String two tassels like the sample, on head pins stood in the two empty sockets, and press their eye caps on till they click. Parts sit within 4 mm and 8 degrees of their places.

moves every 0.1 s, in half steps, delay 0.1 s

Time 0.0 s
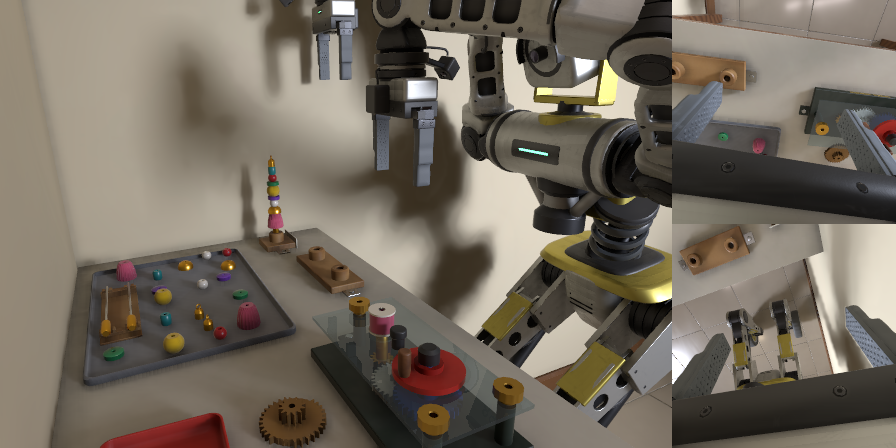C518 R499500483500600500467500594110e566470484 L521533411500600500533500406110e579491370

hold
B500500503
B500500509
B500500518
B500500528
R500500498 B500500537
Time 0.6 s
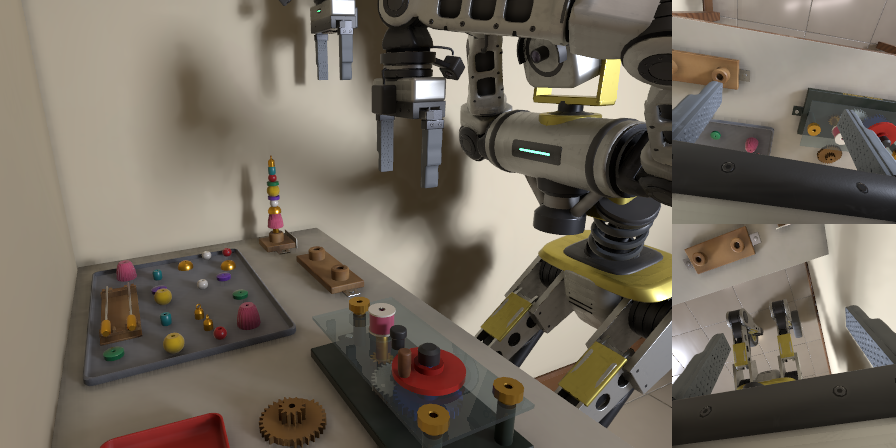C518 R498500477500600500462500593110e566470482 L524533406500600500538500407110e584491368

L501500498 B500500546
B500500553
B500500559
B500500565
R501500498 B500500570
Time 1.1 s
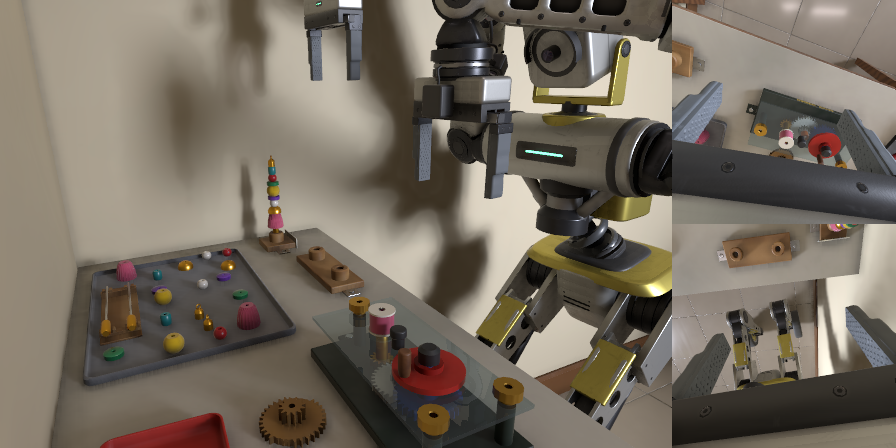C518 R499500453500600500444500583110e564470471 L540533389500600500556500417110e606491364

B500500574
B500500577
B500500580
L502500500 B500500580
B500500579
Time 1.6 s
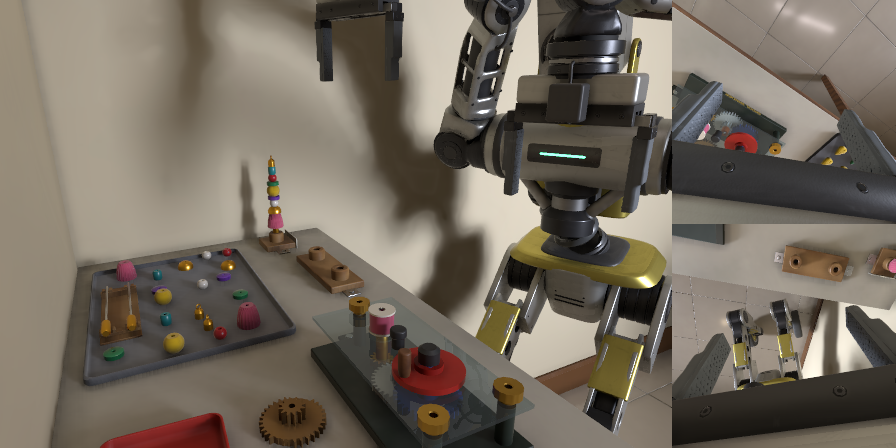C518 R510500419500600500422500562110e567470457 L567533370500600500578500438110e638491366

B500500578
B500500575
B500500571
B500500566
L498500500 B500500561
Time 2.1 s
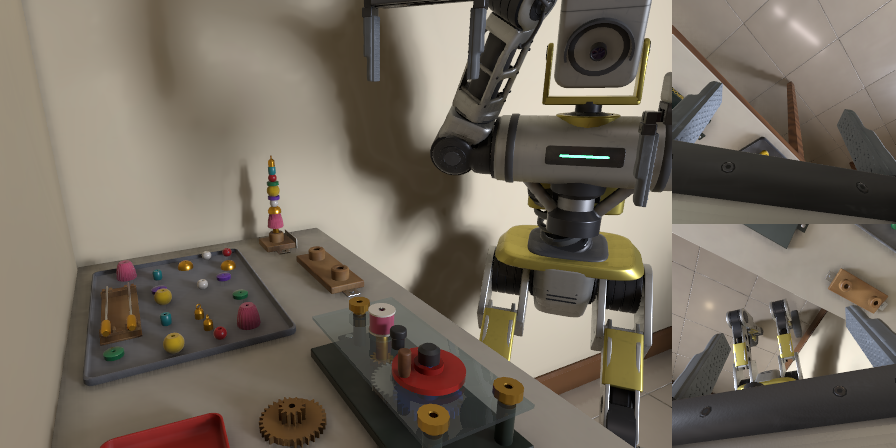C518 R528500392500600501407500538110e572470444 L597533361500600500593500462110e666491377

B500500555
R498500500 B500500547
B500500539
B500500530
B500500521
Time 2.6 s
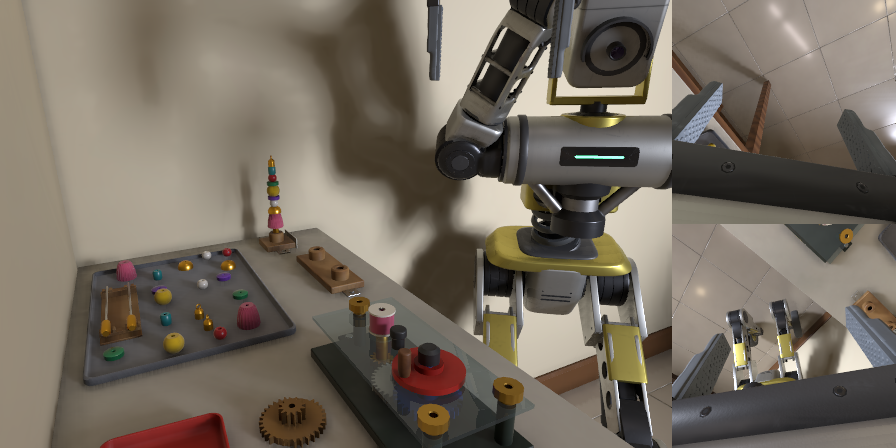C518 R543500379500600500402500522110e577470437 L616533360500600500598500478110e681491387

R499500502 L498500500 B500500512
B502500504
B509500500
B521500500
R499502496 B534500500
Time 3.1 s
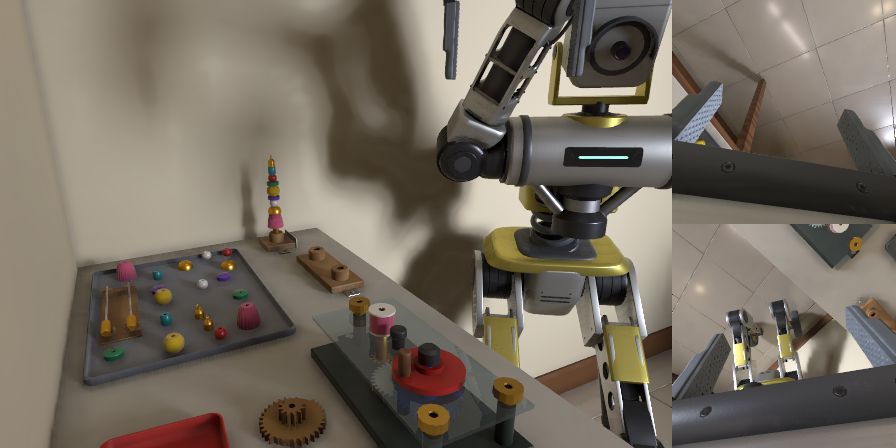C518 R544500374500600500402500520110e577470432 L617532356500600500598500481110e682491385

L499502496 B545500500
B553500500
B559500500
B562500500
B563500500
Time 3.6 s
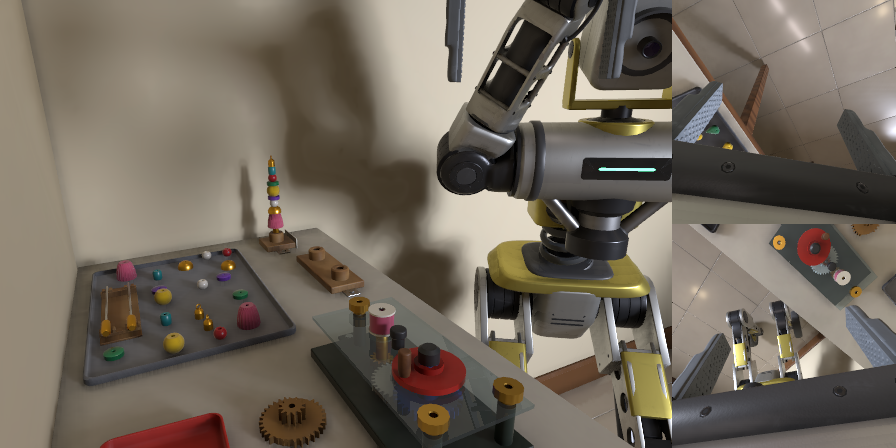C518 R538500345500600500402500520110e572470403 L611533327500600500598500480110e676491356

B561500500
B556500500
B549500500
B540500500
B529500500
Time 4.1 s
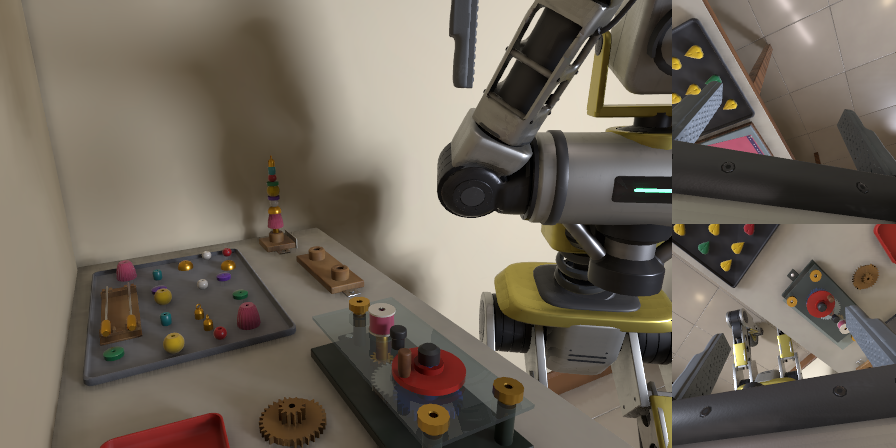C518 R532501316500600501402500520110e566470375 L605533298500600500598500480110e670491327

B517500500
hold
B500500497
B499500491
B500500484
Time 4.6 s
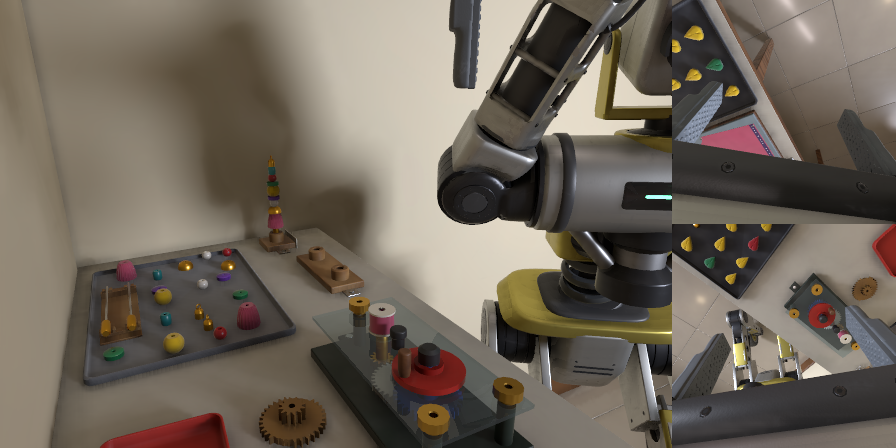C518 R530500313500600500402500521110e564470371 L603533294500600500598500479110e668491322

B500500479
L498500500 B500500473
B501500468
R498500500 B501500462
B500500457
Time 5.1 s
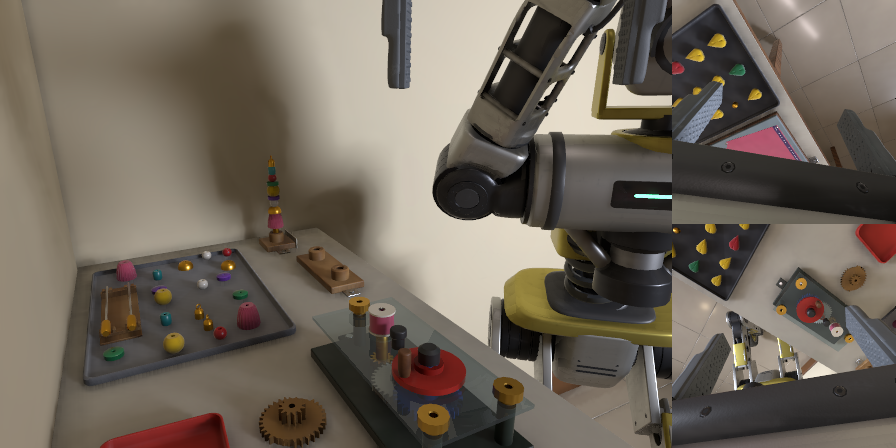C518 R520500321500600500405500531110e561470375 L591533294500600500595500469110e659491315

R499500502 B500500453
B500500448
B500500443
B500500439
B500500435
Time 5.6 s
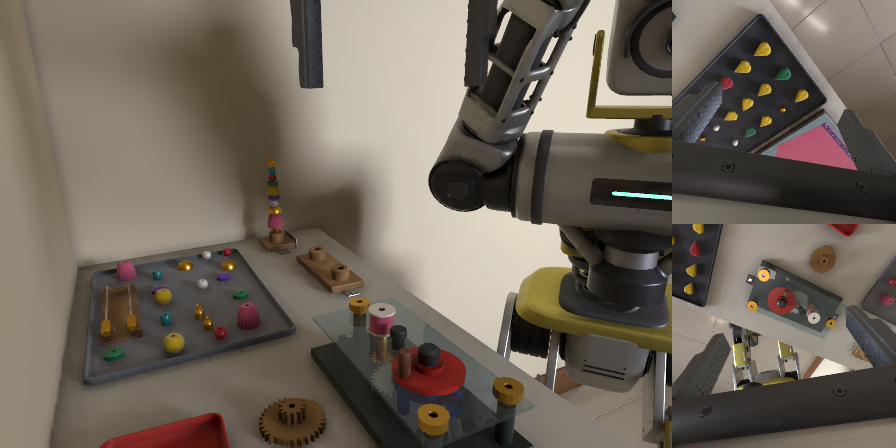C518 R505500340500600500414500550110e556470384 L568533299500600500586500450110e639491305

L498500500 B500500432
B500500428
B500500425
B500500423
R500500502 B500500421
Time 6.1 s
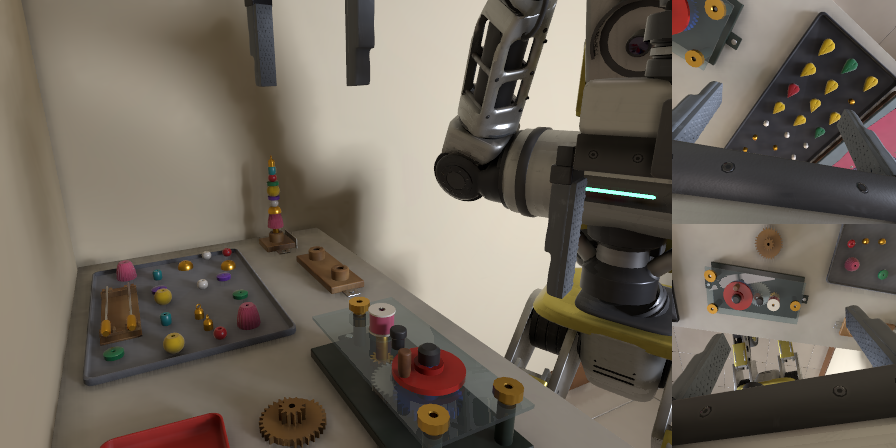C518 R490500369500600500431500572110e552470397 L540533312500600500569500428110e609491298

B500500419
B500500418
B500500417
B500500416
B500500415
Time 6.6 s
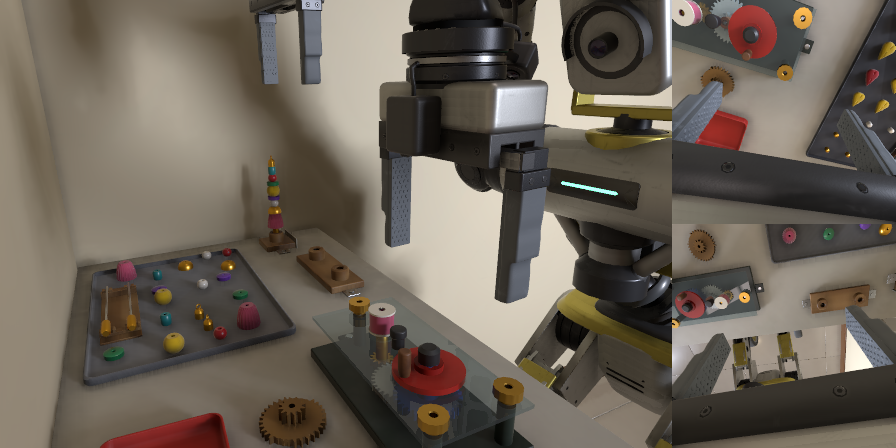C518 R485500405500600500457500590110e552470413 L514533336500600500543500410110e576491301

B500500416
B500500417
B500500418
B500500419
B500500420
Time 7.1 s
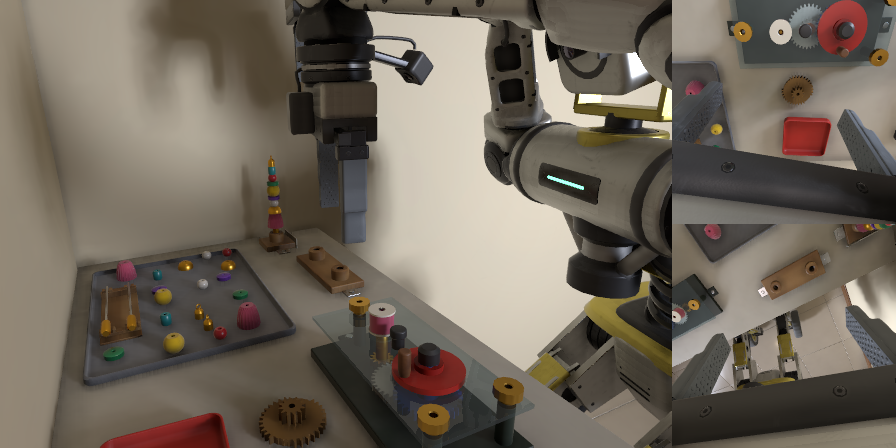C518 R491500442500600500488500599110e557470428 L497533367500600500512500401110e544491314

B500500423
B500500426
B500500428
B500500431
B500500435
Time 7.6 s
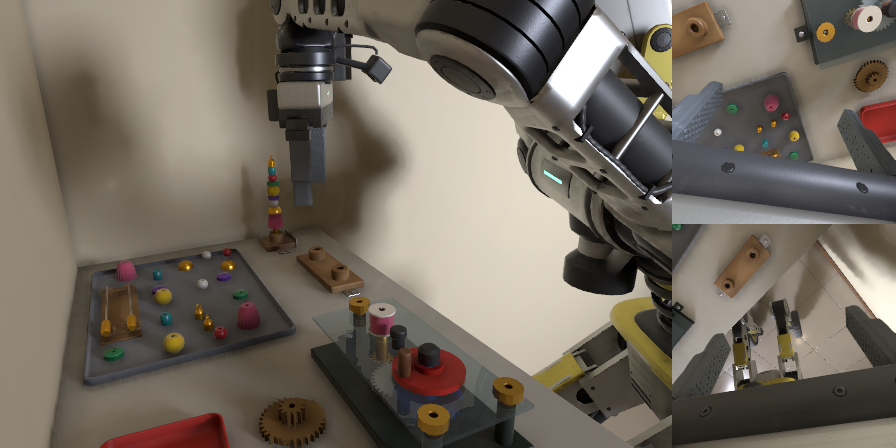C518 R506500472500600500516500599110e566470440 L490533398500600500484500401110e521491334

B500500440
B500500444
B500500448
B500500452
R498500499 L500500498 B500500458
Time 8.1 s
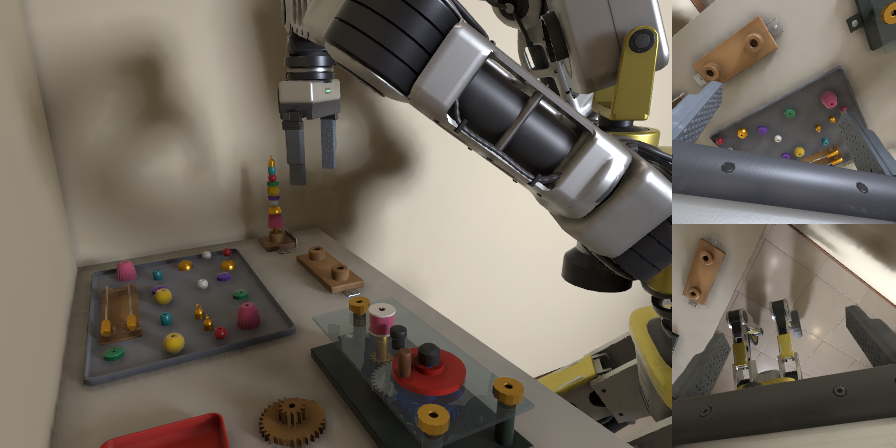C518 R522500490500600500537500593110e574470446 L491533421500600500463500407110e508491352

B500500463
B500500468
B500500473
B500500479
B500500485
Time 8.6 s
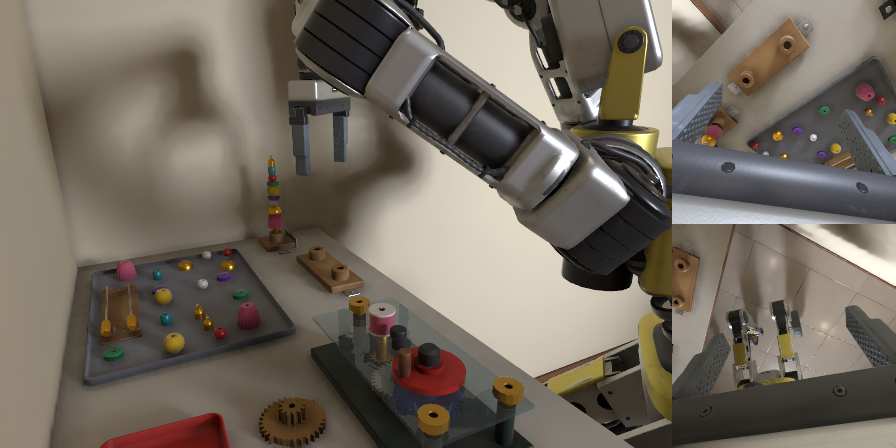C518 R532500499500600500547500588110e579470449 L494533434500600500453500412110e502491363

L500500498 B500500491
hold
hold
hold
hold
R500502500 L500502500
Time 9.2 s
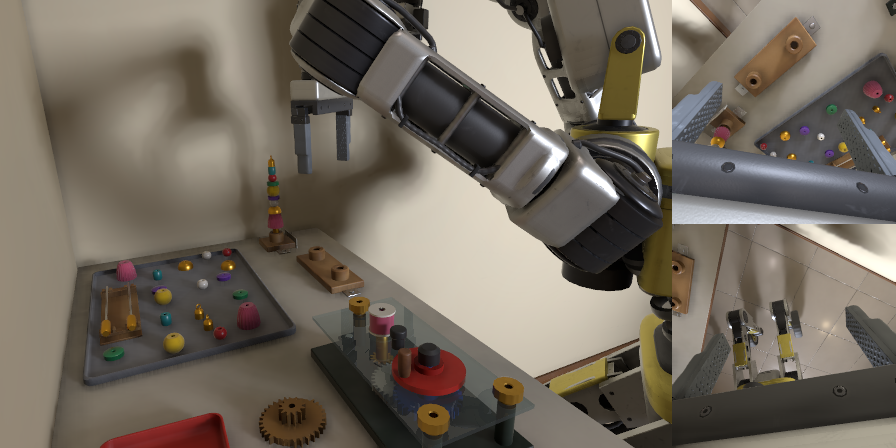C518 R534500500500600500549500587110e579470449 L494533435500600500451500413110e502491365

R500510500e500510500 L500510500e500510500
R500526500e500526500 L500526500e500526500
R500540500e500538500 L500540500e500538500
R500542500e500542500 L500542500e500542500
R500534500e500538502 L500534500e500538500
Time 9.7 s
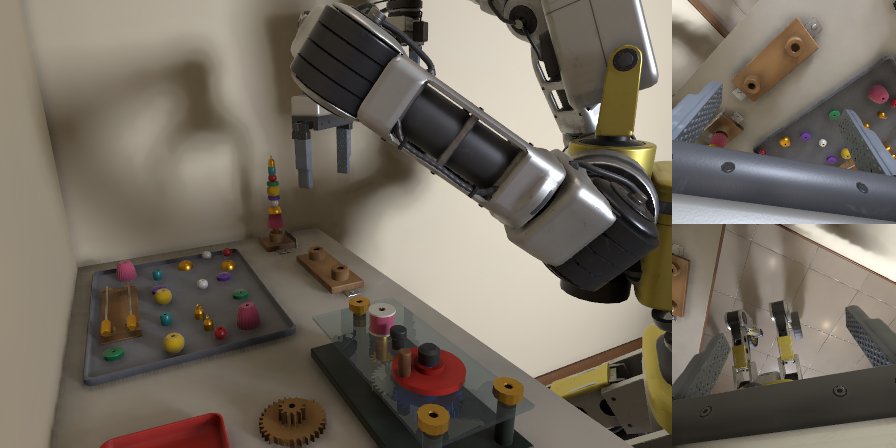C518 R534508500500600500549500587110e579477449 L494541435500600500451500413110e502498364

R500518500e500524502 L500520500e500524500
L500506500
hold
hold
hold
L479496491496482501460
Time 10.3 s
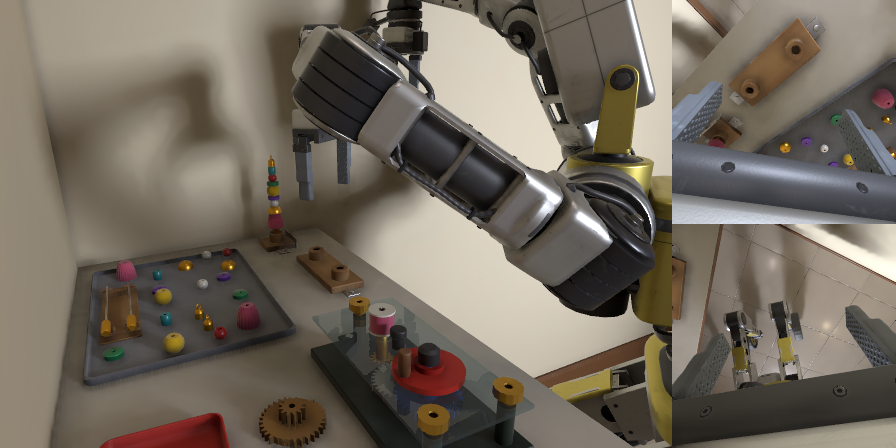C518 R534511500500600500549500587110e579480449 L494543435500600500451500413110e502501365

L458492480495460503460
L444492473493446506460
L436492466493438506460
L432496465492436508460e506492500
L430500466492436510472
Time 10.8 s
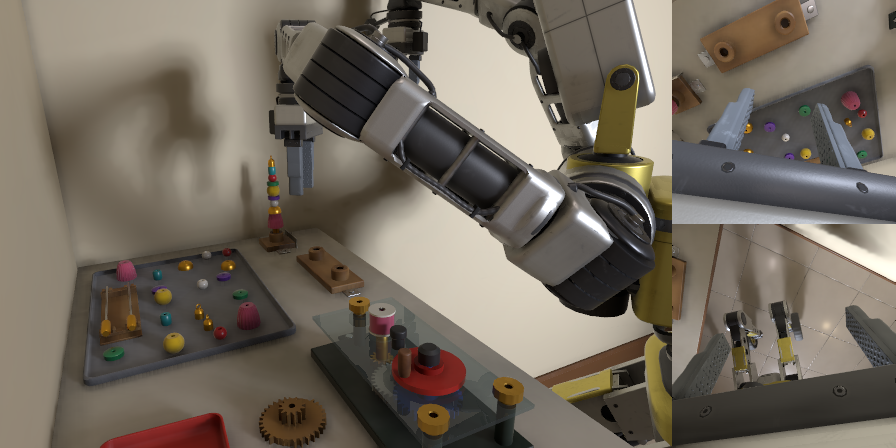C518 R534511500500600500549500587110e579480449 L481541428498600494494494400030e502500364

L430502466493436512500
L429506464493434512500
L432510465495436514500
L432514465496436516500
L432518465496436516500
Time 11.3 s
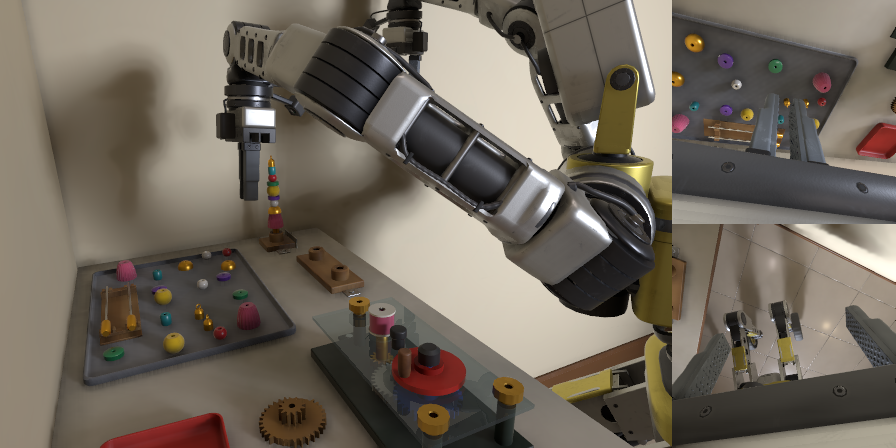C518 R534511500500600500549500587110e579480449 L462543419493599485554491416012e501501367

L432522467496436516500
L437526470496438517500e493512522
L439528470497438519500e493514522
L441532469497438521500
L441536471499438521500
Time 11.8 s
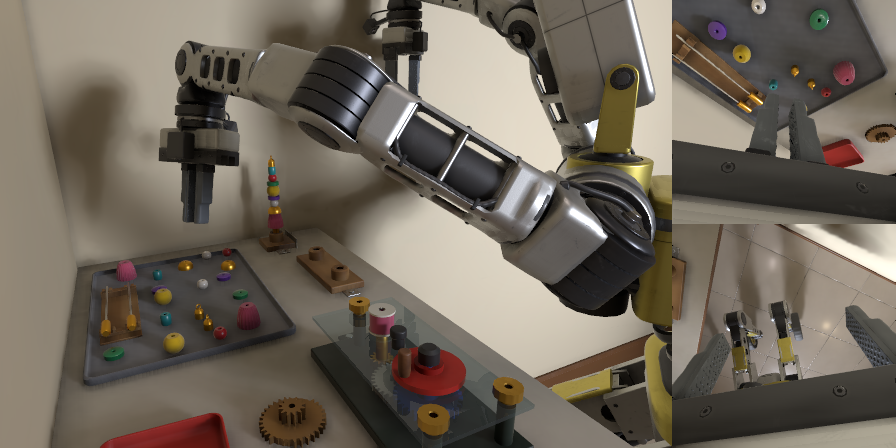C518 R534511500500600500549500587110e579480449 L444549410490596476593501463012e499506373

L444540475499438521500
L449546476499438523500e482544521
L455552476500438525500e481546515
L460556479500442525500e483548513
L470552487499454521500
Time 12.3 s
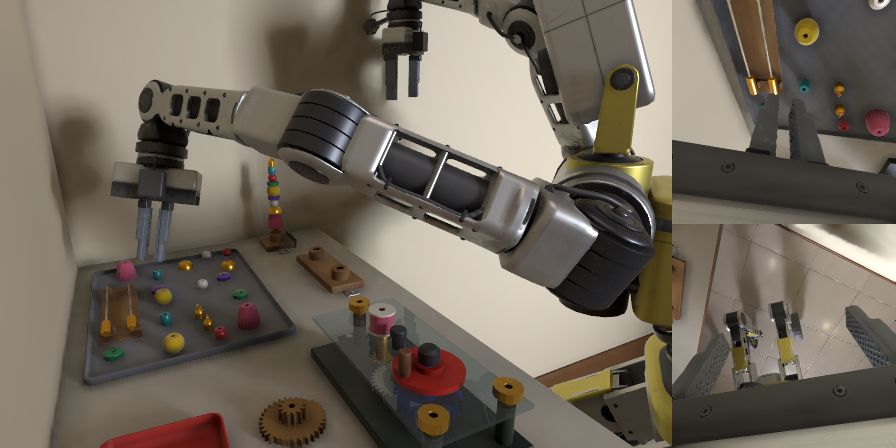C518 R534511500500600500548500587110e579480449 L430562403486594468595521521012e494518378

L479544491499470515500
L488524495500486506500
hold
hold
hold
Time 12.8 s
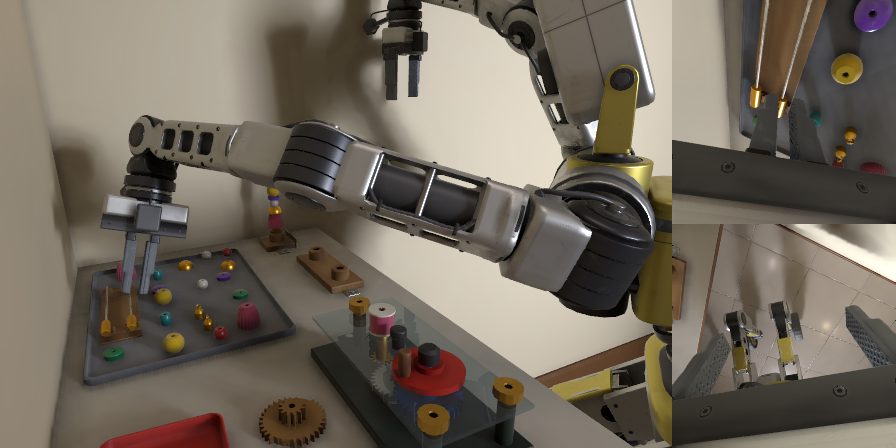C518 R534511500500600500549500587110e579480449 L426570401485592465587529539012e493523380

hold
L495520497
L489538497500498502500
L491538496
L493524498
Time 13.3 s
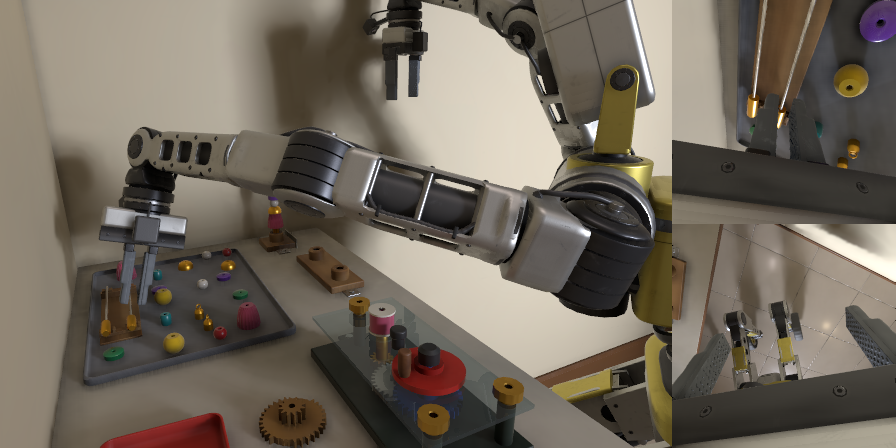C518 R534511500500600500549500587110e579480449 L424576401485592465587530540012e493526380

L495514497
L498510499500500498488
hold
L500502502
hold
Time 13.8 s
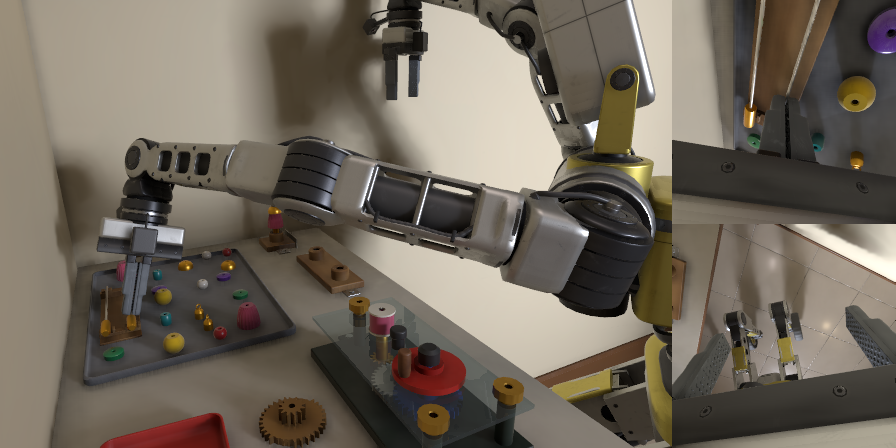C518 R534511500500600500549500587110e579480449 L424578400485592464587529540002e492528381

L500500500
L500492500
L500478500502500501500
L505452505511496503500
L513434509520490505500
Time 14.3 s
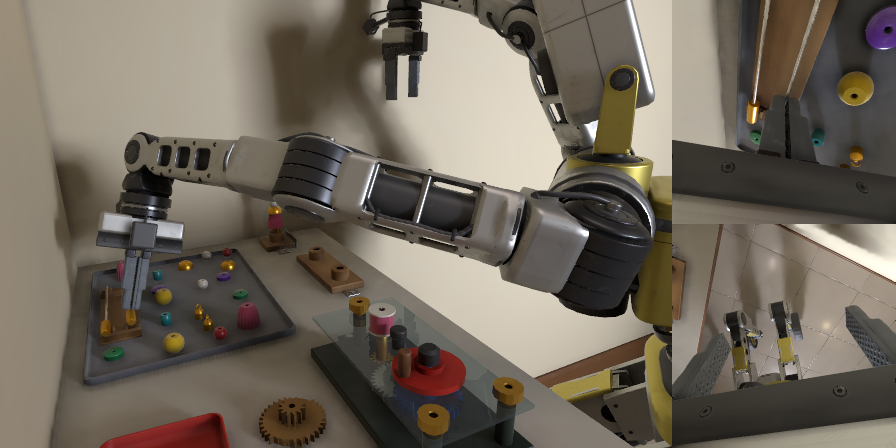C518 R534511500500600500549500587110e579480449 L424572401485593468586529542002e493524379

L526438522529484509500
L542448535536482514500e507452410
L554456544539480517500
L564464552543476522500
L567474554541474523500
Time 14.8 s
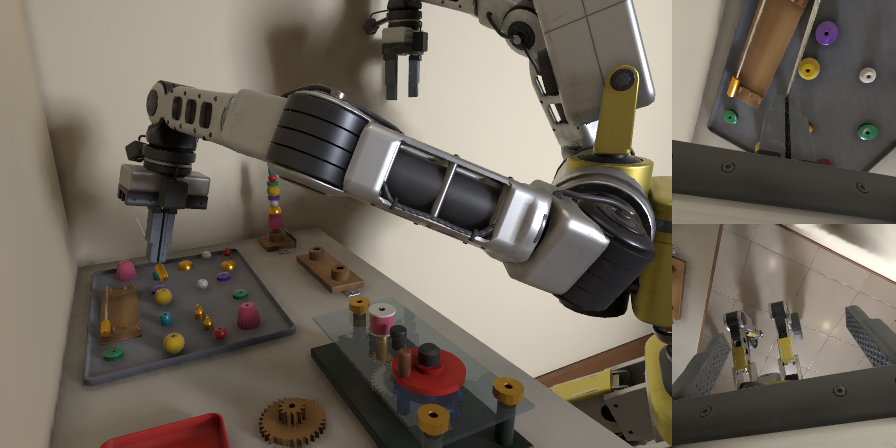C518 R534511500500600500549500587110e579480450 L436559411473596496573523565002e496512356

L561482549536478522500
L548490537525484517500
L526496520512492507500
hold
hold
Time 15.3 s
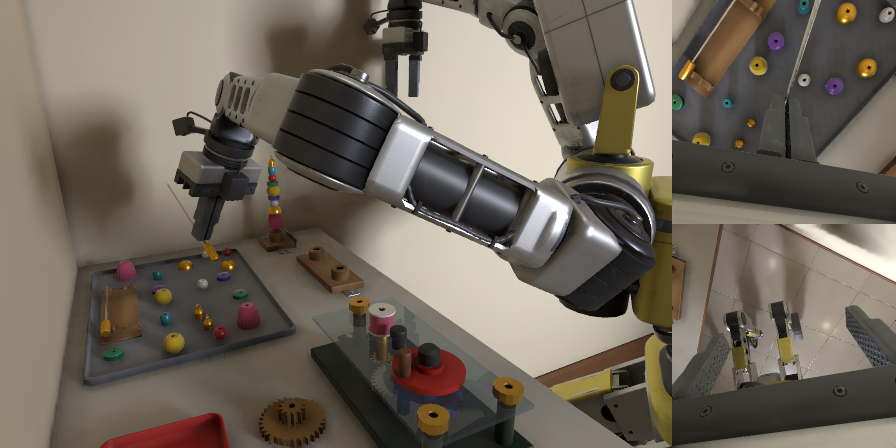C518 R534511500500600500549500587110e579480450 L446556419461591511561517577002e498509348

L500500498500500500500
hold
L500500500
L508500508503496505500
L529500526514488515500
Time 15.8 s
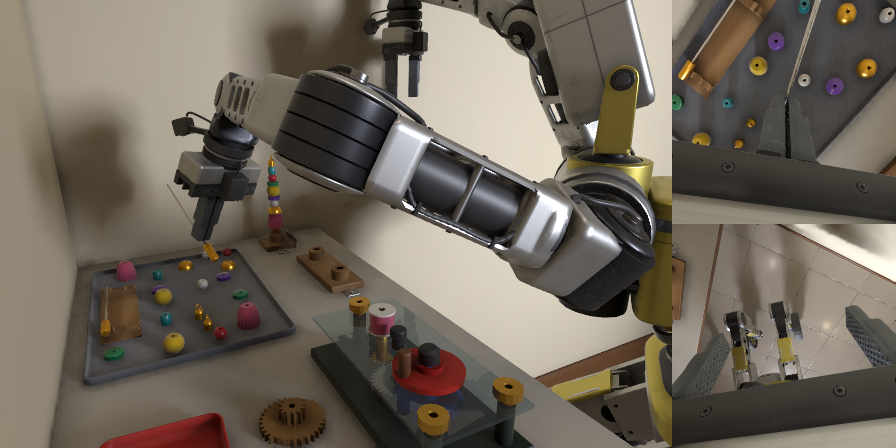C518 R534511500500600500549500587110e579480450 L447556419459591511560517578002e498509347

L551500541525480525500
L564500550529474532500
L570500557530472536500e514466530
L572502558528470536500
L572502556524470539500
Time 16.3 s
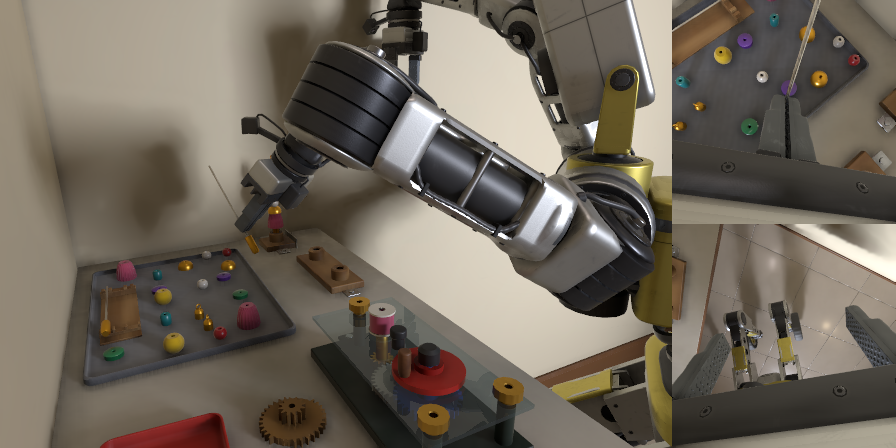C518 R534511500500600500549500587110e579480449 L464556433431570518535511593002e502502352

L570502557523468542500
L568504557521468542500
L568506557517468543500
L564508552514470540500e549510655
L556510544510478531500e549516624
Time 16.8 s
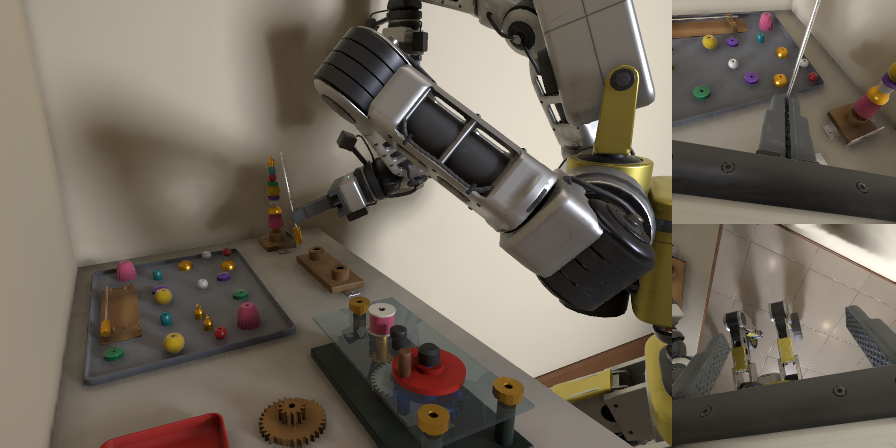C518 R534511500500600500549500587110e579480449 L482557448406534503504502600002e509500390

L540514529505488519500e545512584
L520518514502494508500e531502544
L505518503e515500519
L500518500
L500520500
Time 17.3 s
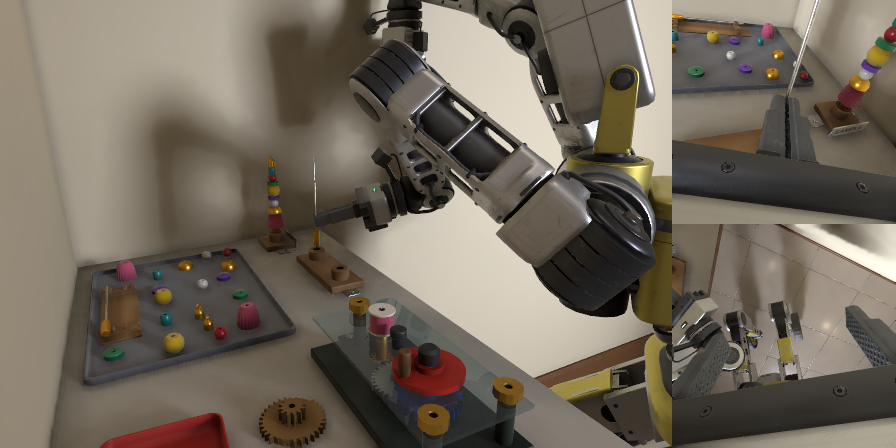C518 R534511500500600500549500587110e579480449 L488562452403526498498500600002e516502403

L500522500
L500520500
L500516500
L500510500
L500506500
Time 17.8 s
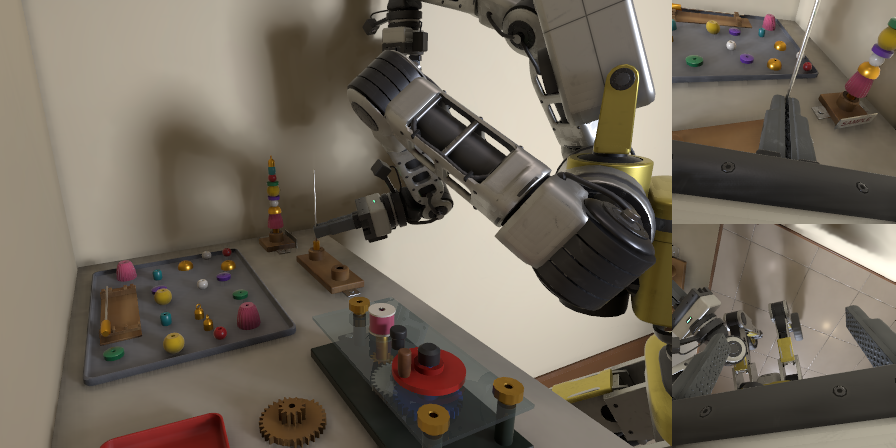C518 R534511500500600500549500587110e579480449 L488566452403526498498500600002e516505405

hold
hold
L500500500500500500518
hold
hold
hold
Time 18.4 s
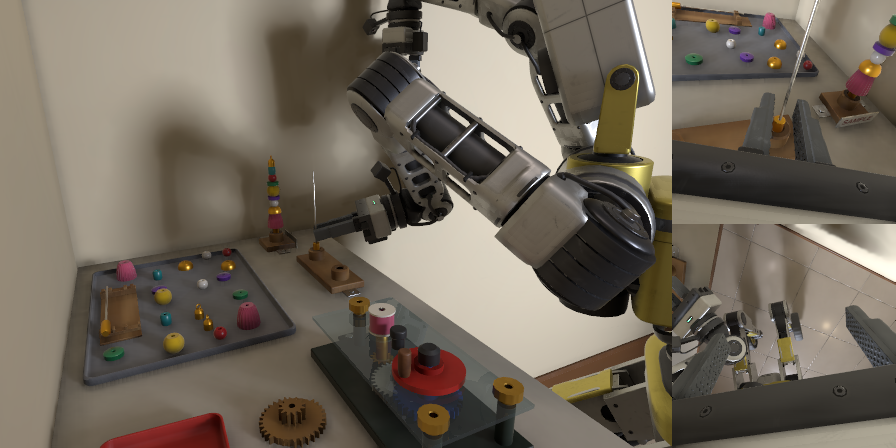C518 R534511500500600500549500587110e579480449 L488566452403526498498500600020e516505405

L500488500
L500462500
L500432500
L500410500
L498400500
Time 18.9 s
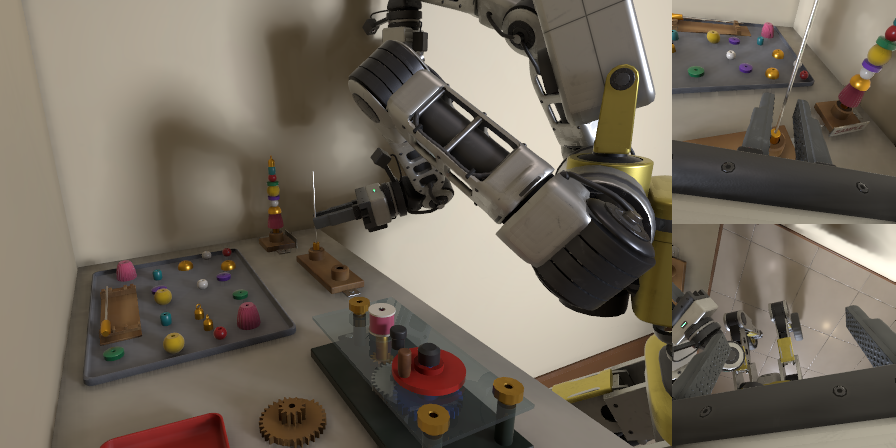C518 R534511500500600500549500587110e579480449 L488556452403526498498500600020e517498399

L496402499e520452456
L483416496500500498523
L455438493500504494500
L427462489501506487500
L410482485500508484500
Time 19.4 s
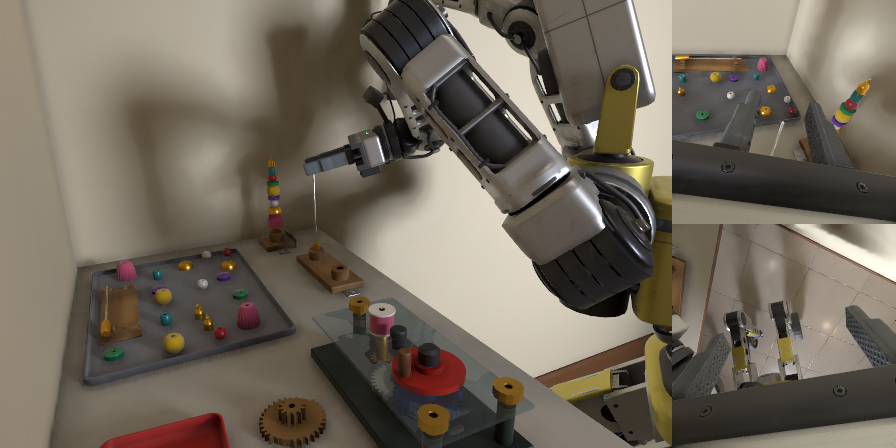C518 R534511500500600500549500587110e579480449 L481534451404530500500500600043e516490385

L402496485500510482500
L397508484500512482500
L399516484500512482500
L401522483498510482500e468530463
L401526483497510480500e470532472
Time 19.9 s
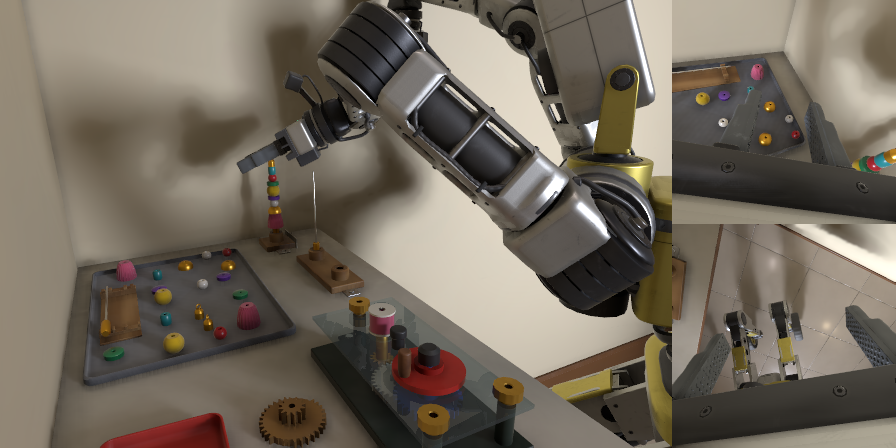C518 R534511500500600500549500587110e579480449 L454535447412546508509500600043e505497370

L404532485497510480500e470536479
L405540484498510482500
L410546487498510482500
L412552487497512480500
L415558488497512480500
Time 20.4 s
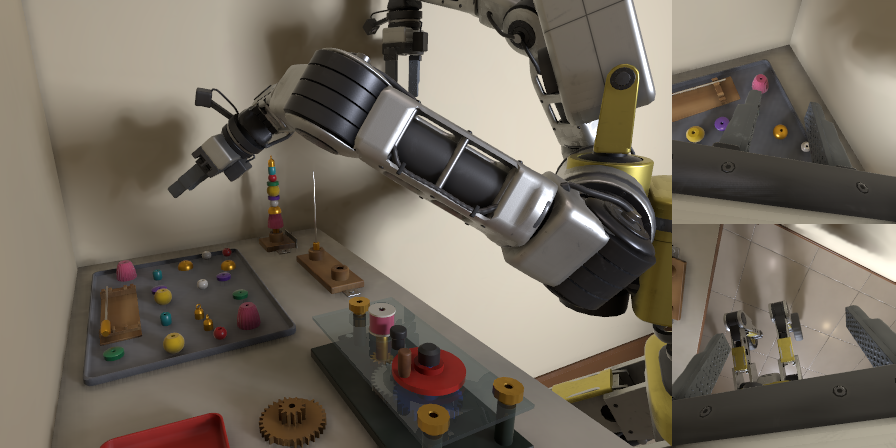C518 R534511500500600500549500587110e579480449 L427545442423562514519500598043e497509368

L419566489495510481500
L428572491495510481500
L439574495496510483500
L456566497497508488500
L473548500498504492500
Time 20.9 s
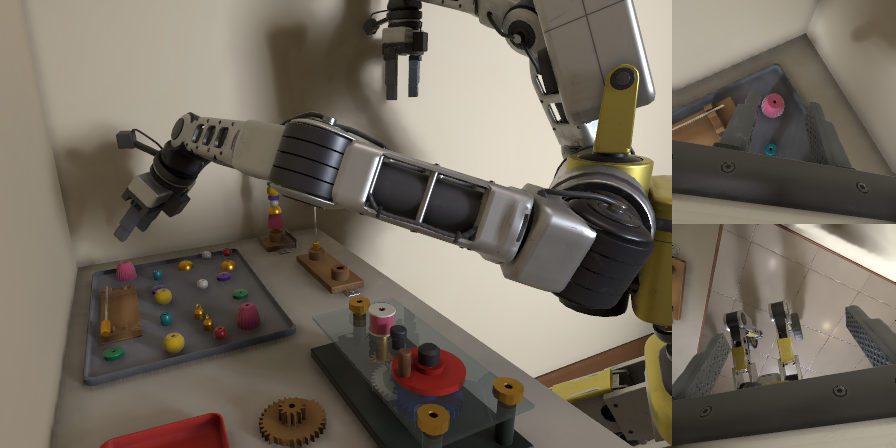C518 R534511500500600500549500587110e579480449 L407564439437575518528500596043e492526378

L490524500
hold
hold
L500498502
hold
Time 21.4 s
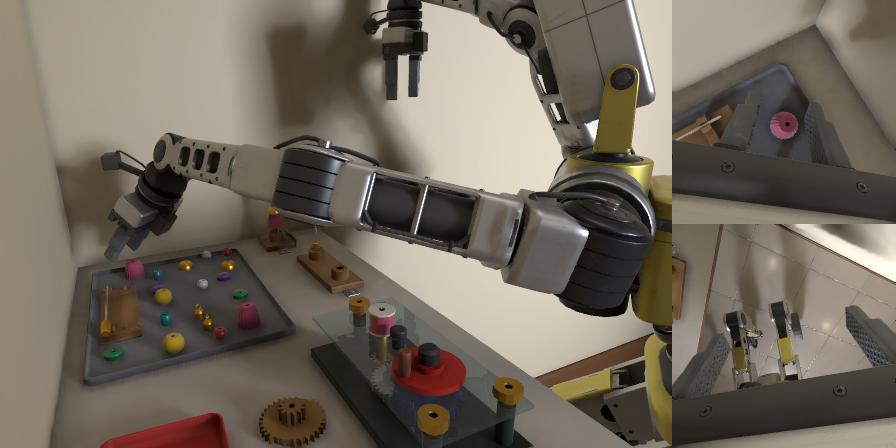C518 R534511500500600500549500587110e579480449 L405568439438577519529500596043e492528380

hold
L516514508
L530530513
L521540509500502500500
L507544502
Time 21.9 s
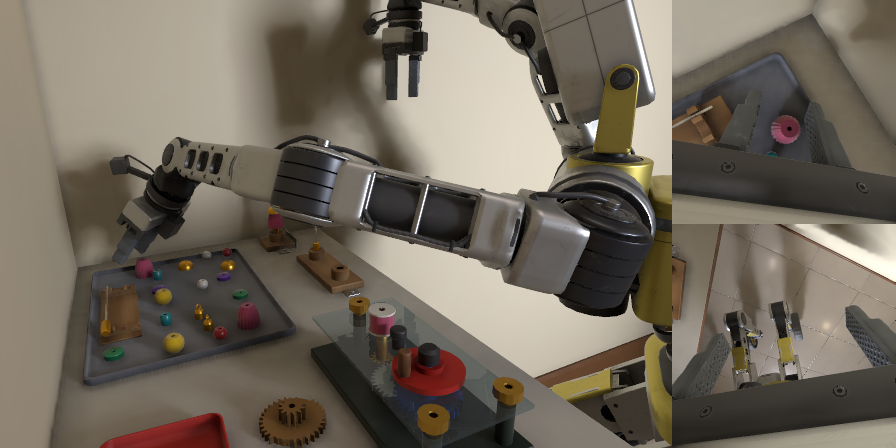C518 R534511500500600500549500587110e579480449 L409572441438577519529500596043e491528378

L502534501
L500518500500500500486
hold
hold
hold
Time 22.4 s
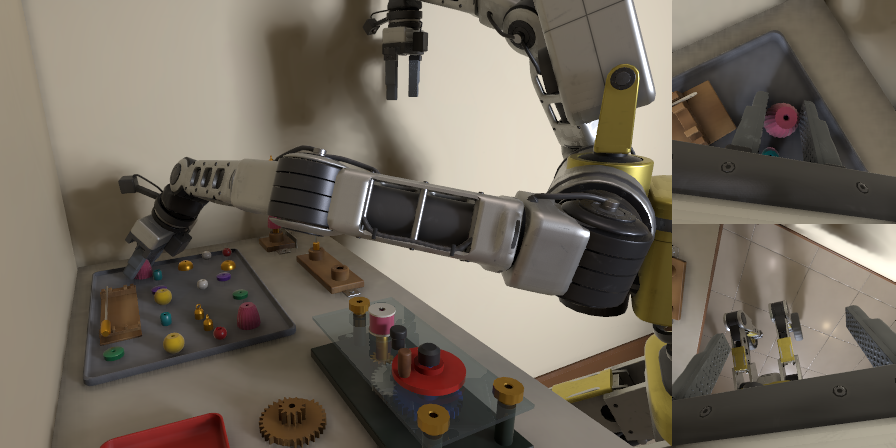C518 R534511500500600500549500587110e579480449 L409578441439576519530500595031e491530377

L500498500
L502472500
L504438501500504500500
L511412503500514500500
L524402504500524500500
L541402508500528500500
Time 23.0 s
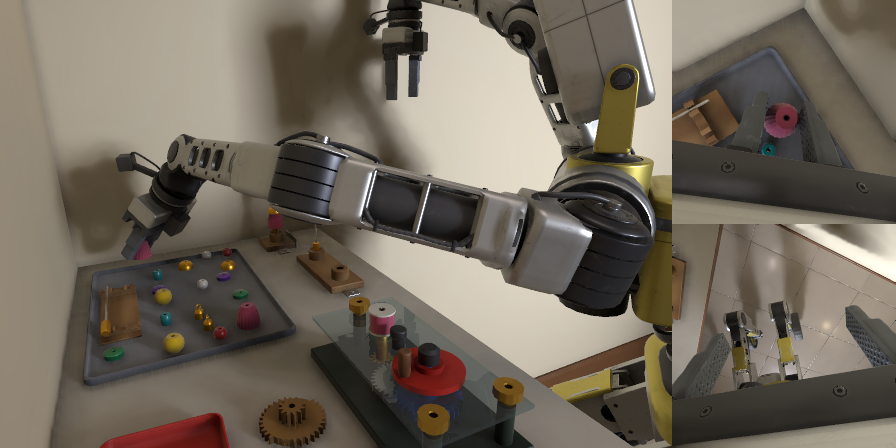C518 R534511500500600500549500587110e579480449 L411564441440577523536500593031e492523374

L556410511500528500500
L571422513500526500500e514454457
L584434514500526500500e516456455
L593446518500528500500
L597456519500528500500
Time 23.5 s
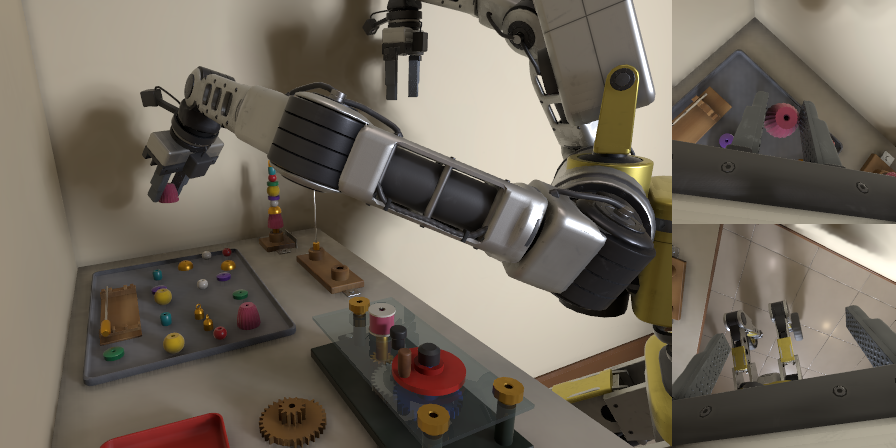C518 R534511500500600500549500587110e579480449 L430542445448576538559500581031e496511362

L602466520500528498500
L606474519500528498500
L608480521500528498500
L608486521500528498500
L608492521500528500500
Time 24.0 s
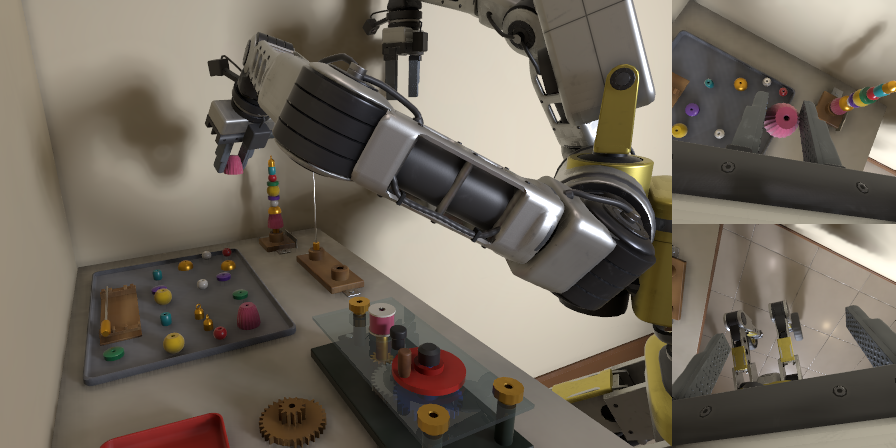C518 R534511500500600500549500587110e579480449 L459534450460577550578500562031e498507354

L606496519502526500500e509488487
L589500517501520498500e509486494
L567502512500512498500
L537502507500506500500
hold
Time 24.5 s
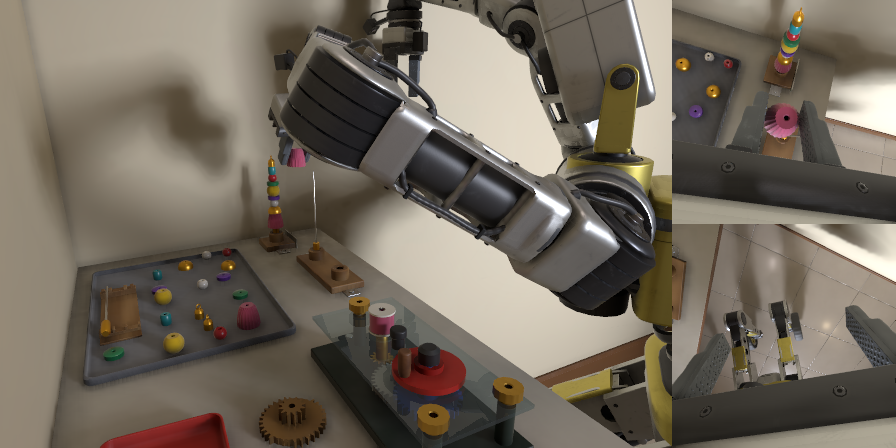C518 R534511500500600500549500587110e579480449 L482533454470577557588500547031e500504352

hold
L498500500500500498500
L500500500
hold
L499500502
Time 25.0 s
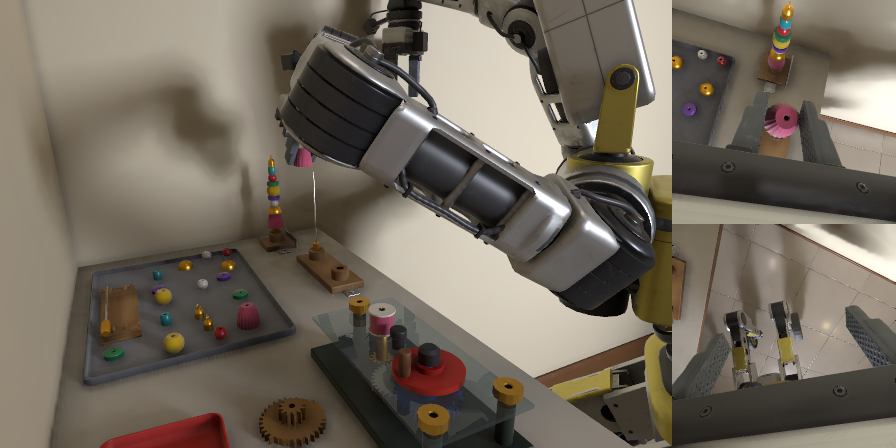C518 R534511500500600500549500587110e579480449 L483533454470577557589500546031e500504352

L494500510
L491500515
L494500510
hold
hold
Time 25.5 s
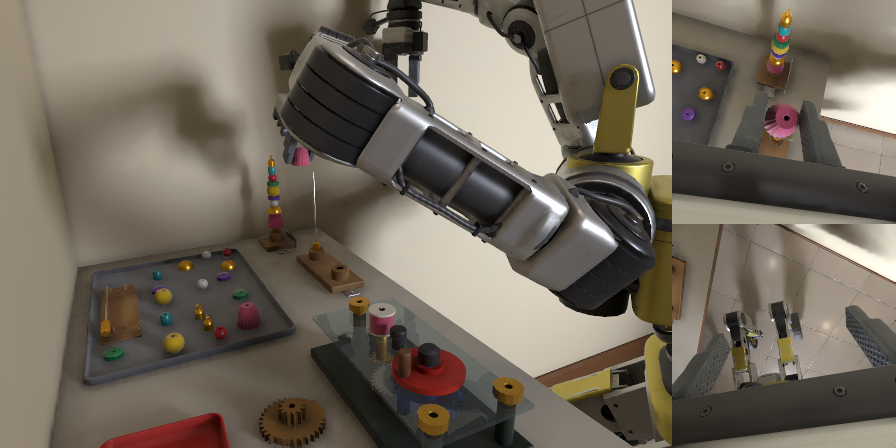C518 R534511500500600500549500587110e579480449 L481533456470577557589500546031e500504354

L516504496
L531508492
L527508493
L516508496
L508512498
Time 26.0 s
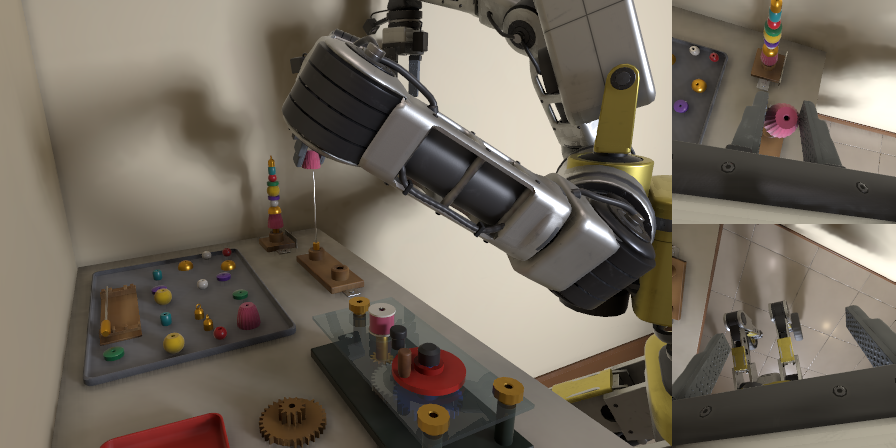C518 R534511500500600500549500587110e579480449 L486535455470577557589500546031e500504353

L501520498
L500542498
L500564500
L500576500
L500580500e489520499
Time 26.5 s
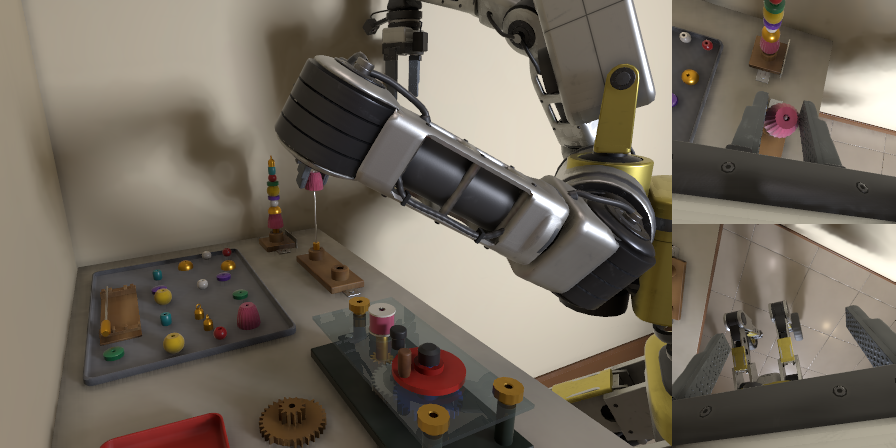C518 R534511500500600500549500587110e579480449 L487548455470577557589500546031e498508352

L500580500
L500578500
L500570500
L500556500
L502532500
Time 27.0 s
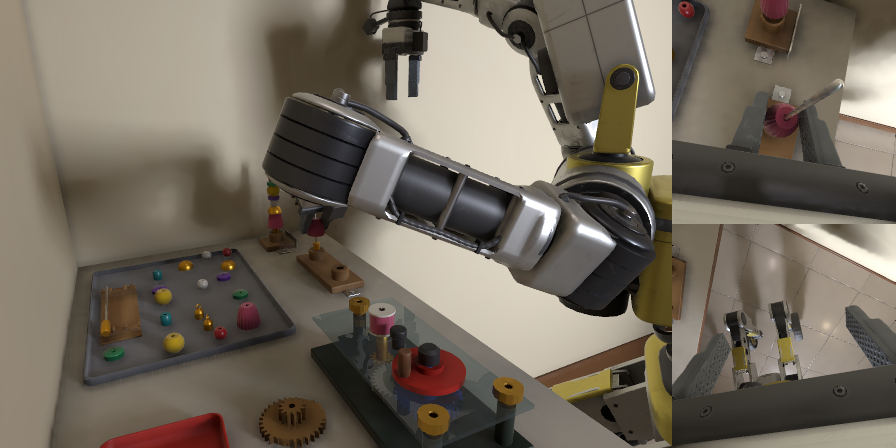C518 R534511500500600500549500587110e579480449 L487568455470577557589500546031e495515353

hold
hold
hold
L498500500500500500510
hold
hold
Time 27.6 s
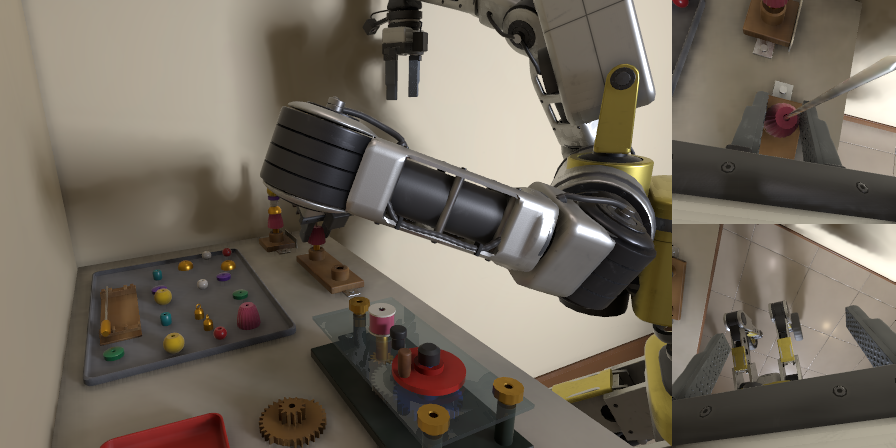C518 R534511500500600500549500587110e579480449 L487569455470577557589500546041e494515353

hold
L500482500
L500452500e511476495
L500422500e517466494
L500402500e519464495
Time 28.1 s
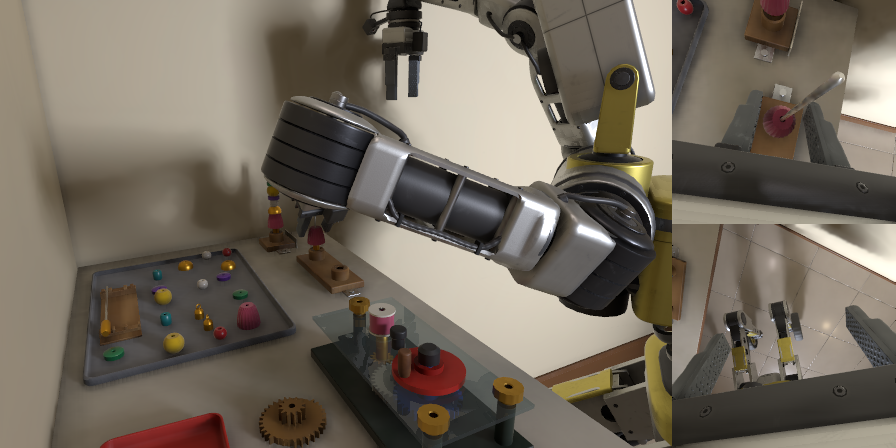C518 R534511500500600500549500587110e579480449 L487562455470576557588500547041e496511352

L500394500
L500392500
L489404499498494500500
L470426495496486499500
L444460491493472496496
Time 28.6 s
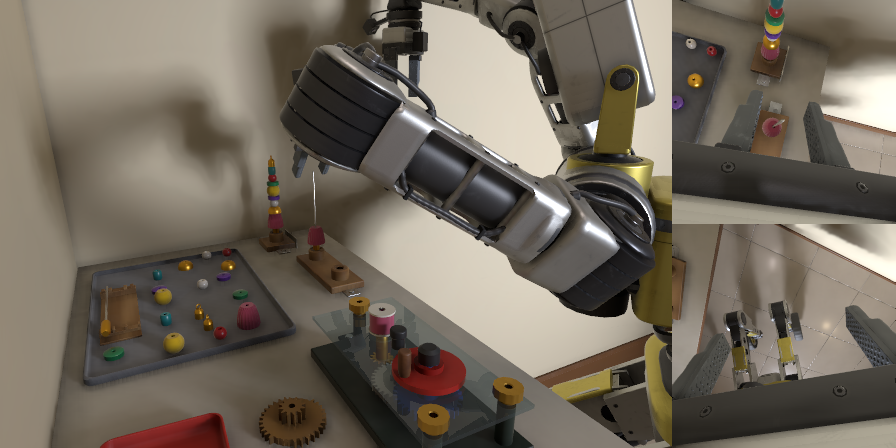C518 R534511500500600500549500587110e579480449 L485535455469577555587500549041e501503353

L419496487490456492500
L405528484489444490500e503490545
L405554482489440488500e498498552
L413572482490438486500
L424586486490438486500
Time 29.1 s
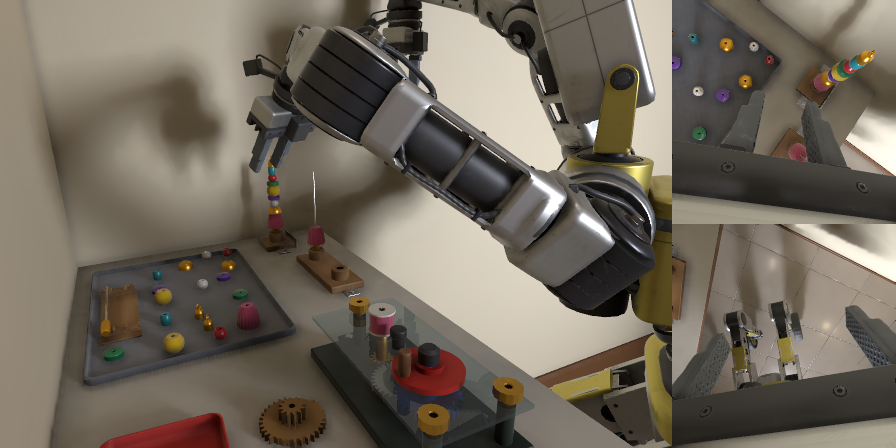C518 R534511500500600500549500587110e579480449 L462539451457585529556500583037e501502366

L439592486492440485500
L450598490496440484500
L463592491497448486500
L476578496498462490500
L487550497501478496500
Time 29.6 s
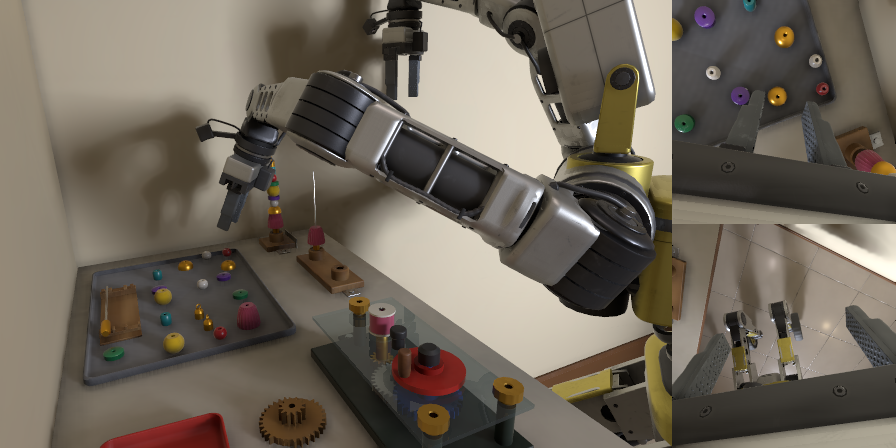C518 R534511500500600500549500587110e579480449 L448564448461592502505501600037e498513381

L494522500501492498500
L498502499500498500500
hold
hold
hold
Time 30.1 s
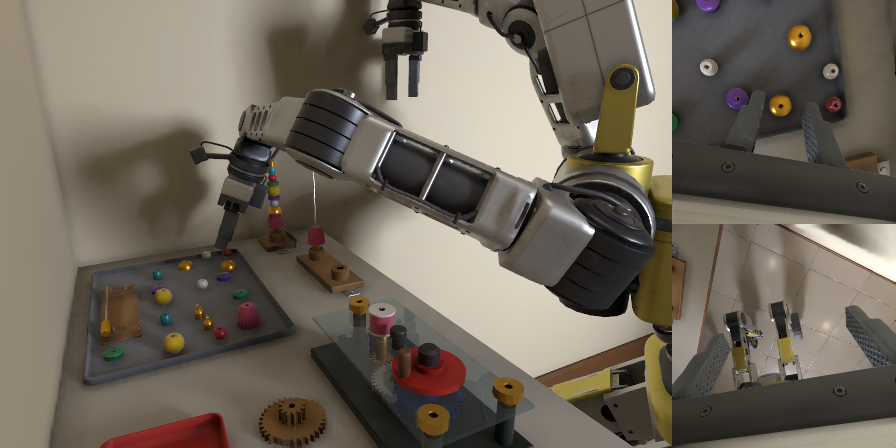C518 R534511500500600500549500587110e579480449 L447569447462593499498500600037e497514382

L500526502
L500548502
L500548500
L500532500
L500520500
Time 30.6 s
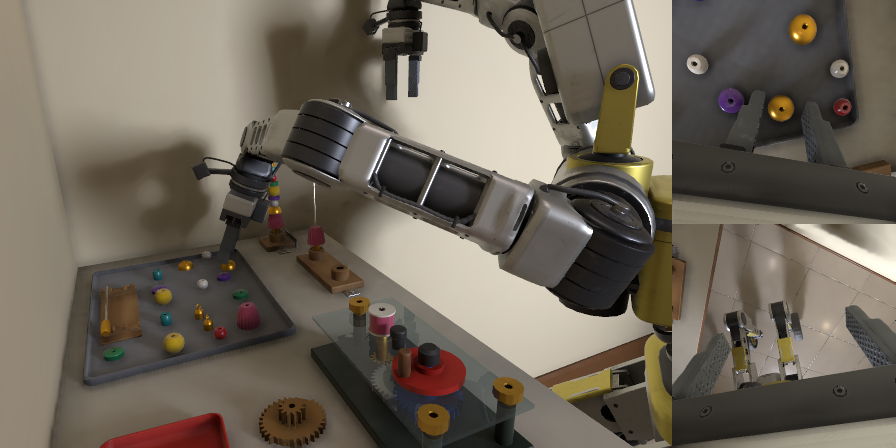C518 R534511500500600500549500587110e579480449 L447577448462593499498500600037e496518382

L500512500500500500486
hold
hold
hold
L500496500
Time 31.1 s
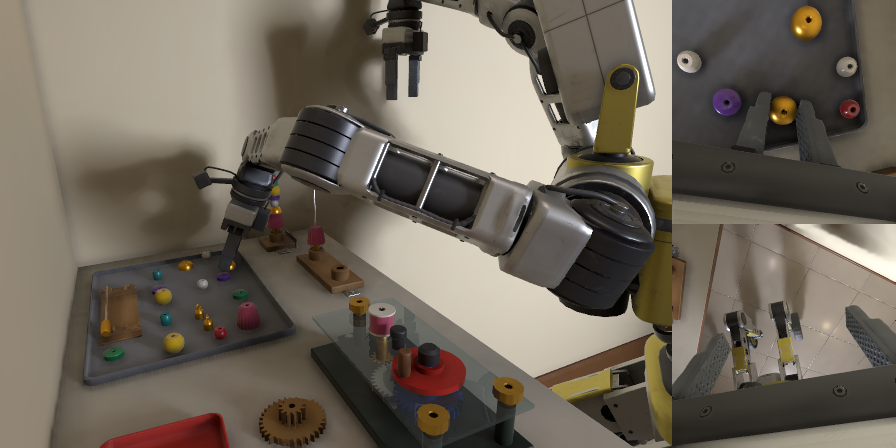C518 R534511500500600500549500587110e579480449 L447579448462593499498500600026e495518382

L500474500500502500500
L500446500500506500500
L504422501500524500500
L509408504500544500500
L518404506500552500500e511462470
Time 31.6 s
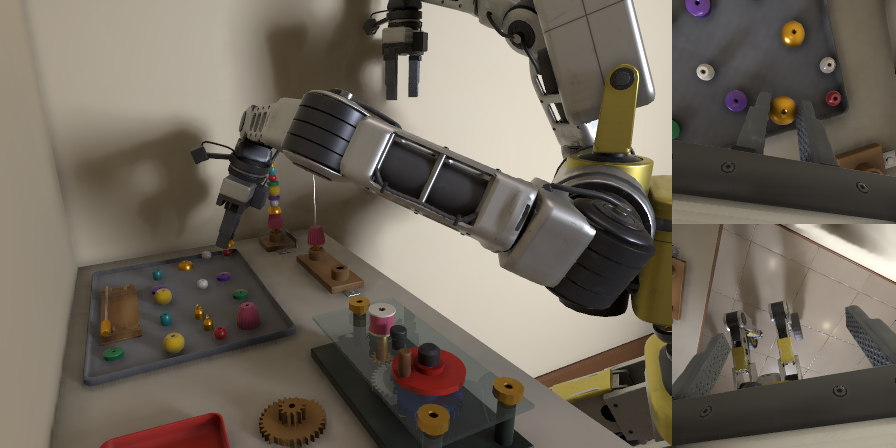C518 R534511500500600500549500587110e579480449 L448563448463593506517500599026e497513378

L527406508500554498500e514464474
L540412511500554498500
L550418512500554500500
L564430517500554500500
L577442520500556500500
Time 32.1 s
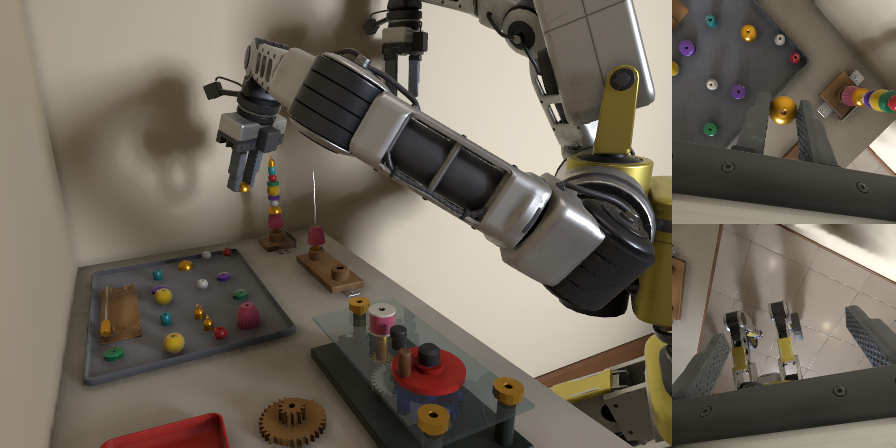C518 R534511500500600500549500587110e579480449 L460540451471593524563500578026e500504372

L585460520500556500500
L589474519500552500500
L577488518500536498500
L557498513500520498500
L531502507
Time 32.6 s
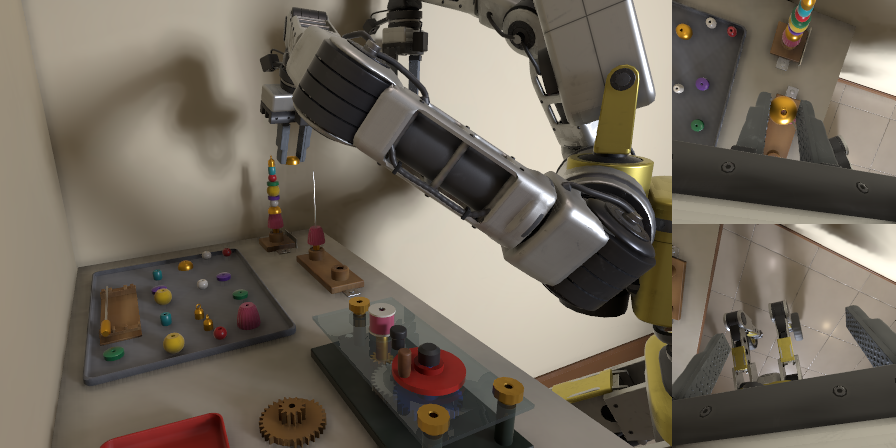C518 R534511500500600500549500587110e579480449 L481534456482593533588500547026e501502369

L509500502500502500500
L500500502
hold
L500502500
hold
L509502494
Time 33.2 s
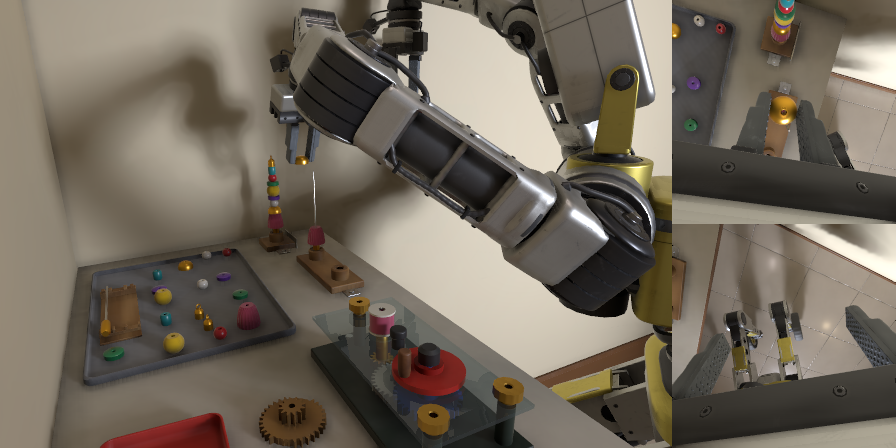C518 R534511500500600500549500587110e579480449 L482534456483593533589500546026e501502369

L525506486
L529506483
L519508487
L511512493
L504516499
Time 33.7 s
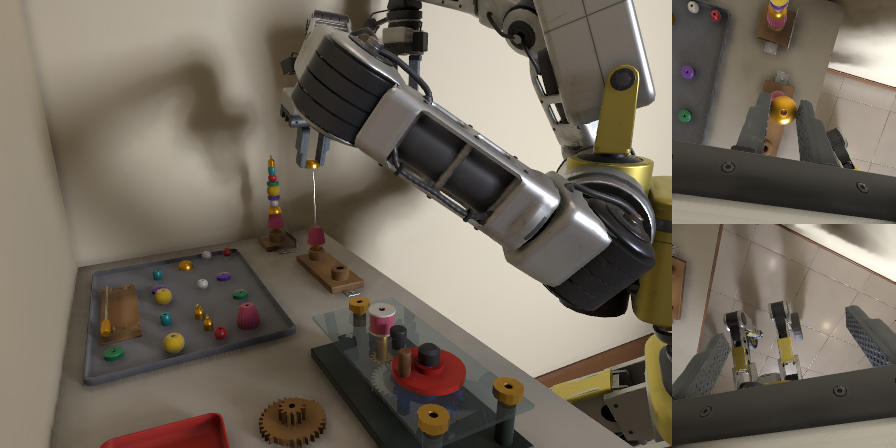C518 R534511500500600500549500587110e579480449 L488536453482593533589500546026e501502365

L500532500
L500556500e489516490
L500574500502500500500e487520489
L500582500
L500578500
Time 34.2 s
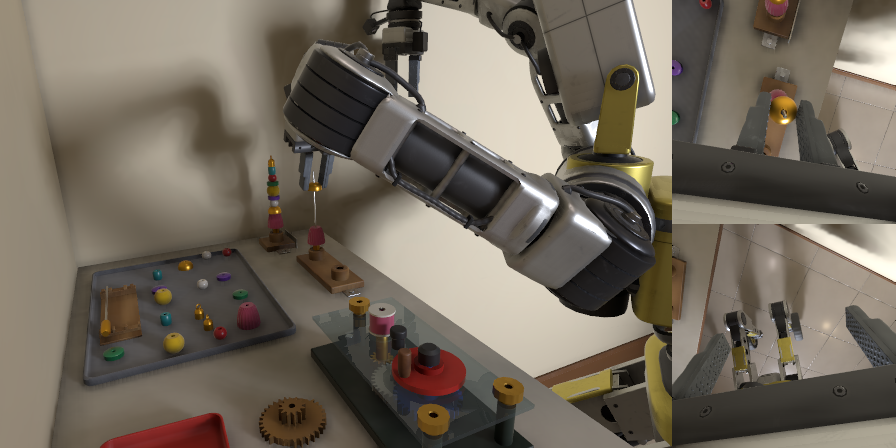C518 R534511500500600500549500587110e579480449 L488550453483593533589500546026e498507363

L500568500
L500548500
L500520500
L500504500
hold
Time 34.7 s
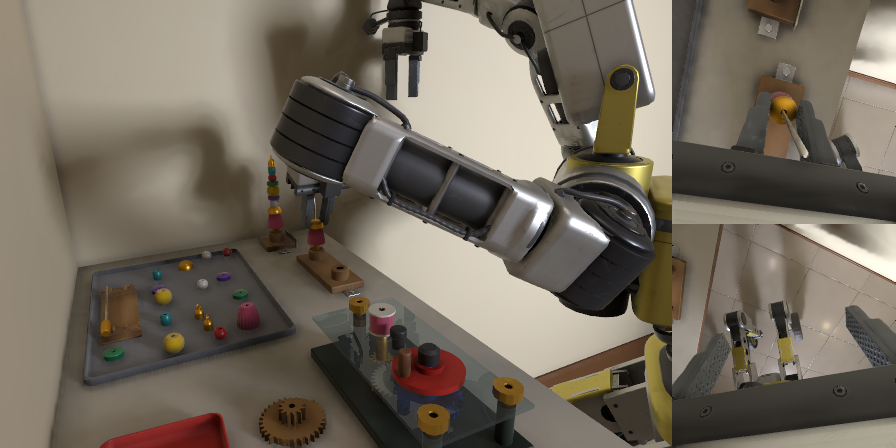C518 R534511500500600500549500587110e579480449 L488562453483593534589500546026e496511363

hold
L500500500500500500510
hold
hold
hold
L500482500
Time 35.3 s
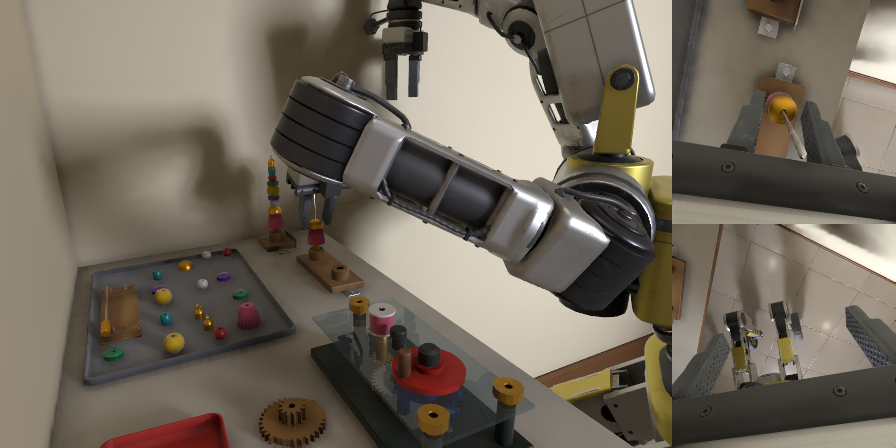C518 R534511500500600500549500587110e579480449 L488562453483593534589500546036e496511363

L500450500
L500420500
L500400500
L495398497e523462509
L486410493
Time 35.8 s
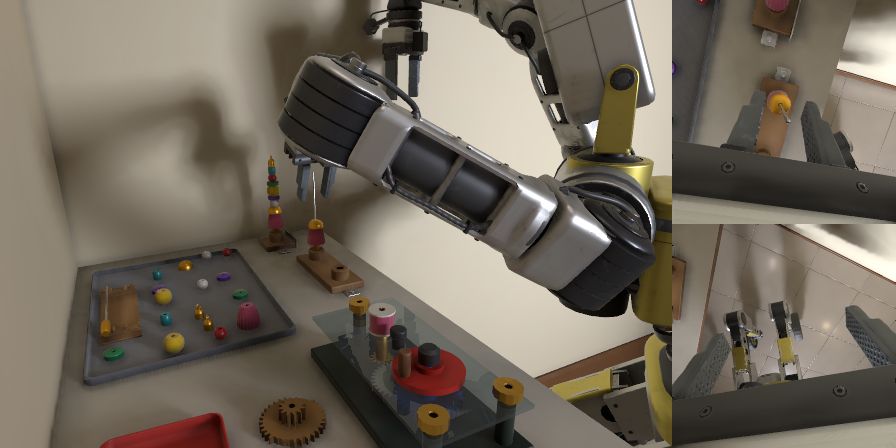C518 R534511500500600500549500587110e579480449 L488544453483593534589500546036e500503363

L464436480500502500492
L438466464
L418496452
L409520450498502500500
L409540450
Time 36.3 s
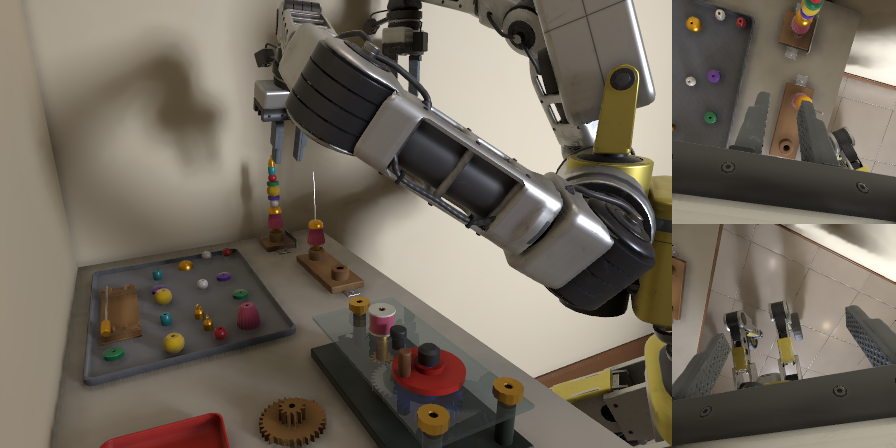C518 R534511500500600500549500587110e579480449 L473533444483593534589500545028e499505359

L414554451500502500500
L422566453
L428574458500502502500
L436584464e486538479
L445590470500502500500
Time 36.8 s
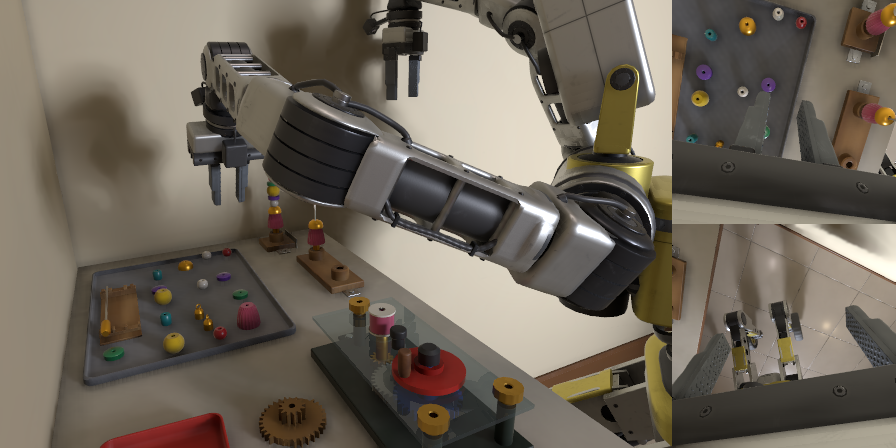C518 R534511500500600500549500587110e579480449 L451550432484593534590500543028e494517352

L457586476
L471574482
L483550490
L493522496
hold
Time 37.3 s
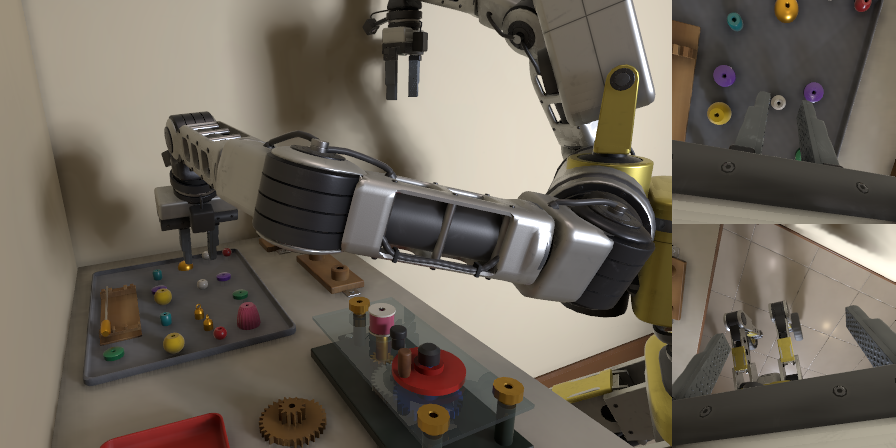C518 R534511500500600500549500587110e579480449 L442569427484593534591500542028e492525350

hold
hold
hold
L502524501
L502546501500502500500
L500546500
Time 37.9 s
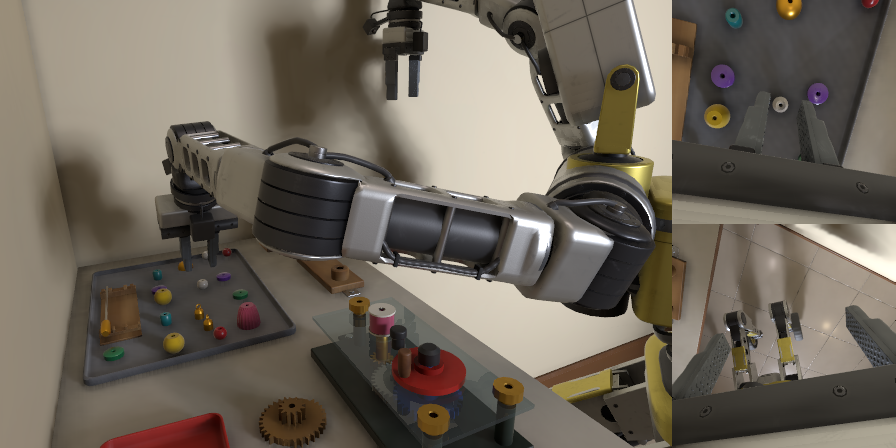C518 R534511500500600500549500587110e579480449 L442574427485593534591500542028e491527349

L500532500
L500520500
L500512500500500500486
hold
hold
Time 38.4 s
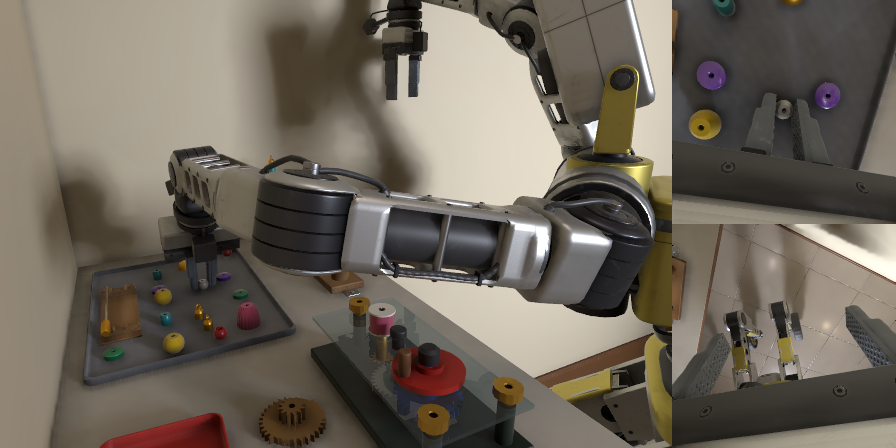C518 R534511500500600500549500587110e579480449 L442579427484593534591500542017e491529349

hold
L500496500500500500496
L500474500
L500444500
L507420502500498500500
L512408507e511454512
L524406513500498500500
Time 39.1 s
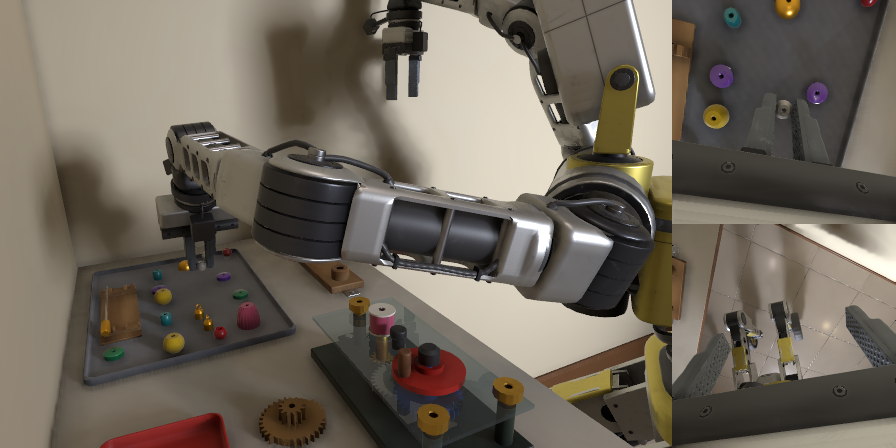C518 R534511500500600500549500587110e579480449 L443566428484593534591500542017e493522350

L535410518
L547416523500498500500
L557426529
L566438535500498500500
L575450537
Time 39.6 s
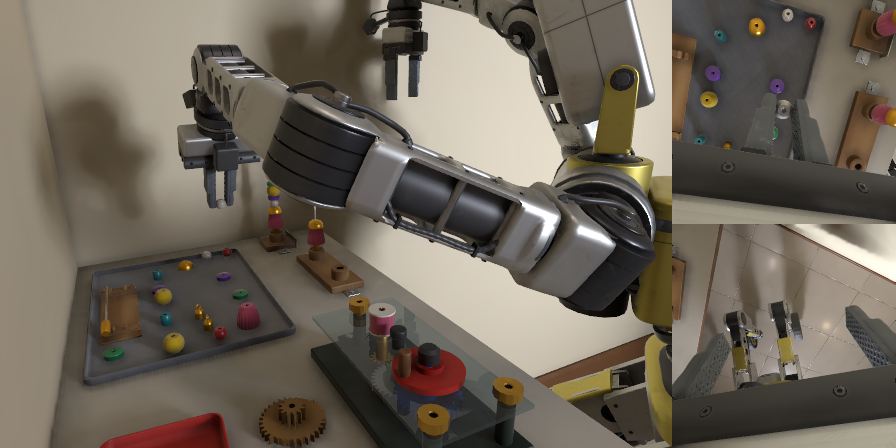C518 R534511500500600500549500587110e579480449 L455543434483593534590500544017e496511354

L582462539
L585472543500498500500
L587482544
L585490543500498498500e516470525
L570496534
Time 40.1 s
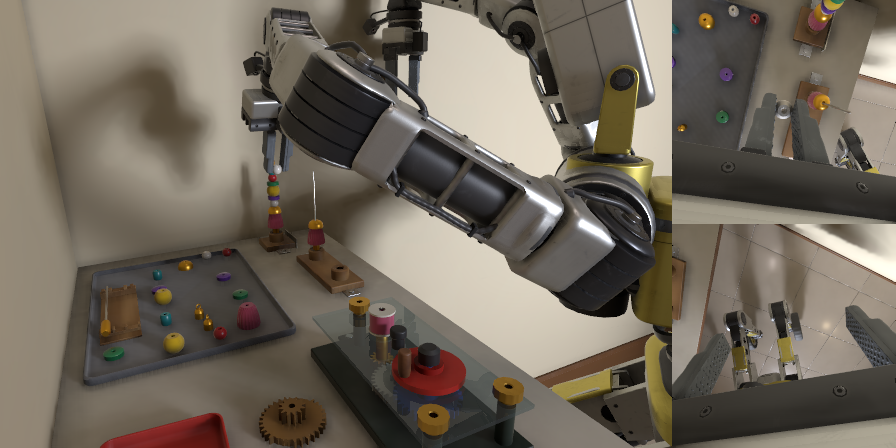C518 R534511500500600500549500587110e579480449 L478534445482593533589500545017e500503359

L552500526
L528502514
hold
L500500500
hold
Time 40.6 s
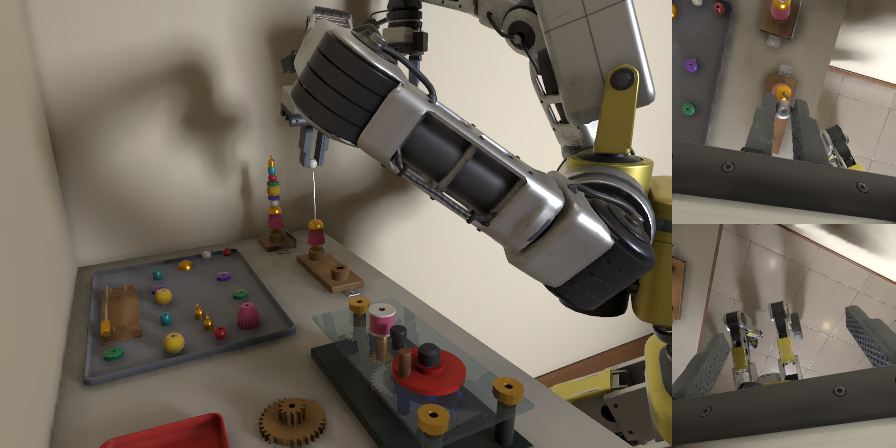C518 R534511500500600500549500587110e579480449 L488534450483593533589500546017e502501362

L499500502
L500502508
L502506516
L501506514
L500508508
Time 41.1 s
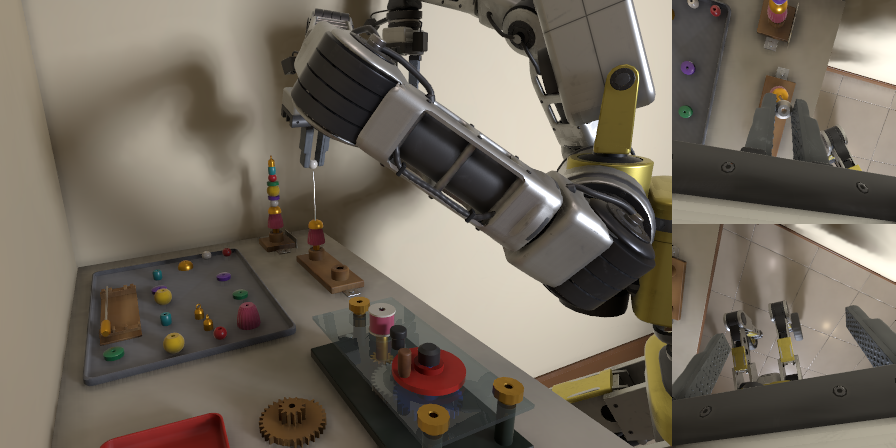C518 R534511500500600500549500587110e579480449 L488535452483593533589500546017e502501364

L499512504
L500520502
L500540500
L500560498
L500570500
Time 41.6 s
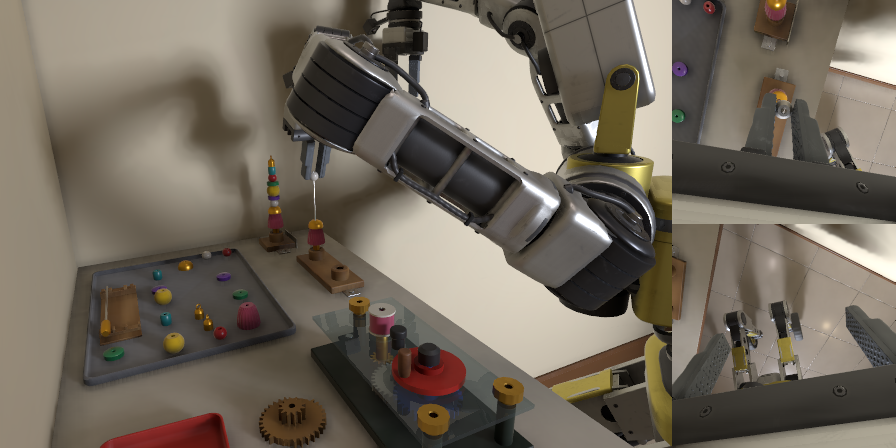C518 R534511500500600500549500587110e579480449 L488544453483593533589500546017e499504363

L500572500
L500564500
L500550500
L502528500
hold
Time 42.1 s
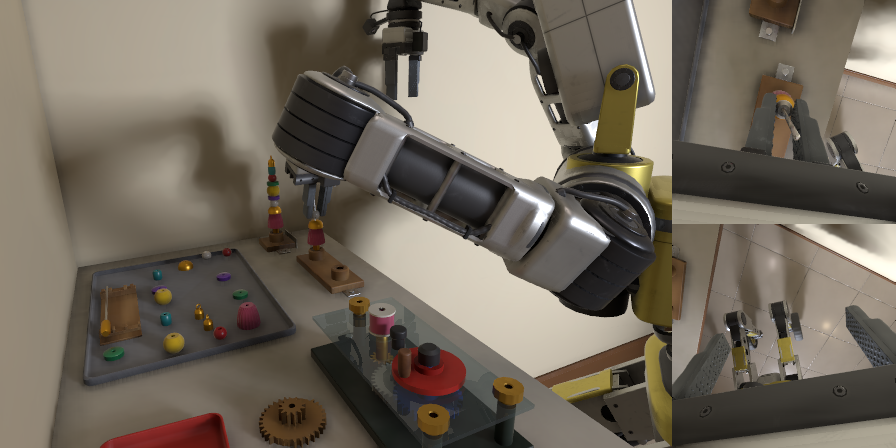C518 R534511500500600500549500587110e579480449 L488559453483593533589500546017e496510362

hold
L500502500500500500500
L500502500500500500518
hold
hold
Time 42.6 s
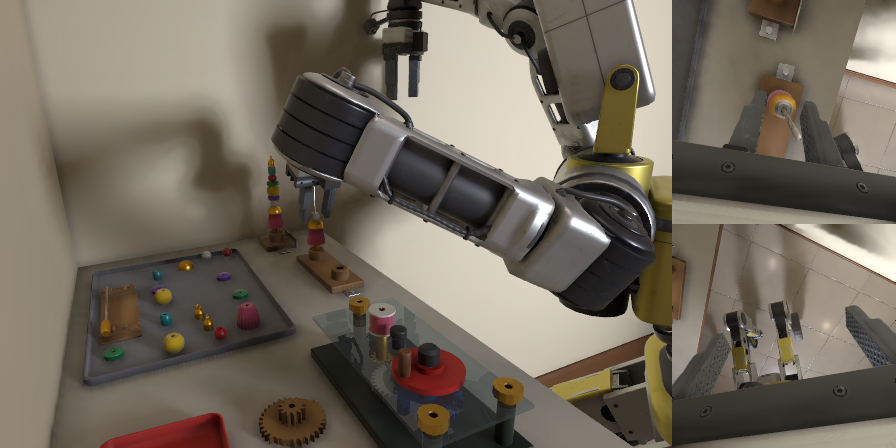C518 R534511500500600500549500587110e579480449 L488559453483593533589500546035e496510362

hold
L500494500
L500470500
L500442500e515474502
L500420500
L498408500
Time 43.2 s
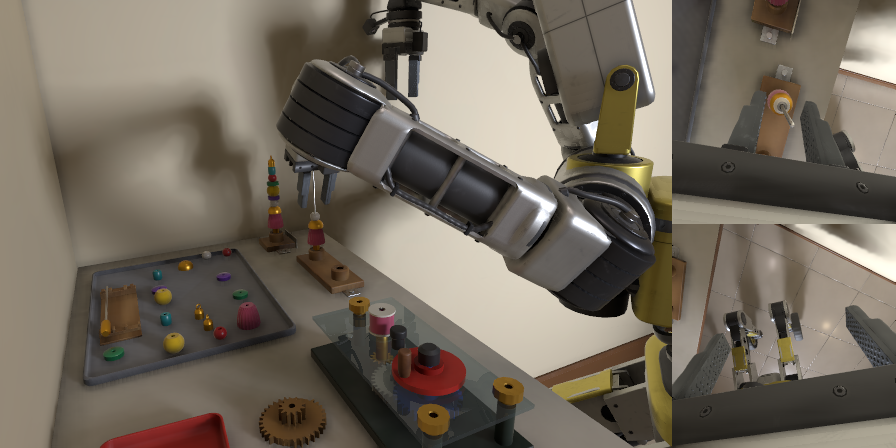C518 R534511500500600500549500587110e579480450 L488548453483593534589500546035e499505363

L491412498
L480426493
L456454482
L435484471
L420514466500502500500
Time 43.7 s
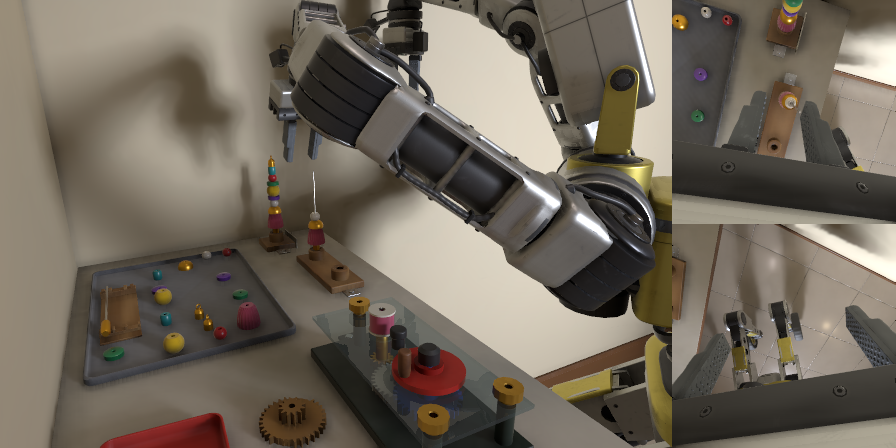C518 R534511500500600500549500587110e579480450 L479532449483593534589500546035e501503363

L417536465
L422552468
L429564470500502502500
L436574475e483534480
L442580475500502500500
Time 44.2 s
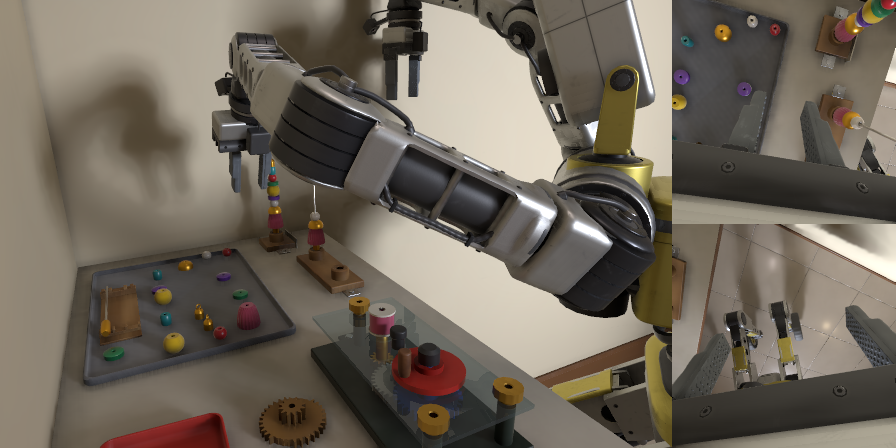C518 R534511500500600500549500587110e579480449 L458547440483593534590500544035e495512357

L452586479500502500500
L461588483
L473574490
L482556494500502500500
L491530496
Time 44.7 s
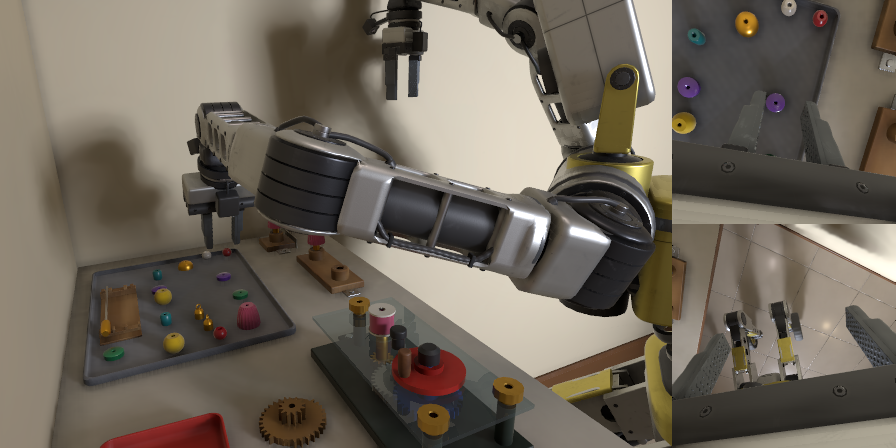C518 R534511500500600500549500587110e579480449 L449568437484593534591500542035e492523355

L498510499
hold
hold
L500524500
L500546500
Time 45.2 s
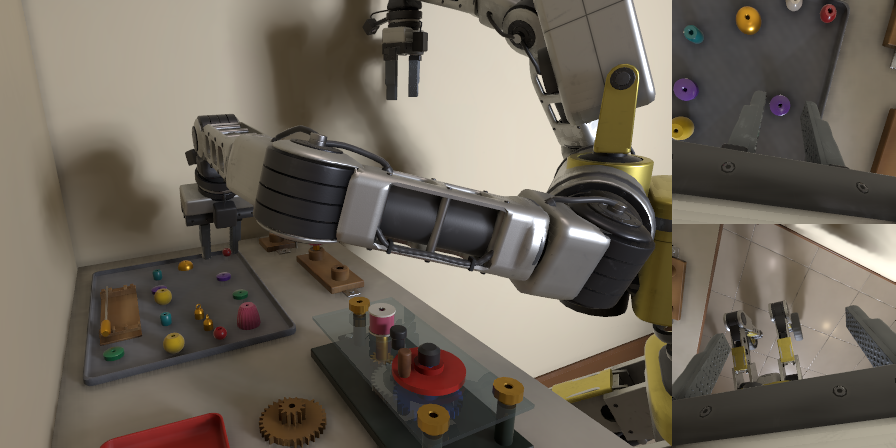C518 R534511500500600500549500587110e579480449 L448571436484593534591500542035e491524354

L500546500
L502532501
L502520500
L500512498500500500486
hold
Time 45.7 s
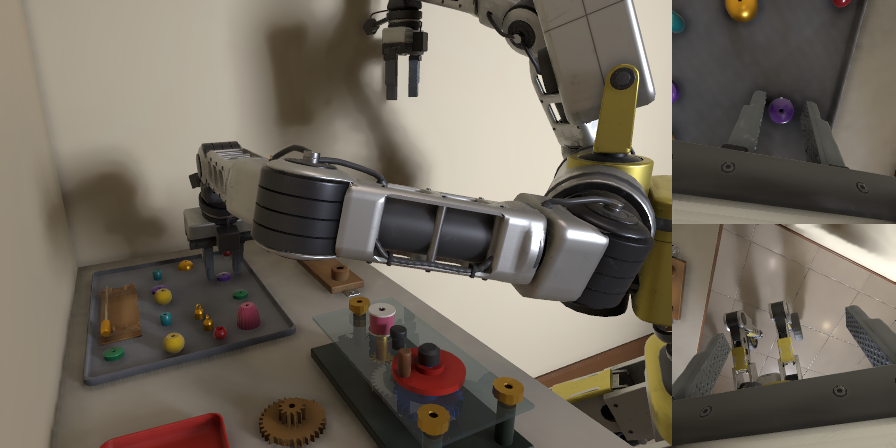C518 R534511500500600500549500587110e579480449 L448579436484593534591500542023e491527354

hold
hold
L500496500500498500496
L500472500
L502442501
L505418503e510460508
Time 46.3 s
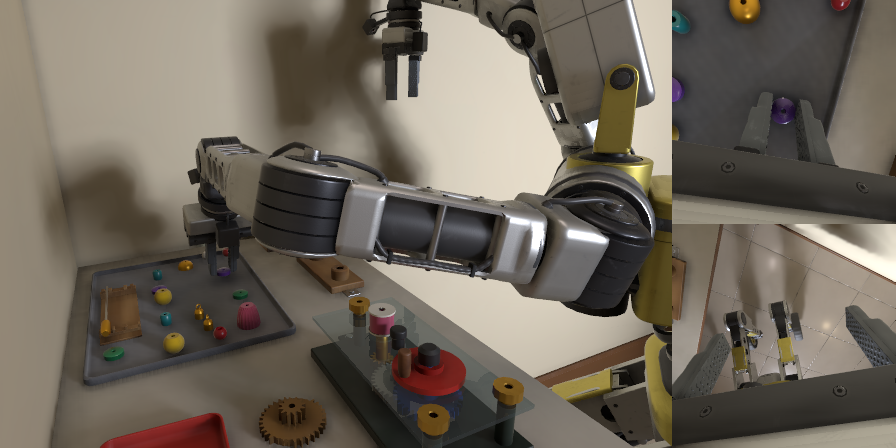C518 R534511500500600500549500587110e579480449 L449573436484593534590500543023e491525354

L511404503
L523400509500498500500
L532404511
L545412516498498500500
L559420521
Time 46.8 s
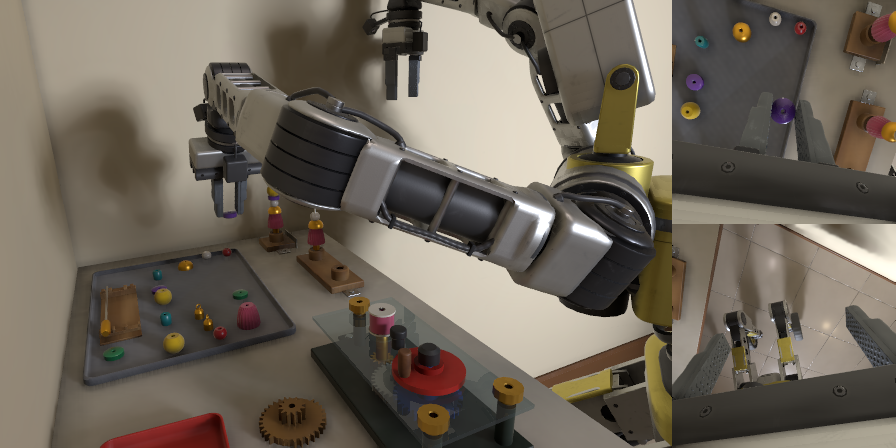C518 R534511500500600500549500587110e579480449 L456547439483593534590500544023e495513357

L572434525500498500500
L583450527
L590466529500498500500
L590478529500496500500e521466511
L577490526
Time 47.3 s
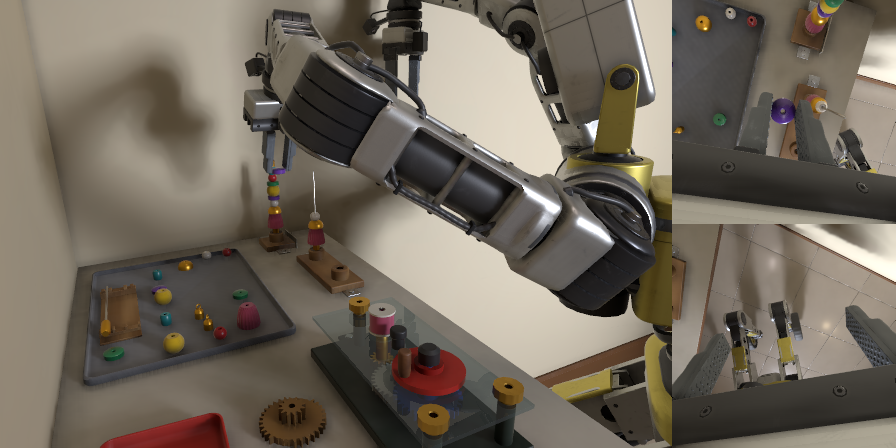C518 R534511500500600500549500587110e579480449 L479534446482593533589501546023e500503360

L558498519
L532502511
hold
hold
hold
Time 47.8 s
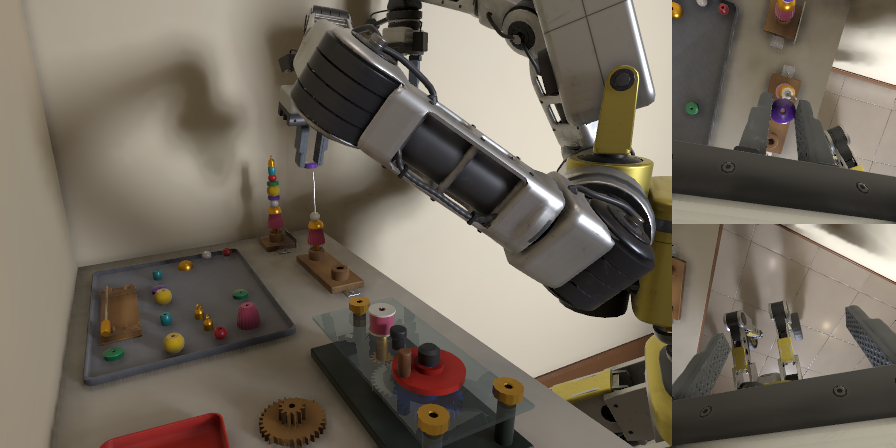C518 R534511500500600500549500587110e579480450 L487534449482593533588500547023e502501361

hold
L503502512
L506506523
L505508521
L503508512
L501512506
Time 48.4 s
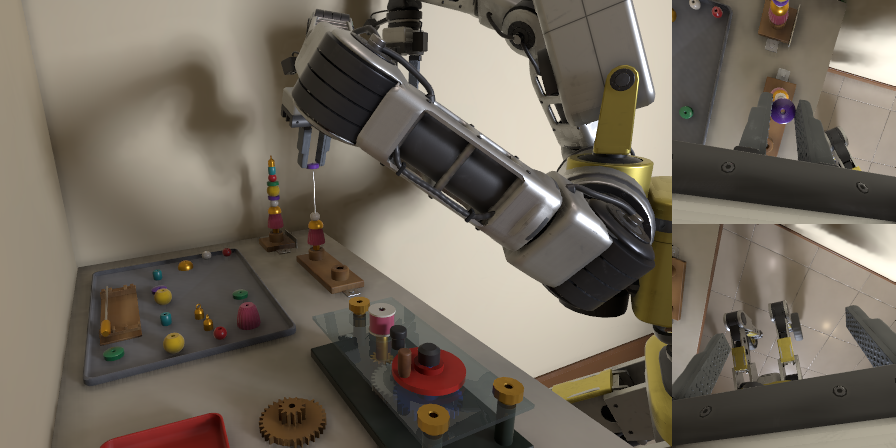C518 R534511500500600500549500587110e579480450 L487535453482593533588501547023e502501365

L500520502
L500536500
L500550500
L500560500
L500562500
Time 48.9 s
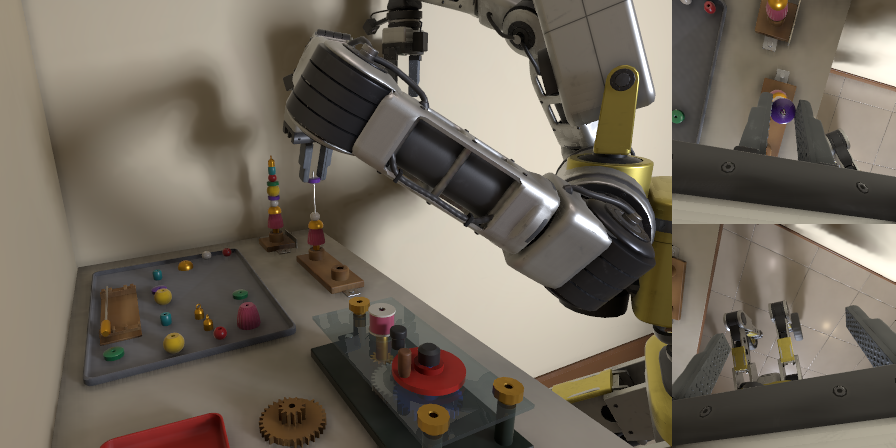C518 R534511500500600500549500587110e579480450 L488545453482593533588501547023e499505363

L500552500
L500540500
L500522500
hold
hold
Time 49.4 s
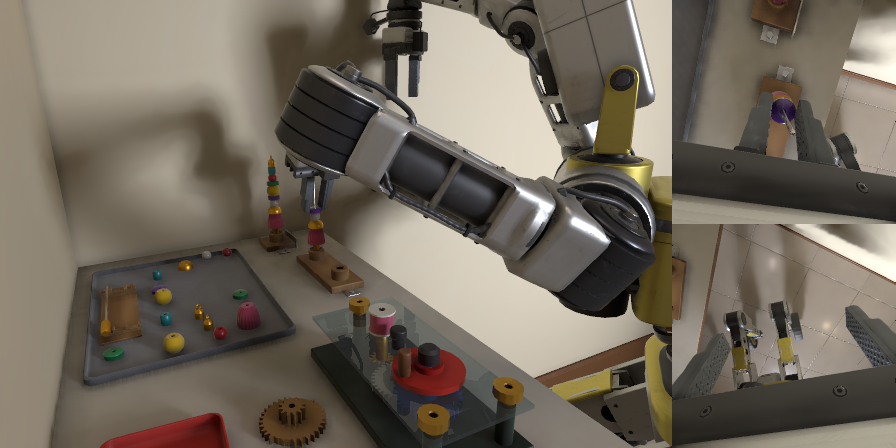C518 R534511500500600500549500587110e579480450 L488555453482593533588500547023e497508363

L500502500500500500513
hold
hold
hold
L500494500
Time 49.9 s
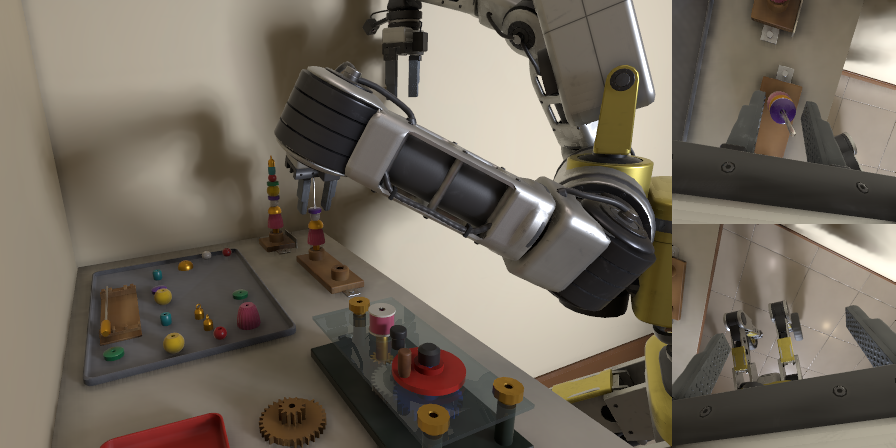C518 R534511500500600500549500587110e579480450 L488556453482593533588500547036e497509363

L500468500
L500438500e515474502
L500418500e520466505
L497410497
L478424485
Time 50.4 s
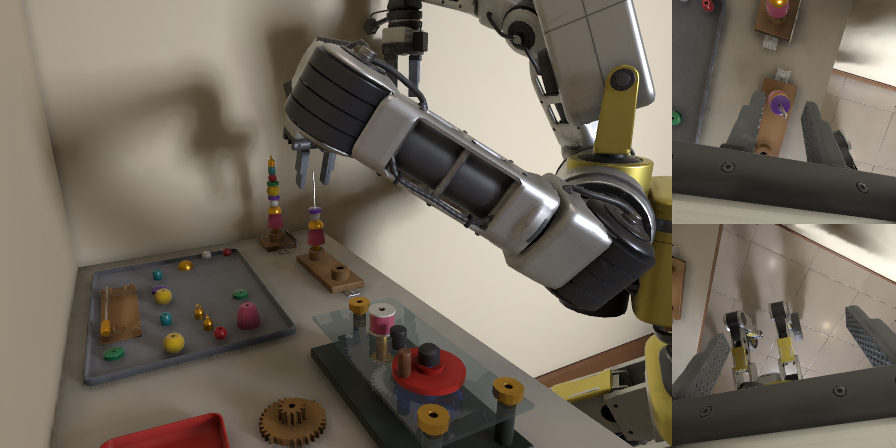C518 R534511500500600500549500587110e579480449 L487539453482593533588500547036e501502364

L455446470
L433472455500498498500
L421492445500498500500
L413512441500498500500
L413524441500498500500
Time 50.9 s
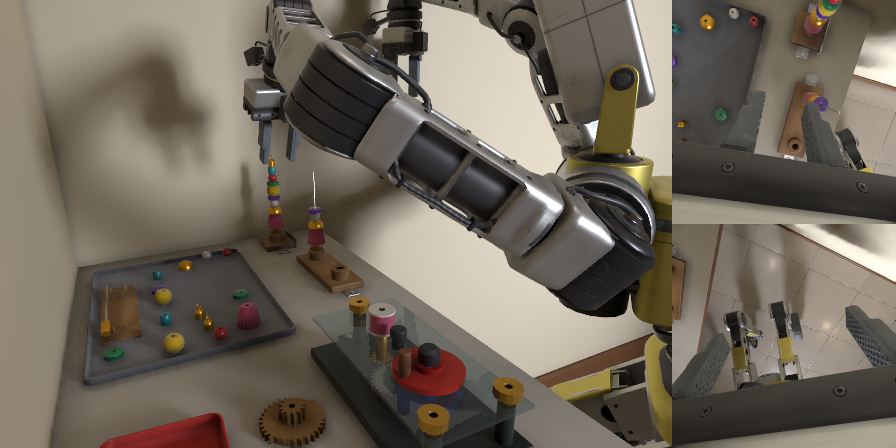C518 R534511500500600500549500587110e579480449 L469532441482593533588500548036e499505357

L414532443500496500500
L417540446
L421548447e490526476
L425556448500498502500
L430562451500496502500
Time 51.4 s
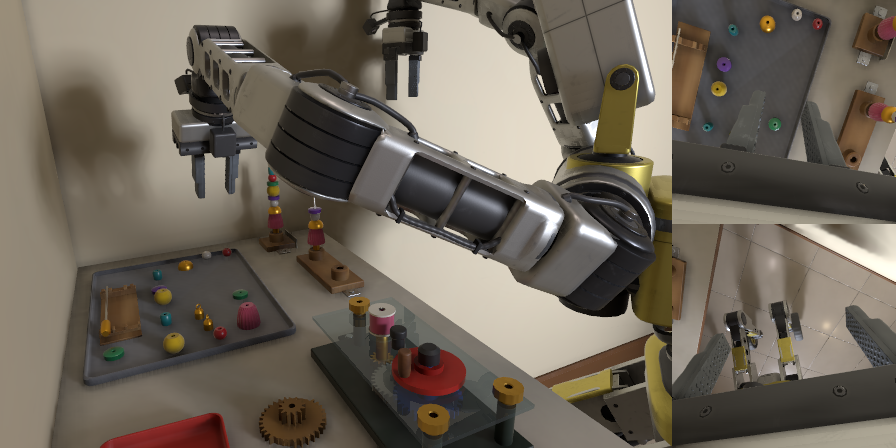C518 R534511500500600500549500587110e579480449 L447544426482593533587500549036e496513350

L434570457
L441576461
L448580464500498500500
L460572473
L475558483498498500500
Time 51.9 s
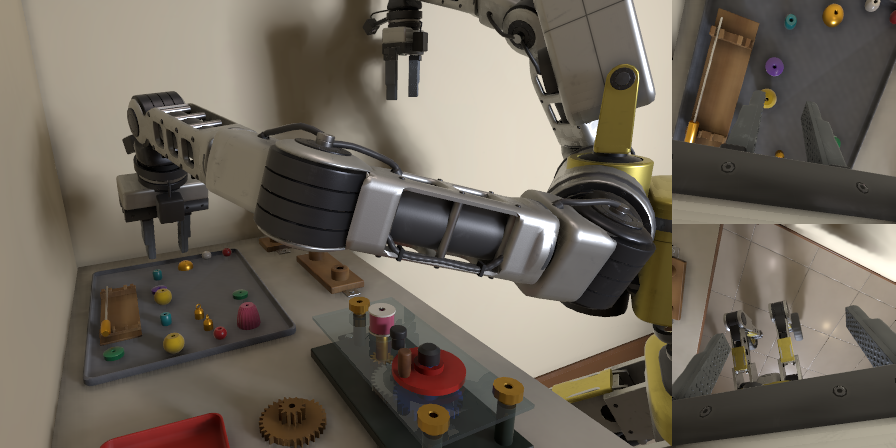C518 R534511500500600500549500587110e579480449 L432564415481593533586499551036e492524347

L488530493
L497508497
hold
hold
L500524502
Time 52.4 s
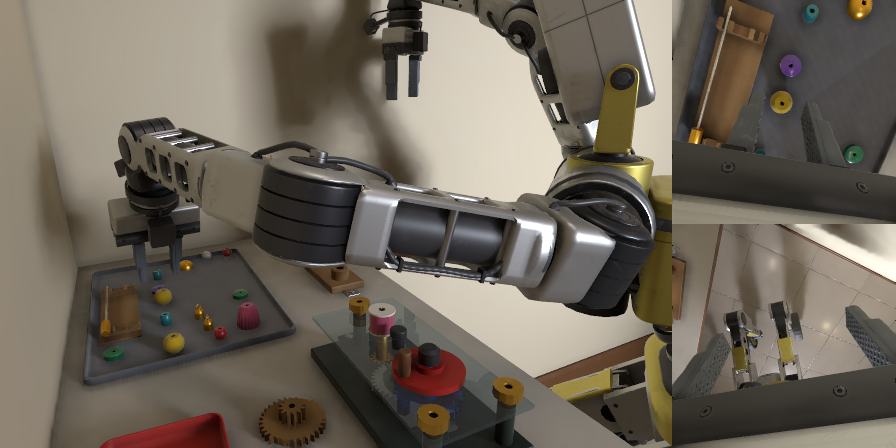C518 R534511500500600500549500587110e579480449 L430568414481593532586500551036e492526347

L500548502
L500548500
L500532500
L500520500
L500512500502500500486
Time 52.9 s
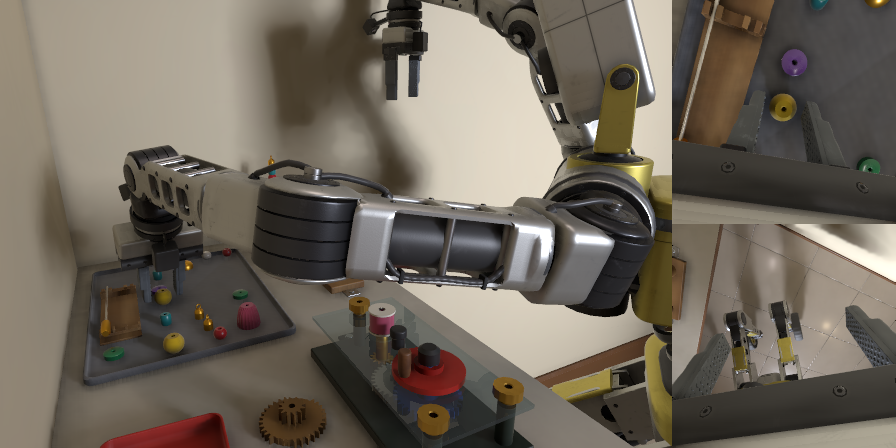C518 R534511500500600500549500587110e579480449 L430578414481593532586500552036e491530346

hold
L502502500500500500500
hold
L500498500500500500497
L500474500
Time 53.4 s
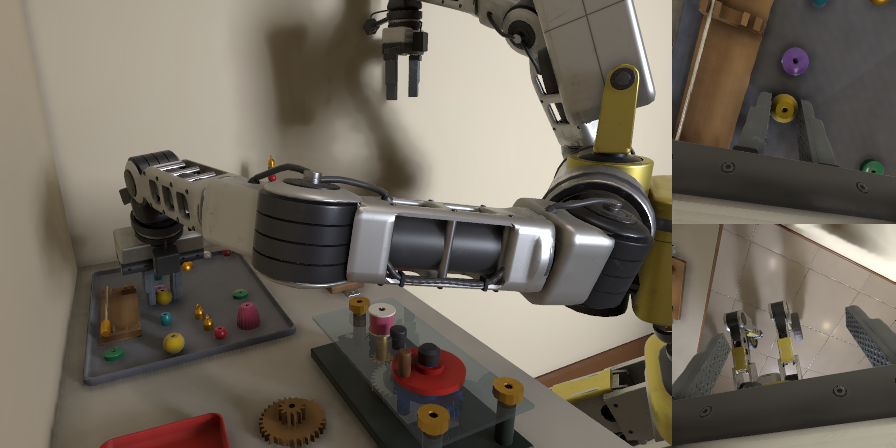C518 R534511500500600500549500587110e579480449 L430579414481593532586500552025e492530345

L502444501
L508418506e507462511
L515406511500502500500e508456515
L529404516e508456515
L539412523500502500500
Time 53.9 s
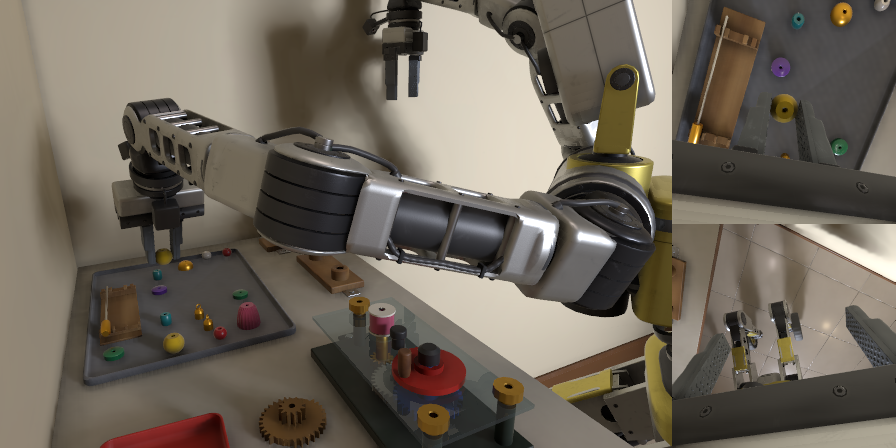C518 R534511500500600500549500587110e579480449 L434557416481593533586500551025e493521347

L551422533500502500500
L561432537
L570442542500502500500
L575452545500504500500
L580462548
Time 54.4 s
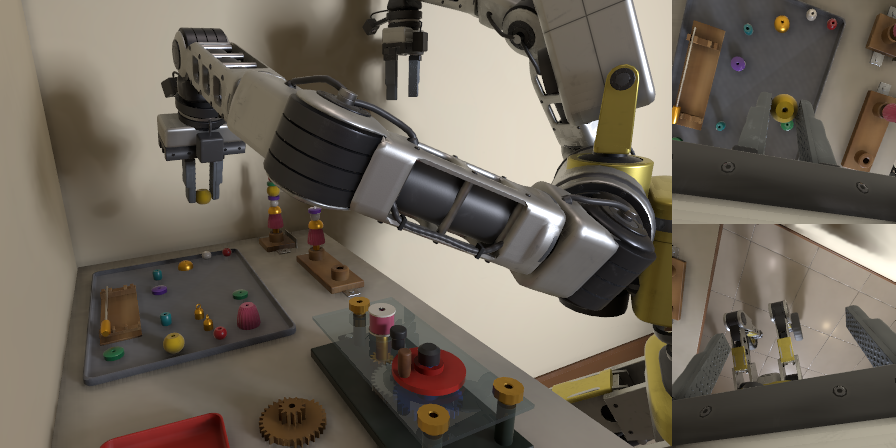C518 R534511500500600500549500587110e579480449 L451539427481592533587500549025e497512350

L582470550500502498500
L585478551e513470519
L585484551500502500500
L587490553
L585496551500502500500
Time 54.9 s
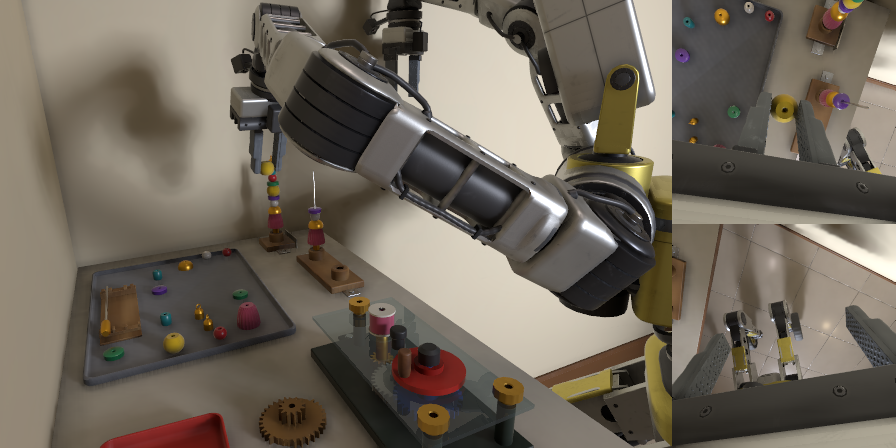C518 R534511500500600500549500587110e579480449 L475534441482593533588500548025e500504356

L570500540
L551500531500502498500
L527500516
hold
L500500500
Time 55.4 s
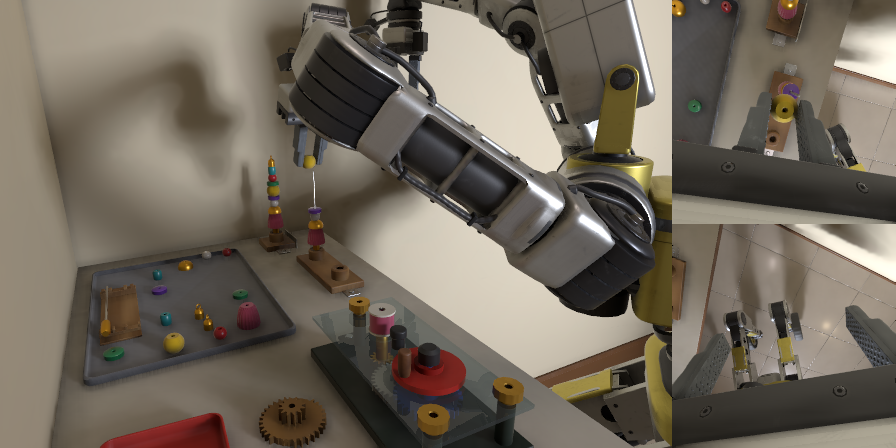C518 R534511500500600500549500587110e579480449 L486534448482593533588500547025e501502360

hold
L501502504
L505504513
L508506525
L508506523
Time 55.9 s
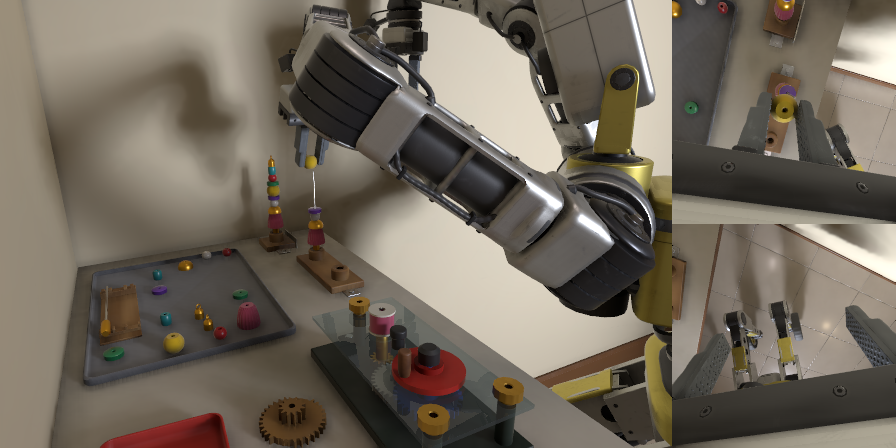C518 R534511500500600500549500587110e579480449 L487534451483593533588500547025e501501363

L505508513502500500500
L501514504
L498522500
L500546500e494510493
L500568500
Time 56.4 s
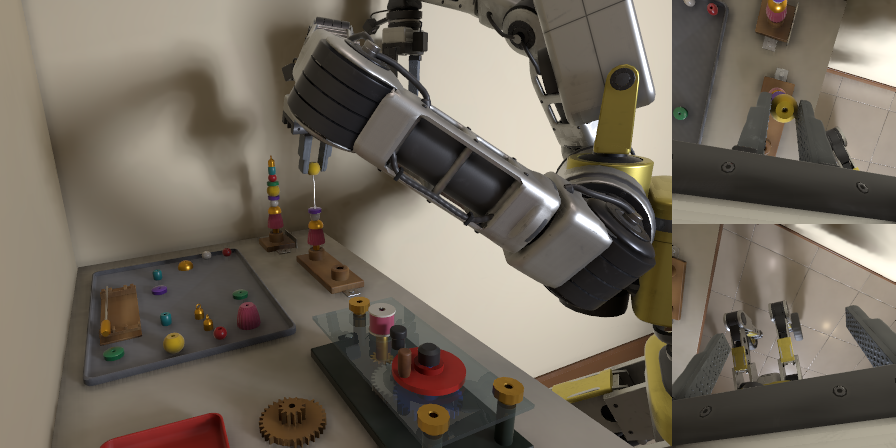C518 R534511500500600500549500587110e579480449 L488541452483593534588500547025e500503363

L500570500
L500560500
L500536500
hold
hold
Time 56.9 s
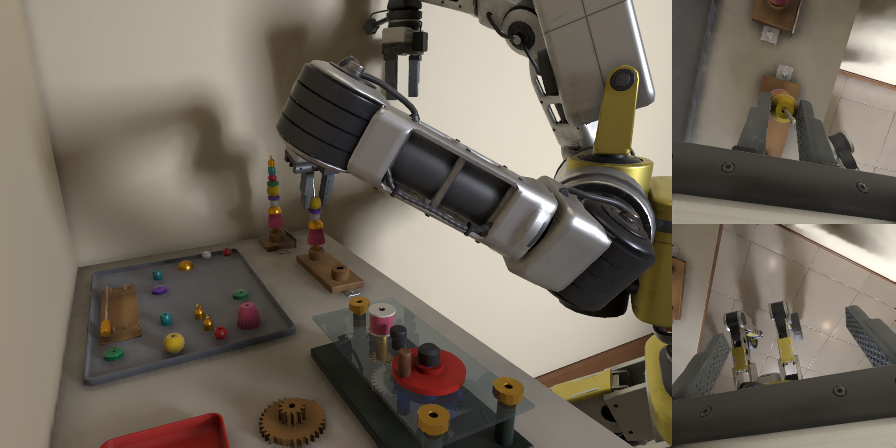C518 R534511500500600500549500587110e579480450 L488553452483593534588499547025e498507362

L500502500
L500502500498500500509
hold
hold
hold
L500494500
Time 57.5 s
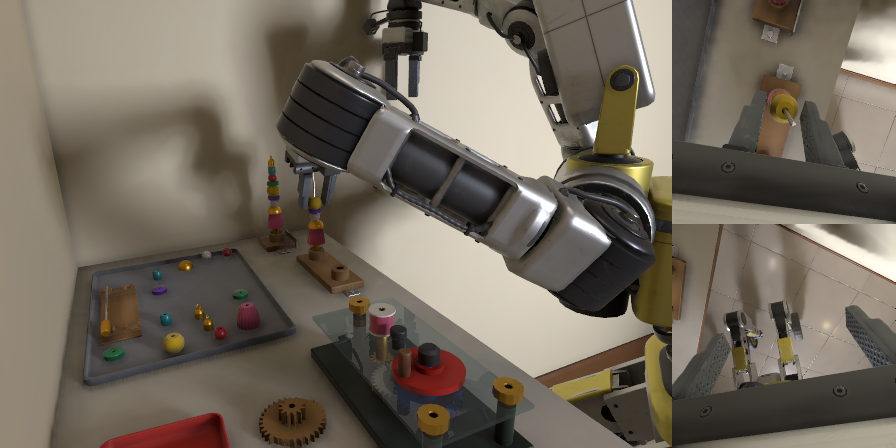C518 R534511500500600500549500587110e579480450 L488553452483593533588500547034e498507362

L500468500
L500436500
L500416498
L494412493
L477432475
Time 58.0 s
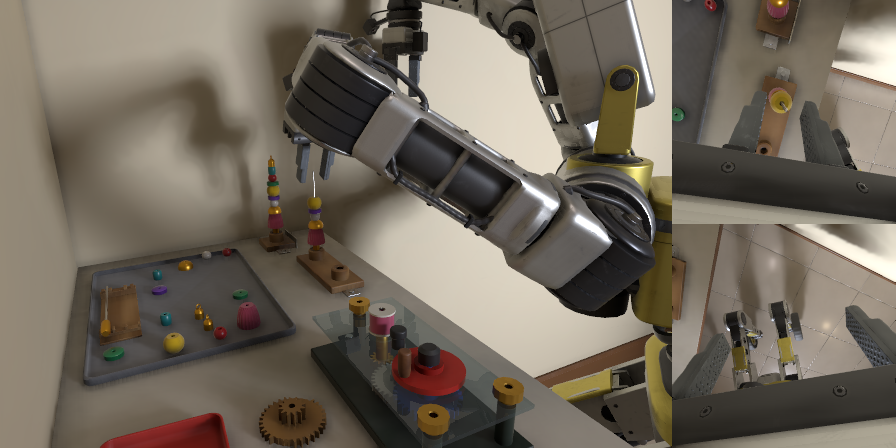C518 R534511500500600500549500587110e579480450 L487536452483593533588500547034e501502363

L460460454500502500500
L444496433e494512444
L438524425500502500500
L439546427
L442564432500502500500
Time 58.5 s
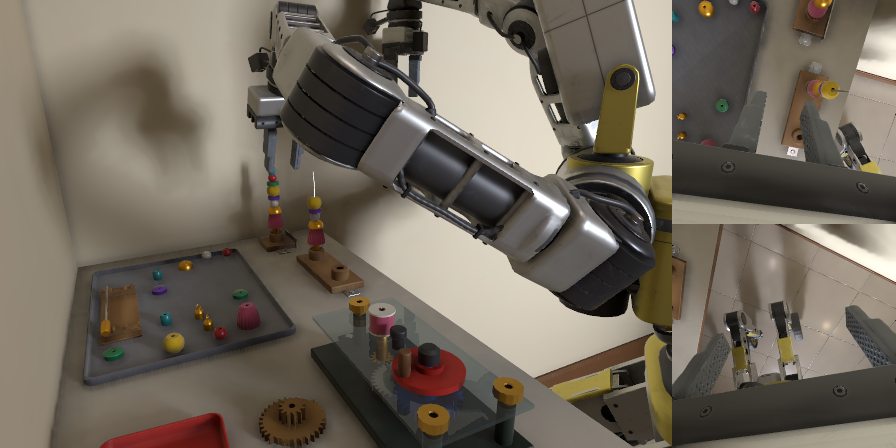C518 R534511500500600500549500587110e579480449 L473537435483593534589500545034e499507349

L448576439500504500500
L454582448
L460590456500502500500
L466594463e499540463
L477582473500502502500
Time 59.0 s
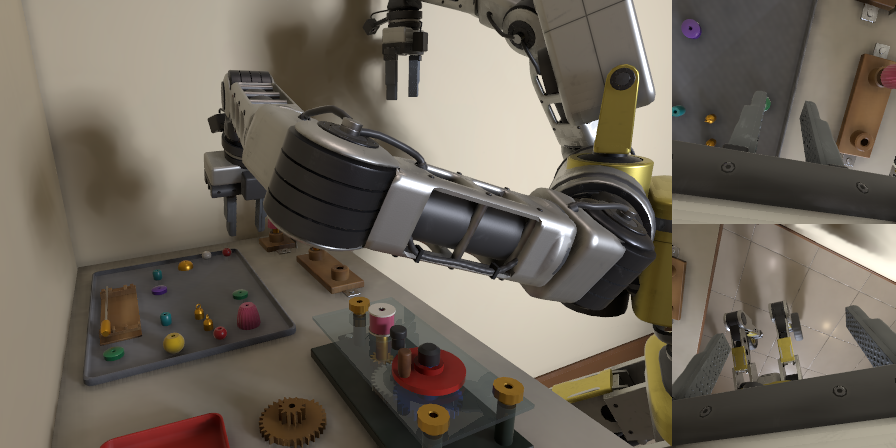C518 R534511500500600500549500587110e579480449 L461560421484593534590500543034e497520336

L487562483
L494534491
L497512497
hold
hold
L500524500
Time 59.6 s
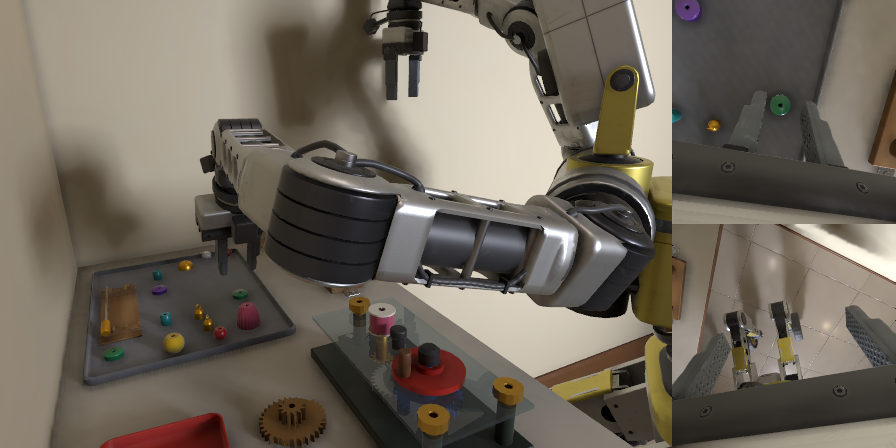C518 R534511500500600500549500587110e579480450 L459569418484592535591500542034e497524334

L500546502500500498500
L500546500
L500532500
L500520500
L500512500500500500486
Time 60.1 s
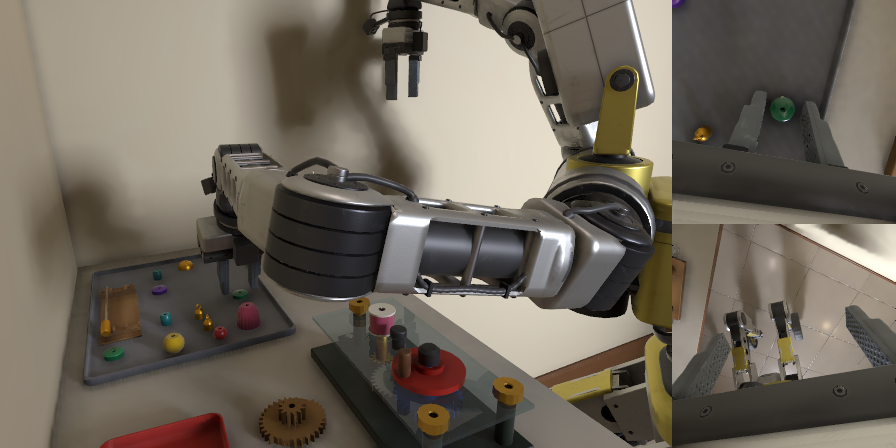C518 R534511500500600500549500587110e579480450 L459578418485593534591499542034e496528333

hold
hold
hold
L500496500
L500472500
L500440502
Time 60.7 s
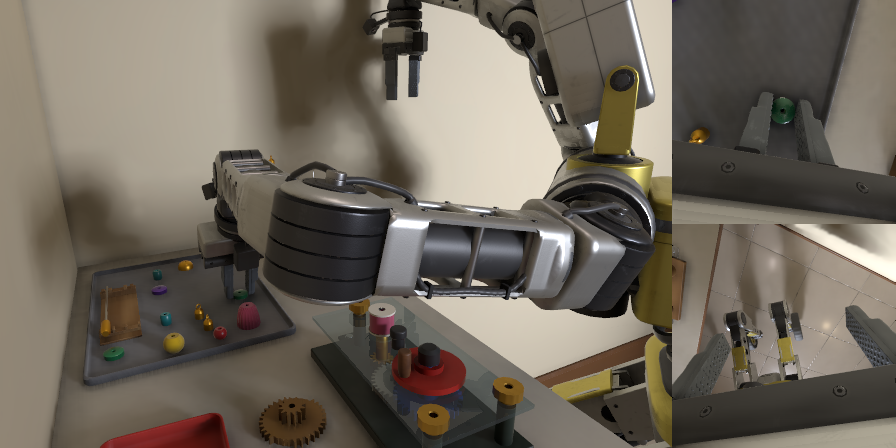C518 R534511500500600500549500587110e579480450 L459577418484593534591499542023e496527333

L505416505
L509404510498498500500e506456517
L515400519e506450525
L523404527500498500500
L534414537500496500500
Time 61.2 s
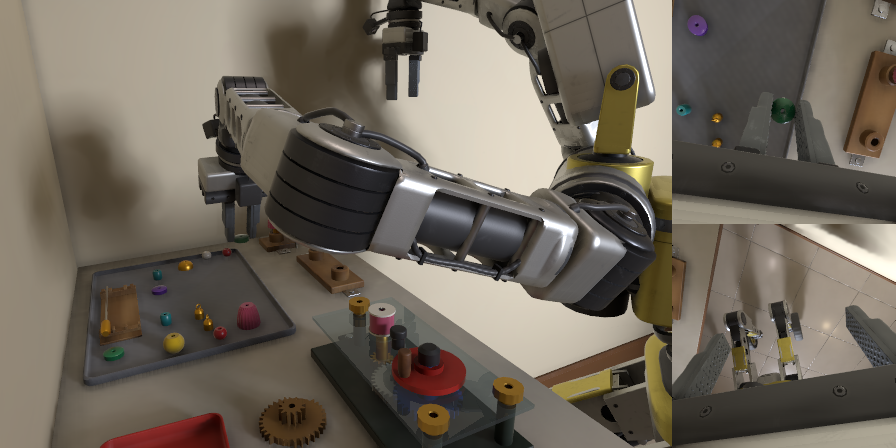C518 R534511500500600500549500587110e579480449 L462551422484593534590500543023e498516339

L543422547
L554434559500498500500
L560450566
L563466571500498500500e512460555
L565480572
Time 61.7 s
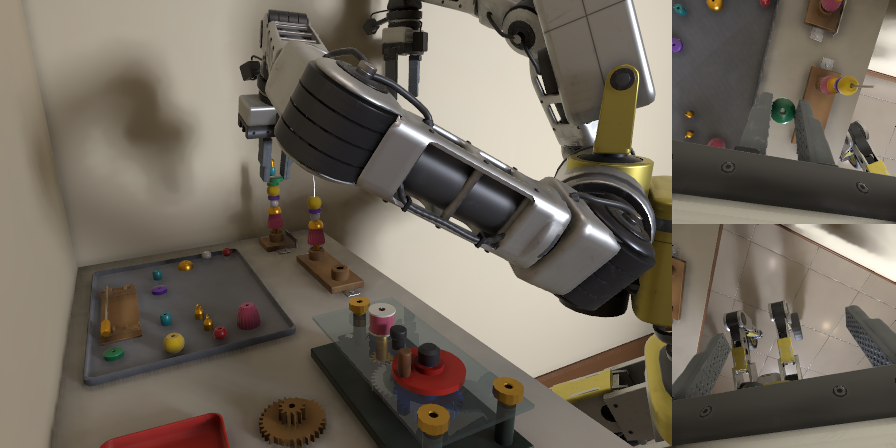C518 R534511500500600500549500587110e579480449 L477535439483593533589500546023e500505353

L557490562
L542498545502498500500
L522500523
hold
hold
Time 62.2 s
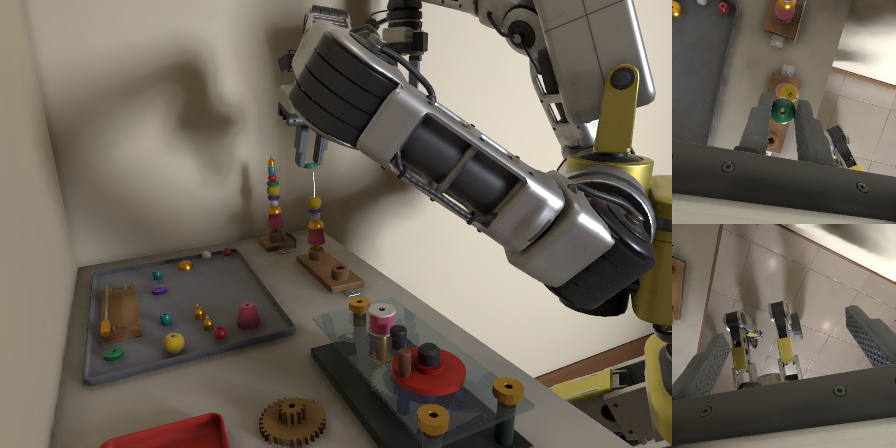C518 R534511500500600500549500587110e579480449 L487534449482593533588500547023e501501361

L498502500
L500502502
L503504514
L506506523
L505506519
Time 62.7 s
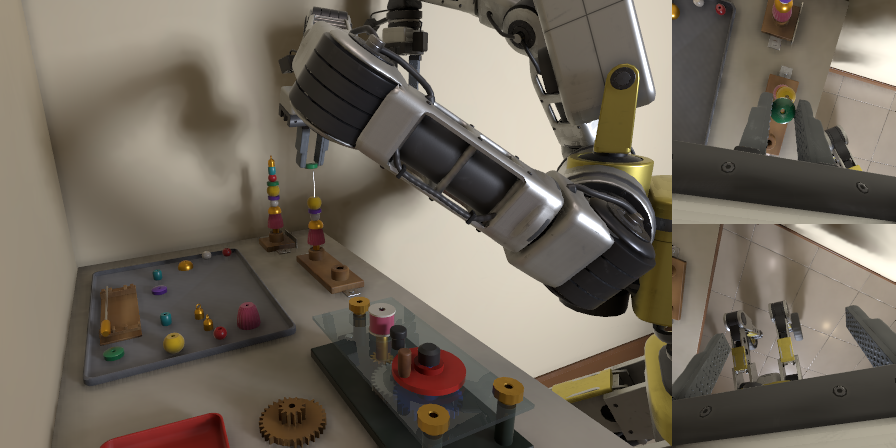C518 R534511500500600500549500587110e579480449 L487535451483593533588500547023e501501363

L503508512
L501512506
L500520502
L500536500
L500548498
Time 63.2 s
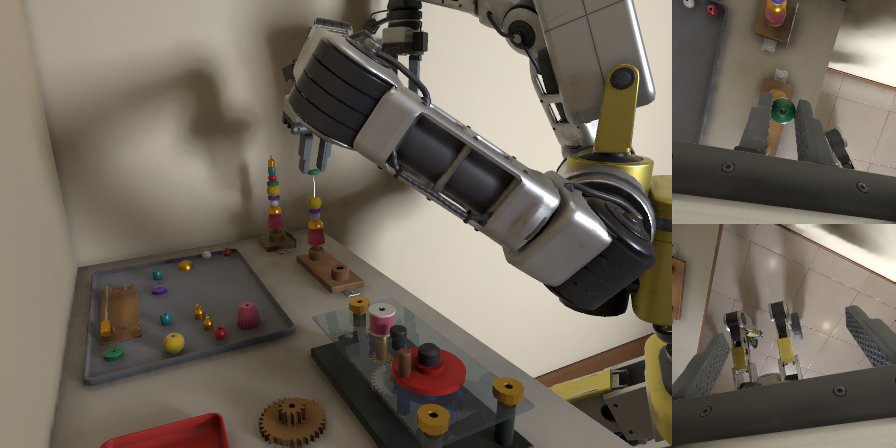C518 R534511500500600500549500587110e579480449 L488540453483593533588500547023e500503364

L500548500
L500540500
L500522500
hold
L500502500
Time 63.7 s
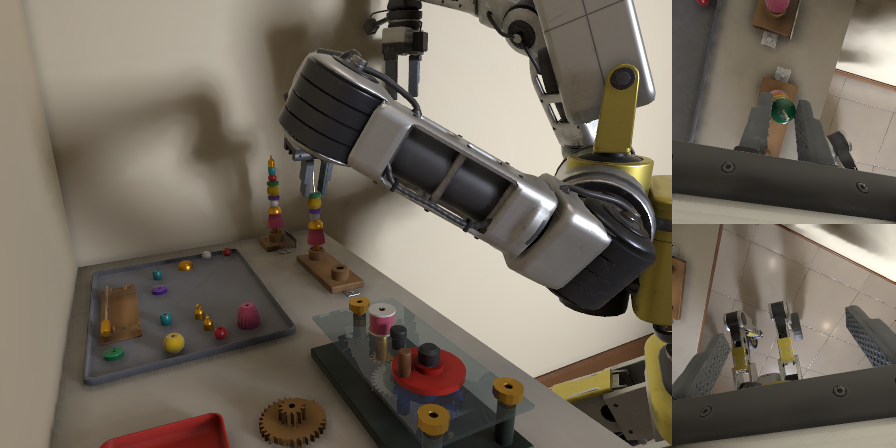C518 R534511500500600500549500587110e579480449 L488548453483593533588500547023e498506363

hold
L500502500500500500510
hold
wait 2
L500494500
L498466500
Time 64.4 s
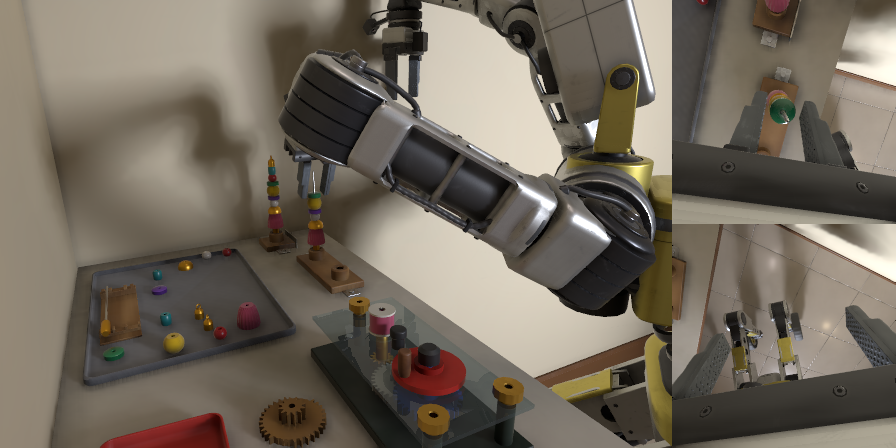C518 R534511500500600500549500587110e579480449 L488548453483593533588500547033e498506363

L498438499e517474504
L494428485
L486434466500496500495
L472456437500490500500
L460480413500484500500
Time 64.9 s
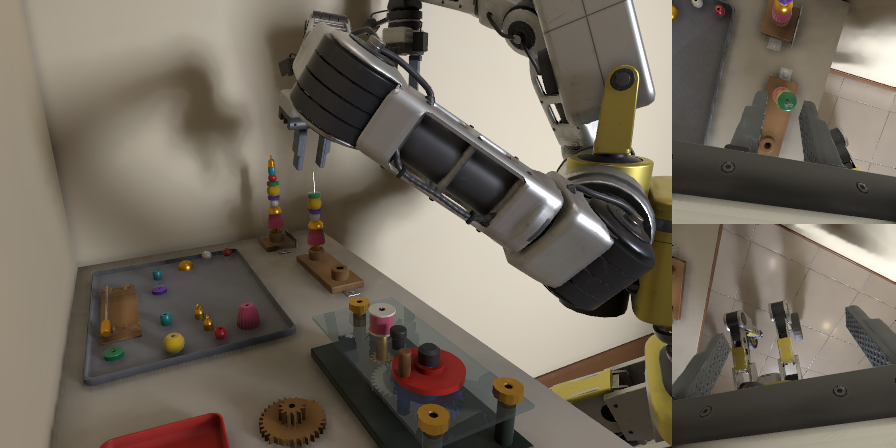C518 R534511500500600500549500587110e579480449 L485533448482593533587500549028e502501358

L453502400500482500500
L454518398498482500500
L455530400498480500500e506528418
L456538404500480500500e509532421
L457546408500482500500e510540425
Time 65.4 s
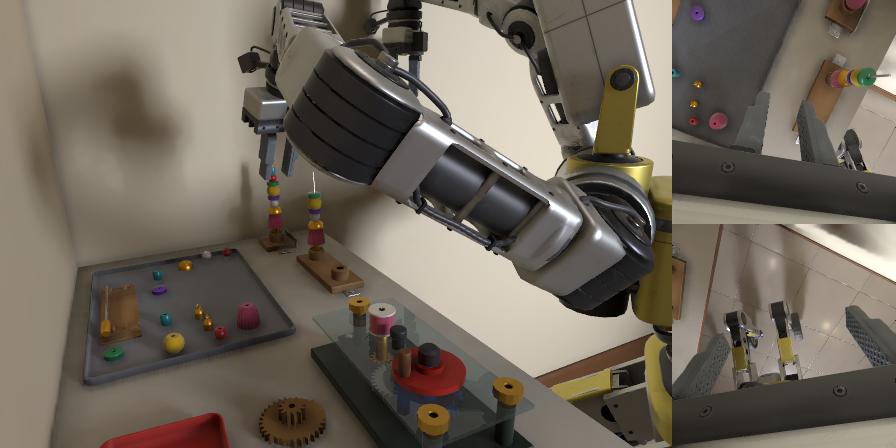C518 R534511500500600500549500587110e579480449 L473536421476593529577500563028e503509336

L459556409498482500500
L462564415498482500500
L464572420500480498500
L466580428500480498500
L472584435500482500500
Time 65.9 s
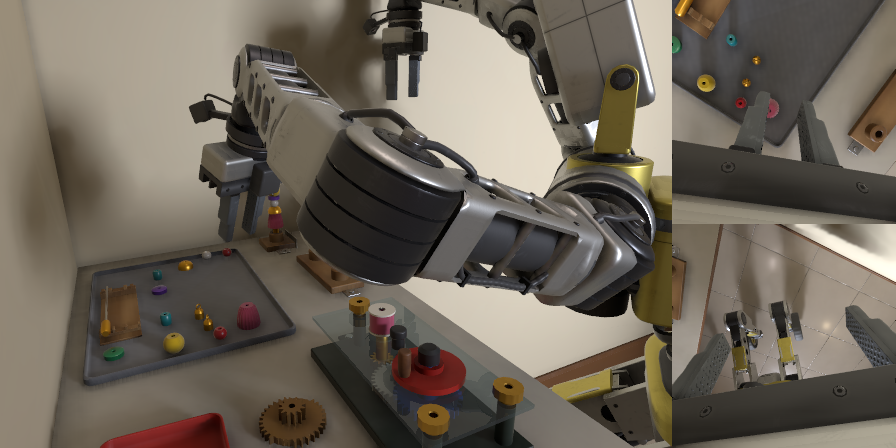C518 R534511500500600500549500587110e579480449 L462553397472593525565500576028e506523319

L480576451500486500500
L486560468498490500500
L492534485
hold
hold
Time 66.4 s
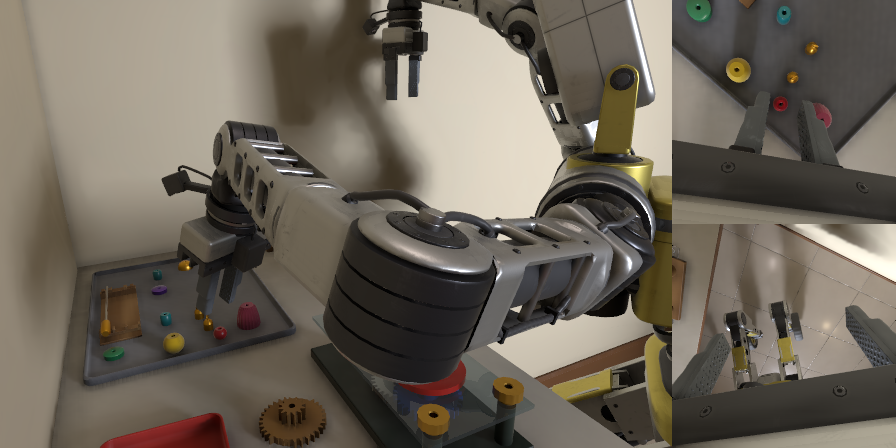C518 R534511500500600500549500587110e579480449 L458569387469593521557500582028e508530313

hold
hold
L500524502
L500546502502500500500
L500546500e503508495
L502532500
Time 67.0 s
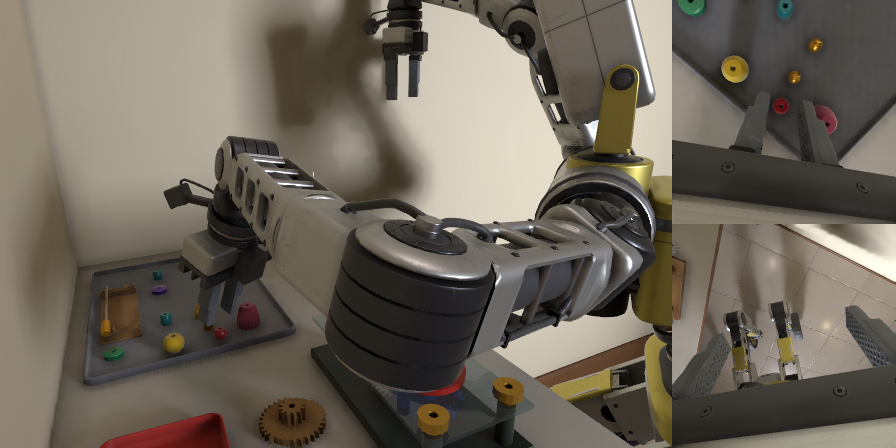C518 R534511500500600500549500587110e579480449 L458575388470593522557500582028e509531313

L500518500
L500512500500500500486
L500506500
hold
hold
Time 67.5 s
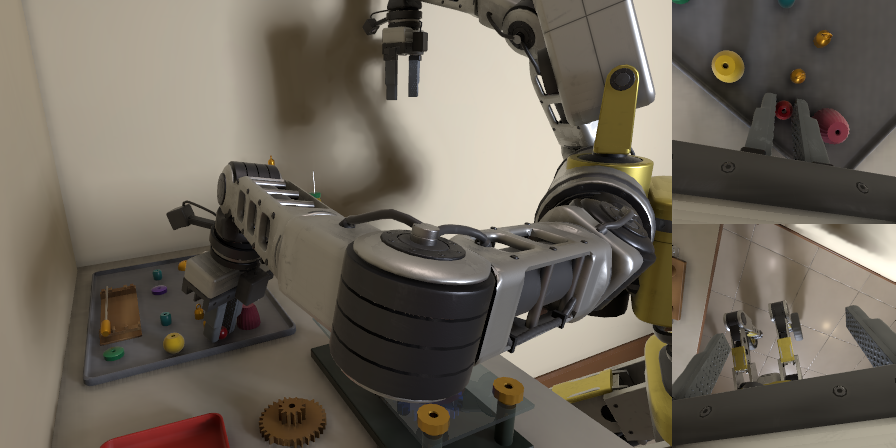C518 R534511500500600500549500587110e579480449 L458579388469593522558500582017e509532312

L500496500
L500472500500500500496
L500442502500502500500
L504418509500508500500
L509406518498514500500
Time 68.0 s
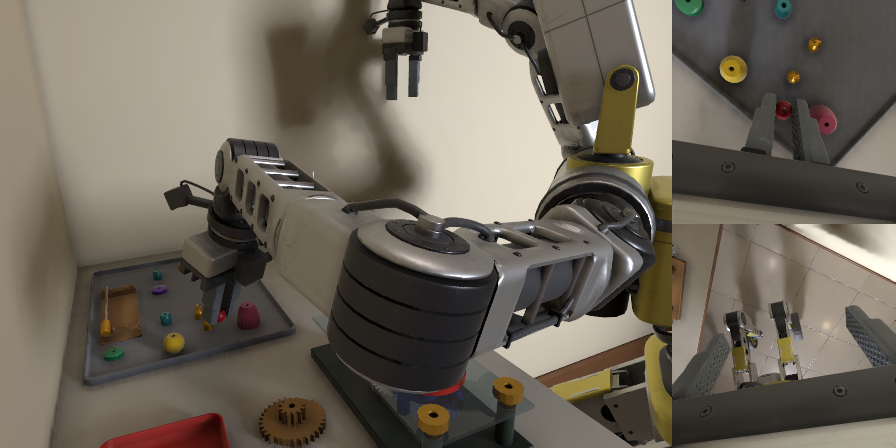C518 R534511500500600500549500587110e579480449 L458568389470593523560499580017e508529313

L514406534498516500500e490456527
L522412546500518500500e488450536
L527422559500518500500e486452543
L534434570500516500500e486450551
L538446579500516500500
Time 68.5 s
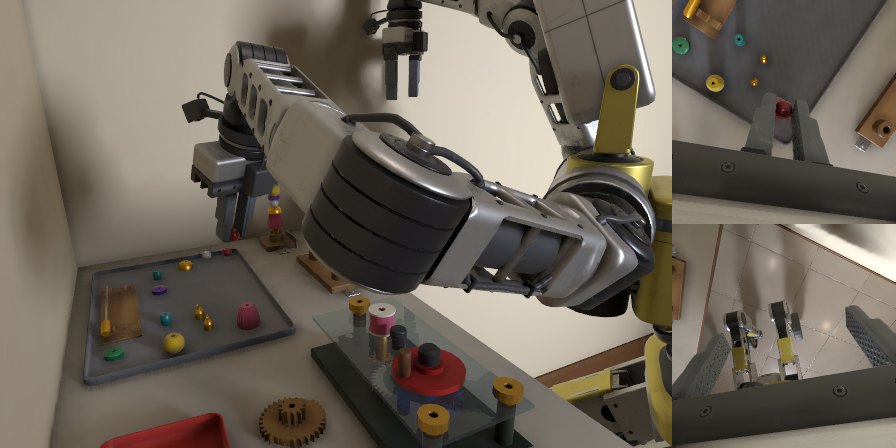C518 R534511500500600500549500587110e579480449 L465545402474593527572500570017e505516324

L539454583500518500500
L541464589502518500500
L541472591502516500500
L543480592500516500500
L544486594500516500500
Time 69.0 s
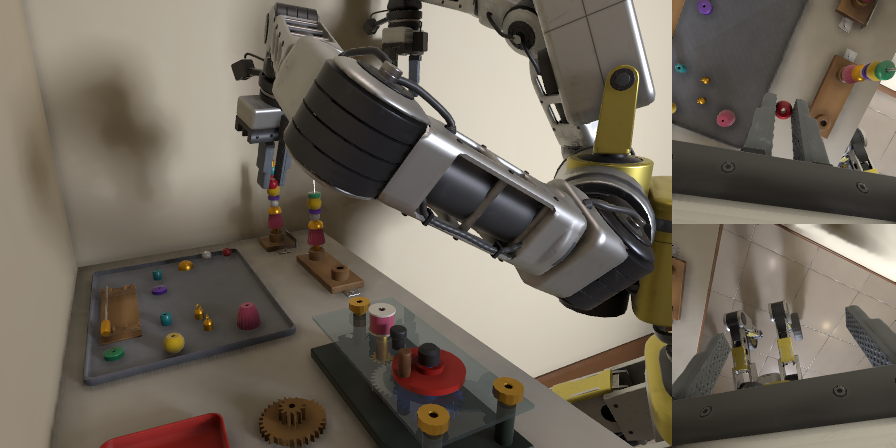C518 R534511500500600500549500587110e579480449 L476535427479593530582500557017e501506343

L544492594502516500500e497474573
L543494590502516500500e503476571
L535498574500512500500
L526500555500508500500
L514502530
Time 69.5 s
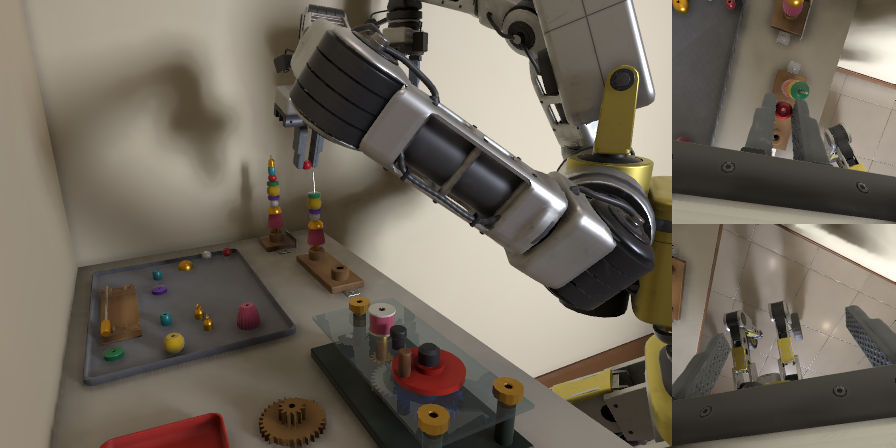C518 R534511500500600500549500587110e579480449 L487534449483593533588500547017e502501361

hold
L500500500
hold
hold
L502502508
L502504516
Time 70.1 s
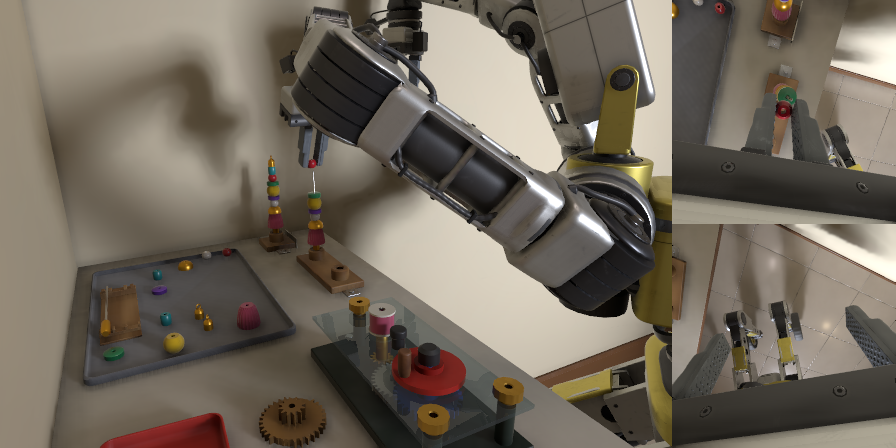C518 R534511500500600500549500587110e579480449 L487534450483593533589500546017e502501362

L502506516
L502506508
L501512504
L500520502
L500532500
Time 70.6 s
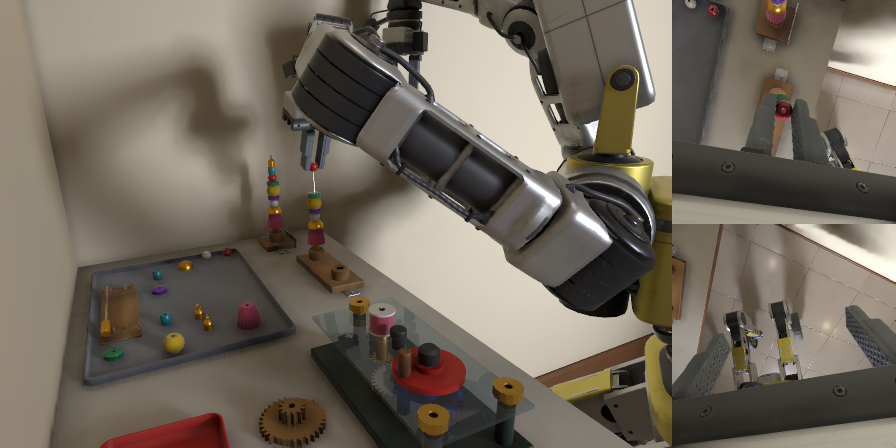C518 R534511500500600500549500587110e579480449 L488538453483593533589500546017e501502364

L500540498
L498540500
L500532500
L502518500
hold
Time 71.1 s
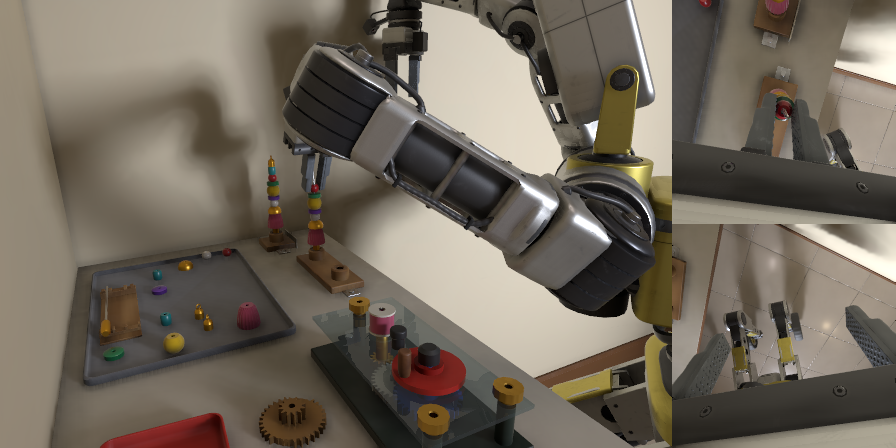C518 R534511500500600500549500587110e579480449 L488546453483593533589500546017e499505363

hold
hold
L500502500500500500510
L500502500500500500509
hold
hold
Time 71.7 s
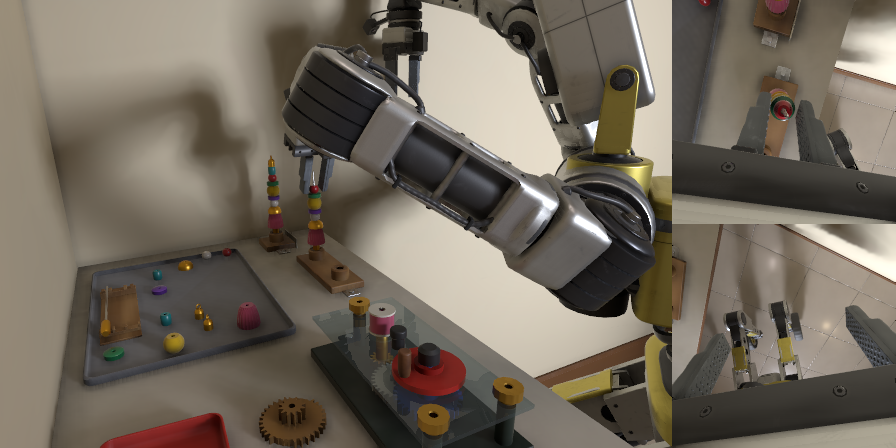C518 R534511500500600500549500587110e579480449 L488547453483593533589500546026e499505363

L500482500
L500452500
L489436499
L472438495500498500500
L443454487500492500500
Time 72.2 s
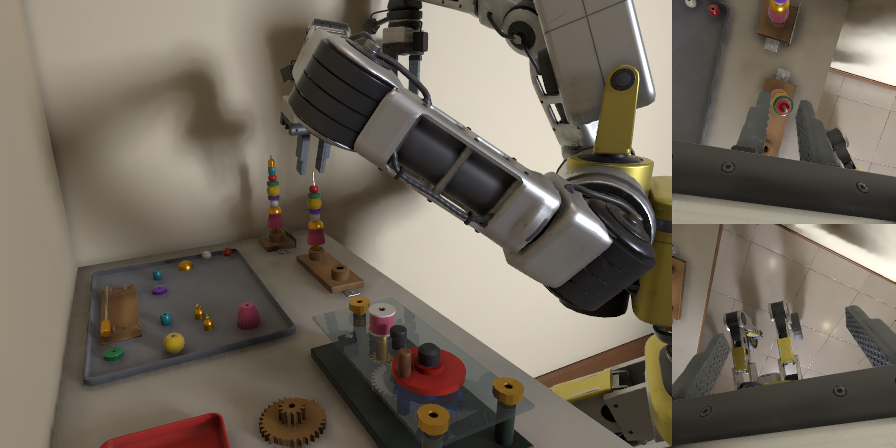C518 R534511500500600500549500587110e579480449 L485535452483593533588500547026e501502364

L417474481500486500500
L400496477500482500500e495508505
L393512475500480502500e491512506
L395526476500480502500e488520511
L397538476500482500500
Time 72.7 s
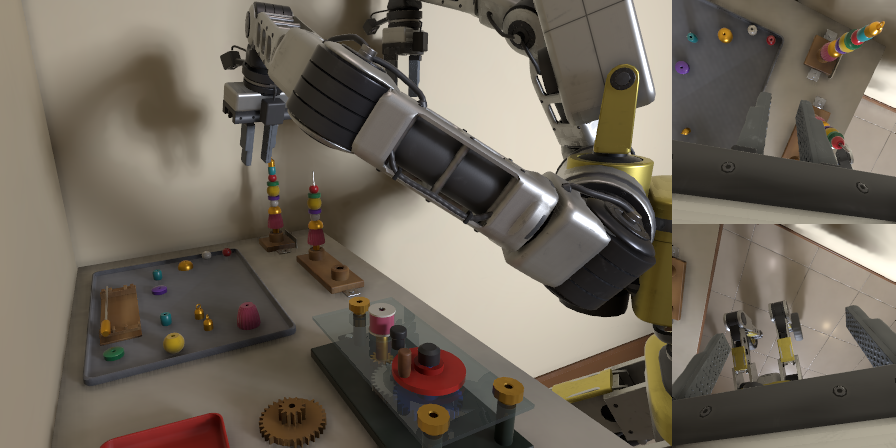C518 R534511500500600500549500587110e579480449 L459534446477593530579500561026e499505367

L402544477500482500500
L404550478500482502500
L411560481500482502500
L417568481500480502500
L423574482500480502500
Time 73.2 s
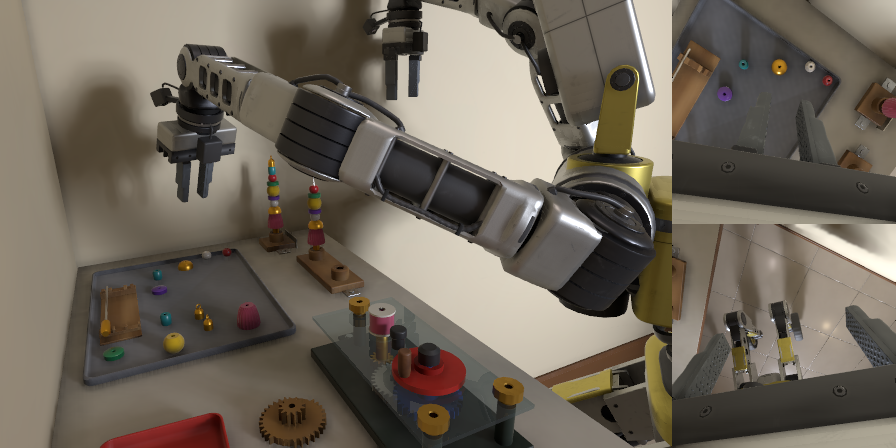C518 R534511500500600500549500587110e579480449 L433549440473593526568499574026e495515374

L430582484500482500500
L443580487500484500500
L461568491500488502500
L476544496500494502500
L489518499
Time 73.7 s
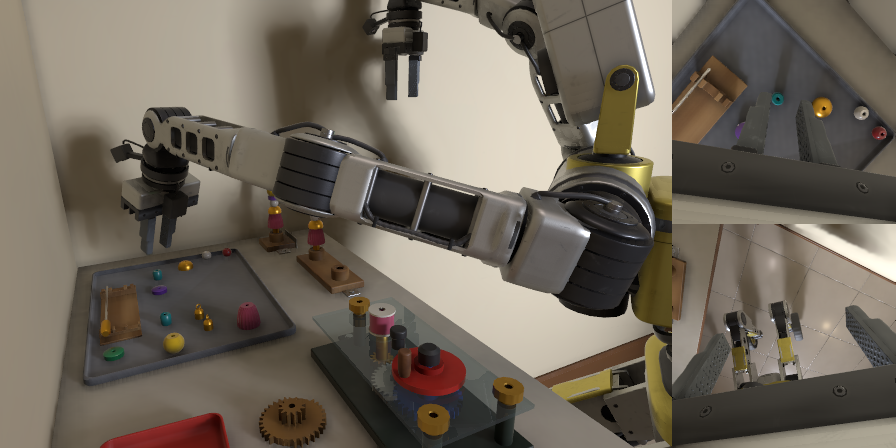C518 R534511500500600500549500587110e579480449 L420568437469593522558500582026e493526380

hold
hold
L500500500
L500514500
L502538500498498500500
L502548500
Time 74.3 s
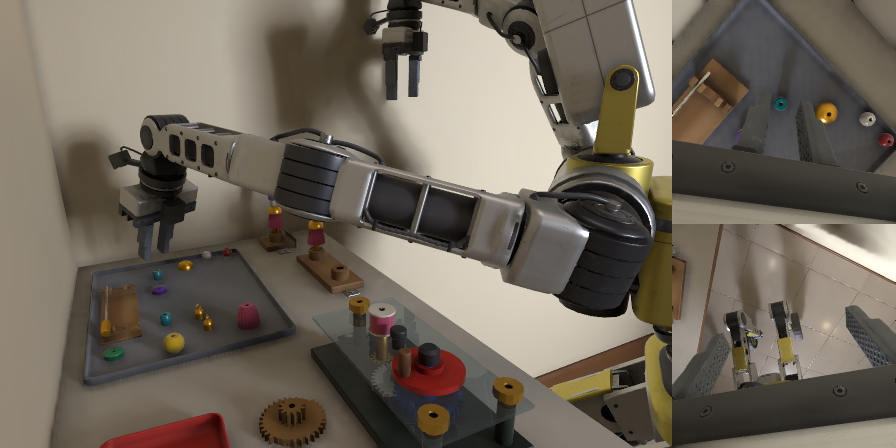C518 R534511500500600500549500587110e579480449 L419571437469593522558500582026e492528379

L500538500
L500524500
L500516500
L500508500500500500486
hold
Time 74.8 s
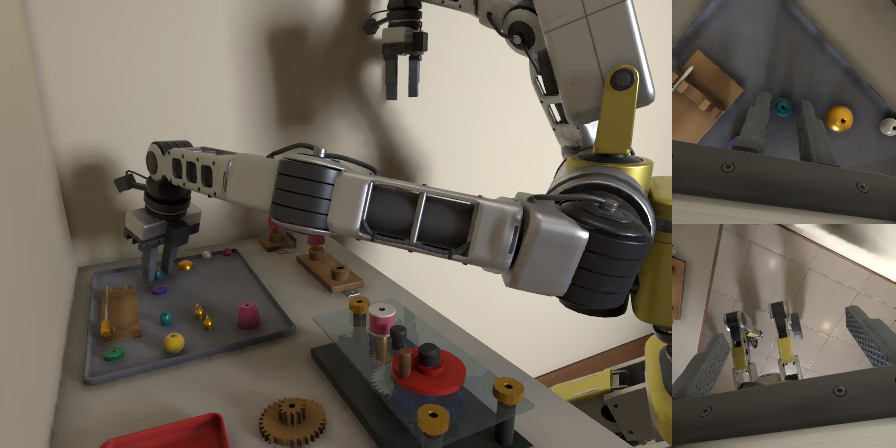C518 R534511500500600500549500587110e579480449 L420579437469593521557500582026e491530378

hold
L500500500
L500486500
L500458500500502500496
L505428503500506500500
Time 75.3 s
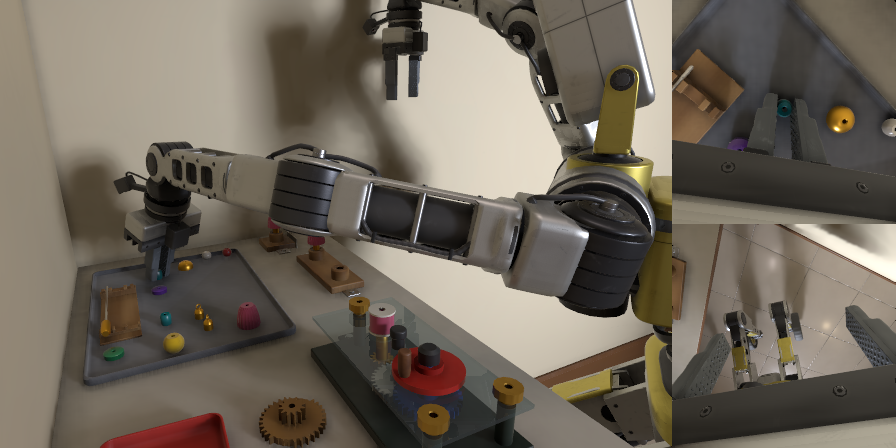C518 R534511500500600500549500587110e579480449 L420577437469593521557500582014e492529379

L514410505500512500500
L527404508500516500500
L540408511500516500500
L555418515500516498500
L568426518500516498500
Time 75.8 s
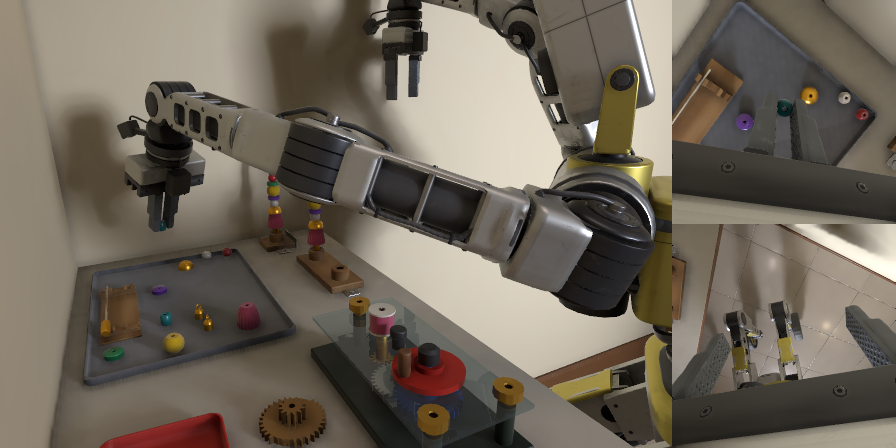C518 R534511500500600500549500587110e579480449 L427553439472593525567501574014e495517378

L578438522500518500500
L584448524500518500500e514458466
L591460525500516498500
L595468526500516498500
L595476526502518500500
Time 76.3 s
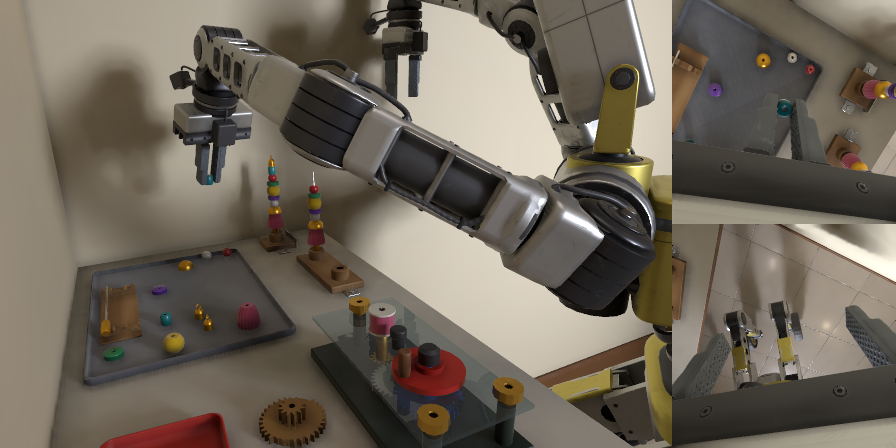C518 R534511500500600500549500587110e579480449 L450538445476593529578501563014e498507370

L597480527502518500500
L599488527500516498500
L600492529500516498500
L589498525500514498500
L571500520500510500500
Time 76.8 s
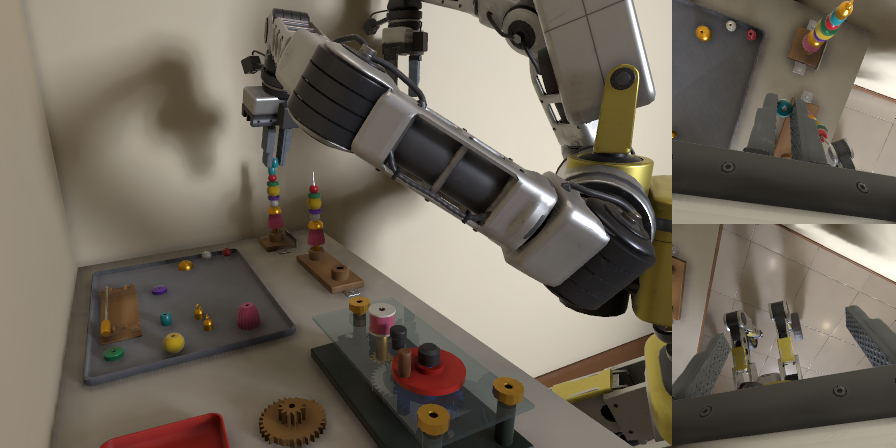C518 R534511500500600500549500587110e579480449 L477534453481593533587500550014e501502367

L544502512500506500500
L520500505
hold
hold
hold
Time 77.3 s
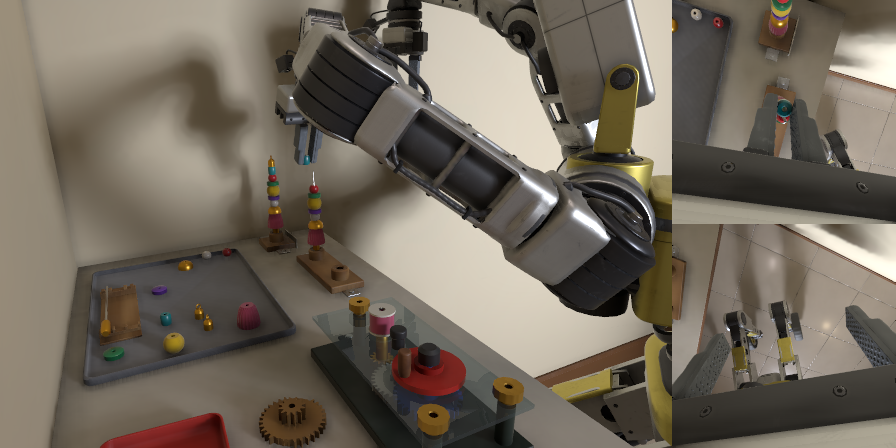C518 R534511500500600500549500587110e579480449 L485534455482593533589500546014e501501367

L508504492
L519506485
L517504485
L511506493
L503514497500500498500
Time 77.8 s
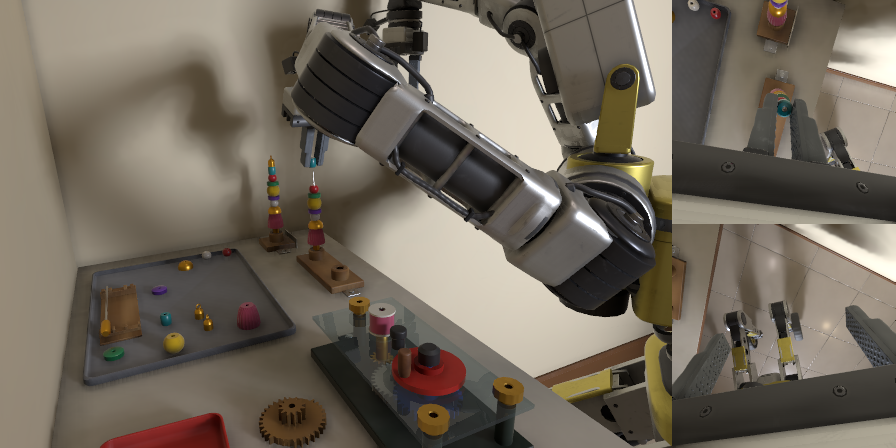C518 R534511500500600500549500587110e579480449 L488535452482593533589500546014e501501364

L500520500e499502494
L500532500e498506492
L500538500
L498528499
hold
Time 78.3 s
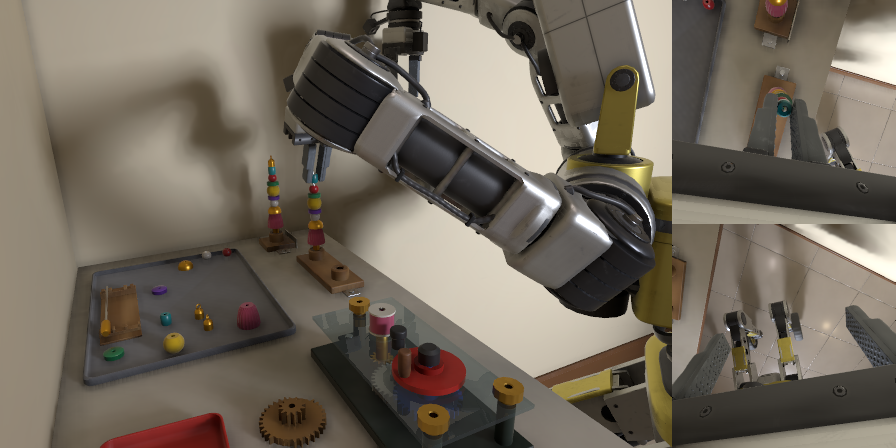C518 R534511500500600500549500587110e579480450 L488543452483593533589500547014e500503363

hold
hold
L500500500500500500510
L500500500500500500509
L500496500
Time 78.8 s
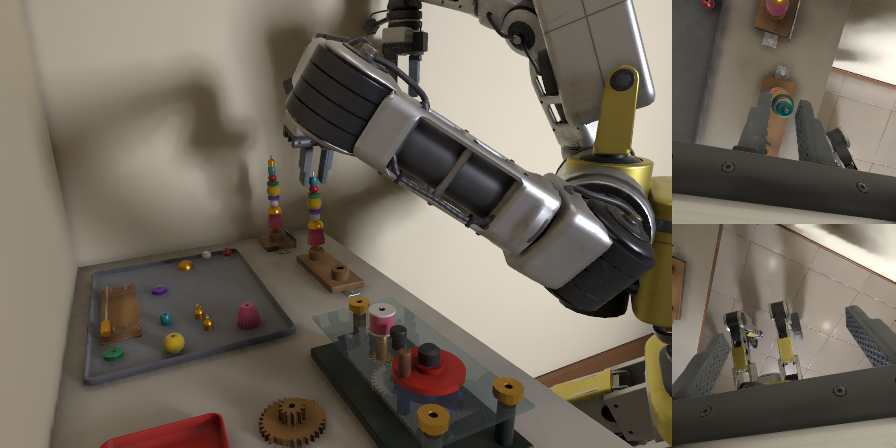C518 R534511500500600500549500587110e579480450 L488543452483593533589500547024e500503363

L500472500
L495448495500500500486
L472448480494500501500
L449460461486502501500
L429478446480502503500
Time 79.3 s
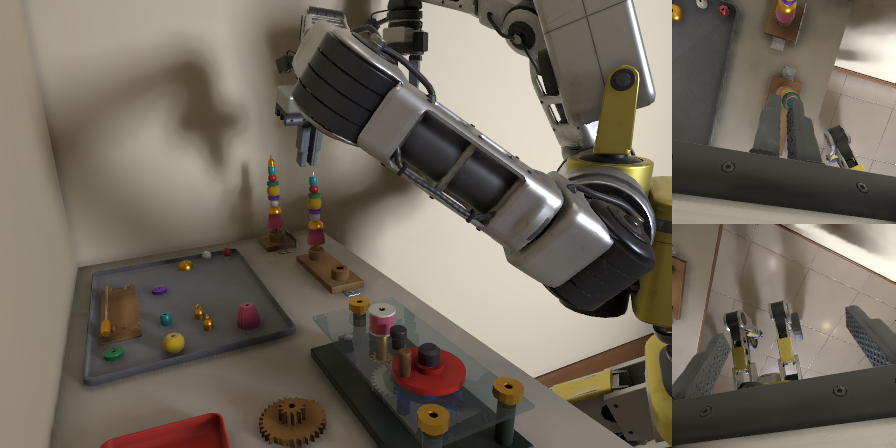C518 R534511500500600500549500587110e579480450 L482532448483594529589502546008e502501364

L418494436476500504500
L413510431474498502500
L413518433474500502500
L413526433474500504500
L416530434474498504500e494510508
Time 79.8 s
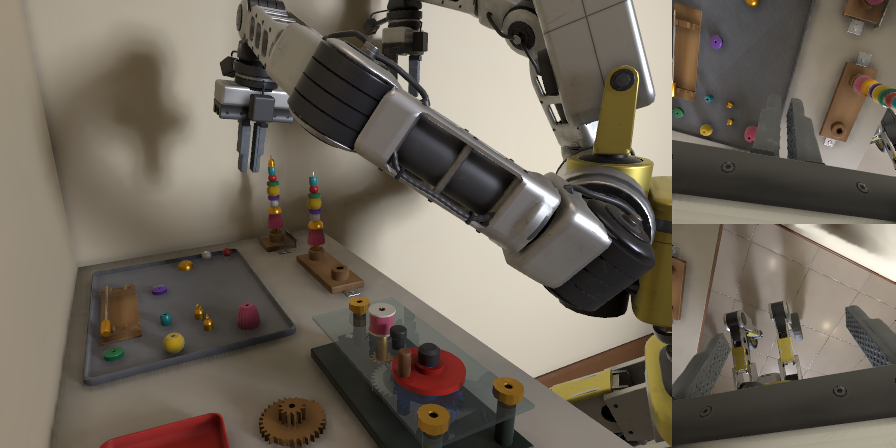C518 R534511500500600500549500587110e579480450 L459535430480598506589515544008e500504365

L418536436476496504500e493512512
L421542437476498504500
L423548439474498504500
L425552440474496504500
L428558444477496506500
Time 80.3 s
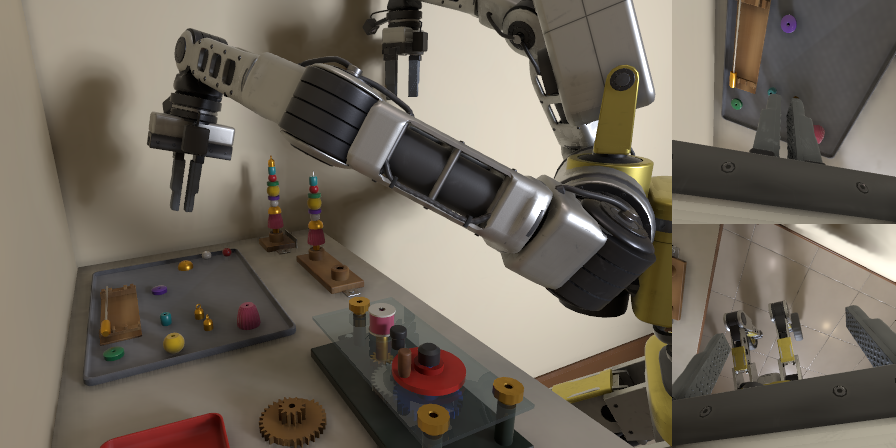C518 R534511500500600500549500587110e579480449 L437547412478596482587528541008e497510370

L431564447477496506500
L439572451477494506500
L446576456479494505500
L458568465483496504500
L471552476488498503500
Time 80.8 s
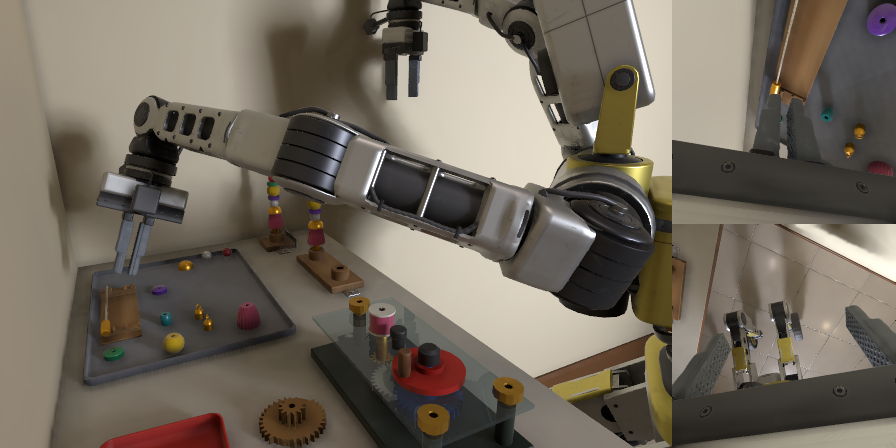C518 R534511500500600500549500587110e579480449 L421566399475589463584539538008e493522377

L485528491
hold
L500500500
hold
L498502499
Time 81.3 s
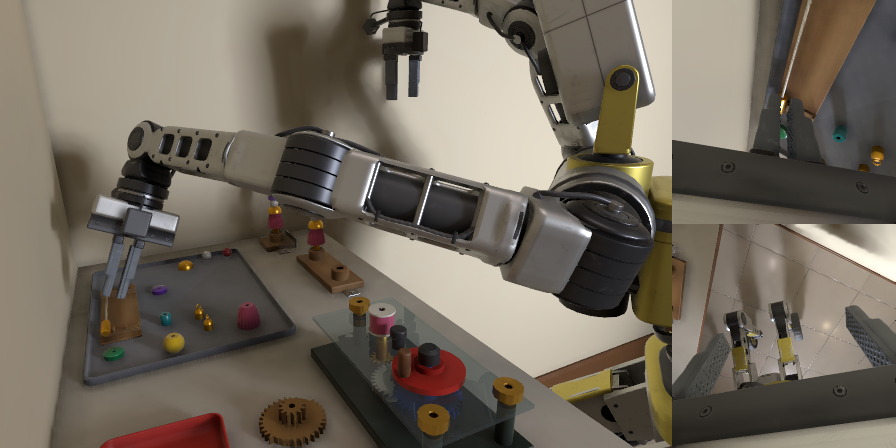C518 R534511500500600500549500587110e579480449 L419570398475588461583541537008e493525378

L493518496500498500500
L488536495
L486536495
L491524496
L495514497
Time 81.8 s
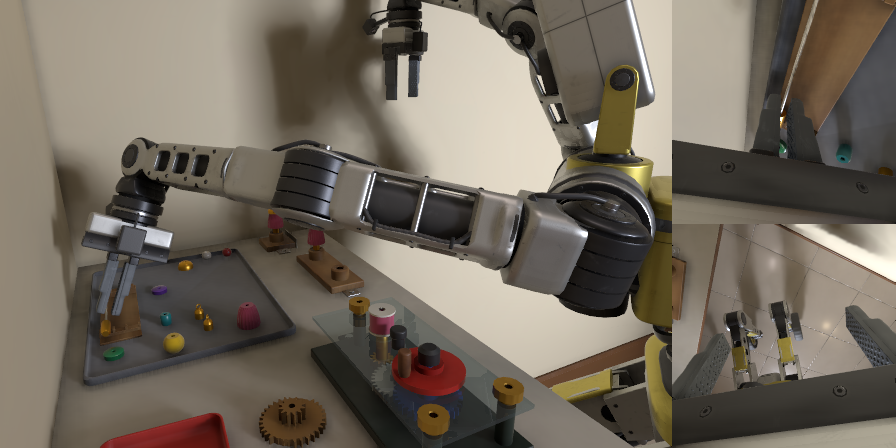C518 R534511500500600500549500587110e579480449 L417576397475588460583541538008e492530381

L496508499500500500492
L498504500
hold
hold
L500500498
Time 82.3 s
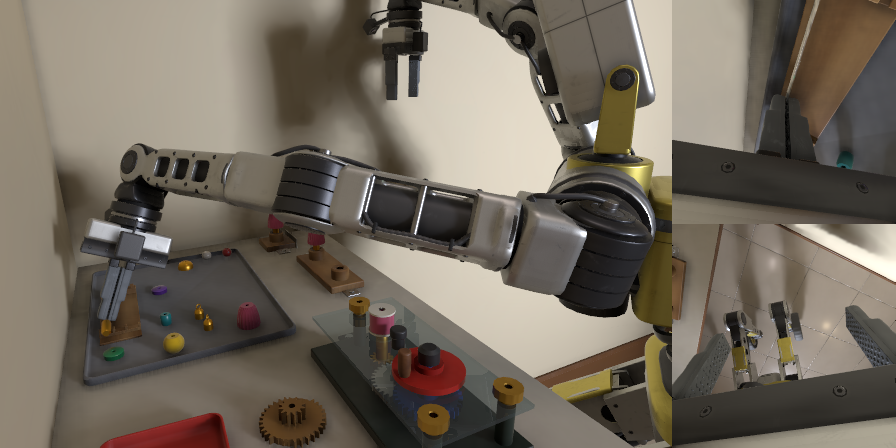C518 R534511500500600500549500587110e579480449 L416577397475588460583541538002e492531381

L500490498
L500476500500498502500
L505452505500492510500
L514438507502486518500
L530440511504482526500
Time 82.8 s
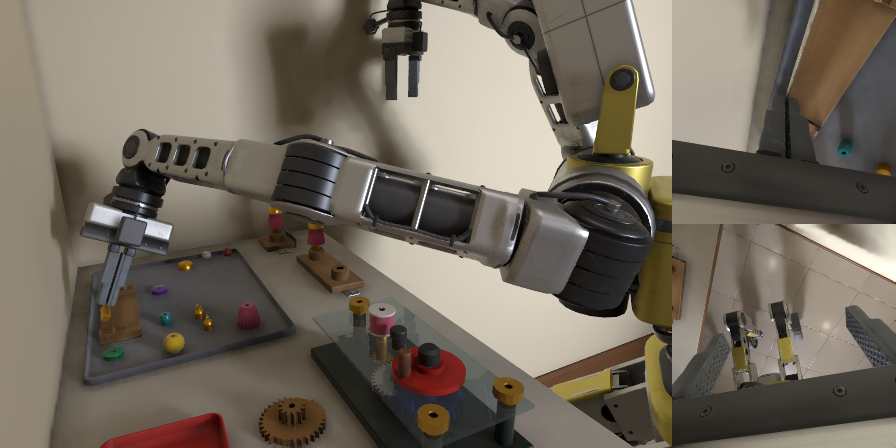C518 R534511500500600500549500587110e579480449 L418568397471587459578546543002e493524378

L546454518505480530500
L554462520506480532500
L568468526509480535500e519446458
L584472533512478540500
L592478537514480542500
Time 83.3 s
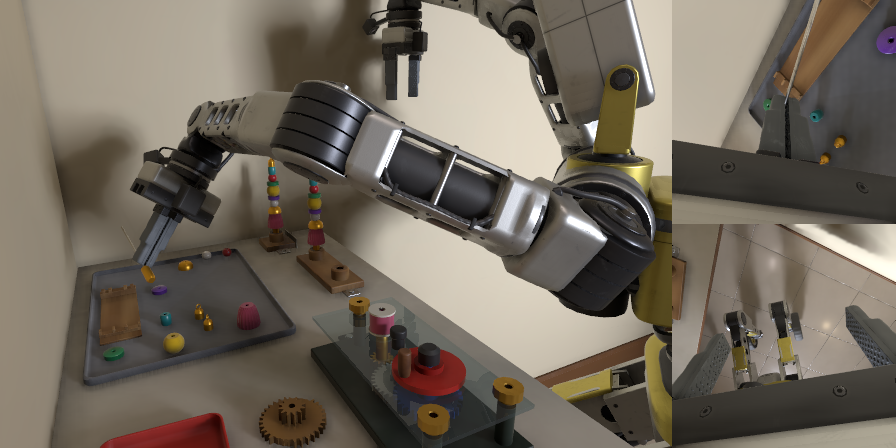C518 R534511500500600500549500587110e579480449 L435558404451577458549564560002e497509364

L594484539516484539500
L594488539520486538500
L596492538524488539500
L596498538529486542500
L594500540533484543500
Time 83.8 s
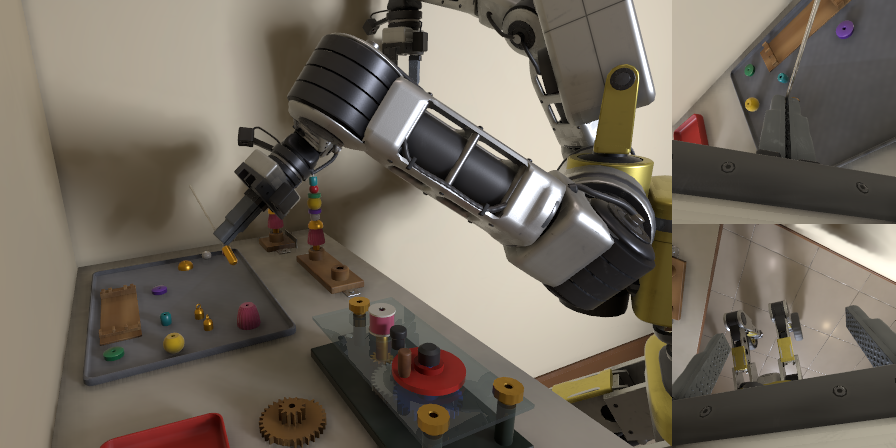C518 R534511500500600500549500587110e579480449 L460554414429561465514561578002e502501364

L592502539536480545500e521478559
L590504538538478544500e541464583
L583508535538474544500e562456600
L578510532538470544500e579460612
L571510530537468542500e588474612
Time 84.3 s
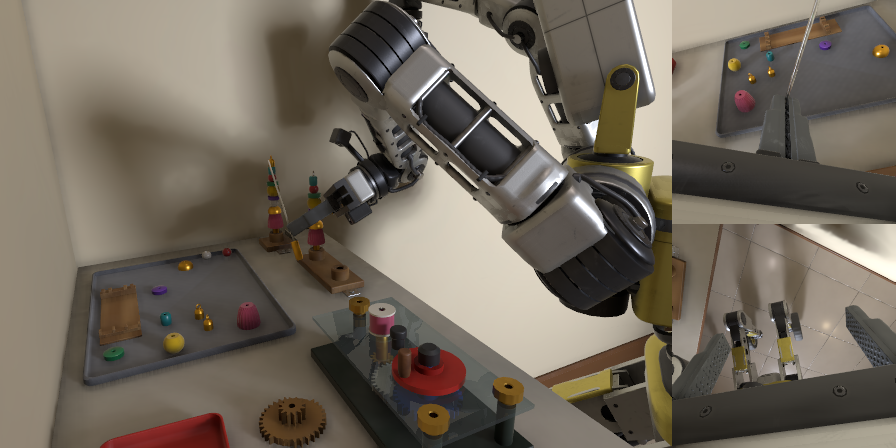C518 R534511500500600500549500587110e579480449 L484556423415538465475529592002e515492387

L566512527537468540500e574498599
L560514524528476530500
L552512520517484518500
L532508511510492508500
hold
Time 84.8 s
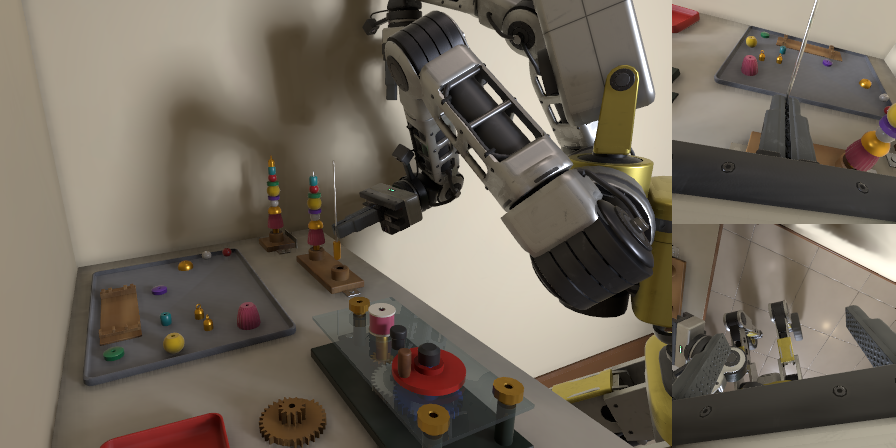C518 R534511500500600500549500587110e579480449 L499559429414526455454500589002e528494405

L500500500500500500500
hold
L498502500
L498510500
L500518502
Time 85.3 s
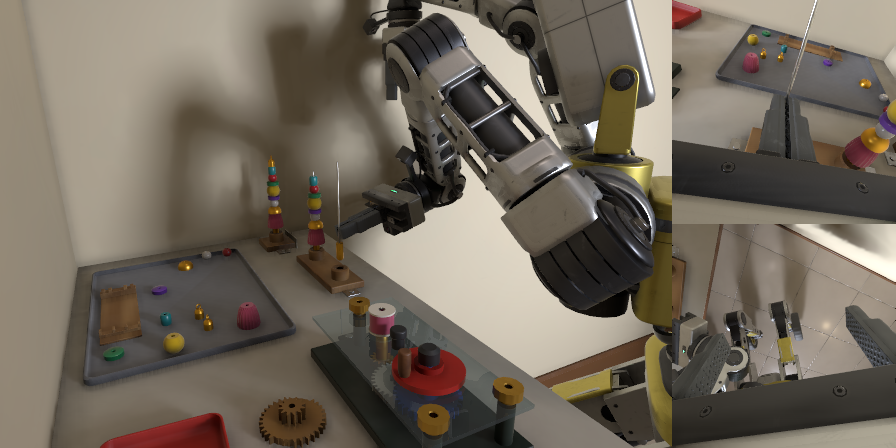C518 R534511500500600500549500587110e579480449 L498560429414526455454500589002e528494406

L500520502
L500520500
L500520500
L500520500
L500518500
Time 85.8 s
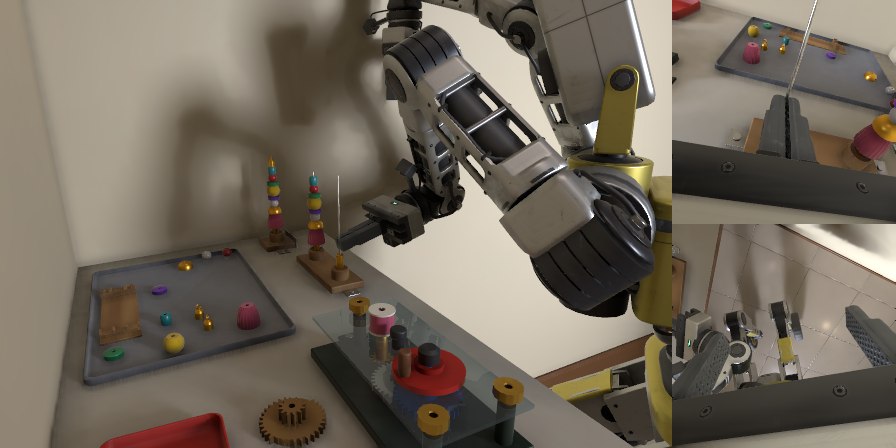C518 R534511500500600500549500587110e579480449 L498565429414526455454500589002e527498409

L500512500
L500506500
hold
hold
L500502500500500500518
hold
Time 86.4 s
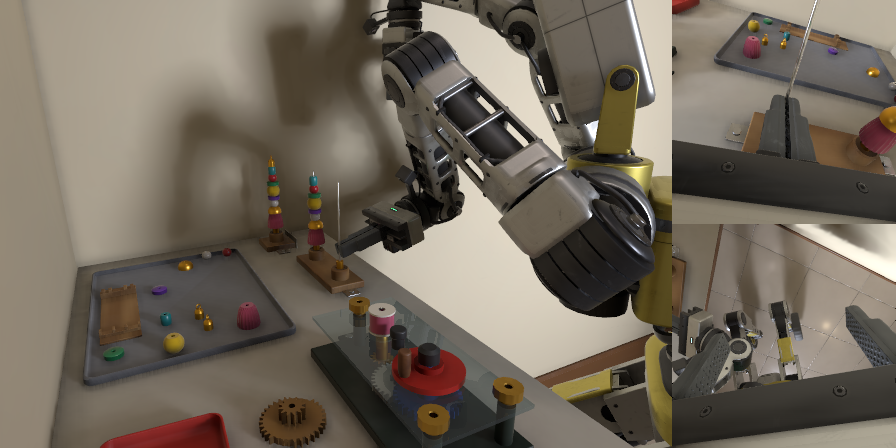C518 R534511500500600500549500587110e579480449 L498567429414526455454500589003e527499410

L500500500
hold
L500482500
L500452500
L500420500e526446463
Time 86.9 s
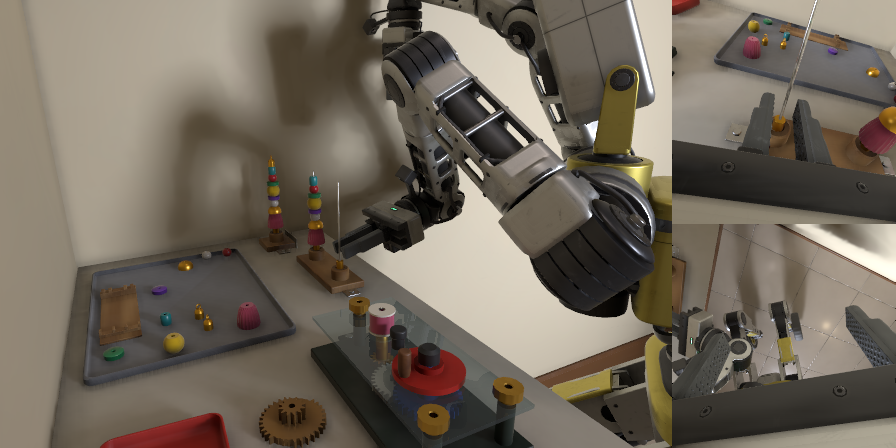C518 R534511500500600500549500587110e579480450 L498564429414526455454500589020e527496407

L500400500e544434452
L500396498e536442446
L495400495
L481418480502508493523
L461448460509522479500
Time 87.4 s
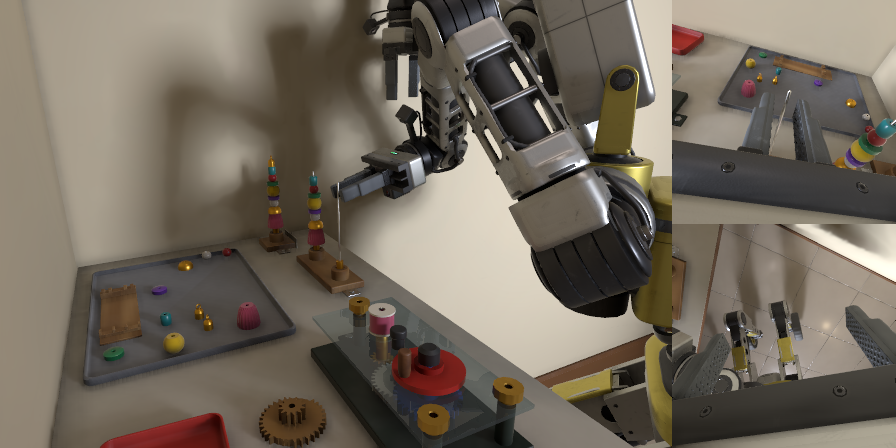C518 R534511500500600500549500587110e579480450 L498538428414527456454500589020e534481391

L444480442513534468500
L436508433513540462500
L434532432510542456500
L436550433507542455500e443568327
L442564440503542456500e447598344
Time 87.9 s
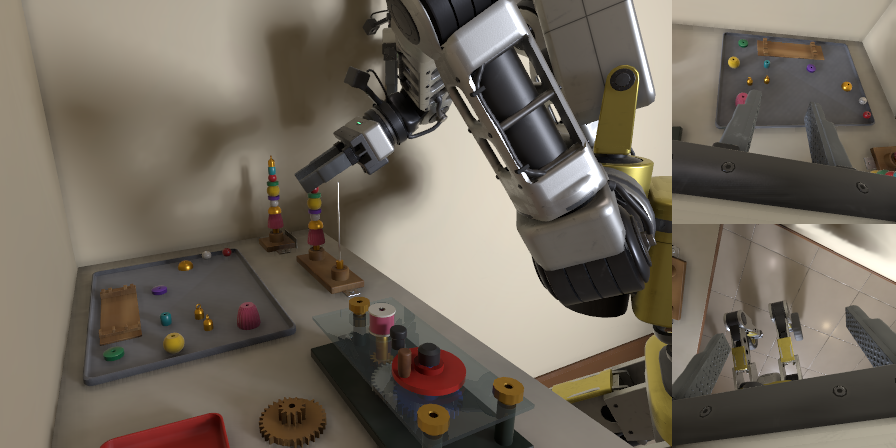C518 R534511500500600500549500587110e579480449 L482538412420559490487500599043e517487344

L447572445499544455500e445630367
L448584449495544454500e458632397
L454590456490544453500
L465586467490540459500
L476574477491530471500
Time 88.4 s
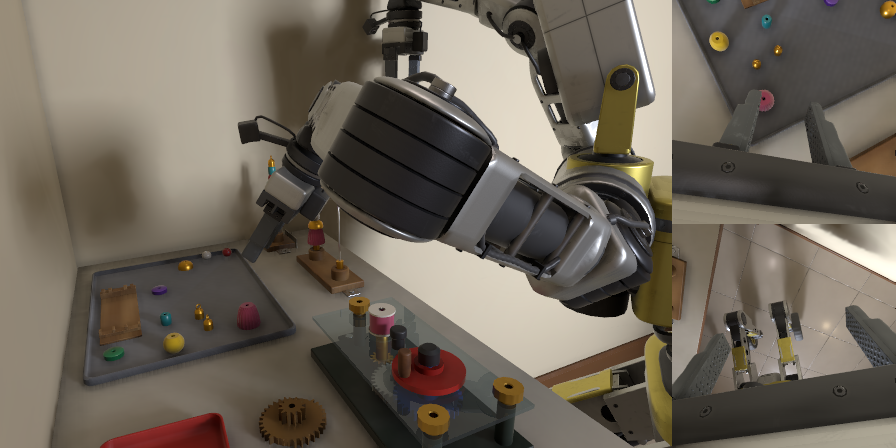C518 R534511500500600500549500587110e579480449 L468560398455588514529500596043e508516320

L486550487494518485500
L497522495497506495500
hold
hold
hold
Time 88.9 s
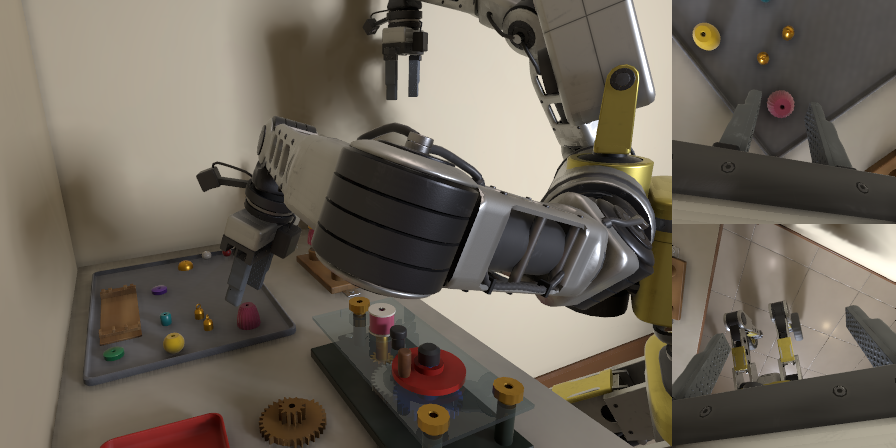C518 R534511500500600500549500587110e579480449 L466569396466593515539500592043e507519319

L500524502
L500546502
L500546500e493522498
L500532500e495518497
L500520500e497512497
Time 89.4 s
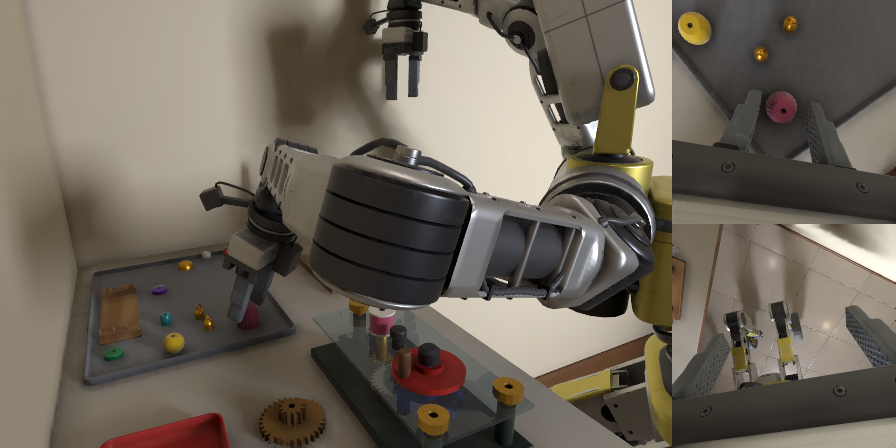C518 R534511500500600500549500587110e579480449 L466577396465593515539500592043e506523319

L500510500500500500486
L500504500
L500502500
hold
L500496500
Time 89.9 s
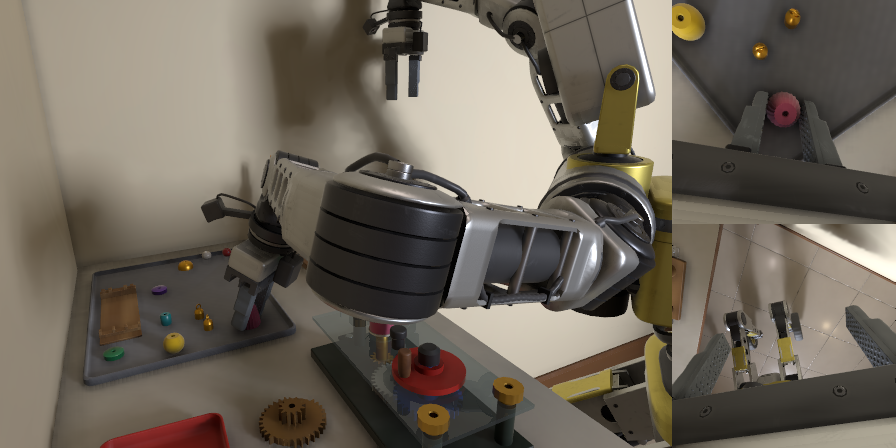C518 R534511500500600500549500587110e579480449 L466579396465593515539500592031e505524319

L500472500500502500500
L500442502500506500500
L505418505500516500500
L510404508500526500500
L518400516500532500500e510466506
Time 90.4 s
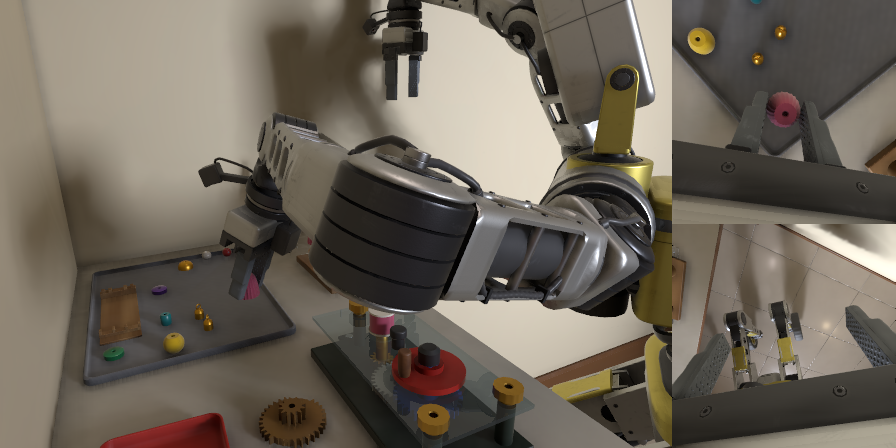C518 R534511500500600500549500587110e579480449 L467562397467593519549500587031e507520319

L525404525500532500500
L535412535500532500500
L548422544500532500500
L559434553500532500500
L564448560500532500500
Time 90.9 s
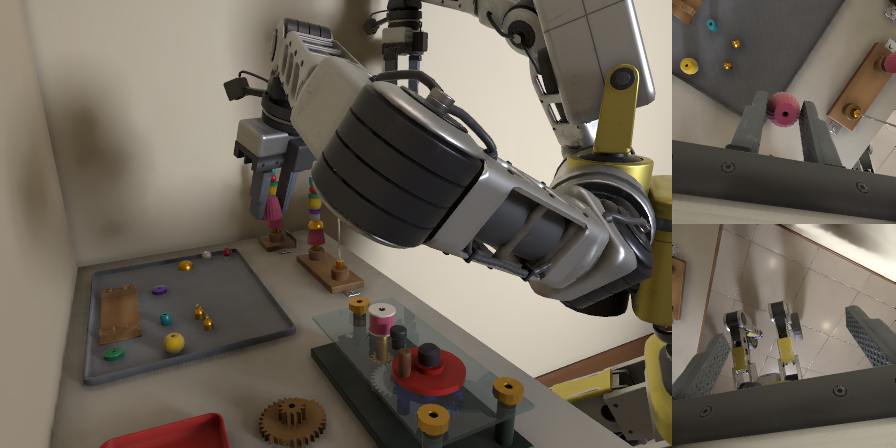C518 R534511500500600500549500587110e579480449 L478539408474593528574500568031e508510325

L570464565500532500500e500462541
L572478567500532500500e500464543
L563490556500524500500e499472539
L546500542500514498500
L524502523
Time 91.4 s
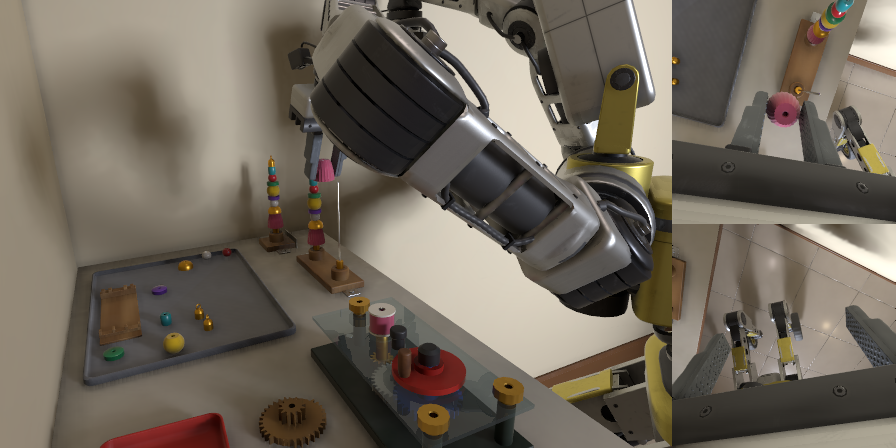C518 R534511500500600500549500587110e579480449 L495533423482593533588500548031e507502336

hold
hold
hold
L500500500
L501500504
L507504519
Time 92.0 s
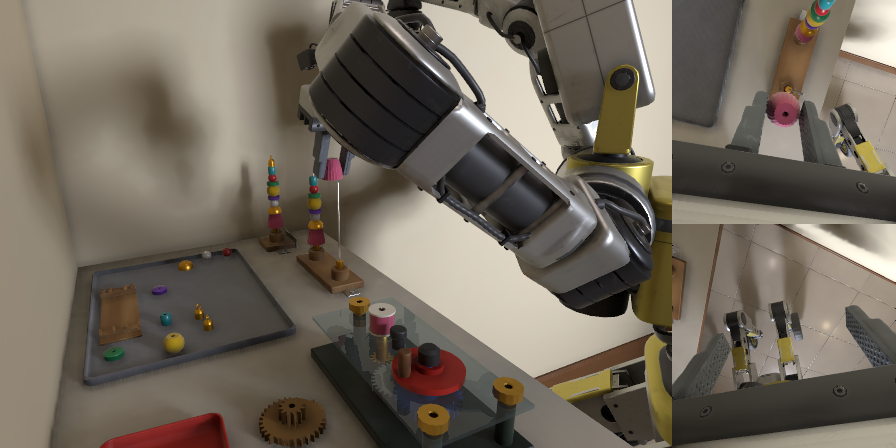C518 R534511500500600500549500587110e579480449 L496534424482593533588500548031e507501337

L512508532
L511510528
L506508515
L501512506
L500522502
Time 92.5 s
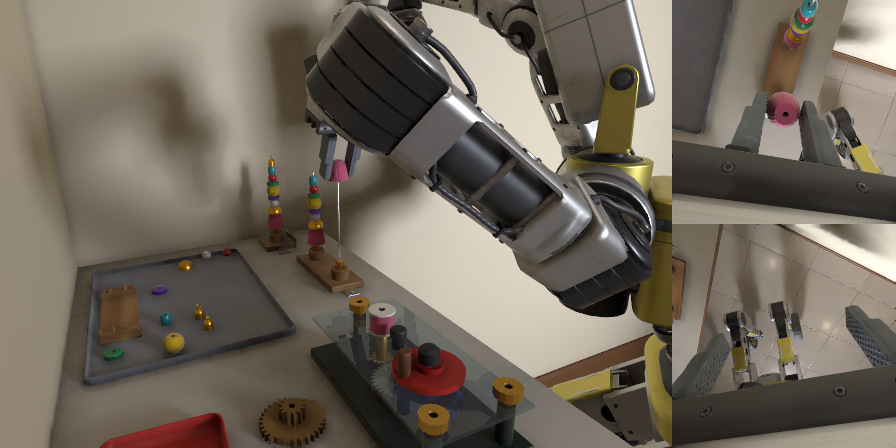C518 R534511500500600500549500587110e579480449 L498536430482593533588500548031e506500341

L500542500
L500564500
L500576500e490520492
L500578500e488520495
L500578500e487520497
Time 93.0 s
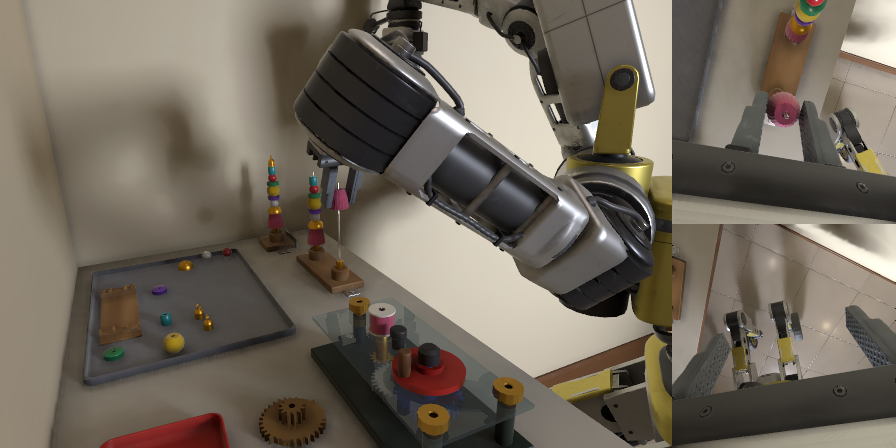C518 R534511500500600500549500587110e579480450 L498551430482593533588500548031e503505340

L500578500
L500570500
L500556500
L501530498
L501510498
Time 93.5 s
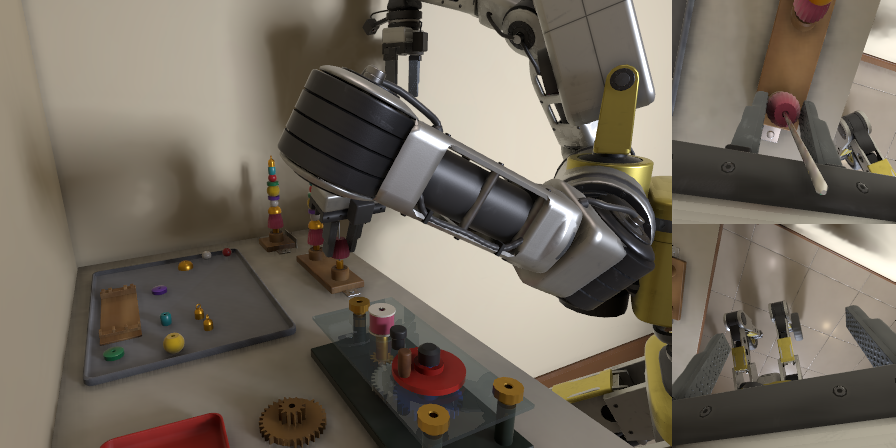C518 R534511500500600500549500587110e579480449 L499569430483593533588500548031e500510341

L500502500
L500502500500500500500
hold
hold
L500502500500500500510
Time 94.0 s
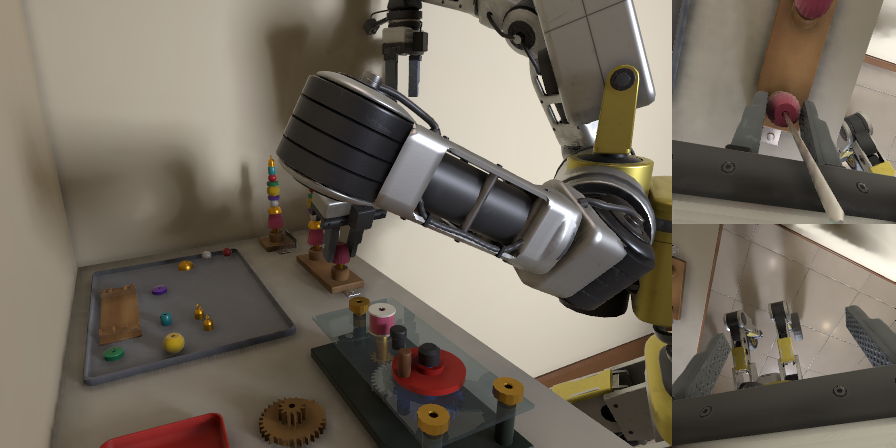C518 R534511500500600500549500587110e579480449 L499569430482593533588500548031e500510341

hold
hold
hold
L500494500
L500466500
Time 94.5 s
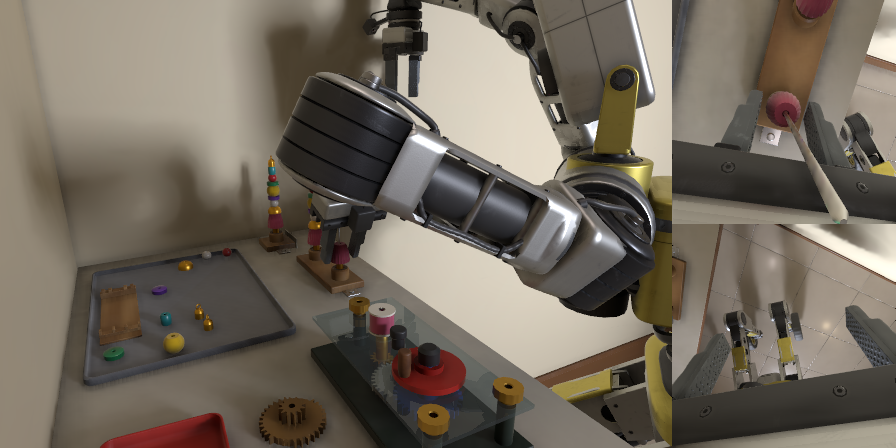C518 R534511500500600500549500587110e579480449 L499570430482593533588500548041e500510340

L498434500
L498410500
L500396500e523464501
L500392500e524460504
L496396501500500500496e521466509
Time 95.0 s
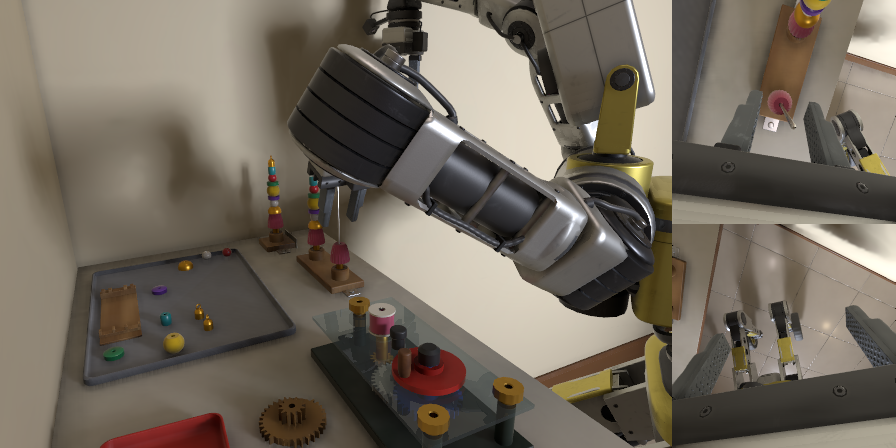C518 R534511500500600500549500587110e579480449 L498548430482592534588500548041e505502340

L475418508
L450444514
L421472522
L401492526500498500500
L394510528
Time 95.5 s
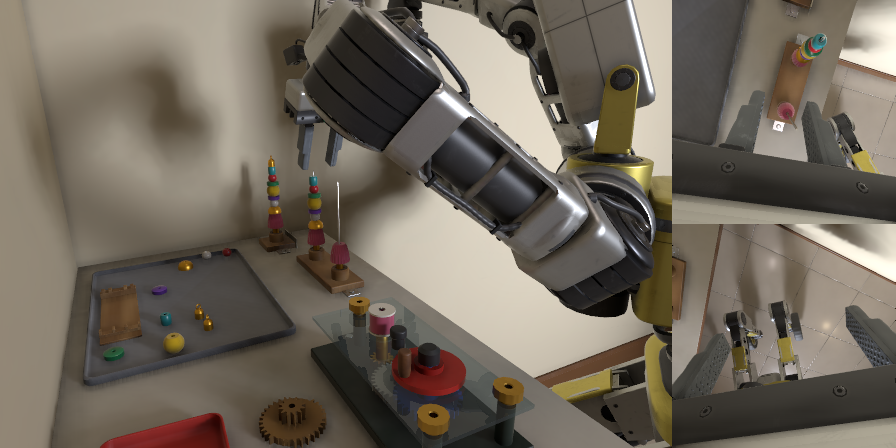C518 R534511500500600500549500587110e579480449 L485531434482593533588499548037e504500348

L394522530500498502500
L396534530500498502500e480520552
L398542527e481522556
L400548527500496502500
L403556526
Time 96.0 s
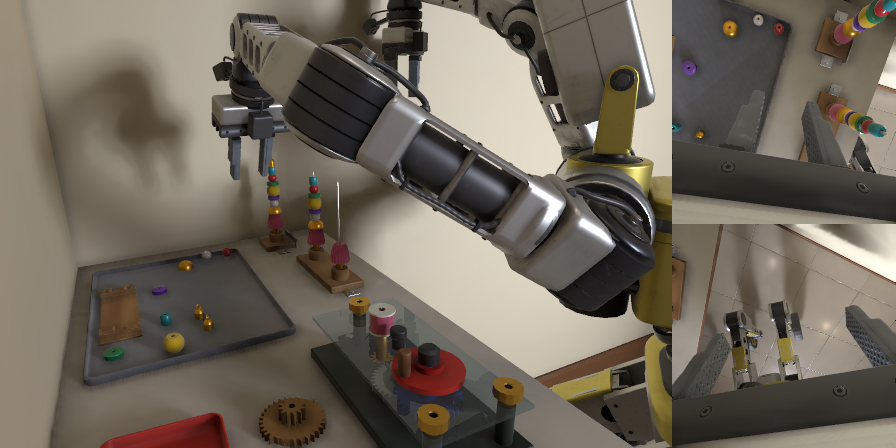C518 R534511500500600500549500587110e579480449 L457539441482593533587499549037e498507363

L412564526
L416572525500498502500
L423580521
L433586519500498502500
L448578515
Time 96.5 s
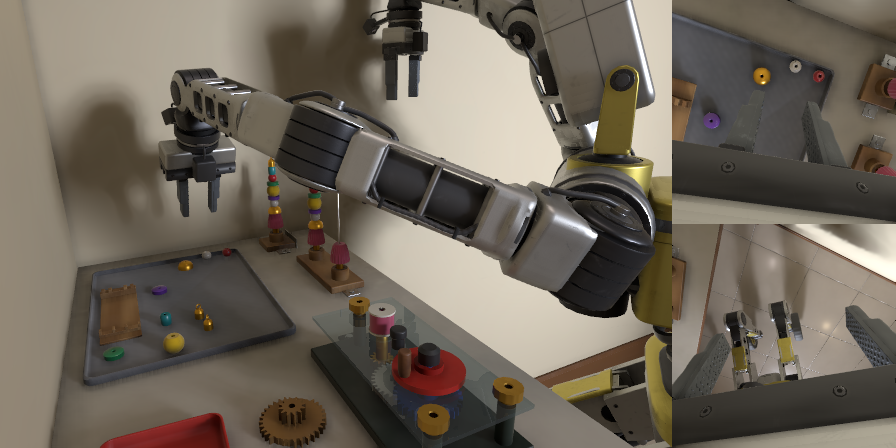C518 R534511500500600500549500587110e579480449 L434558448482593533586499551037e494521381

L466562511
L481534505
L494512501500498500500
hold
hold
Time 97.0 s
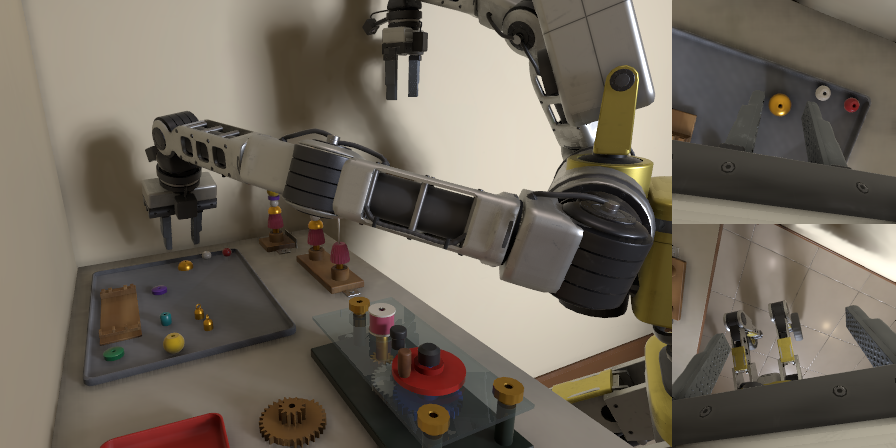C518 R534511500500600500549500587110e579480450 L428569450481593533586499552037e495528387

L498524500
L498546500
L500548500
L500532500
L500518500
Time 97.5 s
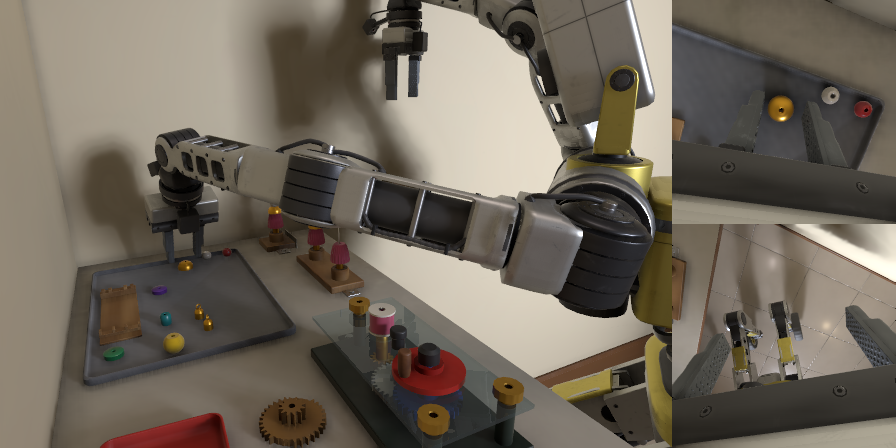C518 R534511500500600500549500587110e579480450 L428577450481593532586500552037e493531385

L500512500500500500486
L500506500
hold
hold
L500498500498500500496
L500474500
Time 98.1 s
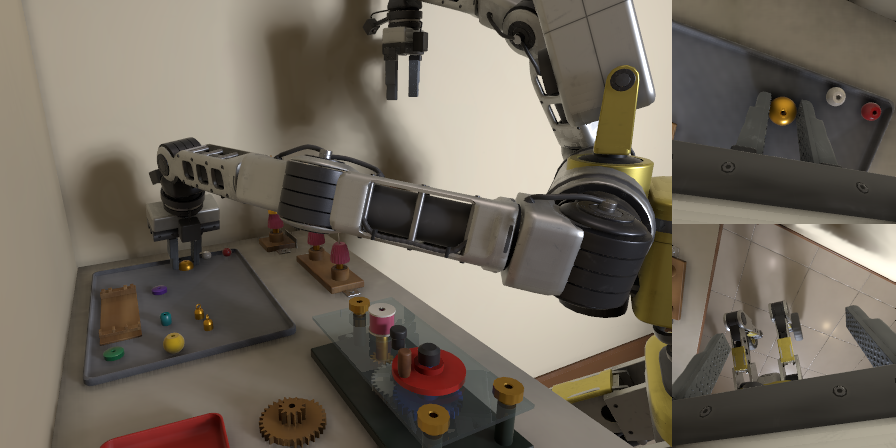C518 R534511500500600500549500587110e579480450 L428579450481593532586500552026e493532385

L502442500
L510416500
L519404495500502500500
L533404492
L547410488500502500500
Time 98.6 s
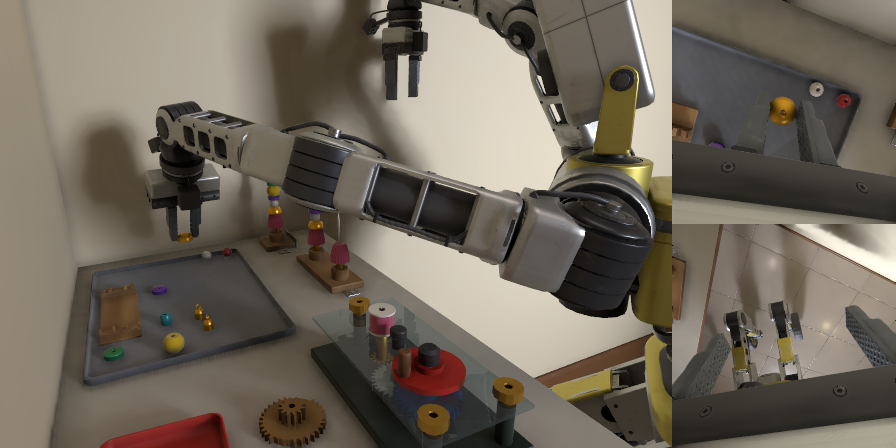C518 R534511500500600500549500587110e579480450 L431560449481593532586500551026e495521384

L560422485
L571432480502502500500e509442428
L581444478e513448427
L589452478500502498500
L594462479
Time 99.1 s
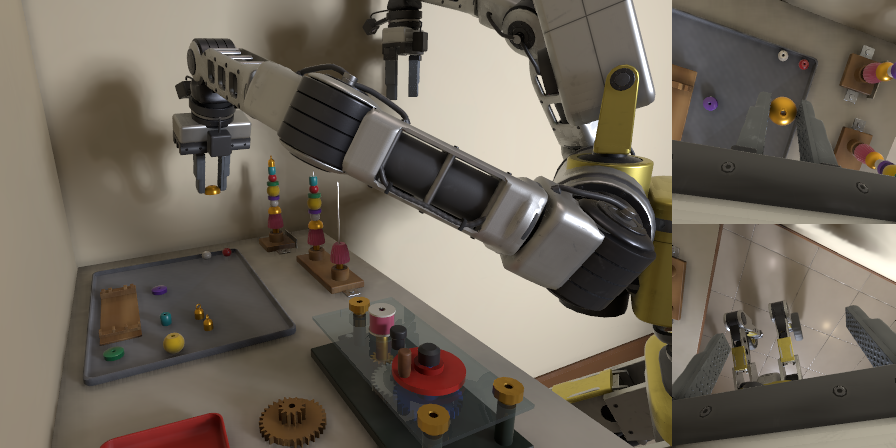C518 R534511500500600500549500587110e579480450 L450541444480592533587501550026e498507365

L595470476500502498500
L599480474
L599486475500502498500
L599490477
L598494478500502498500
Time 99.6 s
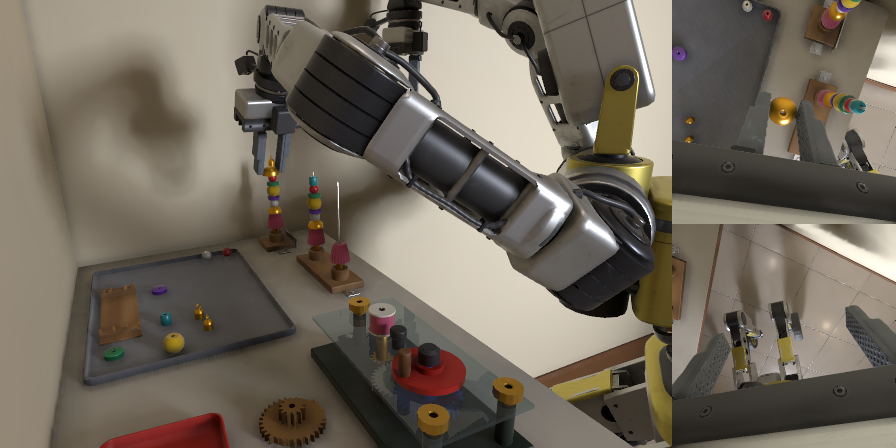C518 R534511500500600500549500587110e579480450 L476534437481593533587500549026e503501350

L582500480500502500500e519486467
L560502485
L531502492
L510500498
hold
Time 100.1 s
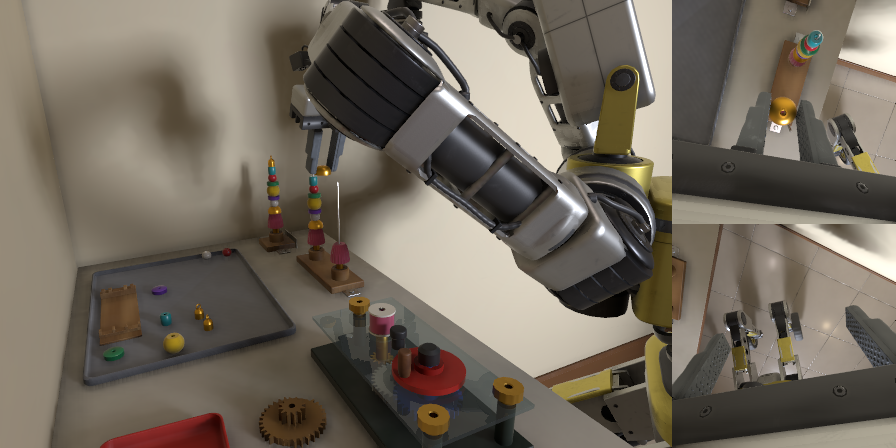C518 R534511500500600500549500587110e579480450 L493534433481593533588501548026e506499345

hold
L515504492
L530508486
L528508487
L517510492
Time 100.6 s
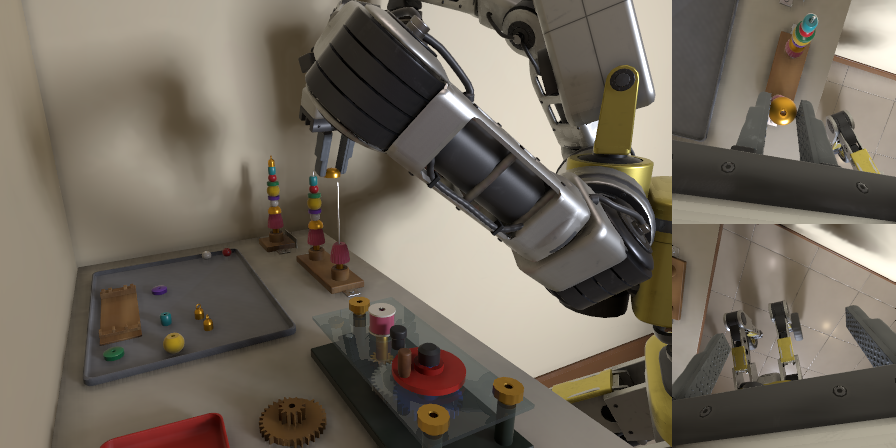C518 R534511500500600500549500587110e579480450 L497535431481593533588501548026e506499342

L505514497500500498500
L502520500
L500544500
L500568500
L500580500e488520493
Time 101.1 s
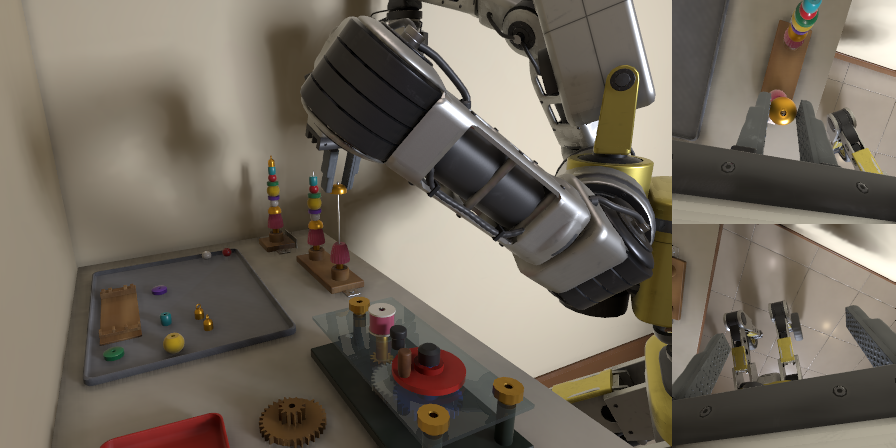C518 R534511500500600500549500587110e579480450 L498545431482593533588500548026e504503341

L500582500e488520495
L500572500e487520499
L500560500e488518501
L500534500
hold
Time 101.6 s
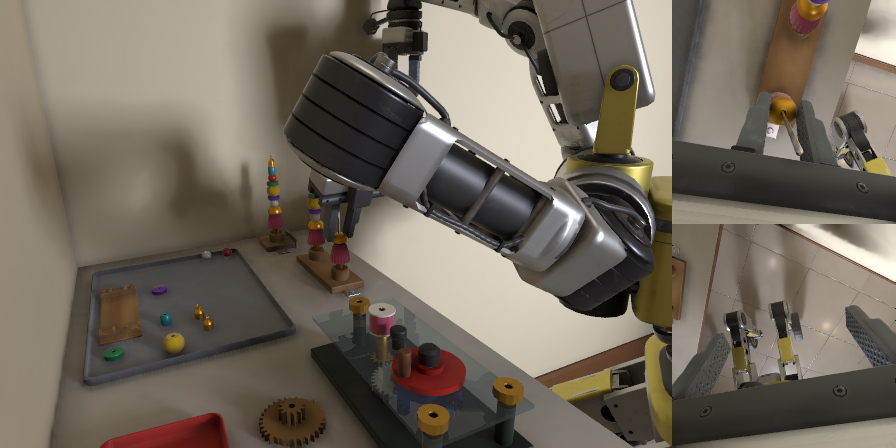C518 R534511500500600500549500587110e579480450 L498562431482593533588500548026e502507341

hold
hold
L500502500500500500510
L500502500500500500509
L500500500
hold
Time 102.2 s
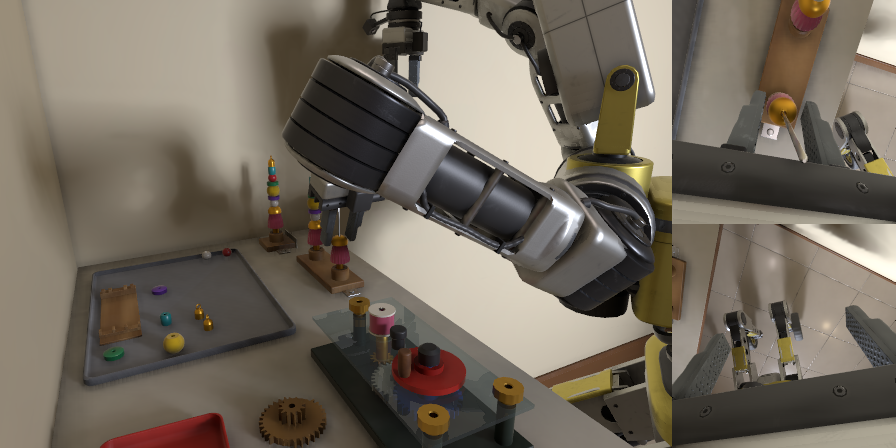C518 R534511500500600500549500587110e579480450 L498563431482593533588500548035e501507341

L500480500
L500450500
L500420500
L500400500
L495400503e521466509
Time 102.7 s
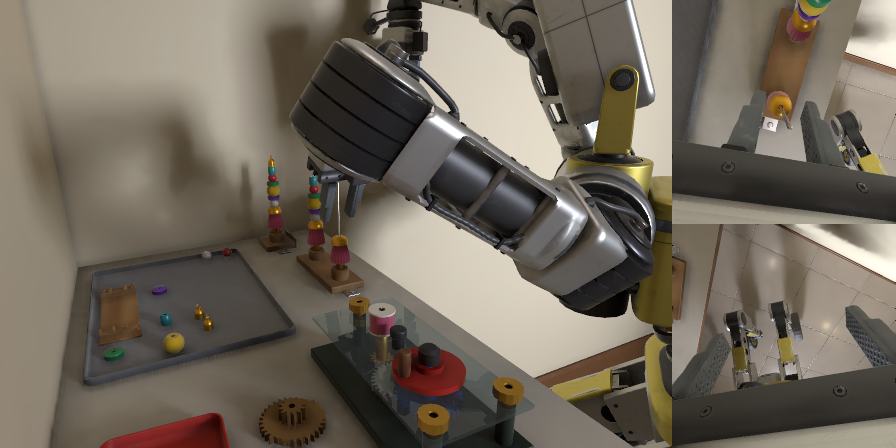C518 R534511500500600500549500587110e579480450 L498546430482593533588500548035e504503341

L483412508e516470517
L459434518502500501493e503484522
L430462534507500504500e491498529
L408488543510498506500e484508535
L399508548512498507500e479518538
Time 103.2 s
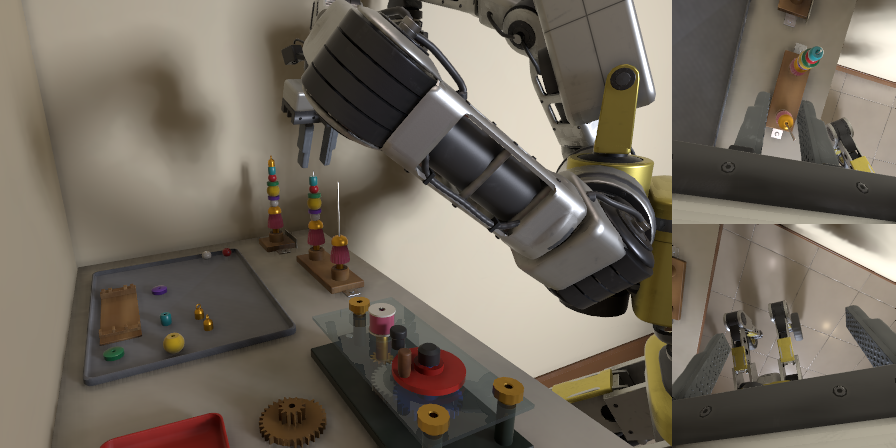C518 R534511500500600500549500587110e579480449 L484531437480591537588500548028e504500348

L399522548512498507500e476524537
L400534547512498507500
L404544546512498507500
L408552543512498507500
L411560541512498507500
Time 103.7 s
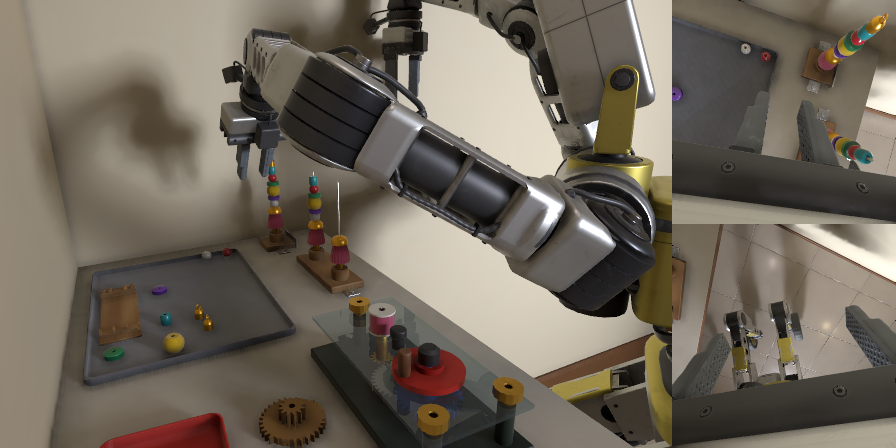C518 R534511500500600500549500587110e579480449 L457541450474585546587499549028e497508359

L417568539512498507500
L424578535512498507500
L432586533512498507500
L445582526510498508500
L461570518508498506500
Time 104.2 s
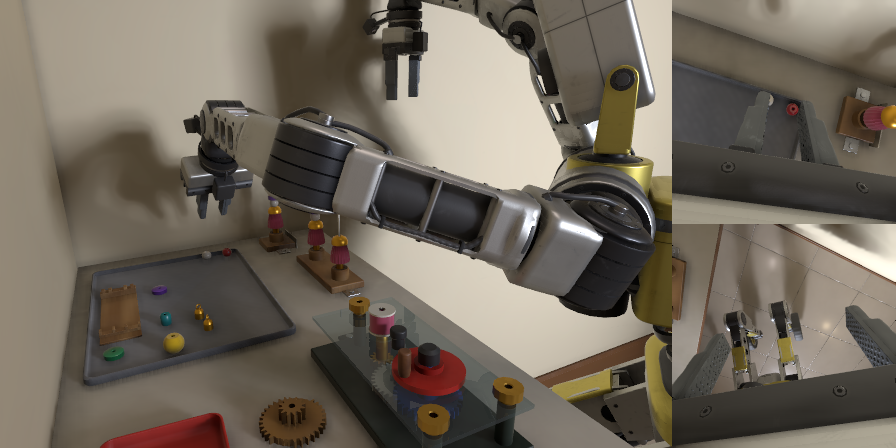C518 R534511500500600500549500587110e579480449 L438562459469578554586500551028e492522367

L478548510
L491524506
hold
hold
hold
L500524498e501500496
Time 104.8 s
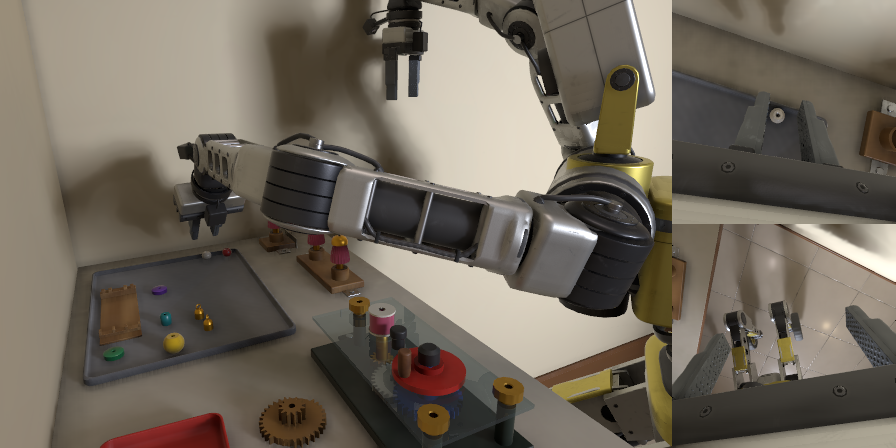C518 R534511500500600500549500587110e579480449 L435568461467577555586500551028e491526369

L500546498502500501500e497510495
L500546500e497514495
L502532500e497512497
L502520500e498510499
L500514500498500500486
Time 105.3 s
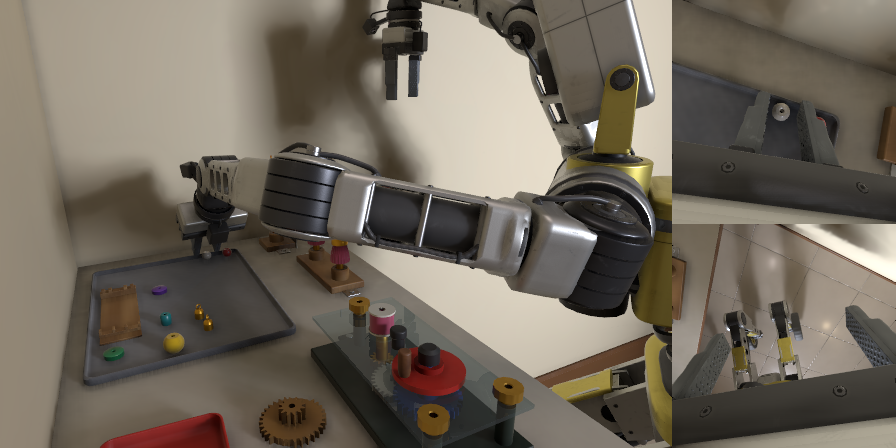C518 R534511500500600500549500587110e579480449 L435577460467576556586500551028e490529368

hold
hold
hold
hold
hold
hold
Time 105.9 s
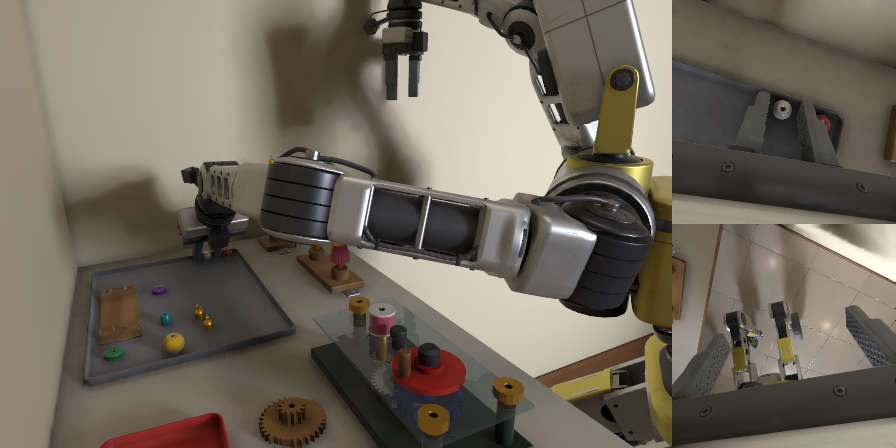C518 R534511500500600500549500587110e579480449 L435579460467576555586501551017e490529368

hold
L500494500
L500470500500500500497
L501442498
L509420496
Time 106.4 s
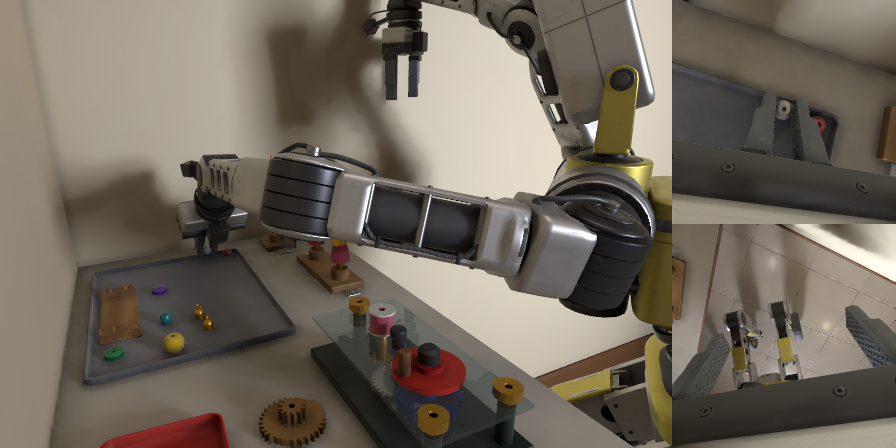C518 R534511500500600500549500587110e579480449 L435572460467576555586501551016e490527368

L517408492
L531406484
L546412478500502500500
L559422473
L568432467500502498500
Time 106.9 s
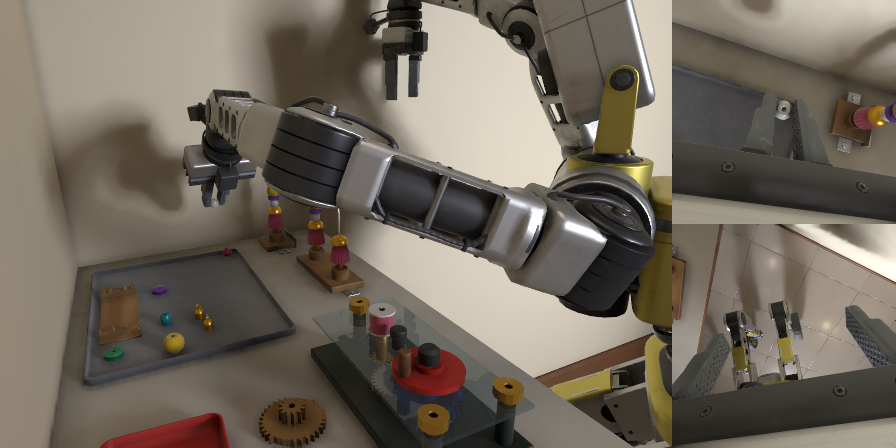C518 R534511500500600500549500587110e579480450 L445548455467576556586501551016e494515360

L575444463500502498500
L581454461e523468443
L587464460500502500500e525472442
L591474459e525480442
L590482457500502498500e525486444
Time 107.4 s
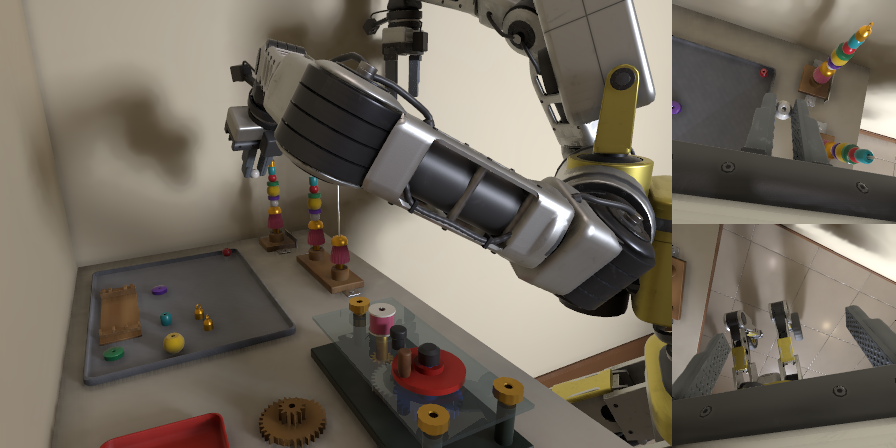C518 R534511500500600500549500587110e579480449 L468536445467576556587501549016e500507344

L592486457e526490446
L592492457500502498500e524494449
L591496459e523496453
L576500465500502498500
L557502473
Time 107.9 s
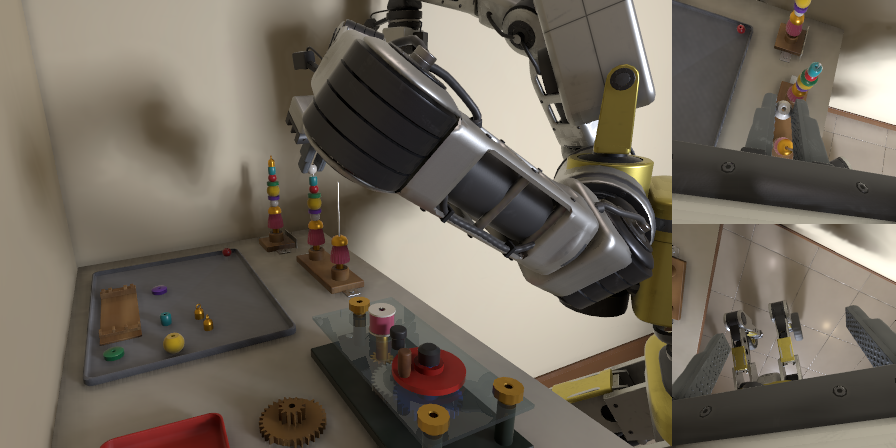C518 R534511500500600500549500587110e579480449 L492533433468576557588500548016e507505331

L530504486
L510502498
hold
hold
L507502496
L515504494
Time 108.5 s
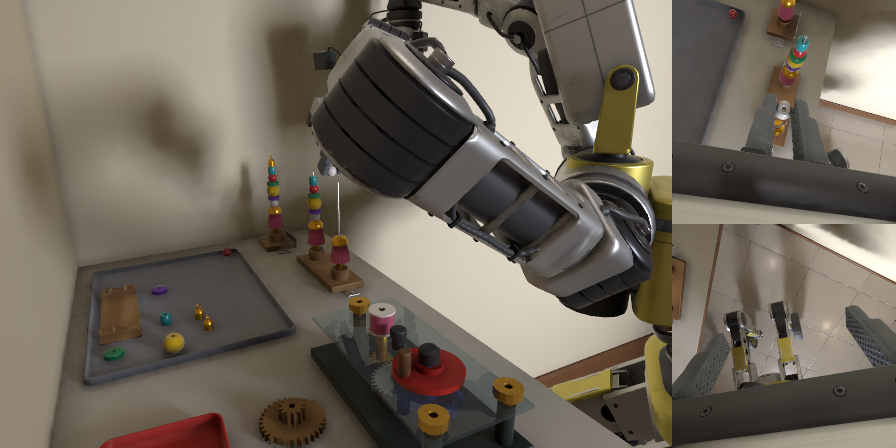C518 R534511500500600500549500587110e579480449 L496534431469576557588500548016e508506329

L515506494
L507508496
L502512500
L502520500
L500540500
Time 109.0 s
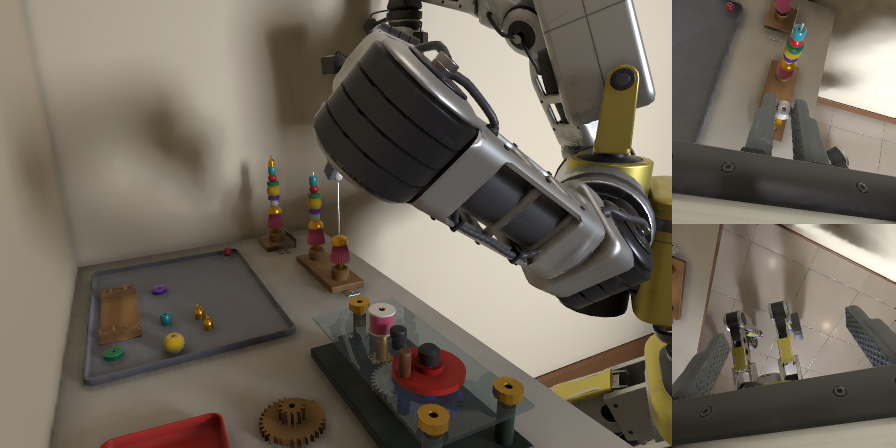C518 R534511500500600500549500587110e579480449 L498536430469576557588500548016e508506328

L500560500
L500570500e493516496
L500572500
L500562500
L500550498
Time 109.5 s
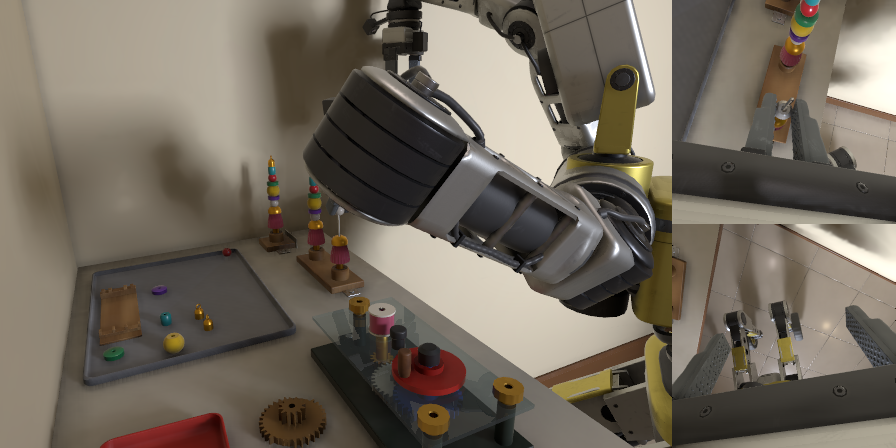C518 R534511500500600500549500587110e579480449 L498553430469576557588500548016e505511328

L500528500
L502510500
hold
hold
L498500500500500500518
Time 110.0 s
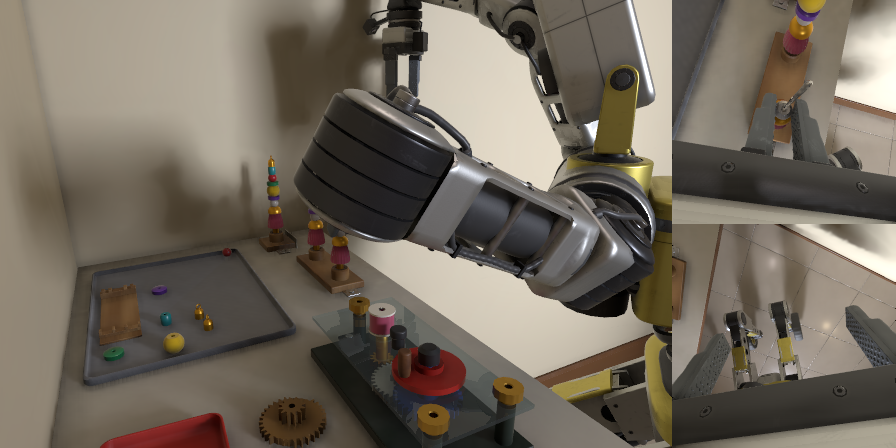C518 R534511500500600500549500587110e579480449 L499558430469576557588500548016e504513328

hold
hold
hold
L500494500
L500470500
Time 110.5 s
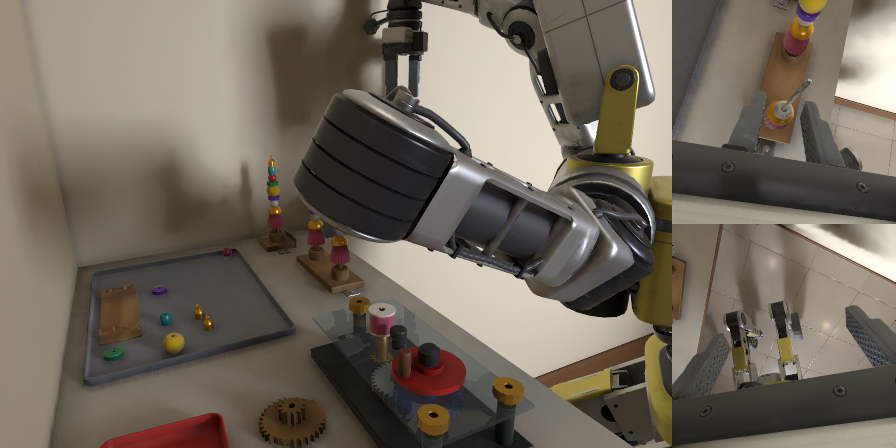C518 R534511500500600500549500587110e579480449 L499558430469576557588500548034e504513328

L500442500
L500418500e516470500
L498406500e519466503
L489414499
L472432497498500499500
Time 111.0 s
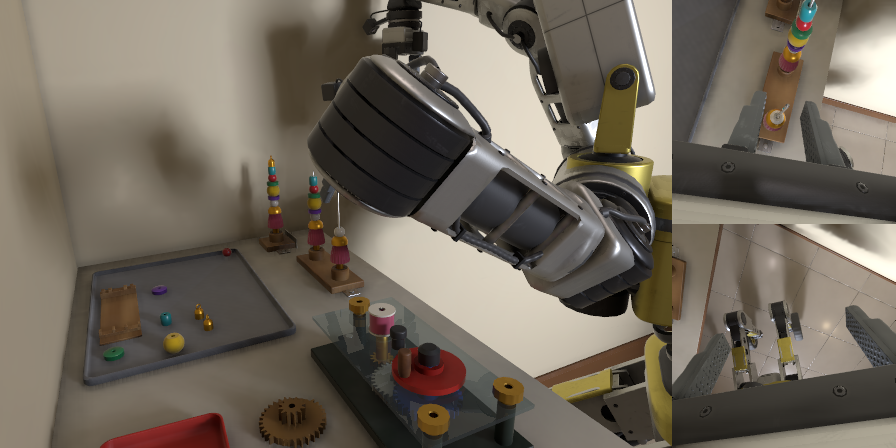C518 R534511500500600500549500587110e579480449 L498539430469576557588500548034e508507328

L441456496495500497500
L416478494491500498500
L403498493491498496500
L401510492490498494500e483506523
L399520492490498494500e483506525
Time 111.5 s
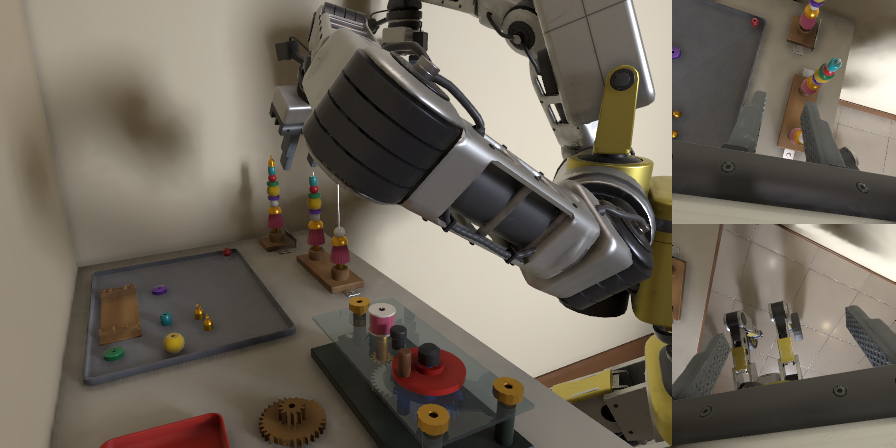C518 R534511500500600500549500587110e579480449 L478531429472581552588500548034e505507333

L401528492491498496500
L403538491491498496500
L407542492491498496500
L410548493491498496500
L414554493491498496500
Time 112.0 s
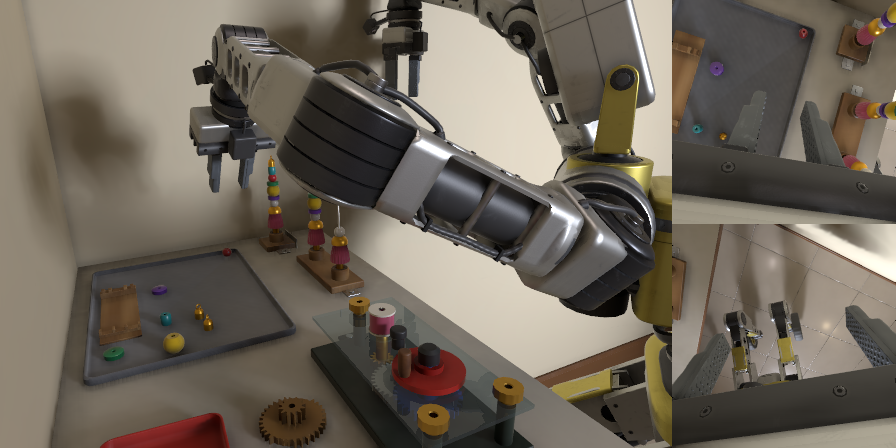C518 R534511500500600500549500587110e579480449 L452540426476587544587500549034e498512343

L418562494491496496500
L424568494491496496500
L431576495491498496500
L439578495491498496500
L453568495493498498500
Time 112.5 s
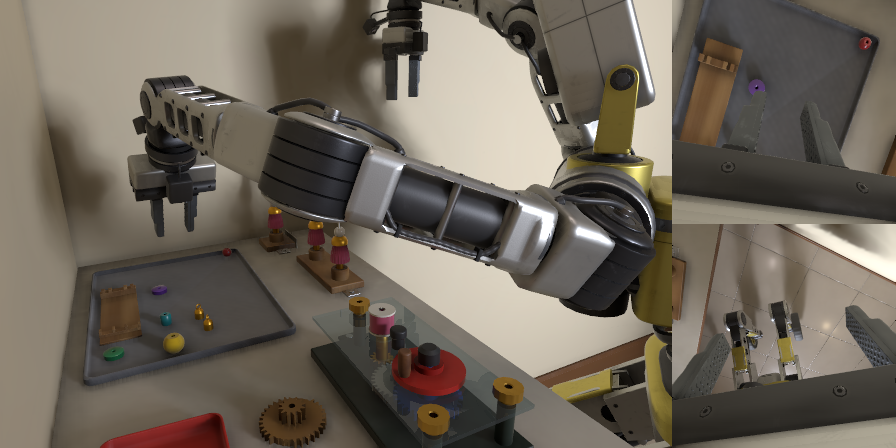C518 R534511500500600500549500587110e579480449 L431559425479591535586500551034e492521356

L470554497496500499500
L485530499
hold
L500498500500498500500
hold
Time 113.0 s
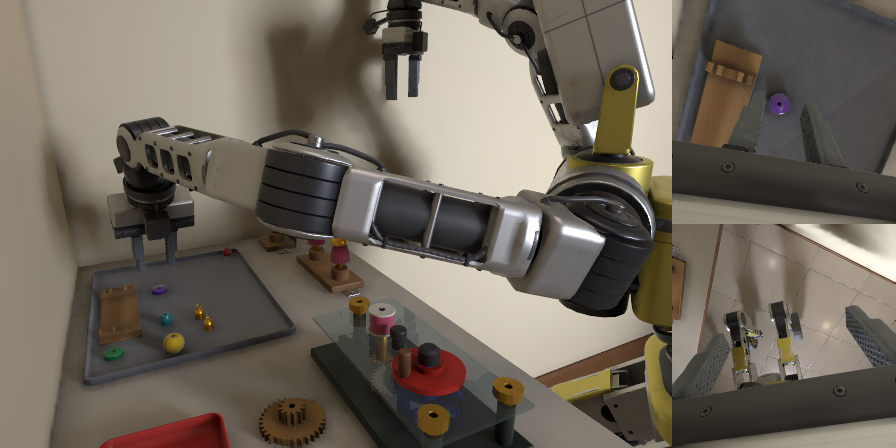C518 R534511500500600500549500587110e579480449 L425569424480593532586500551034e491524360

L500504500
L498524500
L498546500
L498546500
L500532500
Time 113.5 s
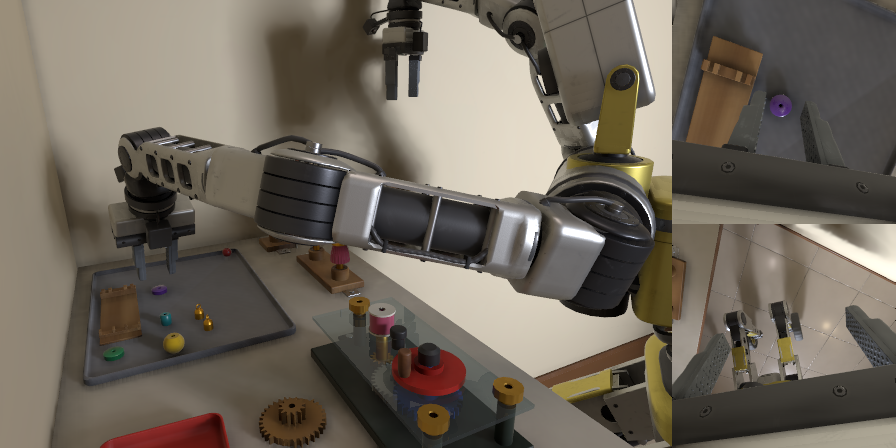C518 R534511500500600500549500587110e579480449 L425575424480593532586500552034e490528359

L500518500e500500500
L500510500500500500486
L500504502
hold
hold
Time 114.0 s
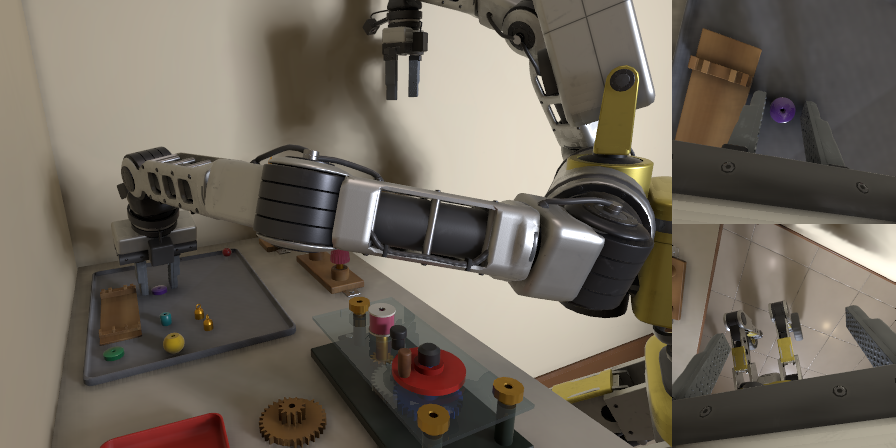C518 R534511500500600500549500587110e579480450 L425579424480593532586500552034e490528359

hold
hold
L500494500500500500496
L500470500
L502440501
L511416501
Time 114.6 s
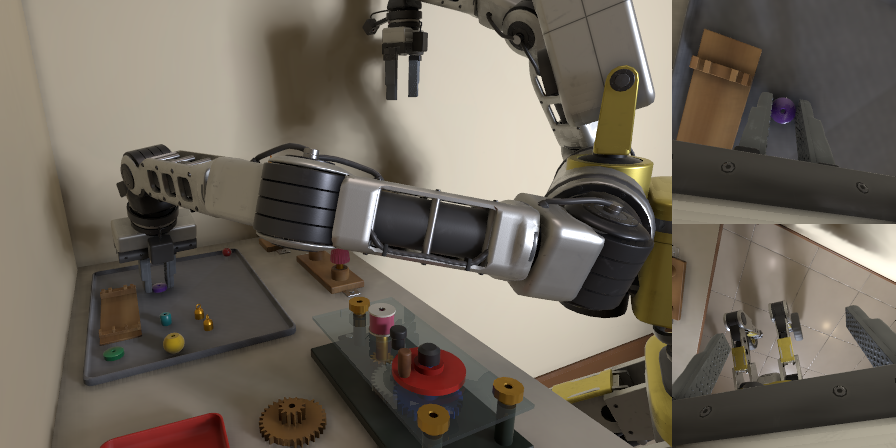C518 R534511500500600500549500587110e579480450 L425575424480593532586500552023e491525360

L521404503500502500500
L536404503
L551412506
L566422508500502500500
L577432510
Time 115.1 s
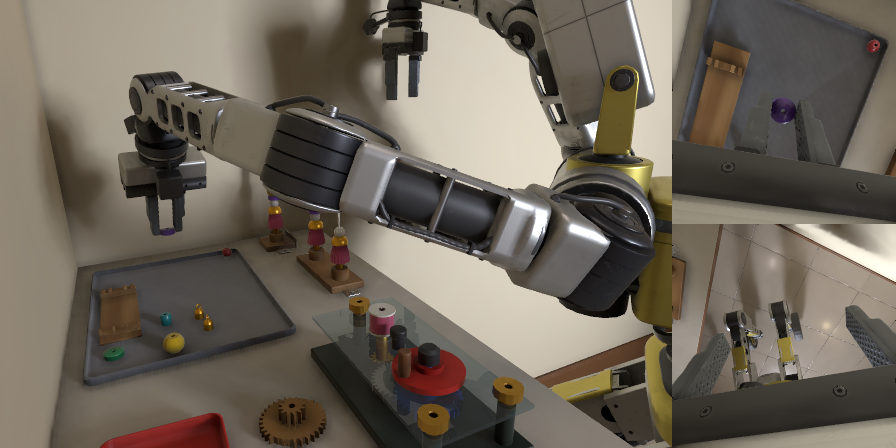C518 R534511500500600500549500587110e579480450 L435550425480592533586500551023e495514356

L587444511500502498500
L592454512500502498500e523464469
L596464513
L600472512
L602480514500502498500
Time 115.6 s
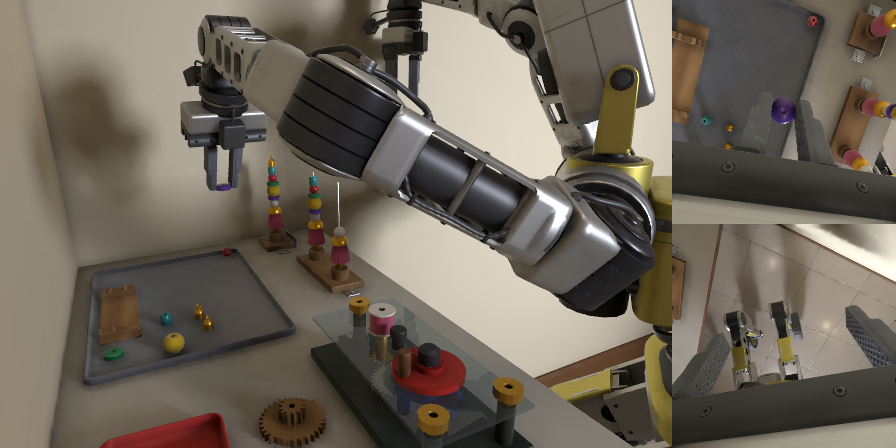C518 R534511500500600500549500587110e579480450 L460537429481593533587501550023e501505348

L602486514
L602490514500502500500
L600494514500504500500
L585498512e517478496
L562502509
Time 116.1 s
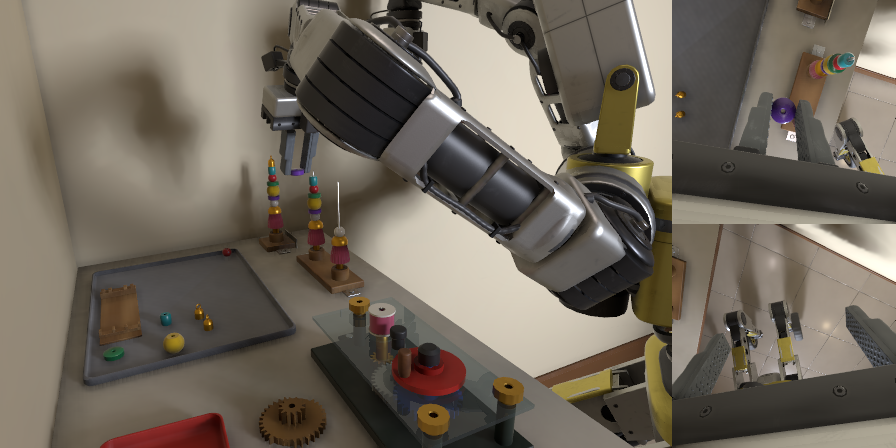C518 R534511500500600500549500587110e579480449 L487534432481593533588501548023e506499344

L532502504
L511500501
hold
hold
hold
hold
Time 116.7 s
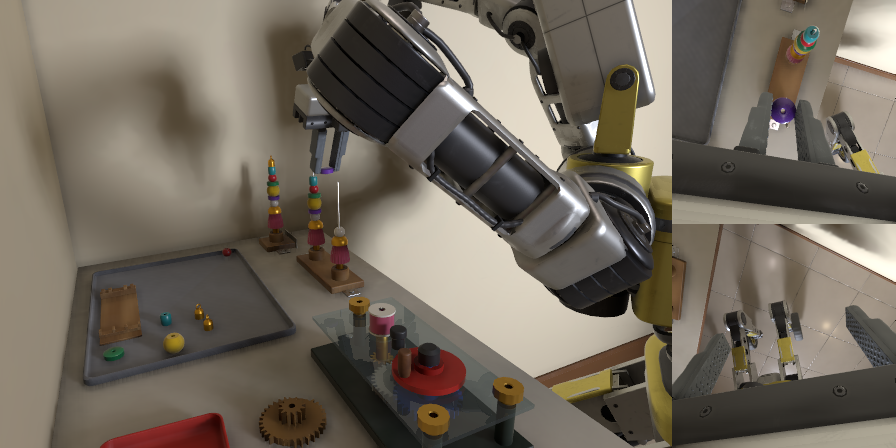C518 R534511500500600500549500587110e579480449 L494534433482593533588500547023e506498345

L512504491
L527508483
L523508486
L513510493
L505514497
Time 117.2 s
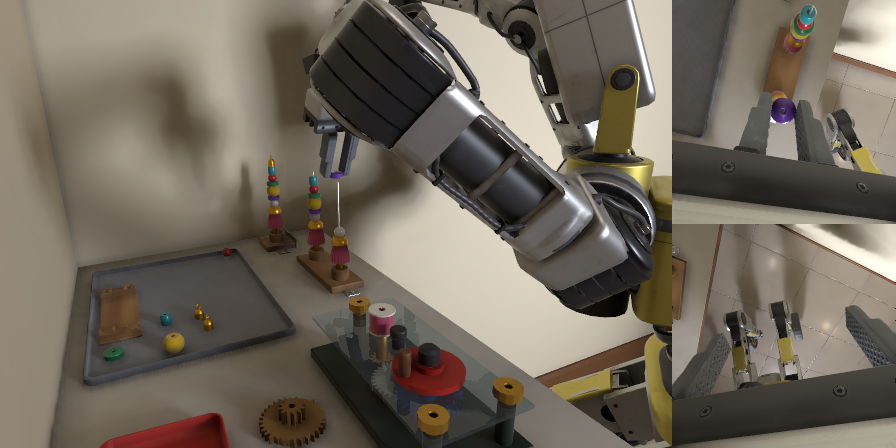C518 R534511500500600500549500587110e579480449 L498536430482593533588500547023e507499342

L502520500
L500536500
L500552500
L500560500
L500560500e490514494
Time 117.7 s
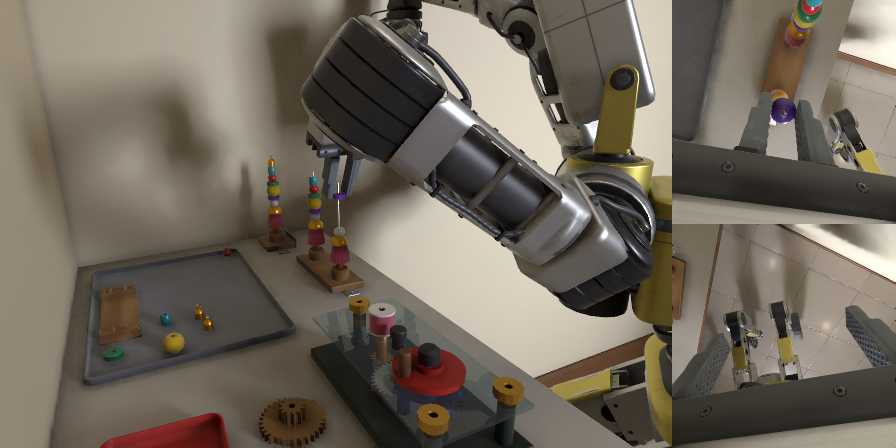C518 R534511500500600500549500587110e579480449 L498547430482593533588500547023e505502341

L500552500e493512498
L502540500e493510498
L500522500e496506499
L500508500
hold
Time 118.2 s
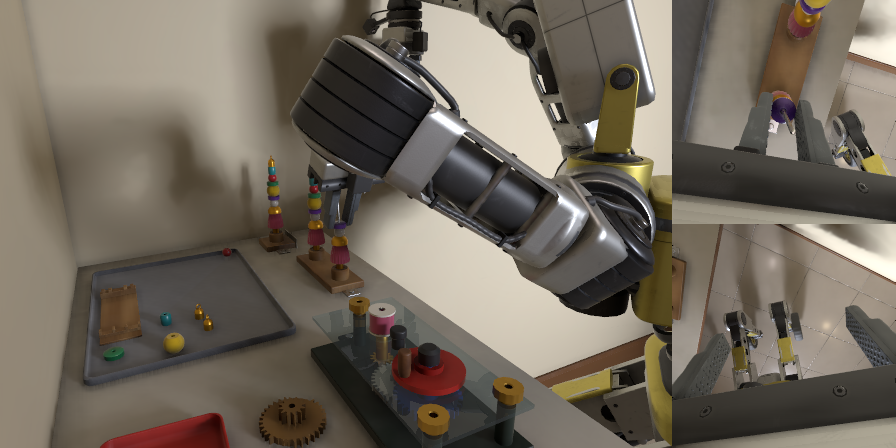C518 R534511500500600500549500587110e579480449 L498556430482593533588500547023e503504340

L500500500
L500500500500500498513
hold
hold
hold
L500494500
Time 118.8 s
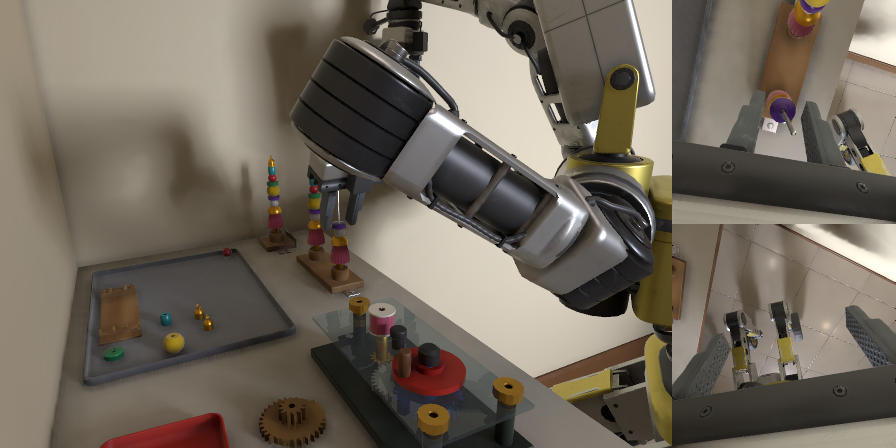C518 R534511500500600500549500587110e579480449 L498556430483593533588500547036e503504340

L500468500
L500438500
L500416500
L495410495
L478426479e516484490
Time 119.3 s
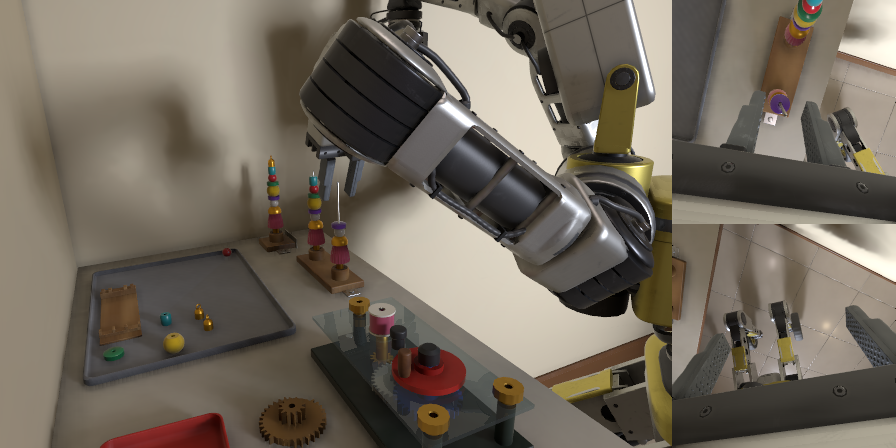C518 R534511500500600500549500587110e579480449 L498539430483593533588500547036e506500341

L457448461
L437472444500498500500
L425494432
L422512427500498500500
L422524427500498502500
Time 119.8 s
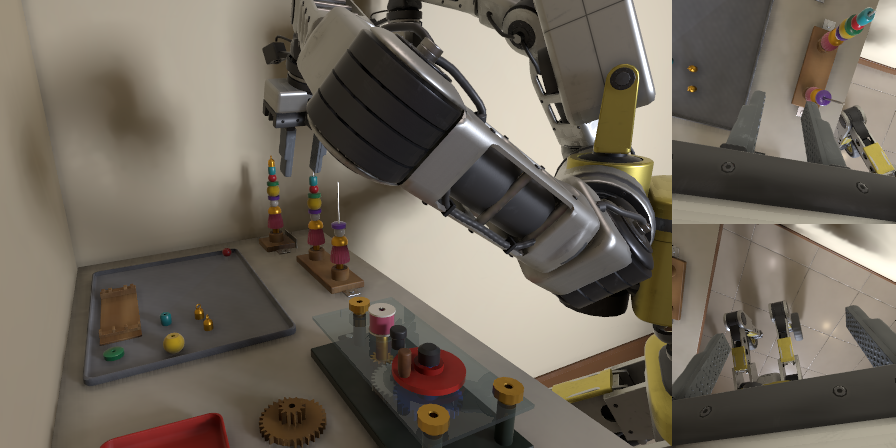C518 R534511500500600500549500587110e579480449 L481532414483593533588499548036e507506330

L423532429500498502500e503538456
L425538430500496500500
L430546433
L431556437
L434562440498498500500
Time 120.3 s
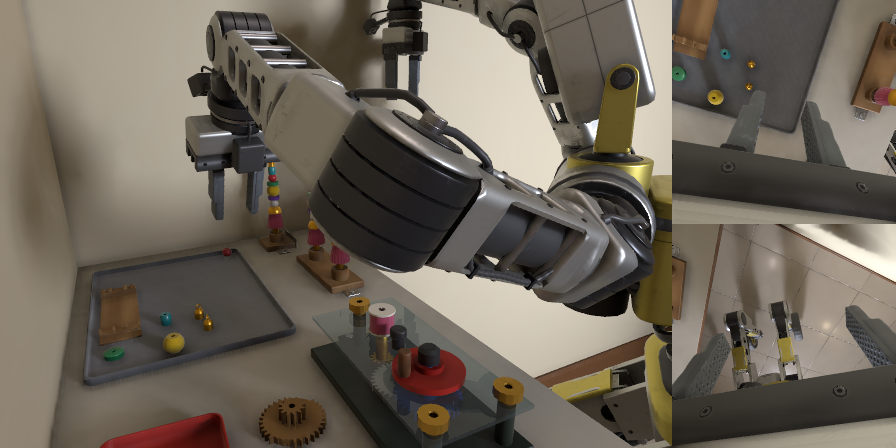C518 R534511500500600500549500587110e579480449 L461544395482593533587499550036e507518320

L440568443
L446576447500498502500
L452582454500498502500
L465574467500498500500
L476556479
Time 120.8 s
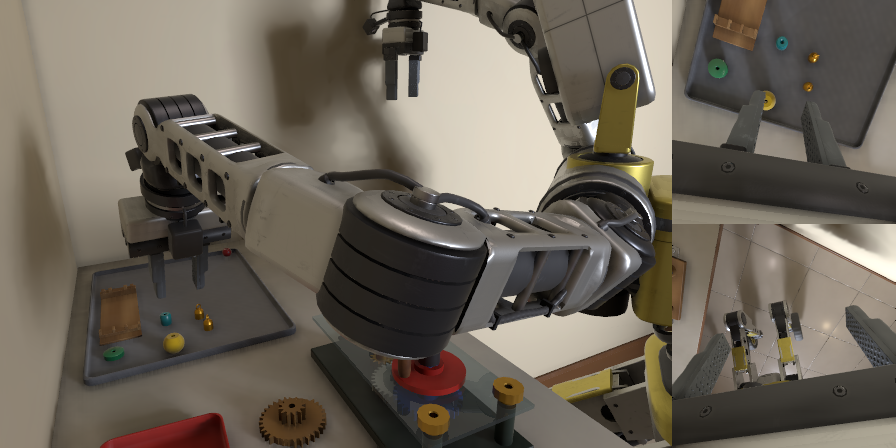C518 R534511500500600500549500587110e579480449 L447565382481593533586499551036e508528315

L487530489e503500497
Le502496500
hold
hold
L502526501
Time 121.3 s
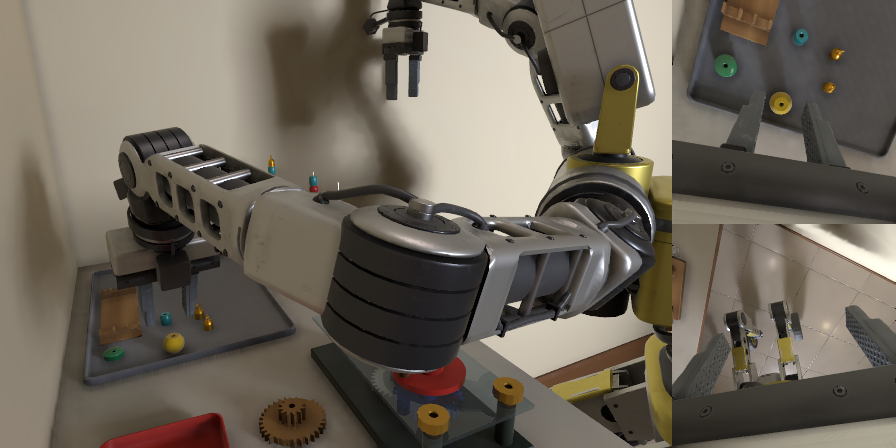C518 R534511500500600500549500587110e579480449 L445568381481593532586500551036e508528314

L502548501
L500546500498500500500
L500532500
L500520500
L500512498500500500486
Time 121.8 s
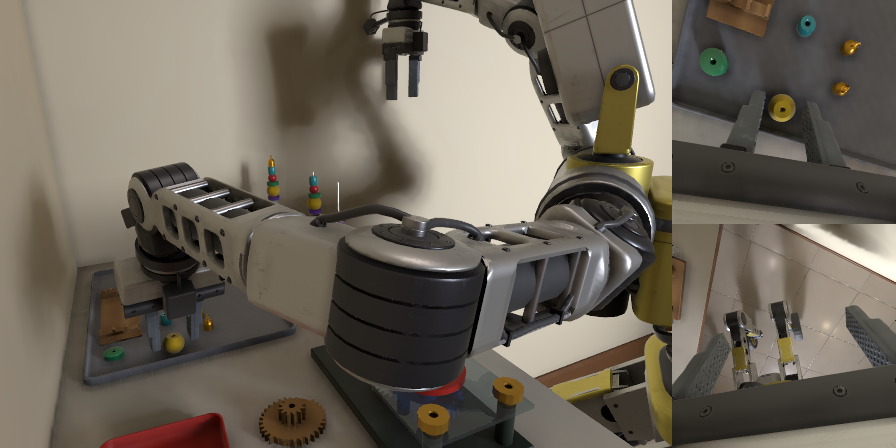C518 R534511500500600500549500587110e579480449 L445578381481593532586500551036e508531313

L500506500
hold
hold
L500498500500500500497
L500474500
L502442501
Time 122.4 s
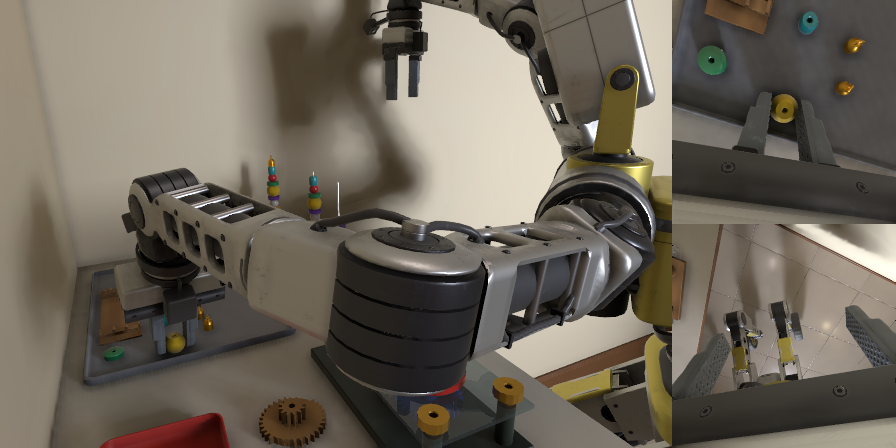C518 R534511500500600500549500587110e579480449 L445577381481593532586500551025e508531313

L508416508
L516404515e499464513
L527404524500502500500
L539410534
L550422543500502498500
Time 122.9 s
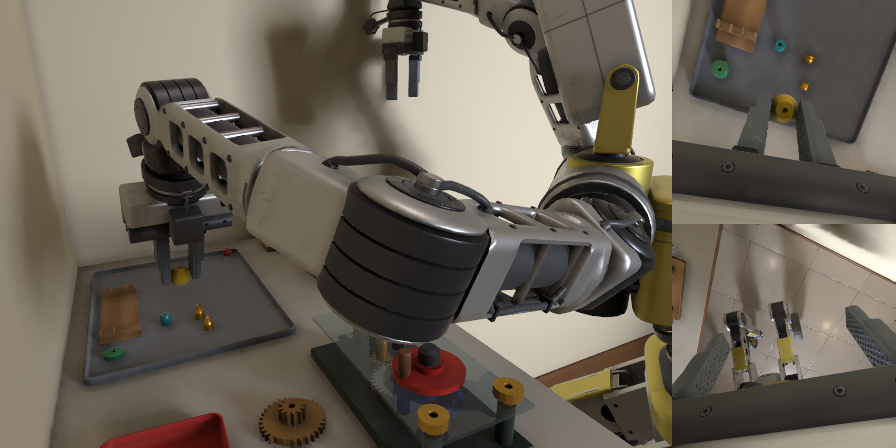C518 R534511500500600500549500587110e579480449 L451552386481593532586501551025e508523317

L560432549
L565446556500502500500
L571456561e503460522
L574464564
L576470566500502500500
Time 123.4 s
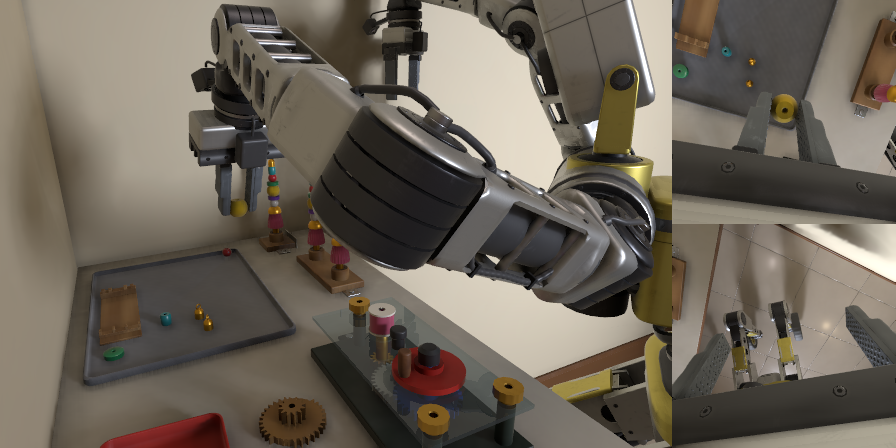C518 R534511500500600500549500587110e579480449 L470537402481593532587501550025e508513323

L578480565
L578486567502502500500
L578490567502502500500
L576494566e504460542
L563498556500502498500e505464538
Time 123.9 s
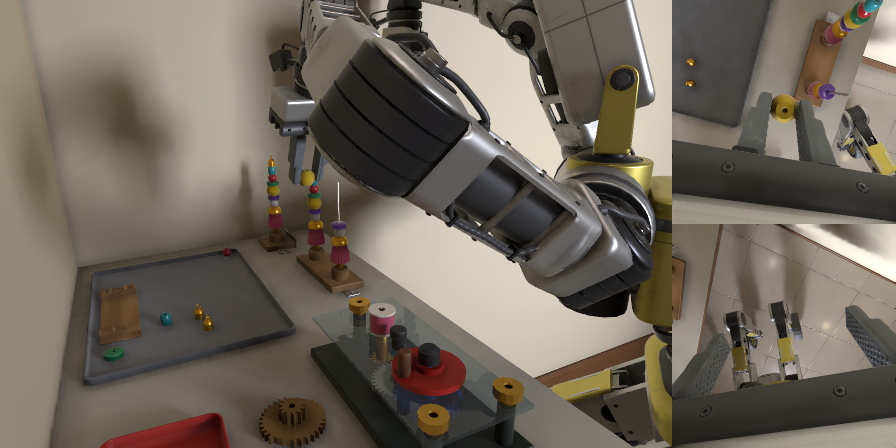C518 R534511500500600500549500587110e579480449 L491534420481593533587501549025e508503333

L547502540e503476530
L526502520
hold
L500500500
hold
L500500502
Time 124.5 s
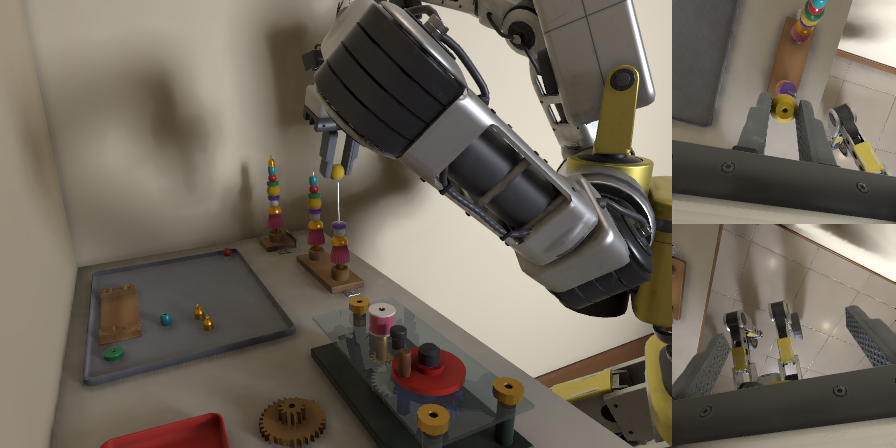C518 R534511500500600500549500587110e579480449 L498534425482593532588500548025e508500337

L501502514
L504506524
L503508522
L501506512
L501512504
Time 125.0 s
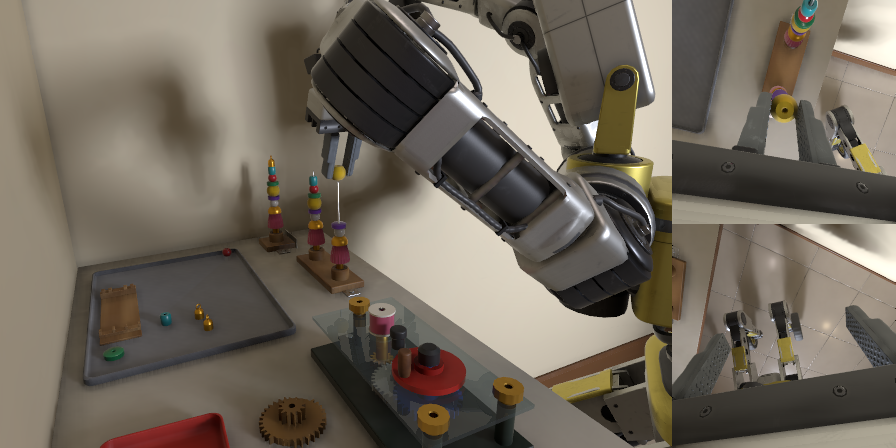C518 R534511500500600500549500587110e579480449 L499535430482593532588500548025e507499341

L500522502
L500546500
L500568500
L500572500
L500560500e492514494
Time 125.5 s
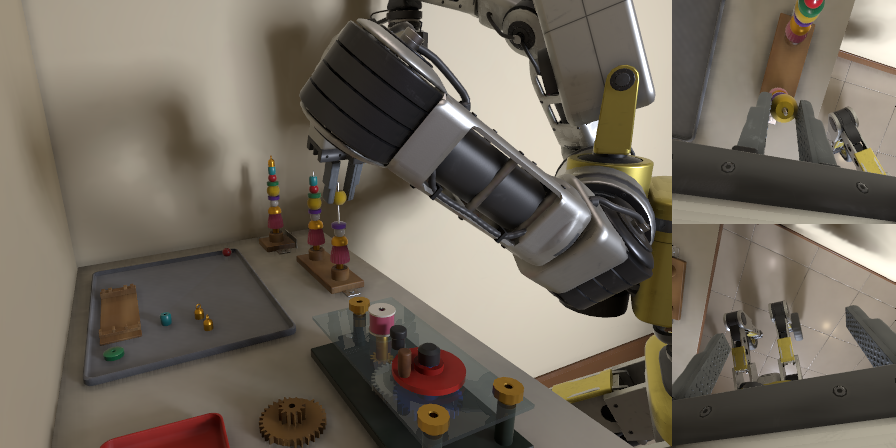C518 R534511500500600500549500587110e579480449 L499549430482593532588500548025e504503340

L500536500
hold
L500502498500500500500
hold
hold
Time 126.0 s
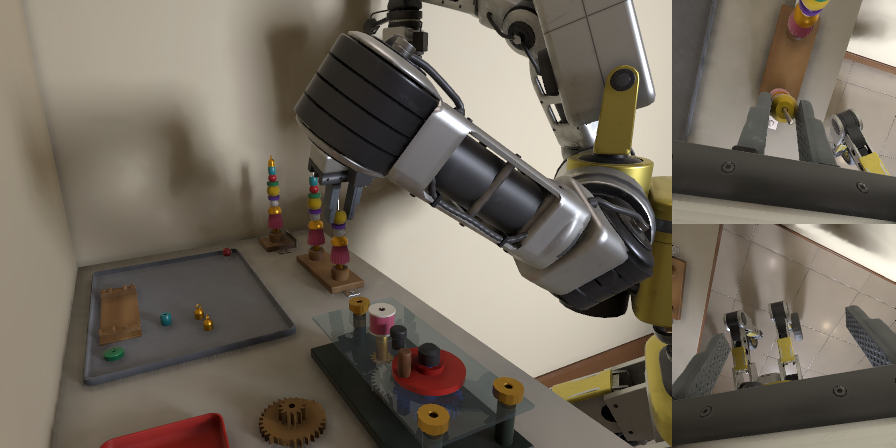C518 R534511500500600500549500587110e579480450 L499553430482593533588500548025e504504340

L500502500500500500509
hold
L500496500
L500468500
L500438500
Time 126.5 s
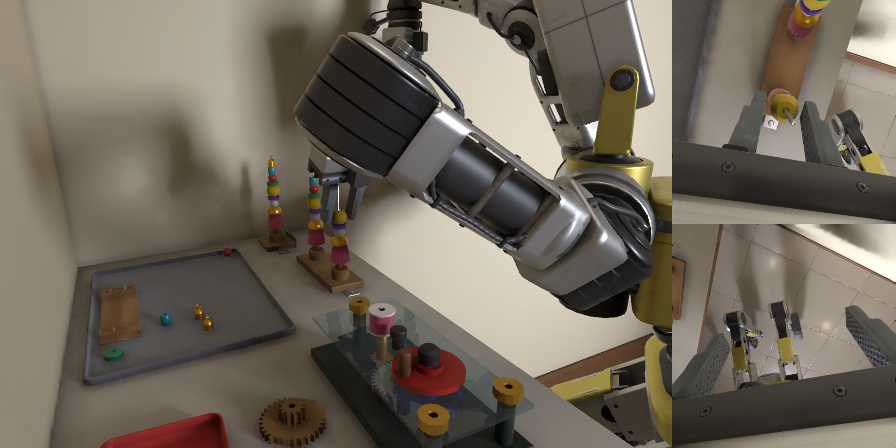C518 R534511500500600500549500587110e579480450 L498551430482593533588500548034e505503340

L498420499
L492416494
L470432479502496501500
L443456461502490501500e509502471
L424478445504484501500
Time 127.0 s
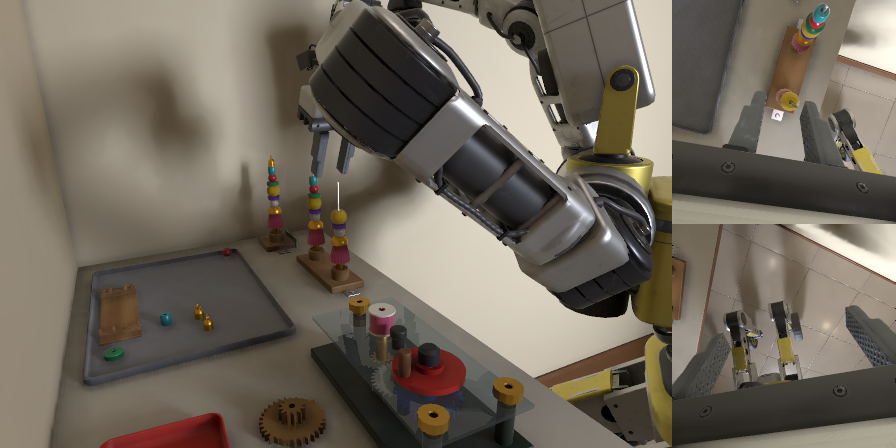C518 R534511500500600500549500587110e579480450 L492532425480592533586500551034e508500337

L415494439505482503500
L410508436505482505500
L410516438503482505500
L412522437503482505500
L415528439503480505500e504530466
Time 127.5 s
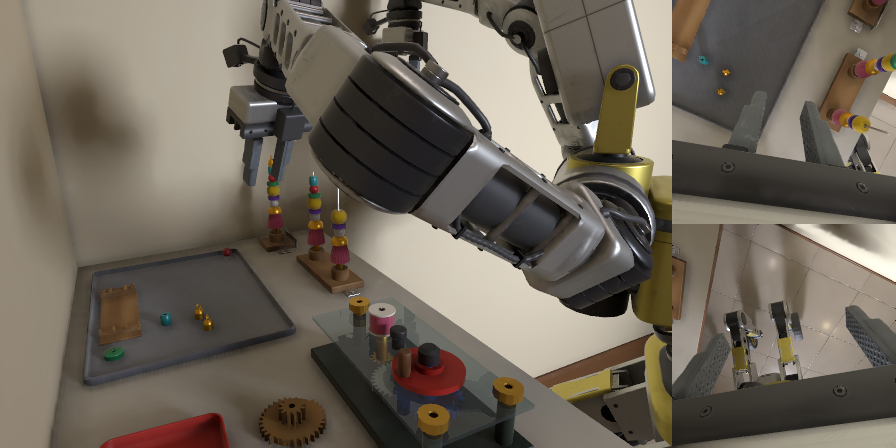C518 R534511500500600500549500587110e579480449 L468534408472590534576500565034e507510326

L417534438505480505500e505528470
L417538440505482505500
L418546442503482505500
L420552444503482505500
L425558446503482505500
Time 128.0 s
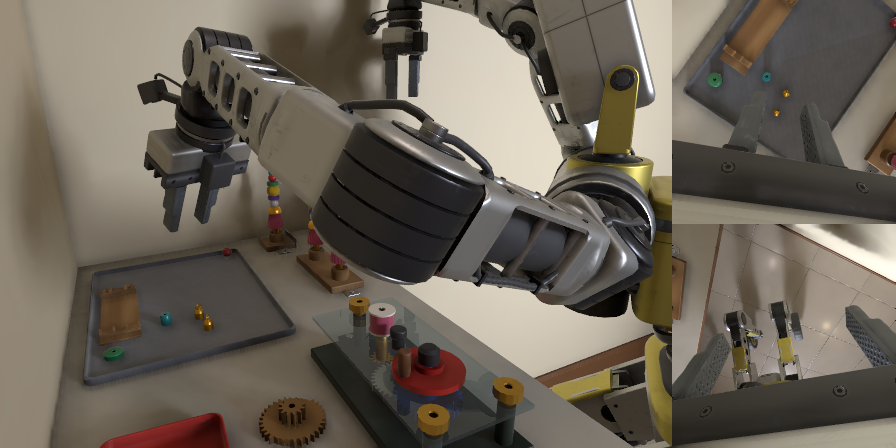C518 R534511500500600500549500587110e579480449 L445546391462587531564500577034e507519319

L430564449503480505500
L435570452503480505500
L442574457503482505500
L455568468503488505500e499518494
L470554479501492504500
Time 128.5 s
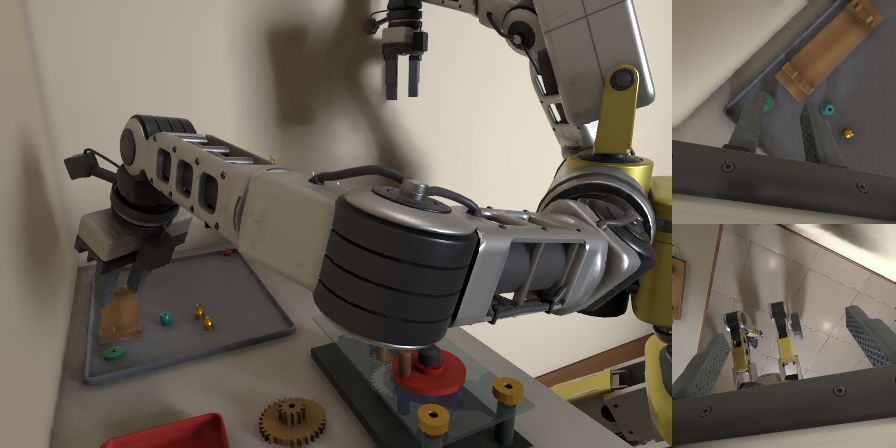C518 R534511500500600500549500587110e579480449 L428565379454584527550500586034e507527316

L485528489
L495510497500498500500
L500500500
hold
L500502500
L500524502
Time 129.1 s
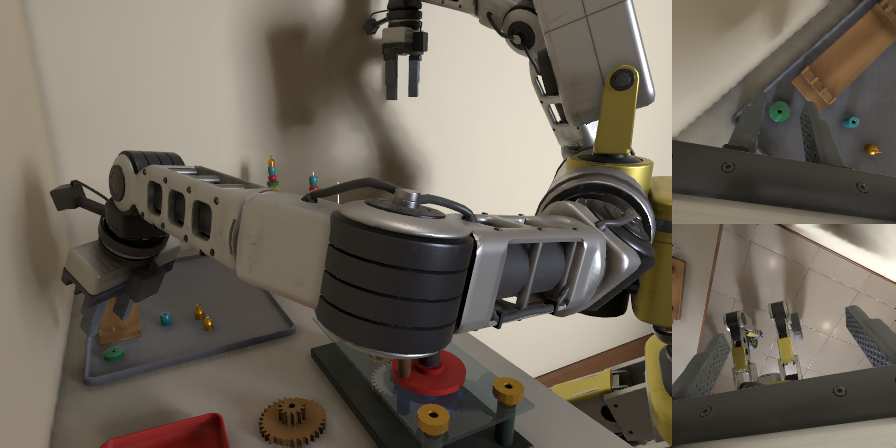C518 R534511500500600500549500587110e579480450 L426569378453584526549500587034e507528316

L503546503
L502544501
L500530500
L500520500
L500514500500500500486
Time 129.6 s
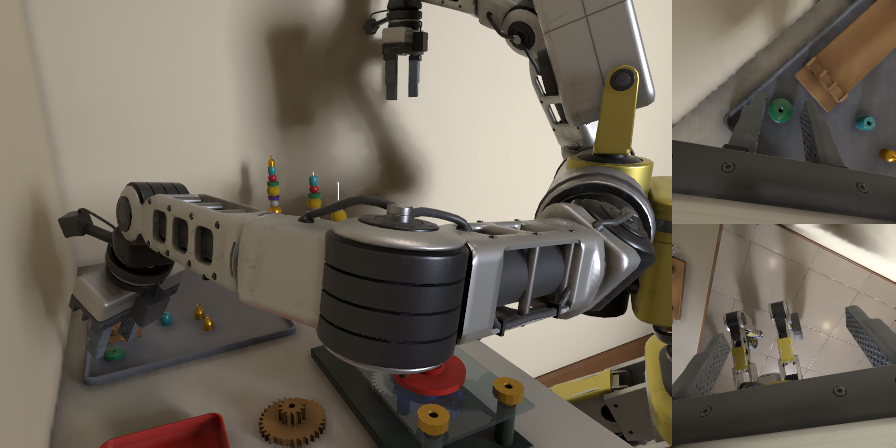C518 R534511500500600500549500587110e579480450 L427578378453584526549500587034e506530316

hold
hold
hold
L500494500
L502470500500500500496
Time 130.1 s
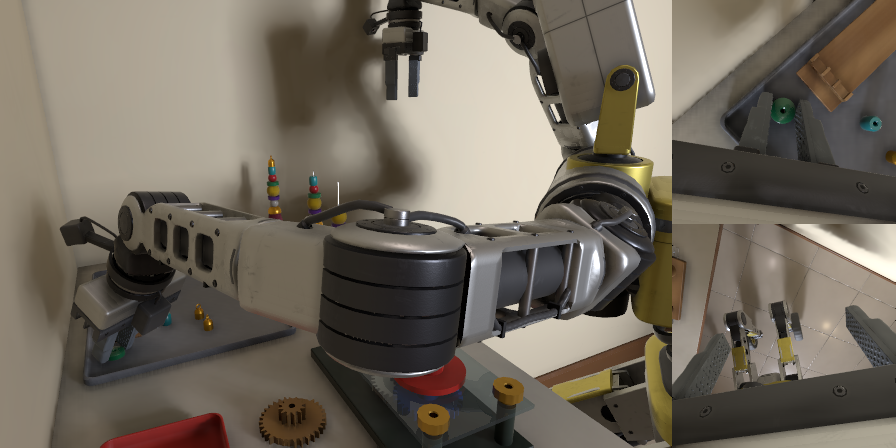C518 R534511500500600500549500587110e579480450 L427578378453584526549500587023e506530316

L502440501500502500500
L510416508500508500500
L521404518500514500500e505468505
L536406528500518500500
L549414539500518500500
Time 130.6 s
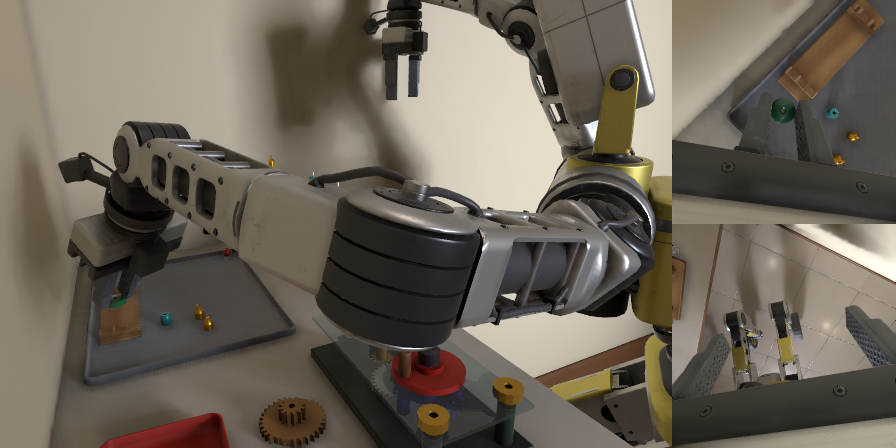C518 R534511500500600500549500587110e579480449 L431556382455584531557500582023e507524316

L559428547500518500500
L567438554500518500500
L575448560500518500500
L577458561500518500500
L579466563500518498500e501472514
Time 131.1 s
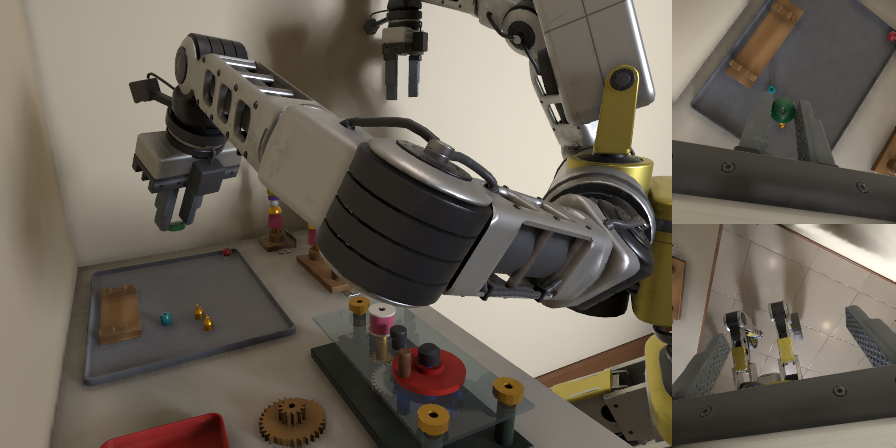C518 R534511500500600500549500587110e579480449 L450540397460584538570500572023e508518318

L582472564500518498500e502468518
L584478566500518500500
L584484566500518500500
L585488568502518500500
L585492568502518500500
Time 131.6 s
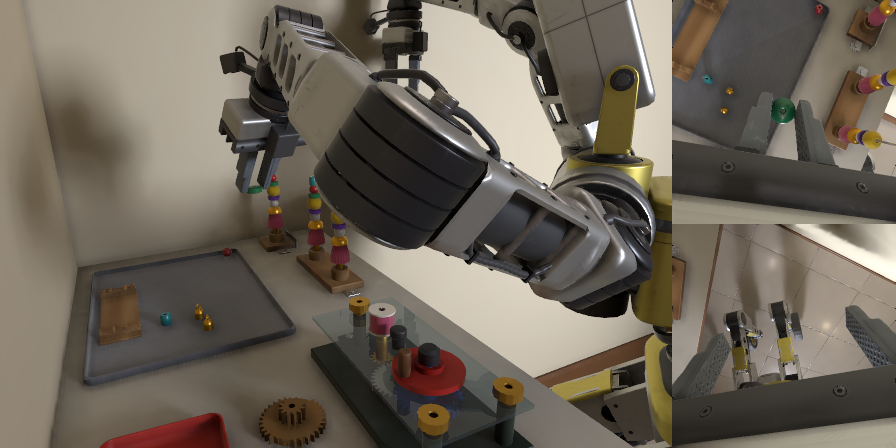C518 R534511500500600500549500587110e579480450 L473534415467584544581501559023e508511324

L585494568500518498500e498464535
L582496564500516498500
L569500555500512500500
L551502541502508500500
L528502522
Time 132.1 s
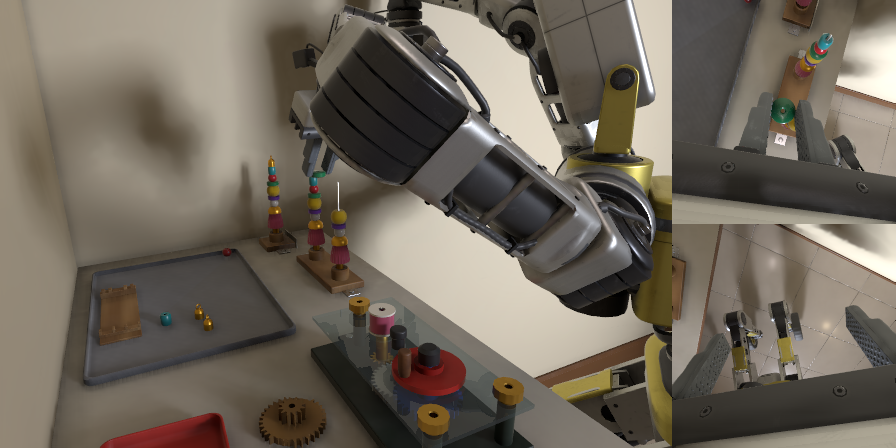C518 R534511500500600500549500587110e579480449 L493534431473584548588500548023e507503334

hold
hold
hold
L512502497
L521504495498500500500
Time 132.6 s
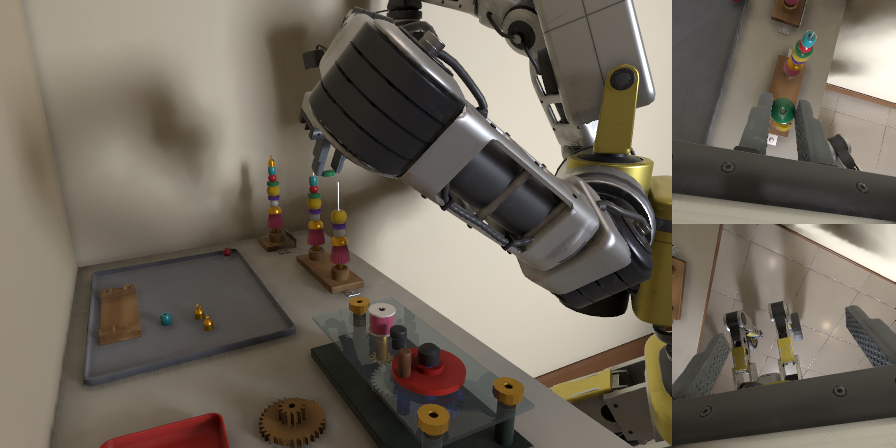C518 R534511500500600500549500587110e579480449 L495534431474584548588500548023e507503334

L519504495
L512506497
L503512497
L500520498
L500536500
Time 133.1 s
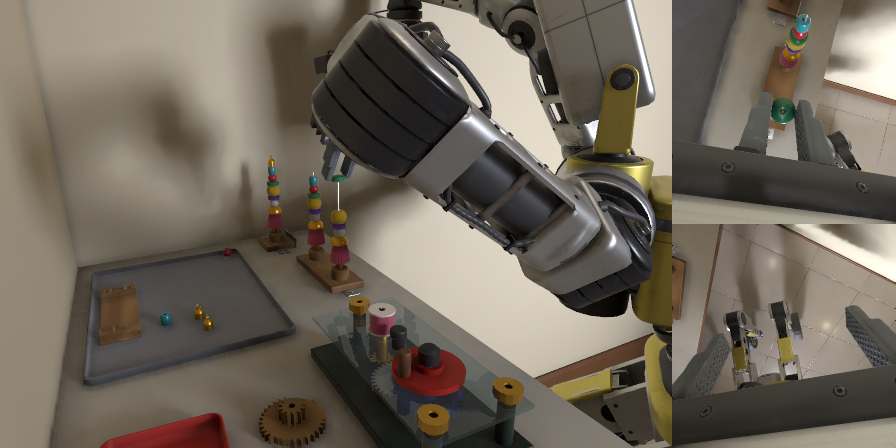C518 R534511500500600500549500587110e579480449 L498537430474584548588500548023e507503333

L500550500e497510495
L500550500
L500538500
L500522500
hold
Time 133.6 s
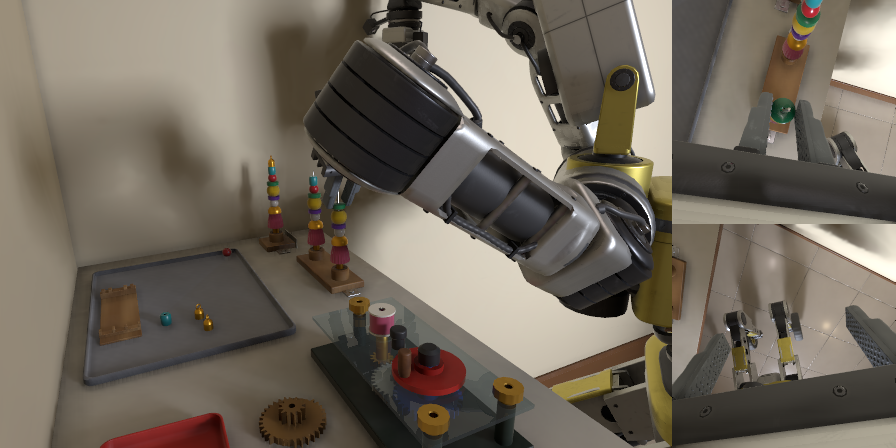C518 R534511500500600500549500587110e579480450 L498548430474584548588500548023e506506332

hold
L500500500500500500510
L500500500500500500509
hold
hold
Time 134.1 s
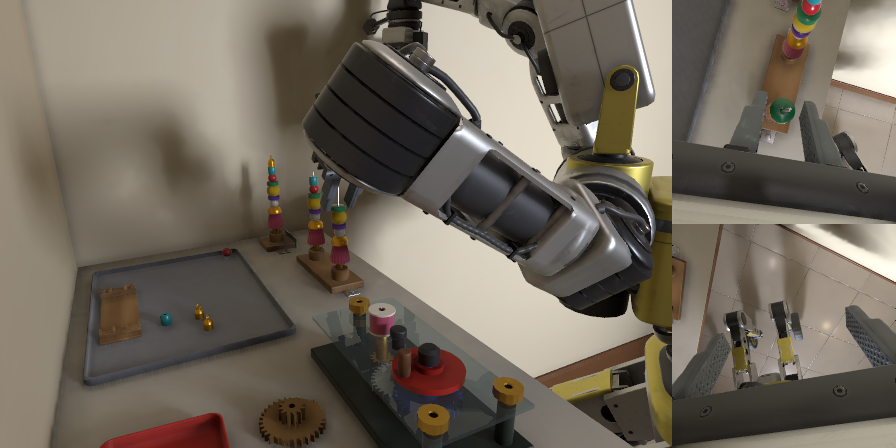C518 R534511500500600500549500587110e579480450 L498548430474584548588500548032e506506332

L500496500
L500470500
L498440500
L489428507
L475434516498500499496
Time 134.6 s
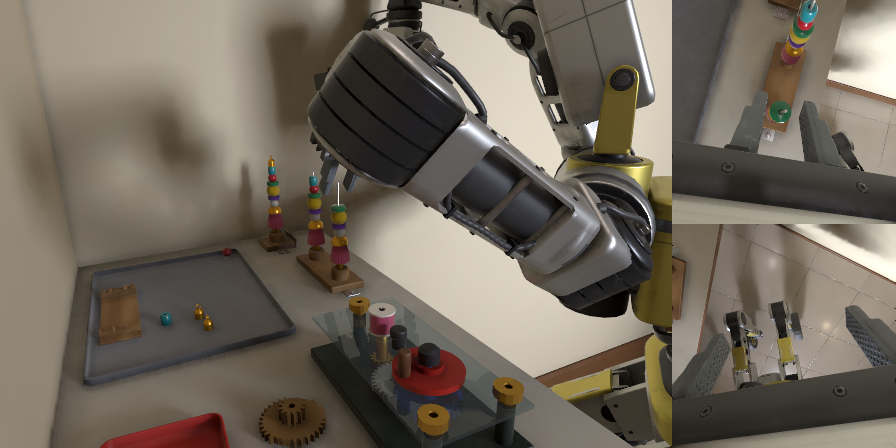C518 R534511500500600500549500587110e579480450 L497537431474584548588500548032e507503334

L450454531e496478542
L429476544495498497500e487484557
L416500552493498496500e480494569
L413516555493498498500
L413528555495498497500
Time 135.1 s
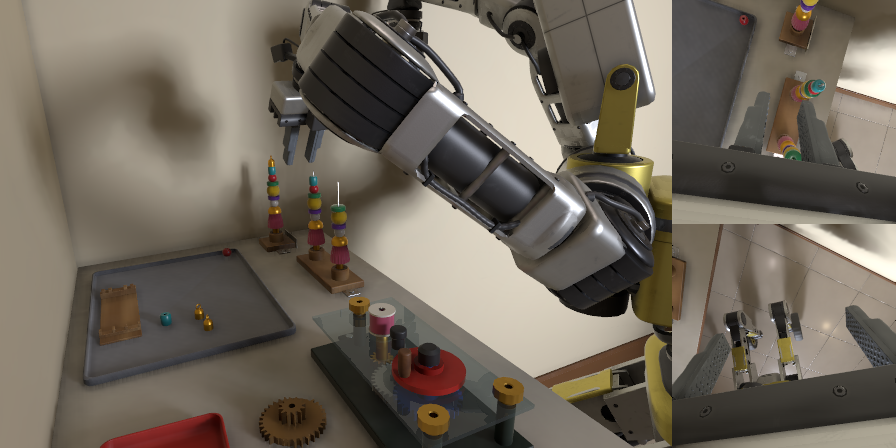C518 R534511500500600500549500587110e579480449 L478532443476587543587500549028e503500350

L414538552495498497500
L417548549493498498500
L421556548493498498500
L427566545493498498500
L432574542493498498500
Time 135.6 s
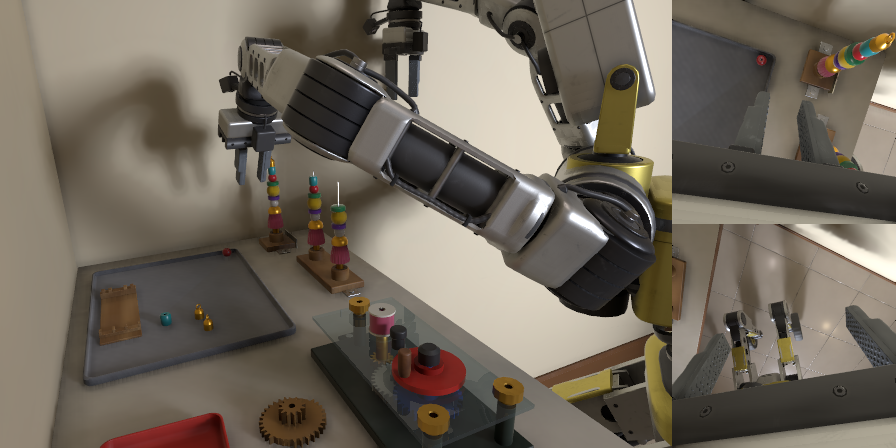C518 R534511500500600500549500587110e579480449 L456546456479591537587500550028e498509372

L439580538496498499500
L447584534496498499500
L459574525496498499500
L473558517496498499500
L487532507
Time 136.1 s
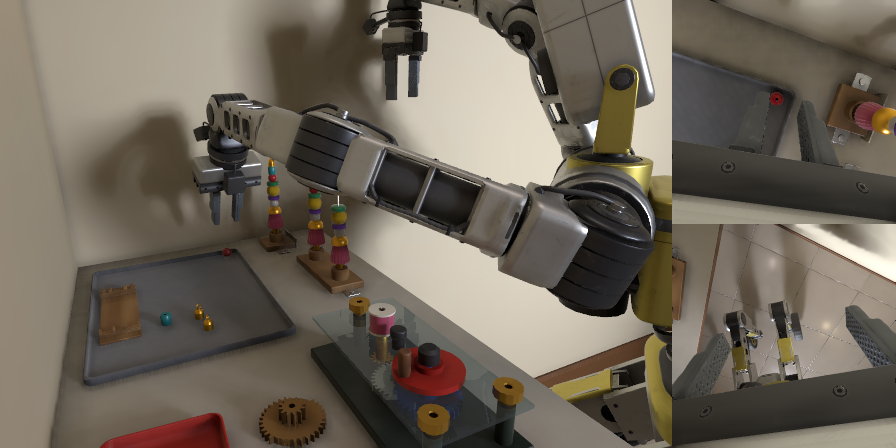C518 R534511500500600500549500587110e579480449 L444565464481593532586500551028e497522389

L496512501
hold
hold
L498524500
L498546500
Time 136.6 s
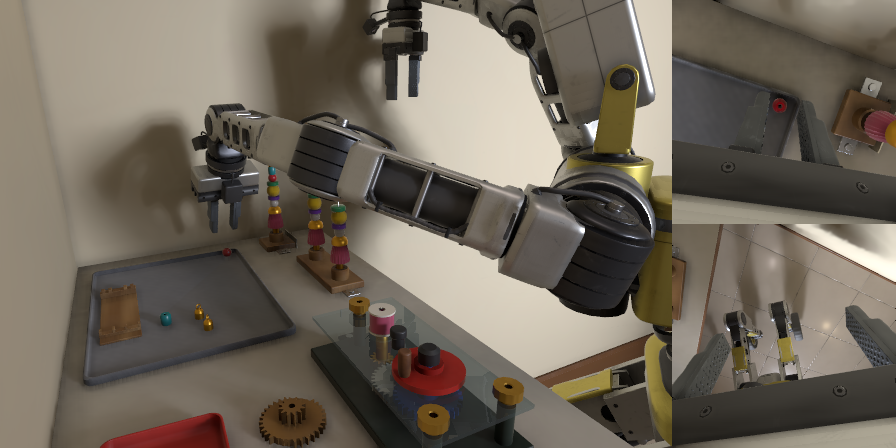C518 R534511500500600500549500587110e579480449 L443569464480593532586501551028e496523389

L500548500
L502532500
L500520500
L500512498502500500485
L500506500
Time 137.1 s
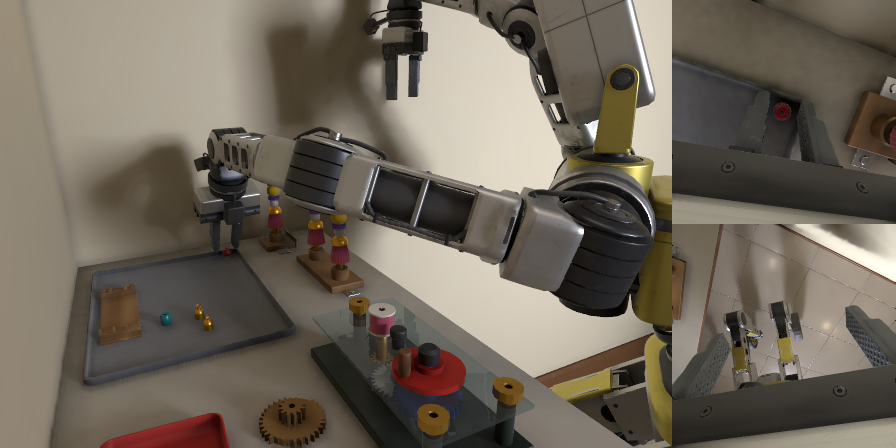C518 R534511500500600500549500587110e579480449 L443577464481593532586500551019e494527387

L500500500500500500500
hold
L500496502
L500470502500500500496
L502438500
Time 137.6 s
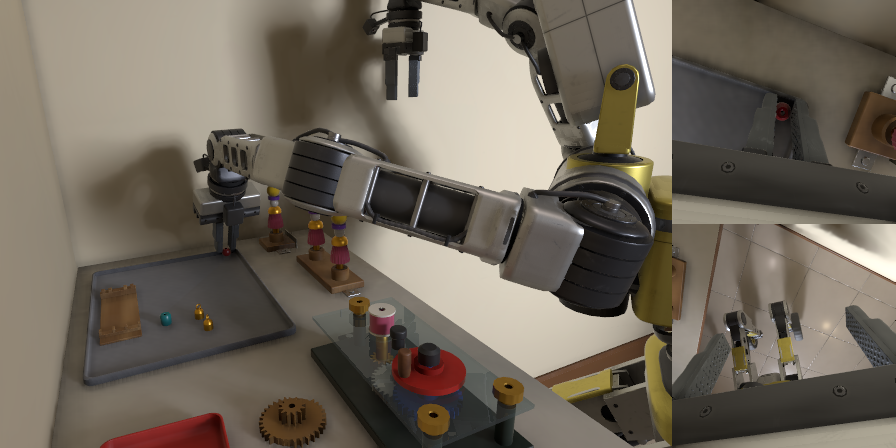C518 R534511500500600500549500587110e579480449 L443575464481593532586500551015e495526387

L509412494
L517400487500502500500
L530400480e515442478
L543408473500502500500e513440462
L557418465e511444444
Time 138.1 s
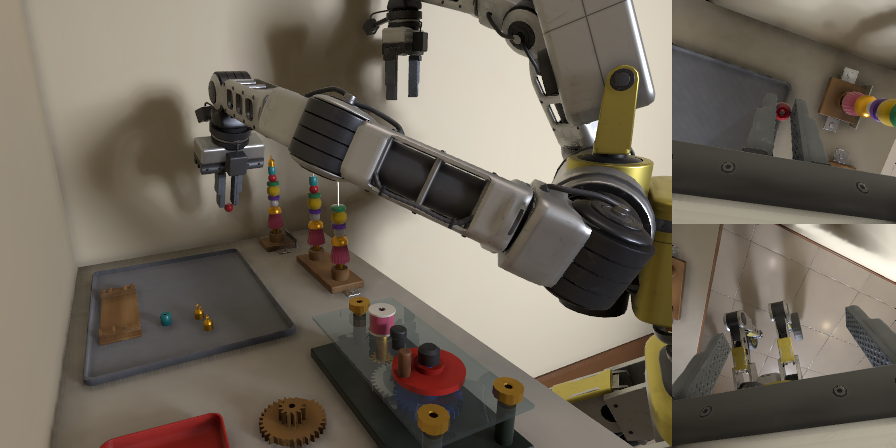C518 R534511500500600500549500587110e579480450 L450549460480593532586501550015e498512383

L568428458500502498500e510450434
L577442454e511456427
L583456451500502498500e514462424
L586466448500504500500
L589476445
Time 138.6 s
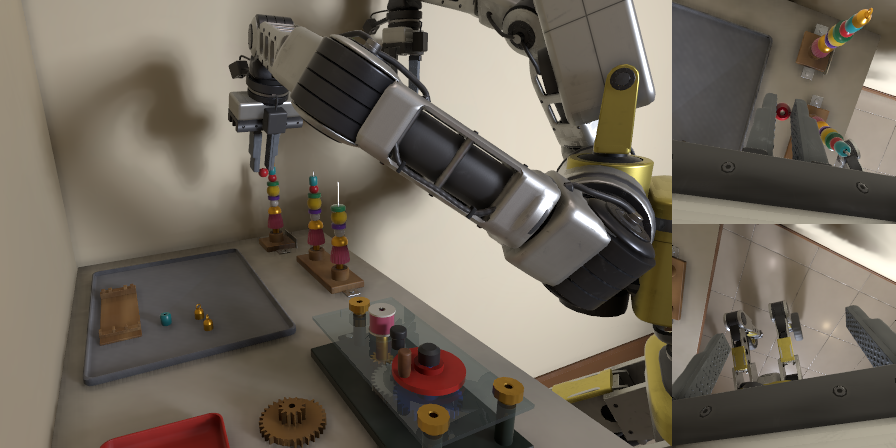C518 R534511500500600500549500587110e579480449 L471534447481592533587501549015e502501362

R500500500 L591484444
L589492445500502498500
L575498455
L557502465
L533504482
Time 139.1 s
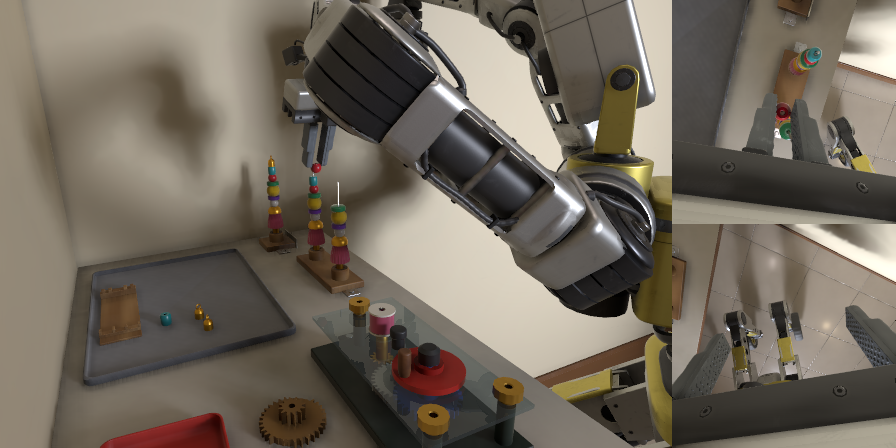C518 R534511500500600500549500587110e579480449 L492532434482592533588500548015e506498346

hold
hold
hold
L513502493
L523506486e509494485
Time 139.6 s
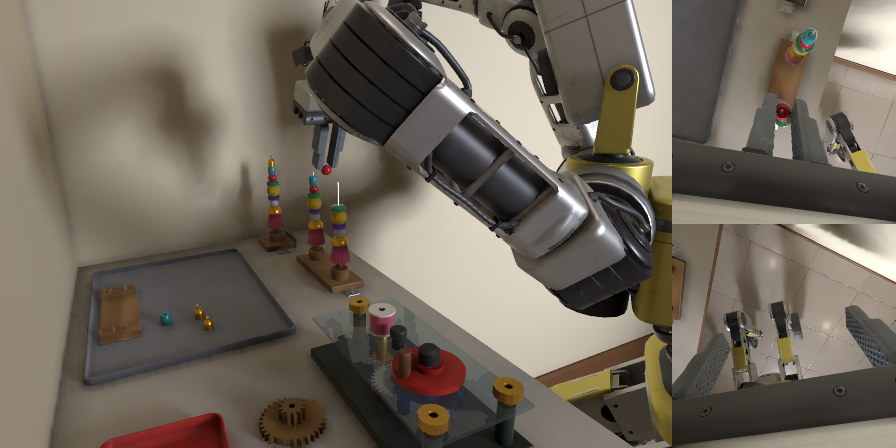C518 R534511500500600500549500587110e579480449 L495532433482593533588500547015e506498344

L519506487
L513508493
L505514497
L502518500
L500532500
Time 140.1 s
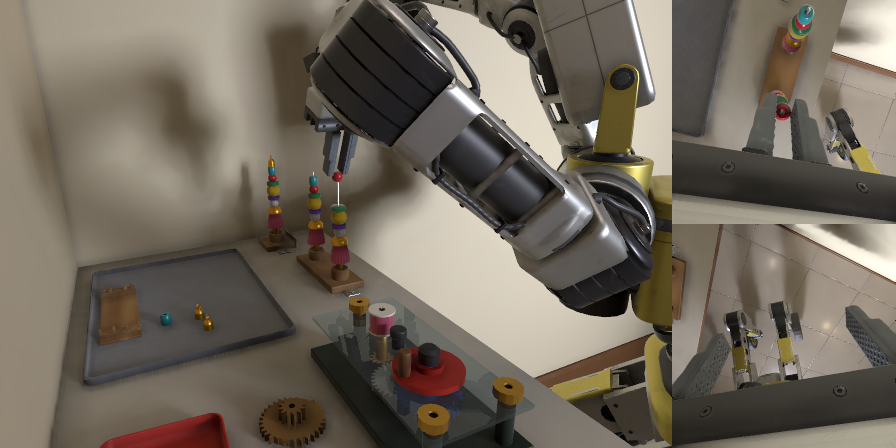C518 R534511500500600500549500587110e579480449 L498536431482593533588500547015e507498342

L500542500
L500540500
L500532500
L500518500
hold
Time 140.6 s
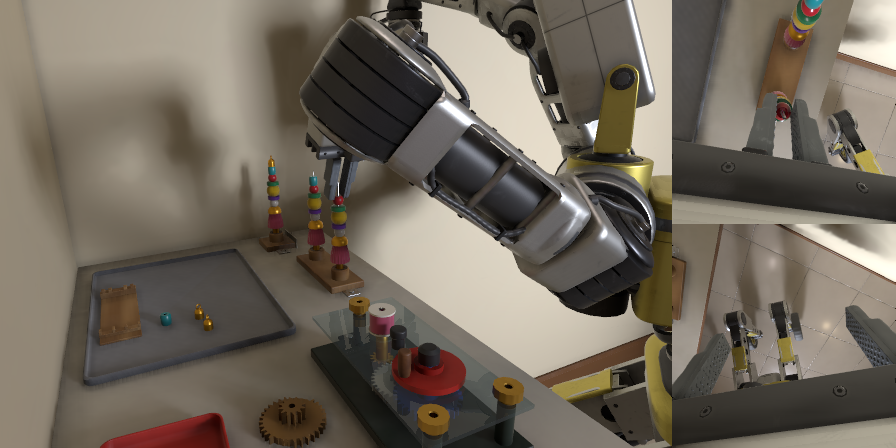C518 R534511500500600500549500587110e579480449 L498544431482593533588500548015e505501341

hold
L500500500500500500510
hold
hold
hold
L500484500
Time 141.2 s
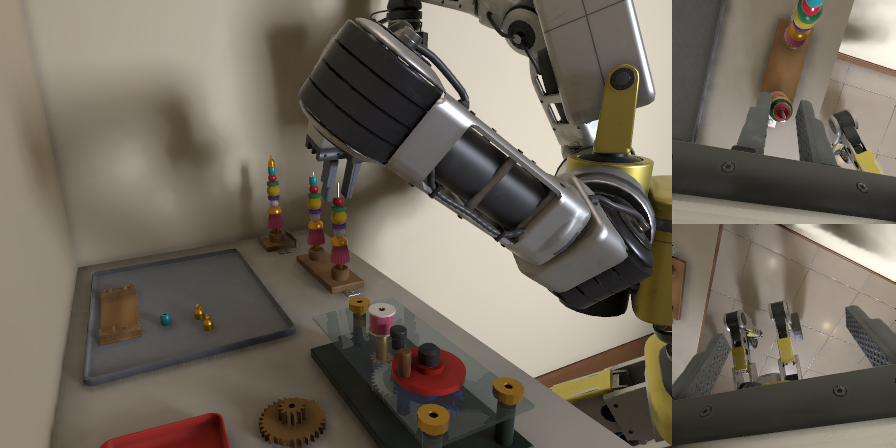C518 R534511500500600500549500587110e579480449 L498545431482593533588500548025e505501341

L500454500
L491436496
L474436486e512486499
L450454473e507498488
L424476459500498500500
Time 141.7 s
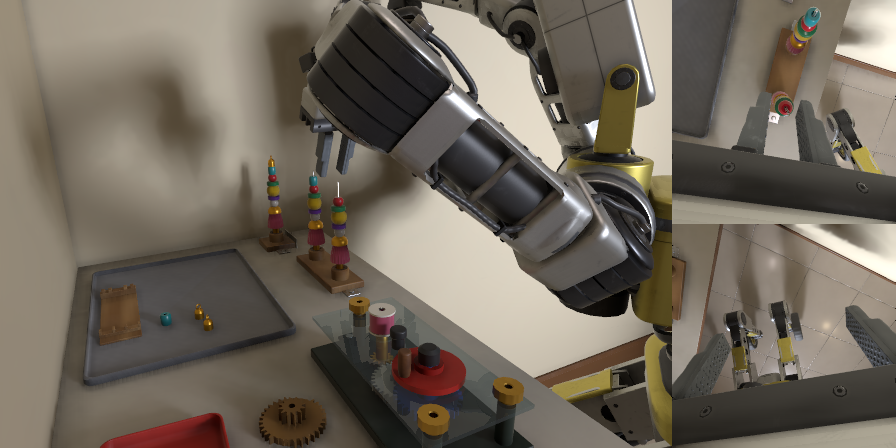C518 R534511500500600500549500587110e579480449 L494531429482593533588500547025e507499340

L407500451
L405518447498498500500
L407528449
L407538451500498500500
L412548452
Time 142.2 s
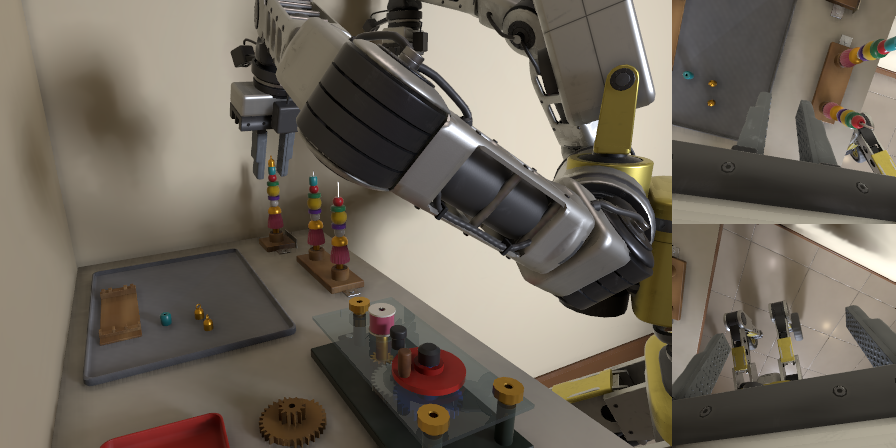C518 R534511500500600500549500587110e579480449 L469534415482593533587500549025e504508334

L416554453500498500500e492530483
L421560456
L426568461500498502500
L431578463500496502500
L438584466
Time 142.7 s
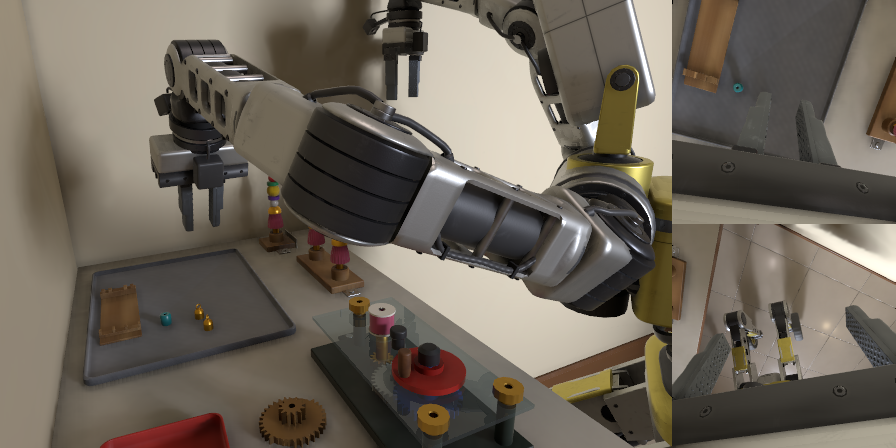C518 R534511500500600500549500587110e579480449 L447551403482593533587500550025e501518330

L450580473
L465568482
L479546489498498500500
L492520494
hold
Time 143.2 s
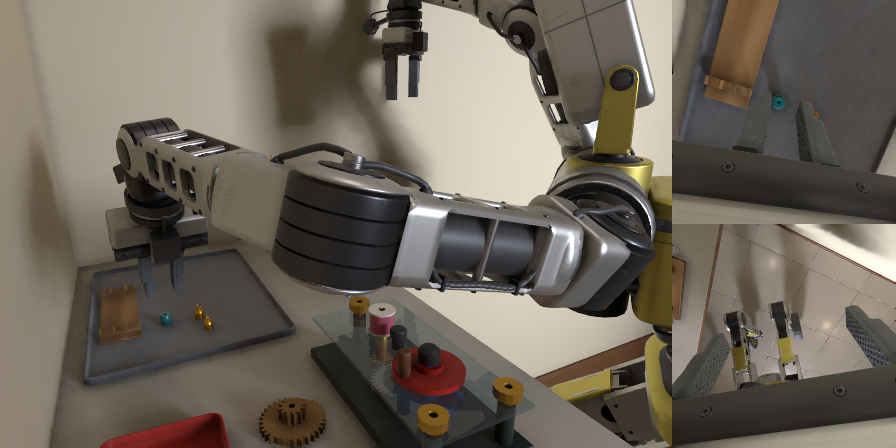C518 R534511500500600500549500587110e579480449 L437569398481593532586500551025e499524330

hold
hold
L500524502
L500548502e499510496
L500548500e499510496
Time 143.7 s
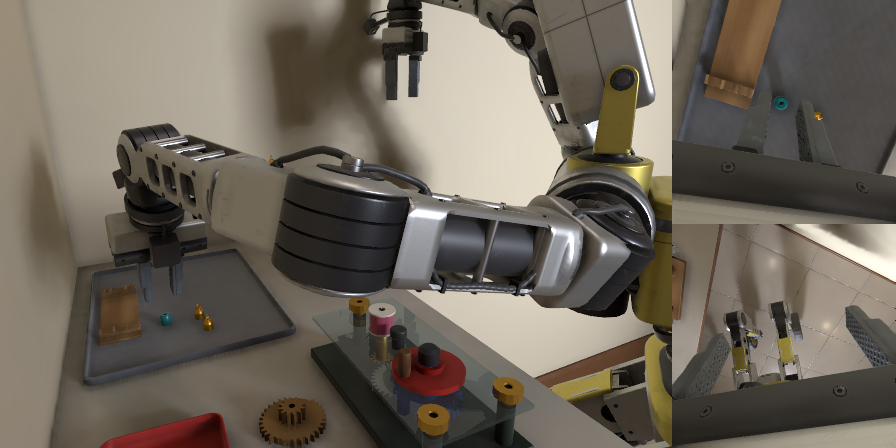C518 R534511500500600500549500587110e579480449 L437572398481593532586500551025e498526329

L500530500e501508496
L500520500e500506498
L500512500500500500486
L500506500
hold
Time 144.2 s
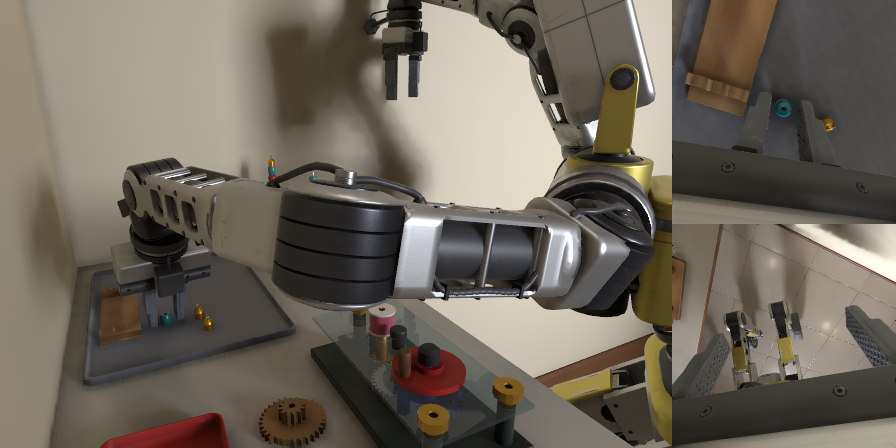C518 R534511500500600500549500587110e579480449 L437579398481593532586500552014e498527329

hold
L500496500500500500496
L500472500
L500442502
L510418506500502500500
L519404510
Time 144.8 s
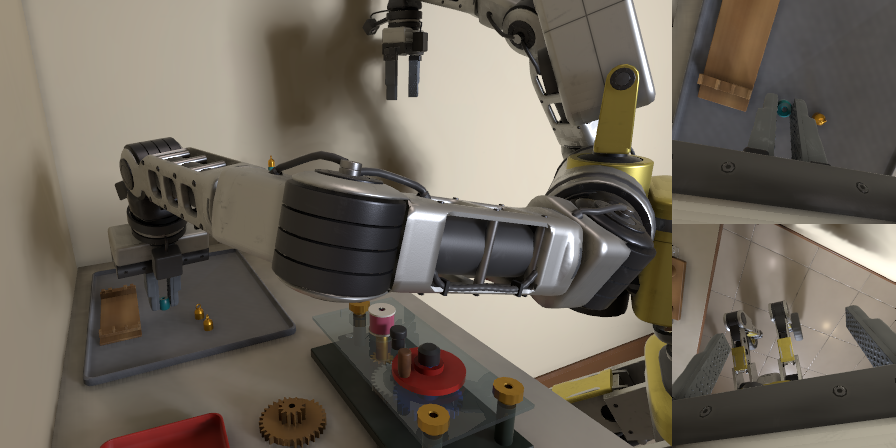C518 R534511500500600500549500587110e579480449 L438568398481593532586500551014e499524330

L533404517
L545412522500502500500e514460505
L559424529
L568434533
L578446538500502498500
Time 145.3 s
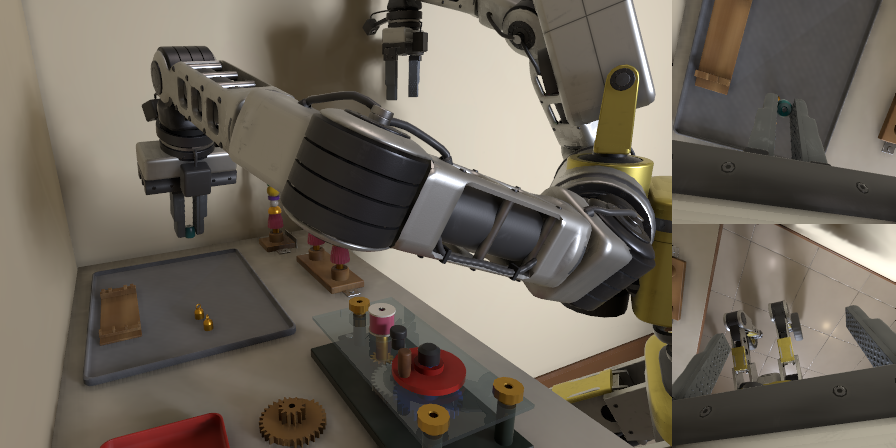C518 R534511500500600500549500587110e579480449 L451545405481593532586500550014e502514331

L582454541
L587464542500502500500
L589472544
L589480544e513470511
L591484543502502500500e512468516
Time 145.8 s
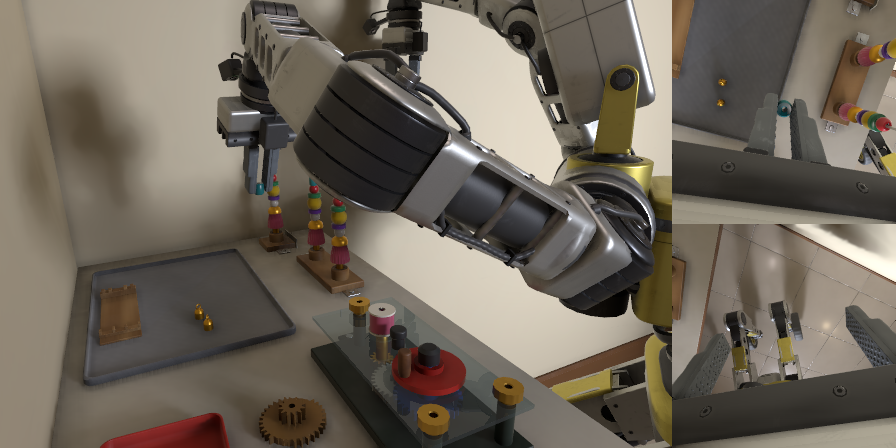C518 R534511500500600500549500587110e579480449 L475535416481593532587501549014e505507333

L594490545e511470518
L589496544500504498500
L573500538
L556500527
L531500515
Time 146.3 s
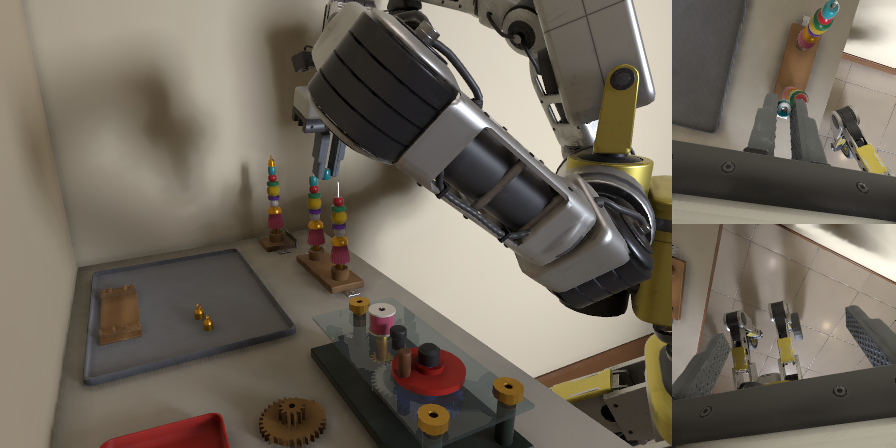C518 R534511500500600500549500587110e579480449 L497534427482593532588500547014e507500339

hold
hold
hold
L501502506
L503506512
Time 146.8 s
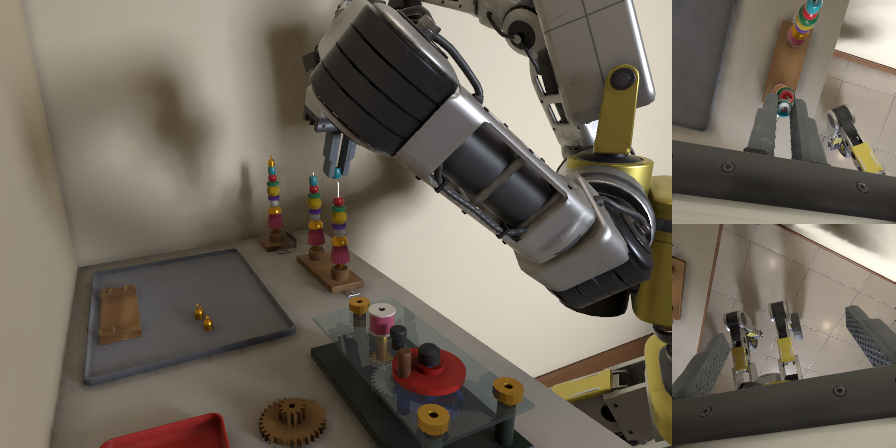C518 R534511500500600500549500587110e579480449 L498534428483593533588500547014e507499340

L501506512
L500508506
L500512502502500501500
L500518500
L500530500500500500500
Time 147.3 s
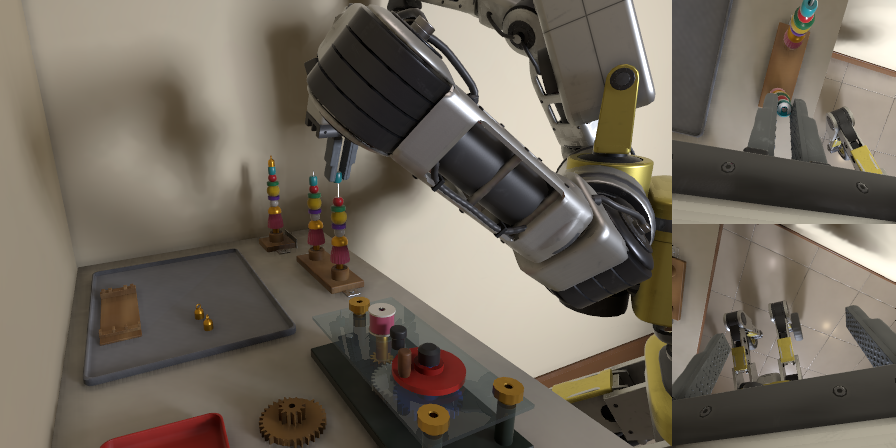C518 R534511500500600500549500587110e579480449 L498537430482592534588500547014e506500340

L500538500
L502528500
hold
hold
hold
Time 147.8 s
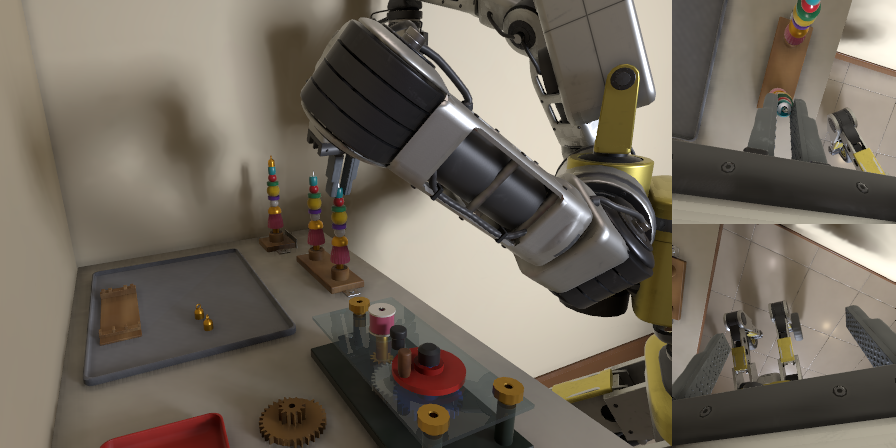C518 R534511500500600500549500587110e579480449 L499542430482592534588500547014e505502340

L500500500500500500500
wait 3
L500500500500500500510
L500500500500500500509
hold
hold
L500498500
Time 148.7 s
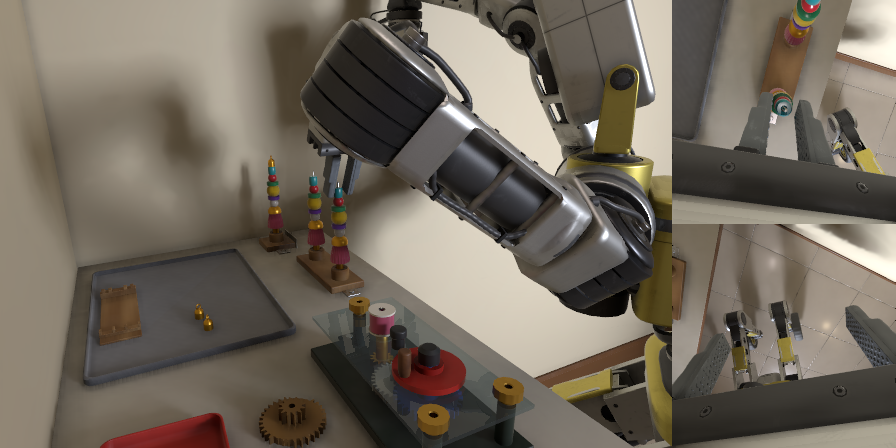C518 R534511500500600500549500587110e579480449 L499542430482592534588500547023e505502340

L498478499
L493452498498498500491
L476446487495484497500
L454454474495464495500
L435474463492448494500
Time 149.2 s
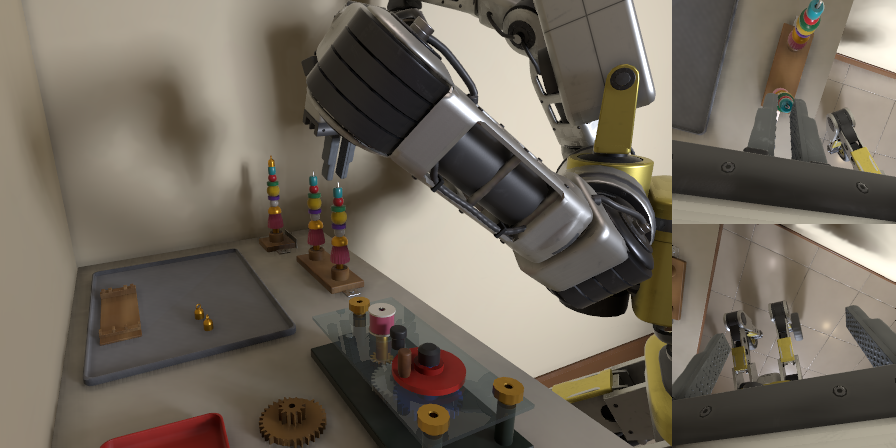C518 R534511500500600500549500587110e579480449 L495533428480593530583500555014e507498341

L427496456489438490500
L425512455491434488500e502492510
L425522457493434489500
L428532460493434489500
L431540462495434487500
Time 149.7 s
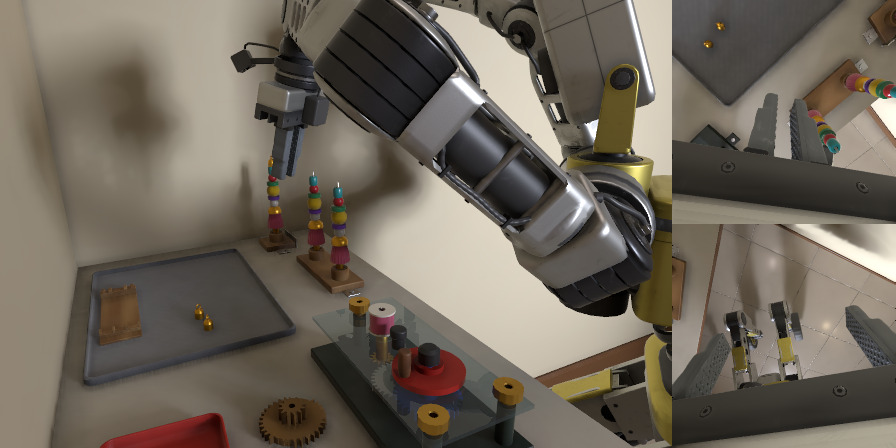C518 R534511500500600500549500587110e579480449 L475534416478597510538499592014e507498344

L435546463497436486500
L438552466499436488500
L443558469501434487500
L448564472503434487500
L453568477505434486500
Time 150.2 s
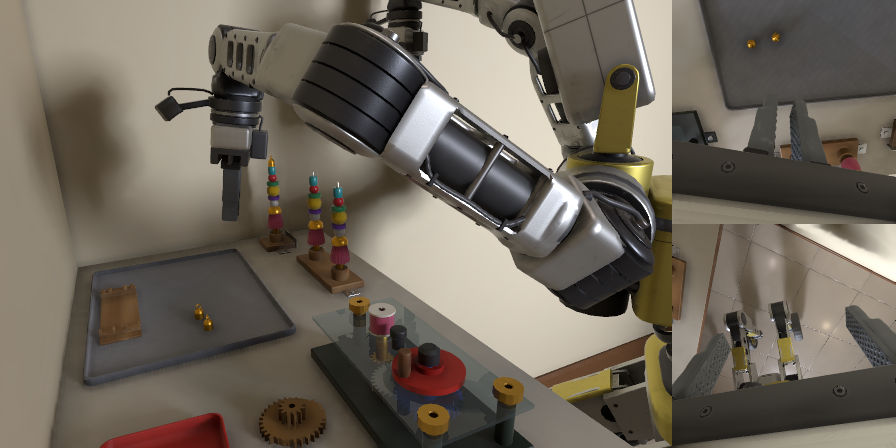C518 R534511500500600500549500587110e579480449 L458549406490599498476500597014e501504348

L458572480505436488500
L467566483504448491500
L476556487505464495500
L486532495504480499500
L495512497
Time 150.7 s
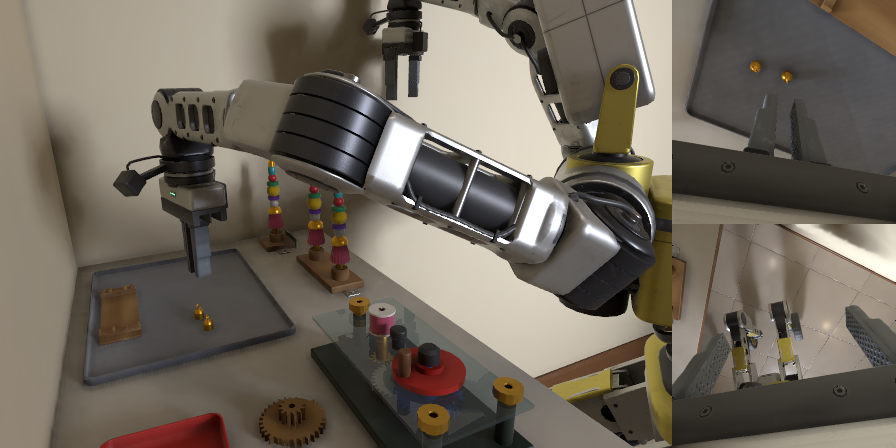C518 R534511500500600500549500587110e579480449 L449566402500600500434500575014e497511348

L500500500
hold
L500500502
L500520502
L502542501500502498500
L500546500
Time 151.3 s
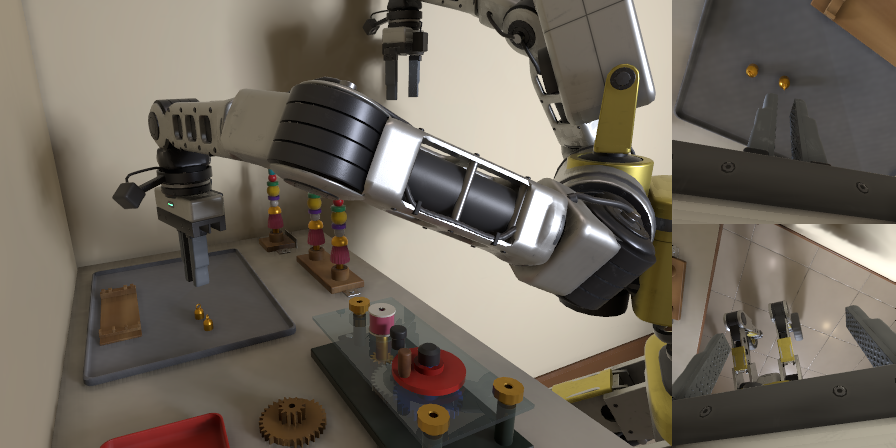C518 R534511500500600500549500587110e579480449 L448569402500600500433500574014e496513348

L500534500
L500522502
L500512500500500500486
L500506500
hold
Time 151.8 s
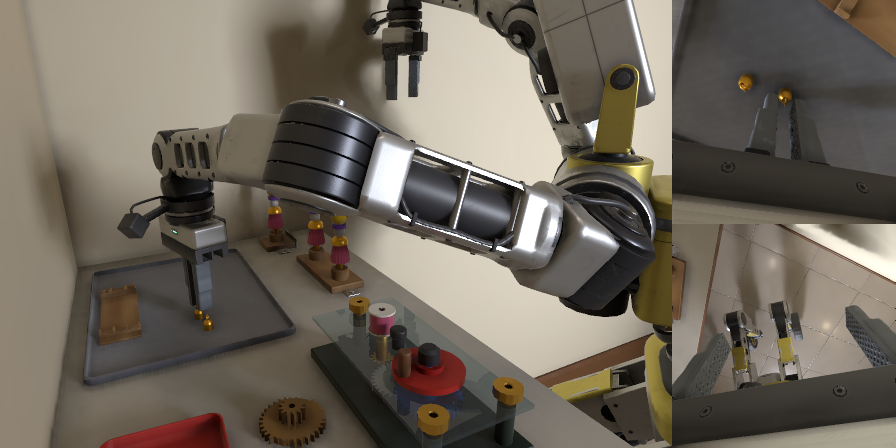C518 R534511500500600500549500587110e579480449 L449576402500600499434501575001e495515348

hold
L500500500
L500478500500504500500
L500448500500508500500
L505422505500528500500
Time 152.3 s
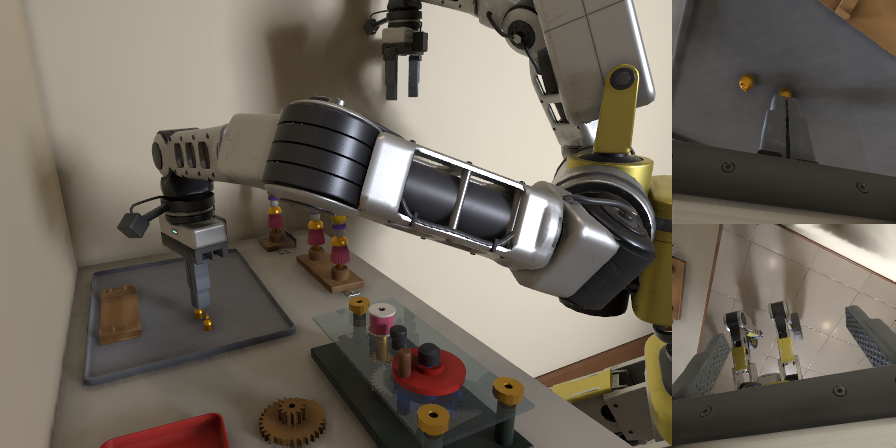C518 R534511500500600500549500587110e579480449 L449573402500600499435501576001e496513348

L511410512500550500500
L519408520500562500500
L526414529500566500500
L533422541500566500500
L541430550500564500500
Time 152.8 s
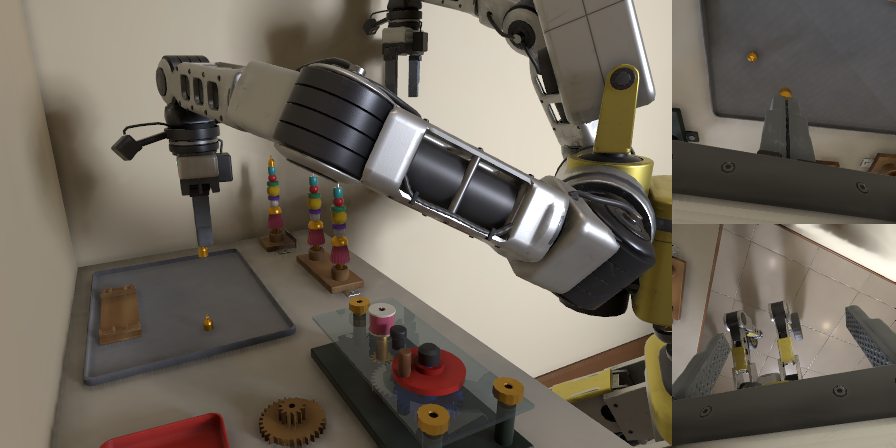C518 R534511500500600500549500587110e579480449 L453549407500600500481500598001e499506354

L547442556500564500500
L552452561500566500500
L554462567500566500500
L556468569500564500500
L557478570500564500500
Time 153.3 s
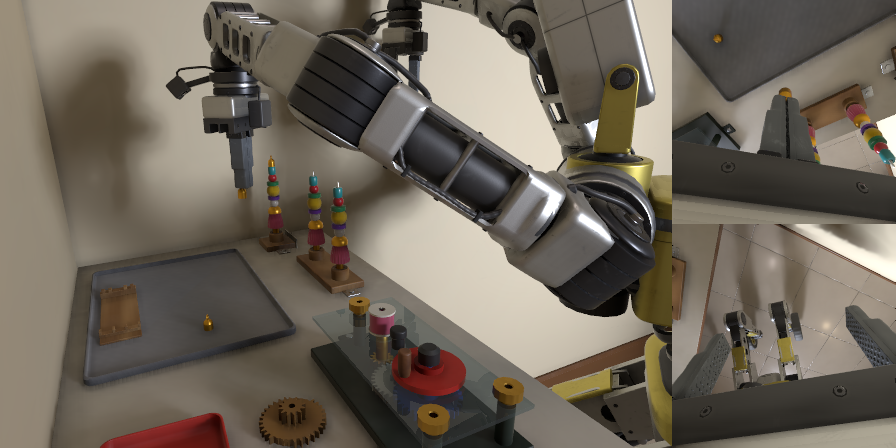C518 R534511500500600500549500587110e579480449 L467535424499600500542500591001e501501365

L557484572500564500500
L558490574500564498500
L557494572500564498500e518494557
L551498564500550500500
L541500550500530500500
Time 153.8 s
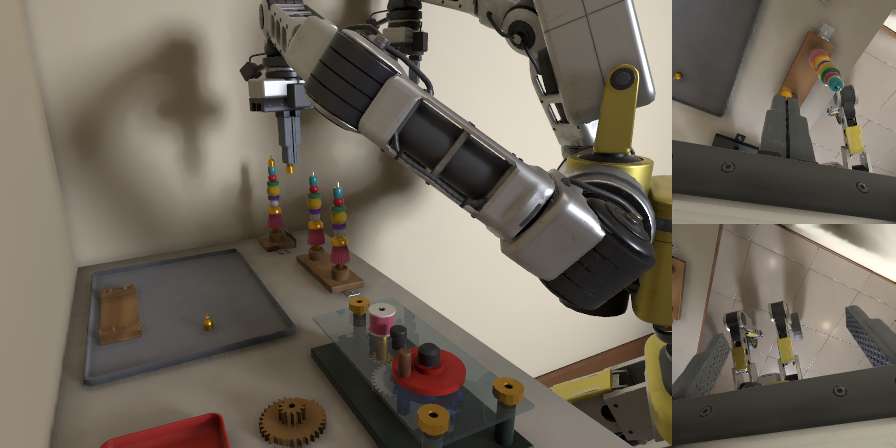C518 R534511500500600500549500587110e579480449 L483532444500600499586500551001e506499381

L524502529502514500500
hold
hold
L498500500
hold
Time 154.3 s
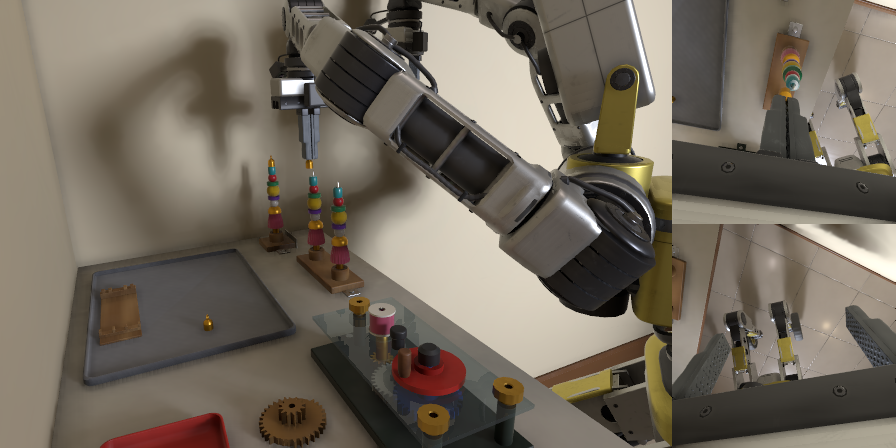C518 R534511500500600500549500587110e579480449 L487532449500600500590500543001e506500383

L500500500
L505502503
L508502508
L509504510
L506506507
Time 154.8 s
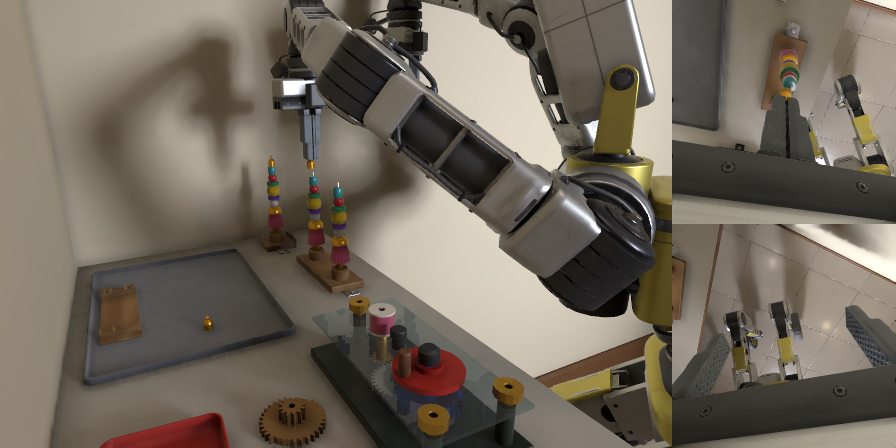C518 R534511500500600500549500587110e579480449 L488532450500600500590500543001e507500384

L502510501
L500514500
L498512500
L500510500
hold
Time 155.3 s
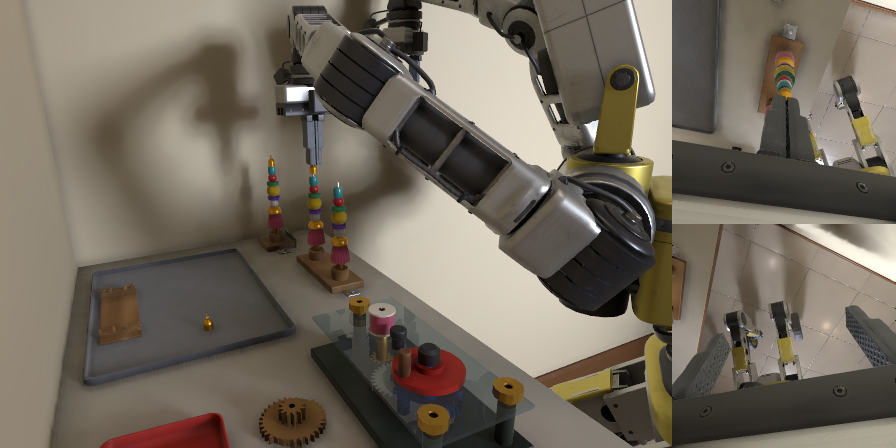C518 R534511500500600500549500587110e579480449 L489535451500600500590500543001e506501384

L500502500
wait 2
L500506500
L500510500
L498516500
L498520500
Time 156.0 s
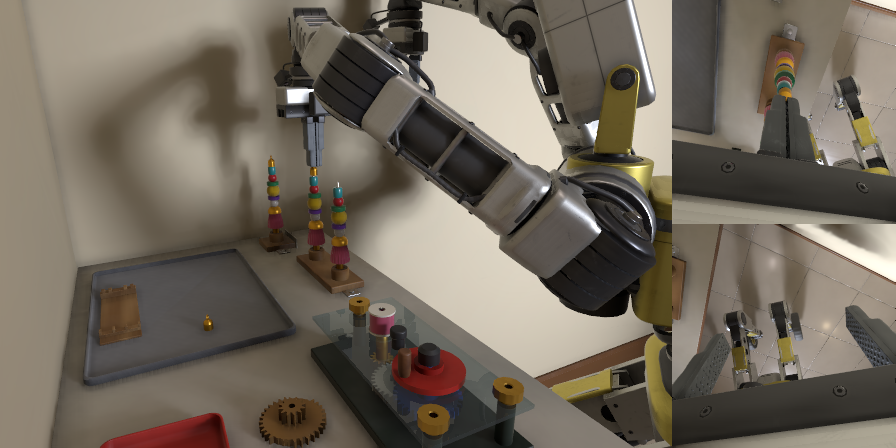C518 R534511500500600500549500587110e579480449 L489535451499600501590500543001e506501383

L498524500
L498528500
hold
L498528500
hold
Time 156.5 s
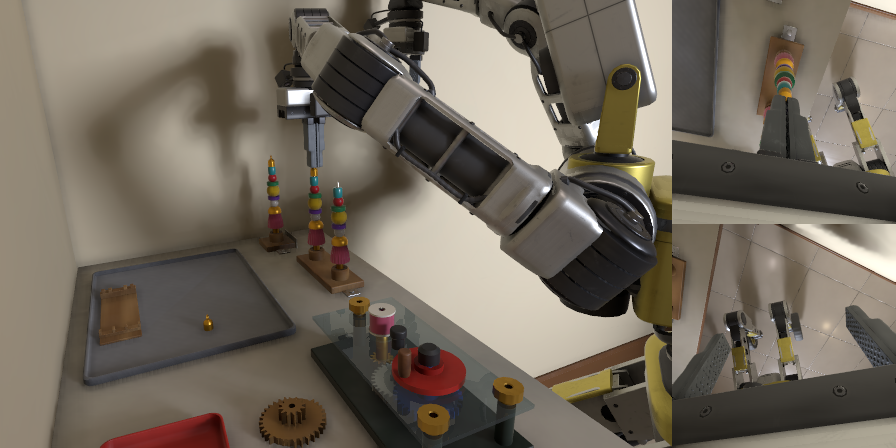C518 R534511499500600500549500587110e579480449 L489536451499600502590500543001e505501383

hold
L496516499
L496506499
L498500500
L500494502
L500492500
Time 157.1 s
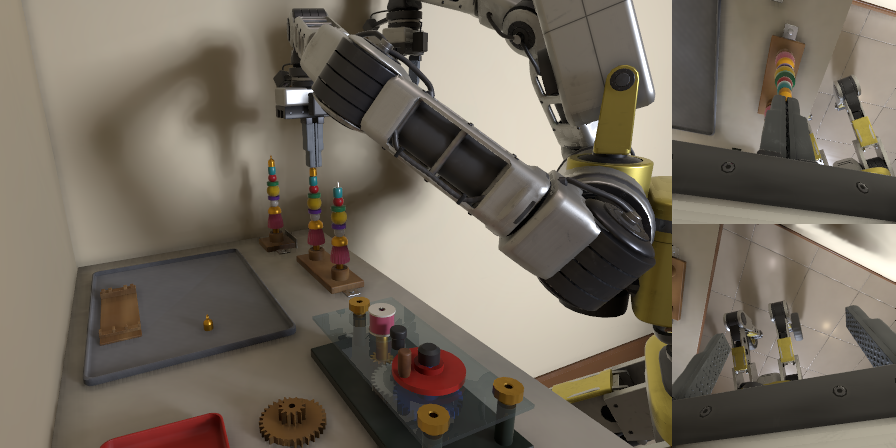C518 R534511500500600500549500587110e579480449 L489535451500600500590500543001e506501384

hold
hold
hold
L500504500
L500506500
L500506500
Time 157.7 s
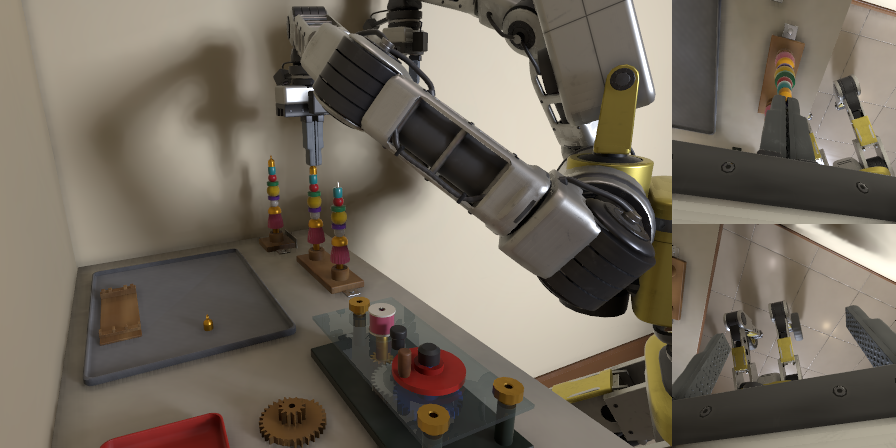C518 R534511500500600500549500587110e579480449 L489535451500600500590500543001e506501384

L500502500500500500513
hold
hold
hold
L500496498
L493478487500502500500
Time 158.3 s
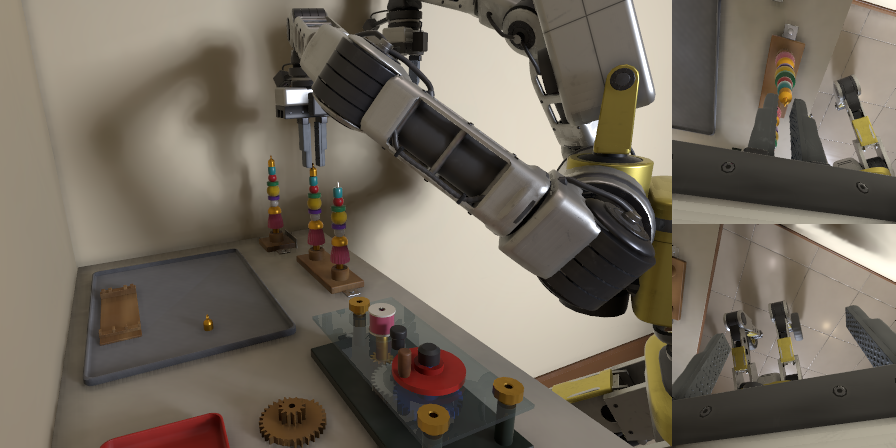C518 R534511500500600500549500587110e579480449 L489535451500600500590500543014e506501383

L483460471500504500500
L468462444500508500500
L452478421500510500500e487494439
L444500409500512500500e489492424
L444516407498514500500e487502421
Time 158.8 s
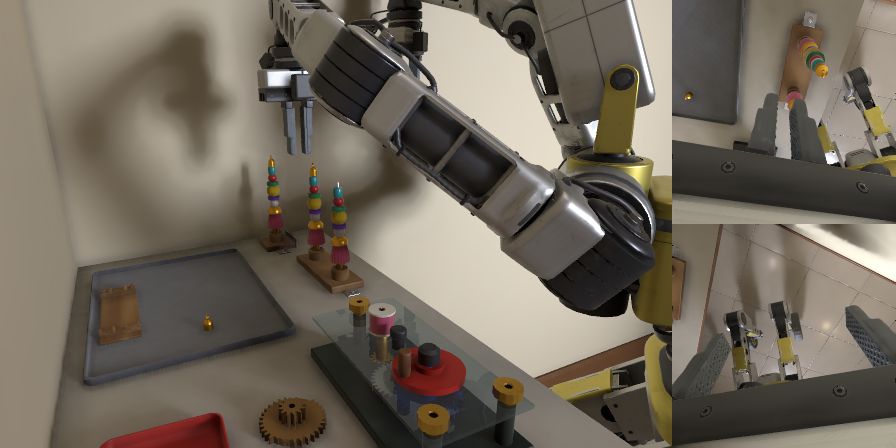C518 R534511500500600500549500587110e579480449 L480528437500600500593500537014e504498371

L444528409498514500500e483518422
L445538411500514500500e481528424
L448548414500514500500e484532428
L451556417500514500500
L454566423500514500500
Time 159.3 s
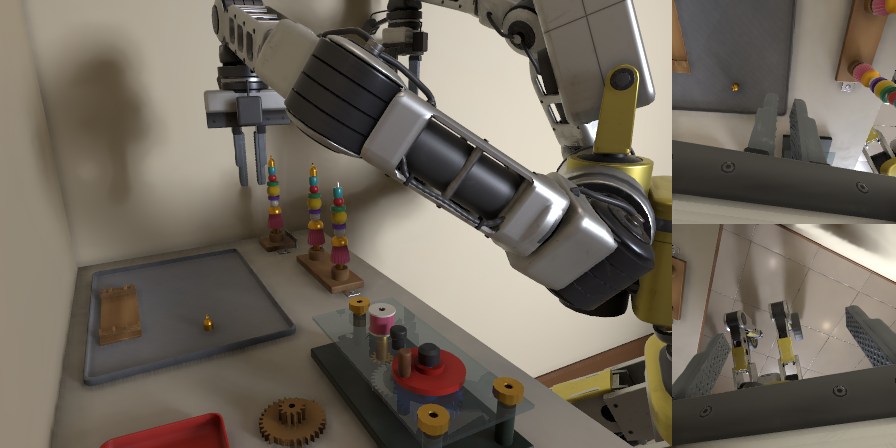C518 R534511500500600500549500587110e579480449 L465538412500600500597500524014e500506350

L456574431500514500500
L462582437498514500500
L468586446498514500500
L475578459500512500500
L483560473500508500500
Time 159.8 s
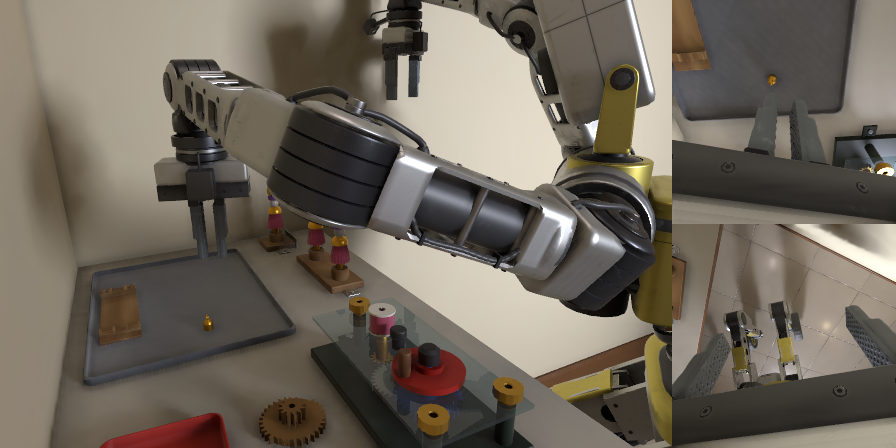C518 R534511500500600500549500587110e579480449 L455560395500600500599500510014e497518337

L491532488
L497510497
L500500500
hold
L500504500
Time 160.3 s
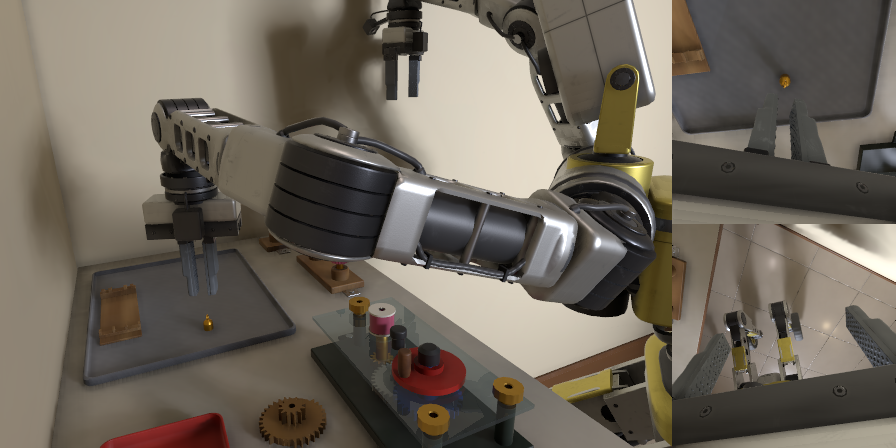C518 R534511500500600500549500587110e579480449 L453566392500600500600500508014e497520336

L500524500e500502498
L500544502
L500544502
L500534500
L500520500
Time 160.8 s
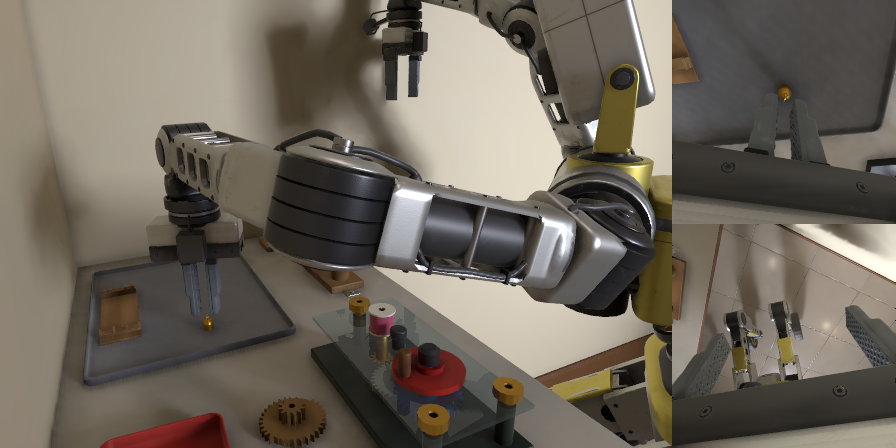C518 R534511500500600500549500587110e579480449 L453575392500600500600500508014e497523335

L500512500500500500486
hold
hold
hold
L500496500
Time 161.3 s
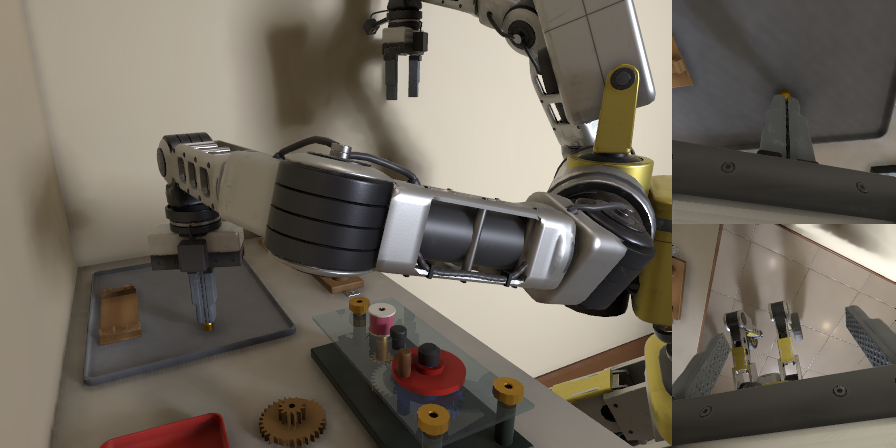C518 R534511500500600500549500587110e579480449 L453577392500600500600500508001e497523335

L500472500
L500440502500498500500
L508416506500492500500
L515404513500486500500
L526402520500486500500e511454520
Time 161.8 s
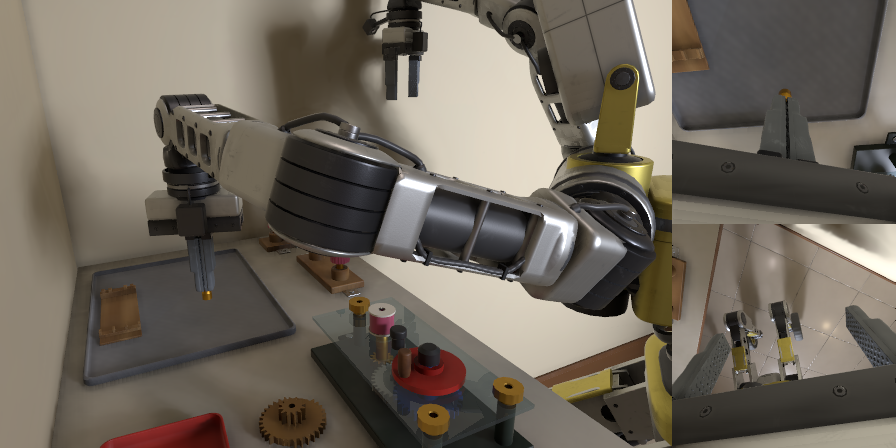C518 R534511500500600500549500587110e579480449 L455560394500600500599500514001e498517337

L536408528500486500500e514452523
L548418537500484500500
L559430545500486500500
L567442554500486500500
L572454558500486500500
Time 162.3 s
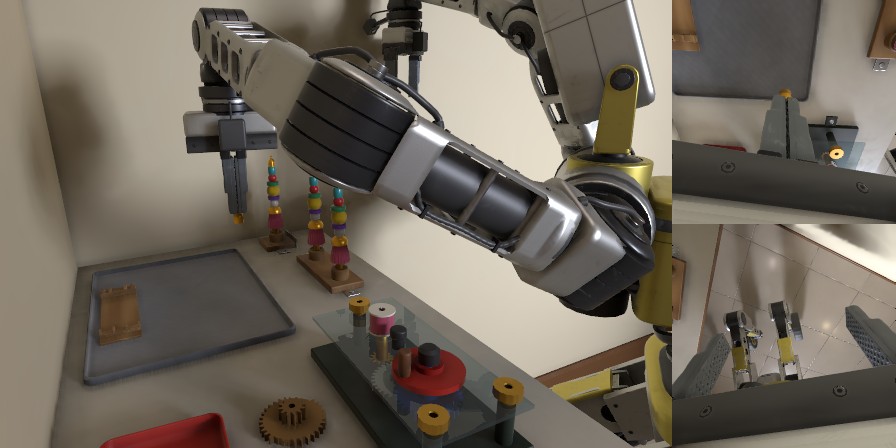C518 R534511500500600500549500587110e579480449 L469538405499600500596501527001e501506344

L577466559500486498500
L579474561500486498500e514466534
L580484565502486500500e517466537
L579490563502486500500
L566498552500490500500
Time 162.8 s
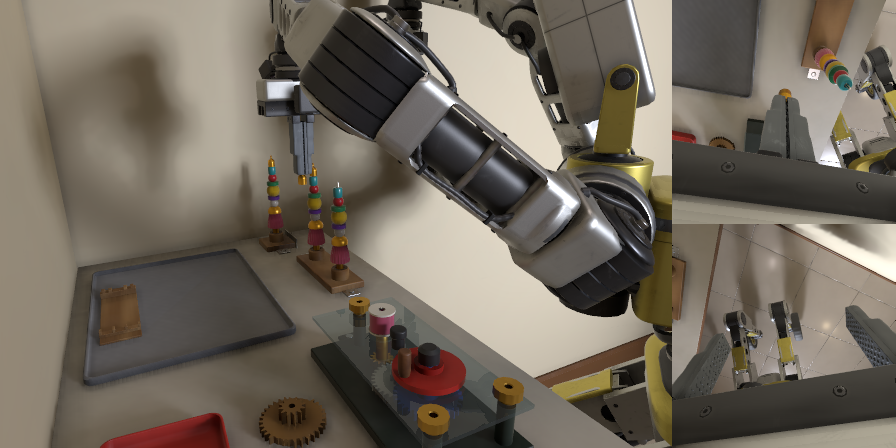C518 R534511500500600500549500587110e579480449 L491532422500600500592500540001e505497354

L549500539500494500500
L526502522
hold
hold
hold
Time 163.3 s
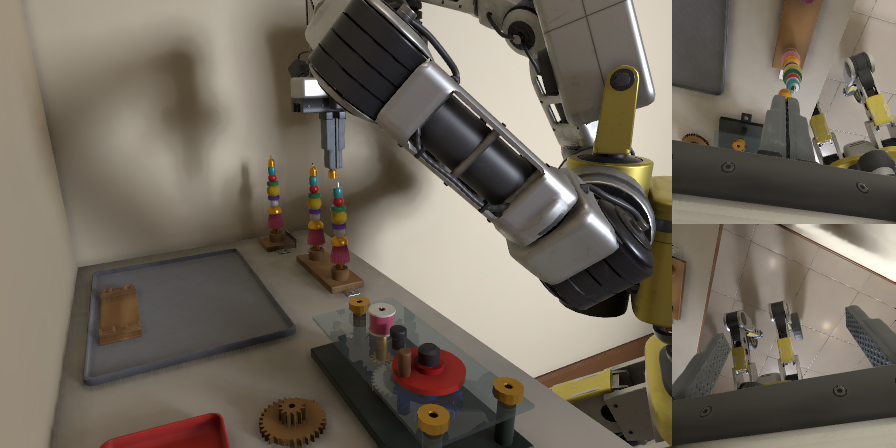C518 R534511500500600500549500587110e579480449 L497532427499600500591501542001e506495358

L505500503
L512502507
L512504507
L505506505
L500510502
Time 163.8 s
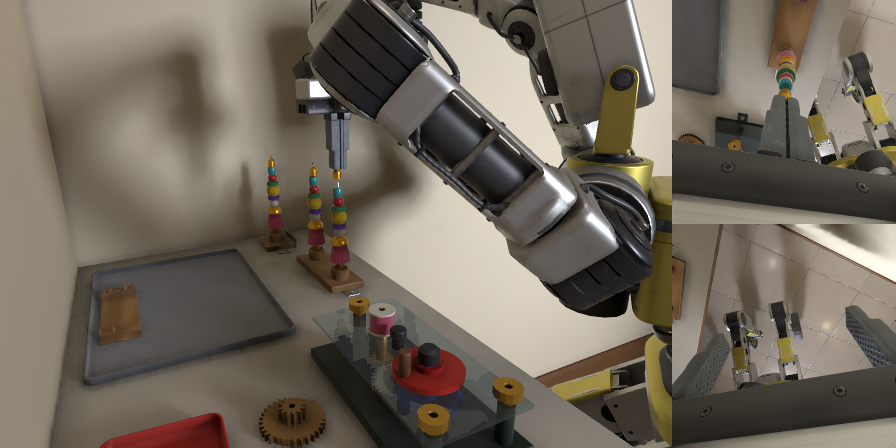C518 R534511500500600500549500587110e579480449 L499533428500600500591500542001e506495359

L500514500
L500512500
L500508500
L500506500
hold
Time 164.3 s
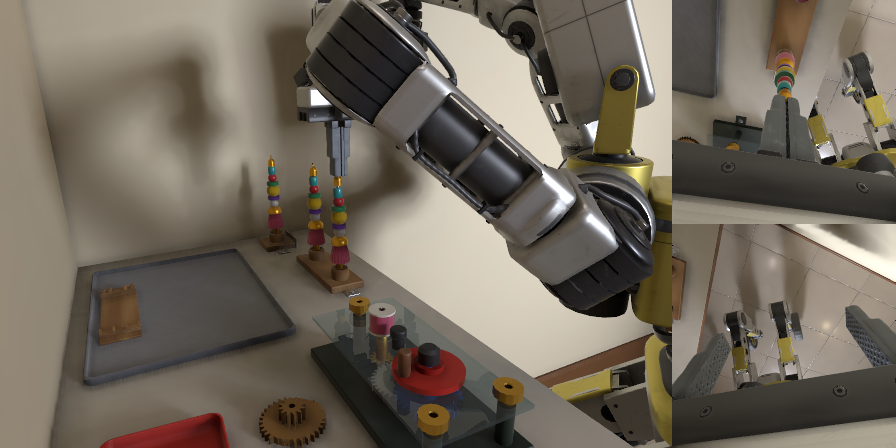C518 R534511500500600500549500587110e579480449 L499535428500600500591500542001e506496358

hold
L500504500
L500508500
L500514500
L498518500
L498522500
L498526499
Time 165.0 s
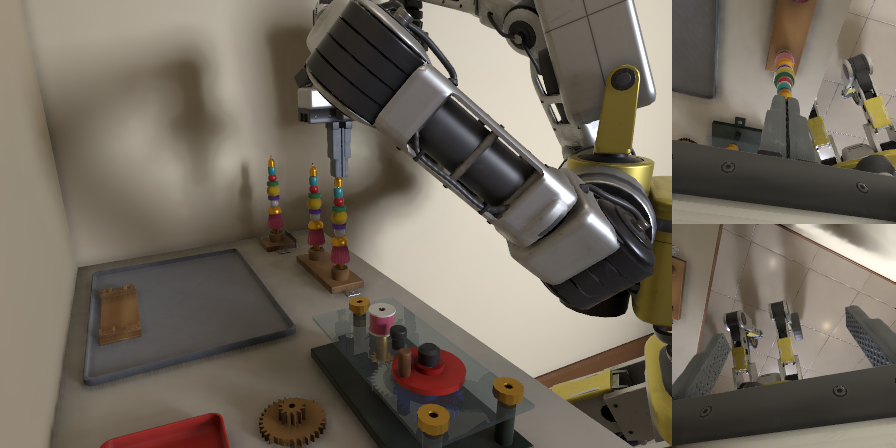C518 R534511500500600500549500587110e579480449 L499536429499600501591500543001e505496358

hold
hold
hold
L498516499
L498506499497500497500
L498498500
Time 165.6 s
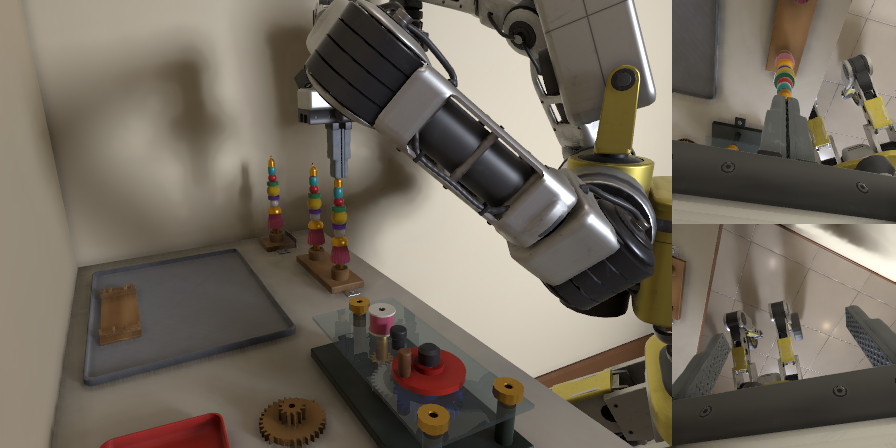C518 R534511500500600500549500587110e579480449 L499536428500600501590500543001e505497358

L500494500
L502492500
hold
L500498500
hold
L500500500
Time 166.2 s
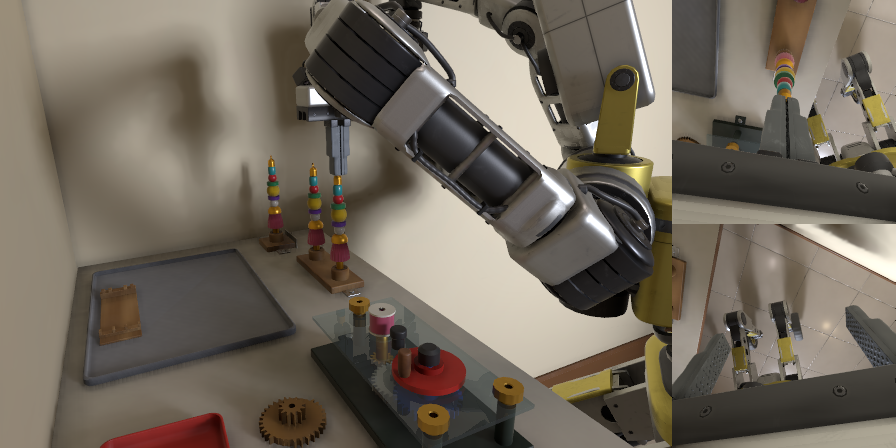C518 R534511500500600500549500587110e579480450 L499535428500600500591500543001e506496358

L500504500
L500506500
L500506500
L500502500500500500517
hold
hold
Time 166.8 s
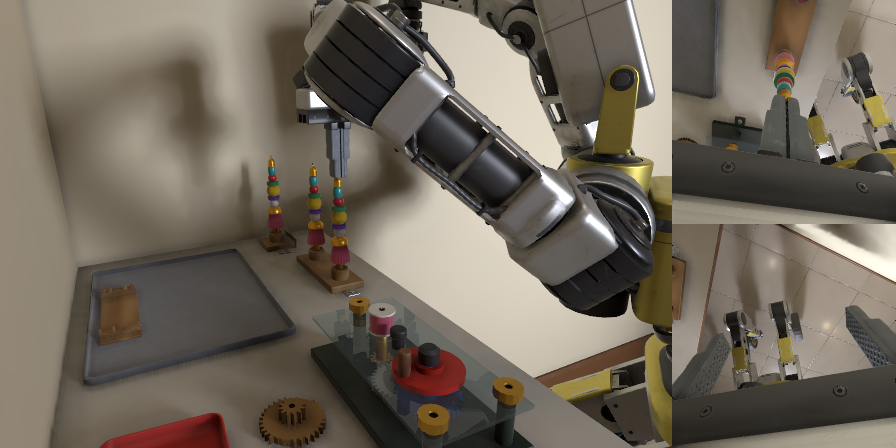C518 R534511500500600500549500587110e579480449 L499536428500600500591500543015e505497358

hold
L500496500500498500500
L504478501503494503500
L507458502510490506540e518478491
L512454505519476512540
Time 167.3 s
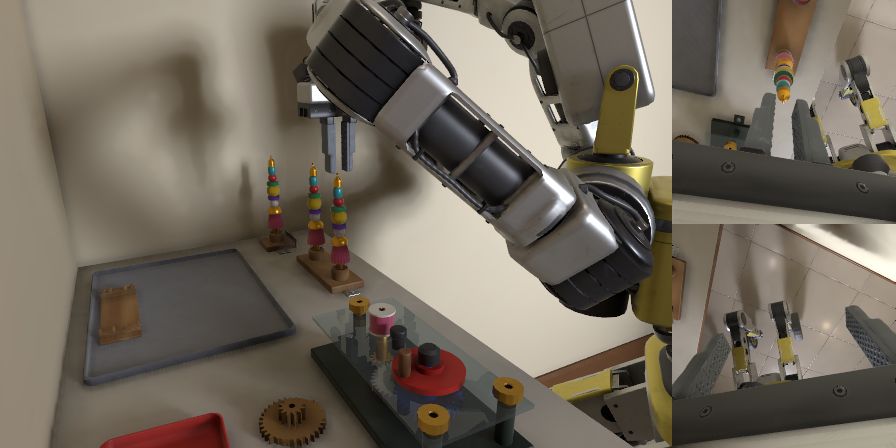C518 R534511500500600500549500587110e579480449 L500531429498600503589500546048e507494357

L514462507530460519522
L518468508533454527500
L523468511534454529500
L528472514530454530500
L528476514527454533500e536470497
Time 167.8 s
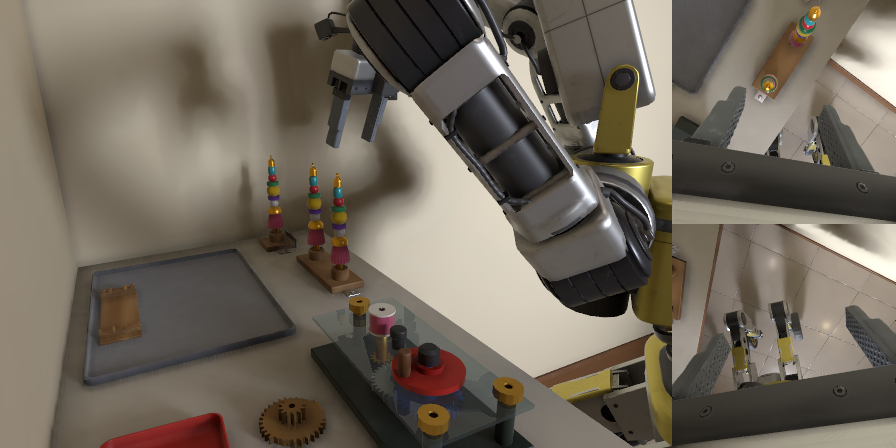C518 R534511500500600500549500587110e579480449 L506522431468591525562500578070e517487347

L529480516523454535500e524476521
L531482517519454536500e519478543
L526486514516462531500e528474547
L519490512510472524500e536474536
L510496506505484513500e524482521
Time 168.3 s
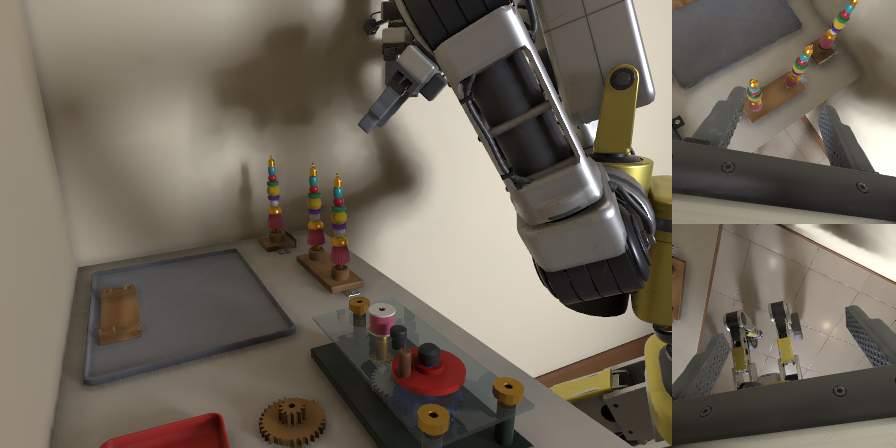C518 R534511500500600500549500587110e579480449 L513517435433572520529500596070e525480356

hold
L500500498
hold
hold
hold
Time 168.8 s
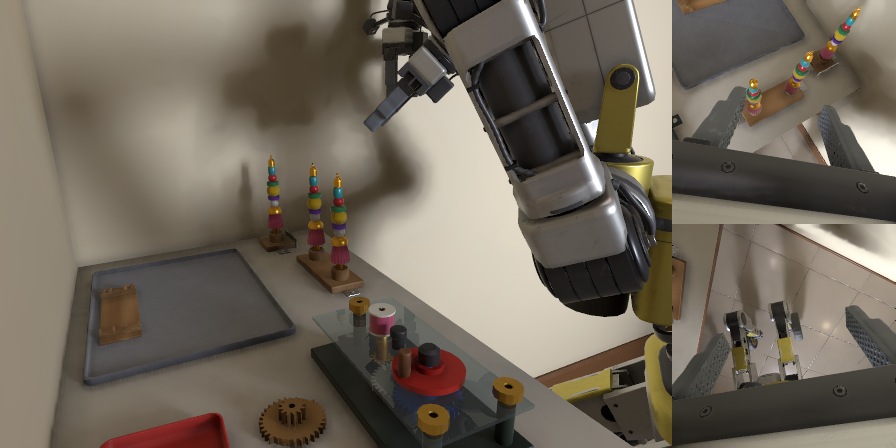C518 R534511500500600500549500587110e579480449 L513517435432571519527500596070e526479357

hold
hold
hold
hold
hold
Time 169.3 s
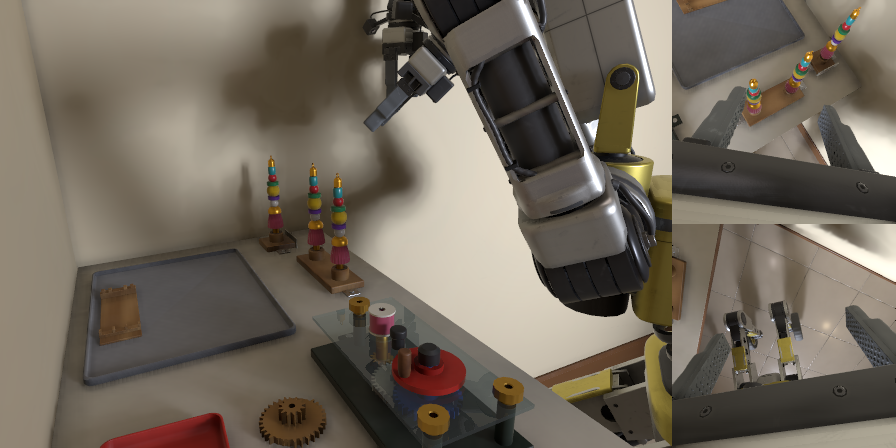C518 R534511500500600500549500587110e579480449 L513517435432571519527500596070e526479357

done
